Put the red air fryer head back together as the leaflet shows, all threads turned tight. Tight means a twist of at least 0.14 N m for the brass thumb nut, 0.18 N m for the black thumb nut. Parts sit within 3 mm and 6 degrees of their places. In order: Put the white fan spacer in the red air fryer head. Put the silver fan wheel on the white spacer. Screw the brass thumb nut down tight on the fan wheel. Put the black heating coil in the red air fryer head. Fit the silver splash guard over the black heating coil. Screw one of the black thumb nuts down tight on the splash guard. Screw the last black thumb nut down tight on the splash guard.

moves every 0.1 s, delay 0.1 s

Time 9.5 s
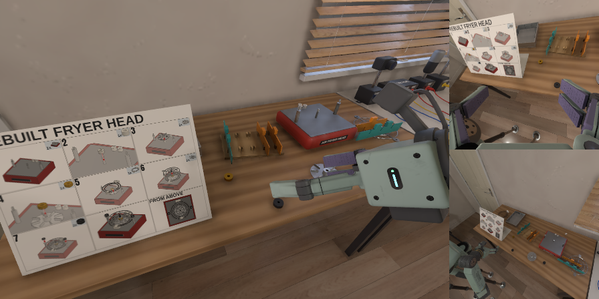C539 R527553300447567551582525552120e580596241 E479539

hold
R500498501
R500495502e501492495
R500490510498500500500e503481492
R499486522496500500500e504473506
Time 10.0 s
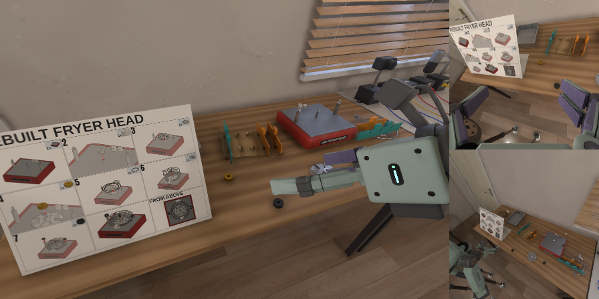C539 R527552300447567551582525552120e580594241 E479539

R496484536495500498500e504467527
R491483547493502495500
R485484550493504492500
R479484551494505491500
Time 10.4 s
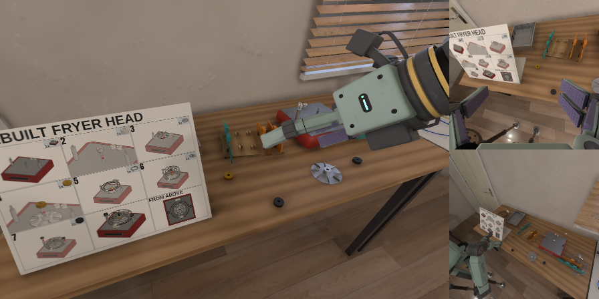C539 R524544316451574545583526549120e582579249 E479539

R474487549496505491500
R469487547497506490500
R464488542499507491500
R459487538501507491500
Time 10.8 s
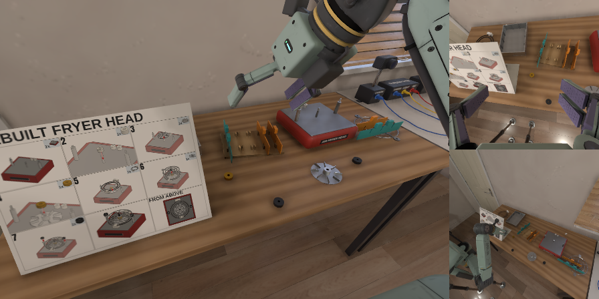C539 R513538336465583543590517541120e577558264 E479539

R454488534503506492500
R450489530505506492500e473467537
R448491523506507494500e471482548
R444492517507507495500e467487550
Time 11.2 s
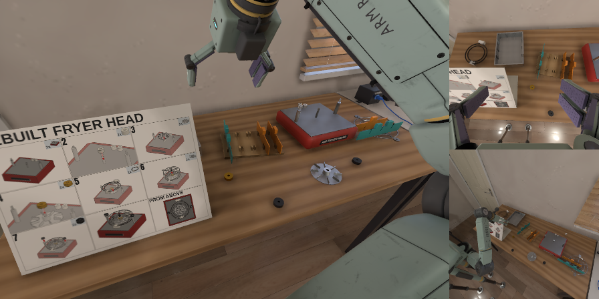C539 R497535348477585547594507534120e567541277 E479539

R444495511508506497500e468486537
R445497504508504498500e469488532
R453501499506502500500e474495528
R462506497504501502500e482499520
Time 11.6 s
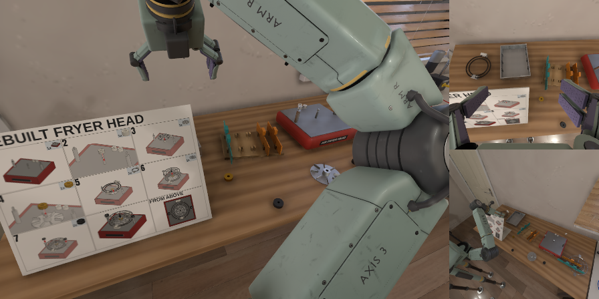C539 R472533353486581558597498526120e553535295 E479539

R476508497502500503500
R489506497
R498504499
hold
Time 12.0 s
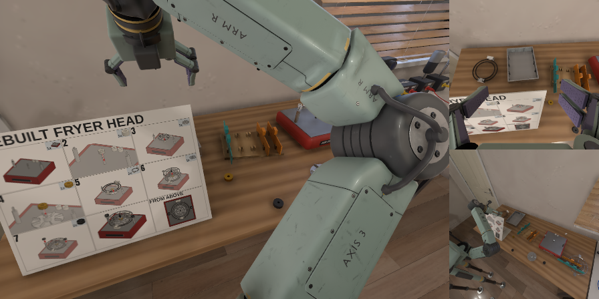C539 R463536352485579560597500525120e548535300 E479539

hold
R500500500
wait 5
B501498498
B503495496
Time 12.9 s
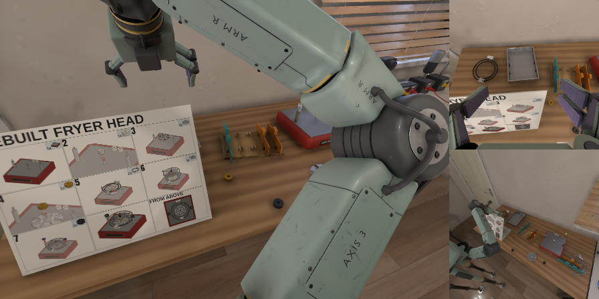C539 R463536352484579560597500526120e548535300 E479539

B506491493
B508487490
B510483486
B512480483
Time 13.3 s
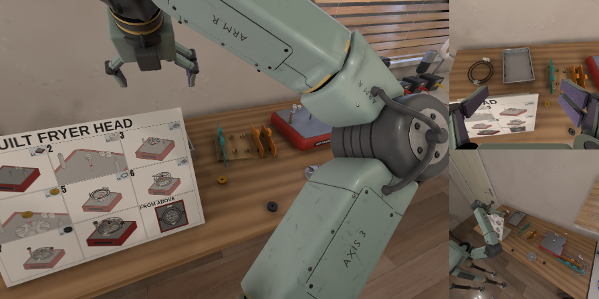C539 R463536352484579560597500526120e547535300 E479539

B514477480
B516474478
B517471476
B519467474
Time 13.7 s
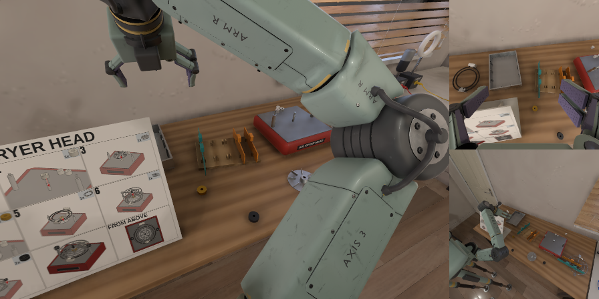C539 R463536352484579560597500526120e546535299 E479539

B520465472
B522463470
B523461467
B525458465
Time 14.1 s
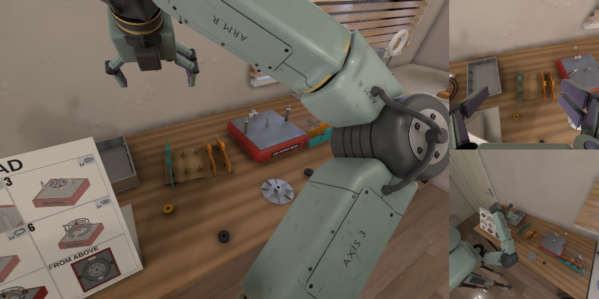C539 R463536352484579560597500526120e546536299 E479539

B525457464
B526454463
B526454462
B527453462
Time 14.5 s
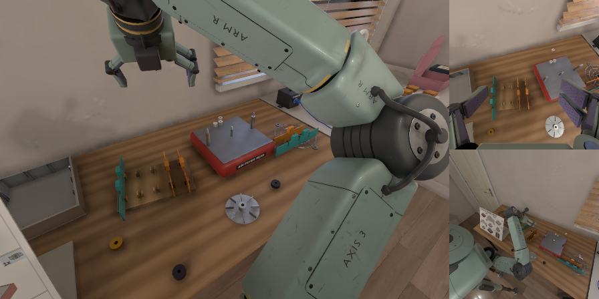C539 R463536352484579560597500526120e545535299 E479539

B528452460
B528451460
B528451460
B528452461
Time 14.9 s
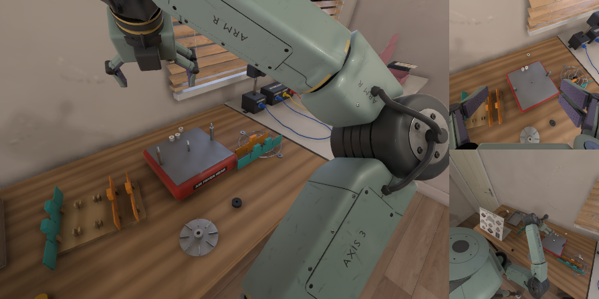C539 R463536352484579560597500526120e545535298 E479539

B527453461
B526454462
B526454463
B526455464
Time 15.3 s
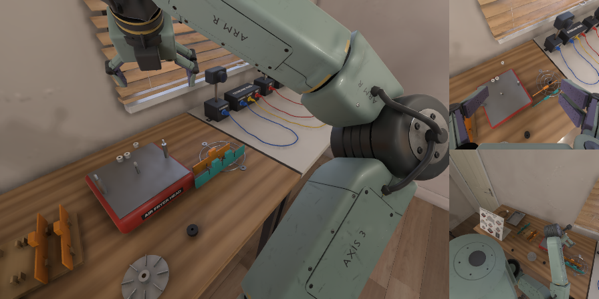C539 R463536352484579560597500526120e545535299 E479539

B525457465
B524459466
B523461467
B521464470
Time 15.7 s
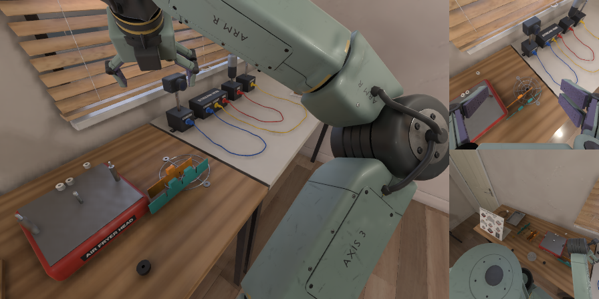C539 R463536352484579560597500526120e545536299 E479539

B519467472
B518469474
B517471476
B515475480
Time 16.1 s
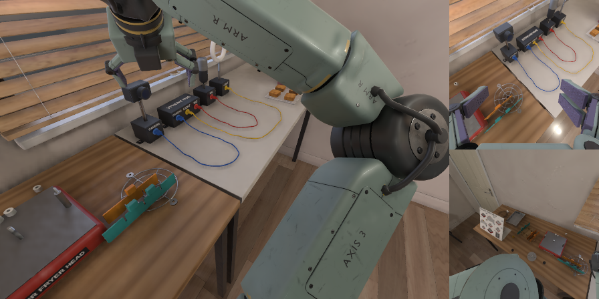C539 R463536352484579560597500526120e546535299 E479539

B514478482
B511482485
B509485487
B507489490
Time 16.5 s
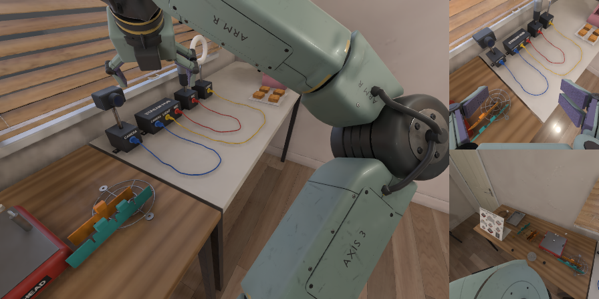C539 R463536352484579560597500526120e548535300 E479539

B505492494
B503496497
hold
hold
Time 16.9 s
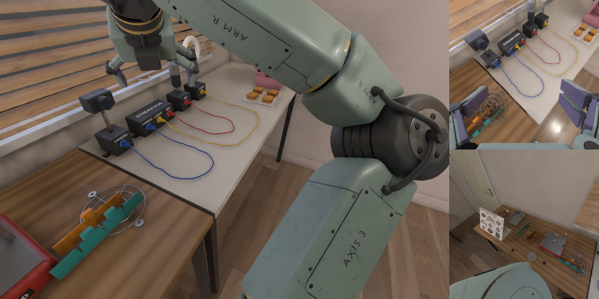C539 R463536352484579560597500526120e548535300 E479539

hold
hold
R500500500
R498497500
R495496499499499501500
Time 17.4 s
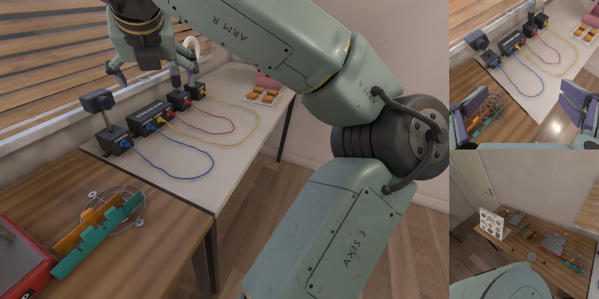C539 R463536352484579560597500526120e548535300 E479539

R483498496497498501500
R470503493494496502489
R461510491491493500500
R458515490488491497483
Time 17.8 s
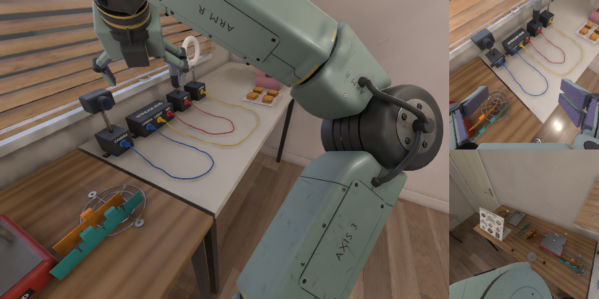C539 R457535351481581556596503528118e544533303 E479539

R458517490487489494500
R460517490488488493487
R459519490490486493500
R457520490493485494482e463504521
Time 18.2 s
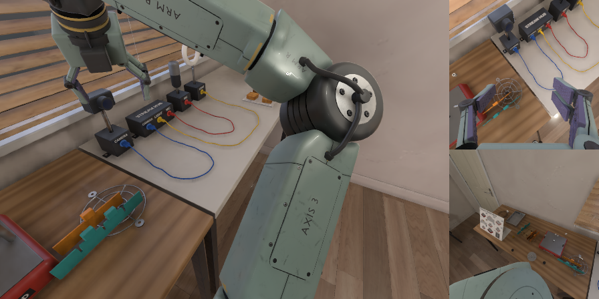C539 R440542347481591538591502542099e530530311 E479539

R454521489496484496500
R450523488498482496483
R450524489500482497500
R449525489501482498482e461515518
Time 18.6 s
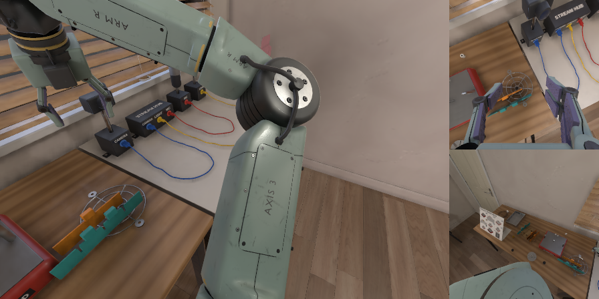C539 R421551342481594527579499561077e514532319 E479539

R450525490502482499500e461518517
R449525489502482500485e462516514
R450525489503483500500e463512509
R449525489504482500485
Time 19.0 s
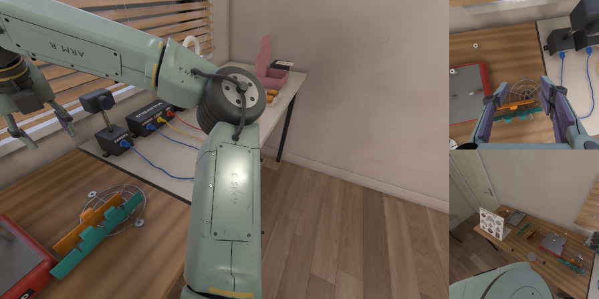C539 R403560338478595523564496577058e498537325 E479539

R450526490504482500500
R451525490504483500500
R451526489504483500500
R450526489504482500500
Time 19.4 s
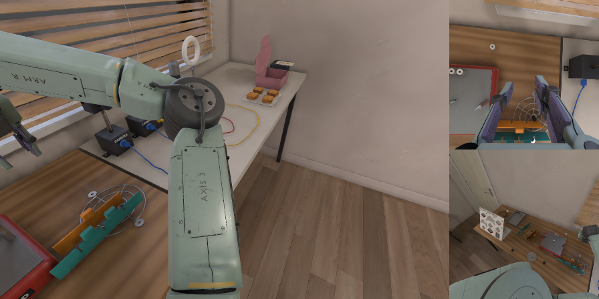C539 R380572333473594521540491591041e482542327 E479539

R452526490503483501500
R454525491501483503500
R457524492498484506500
R459523492496485507500
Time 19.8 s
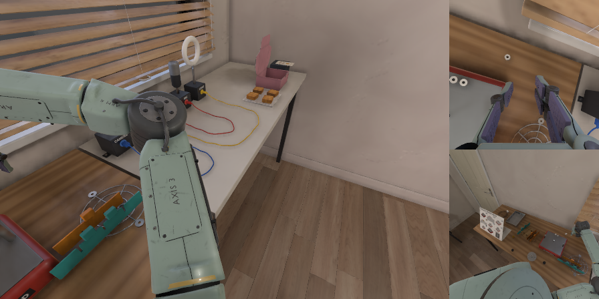C539 R359582328468593517516487598041e466548326 E479539

R459525492494486507500
R460527491492488506500
R468528494493492505500
R477526496496496503500
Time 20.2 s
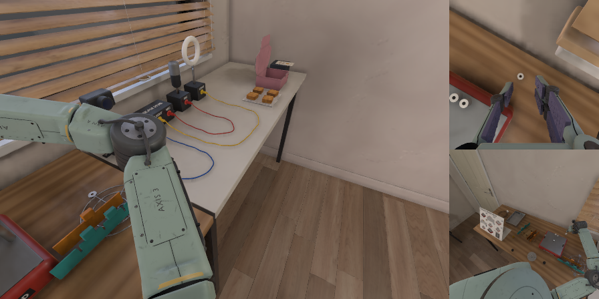C539 R345591325460591504498494600041e456559326 E479539

R488518499498499502500
R496510500
hold
hold
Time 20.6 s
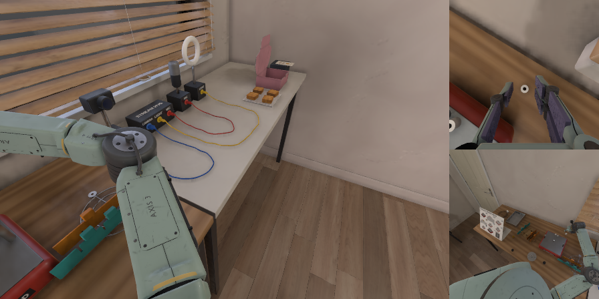C539 R336601323457590497493500600041e451565325 E479539

hold
hold
R501506501500500500495
R500514501500500500491
R500523501
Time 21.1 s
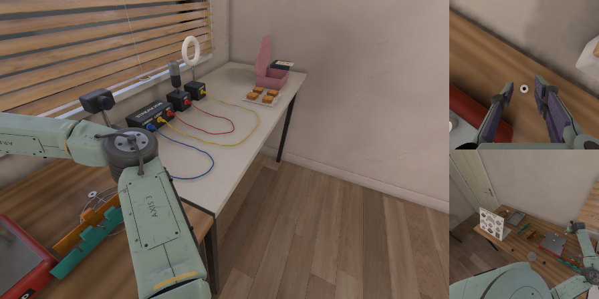C539 R337603324456590497493500600037e452565325 E479539

R500525500
R500521501
R500513501
R500506500
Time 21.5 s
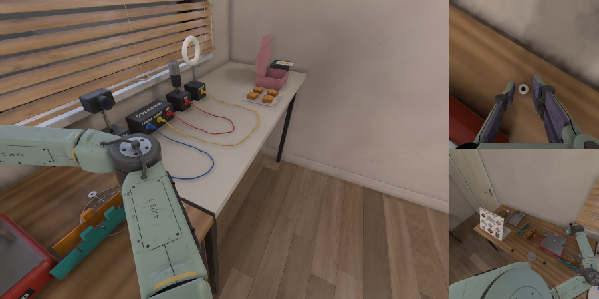C539 R336611324456590497493500600032e453570326 E479539

hold
hold
R500500500500500500480
hold
hold
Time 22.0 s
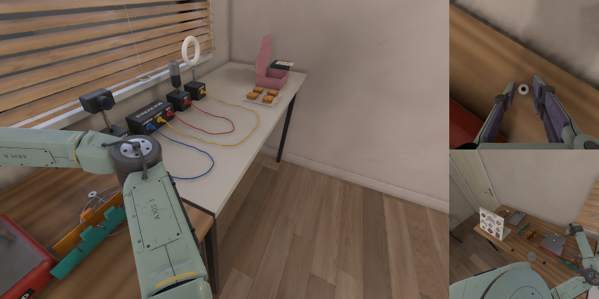C539 R336612324456590497493500600032e453571326 E479539

hold
hold
hold
hold
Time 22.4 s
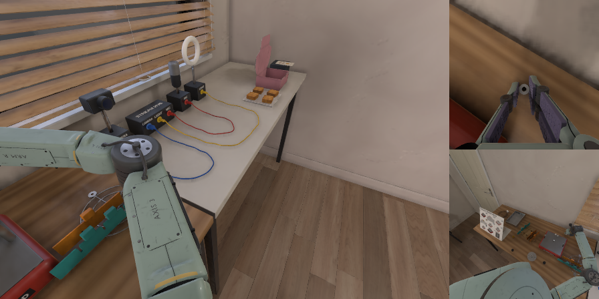C539 R337612324456590497493500600018e453571326 E479539

R500500500500500500492
hold
hold
hold
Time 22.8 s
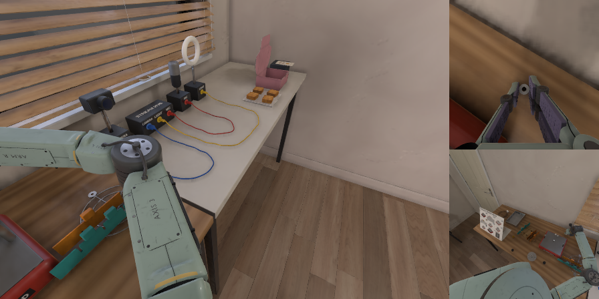C539 R336612324456590497493500600017e453571326 E479539

hold
R500497500
R501493500
R502482498501501500500
R504473495501502499500
R510464487503504498500e502479498
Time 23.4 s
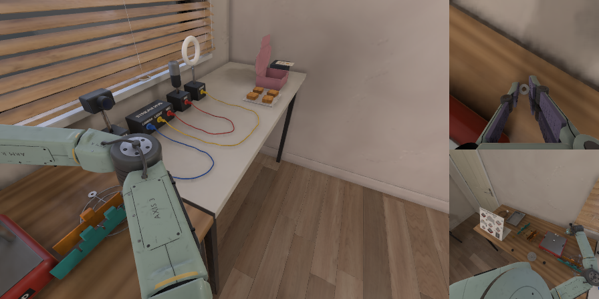C539 R337609324456590497494500600017e453569326 E479539

R517461480504507496500
R523462474504509496500
R526466469503509496500
R528469467501509496500
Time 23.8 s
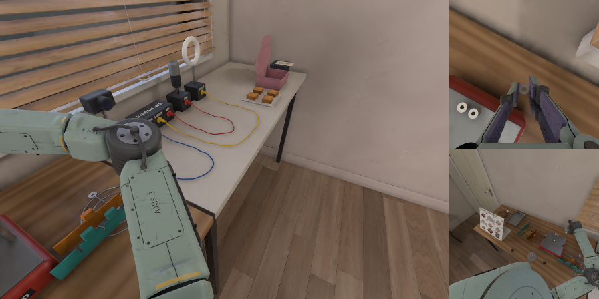C539 R343594316460591506503495600017e455559325 E479539

R529470465499509497500
R529472464497509499500
R530475463496508501500
R531477461495508502500e513494502
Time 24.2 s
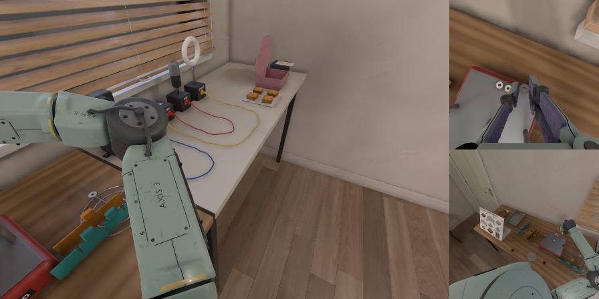C539 R353583304463592511513494599017e460548324 E479539

R531481462496508502500e508502503
R528493466497507501500e506503503
R524505471497505501500
R516515480498503501500
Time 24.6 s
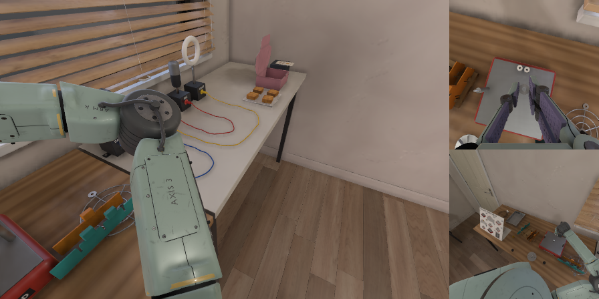C539 R366574288461591511525499597017e465546325 E479539

R507519491
R501516498
R500510500
hold
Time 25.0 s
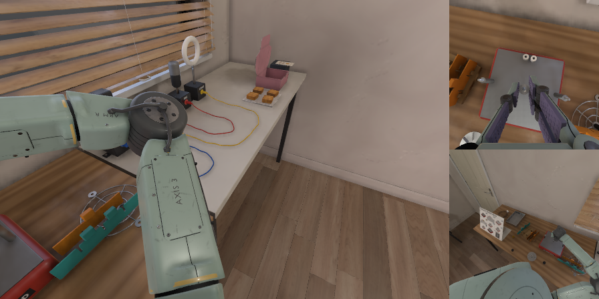C539 R372580282461591510529501596017e467548326 E479539

R500501500
hold
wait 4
R500502500
R500505499
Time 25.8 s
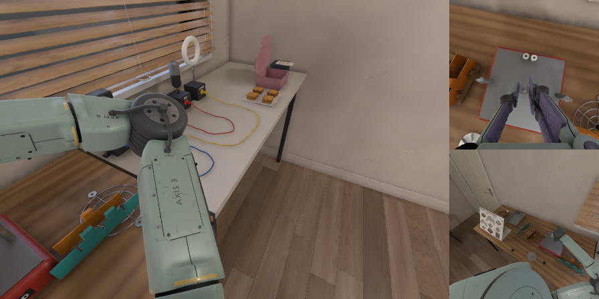C539 R371581282461591510528502596017e467548326 E479539

R501508499
R501509498499500500500
R501509498
R500507499
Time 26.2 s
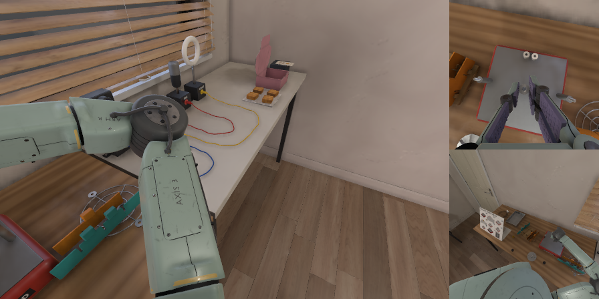C539 R372584281461591510528502596017e467549327 E479539

R500506500
R500506500
R500507500
R500508500
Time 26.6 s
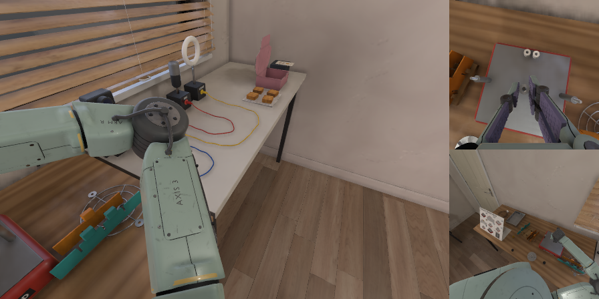C539 R372587281461591509529502596017e467551327 E479539

R500512500
R500517500
R500519500
R500517500
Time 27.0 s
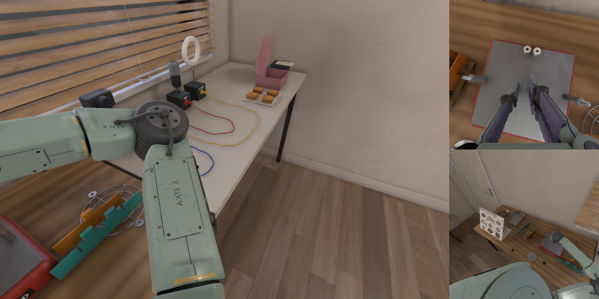C539 R372592281461591509529502596017e467553328 E479539

R500513500
R500508500
hold
hold
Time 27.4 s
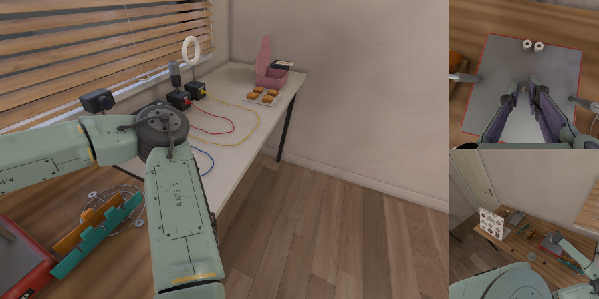C539 R372597281460591509529502596017e467555329 E479539

R500501500500500499514
hold
R500501500
hold
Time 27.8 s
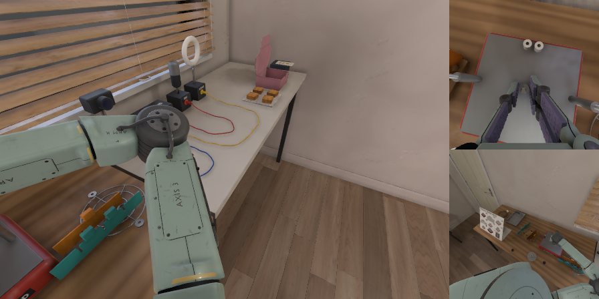C539 R372598281461592510529502596023e467555329 E479539

hold
R500501500
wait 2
R500498500
R500492500
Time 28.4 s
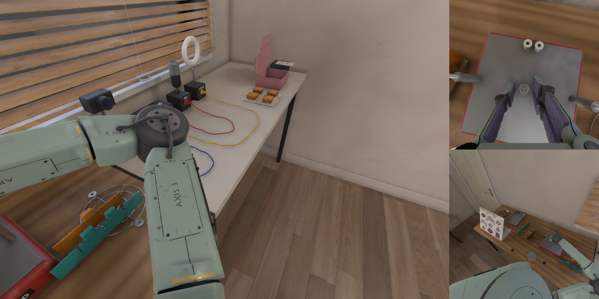C539 R372597281461592510529502596032e467555329 E479539

R500480500
R501469498500499500500
R507466489500496499500
R514470478501491497503e496488495
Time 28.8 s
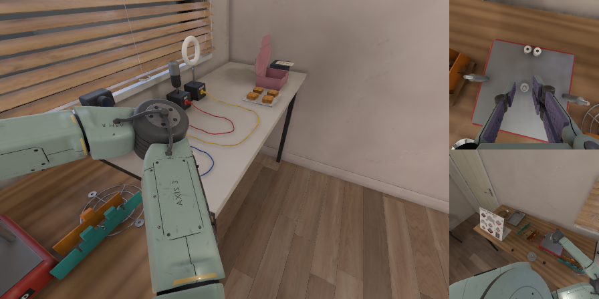C539 R372588280461592509528502596032e467552328 E479539

R521481468502487495500
R524493463502484494504
R525502461503483495500
R525505461503483495500
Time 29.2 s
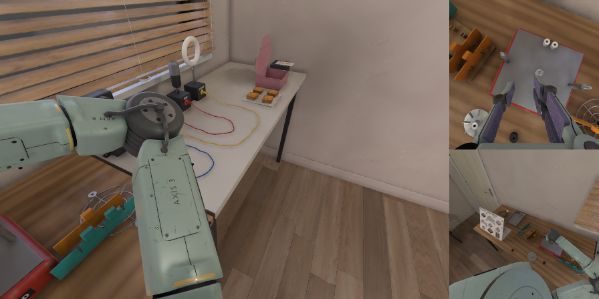C539 R381582267466594505509499600036e465547326 E479539

R525507461503482496500
R525509461502482497500e487503496
R525511462501482498503e487507498
R524511463499482499500
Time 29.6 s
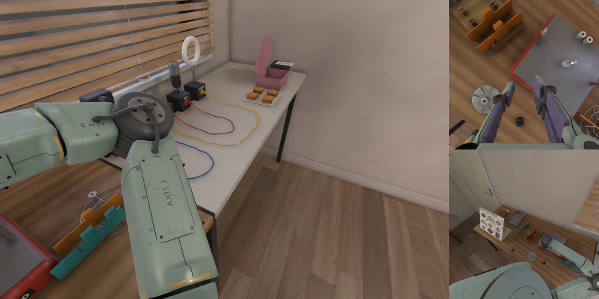C539 R390585253469595501487494599036e461546324 E479539

R524511463498482500500
R523512464497483501500
R522515465496484500500
R521518466496485499500
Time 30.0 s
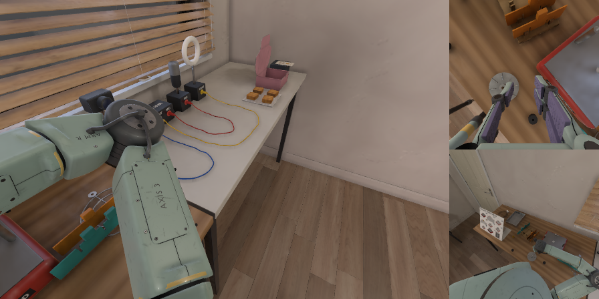C539 R401590236469595491460496591039e456549323 E479539

R517521474497489499500e486515498
R512522482498494500500
R505517492498498500500
R501509498
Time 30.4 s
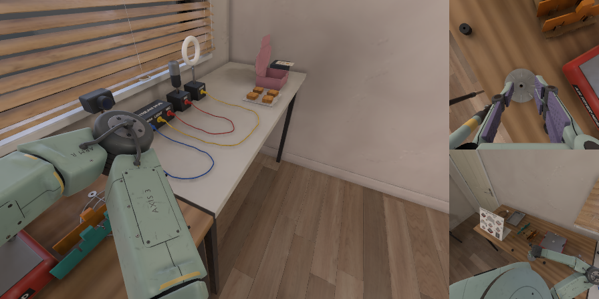C539 R407598226472595484448499585039e451554322 E479539

R500503500
hold
hold
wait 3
R500507499500500500495
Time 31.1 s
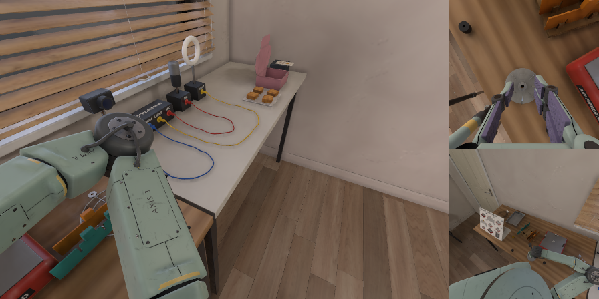C539 R407600226472594483448500585039e450555322 E479539

R501514498500501500491
R501521497
R501524498500502500500
R500520499
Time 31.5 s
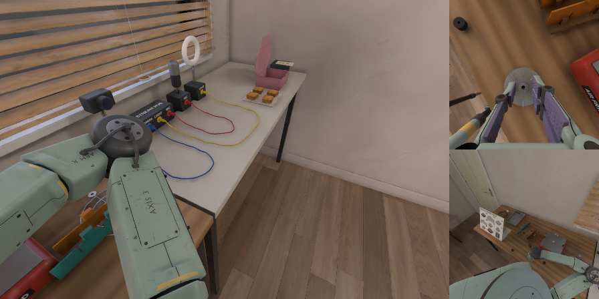C539 R408604225472594483449500586030e450557322 E479539

R500513500
hold
hold
R500500500
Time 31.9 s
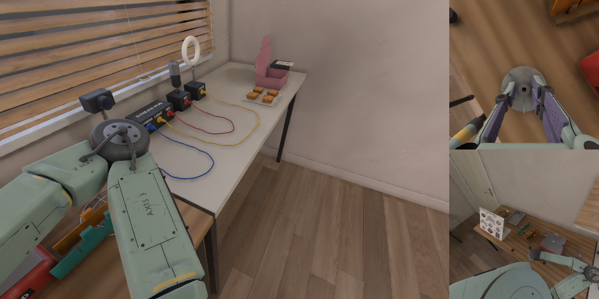C539 R408611225472594483450500586030e449558322 E479539

R500500500500500500482
hold
hold
hold
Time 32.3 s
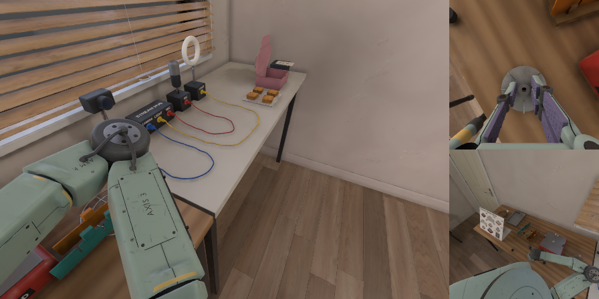C539 R408611225472594483450500587027e449558322 E479539

hold
hold
hold
hold
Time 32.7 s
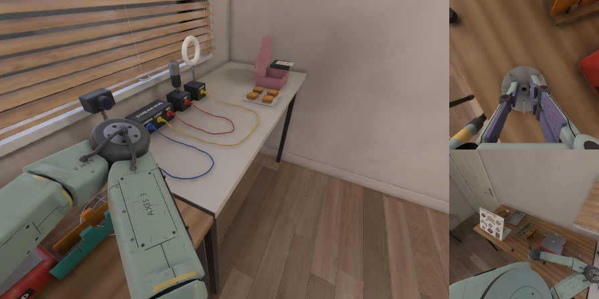C539 R408611225472594483450500587021e449558322 E479539

hold
hold
R500497500
R500493500
R498483502501501500500
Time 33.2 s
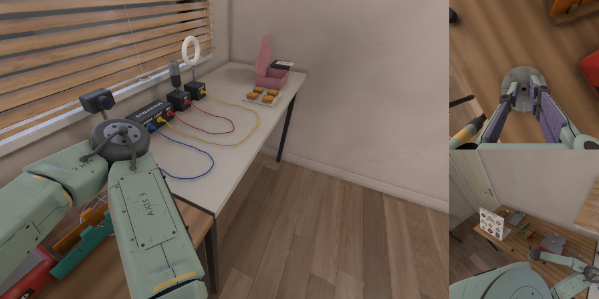C539 R408611225472594483450500587021e449558322 E479539

R496474506501504499500
R491468514502509499500
R486468523503514499500e509483499
R482473528503517499500e510485500
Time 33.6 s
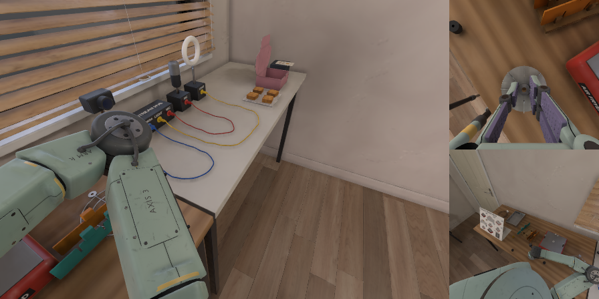C539 R406601228471595487455499589021e451553322 E479539

R481479529502518498500e511486501
R480481531501518499500
R479482531500518499500
R478484533500518500500
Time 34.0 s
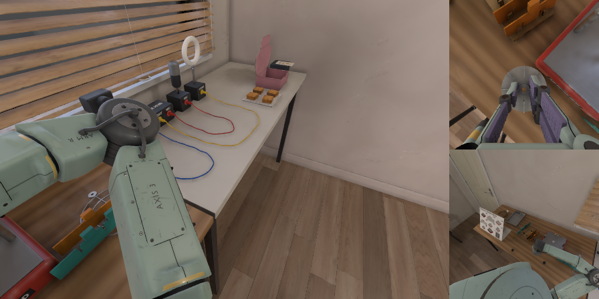C539 R398592240472596496478498598021e455548322 E479539

R478485533499518501500
R478485535499518502500
R478486534498518502500
R477487535499519502500e507496501
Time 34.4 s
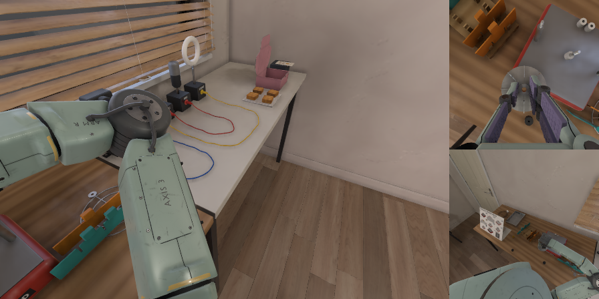C539 R389585253471596502503499600021e461544323 E479539

R478488534499518502500
R478489533500518502500
R477490535501518502500e497500499
R478494534501515501500e490510501
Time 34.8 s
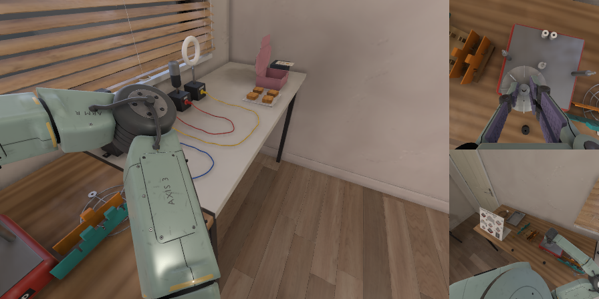C539 R380580267470595508529501596021e463542323 E479539

R480499531501512501500e491510501
R485507523501508501500e495507501
R492513513
R497512504501500500500
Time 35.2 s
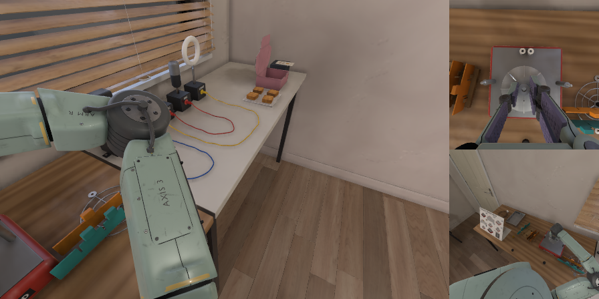C539 R372580280471595514546501589021e460546323 E479539

R499508501501500500500
hold
hold
hold
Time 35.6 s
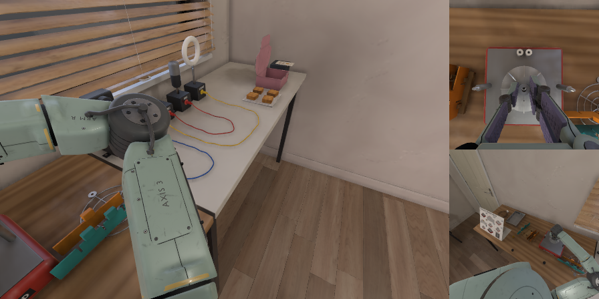C539 R371583281471594515547500589021e460547324 E479539

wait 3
R500502500
R500505500
R500507500
R500506500
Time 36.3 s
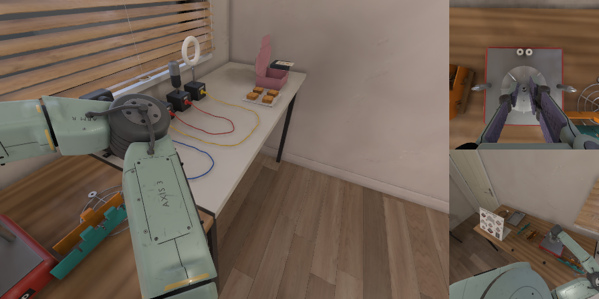C539 R371584281471594515546500589021e460547324 E479539

R500507500
R501509500
R501514500
R500518500
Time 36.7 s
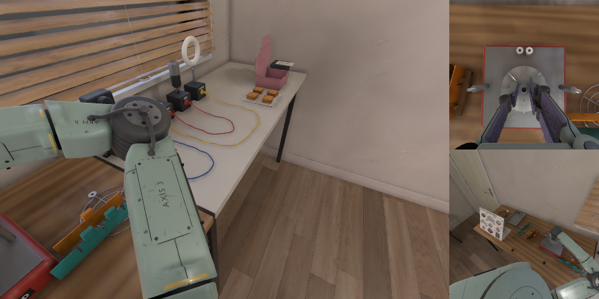C539 R371587281471594515546500589021e460549324 E479539

R500515500
R499517500
R500507500
hold
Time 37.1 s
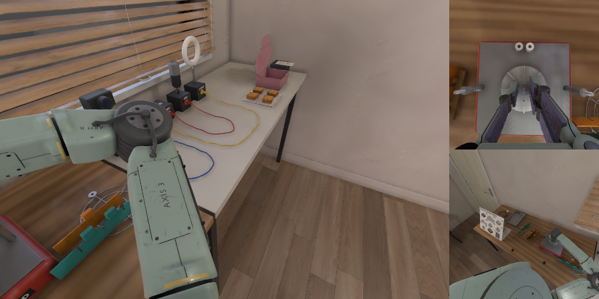C539 R371593281471594515546500589021e461551325 E479539

hold
hold
R500500500500501500510
R500500500500501500509
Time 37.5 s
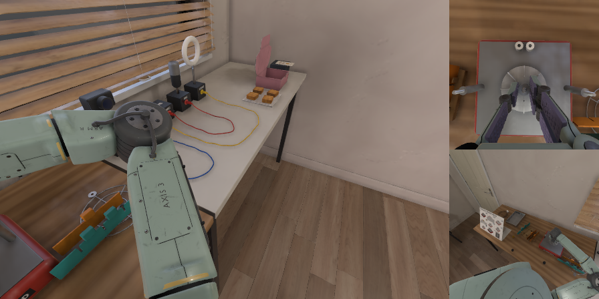C539 R371593281471594515546500589021e460551325 E479539

R500500500500500500500
hold
hold
hold
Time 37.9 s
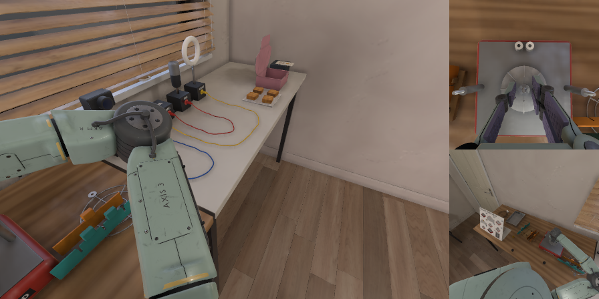C539 R371593281471594515547500588030e460551325 E479539

E507500
E526501
E556501
E589502
E620503
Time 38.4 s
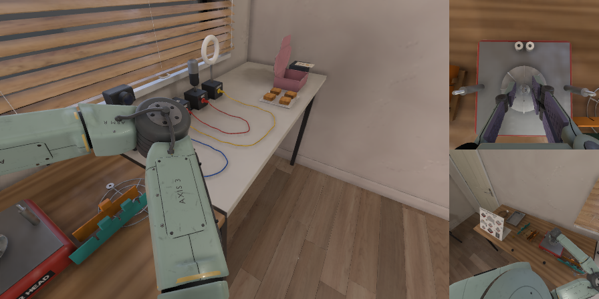C539 R379593296473594519557500582030e473551329 E486540

E644504
E658504
E660504
E654504
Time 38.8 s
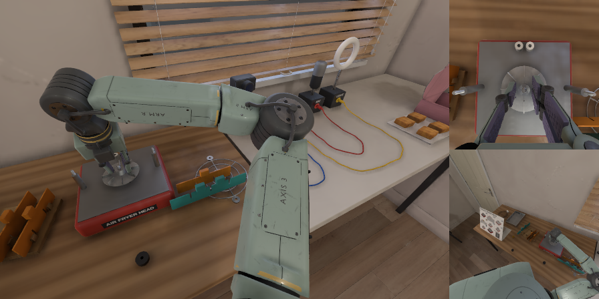C540 R436593351488594530593500536030e532551327 E519540

E636503
E610503
E576502
hold
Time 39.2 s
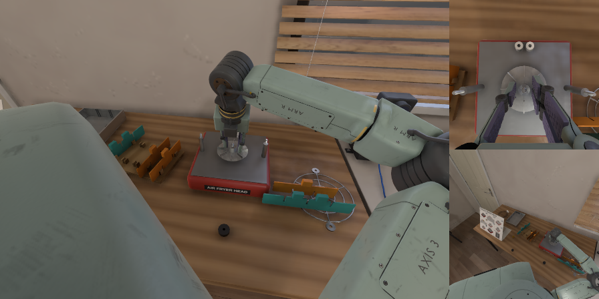C541 R504593366504594532599500486030e576550297 E549541

hold
hold
hold
hold
hold
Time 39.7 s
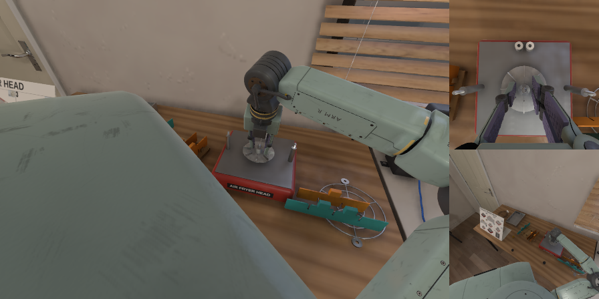C541 R524593363509594532596500472030e585550285 E557541

hold
R500496500
R500491500
R497480497500499500500
R491472492500496500503
R477473482499488500500
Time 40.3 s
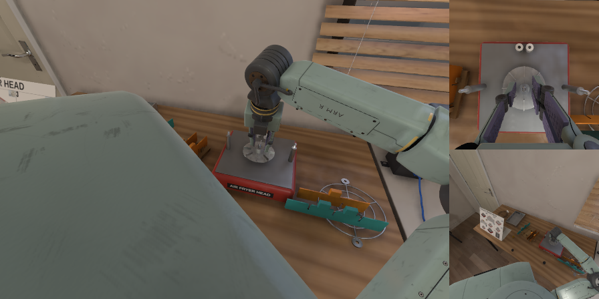C541 R523589363509594532596500472030e584549285 E557541

R464480474498480499503e494496506
R457488472497471497500
R455493474497465496500
R456498479499463494500
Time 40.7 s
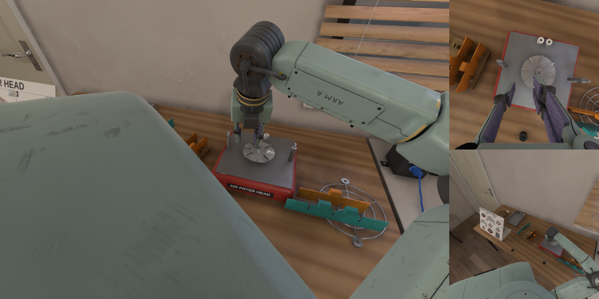C541 R513580355503595531600499492034e582546287 E557541

R454500481500461494503
R455501485500463493500
R453502486501462493500e477505528
R453503489502462493500
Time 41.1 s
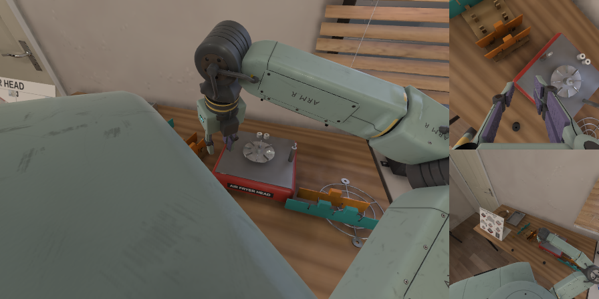C541 R494579347495595530589491544037e575546295 E557541

R453503491502463493504
R453504494503463493500
R452504497503463493503
R453505499504463493500
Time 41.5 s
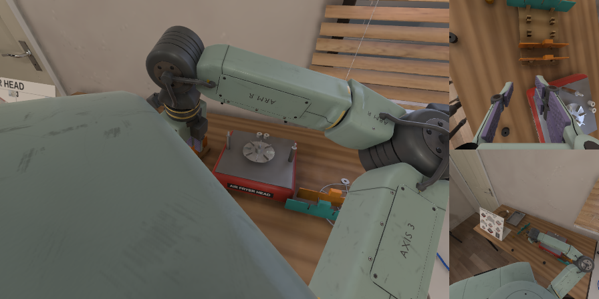C541 R475580342490595528553481583041e564547306 E557541

R452505501505463493500e464507524
R452506503505463494500
R453507505505463494500
R453507508507463493500
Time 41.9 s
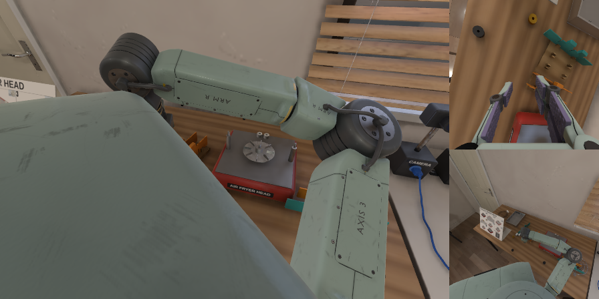C541 R453582342485595527495472596043e548549316 E557541

R453508511507463492500
R455508513505463491500
R456509515502463490500
R458511517498464488500
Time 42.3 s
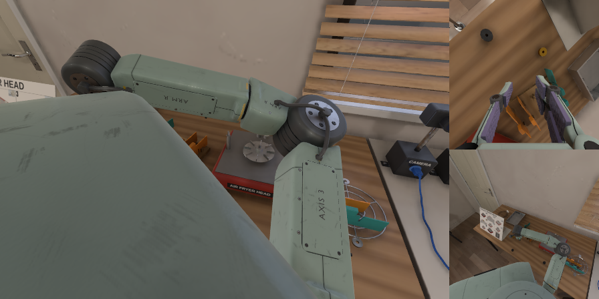C541 R433586346482595525444469577043e531550323 E557541

R461512518494465486500
R463516521491469486500
R464520523489473487500
R472525520491482490500
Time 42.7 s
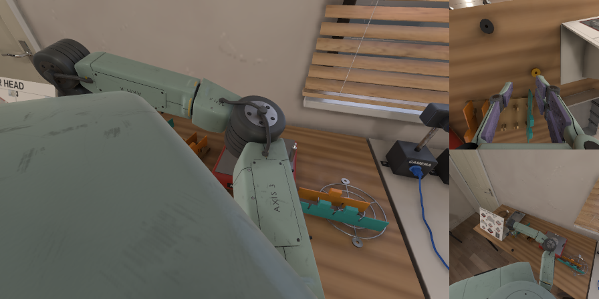C541 R417591353491599510410488542043e507553325 E557541

R482526513495491494500
R493520507498497498500
R499511504
R501504502
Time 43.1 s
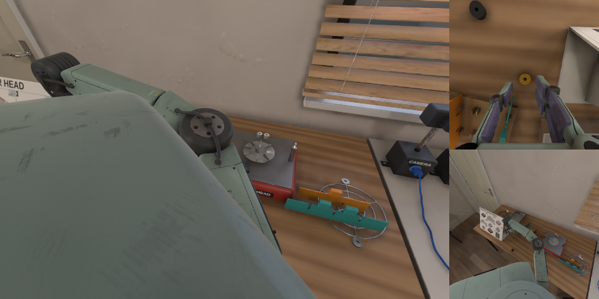C541 R408600359501600500403501526043e488558323 E557541

hold
hold
hold
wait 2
R499504500
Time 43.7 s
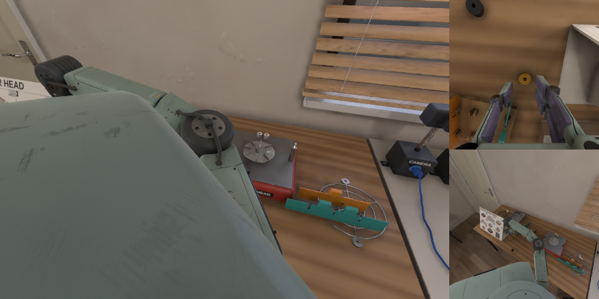C541 R408601360500600500403500526043e489558324 E557541

R499510499500500500494
R499517499
R499520499
R499519499
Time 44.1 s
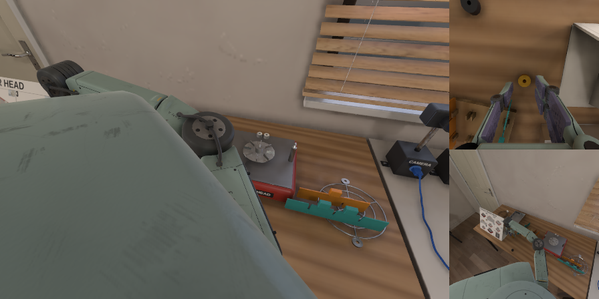C541 R408605359500600500403500526039e490560324 E557541

R499515500
R500511500
R500508500
hold
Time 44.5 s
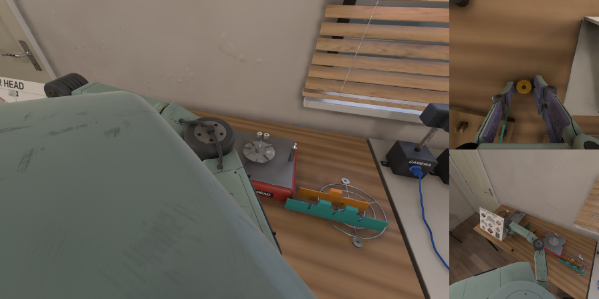C541 R408612359500600500403500526037e490563325 E557541

hold
R500500500500500500481
hold
hold
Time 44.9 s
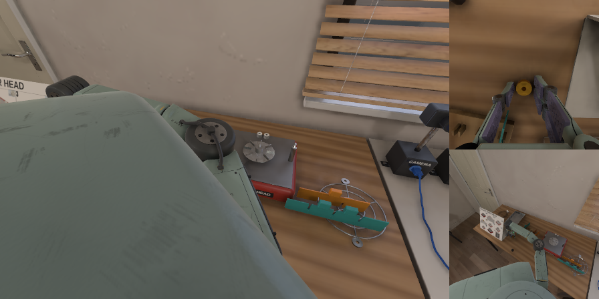C541 R408613359500600500403500526036e490564325 E557541

hold
hold
hold
hold
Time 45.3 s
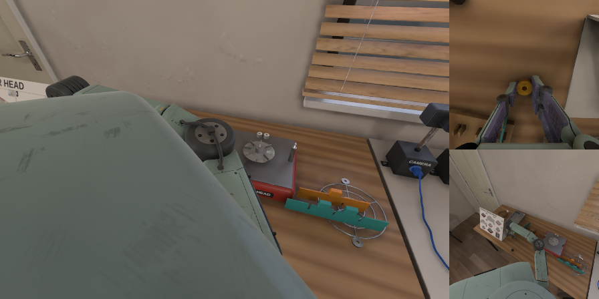C541 R408613359500600500403500526026e490564325 E557541

hold
R500500500500500500490
hold
hold
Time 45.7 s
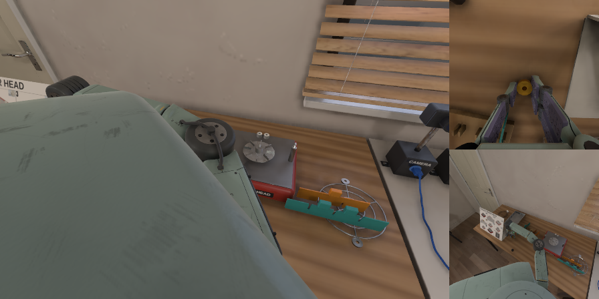C541 R408613359500600500403500526026e490564325 E557541

hold
hold
R500497500
R501492500
R502481499502500501500
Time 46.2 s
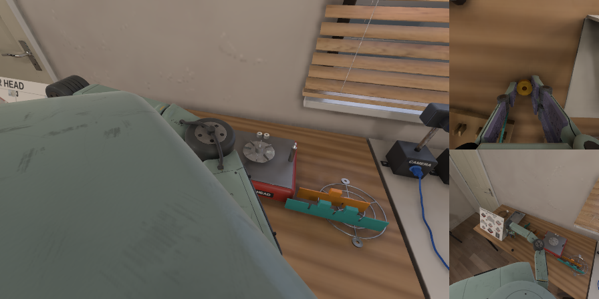C541 R408612359500600500403500526026e490564325 E557541

R506471498504500503500
R515465495507499506500e533487504
R525465493511498509500e553487505
R535469492514497511500
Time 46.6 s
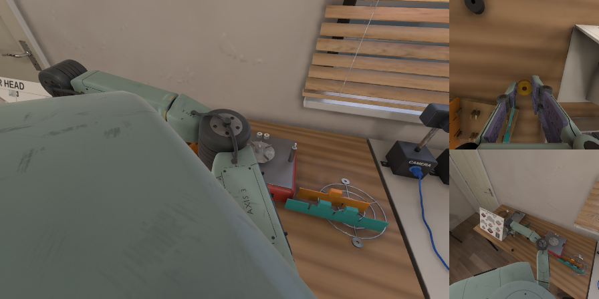C541 R411602358496600506403495525026e497559326 E557541

R540475492514497510500
R545480492512497506500
R549483493509497503500
R551485494505497499500
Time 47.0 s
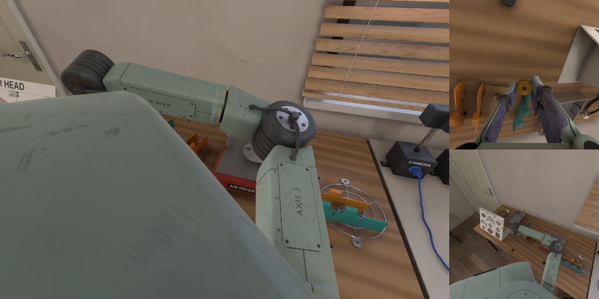C541 R429590354481594527404476517026e524555325 E557541

R553487496502497496500
R555489497500497495500
R555491498500497495500e540502484
R556492500500497494500e538503483
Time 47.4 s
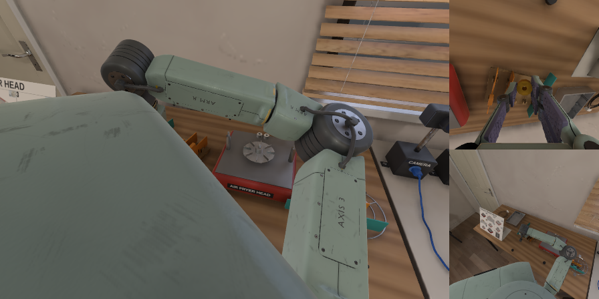C541 R451585353484594530403479512026e544553319 E557541

R555492502500497494500
R555492503500497494500
R555494504500497494500
R557494506501497494500
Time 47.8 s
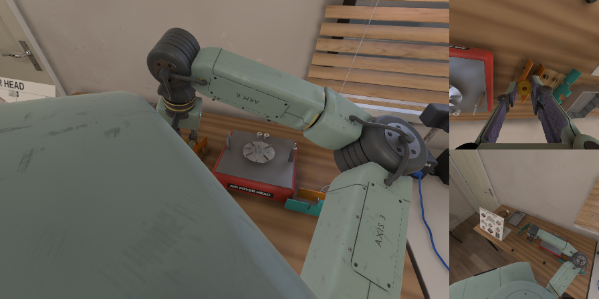C541 R474582353489595531401486508026e560553311 E557541

R556495507500497494500e531496473
R555495508495497494500e525489473
R555496509490497493500
R552498510486497494500e509488485
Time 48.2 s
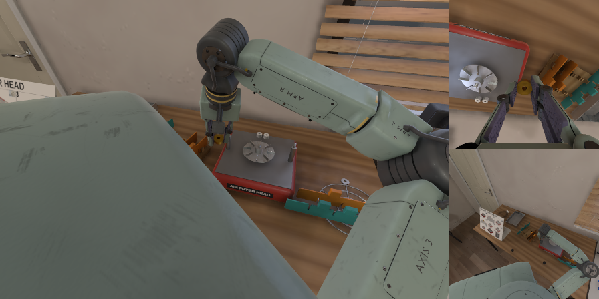C541 R496579356495596527400494503026e573552300 E557541

R552500512484497496500e505487489
R549502513485498498500e502492494
R543505513487498499500e501496497
R529511511492499499500e500494496
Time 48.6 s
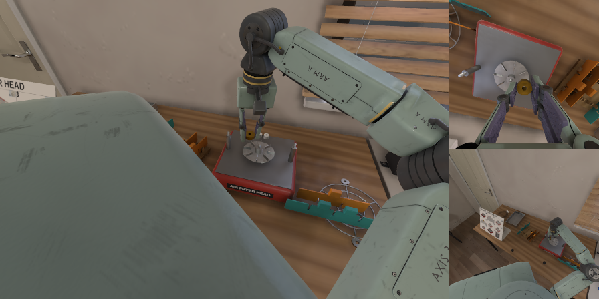C541 R517580361499600505400499500026e576548296 E557541

R517514507e502496496
R507513503
R502508501
hold
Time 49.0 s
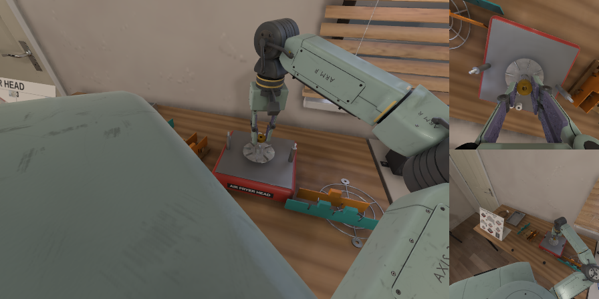C541 R524585364500600500400500499026e577548294 E557541

hold
hold
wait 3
R500502500
R500505500499500500500
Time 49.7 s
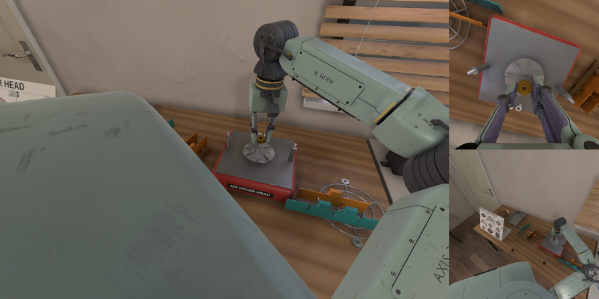C541 R524585364500600501400500499026e577548294 E557541

R500506500
R500506500
R500505500
R500504500
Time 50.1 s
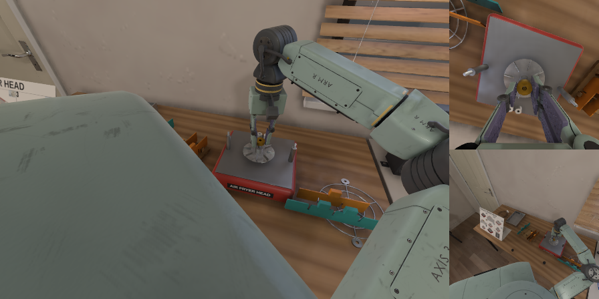C541 R524588364500600500400500499026e577549295 E557541

R500504500
R500504500500504500500
R500503499500524500500
R500501499500546500500
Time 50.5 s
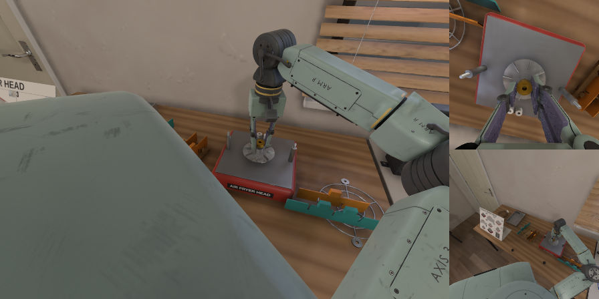C541 R524589364500600500400500504026e578550295 E557541

R500501499500560500500
R500501499500562500500
R500501499500562500500
R500501499500562500500e499492496
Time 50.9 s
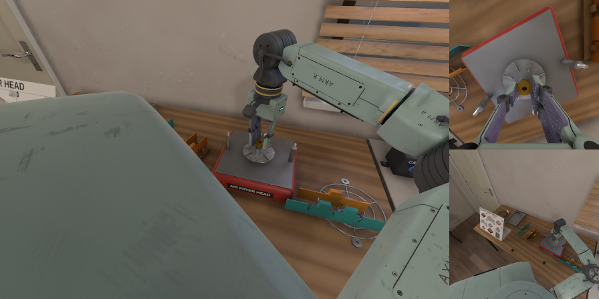C541 R524589364500600500434500575026e577545292 E557541

R500501499500563500500
R500501499500562500500e500499499
R499501499500561500500e500501500
R499501499500562500500e501504502
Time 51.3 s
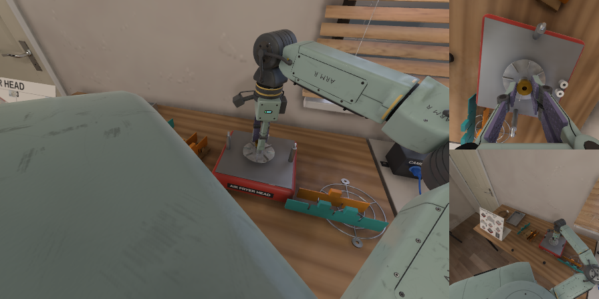C541 R524589363500600500505500600026e576541291 E557541

R499501499500561500500e500501501
R499501500500562500500e499499500
R499501500500561500500e500500500
R499501500500562500500e500501501
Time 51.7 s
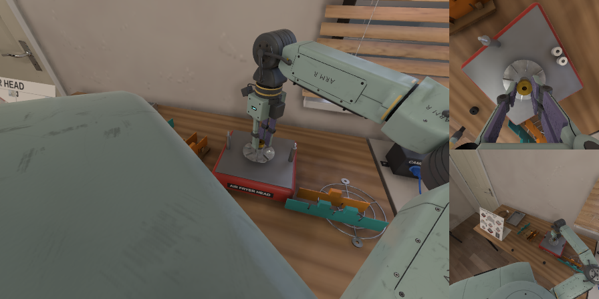C541 R524589363500600500580500560026e576542291 E557541

R499501500500562500500e500503502
R499501500500562500500
R500501500500563500500e500501501
R500501500500562500500
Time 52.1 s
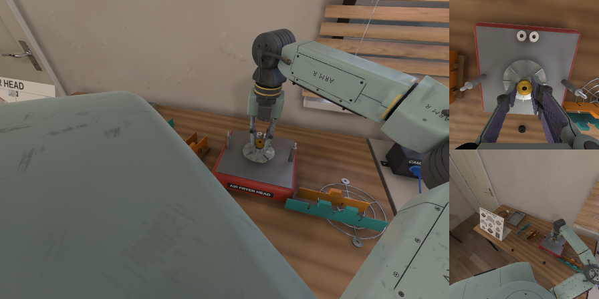C541 R523589363500600500594500466026e576541291 E557541

R500501500500561500500e501505503
R500501500500562500500
R500501500500562501500e501504502
R500501500500562501500e500501500
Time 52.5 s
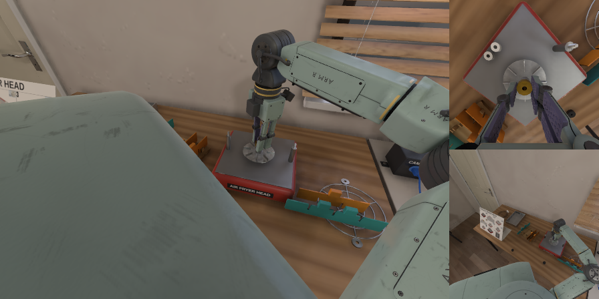C541 R523589363500600500545500411026e576542291 E557541

R500501500500562501500
R500501500500557500500
R500501500500538500500
hold
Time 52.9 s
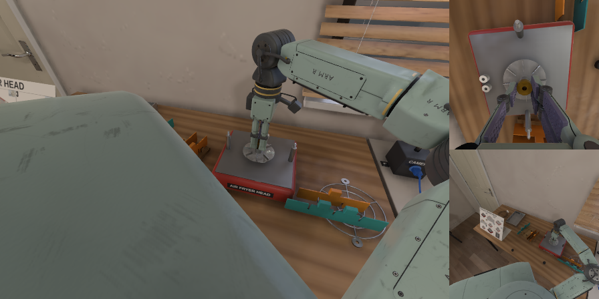C541 R523589364500600500455500411026e575538290 E557541

hold
R500501500500500500500
hold
R500501500500500500510
R500501500500499500509
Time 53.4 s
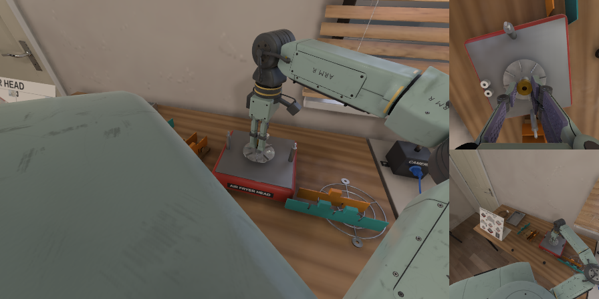C541 R524589364500600500449500414026e575537290 E557541

hold
hold
R500500500500500500500
hold
R500500500500496500500
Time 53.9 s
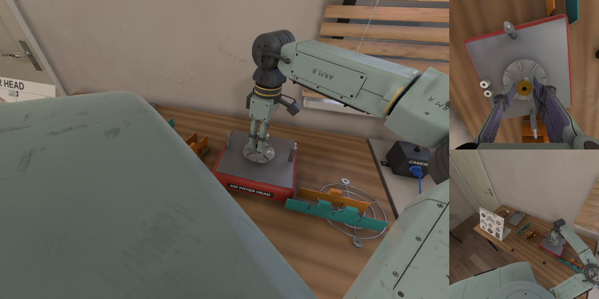C541 R524589364500600500450500413035e575537290 E557541

R500500500500476500500
R500500499500453500500
R500500500500440500500e506521508
R500500500500438500500
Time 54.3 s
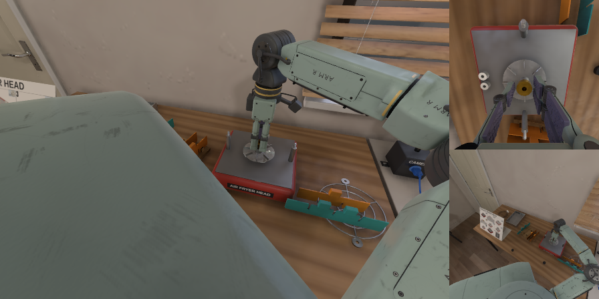C541 R524589364500600500480500402035e576540291 E557541

R500500500500437500500
R500500500500439500500
R499500500500439500500
R500501500500438500500
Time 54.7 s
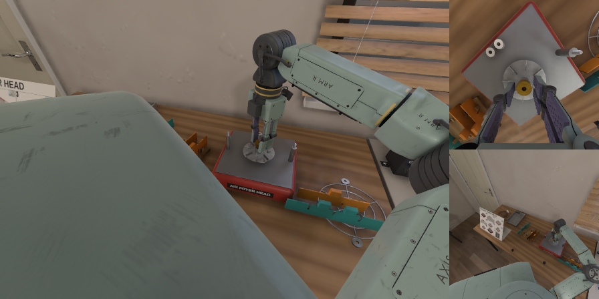C541 R524589363500600500563500422035e578548293 E557541

R500501500500437500500e500504502
R500500499500437500500
R500499499500439500500e500500500
R500500500500437500500e500498499
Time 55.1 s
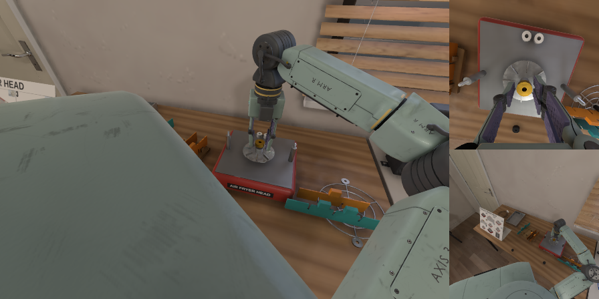C541 R524589363500600500600500499035e578551295 E557541

R500500500500439500500
R500500500500438500500e500498499
R500501500500438500500
R501500500500439500500e501504501
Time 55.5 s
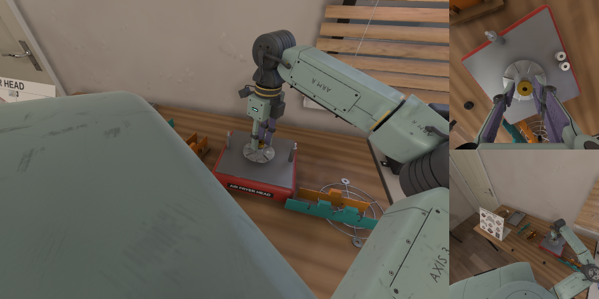C541 R523590363500600500564500577035e578551295 E557541

R500500500500439500500e500498499
R500500500500437500500
R500500500500438500500e501501499
R500500500500439500500e500498499
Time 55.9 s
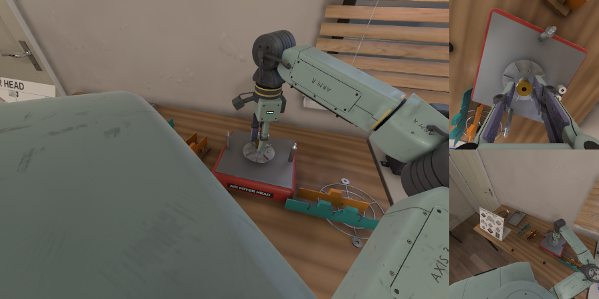C541 R524590363500600500481500598035e578551295 E557541

R501500500500439500500
R500500500500439500500e500498499
R500500501500438500500e500498499
R500499500500443500483
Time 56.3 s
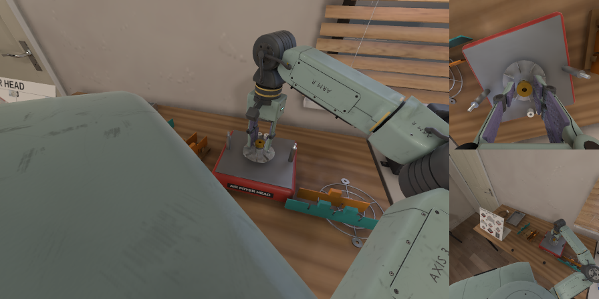C541 R524590363500600500418500557035e578551295 E557541

R500500500500461500500
R500501501500485500500
R500500500
hold
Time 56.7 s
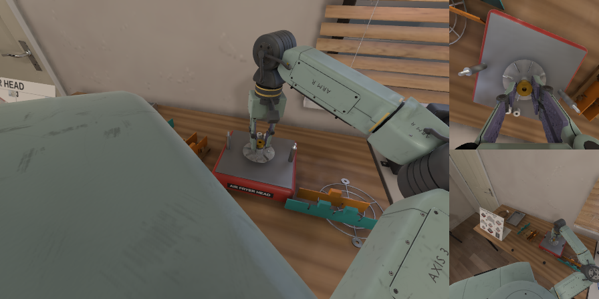C541 R524590363500600500400500495028e578553295 E557541

hold
hold
hold
hold
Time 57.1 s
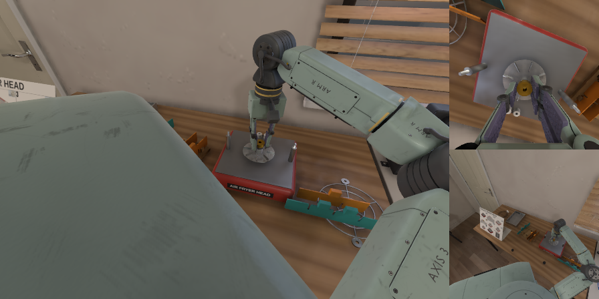C541 R524590363500600500400500495026e578553295 E557541

hold
R500500499500525500500
R500500499500549500490
R499500499500561500500
R499500500500562500500
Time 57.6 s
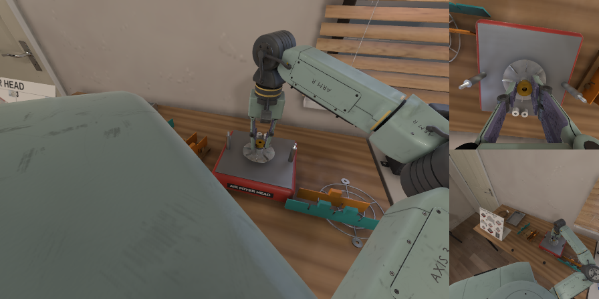C541 R524590363500600500404500528026e578550294 E557541

R499500500500564500500
R499500500500563500500
R499500500500563500500
R500500500500562500500e499493497
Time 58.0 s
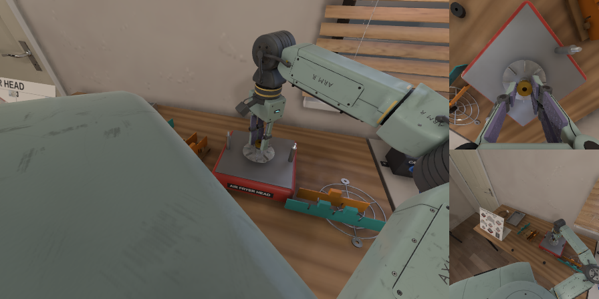C541 R524590363500600500461500592026e577544292 E557541

R500500500500563500500e501501499
R500500500500564500500e501503501
R500500500500563500500e499497499
R500500500500562500500e500500500
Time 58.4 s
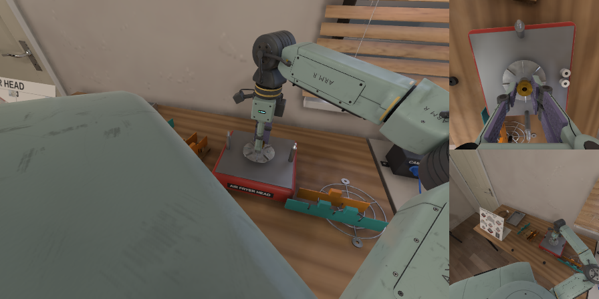C541 R524590363500600500536500593026e576542291 E557541

R500500500500563500500e500499499
R500500500500562500500e501503501
R500500500500563500500
R500500500500562500500e500501501
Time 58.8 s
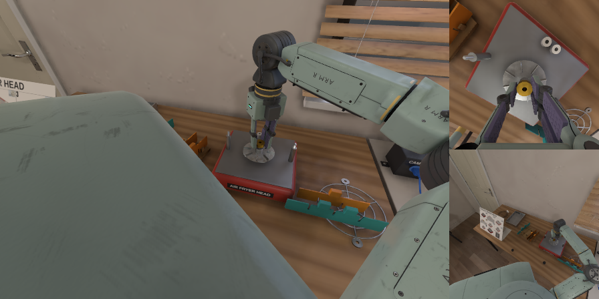C541 R523590363500600500595500531026e576542291 E557541

R500500500500563499500e499500501
R500500500500562500500e501505502
R500500500500563500500e499499500
R500500500500563500500e500500500
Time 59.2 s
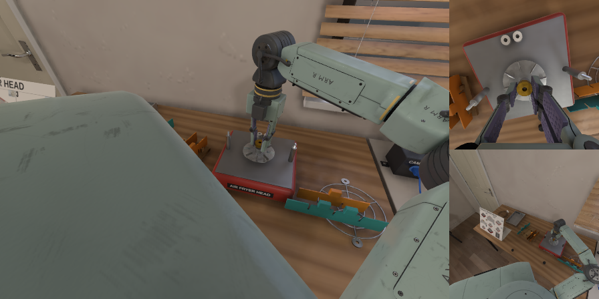C541 R523590364500600500578500437026e576542291 E557541

R500500500500562500500e500498499
R500500499500563500500e499497499
R500500499500562500500e500500500
R500500499499558500510
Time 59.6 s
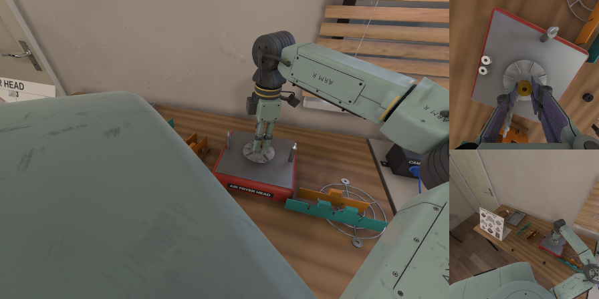C541 R524590364500600500499500400026e576541291 E557541

R500500499500537500509
R500499499500516500500
hold
hold
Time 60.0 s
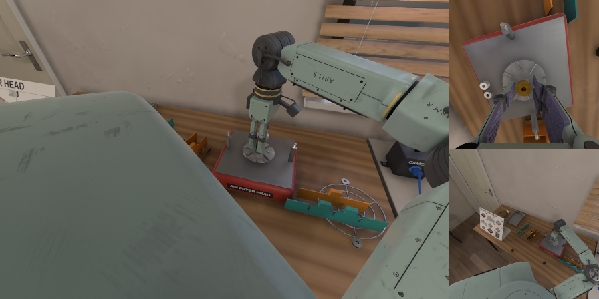C541 R524590363500600500447500415035e576540290 E557541

hold
hold
R500500500500475500500
R500500500500450500500
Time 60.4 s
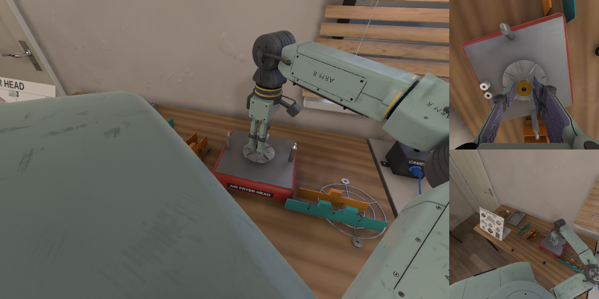C541 R524590363500600500448500414035e576540290 E557541

R500501500500437500500e505521508
R500501500500438500500
R500500500500437500500
R500500500500437500500
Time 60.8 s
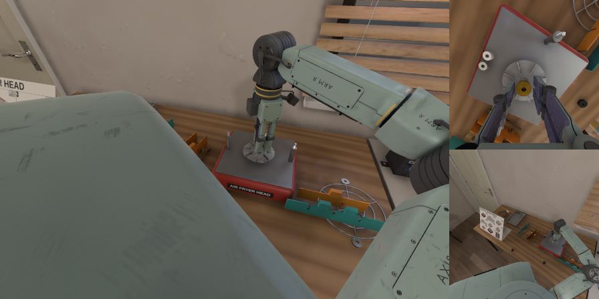C541 R524590363500600500532500405035e577547293 E557541

R499500500500436500500
R500500500500436500500e500503501
R500500500500438500500
R500500500500437500500e500499499
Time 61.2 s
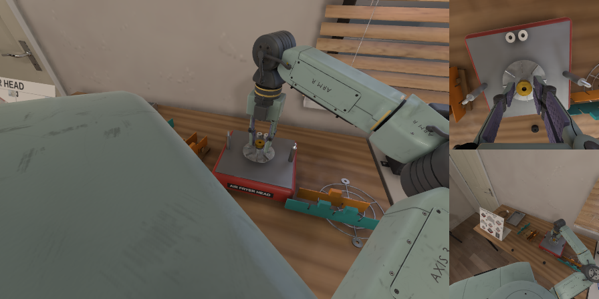C541 R524590363500600500594500466035e578551295 E557541

R500501500500436500500e500499500
R501500500500436500500
R500500500500437500500e501500499
R500500500500437500500
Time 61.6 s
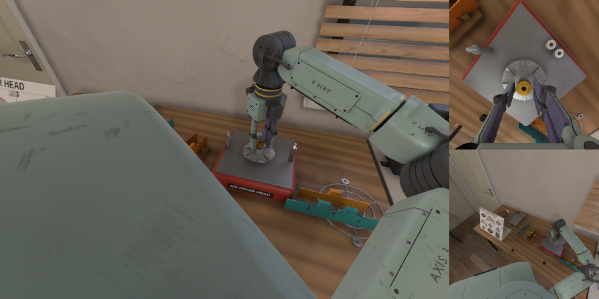C541 R524590363500600500585500552035e578551295 E557541

R500499500500436500500e500498499
R500500500500437500500e500497498
R501500501500437500500
R500500500500437500500e500498499
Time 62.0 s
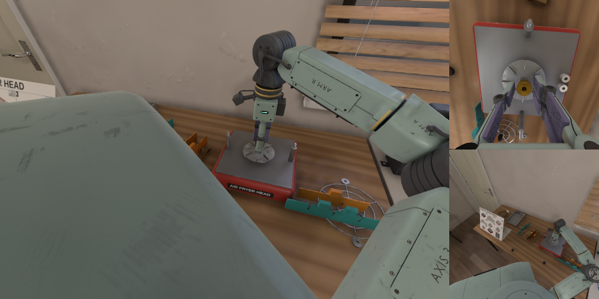C541 R524590363500600500512500599035e578551295 E557541

R500500500500437500500
R500500500500437500500e500500500
R499501500500435500500e500498499
R500500501500438500500
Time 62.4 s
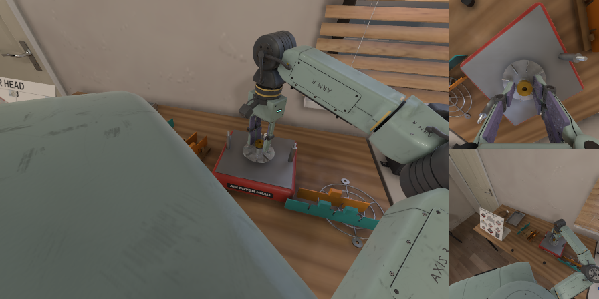C541 R524590363500600500430500571035e578552295 E557541

R500499500500436500500e500498499
R500500500500442500483e500498499
R500500500500462500500
R500500500500484500500
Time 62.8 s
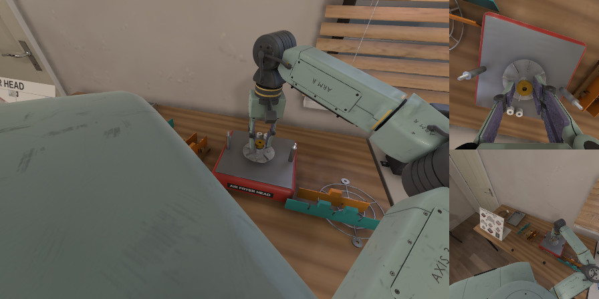C541 R524590363500600500400500495033e578551294 E557541

hold
hold
R500500500
hold
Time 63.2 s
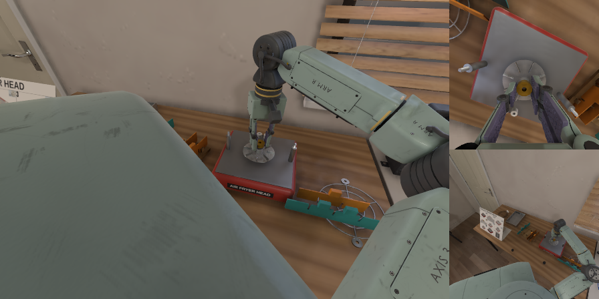C541 R524590363500600500401500488026e578551295 E557541

hold
hold
hold
R500500500500525500500
R500500500500550500500
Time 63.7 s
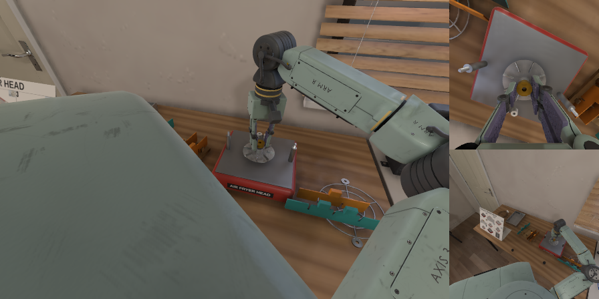C541 R524590363500600500400500490026e578551295 E557541

R500500500500563500500
R500500500500563500500
R500500500500563500500e496479492
R501500500500563500500e497487495
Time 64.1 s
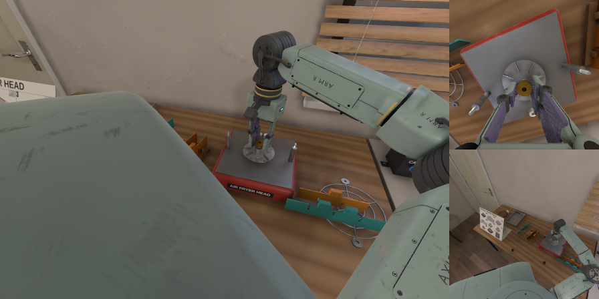C541 R524590363500600500429500571026e577546292 E557541

R501500500500563500500e499495498
R501500500500564500500e500502501
R500500500500564500500e500500500
R500500500500564500500e500502501
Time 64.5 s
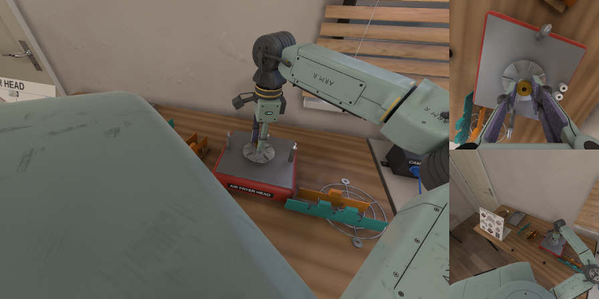C541 R524590363500600500511500599026e577542291 E557541

R500500500500563500500e500500500
R501500500500564500500e500498499
R501500500500564500500e500499500
R500500499500564500500e500500500
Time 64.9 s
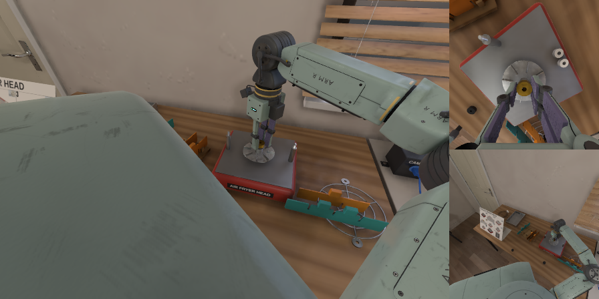C541 R524590363500600500584500553026e577542291 E557541

R500500499500563500500e501502500
R500500499500563500500
R500500499500563500500e500500500
R500500499500564500500e500500499
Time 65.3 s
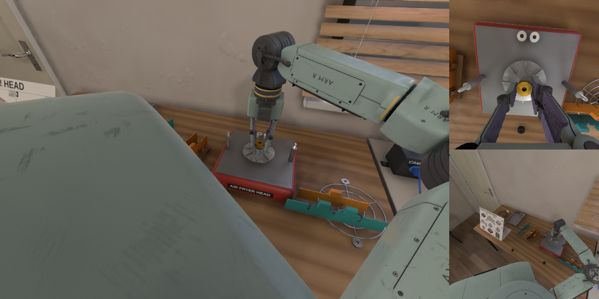C541 R524590363500600500594500466026e576542291 E557541

R500500500500562500500e501505502
R500500500500564500500e500499500
R500500500500563500500e501503501
R500500500500563500500
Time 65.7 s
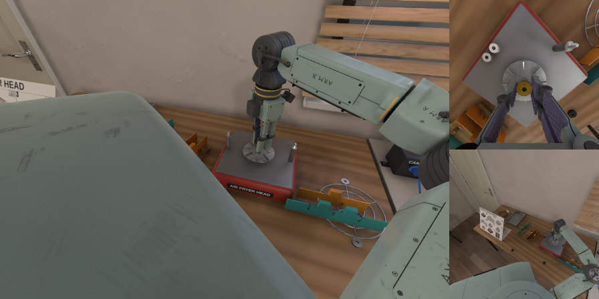C541 R524590364500600500533500405026e576542291 E557541

R500500500500563500500e497490496
R500500500500560500510
R500500500500539500509
R500500500500516500500
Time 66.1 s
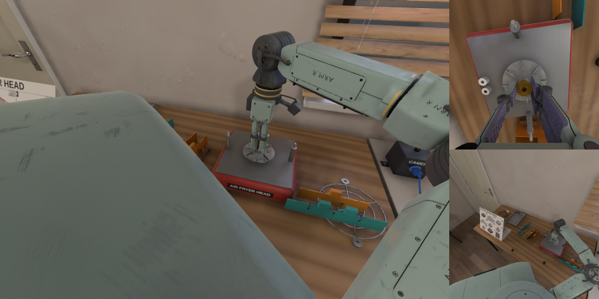C541 R524590363500600500451500413027e575539290 E557541

hold
hold
hold
R500500500500475500500
R500500500500451500500
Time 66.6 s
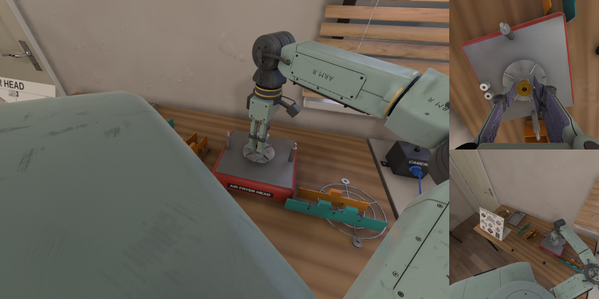C541 R524590364500600500446500416035e575537290 E557541

R500500500500440500500
R500500500500438500500e506521507
R499500500500438500500
R499501500500438500500
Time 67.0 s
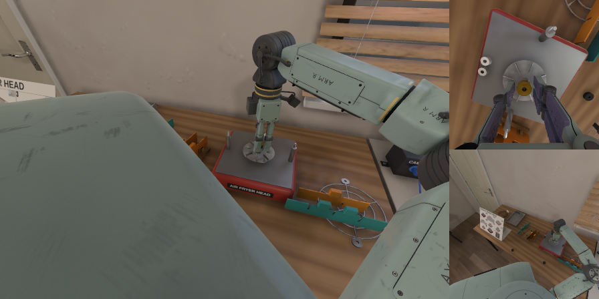C541 R524590363500600500519500402035e577544292 E557541

R500501500500438500500
R500500500500438500500
R500500500500439500500e500504502
R500500499500439500500
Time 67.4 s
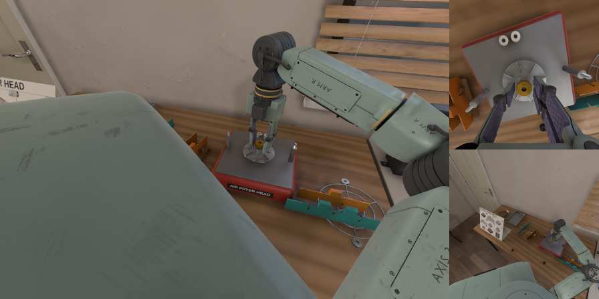C541 R524590363500600500583500444035e578551295 E557541

R500500499500439500500e501504501
R500500500500437500500e500498499
R500500500500439500500
R500499500500438500500e499496499
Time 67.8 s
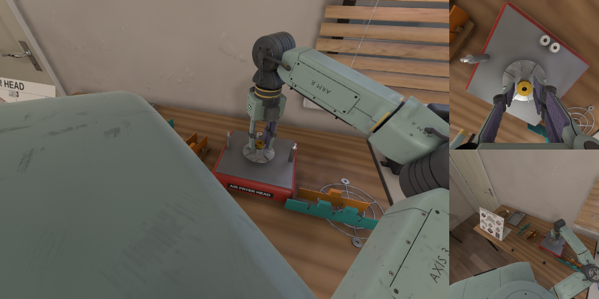C541 R523590363500600500593500537035e578551295 E557541

R500500500500438500500e500498499
R501500500500437500500
R500501500500438500500e500500500
R500501500500438500500
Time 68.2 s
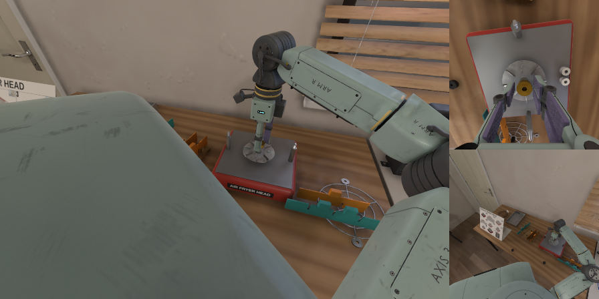C541 R524590363500600500540500591035e578551295 E557541

R500499500500439500500e500501500
R500500500500439500500e500497499
R500500501500438500500
R500500500500437500500e500498499
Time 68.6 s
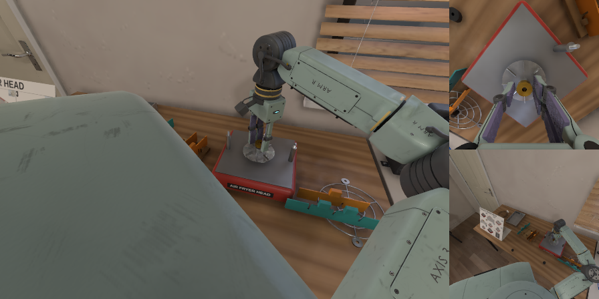C541 R524590363500600500446500584035e578551294 E557541

R500501500500438500500e500498499
R501499500500443500483
R500499500500463500500
R500500500500485500500
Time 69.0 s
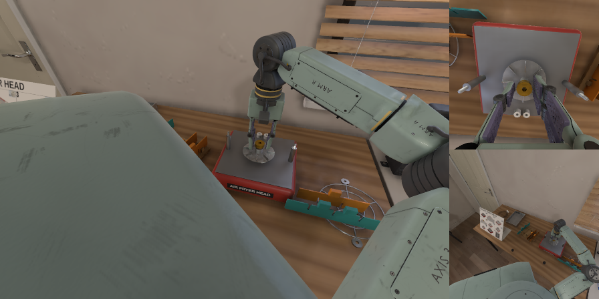C541 R524590363500600500403500523035e578551295 E557541

R500500500
hold
hold
hold
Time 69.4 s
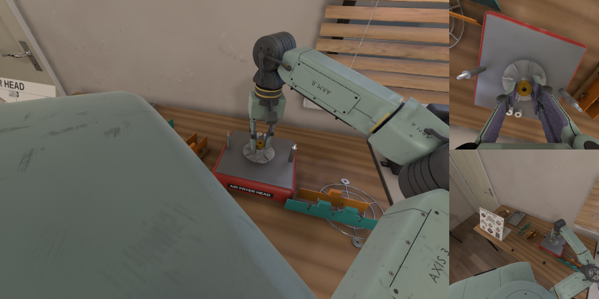C541 R524590363500600500400500500027e578552295 E557541

hold
hold
hold
R500500500500524500500
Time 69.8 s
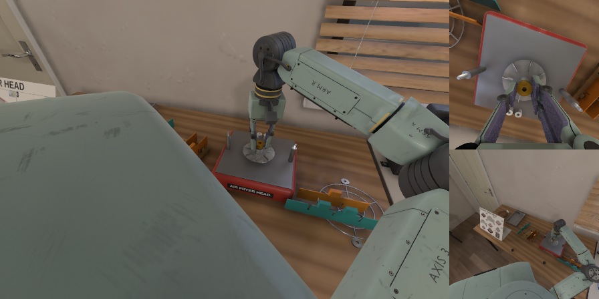C541 R524590363500600500400500500026e578552295 E557541

R500500500500549500500
R500500500500560500500
R500500500500562500500
R500500500500563500500
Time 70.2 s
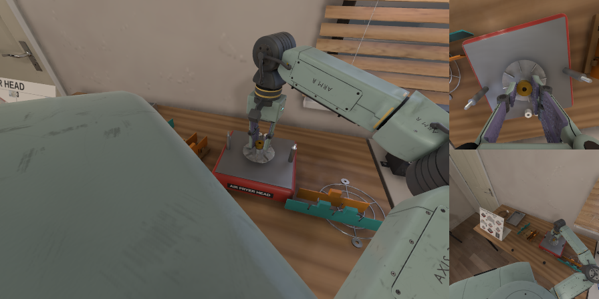C541 R524590363500600500421500561026e578549294 E557541

R500500500500561500500
R500500500500562500500e498490496
R500500500500561500500e498495498
R500500500500563500500e499498499
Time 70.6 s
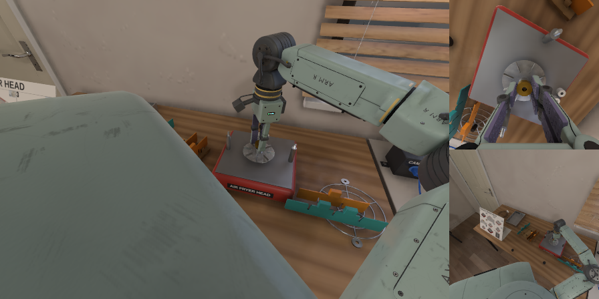C541 R524590363500600500496500600026e577543291 E557541

R500500500500562500500e500499499
R500500500500562500500e501501500
R500500500500562500500e500501501
R500500500500563500500e499497499
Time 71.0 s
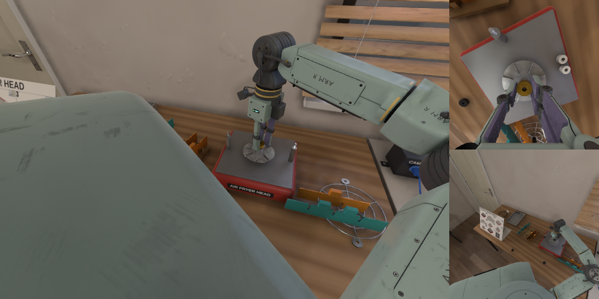C541 R524590363500600500574500567026e577542291 E557541

R500500500500562500500e500500500
R500500500500561500500e500500500
R500500500500562500500e501504501
R500500500500562500500
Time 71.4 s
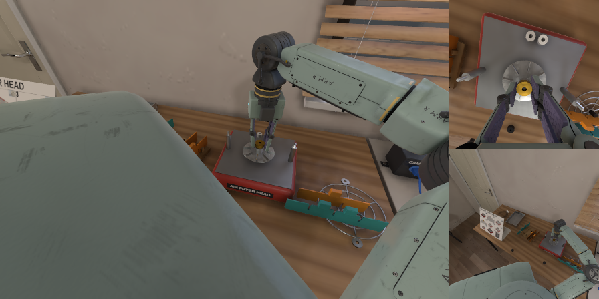C541 R523590363500600500599500486026e576542291 E557541

R500500500500563500500e500501501
R500500500500563500500e500499500
R500500500500562500500e502505501
R500500500500562500500e500500499
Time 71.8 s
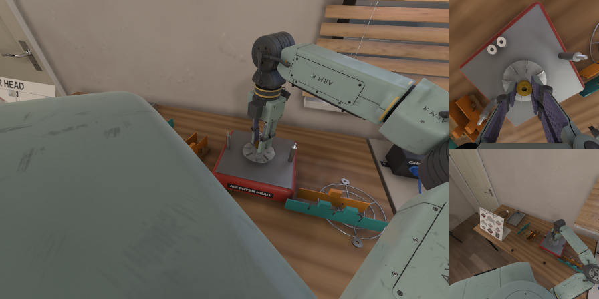C541 R523590363500600500551500414026e576542291 E557541

R500500500500562500500e499496498
R500500500500563500500e500498499
R500500500500558500510
R500500500500538500509
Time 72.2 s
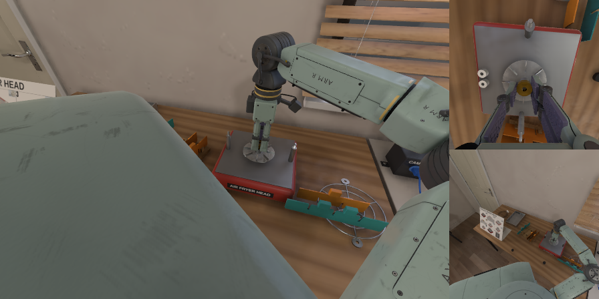C541 R524590364500600500467500406026e576542291 E557541

R500499499500515500500
hold
hold
hold
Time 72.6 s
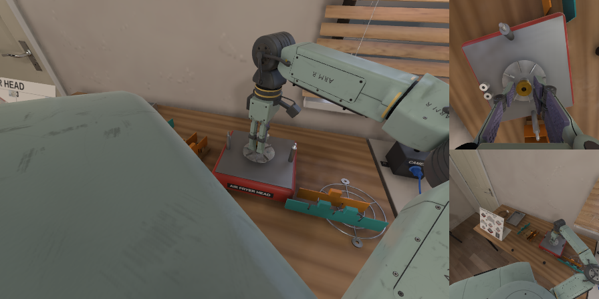C541 R524590363500600500446500416035e576540290 E557541

R500500500500476500500
R500501500500453500500e505517506
R500501500500443500500
R499501500500442500500
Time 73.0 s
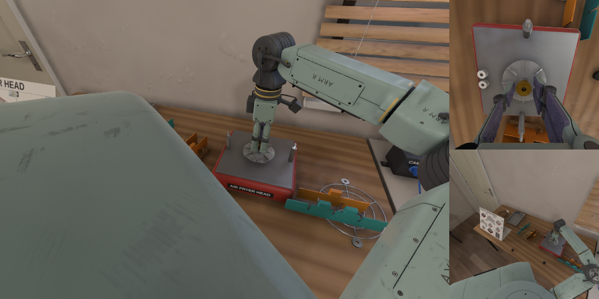C541 R524590363500600500476500403035e577543292 E557541

R499500500500441500500
R500500500500442500500
R500500500500440500500e502517506
R500500500500440500500e501509503
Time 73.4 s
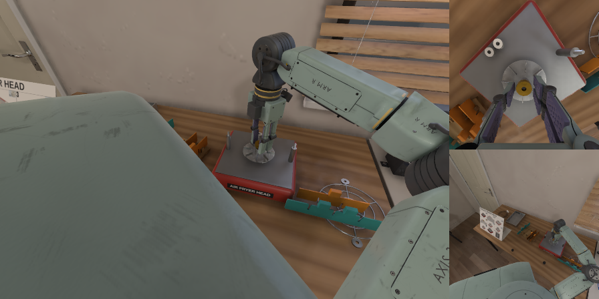C541 R524591363500600500554500416035e578549294 E557541

R499500499500441500500e500500500
R500499499500441500500
R500500499500442500500e500498499
R501501500500441500500
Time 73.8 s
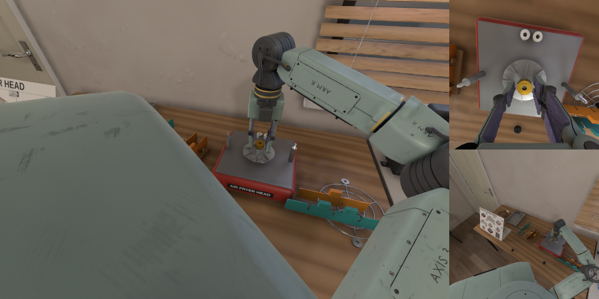C541 R523590363500600500599500485035e578552295 E557541

R501500500500442500500e500500500
R500500500500441500500e500496498
R500500500500442500500
R500500499500440500500e501504501
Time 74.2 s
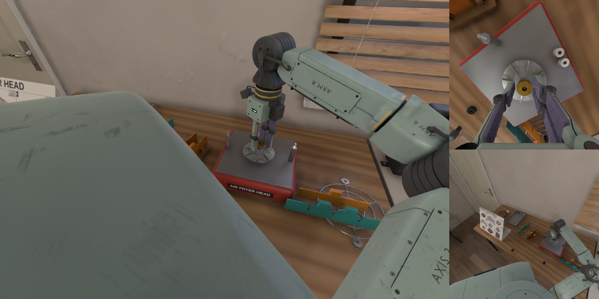C541 R524590363500600500570500571035e578551294 E557541

R500500500500441500500e500500500
R501500501500441500500
R501500500500441500500e499498500
R500500500500441500500e500498499
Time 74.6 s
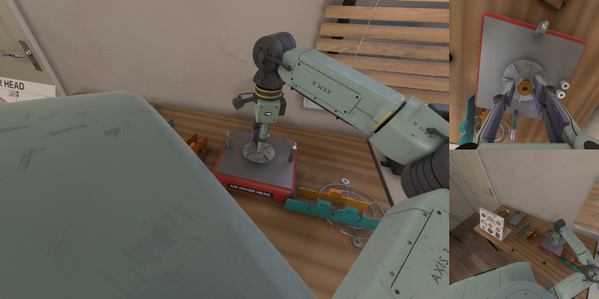C541 R524590363500600500493500600035e578552295 E557541

R500499501500442500500
R500500500500441500500e500500500
R500501501500441500500e499496499
R500500500500440500500
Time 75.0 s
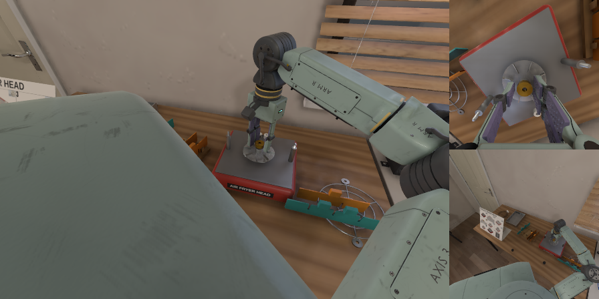C541 R524591363500600500422500562035e578552295 E557541

R499500500500442500500e499498500
R500500501500445500465
R501499500500464500500
R500500500500485500500
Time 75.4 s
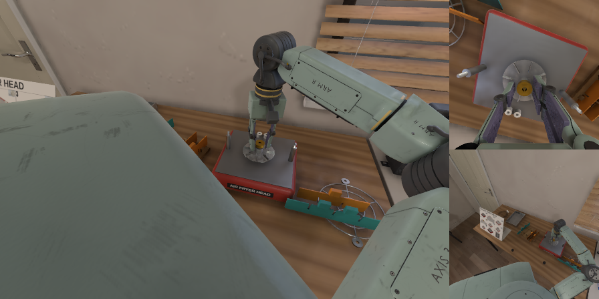C541 R524590363500600500401500488031e578551294 E557541

hold
hold
R500500501500500500500
hold
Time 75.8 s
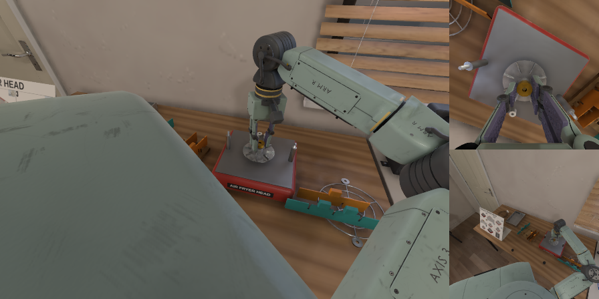C541 R524590363500600500401500484026e578552295 E557541

hold
hold
hold
R500500500500524500500e500491496
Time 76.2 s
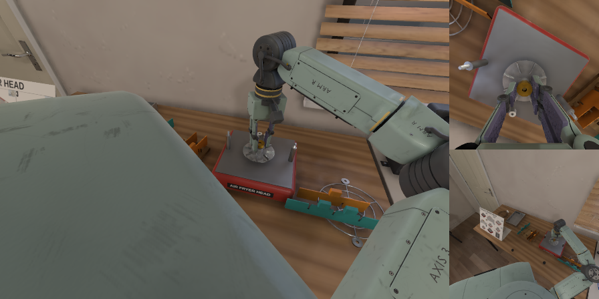C541 R524590363500600500401500483026e578552295 E557541

R500500500500548500500
R500500500500559500500
R500500500500561500500
R501500500500560500500
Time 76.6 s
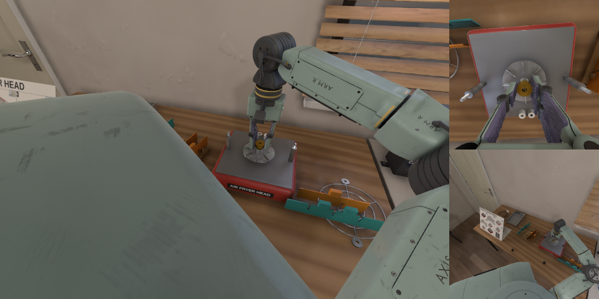C541 R524590363500600500411500546026e578548293 E557541

R501500500500560500500
R501500500500561500500e499494497
R501500500500561499500
R501500500500561499500e501503501
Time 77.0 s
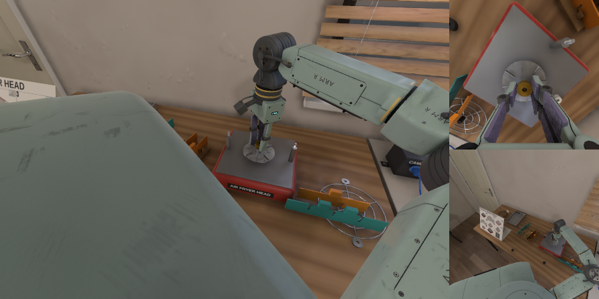C541 R524590363500600500476500597026e577542291 E557541

R501500499500560500500
R501500499500561500500e501503501
R501500499500561499500e500499499
R501500499499561500500e501505502
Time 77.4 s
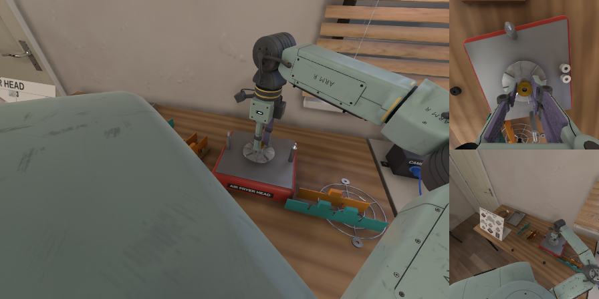C541 R523590363500600500558500582026e577542291 E557541

R501500499499561500500e500500500
R501500498499560500500e499499500
R500500498499559500500e500500500
R500500498499555500500
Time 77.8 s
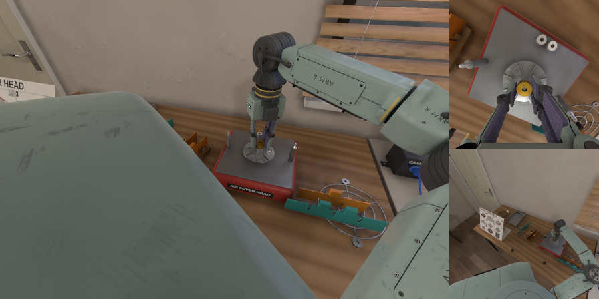C541 R523590364500600501600500509026e577542291 E557541

R500500498499552500500e500503502
R500500498499546500500
R500500498499541500500e500499500
R500500498499536500500e500498499
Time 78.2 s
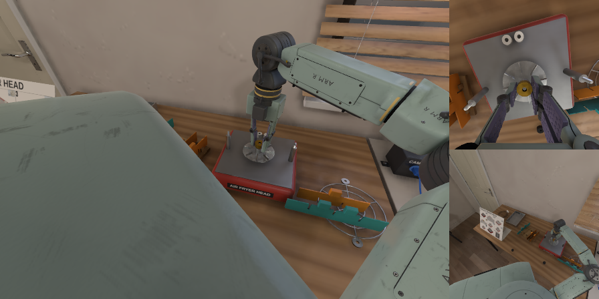C541 R523590364500600501582500443026e576542291 E557541

R500500498499531500500e502508503
R499500499499525500500
R499500499499521500500
R499500499500513500500
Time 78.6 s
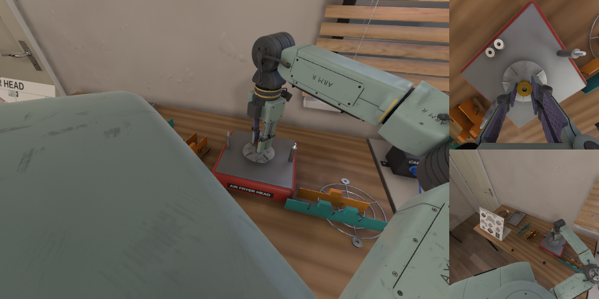C541 R523591364500600500552500415026e577543292 E557541

hold
hold
R500500499499501501511
hold
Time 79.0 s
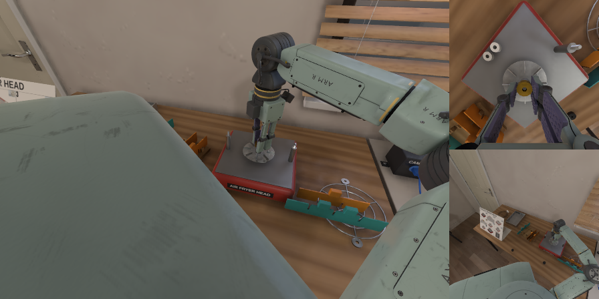C541 R524591364501600501546500411026e576542291 E557541

hold
hold
hold
hold
R500494500
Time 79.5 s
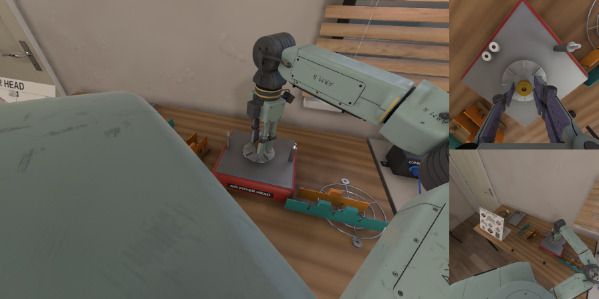C541 R524591363500600500545500411037e577543291 E557541

R500488501501500499500
R502479507505500499500
R505474515510501499497e500492494
R509474523515502499500e504503497
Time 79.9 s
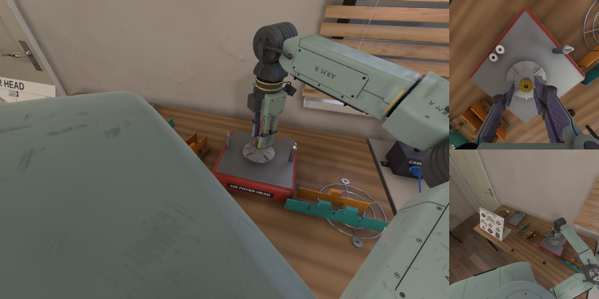C541 R524585365501600504545504411037e576540291 E557541

R511477528518502498500e506507498
R511482530518502498500e506509499
R510486529516501498500e506514502
R507495521511501499500e505514503
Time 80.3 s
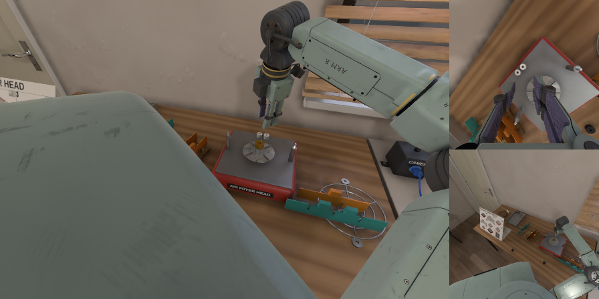C541 R528576375503597525543521412034e578542290 E557541

R504502511
R501504503502500499500
R500502501
hold
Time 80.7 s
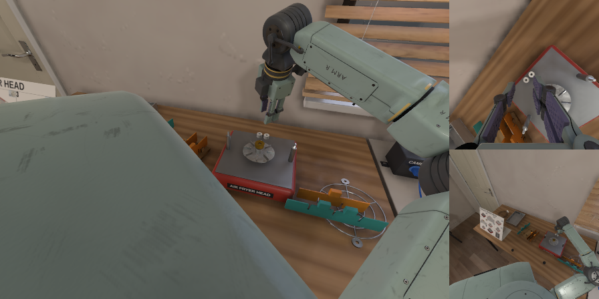C541 R530576381504594535543530415034e579546291 E557541

hold
hold
B500502503
B499507507
B499512513
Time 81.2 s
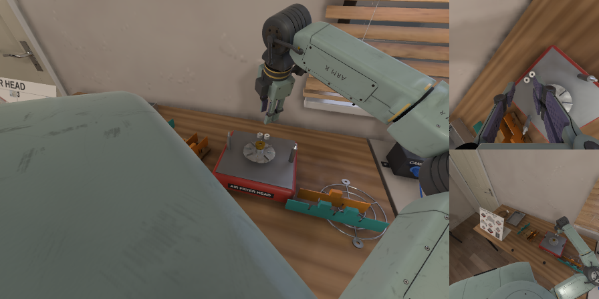C541 R530576381504594535543530415034e579546291 E557541

B499516518
B499520523
B498525528
B497529533
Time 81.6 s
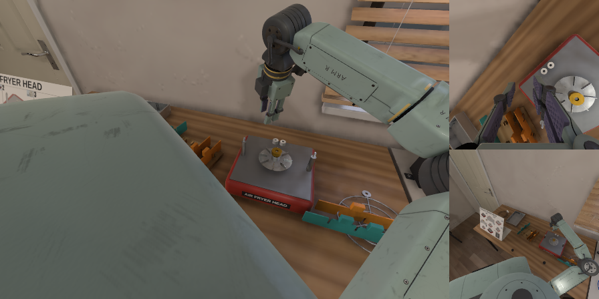C541 R530576381504594535543530415034e580546289 E557541

B497533537
B497536540
B497538543
B496541547
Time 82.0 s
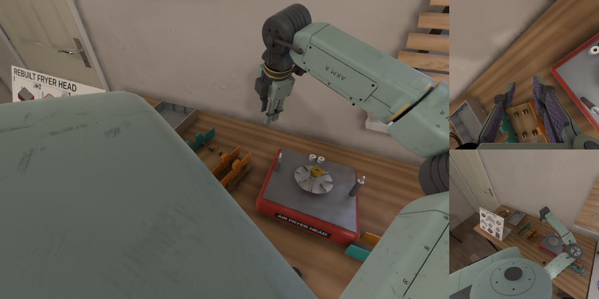C541 R530576381504594535543530415034e581546287 E557541

B496542548
B495544549
B495545551
B495546552
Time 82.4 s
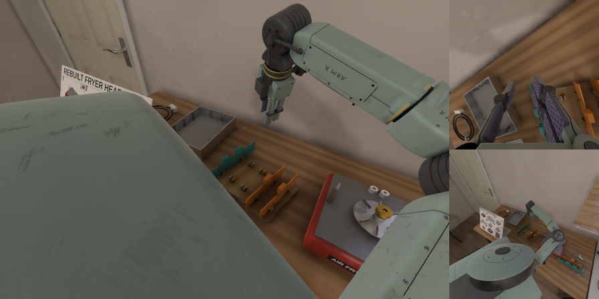C541 R530576381504594535543530415034e579546291 E557541

B496545551
B496545550
B495544551
B495542549
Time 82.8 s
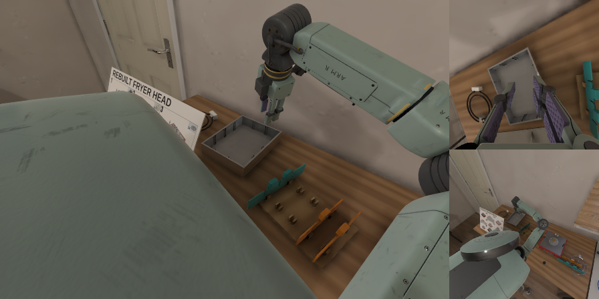C541 R530576381505594535543530415034e578545291 E557541

B496540546
B497539543
B497536540
B497532536
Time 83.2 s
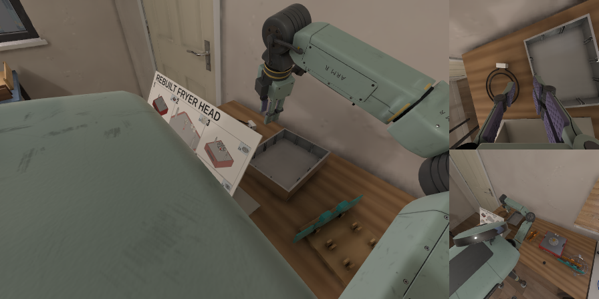C541 R530576381505594534543529415034e581545287 E557541

B497528532
B498524527
B499520523
B499515518
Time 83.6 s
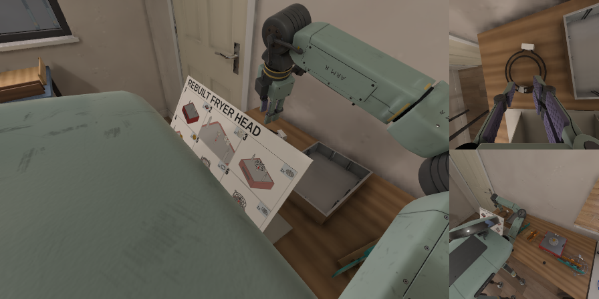C541 R530576381505594534543529415034e579545291 E557541

B499511513
B499506507
hold
hold
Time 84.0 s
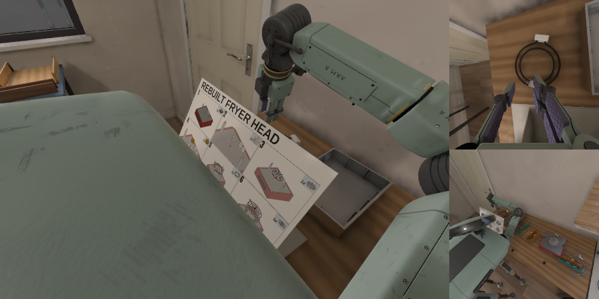C541 R530576381505594535543529415034e579545290 E557541

hold
hold
hold
R501497500
R504495501499498499500
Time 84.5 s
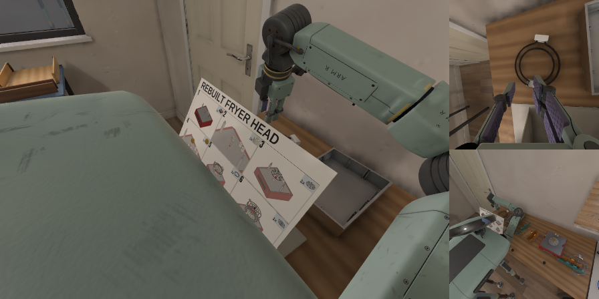C541 R530576381505594535543530415034e579546291 E557541

R512497504497490496500
R521502508495482493500
R528509510492473491500
R530513511491467490500
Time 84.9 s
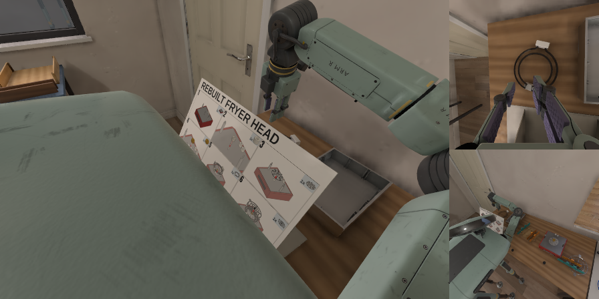C541 R535575383505595532555524420034e578546291 E557541

R530516511491463490500
R529517510491462491500
R529518510490461493500
R528518510489462494500
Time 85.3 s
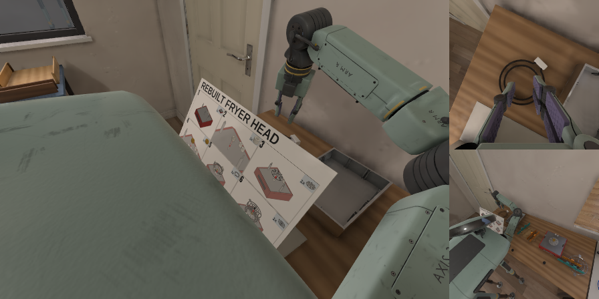C541 R545580386505597523586508449034e577549295 E557541

R527519509488462497500
R524520508489464499500
R520523507491470500500
R515524505493479500500
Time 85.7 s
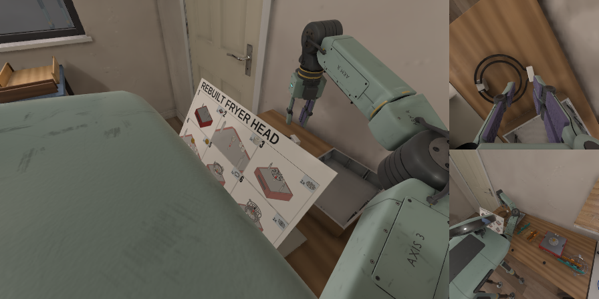C541 R558589391501600506600499506034e573554302 E557541

R508518503496489500500
R503510501
hold
R500501500
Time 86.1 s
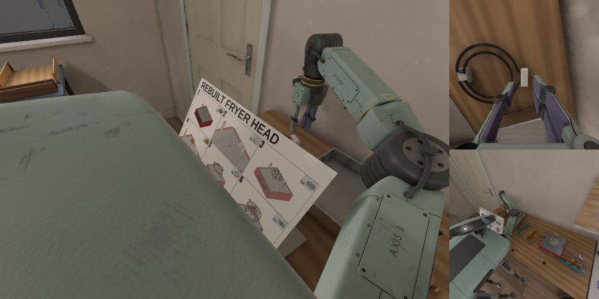C541 R562596392500600500597500526034e570557305 E557541

hold
hold
R500504500500500500497
R500510501500500500492
R501517502
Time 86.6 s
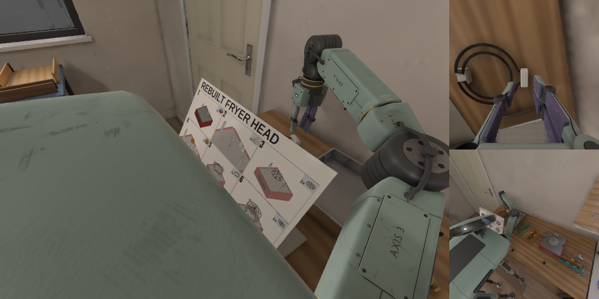C541 R562597392500600500597500526034e570558305 E557541

R501519502
R500518501
R500516500
R500511500
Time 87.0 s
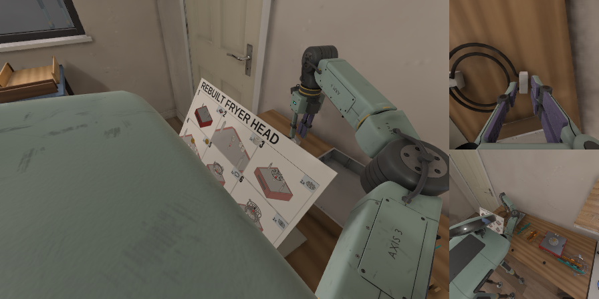C541 R562603393500600500597500526026e572561305 E557541

R501507500
R500504500
hold
hold
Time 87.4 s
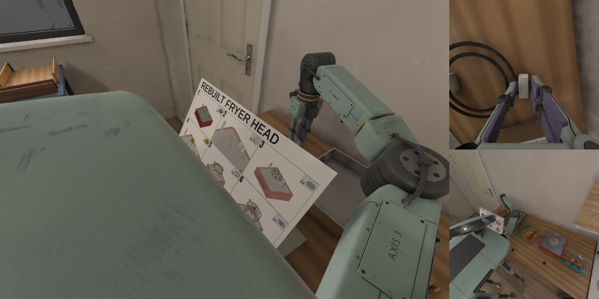C541 R562608393500600500597500526026e572563305 E557541

R500500500501500500474
hold
hold
hold
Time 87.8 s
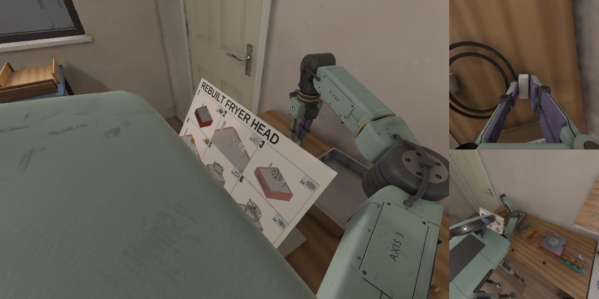C541 R562608393500600501597500526022e573563304 E557541

hold
hold
hold
hold
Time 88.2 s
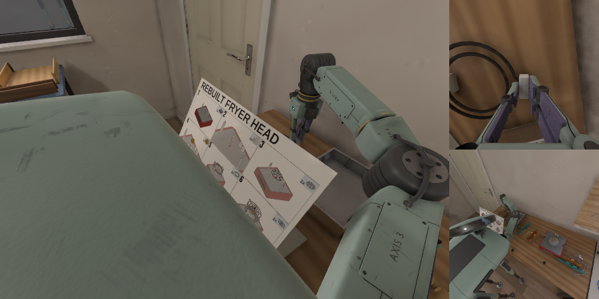C541 R562608393500600501597500526017e573563304 E557541

hold
hold
R500494500
R499486500
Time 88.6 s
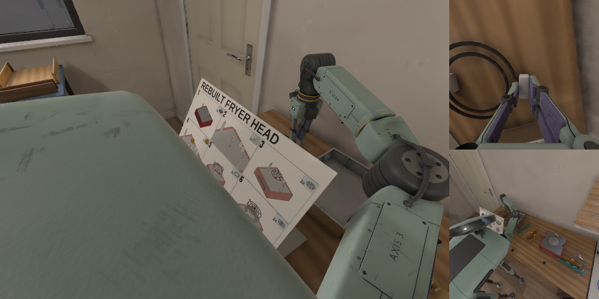C541 R562608393500600501597500526017e573563304 E557541

R495470499504499499500
R491456497508498498500
R489448496512498497500e510479483
R488445496514498496500e510479482
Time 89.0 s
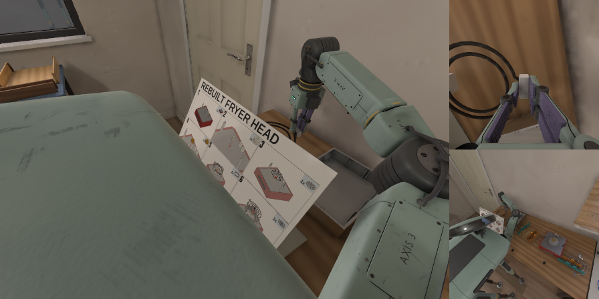C541 R560594392503600508596495527017e574558302 E557541

R487448496514498496500
R486448496514497497500
R487452496512498497500
R488458497510498498500
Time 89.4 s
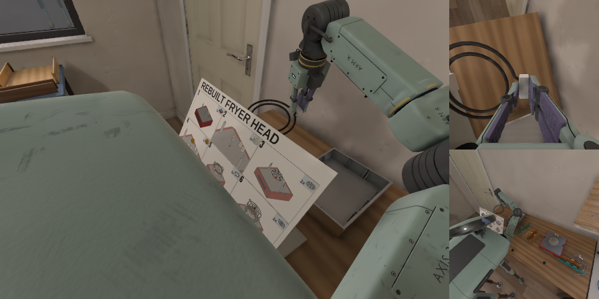C541 R554573391508595529594484528017e577549294 E557541

R491473498506499499500
R496488499
R499497499
hold
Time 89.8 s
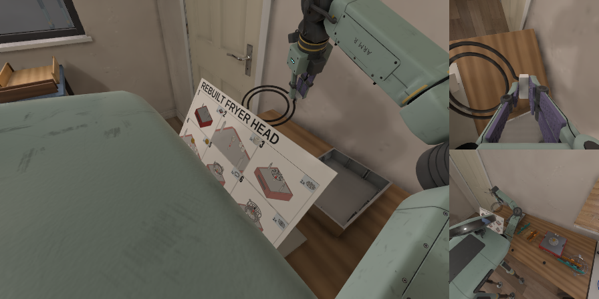C541 R551563390509593536594480528017e577543291 E557541

hold
R500500500
hold
B500498498
B500494494
B501489489
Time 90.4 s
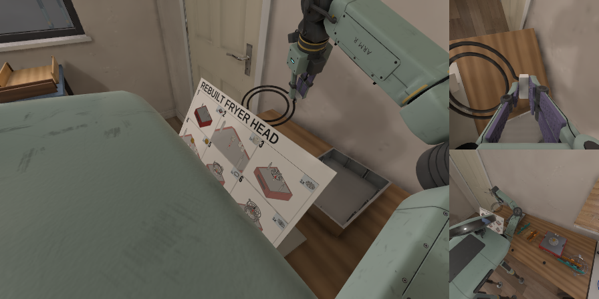C541 R551563389509593535594480528017e577543291 E557541

B501485485
B502481481
B502477477
B502473473
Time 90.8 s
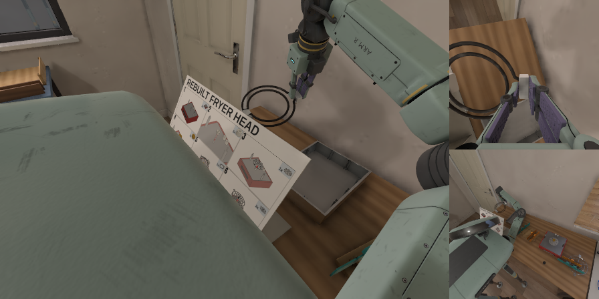C541 R551563389509593535594480528017e576543293 E557541

B502469470
B502466466
B502463463
B502461461
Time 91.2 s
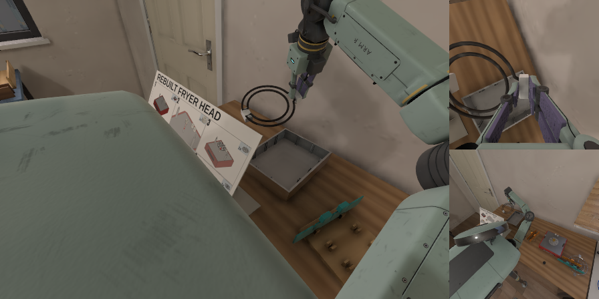C541 R551563390509593535594480528017e575543294 E557541

B502459459
B502456456
B502455455
B502454453
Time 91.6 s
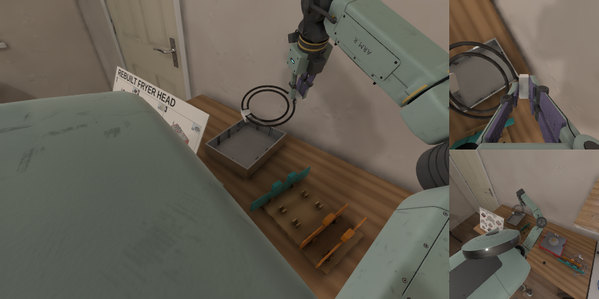C541 R551563390509593535594480528017e574543295 E557541

B502454453
B502453453
B502453454
B502454454
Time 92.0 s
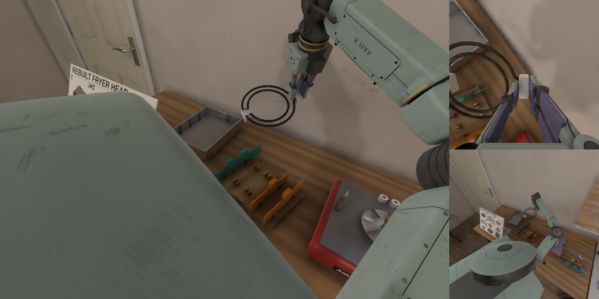C541 R551563390509593536594480528017e577543291 E557541

B502455454
B502457456
B502459459
B503461461
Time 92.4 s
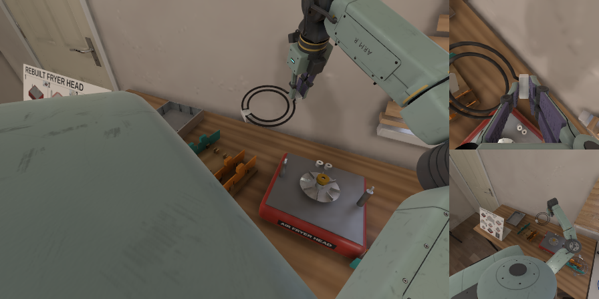C541 R551563390509593536594480528017e574543295 E557541

B503464464
B502466466
B501470470
R499499500 B501473474
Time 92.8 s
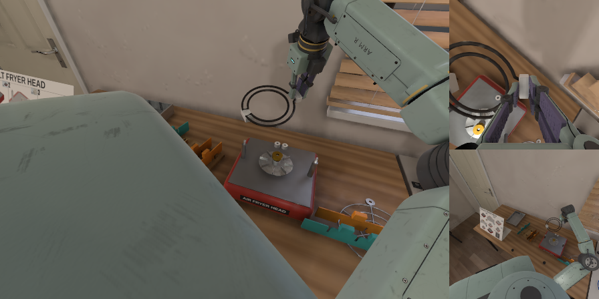C541 R551563390509593536594480528017e575543294 E557541

B502477477
B502481481
B501486485
B501489489
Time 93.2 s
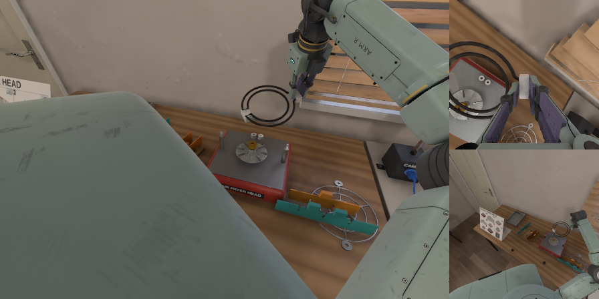C541 R551563390509593536594480528017e577543292 E557541

B501494494
hold
hold
hold
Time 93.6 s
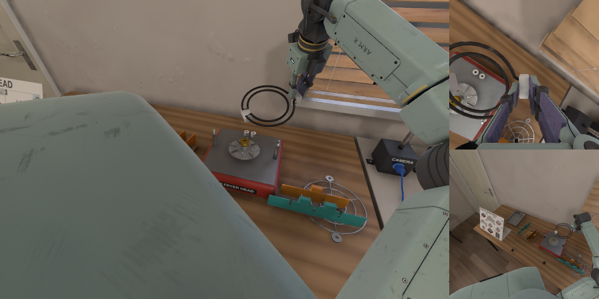C541 R551563390509593536594480528017e577543291 E557541

hold
hold
hold
hold
R499497500
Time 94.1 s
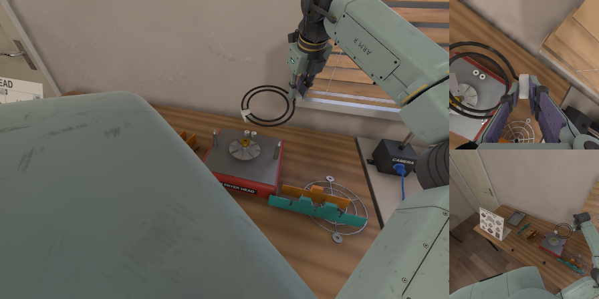C541 R551563390509593536594480528017e577543291 E557541

R497496500499499500500
R489496499497494499500
R479500499495487498500
R470507499492479497500
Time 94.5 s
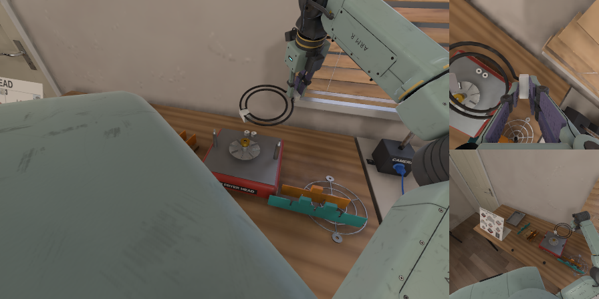C541 R550562390509594534593480531017e576542292 E557541

R466513499489472496500
R464517498487468496500
R464519498487467497500
R465521499487468498500
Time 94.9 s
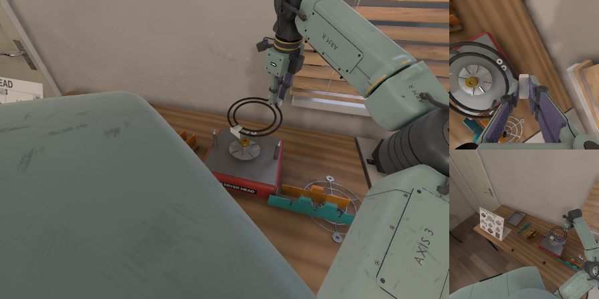C541 R534568389503598521569483570017e569543300 E557541

R467523499487468499500
R472527498488474500500
R480530498491481500500
R489529499495490500500
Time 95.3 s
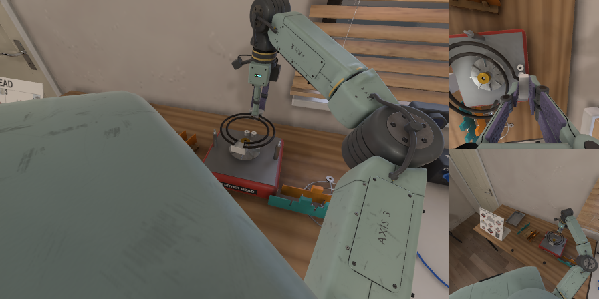C541 R523577388500600505538495592017e560548309 E557541

R496525500e503504499
R500516500
R501507500
hold
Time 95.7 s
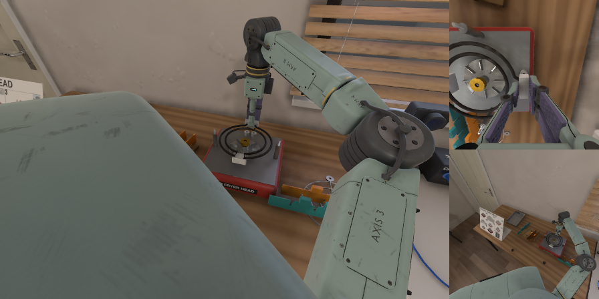C541 R520587388500600501530499595017e560551310 E557541

hold
hold
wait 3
R500502499499499500500
R499505499
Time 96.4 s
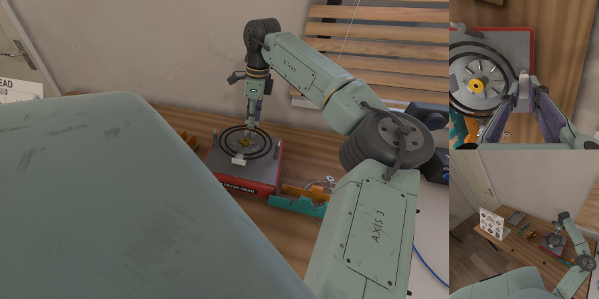C541 R520587388500600501530499595017e560551310 E557541

R499506500
R500506500
R500506500
R500507500
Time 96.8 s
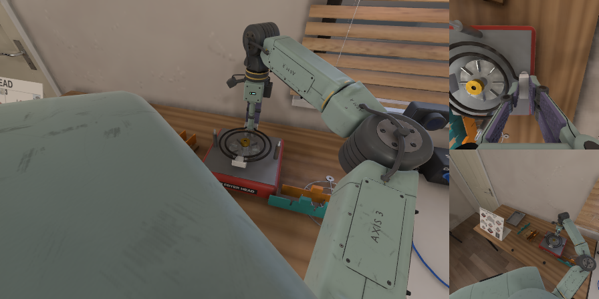C541 R520590388500600500529500596017e561552311 E557541

R500505500
R500503500
R500503500
R500504500
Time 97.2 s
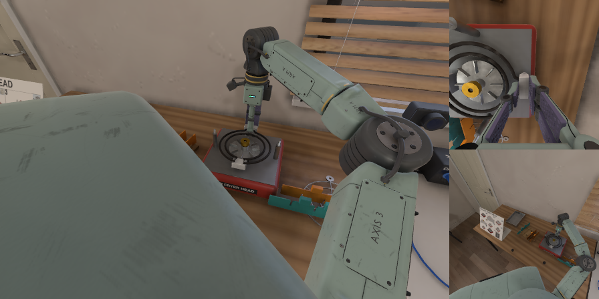C541 R520592388500600500529500596017e561553311 E557541

hold
hold
R501501500500500500510
R500501500500500500509
hold
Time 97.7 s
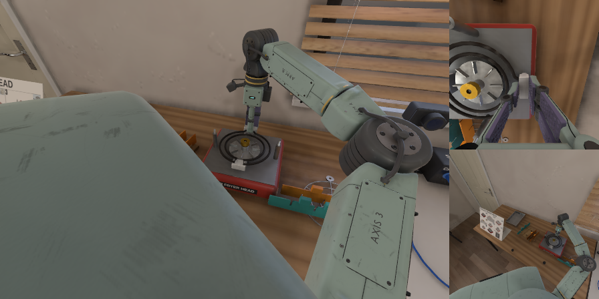C541 R520593388500600500529500596017e561554311 E557541

R500500500
hold
hold
R500497500
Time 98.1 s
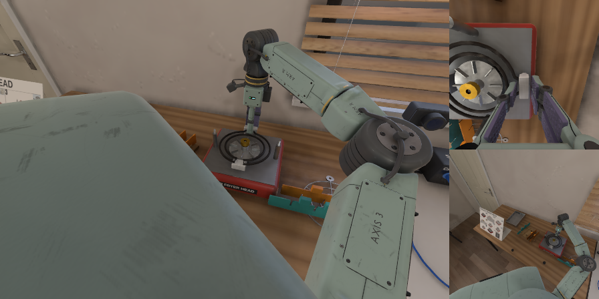C541 R520593388500600500529500596026e561554311 E557541

R501492499
R506485496501501500500
R514481492503504500503
R529486484509513500500
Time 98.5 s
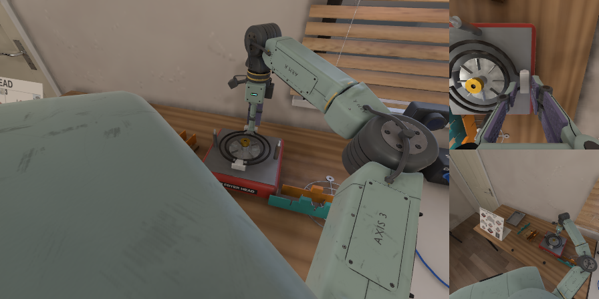C541 R521590388500600501529499596026e562552310 E557541

R542495476514522500505
R551502471517529500500
R554506470517532501503
R555509469512534502500
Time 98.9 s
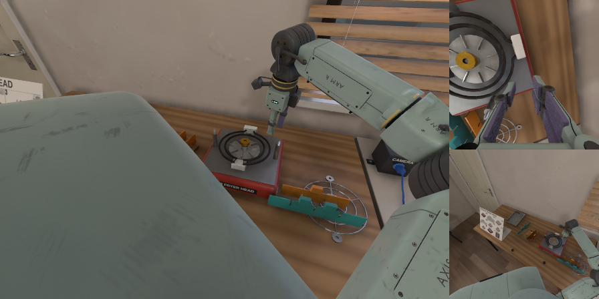C541 R539587378504598521559480578033e579550293 E557541

R555511468505534505500
R554512467495535507500
R552514468488533510500
R550517469484532510500e508508486
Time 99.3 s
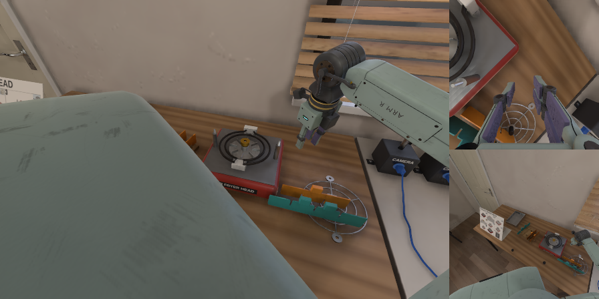C541 R561592364508597521590484541035e592551272 E557541

R545519471484528509500
R534521478488519506500
R522523486493510503500
R510518494497504501500
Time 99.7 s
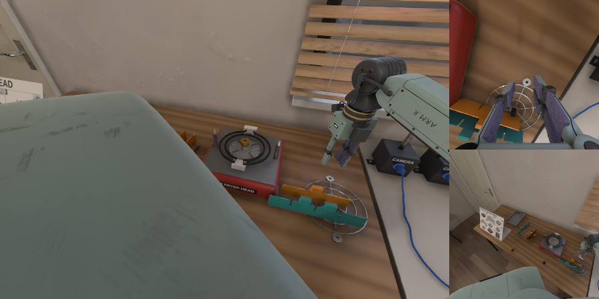C541 R578600354500600502600500509035e595555266 E557541

R504510498
R500503500
hold
hold
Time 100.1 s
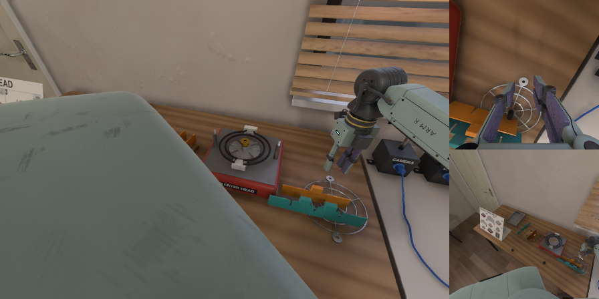C541 R580604353500600500600500507035e596557265 E557541

hold
R500505501
R500510501500500500497
R499515501
R499517502
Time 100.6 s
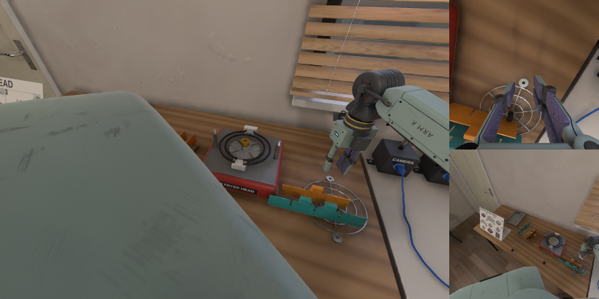C541 R580606353500600500600500507035e597558265 E557541

R500516501
R500513500
R500510500
R500507500
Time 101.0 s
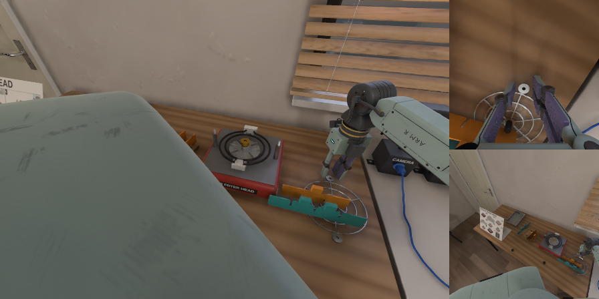C541 R579612353500600500600500507032e597561265 E557541

hold
R500501500
R500500500500500500486
hold
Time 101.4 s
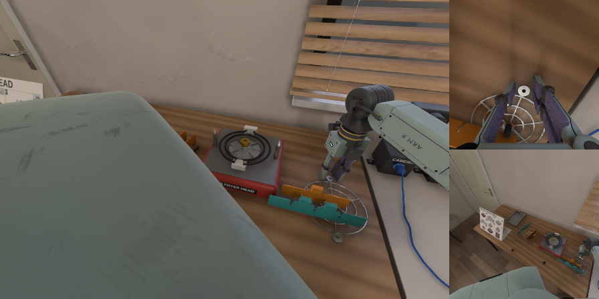C541 R579614353500600500600500507032e597562265 E557541

hold
hold
R500500500
hold
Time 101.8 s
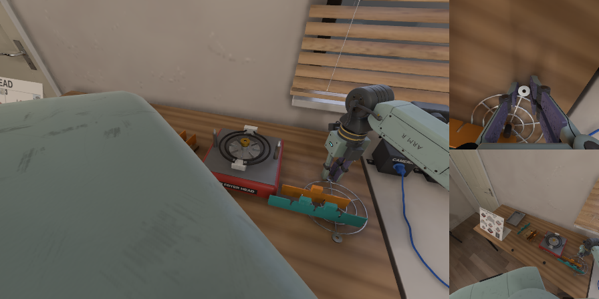C541 R579614353500600500600500507021e597562265 E557541

R500500500500500500496
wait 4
R501500503
R502500508
R505500516
R507500522
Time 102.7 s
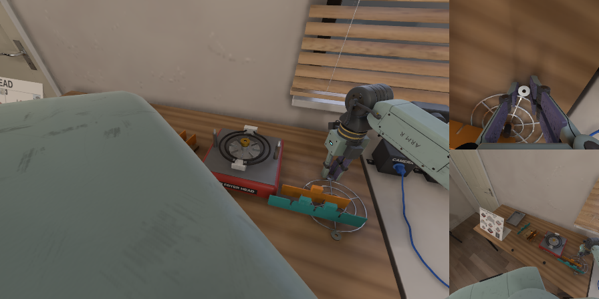C541 R580614355500600500600500507021e597562266 E557541

R508500526
R508500529
R509500530
R509500530
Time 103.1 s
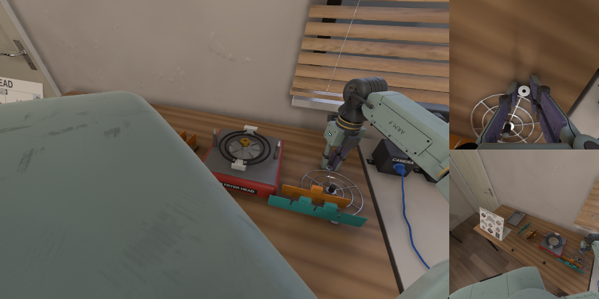C541 R583614366499600499600501507021e593562276 E557541

R509500529
R508500526
R506500520
R504500513501500499513
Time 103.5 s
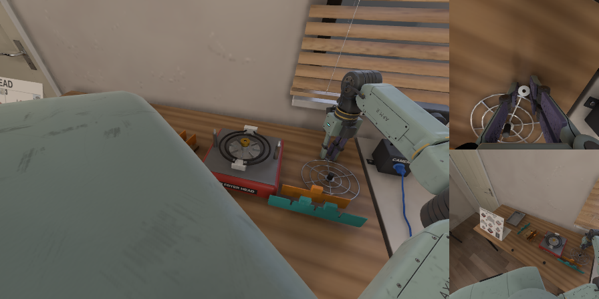C541 R587614378500600500600501507021e587563287 E557541

hold
hold
hold
hold
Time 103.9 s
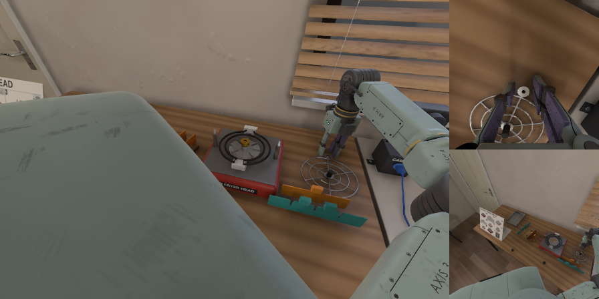C541 R588614380500600500600500507034e585563290 E557541

hold
R500497500
R500492500
R498484497501504499500
R497477492502511498500
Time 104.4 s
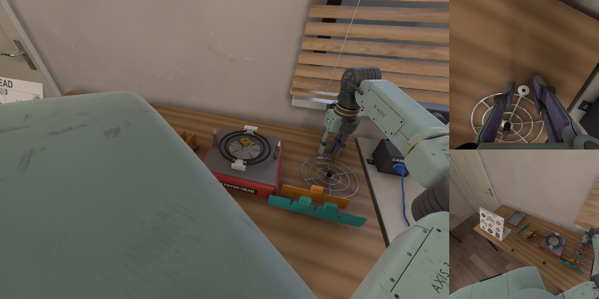C541 R587612380500600500600500507034e585562290 E557541

R496476485504521495500
R495480479506529493500
R494484476508534493500
R493486475509535494500e512486468
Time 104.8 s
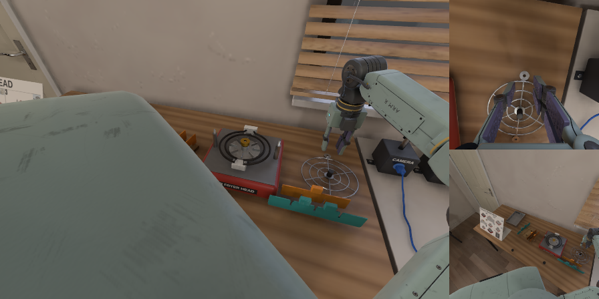C541 R586604374508600505598493480034e589556282 E557541

R493488475510535495500
R493489474511535496500
R493490474511533497500
R493492475510530497500
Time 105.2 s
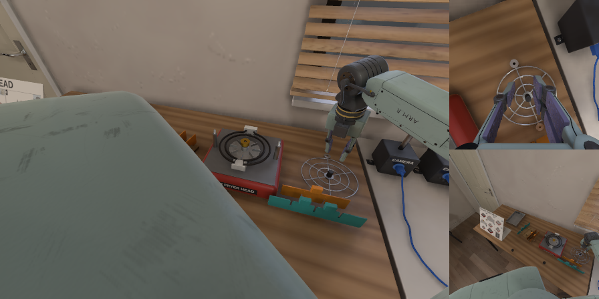C541 R583598362522597514572494431034e593550269 E557541

R494500479508523497500
R495507485505515499500
R498508492502507500500
R500506497
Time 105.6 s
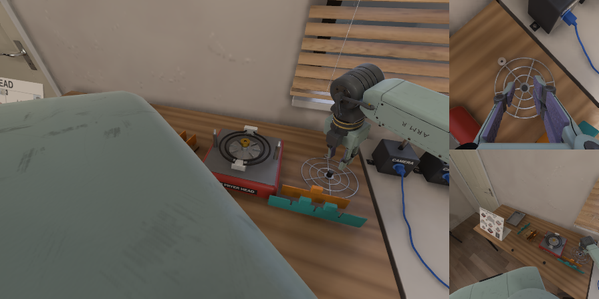C541 R580598355529594517549500413034e594546260 E557541

hold
R500502500
hold
hold
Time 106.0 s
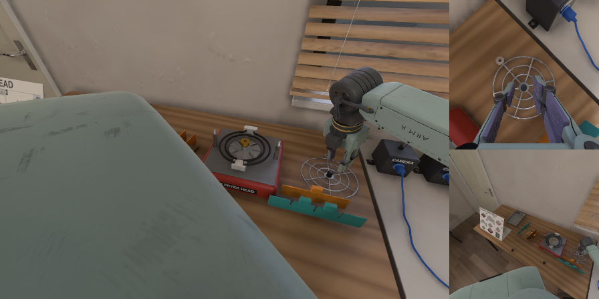C541 R580600354529594516549500413034e594546260 E557541

R500504500500500500497
R500509500
R500516500500500500492
R500520500
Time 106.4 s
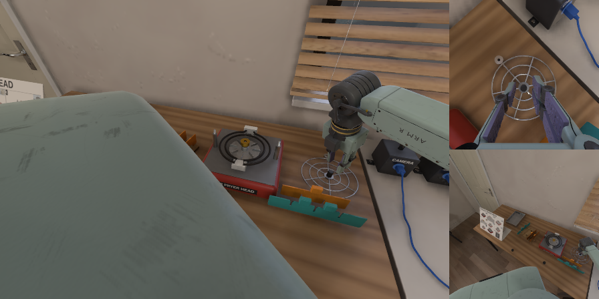C541 R580601354529594516548500413031e595547260 E557541

R500519500
R500515499
R500510500
R500508500
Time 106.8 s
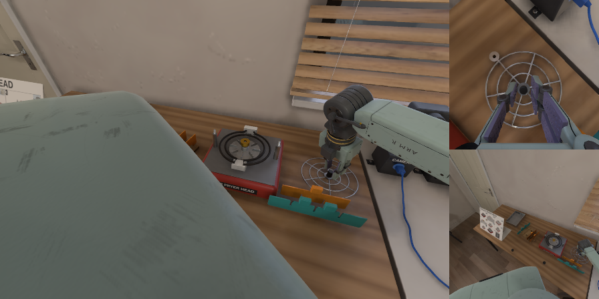C541 R580609354529594516549500413026e596550260 E557541

hold
hold
hold
R500500500500500500482
hold
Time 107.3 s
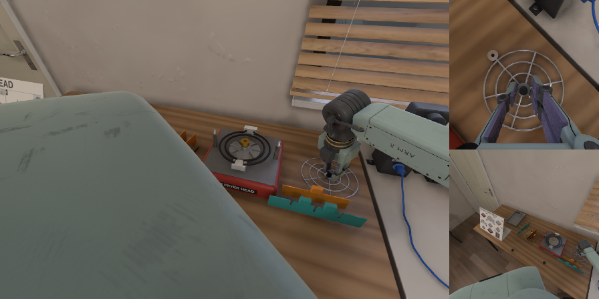C541 R580611354529594516549500413026e596551260 E557541

hold
hold
hold
hold
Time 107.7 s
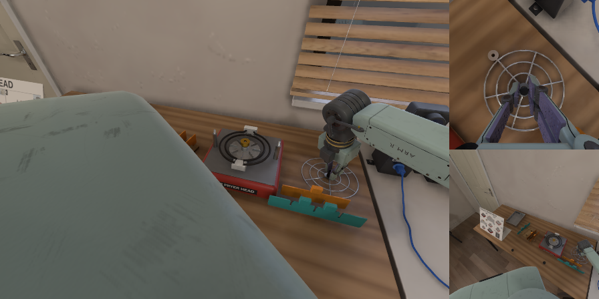C541 R580611354529594516549500413015e596551260 E557541

hold
hold
hold
hold
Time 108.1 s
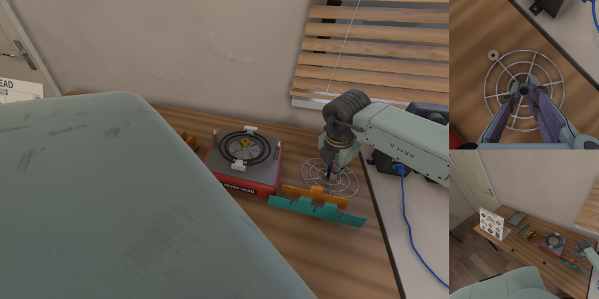C541 R580611354529594516549500413015e596551260 E557541

R500496500
R500491500
R500478500
R499464500
R498450500500497500500
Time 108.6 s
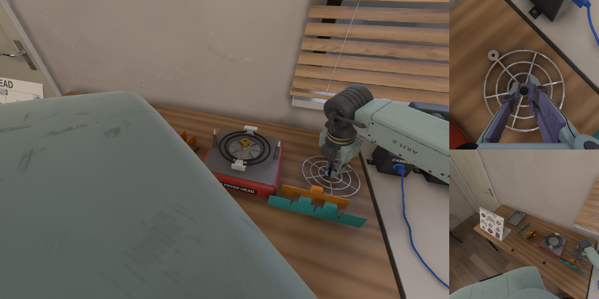C541 R580607354529594516549500413015e595549260 E557541

R494441501500492501500
R484444504501481502500e495488497
R471452506501471503500
R459464508501465502500
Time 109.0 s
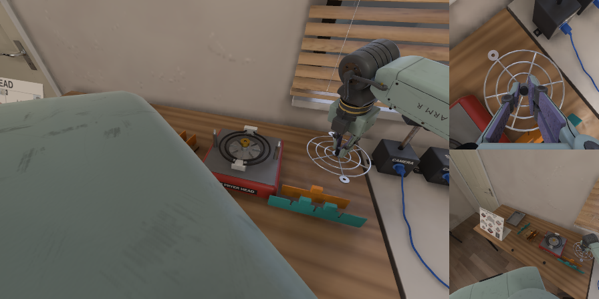C541 R577584355525595520560501420015e593541259 E557541

R451473510500463499500
R445482511499462496500
R443487511498462495500
R443491511498463495500
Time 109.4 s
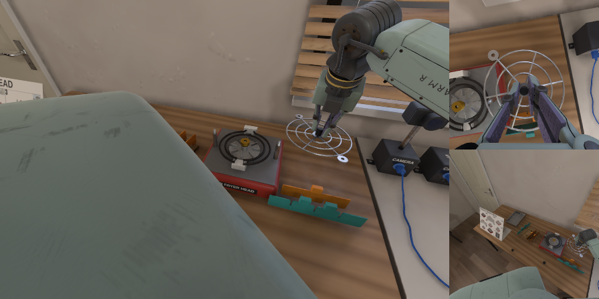C541 R558572359513595530592500460015e590540264 E557541

R443493511498463496500
R443496510499462499500
R443499510500463502500e491515532
R446503510501467504500e491519532
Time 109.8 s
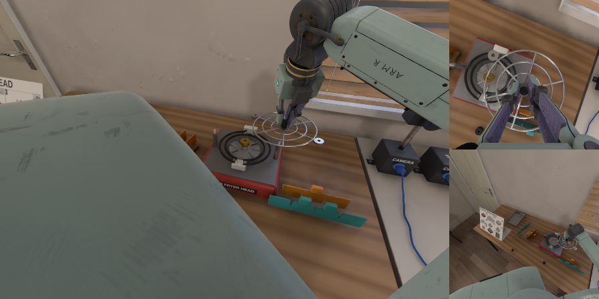C541 R534569363502595531599494512015e586540276 E557541

R450507509501472505500
R466513506500483504500
R480517503500492503500
R493515501
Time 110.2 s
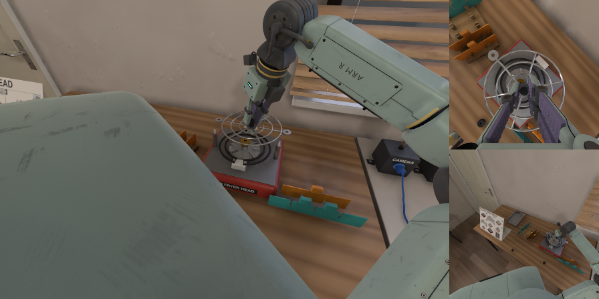C541 R515572366484594529587499549015e582547287 E557541

R498509500
hold
hold
R501500500
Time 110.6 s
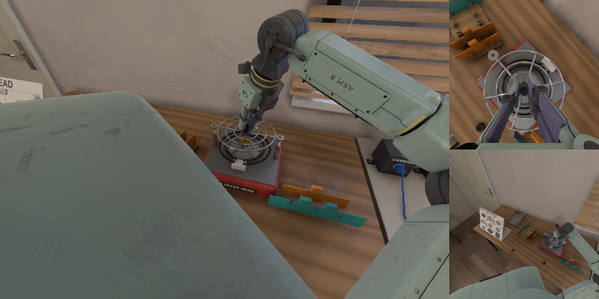C541 R513576367483594529586500551015e582550288 E557541

hold
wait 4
R500502500
R500504500501500500500
R500506500
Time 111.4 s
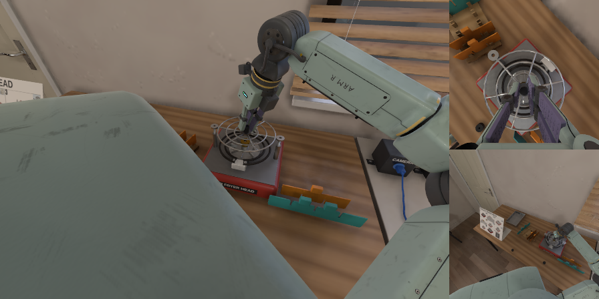C541 R513577367483594529586500551015e583550288 E557541

R501506500
R500507500
R500507500
R500507499
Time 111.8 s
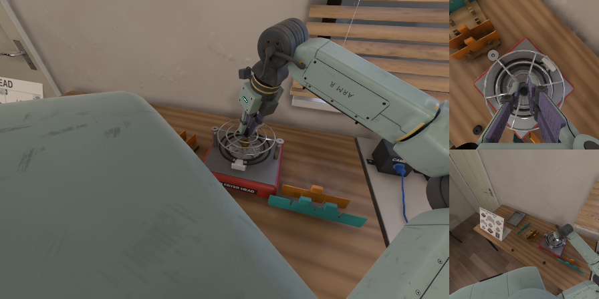C541 R513579367483594530586500551015e584551288 E557541

R500506499
R500505500
R500504500
R500503500
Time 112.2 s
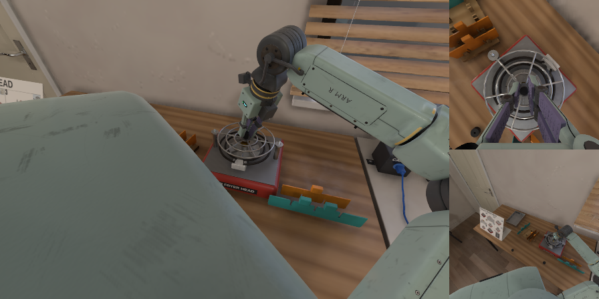C541 R513582367483594529586500551015e584553287 E557541

hold
hold
R500501500500500500511
hold
hold
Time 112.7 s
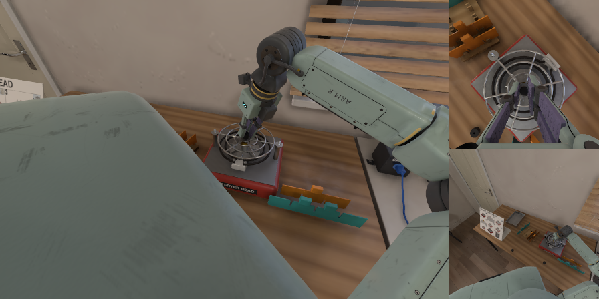C541 R513583367483594529586500551015e584553287 E557541

hold
hold
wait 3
R500496500
R499491500
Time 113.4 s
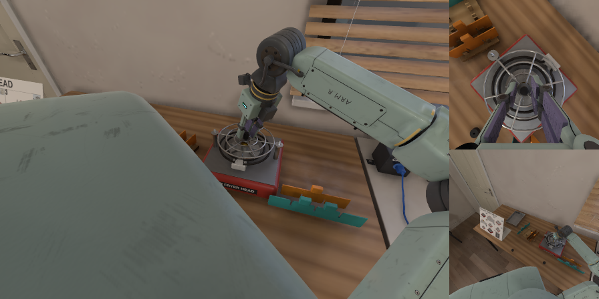C541 R513583367483594530586500551026e584553287 E557541

R496481499500499500500
R489474495500497498503
R472476488500491494500
R455486481501484489506
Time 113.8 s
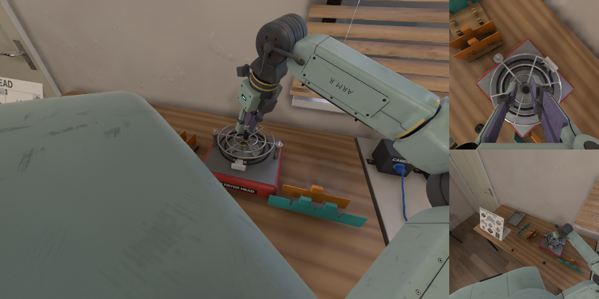C541 R511576366483594529585499552026e582549288 E557541

R443497476504476486500e471482523
R440505475506470485504e470487525
R441510475505467488500e471494525
R438512474503465491504e470498526
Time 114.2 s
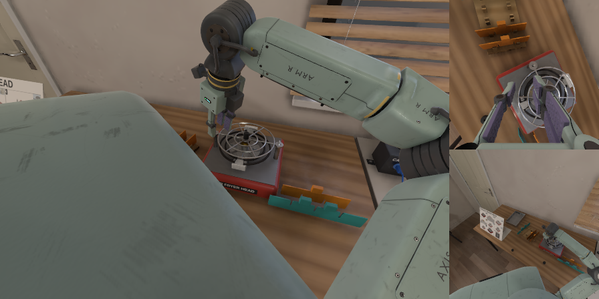C541 R490573357491595530564482575036e571542297 E557541

R439513474502465494500e469503526
R439514474502465495504e467505527
R439516474502465495500e464506527
R439516475503465495500e460506526
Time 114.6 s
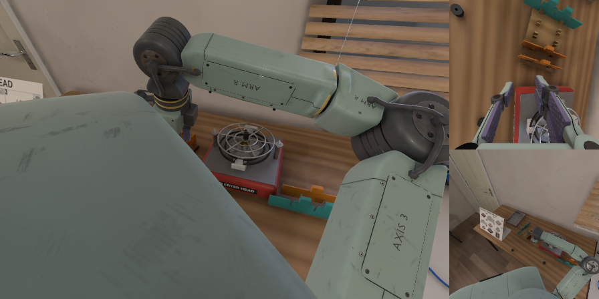C541 R465579346488595529518474595043e558541307 E557541

R439517474503464495500e456508525
R440518474502465494500
R443518475497467492500
R445519476492468489500
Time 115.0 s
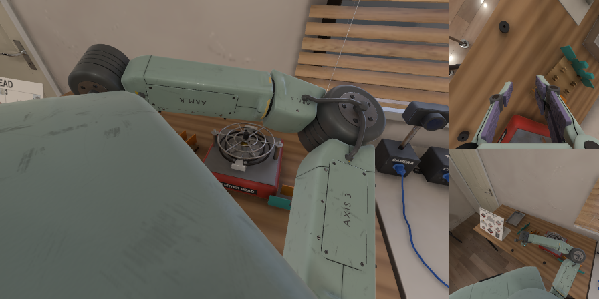C541 R440586336482595524468471590043e540544318 E557541

R447521476488471486500
R451522477487475485500
R463523483491484489500
R475523489495492494500
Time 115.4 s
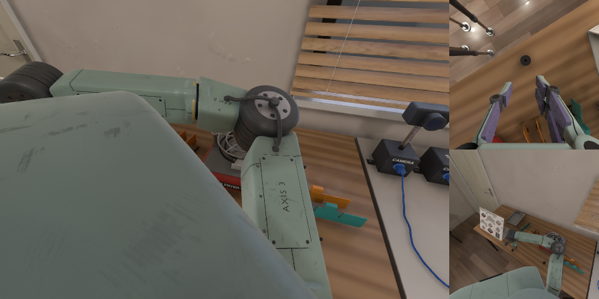C541 R418594326495600504430493571043e511547324 E557541

R488517495
R496509498
R500504500
hold
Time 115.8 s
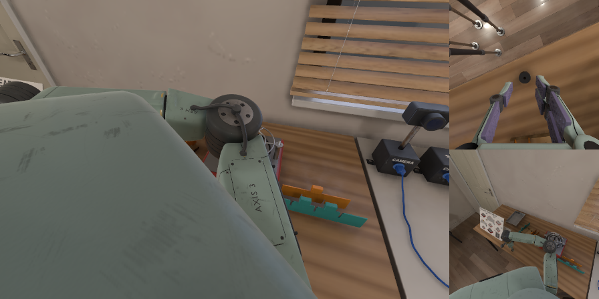C541 R411602323501600499425501566043e501551324 E557541

hold
hold
R500504499500500500497
R499509499500501500494
R498516499
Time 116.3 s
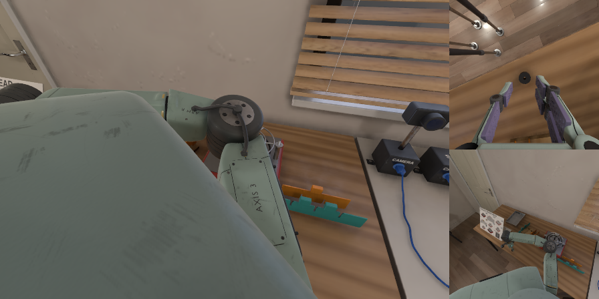C541 R412602323500600500425500566042e501552324 E557541

R497519499
R498519498
R499515499
R500511500
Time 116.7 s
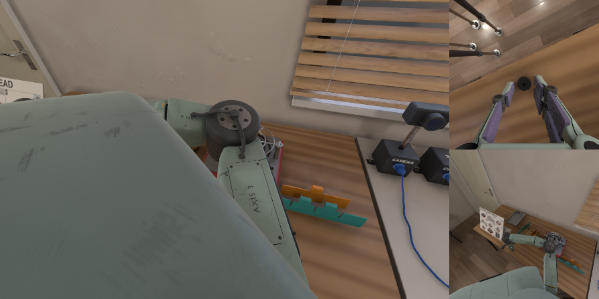C541 R411609322500600500426500567037e501555325 E557541

R500508500
hold
hold
hold
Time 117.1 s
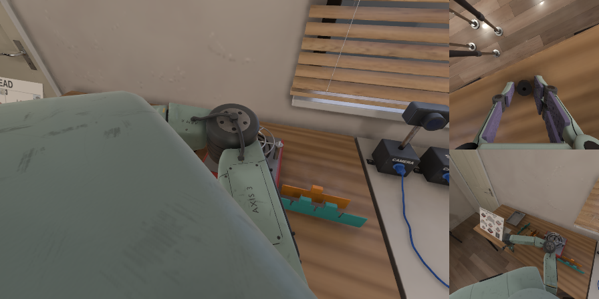C541 R411613322500600500425500567037e501556326 E557541

R500500500500500500481
hold
hold
hold
hold
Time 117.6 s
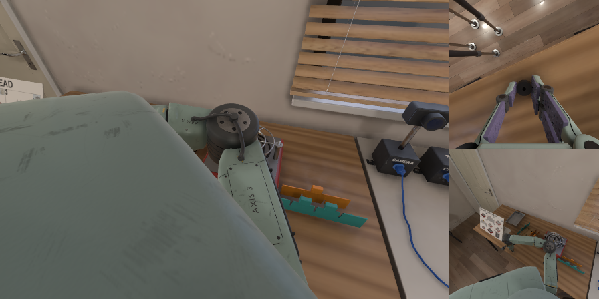C541 R411613322500600500425500567027e501556326 E557541

hold
hold
hold
hold
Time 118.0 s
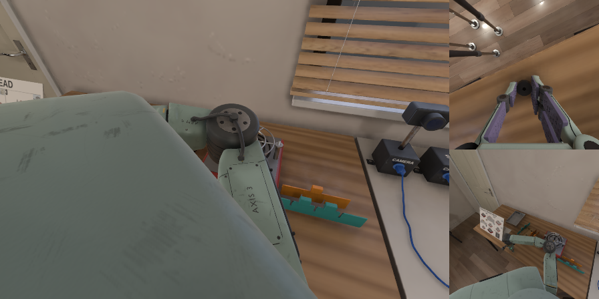C541 R411613322500600500425500567026e501556326 E557541

R500500500500500500490
hold
hold
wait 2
R500497500
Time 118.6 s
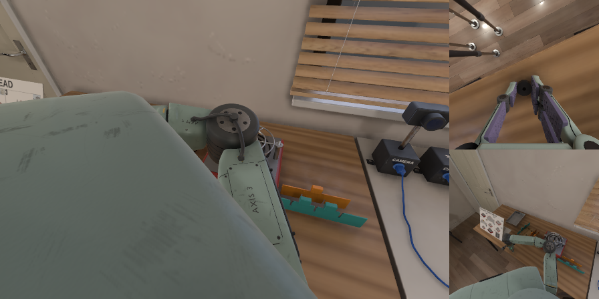C541 R411613322500600500425500567026e501556326 E557541

R501492501
R504482503501499501500
R508474506503498503500
R516469511506495506500
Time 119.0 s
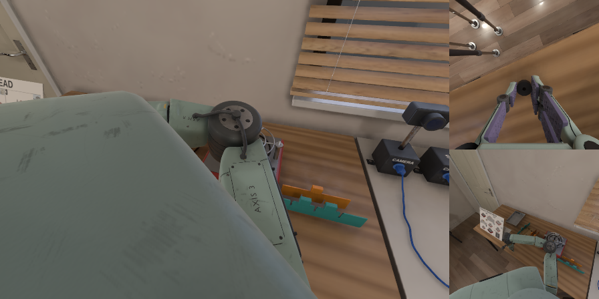C541 R412608323499600501425499566026e502555325 E557541

R524470516509492508500e541491499
R529475520511489509500
R530479521512488508500
R531482522513488506500
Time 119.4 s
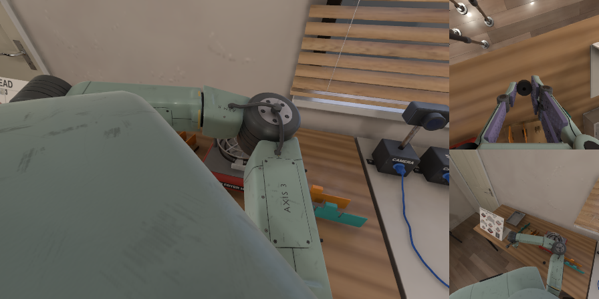C541 R421597329487598513419482555026e516550325 E557541

R534482523513487503500
R538482525510486499500
R540482526507485495500
R543482528506484493500
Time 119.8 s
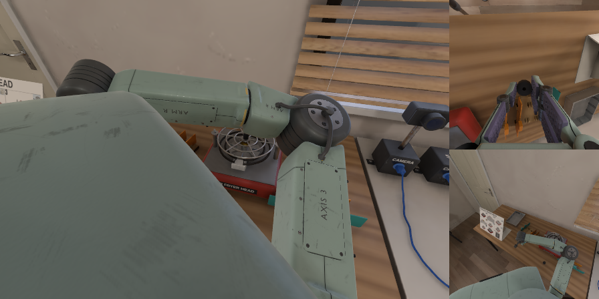C541 R434590338480595525412471537026e535549321 E557541

R543483528505485492500
R545483529505485491500
R543485528505485491500e523501490
R543486528503485491500e518502492
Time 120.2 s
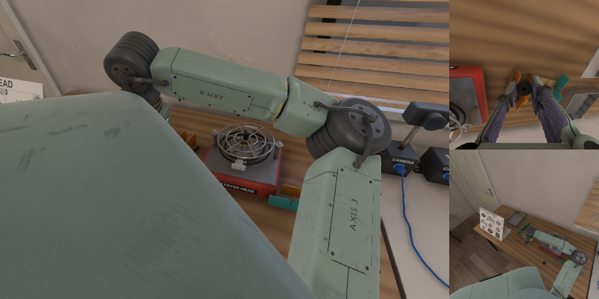C541 R454582351484595528403480512026e548549316 E557541

R542487527499485490500
R539488524494486490500
R535490521490487490500
R534492521488487491500
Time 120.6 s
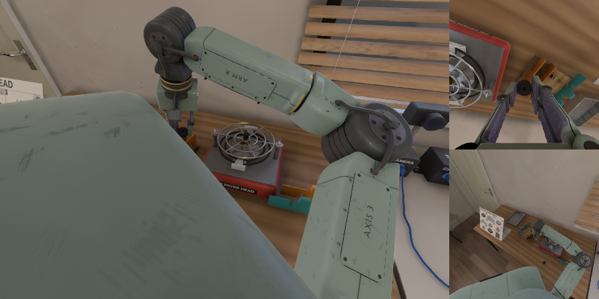C541 R469577360490597524401491494026e554549314 E557541

R533493521488488493500
R534495521488490494500e493490499
R532499519490493496500e495489498
R524506515494496497500
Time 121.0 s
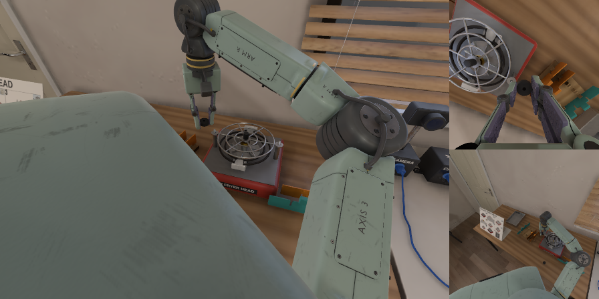C541 R485574370498600503403499477026e551547314 E557541

R514513509
R505513504
R501507501500500500500
R500503500
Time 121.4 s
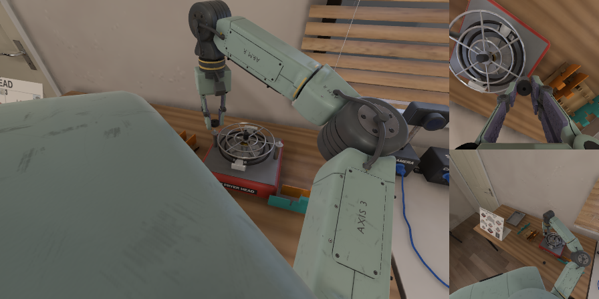C541 R490578373500600500403500474026e551547314 E557541

hold
hold
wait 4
R500503500
R499505500
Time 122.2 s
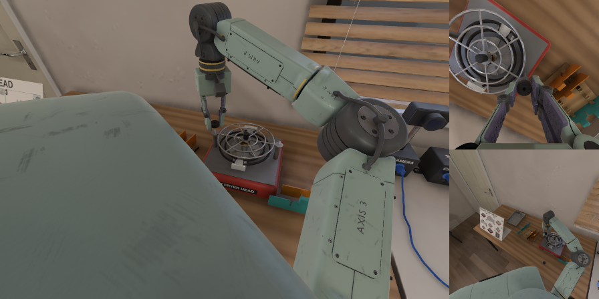C541 R490579373500600500403500474026e551548314 E557541

R499506500
R500506500
R500506500
R500506500
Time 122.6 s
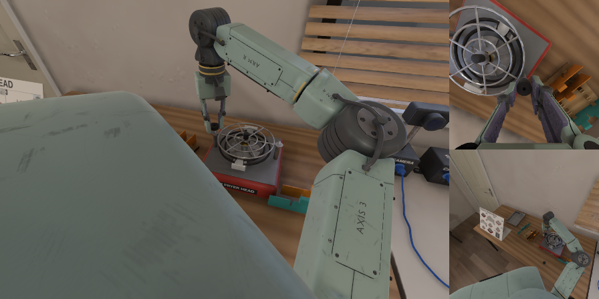C541 R490581373500600500403500474026e552549314 E557541

R500505500
R500504500501504500500
R500502500501525500500
R500502500500547500500
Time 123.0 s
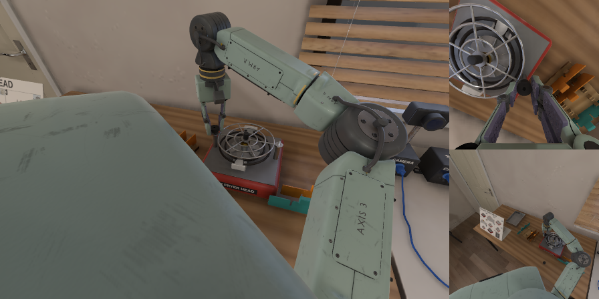C541 R490583373500600500403500476026e553550314 E557541

R500502500500560500500
R500502500500562500500
R500502500500562500500
R500502500500563500500
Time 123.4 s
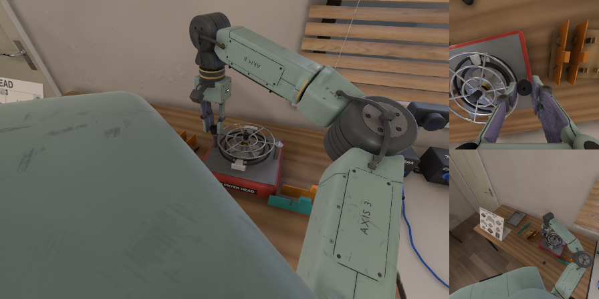C541 R490583373500600500413500549026e553546313 E557541

R500502500500563500500
R500502500500563500500
R500502500500564500500
R500502500500563500500e500497498
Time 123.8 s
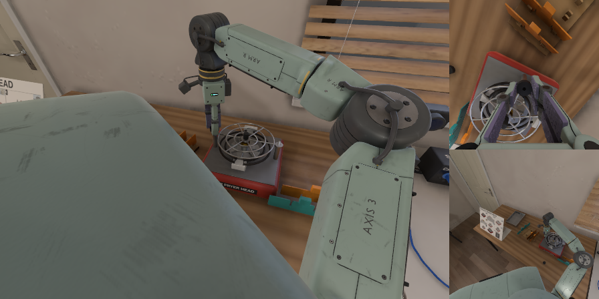C541 R490583373500600500495500600026e552541311 E557541

R500502500500563500500
R500502500500563500500e501503501
R500502500500562500500
R500502500500563500500e501503501
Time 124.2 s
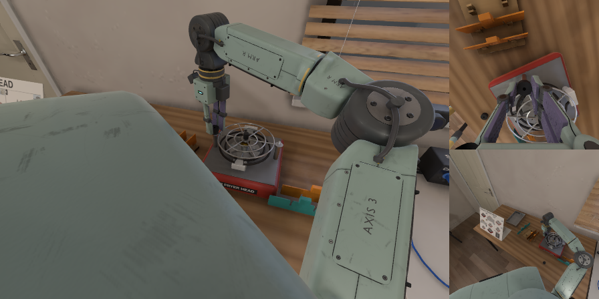C541 R490583373500600500567500574026e552539310 E557541

R500502500500564500500e501502500
R500502500500563500500e501501500
R500502500500563500500e501502500
R500502500500562500500
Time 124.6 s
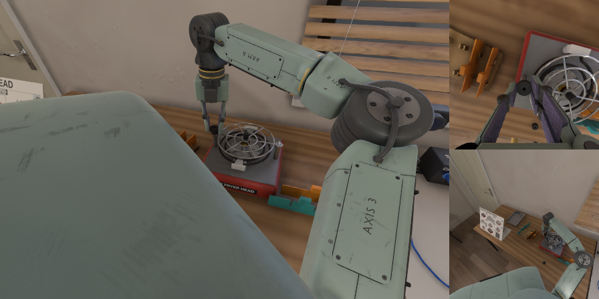C541 R490583374500600500599500484026e552539310 E557541

R500502500500564500500e501501500
R500502499500562500500e502501500
R500502499500563500500e502502500
R500502499500563500500e501501500
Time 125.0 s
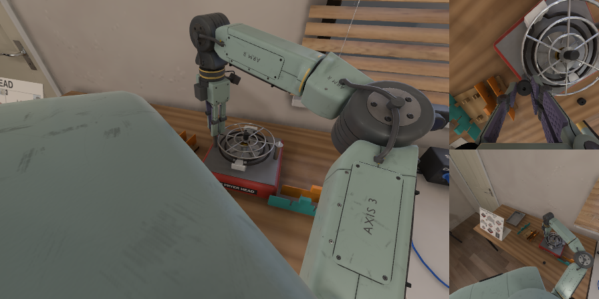C541 R490583374500600500558500419026e552539310 E557541

R500502499500564500500
R500502499500560500500
R500502500500537500500
R500502500500515500500
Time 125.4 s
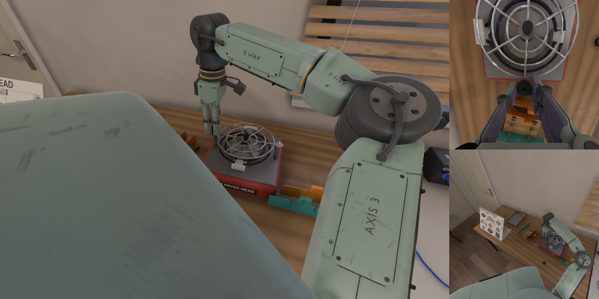C541 R490583373500600500468500405026e552537309 E557541

hold
hold
R500502500500499500510
R500502500500499500509
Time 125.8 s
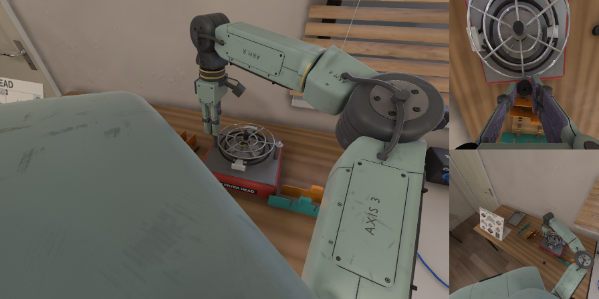C541 R490583374500600500462500408026e551536309 E557541

hold
hold
hold
hold
R500500500500496500500
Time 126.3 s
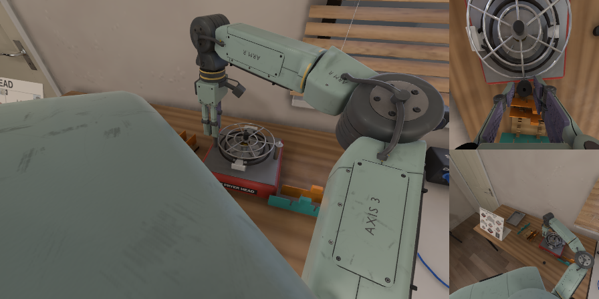C541 R490584373500600500462500407035e551536308 E557541

R500500500500476500500
R500500500500453500500
R500500500500440500500e503518508
R499500500500438500500
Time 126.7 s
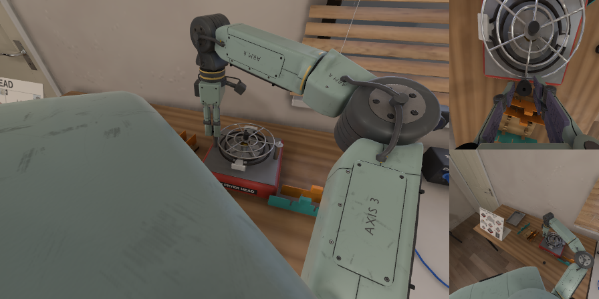C541 R490584373500600500484500401035e552538309 E557541

R500500500500439500500
R500500500500437500500
R500500500500437500500
R500501500500438500500
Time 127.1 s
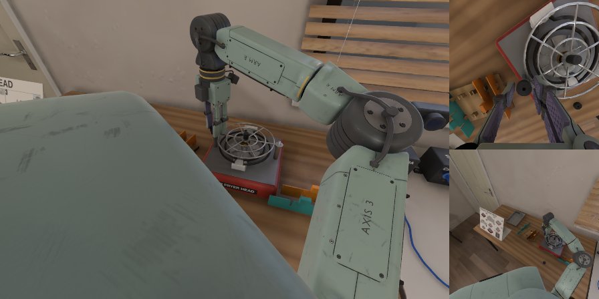C541 R490583373500600500574500432035e553544312 E557541

R500500500500438500500
R499500499500438500500
R499500500500437500500e500503501
R500501500500438500500
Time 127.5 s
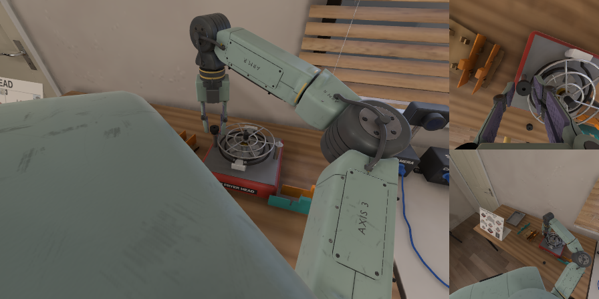C541 R490583373500600500599500515035e553549314 E557541

R501500500500437500500
R500500499500438500500e501502500
R500500500500438500500e501495497
R500500500500438500500
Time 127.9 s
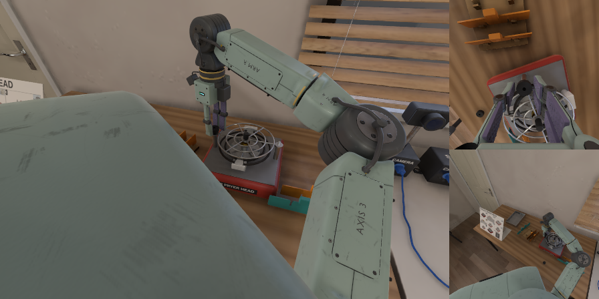C541 R490584373500600500560500580035e553550315 E557541

R500500500500438500500
R500500500500438500500e501497498
R500500500500438500500
R501499500500438500500
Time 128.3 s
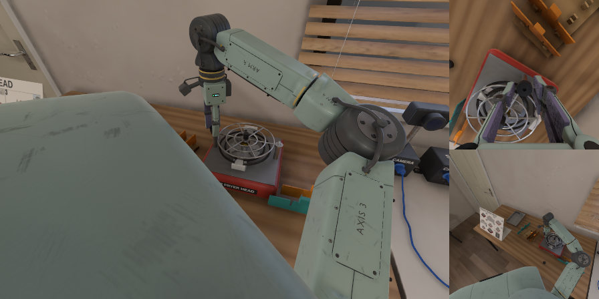C541 R490584373500600500476500597035e553550314 E557541

R500501500500437500500e501498499
R500500501500437500500
R500499500500438500500
R500501500500437500500
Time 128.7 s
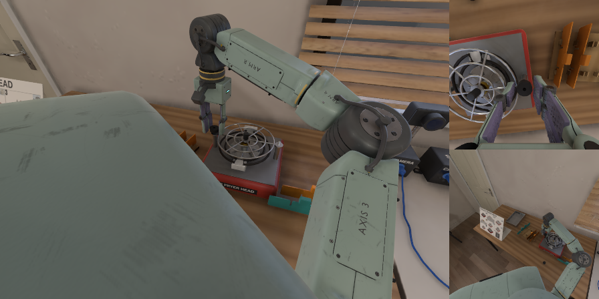C541 R490584373500600500406500534035e553549314 E557541

R500501500500438500500e500499499
R500500500500442500483e499493498
R500499500500462500500
R500500500500484500500
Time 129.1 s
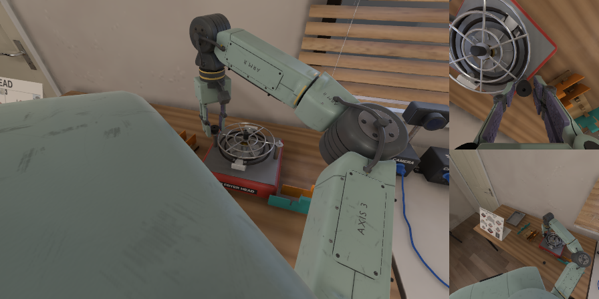C541 R490584373500600500409500459035e553549314 E557541

R500500500500497500500
hold
hold
hold
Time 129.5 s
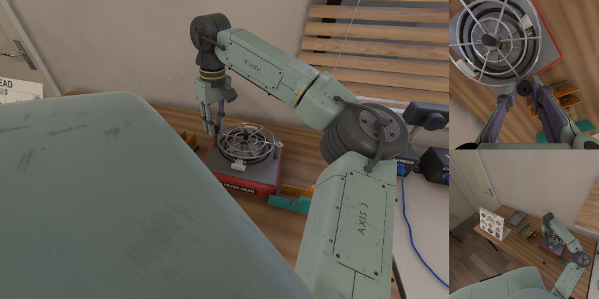C541 R490583373500600500421500438026e553549314 E557541

hold
hold
hold
R499500500500525500500
R499500500500550500490
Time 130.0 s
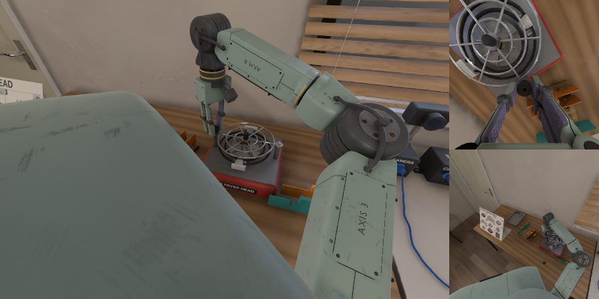C541 R490583373500600500421500438026e553549314 E557541

R499500500500562500500
R499500500500562500500
R500500500500563500500
R500500500500563500500
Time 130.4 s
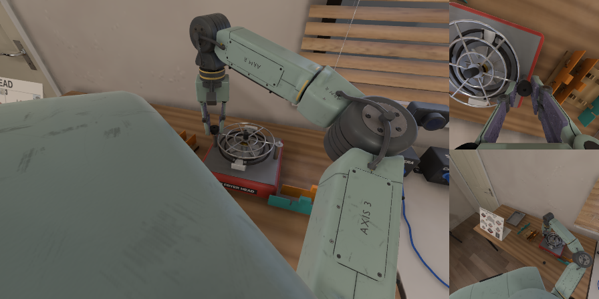C541 R490584373500600500400500500026e553546313 E557541

R500500500500563500500
R500500500500562500500
R500500500500562500500e499493497
R500500500500563500500e499497499
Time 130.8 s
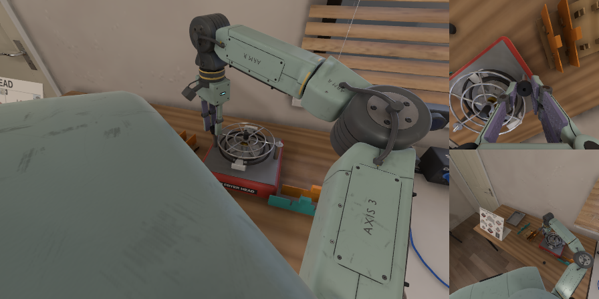C541 R490584373500600500446500584026e552540310 E557541

R500500500500563500500e499499500
R500500500500563500500e500501501
R501500500500563500500
R501500500500564500500e500500500
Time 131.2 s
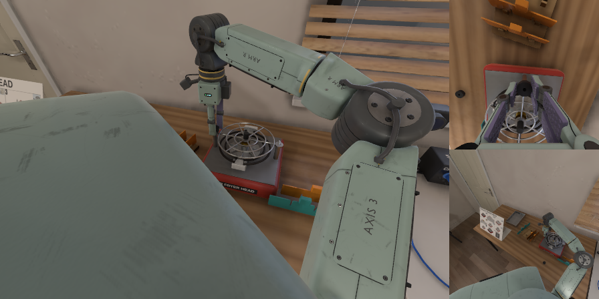C541 R490584373500600500531500595026e552540310 E557541

R501500500500564500500
R501500500500562500500e500502501
R501500500500563500500e501502501
R501500499500562500500e500500500
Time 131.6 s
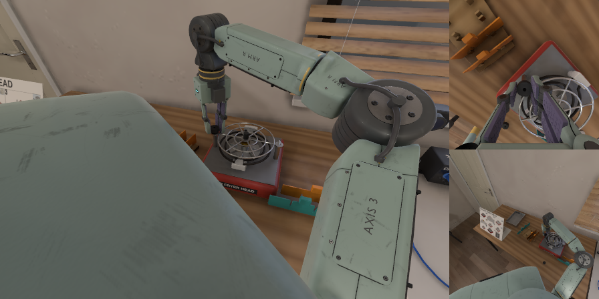C541 R490584373500600500594500534026e552539310 E557541

R501500499500563500500e500501501
R501500499500563500500
R500500499500563500500e501502501
R500500499500562500500
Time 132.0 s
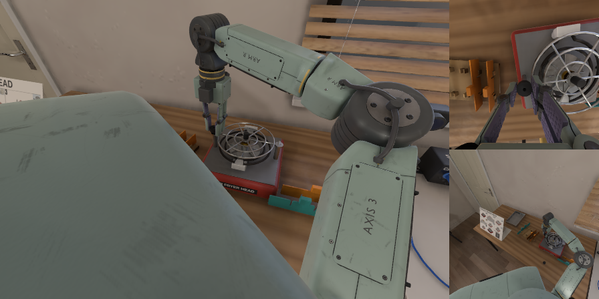C541 R490584374500600500586500448026e552539310 E557541

R500500499500563500500e501503501
R500500499500564500500e501501500
R500500499500564501500
R500500499500558501510
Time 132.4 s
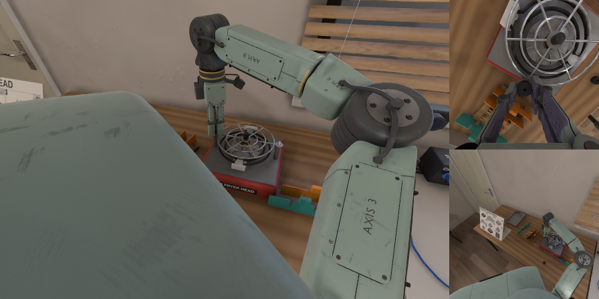C541 R490584374500600500513500401026e552540310 E557541

R500500499500537500509
R500500499500515500500
hold
hold
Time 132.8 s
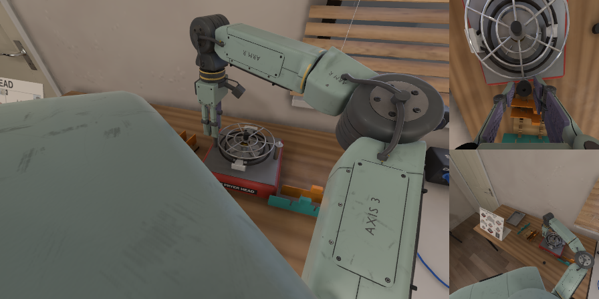C541 R490584373500600500459500409035e552536309 E557541

hold
R499500500500475500500
R499500500500450500500
R500500500500438500500
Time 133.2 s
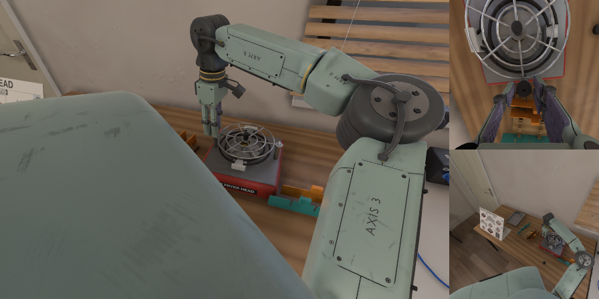C541 R490584373500600500469500405035e552537309 E557541

R500500500500439500500
R500500500500437500500e502517507
R500500500500437500500
R500500500500437500500
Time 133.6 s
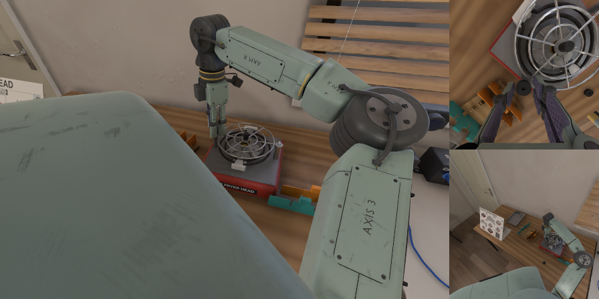C541 R490584373500600500554500416035e553543312 E557541

R500500500500438500500
R500500500500438500500
R500501499500436500500
R500500500500438500500e500503501
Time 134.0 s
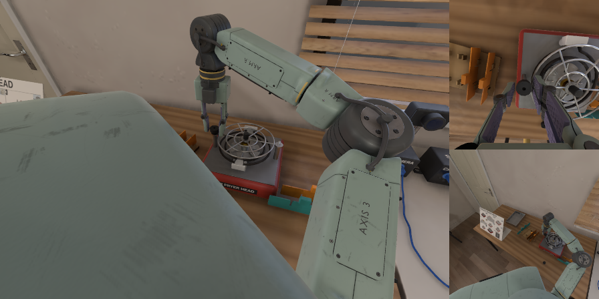C541 R490584373500600500599500489035e553548314 E557541

R500500500500437500500
R500500500500438500500
R500501499500437500500e501497498
R500500500500437500500
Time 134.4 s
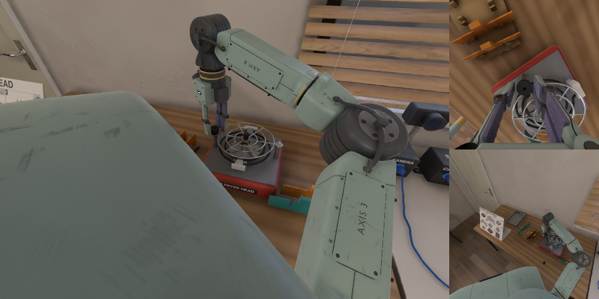C541 R490584373500600500572500570035e553550315 E557541

R501499500501437500500
R500500500500437500500e501505501
R501500501500437500500e501494497
R500500500500437500500
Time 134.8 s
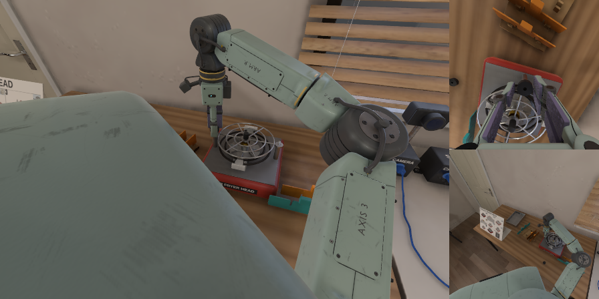C541 R490584373500600500491500600035e553550314 E557541

R500500500500437500500
R500501500500437500500e500499500
R500500501500437500500
R500499500500437500500
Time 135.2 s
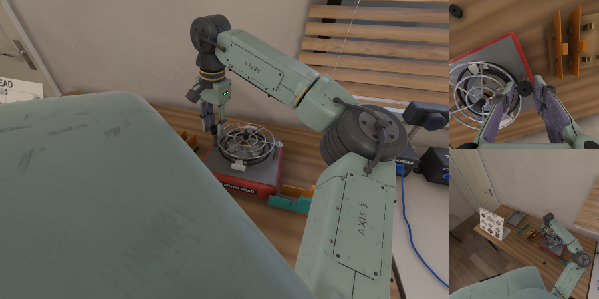C541 R490584373500600500417500555035e553550314 E557541

R500500500500442500483e499502501
R500500501500462500500
hold
hold
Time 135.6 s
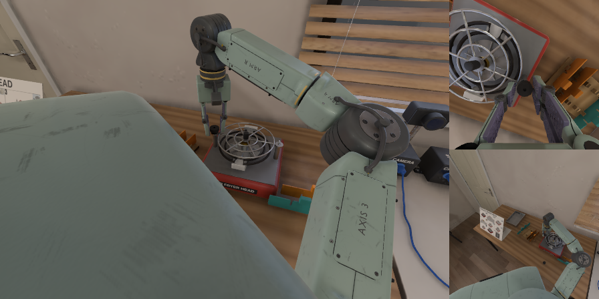C541 R490584373500600500401500486032e553550314 E557541

hold
hold
hold
hold
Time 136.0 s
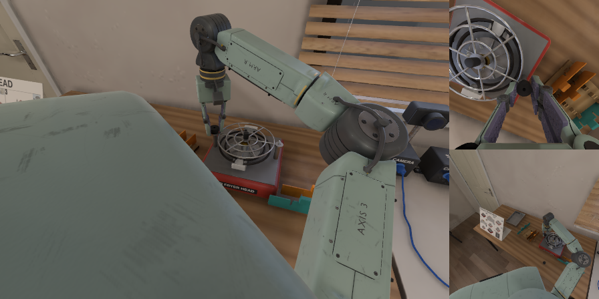C541 R490584373500600500402500480026e553550314 E557541

hold
hold
R501500500500524500500
R501500500500549500500
R501500500500562500500
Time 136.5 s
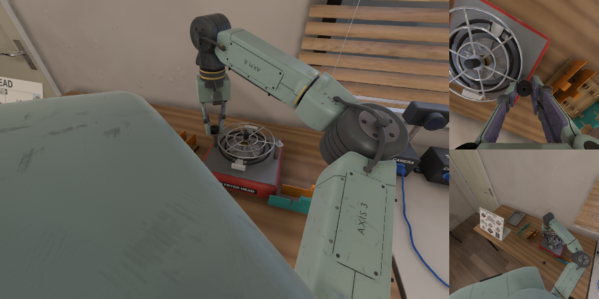C541 R490584373500600500400500491026e553549314 E557541

R501500500500564500500
R501500500500563500500
R501500499500562500500
R501500499500563500500e499483493
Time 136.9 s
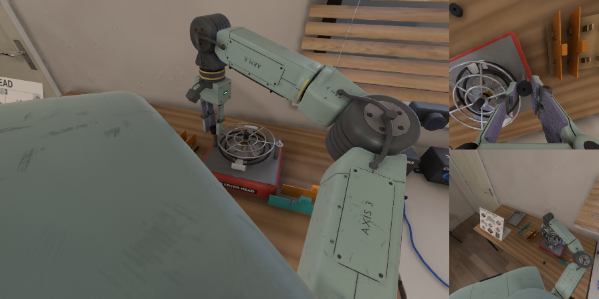C541 R490584373500600500430500571026e553545312 E557541

R501500499500564500500
R501500499500562500500e499493497
R501500499500564500500
R501500499500563500500e500499500
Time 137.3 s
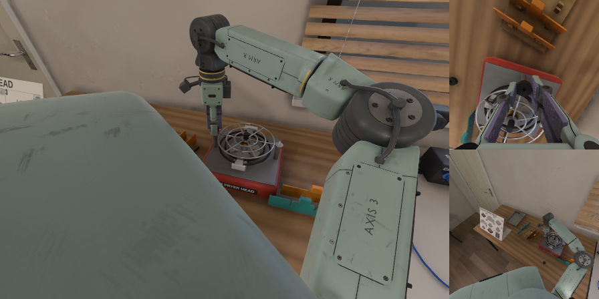C541 R490584373500600500511500599026e553540310 E557541

R501500499500563500490e501502501
R501500499500563500500
R500500499500564500500e500502501
R500500499500564500500
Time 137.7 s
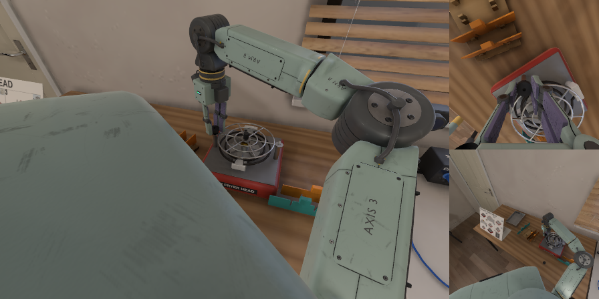C541 R490584373500600500584500555026e552539310 E557541

R500500499500563500500e501504502
R500500499500563500500
R500500499500563500500e501502500
R500500499500562500500e501502500
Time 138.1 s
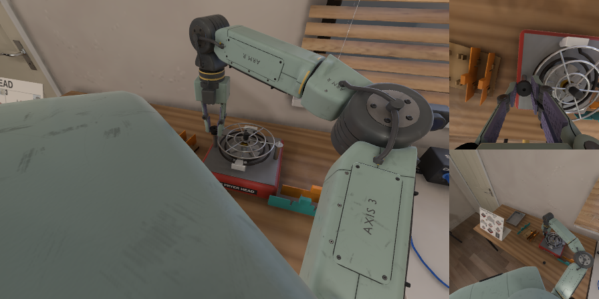C541 R490584373500600500595500468026e552540310 E557541

R500500499500562501500
R500500499500563501500e501501500
R500500499500563500500
R500500500500562500500
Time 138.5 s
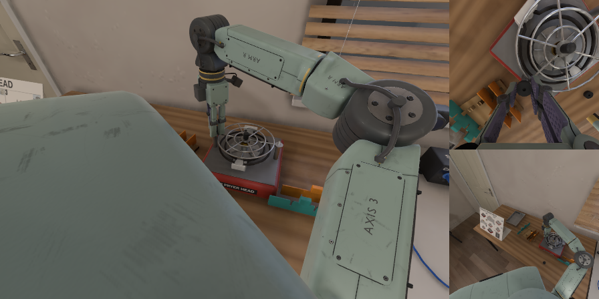C541 R490584373500600500536500407026e552539310 E557541

R500500500500558501510e499489495
R500500500500538500509
R500500500500516500500
hold
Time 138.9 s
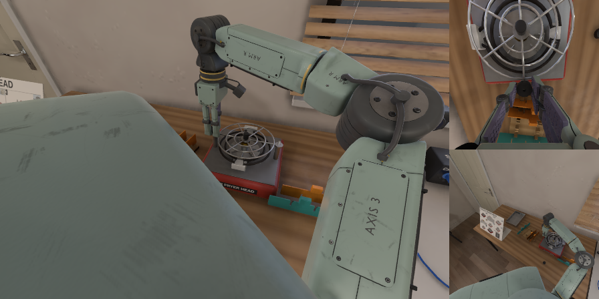C541 R490584373500600500462500408031e552536308 E557541

hold
hold
R500500500500475500500
R499500500500451500500
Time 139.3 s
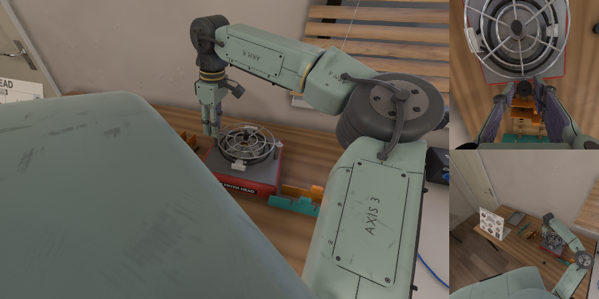C541 R490584373500600500462500408035e551536308 E557541

R499500500500439500500
R500500500500437500500
R500500500500438500500
R500500500500438500500
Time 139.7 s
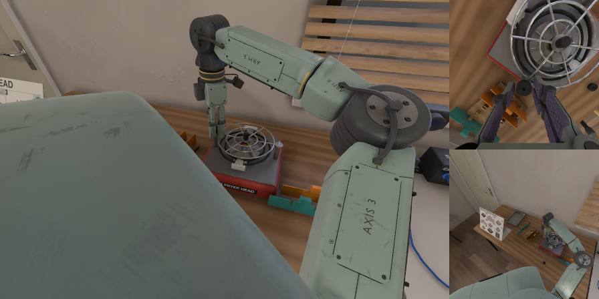C541 R490584373500600500545500411035e552541311 E557541

R500500500500438500500
R500500500500437500500e501515506
R500500499500437500500
R500501499500438500500
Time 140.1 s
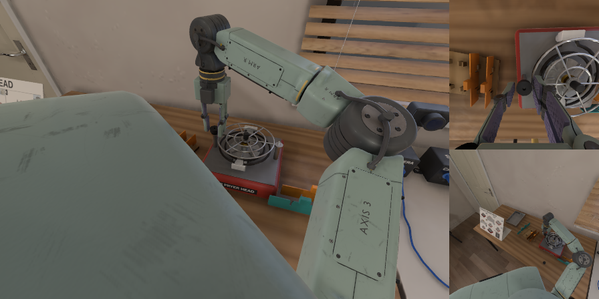C541 R490584373500600500598500479035e553546313 E557541

R500500499500438500500
R499500500500437500500e499500500
R500500500500438500500
R500500500500437500500
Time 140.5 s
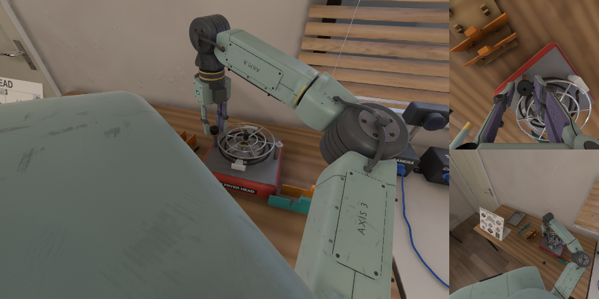C541 R490584373500600500578500562035e553549314 E557541

R500500500500438500500e501496498
R500500500500436500500
R501499500500437500500
R500501500500438500500e501502500
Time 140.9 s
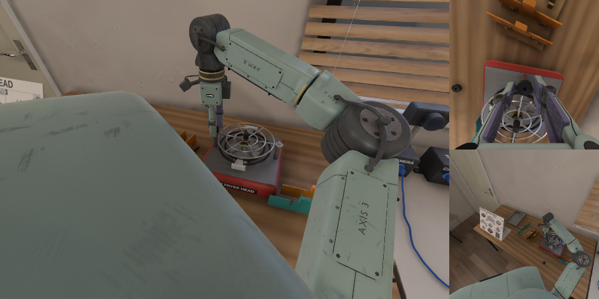C541 R490584373500600500500500600035e553549314 E557541

R501501501500438500500e501496498
R500499500500437500500
R500500500500438500500e501503500
R500501500500437500500e500498499
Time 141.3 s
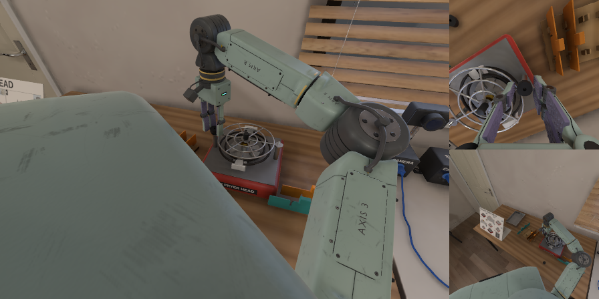C541 R490584373500600500431500573035e553549314 E557541

R501500500500438500500
R500499500500441500483
R500500501500463500500
R500500501500485500500
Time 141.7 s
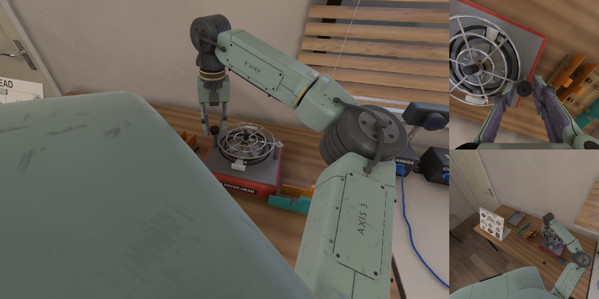C541 R490584373500600500400500493035e553550314 E557541

hold
hold
hold
hold
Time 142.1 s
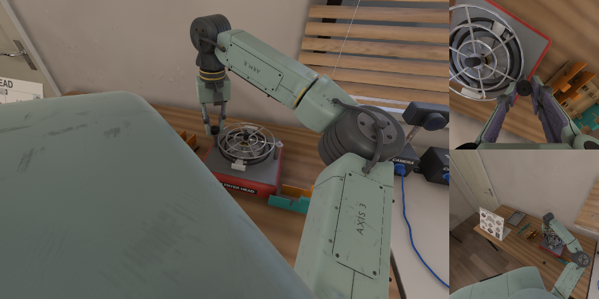C541 R490584373500600500402500480026e553551315 E557541

hold
hold
hold
R500500499500525500500
R500500499500550500500
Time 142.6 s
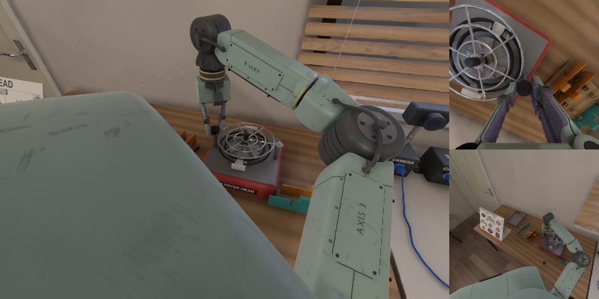C541 R490584373500600500402500480026e553551315 E557541

R500500499500562500500
R500500499500562500500
R500500499500563500500
R500500499500563500500
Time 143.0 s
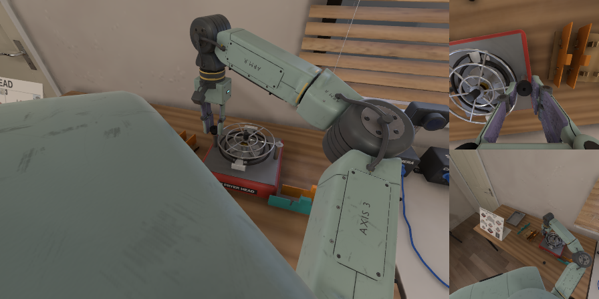C541 R490584373500600500416500554026e553547313 E557541

R500500499500563500500
R500500499500562500500
R500500499500563500500
R500500499500563500500e499491496
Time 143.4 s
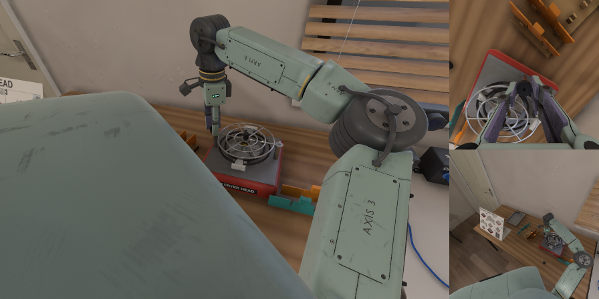C541 R490584373500600500478500597026e553542311 E557541

R500500499500564500500e499496499
R500500499499562500500e499498500
R500500499499563500500e499501501
R500500499500563500500
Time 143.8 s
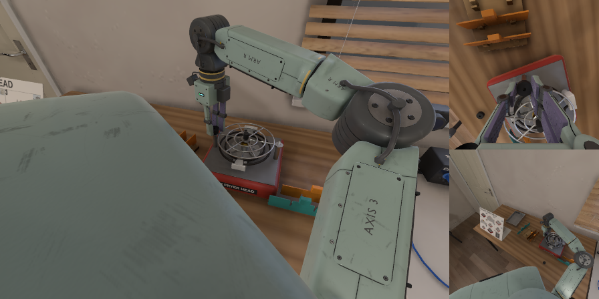C541 R490584373500600500562500579026e552540310 E557541

R500500499500562500500e500503501
R500500499499562500500
R500500499499564500500e500504502
R500500499500563500500e500501501
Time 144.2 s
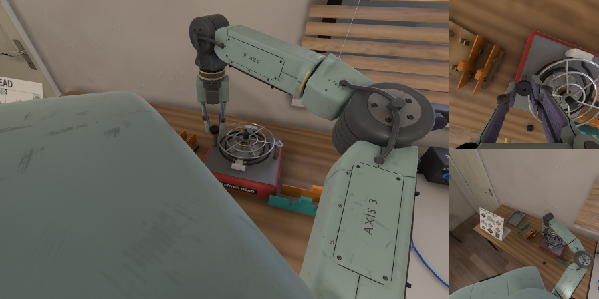C541 R490584373500600500600500491026e552539310 E557541

R500500500500562500500
R500500500500563500500e500500500
R500500499500563500500
R500500499500562500500e502504501
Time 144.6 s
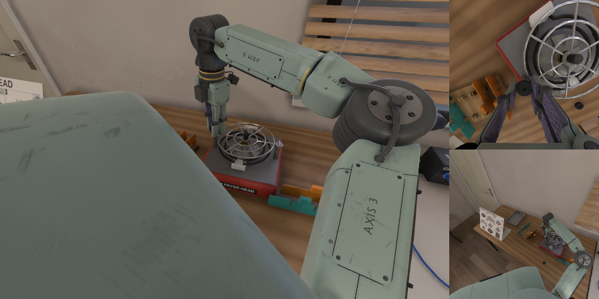C541 R490584374500600500555500417026e552539310 E557541

R500500499500562500500
R500500499500559500510e500496498
R500500499500537500509
R500500500500516501500
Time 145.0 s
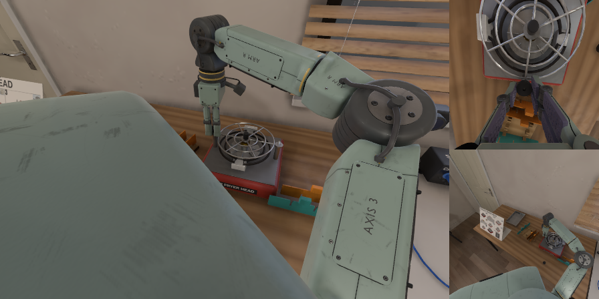C541 R490584373500600500473500404028e552538310 E557541

hold
R500500500500500500500
R500499500
hold
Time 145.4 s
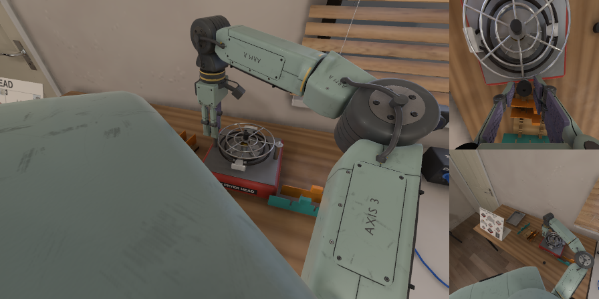C541 R490585373500600500459500409035e552538309 E557541

hold
hold
R500500500500477500500
R500500500500454500500
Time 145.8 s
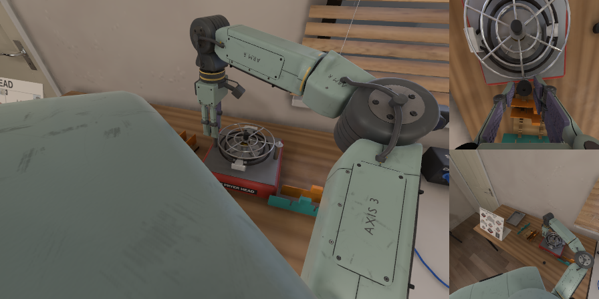C541 R490584373500600500462500408035e552538309 E557541

R499501500500443500500
R500501500500443500500
R499500500500441500500
R500500500500442500500
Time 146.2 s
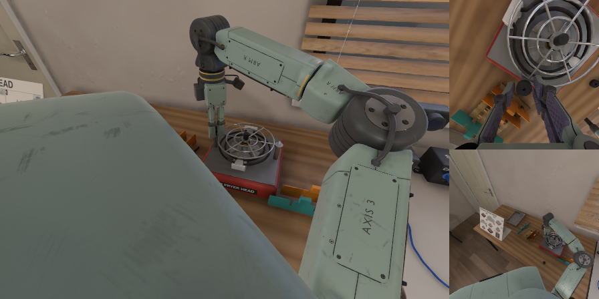C541 R490584373500600500530500405035e553542311 E557541

R500500500500442500500
R500500499500441500500e501514505
R500500499500442500500
R500501500500441500500
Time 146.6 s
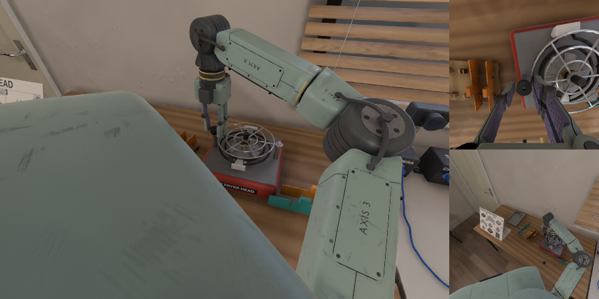C541 R490584373500600500594500467035e553547313 E557541

R500500500500442500500e500502501
R500500499500443500500e500497499
R500499499500441500500
R500500500500442500500
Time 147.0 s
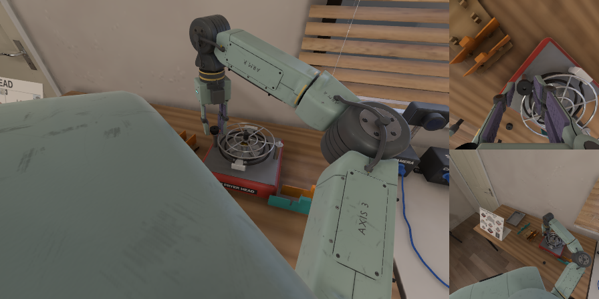C541 R490584373500600500593500538035e553549314 E557541

R500501500500442500500e501499499
R500500500500442500500
R501499500500441500500
R500500500500442500500e500500500
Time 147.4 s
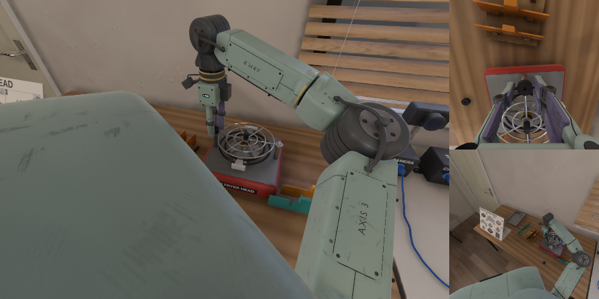C541 R490584373500600500535500594035e553549314 E557541

R500501501500442500500e501494497
R500500500500442500500
R500500500500442500500
R500500500500442500500e501499499
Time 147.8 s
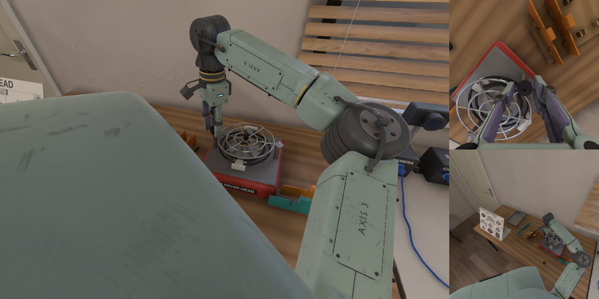C541 R490584373500600500455500589035e553549314 E557541

R501500500500443500500
R501499500500445500465
R500501501500465500500
R500500501500486500500
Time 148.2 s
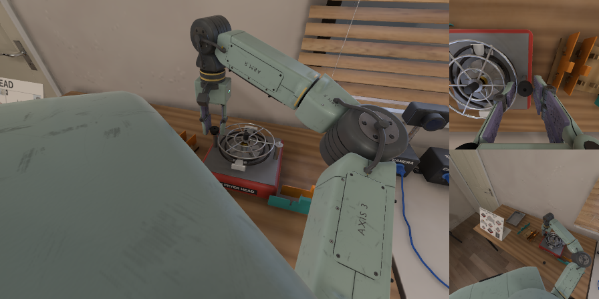C541 R490584373500600500404500529035e553551314 E557541

hold
hold
hold
hold
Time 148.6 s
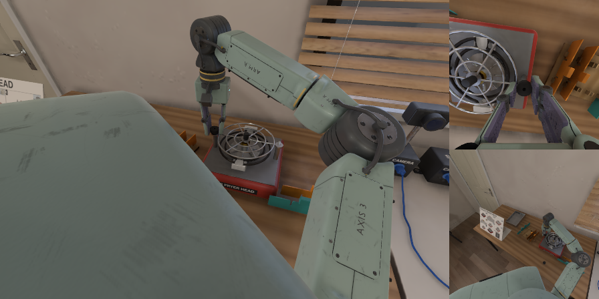C541 R490585373500600500401500517026e553551315 E557541

hold
hold
hold
R500500499500522500500
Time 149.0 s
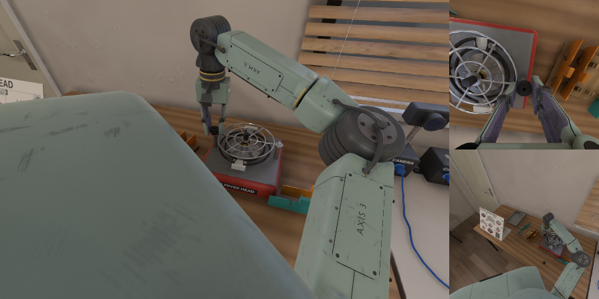C541 R490585373500600500401500517026e553551315 E557541

R500500499500545500500
R500500499500555500500
R500500499500557500500
R500500499500558500500
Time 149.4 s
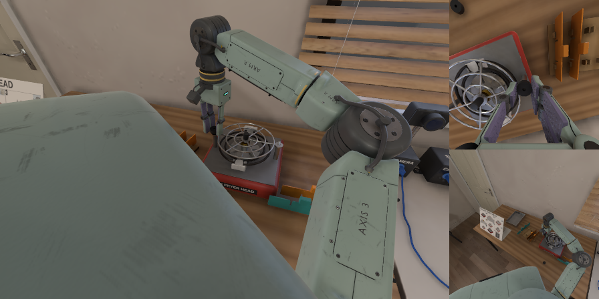C541 R490585373500600500427500568026e553549314 E557541

R500500499500558500500
R500500499500557500500e499484493
R500500499500558500500
R500500499500558500500
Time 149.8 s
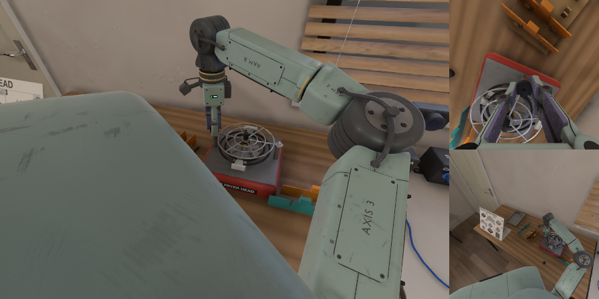C541 R490584373500600500499500600026e553544312 E557541

R500500499500557500500
R500500499500557500500e499499500
R500500499500556500500
R500500499499557500500e500502501
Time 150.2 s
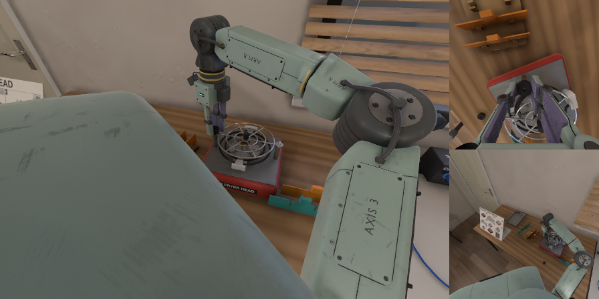C541 R490584373500600500571500571026e553539310 E557541

R500500499499557500500e500501501
R500500499500556500500
R500500499500556500500e499501501
R500500500500555500500
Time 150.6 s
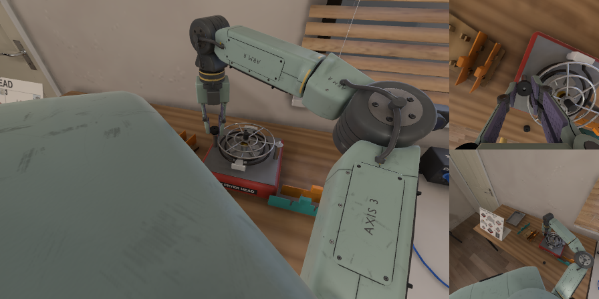C541 R490585373500600500600500508026e552539310 E557541

R500500500499552500500e499500501
R500500500499546500500e500504503
R500500500500541500500
R500500500500536500500e499499500
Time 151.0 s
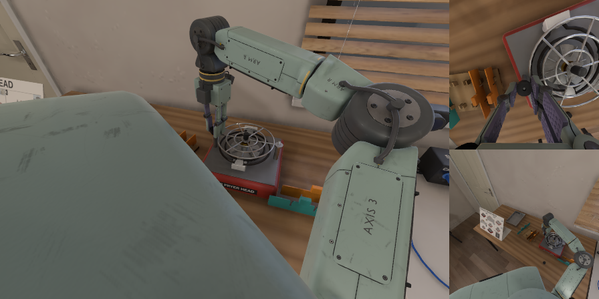C541 R490585373500600500576500435026e552540310 E557541

R500500500500531500500
R500500500499527500500
R500500500499522500500e500501500
R500500500499513500500
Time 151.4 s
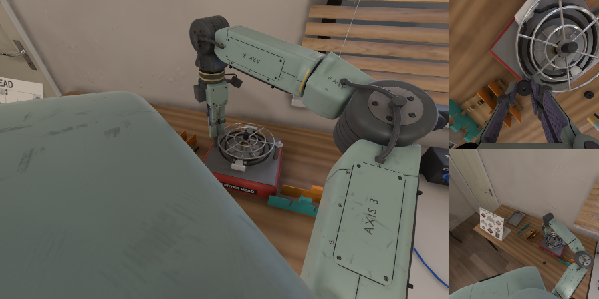C541 R490585373500600500543500410025e552539310 E557541

hold
hold
R500500500500502500511
hold
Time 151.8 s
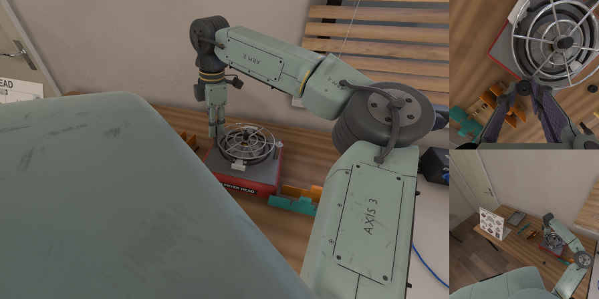C541 R490585373500600500537500407025e552540310 E557541

hold
hold
hold
hold
R500496500
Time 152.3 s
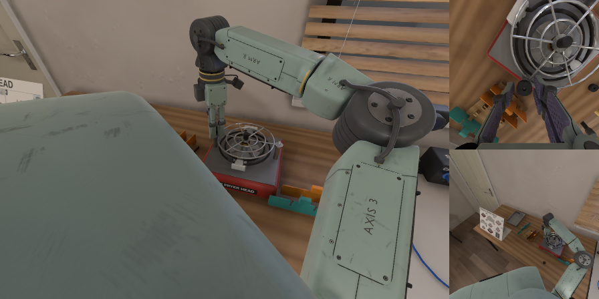C541 R490585373500600500536500407037e552539310 E557541

R501490499500499500500
R501480495501496500500
R502473490502491500503
R503477479505480500500
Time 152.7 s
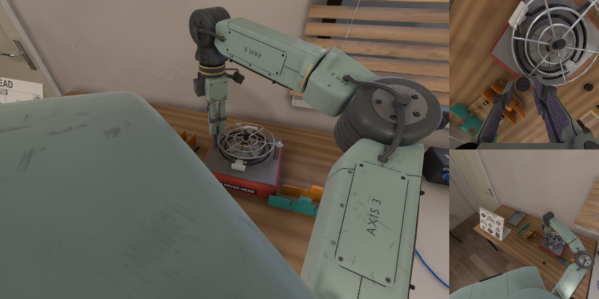C541 R490579372500600501539501408037e552538309 E557541

R504488470507470500500e528499481
R505500465509464499500e534507480
R505506466509462498500e533511481
R505509467508461496500e530513483
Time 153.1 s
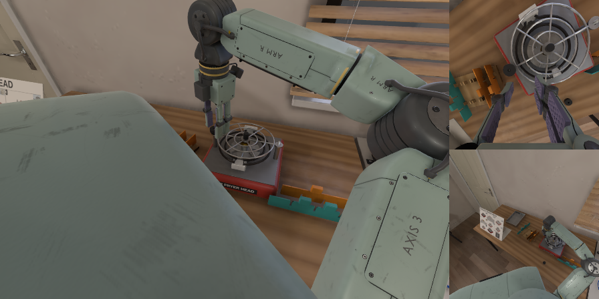C541 R492575360498599512574509433040e561536302 E557541

R505510467508461495503e527516485
R505512466506461494500
R505513466504461493504
R505513466501461492500
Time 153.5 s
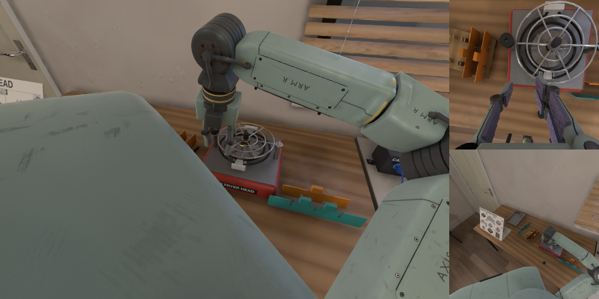C541 R494579346496598521598507484044e573542295 E557541

R505513468498462491500
R505514468495462492500e508520501
R505515467493461492500e507513498
R505516468492461493500e506506495
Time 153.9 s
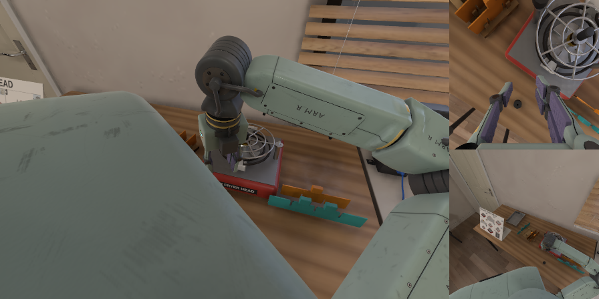C541 R496585333497598517592497538044e579549293 E557541

R505516468492462494500e506499491
R505519468491461495500e507502492
R505521469492464496500e507510496
R504524473494472498500e507506493
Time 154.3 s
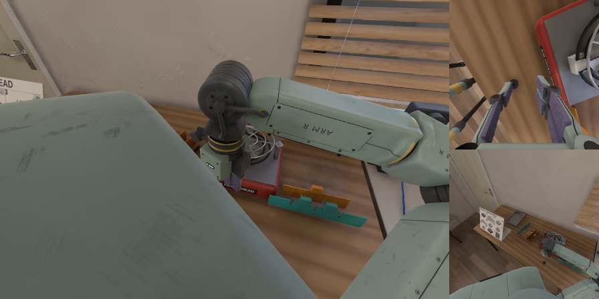C541 R498591321499600506564496577044e582551290 E557541

R502525480496483499500e508502491
R502519489498492500500e504502494
R500511497e502504499
R500504500
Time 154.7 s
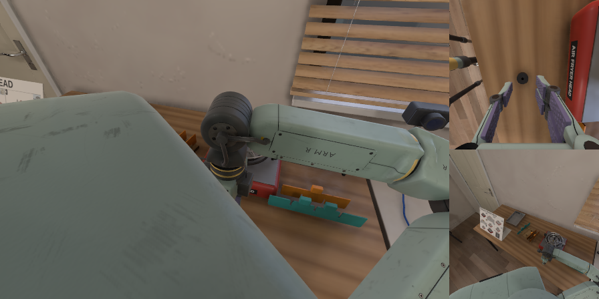C541 R499601312500600500539500592044e585553287 E557541

hold
hold
hold
R499505500500501500497
R499510499500501499493
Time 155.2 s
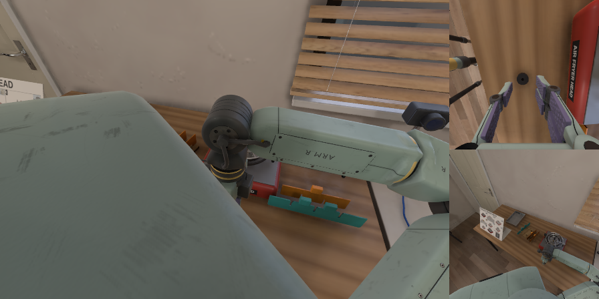C541 R499602312500600500539500592044e585554287 E557541

R498516498500501499500
R498519498500501500500
R498519499
R499515500
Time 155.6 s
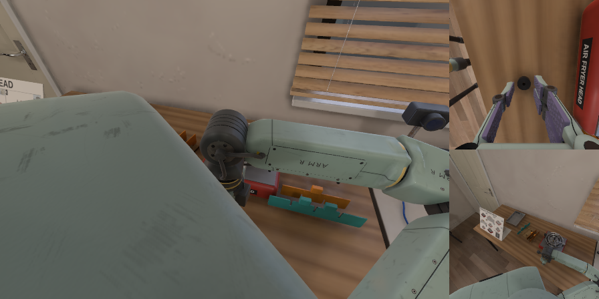C541 R498608312501600500540500592037e585555288 E557541

R500511500500501500500
R500507499
R500504500
hold
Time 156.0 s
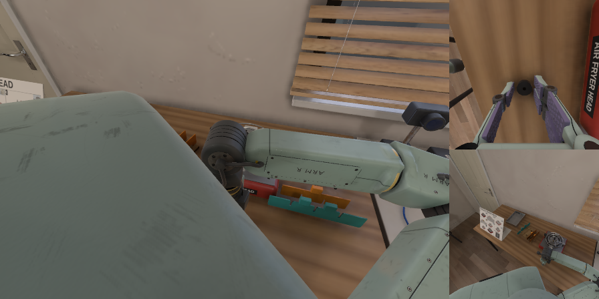C541 R498613311500600500541500591037e585557288 E557541

R500500500
R500500500500500500481
hold
hold
hold
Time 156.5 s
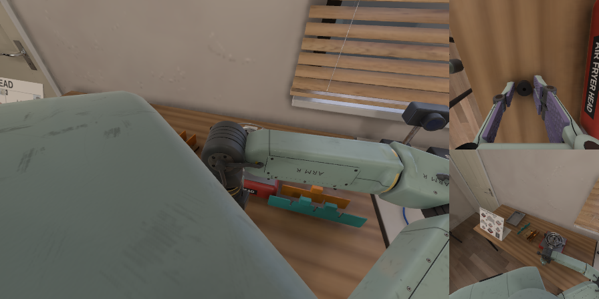C541 R498613312500600500541500591033e585558288 E557541

hold
hold
hold
hold
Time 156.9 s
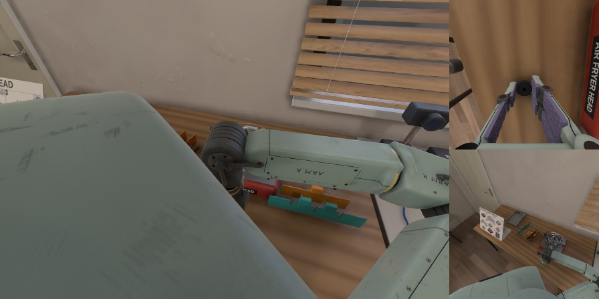C541 R498613312500600500541500591026e585558288 E557541

hold
hold
R500497500
R500492500500499500500
R502480503501497500500
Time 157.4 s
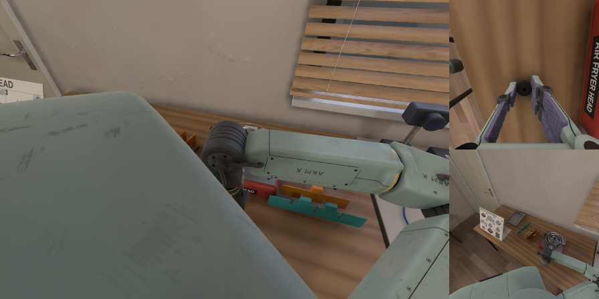C541 R498613312500600500541500591026e585557288 E557541

R506470507503493500500
R513461516506483500500
R520459525509473499500e509496484
R526461533511467497490e509493481
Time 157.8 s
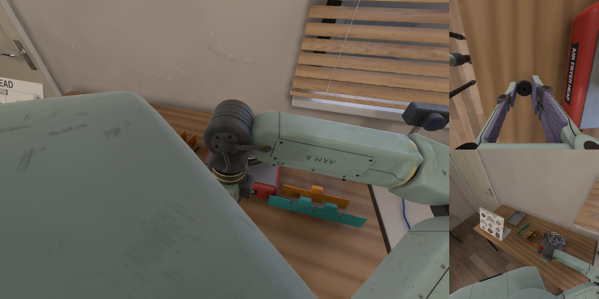C541 R500604314500600503534497594026e586555286 E557541

R529463537511465495500e508488479
R531466539508464493500e504488484
R532469540505464491500e501494494
R533471541500464491500e496488499
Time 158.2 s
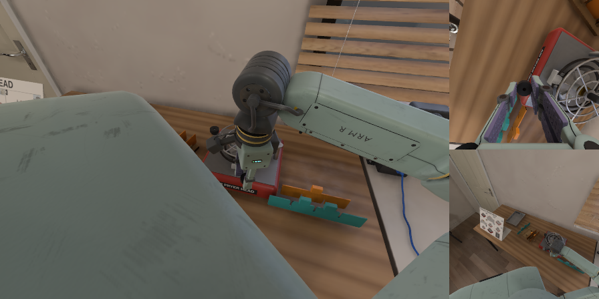C541 R512586329500598518481482597026e589551278 E557541

R533472541496463492500e492488507
R533475540491464494500e488486512
R533480540489465496500e484486517
R530492537490472498500e485494520
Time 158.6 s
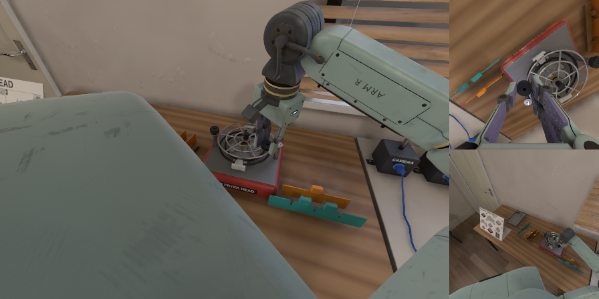C541 R524575344501599515439489579026e586547281 E557541

R525503532492478499500e488498517
R516515520495487499500e494497507
R507520509498494499500e500499499
R501517502
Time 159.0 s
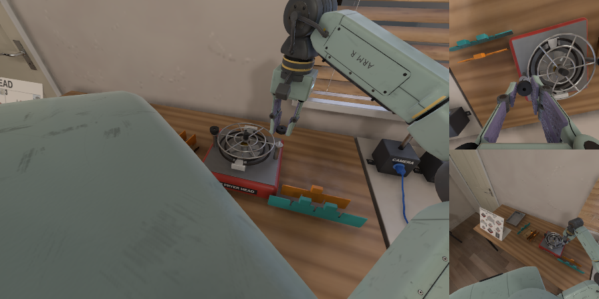C541 R536574358500600500414500551026e581545287 E557541

R500510500
hold
R500501500
hold
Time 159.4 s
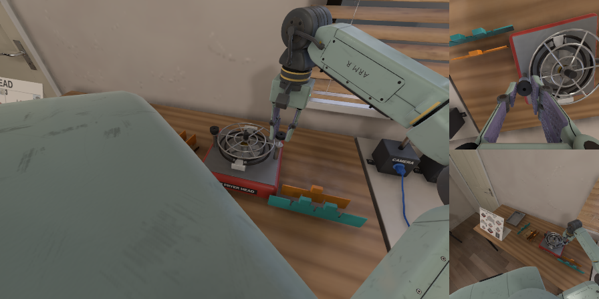C541 R536579359500600500413500550026e582546286 E557541

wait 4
R500503500
R500505500
R500506500
R500506500
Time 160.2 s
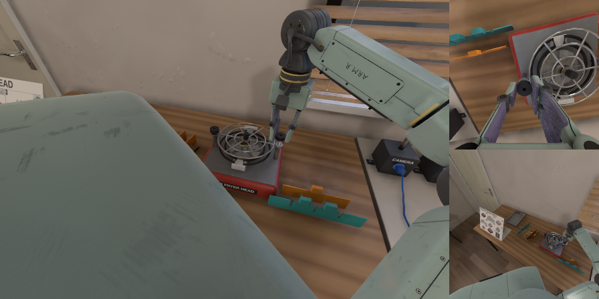C541 R536580359500600500413500550026e582546286 E557541

R500506500
R500506500
R500505500
R500505500500504501500
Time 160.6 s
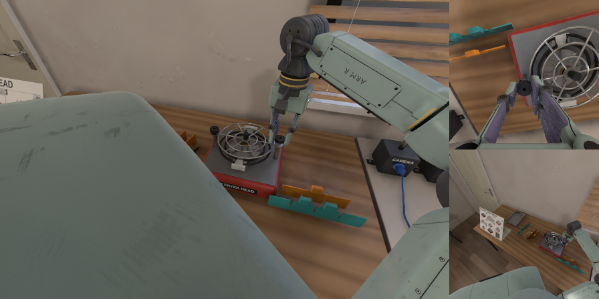C541 R536582359500600500414500550026e583547286 E557541

R500503500500524501500
R500502500500547500500
R500502500500560500500
R500502500500562500500
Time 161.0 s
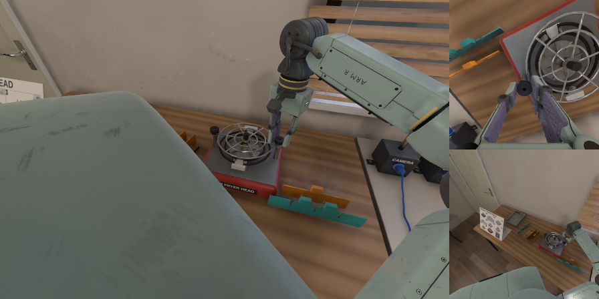C541 R536583359500600500426500567026e583545285 E557541

R500502500500562500500
R500502501500563500500e498494497
R500502501500563500500e499498499
R500502501500564500500e501503501
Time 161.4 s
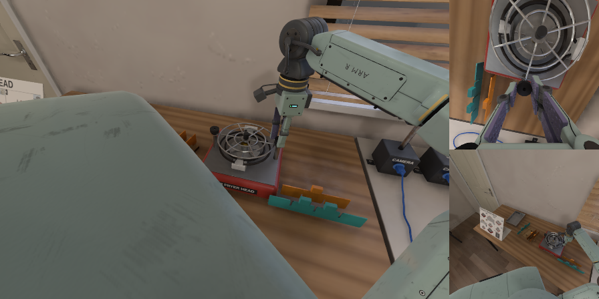C541 R536583359500600500503500600026e581540283 E557541

R500502500500562500500e500499499
R501502500500562500500e501502500
R501502500500562500500e500499499
R501502500500562500500e501503502
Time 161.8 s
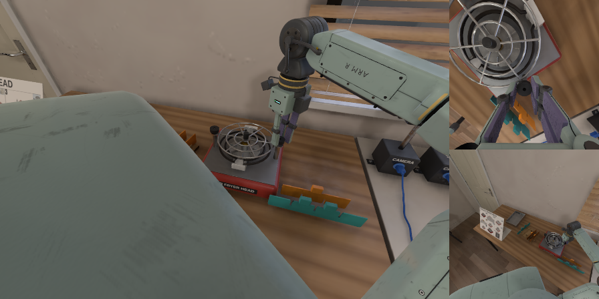C541 R536583359500600500585500552026e581539283 E557541

R501502500500563500500e500499500
R501502500500562500500e501502501
R501502500500562500500
R501502500500564500500e500501500
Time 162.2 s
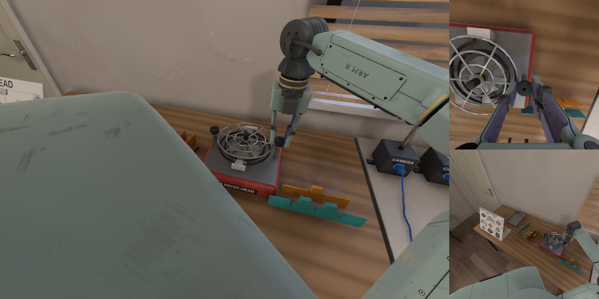C541 R536583360500600500598500479026e581540283 E557541

R501502500500563500500e500499499
R501502500499562500500e501503501
R500502500499563500500e500500500
R500502500500562500500e502505501
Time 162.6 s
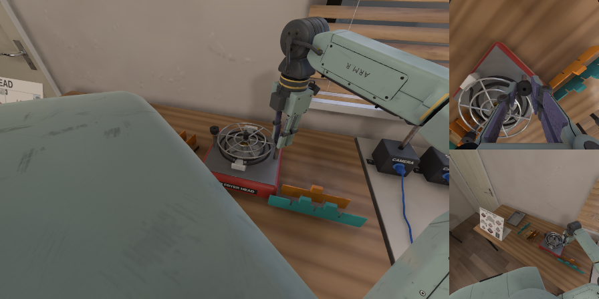C541 R537583360500600500535500406026e581539283 E557541

R500502499500562500500
R500502500499557500500e497490496
R500502500499538500500
R500502500500517500500
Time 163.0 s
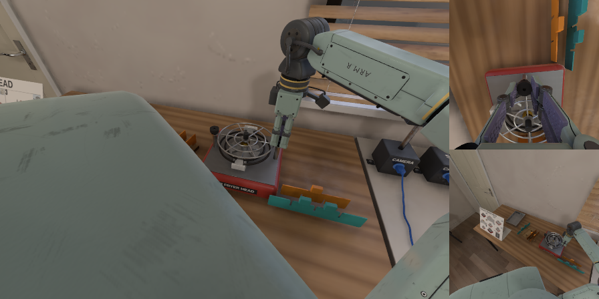C541 R537583359500600500453500412026e581537282 E557541

hold
hold
R500502500500500500510
R500502500500500500509
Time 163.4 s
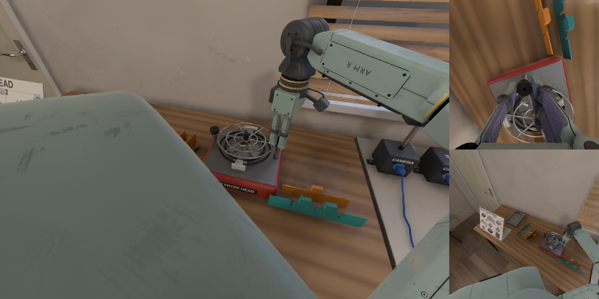C541 R537583359500600500441500420026e580536281 E557541

hold
hold
hold
hold
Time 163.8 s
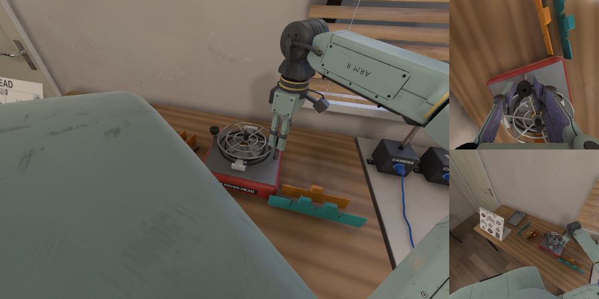C541 R537584359500600500441500420035e580536281 E557541

R500500500500495500500
R499500501500475500500
R499500501500453500500
R499500500500440500500
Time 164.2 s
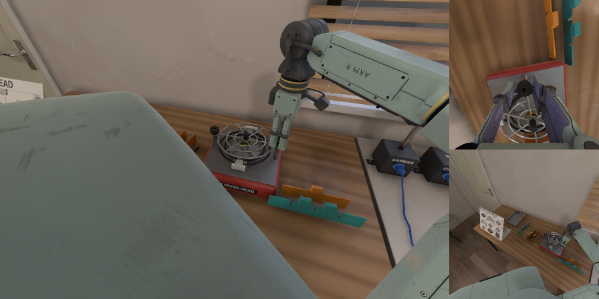C541 R536584359500600500452500412035e581538282 E557541

R500500500500439500500e505521509
R500500500500438500500
R500501500500438500500
R500500500500437500500e501510505
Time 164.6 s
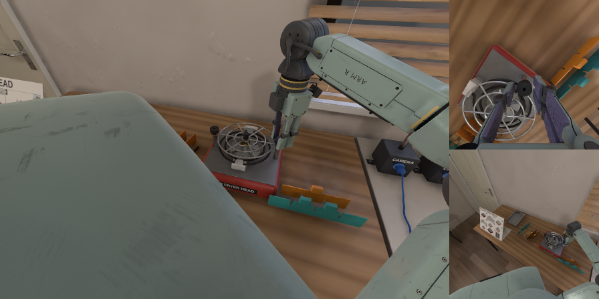C541 R536584359500600500545500411035e583545285 E557541

R500500500500437499500e500503502
R500500500500437499500
R499500499500437500500e500499500
R500501500500438500500
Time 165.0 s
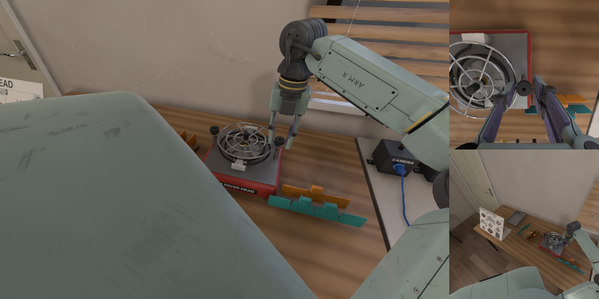C541 R536584359500600500595500469035e583549287 E557541

R500500500500438500500e500497498
R500500500500438500500e500499499
R500499500500438500500e500499499
R500500499500438500500e500498499
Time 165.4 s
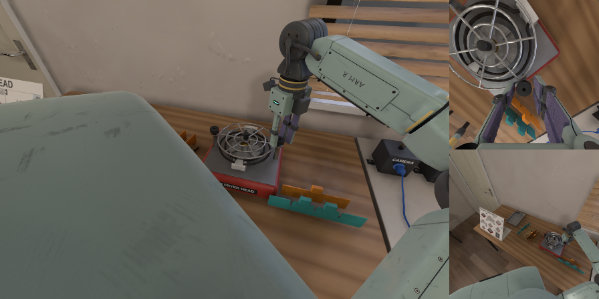C541 R536584359500600500578500563035e583548286 E557541

R500501500500439500500
R501500500500437500500e500500500
R500500500500438500500e500500500
R501499500500437500500e500498499
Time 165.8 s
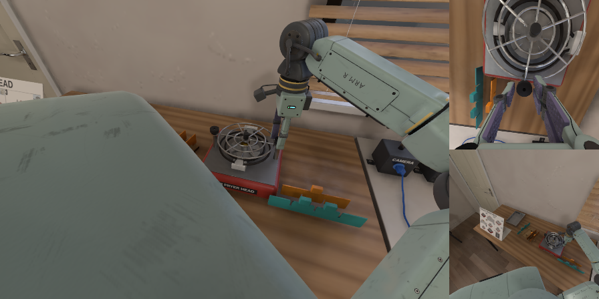C541 R536584359500600500501500600035e583549286 E557541

R500500500500438500500e500499499
R500501500500438500500
R500500500500438500500e500498499
R500500500500438500500
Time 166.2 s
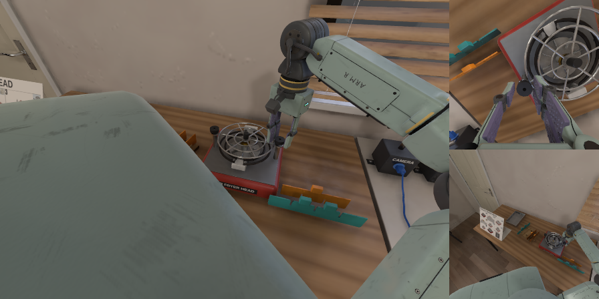C541 R536584359500600500423500563035e583549286 E557541

R501499500500439500500e499498500
R500501501500439500500e499500501
R500500501500442500483
R499500500500461500500
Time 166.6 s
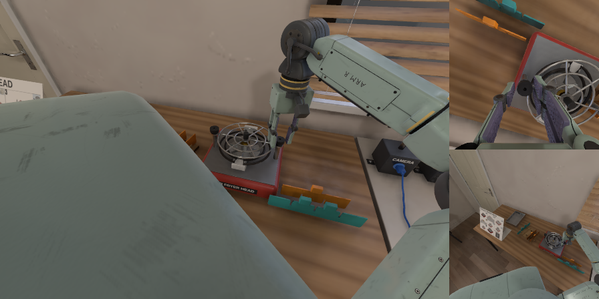C541 R537584359500600500400500493035e583548286 E557541

R500500500500483500500
hold
hold
hold
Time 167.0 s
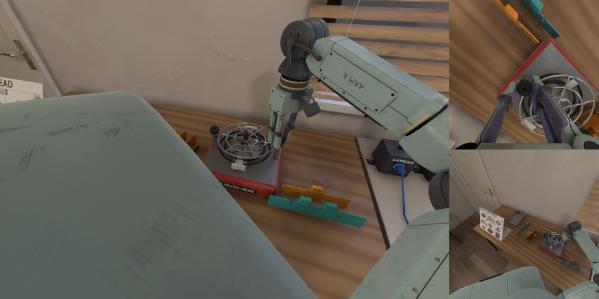C541 R536584359500600500409500459026e583551287 E557541

hold
hold
hold
hold
R500500500500525500500
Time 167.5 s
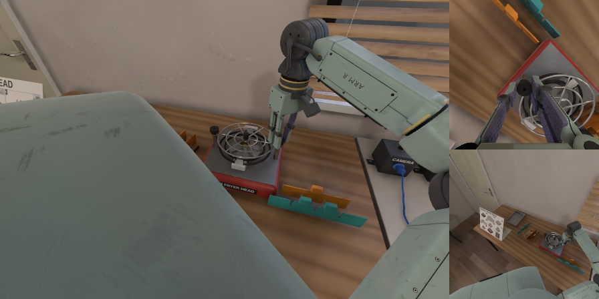C541 R536584359500600500409500459026e583551287 E557541

R500500500500550500500
R500500500500563500500
R500500500500562500500e497480491
R500500500500564500500
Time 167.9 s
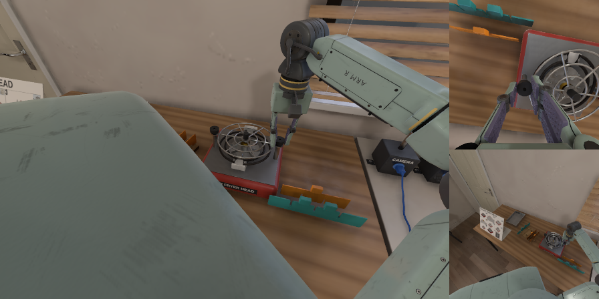C541 R536584359500600500403500524026e583547286 E557541

R500500500500563500500
R500500500500564500500e498492496
R500500500500562500500e498495498
R500500500500563500500e500501501
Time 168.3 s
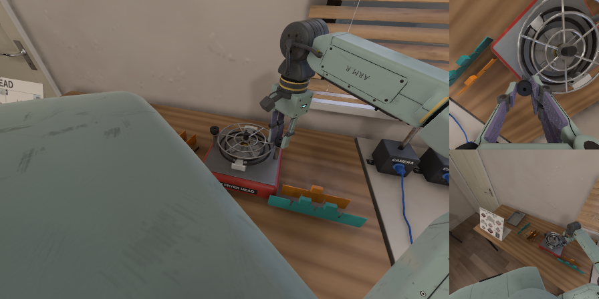C541 R536584359500600500448500586026e582540283 E557541

R500500500500564500500e499498500
R500500500500563500500e500502502
R500500500500563500500e498497500
R500500501500563500500e500501501
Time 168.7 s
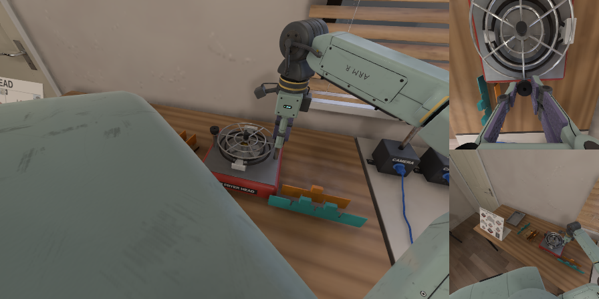C541 R536584359500600500543500590026e581539282 E557541

R500500501500564500500e500501501
R500500501500564500500e501504502
R500500501500563500500e499500501
R500500500500562500500e500501501
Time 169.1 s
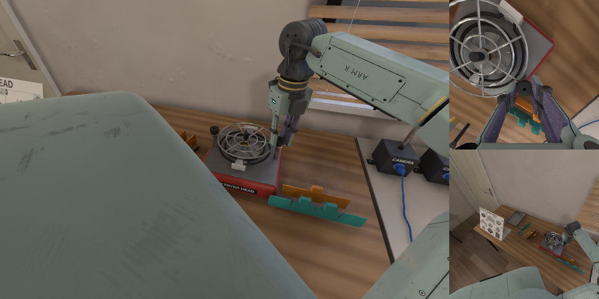C541 R536584359500600500597500522026e581540283 E557541

R501500500500563500500e499498500
R501500500500564500500e500500500
R501500500500562500500e500499500
R501500500500562500500e500501501
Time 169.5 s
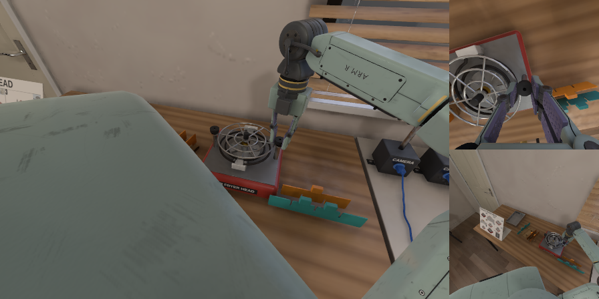C541 R536584359500600500578500438026e581540283 E557541

R501500500500563500500e500498499
R501500500500564500500e500501500
R501500500500563500500
R500500500500563500500e499497498
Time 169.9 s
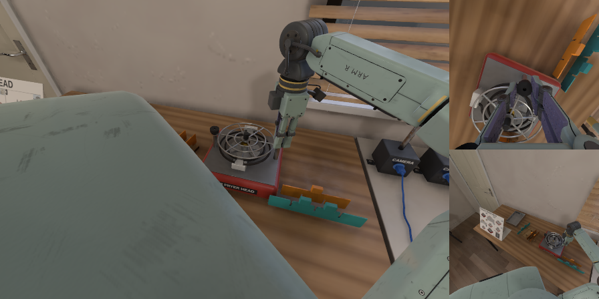C541 R536584359500600500501500400026e581540283 E557541

R500500499500559500510e500497498
R500500499500538500509
hold
R500500500500503500500
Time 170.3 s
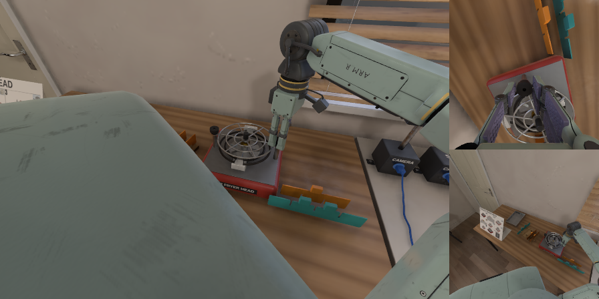C541 R536584359500600500438500421035e581538282 E557541

hold
hold
hold
R500500500500475500500
R500500500500450500500
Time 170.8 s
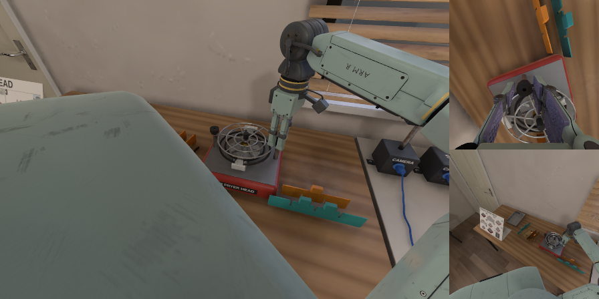C541 R536584359500600500438500422035e581538282 E557541

R500500501500437500500e505522510
R500500500500436500500
R499500500500437500500
R499500500500437500500
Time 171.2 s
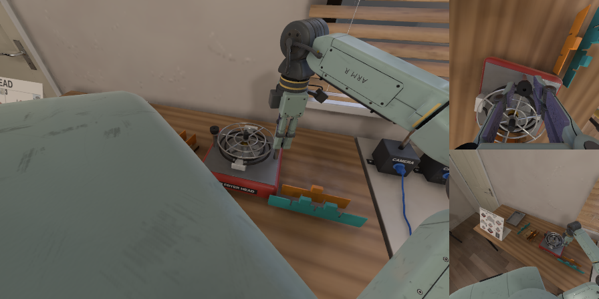C541 R536584359500600500512500401035e583545285 E557541

R500500500500436500500e501505502
R500500500500436500500
R500500499500438500500e500498499
R499501500500438500500e500499499
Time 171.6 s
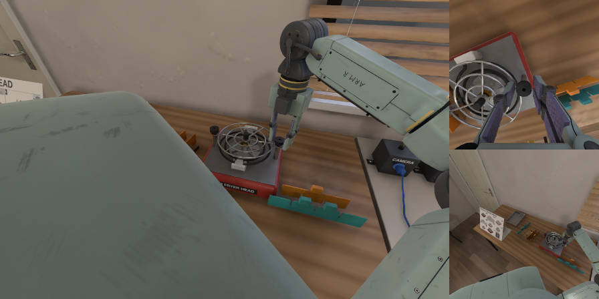C541 R536584359500600500579500438035e583549287 E557541

R500500500500437500500e500497498
R500500500500437500500e500499499
R501500500500436500500
R500500500500437500500e501501499
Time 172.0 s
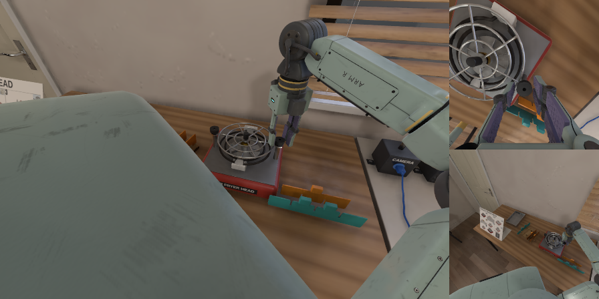C541 R536584359500600500594500534035e583548286 E557541

R500500500500437500500
R500499500500438500500e500497498
R500500500500437500500e500498498
R501500500500436500500e500499499
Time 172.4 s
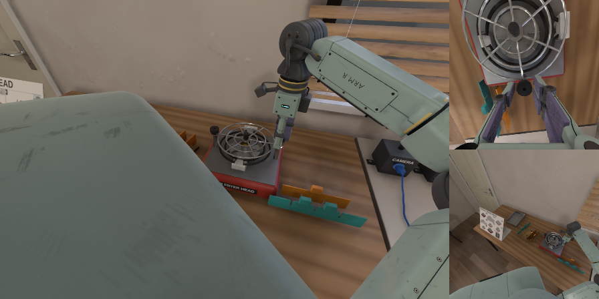C541 R536584359500600500533500594035e583549287 E557541

R500500500500437500500e501500499
R500500500500436500500
R500500500500436500500e500497499
R500501500500438500500
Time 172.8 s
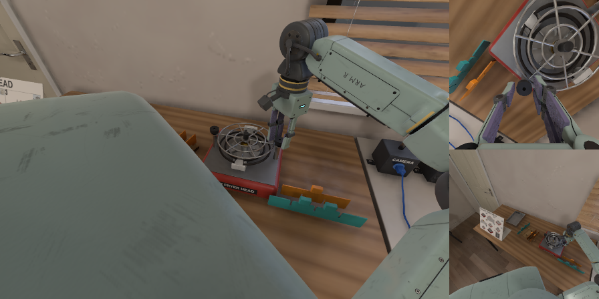C541 R536584359500600500456500590035e583549286 E557541

R501500500500437500500e499495498
R500500500500440500483e499497499
R500499501500461500500
R500500500500484500500
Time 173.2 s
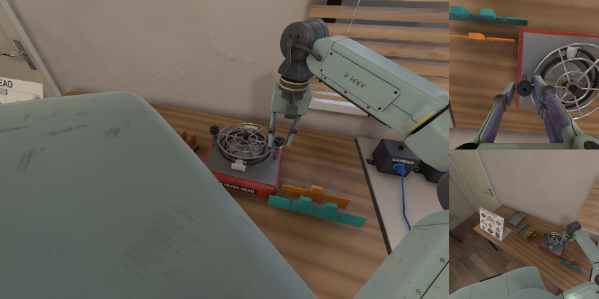C541 R537584359500600500401500513034e583548286 E557541

hold
hold
hold
hold
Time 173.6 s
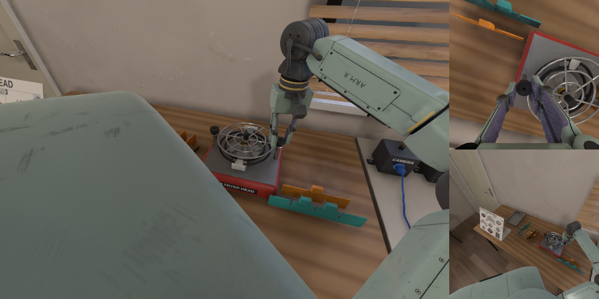C541 R536584359500600500400500499026e583548286 E557541

hold
hold
hold
R500501500500525500500
R500501500500550500500
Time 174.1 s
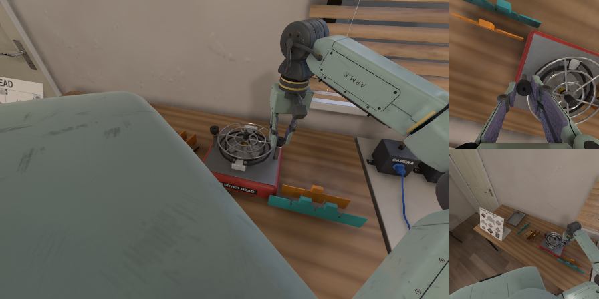C541 R536584359500600500400500499026e583548286 E557541

R500501500500564500500
R500501500500563500500
R500501500500563500500
R500501500500563500500e498492497
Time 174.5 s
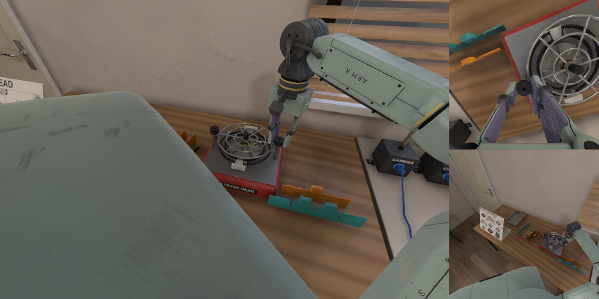C541 R536584359500600501429500570026e582542284 E557541

R500501500500563500500e499496499
R500501500500563500500e500502501
R500501500500563500500e499498499
R500501500500563500500e500502501
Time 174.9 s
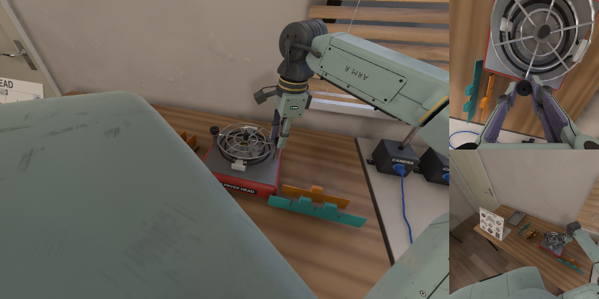C541 R536584359500600500510500600026e581540283 E557541

R500501500500564500500e500498499
R500501500500563500500e501502501
R500501500500564500500e501502501
R500501500500564500500e501503501
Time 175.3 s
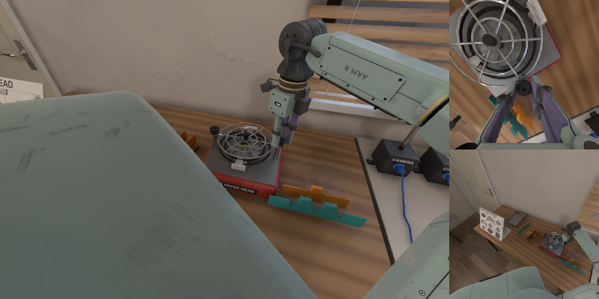C541 R536584359501600500584500555026e581539283 E557541

R500501500500563500500e500501500
R500501500500564500500e500501500
R500501500500563500500e500500499
R500501500500563500500e500500500
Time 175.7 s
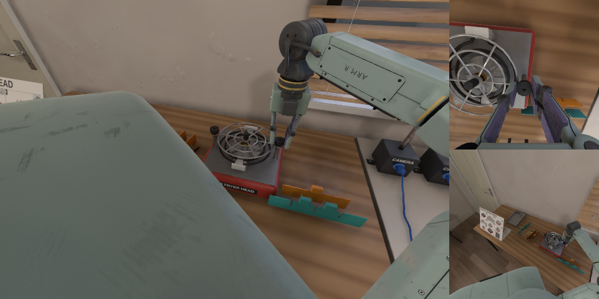C541 R536584359500600500595500468026e581540283 E557541

R500501500500563500500e501500499
R500501500500562500500e501500499
R500501500500562500500e500500500
R500501500500562500500e500500499
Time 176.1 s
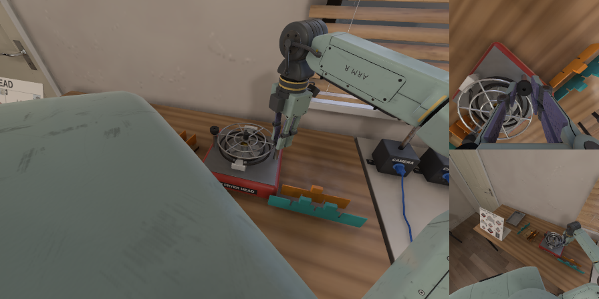C541 R536584359500600500543500410026e581540283 E557541

R500501500500564500500
R500501500500560500510e496487494
R500501500500538500509
R500500500500515500500
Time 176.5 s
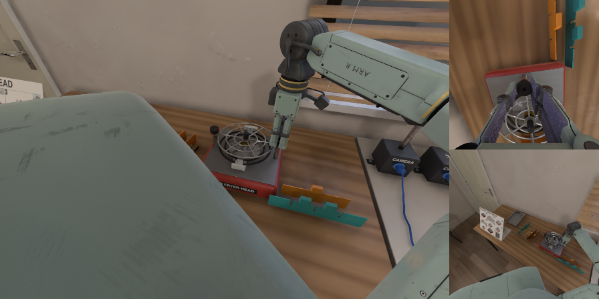C541 R536584359500600500449500414026e580536282 E557541

hold
hold
hold
R500500500500475500500
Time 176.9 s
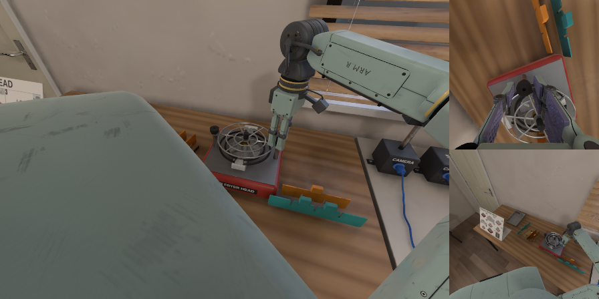C541 R536584359500600500438500422035e580535281 E557541

R500500500500451500500
R500501501500439500500
R500501500500437500500
R500500500500437500500e505521509
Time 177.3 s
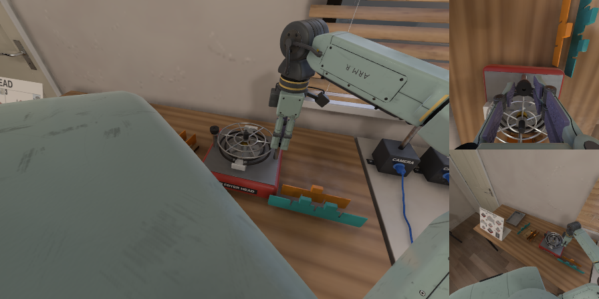C541 R536584359500600500487500401035e581540283 E557541

R500500500500438500500
R499500500500438500500
R499500500500438500500e501505502
R500500499500437500500
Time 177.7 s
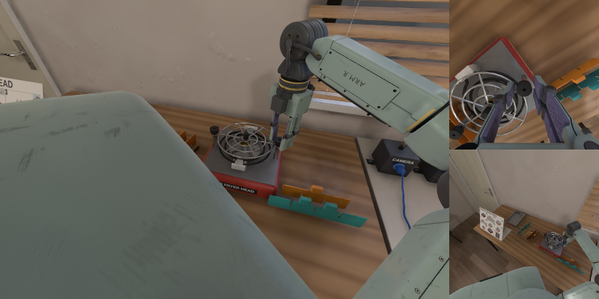C541 R536584359500600499560500420035e583548286 E557541

R500500499500437500500e501502500
R500501500500438500500e500498498
R500500500500438500500
R500499500500438500500e500498498
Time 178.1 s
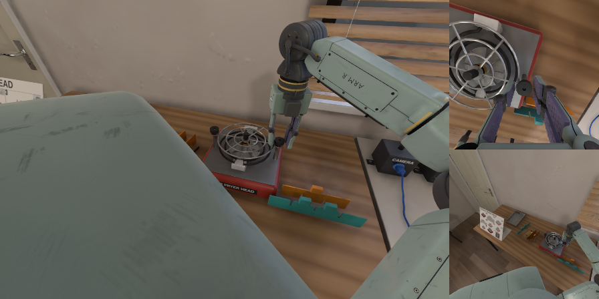C541 R536584359500600500600500497035e583549286 E557541

R500500500500438500500
R501500500500437500500e500496497
R500501500500437501500e500499500
R501500500500438500500
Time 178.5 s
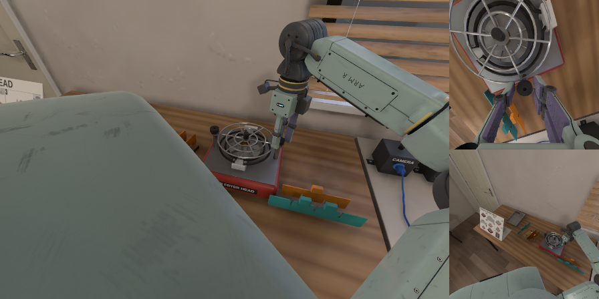C541 R536584359501600500566500575035e583548286 E557541

R500500500500438500500e501500499
R500500500500437500500
R500499500500438500500e500497498
R500500500500439500500e500500500
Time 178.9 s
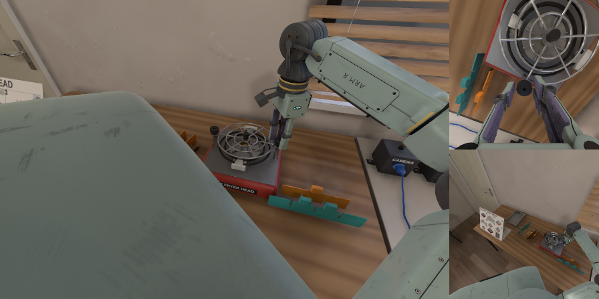C541 R536584359500600500472500596035e583549286 E557541

R501500501500437500500e499495498
R500500500500438500500e500499499
R500500500500441500483
R500500500500463500500
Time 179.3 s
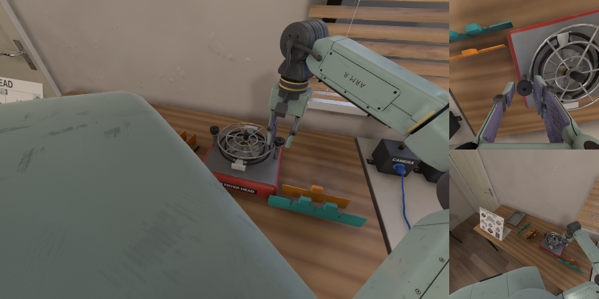C541 R536584359500600500408500540035e583548286 E557541

R500501501500484500500
hold
hold
hold
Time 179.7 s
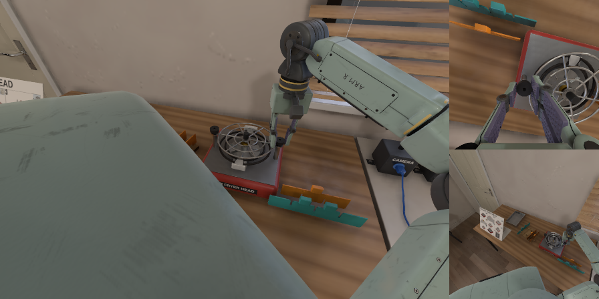C541 R536584359500600500400500507027e584550287 E557541

hold
hold
hold
hold
R500500500500525500500
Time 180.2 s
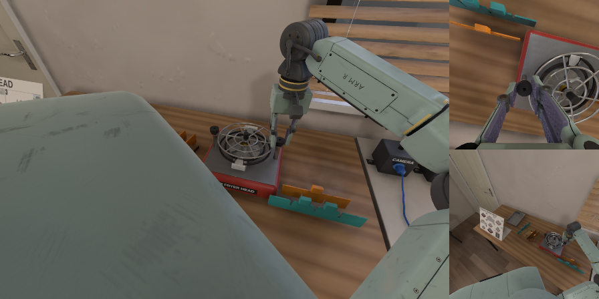C541 R536584359500600500400500507026e584550287 E557541

R500500500500549500500
R500500500500562500500
R500500500500562500500
R500500500500562500500
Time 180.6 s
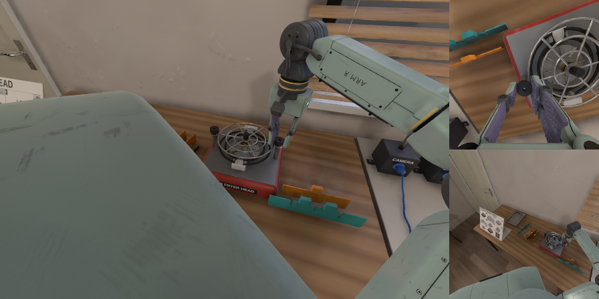C541 R536584359500600500425500567026e583546285 E557541

R500500500500563500490
R500500500500562500500e498491496
R500500500500562500500e499497499
R500500500500563500500e500501501
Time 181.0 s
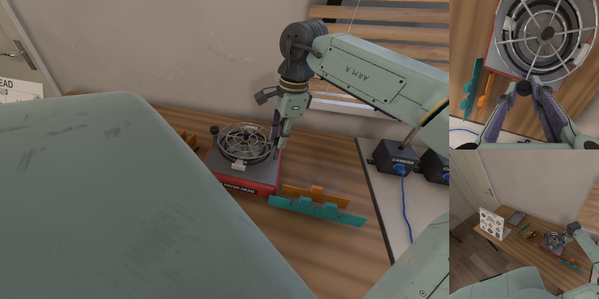C541 R536584359500600500493500600026e582540283 E557541

R500500500500562500500e500499499
R500500500500562500500e500501501
R500500500500562500500e499499500
R500500500500562500500e500501501
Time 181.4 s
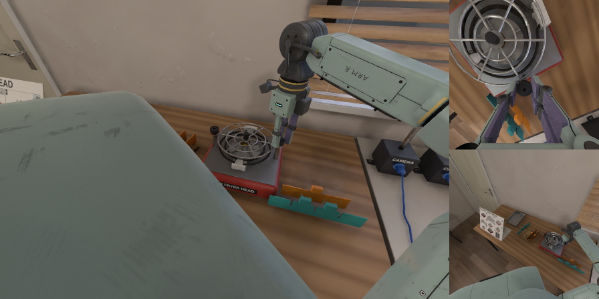C541 R536584359500600500580500560026e582540283 E557541

R500500500500562500500e500499500
R500500500500562500500e500501501
R500500500500562500500
R500500500500563500500e500500500
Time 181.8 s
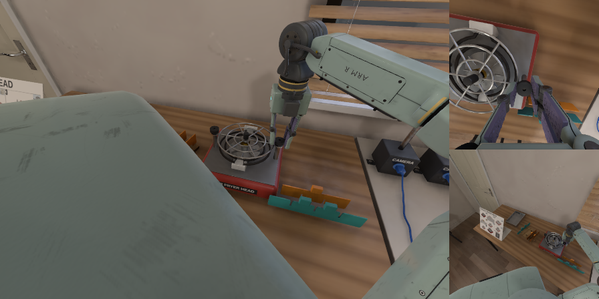C541 R536584359500600500597500477026e581540283 E557541

R500500500500563500500e501502501
R500500500500561500500e501505503
R500500500500562500500e500500500
R500500500500563501500e500501500
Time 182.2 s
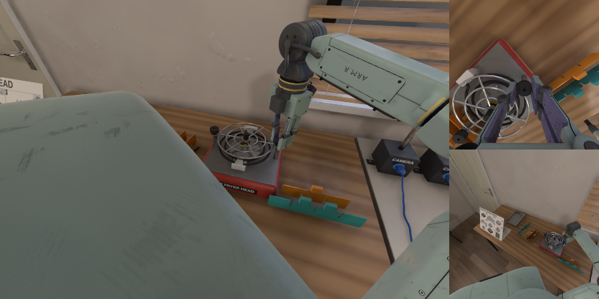C541 R536584359500600500543500410026e581540283 E557541

R500500500500561501500
R500500500500561500500e497489495
R500500500500558500510e499497499
R500500500500539500509
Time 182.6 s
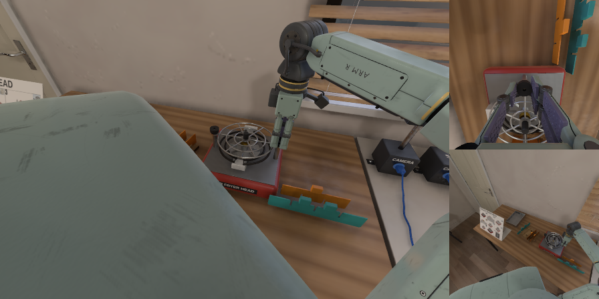C541 R536584359500600500459500409026e581538282 E557541

hold
R500499500500503500500
R500500500
hold
hold
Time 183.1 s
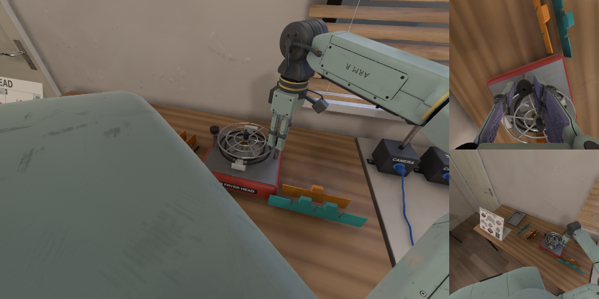C541 R536584359500600500439500421035e581538282 E557541

R500500500500475500500
R500500500500450500500e505518508
R500500500500439500500
R500500500500437500500
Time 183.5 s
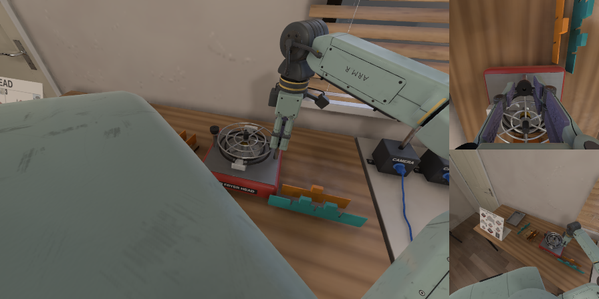C541 R536584359500600500479500402035e582541283 E557541

R499500500500437500500
R499501500500437500500
R500501500500438500500e501506503
R500500499500438500500
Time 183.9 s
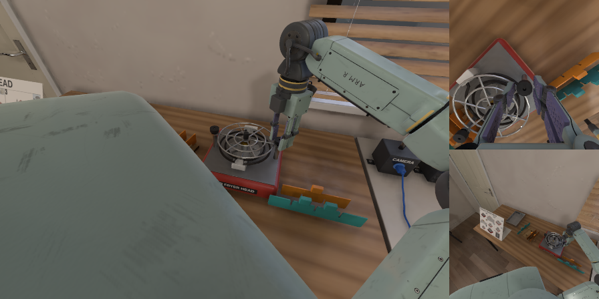C541 R536584359500600500562500422035e583548286 E557541

R500499499500437500500e500497499
R500500500500436500500e500499499
R500500500501437500500e500498499
R500500500500436500500e500500499
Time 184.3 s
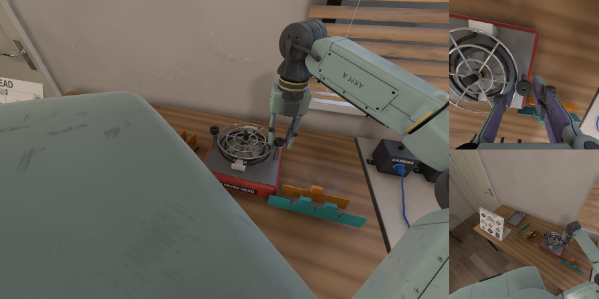C541 R536584359500600500600500500035e583548286 E557541

R500500500500438500500
R500500500500437500500e500499499
R500500500500438500500
R501500499500438500500e500496498
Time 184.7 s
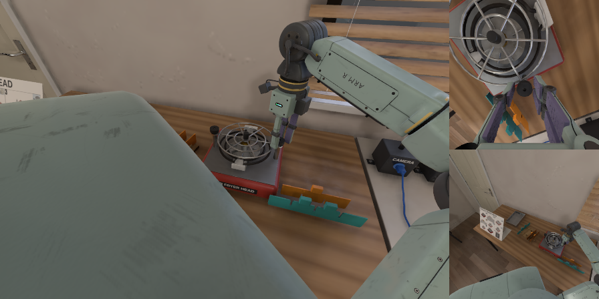C541 R536584359500600500571500570035e583549286 E557541

R500501500500438500500e501499498
R501500500500436500500e501500499
R500500500500437500500e500500500
R500500500500438500500
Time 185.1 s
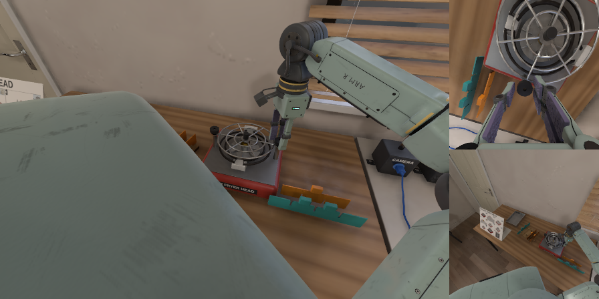C541 R536584359500600500479500598035e583549286 E557541

R500500500500437500500e500497498
R500500501500438500500
R501499501500438500500e500500500
R500500500500441500465e500499499
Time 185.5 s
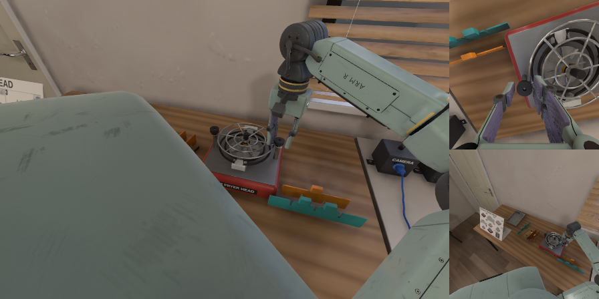C541 R536584359500600500417500555035e584549286 E557541

R501500500500463500500
R500500500500485500500
hold
hold
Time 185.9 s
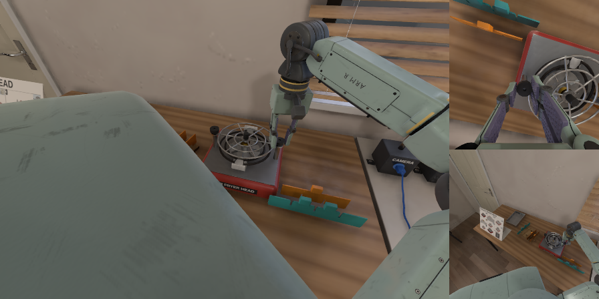C541 R536584359500600500400500502027e584549286 E557541

hold
hold
hold
hold
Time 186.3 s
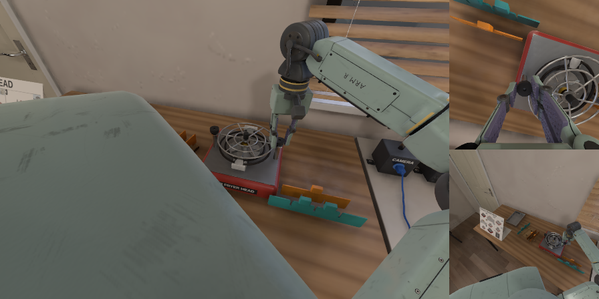C541 R536584359500600500400500502026e583549286 E557541

hold
R500500500500522500500
R500500500500545500500
R500500500500556500500
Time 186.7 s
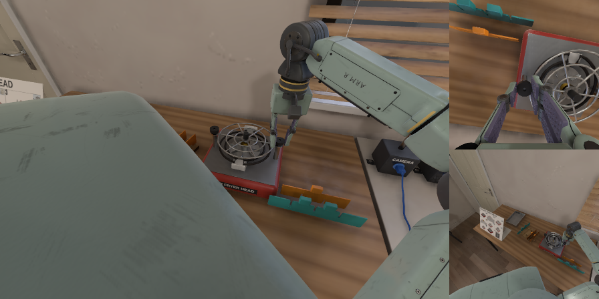C541 R536584359500600500401500513026e583548286 E557541

R500500500500558500500
R500500500500557500500e495480492
R500500500500557500500e497487494
R500500500500558500500e498495499
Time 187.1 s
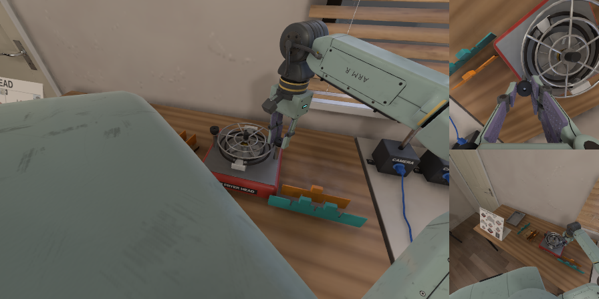C541 R536584359500600500439500579026e582541283 E557541

R500500500500557500500e500502501
R500500500500557500500e500501501
R500500500500558500500e499497499
R500500500500557500500e500499500
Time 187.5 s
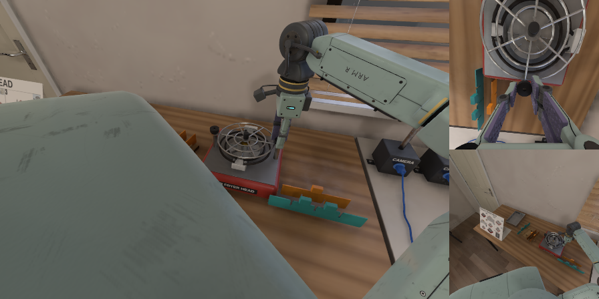C541 R536584359500600500526500597026e582540283 E557541

R500500500500557500500e500500500
R500500500500556500500e501503501
R500500500500556500500
R500500500500558500500e500501501
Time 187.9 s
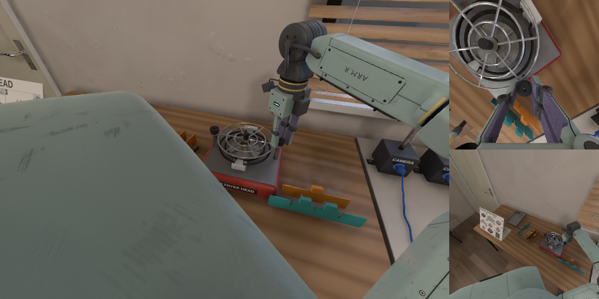C541 R536584359500600500588500548026e582540283 E557541

R500500500500557500500
R500500500500556500500e500501500
R500500499500557500500e500501500
R500500499500554500500e501502501
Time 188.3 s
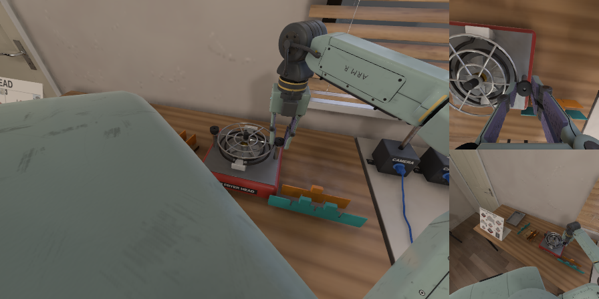C541 R536584359500600500598500480026e581539283 E557541

R500500499500551500500e501502501
R500500499500546500500
R500500499500542500500e500501500
R500500499500536500500e502505502
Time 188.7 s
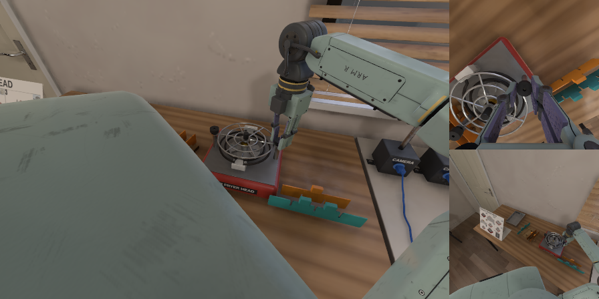C541 R536584359500600500560500420026e581539283 E557541

R500500499500531501500
R500500499500526501500
R500500499500522500500
R500500500499514500500
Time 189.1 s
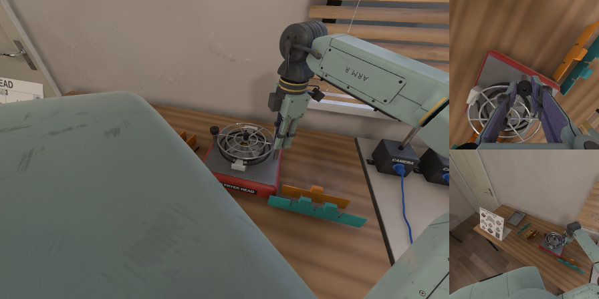C541 R536585359500600500516500401026e581540283 E557541

hold
hold
R500500499500501500511
hold
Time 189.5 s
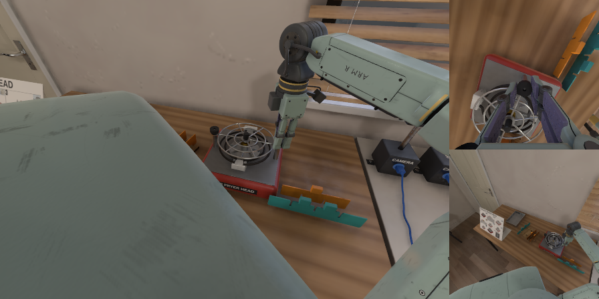C541 R536585359500600500509500400026e581539282 E557541

hold
hold
hold
hold
R500496500
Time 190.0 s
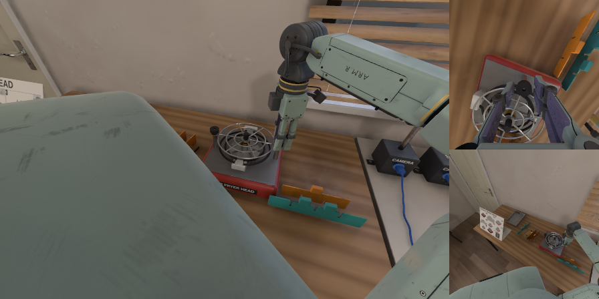C541 R536585359500600500508500400037e581539282 E557541

R500490500500500500506
R498479496502500500500e500497496
R497470490505500499516e504501493
R497465482509500498500e508497483
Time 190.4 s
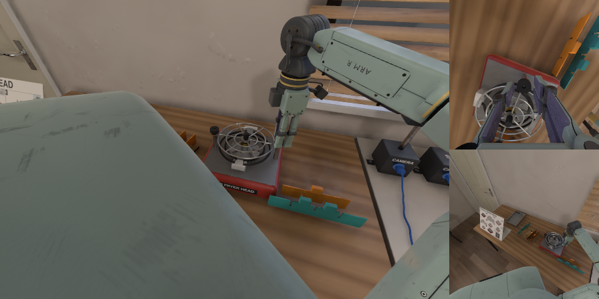C541 R536581359500600501508501400037e581537282 E557541

R496465478511500498523e509490474
R495466475512500498500e508486468
R494467474512500497500e508493473
R495471474511500498500e509503482
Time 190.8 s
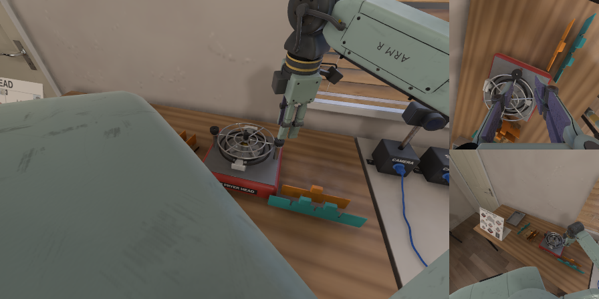C541 R535568352502599514508513401040e584534272 E557541

R496477477508500499500e508504485
R498489485504500499500e505501490
R498498492e502500495
R499502498500500500500
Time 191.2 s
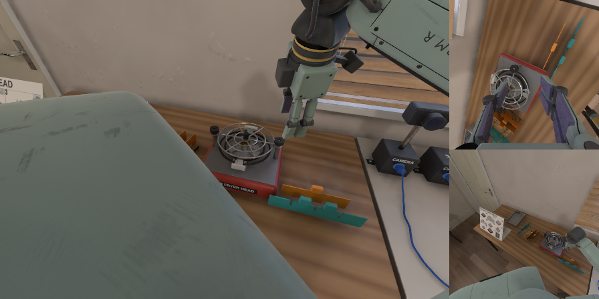C541 R533556342505596528508527404060e587534265 E557541

hold
hold
hold
hold
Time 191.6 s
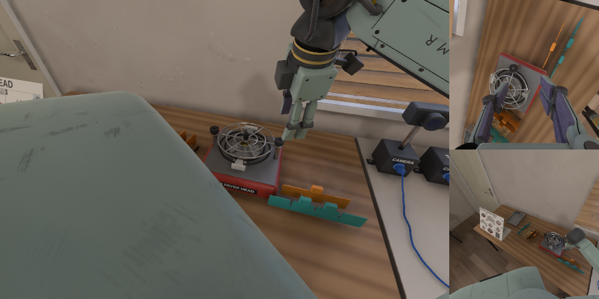C541 R533557340505596529508528404060e587535264 E557541

hold
hold
hold
hold
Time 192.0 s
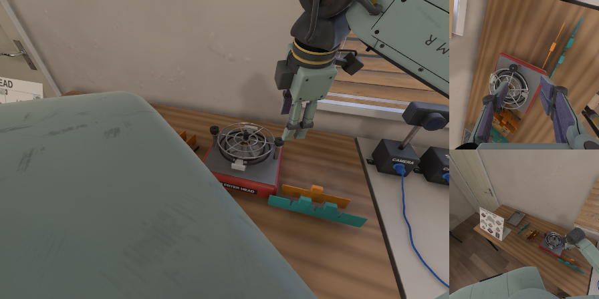C541 R533557340505596528509528404060e587535264 E557541

hold
hold
hold
hold
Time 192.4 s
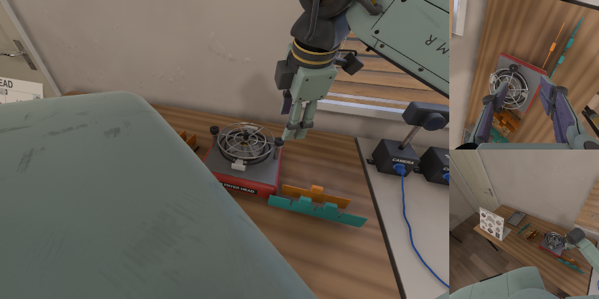C541 R533557340505596528509528404060e587535264 E557541

done
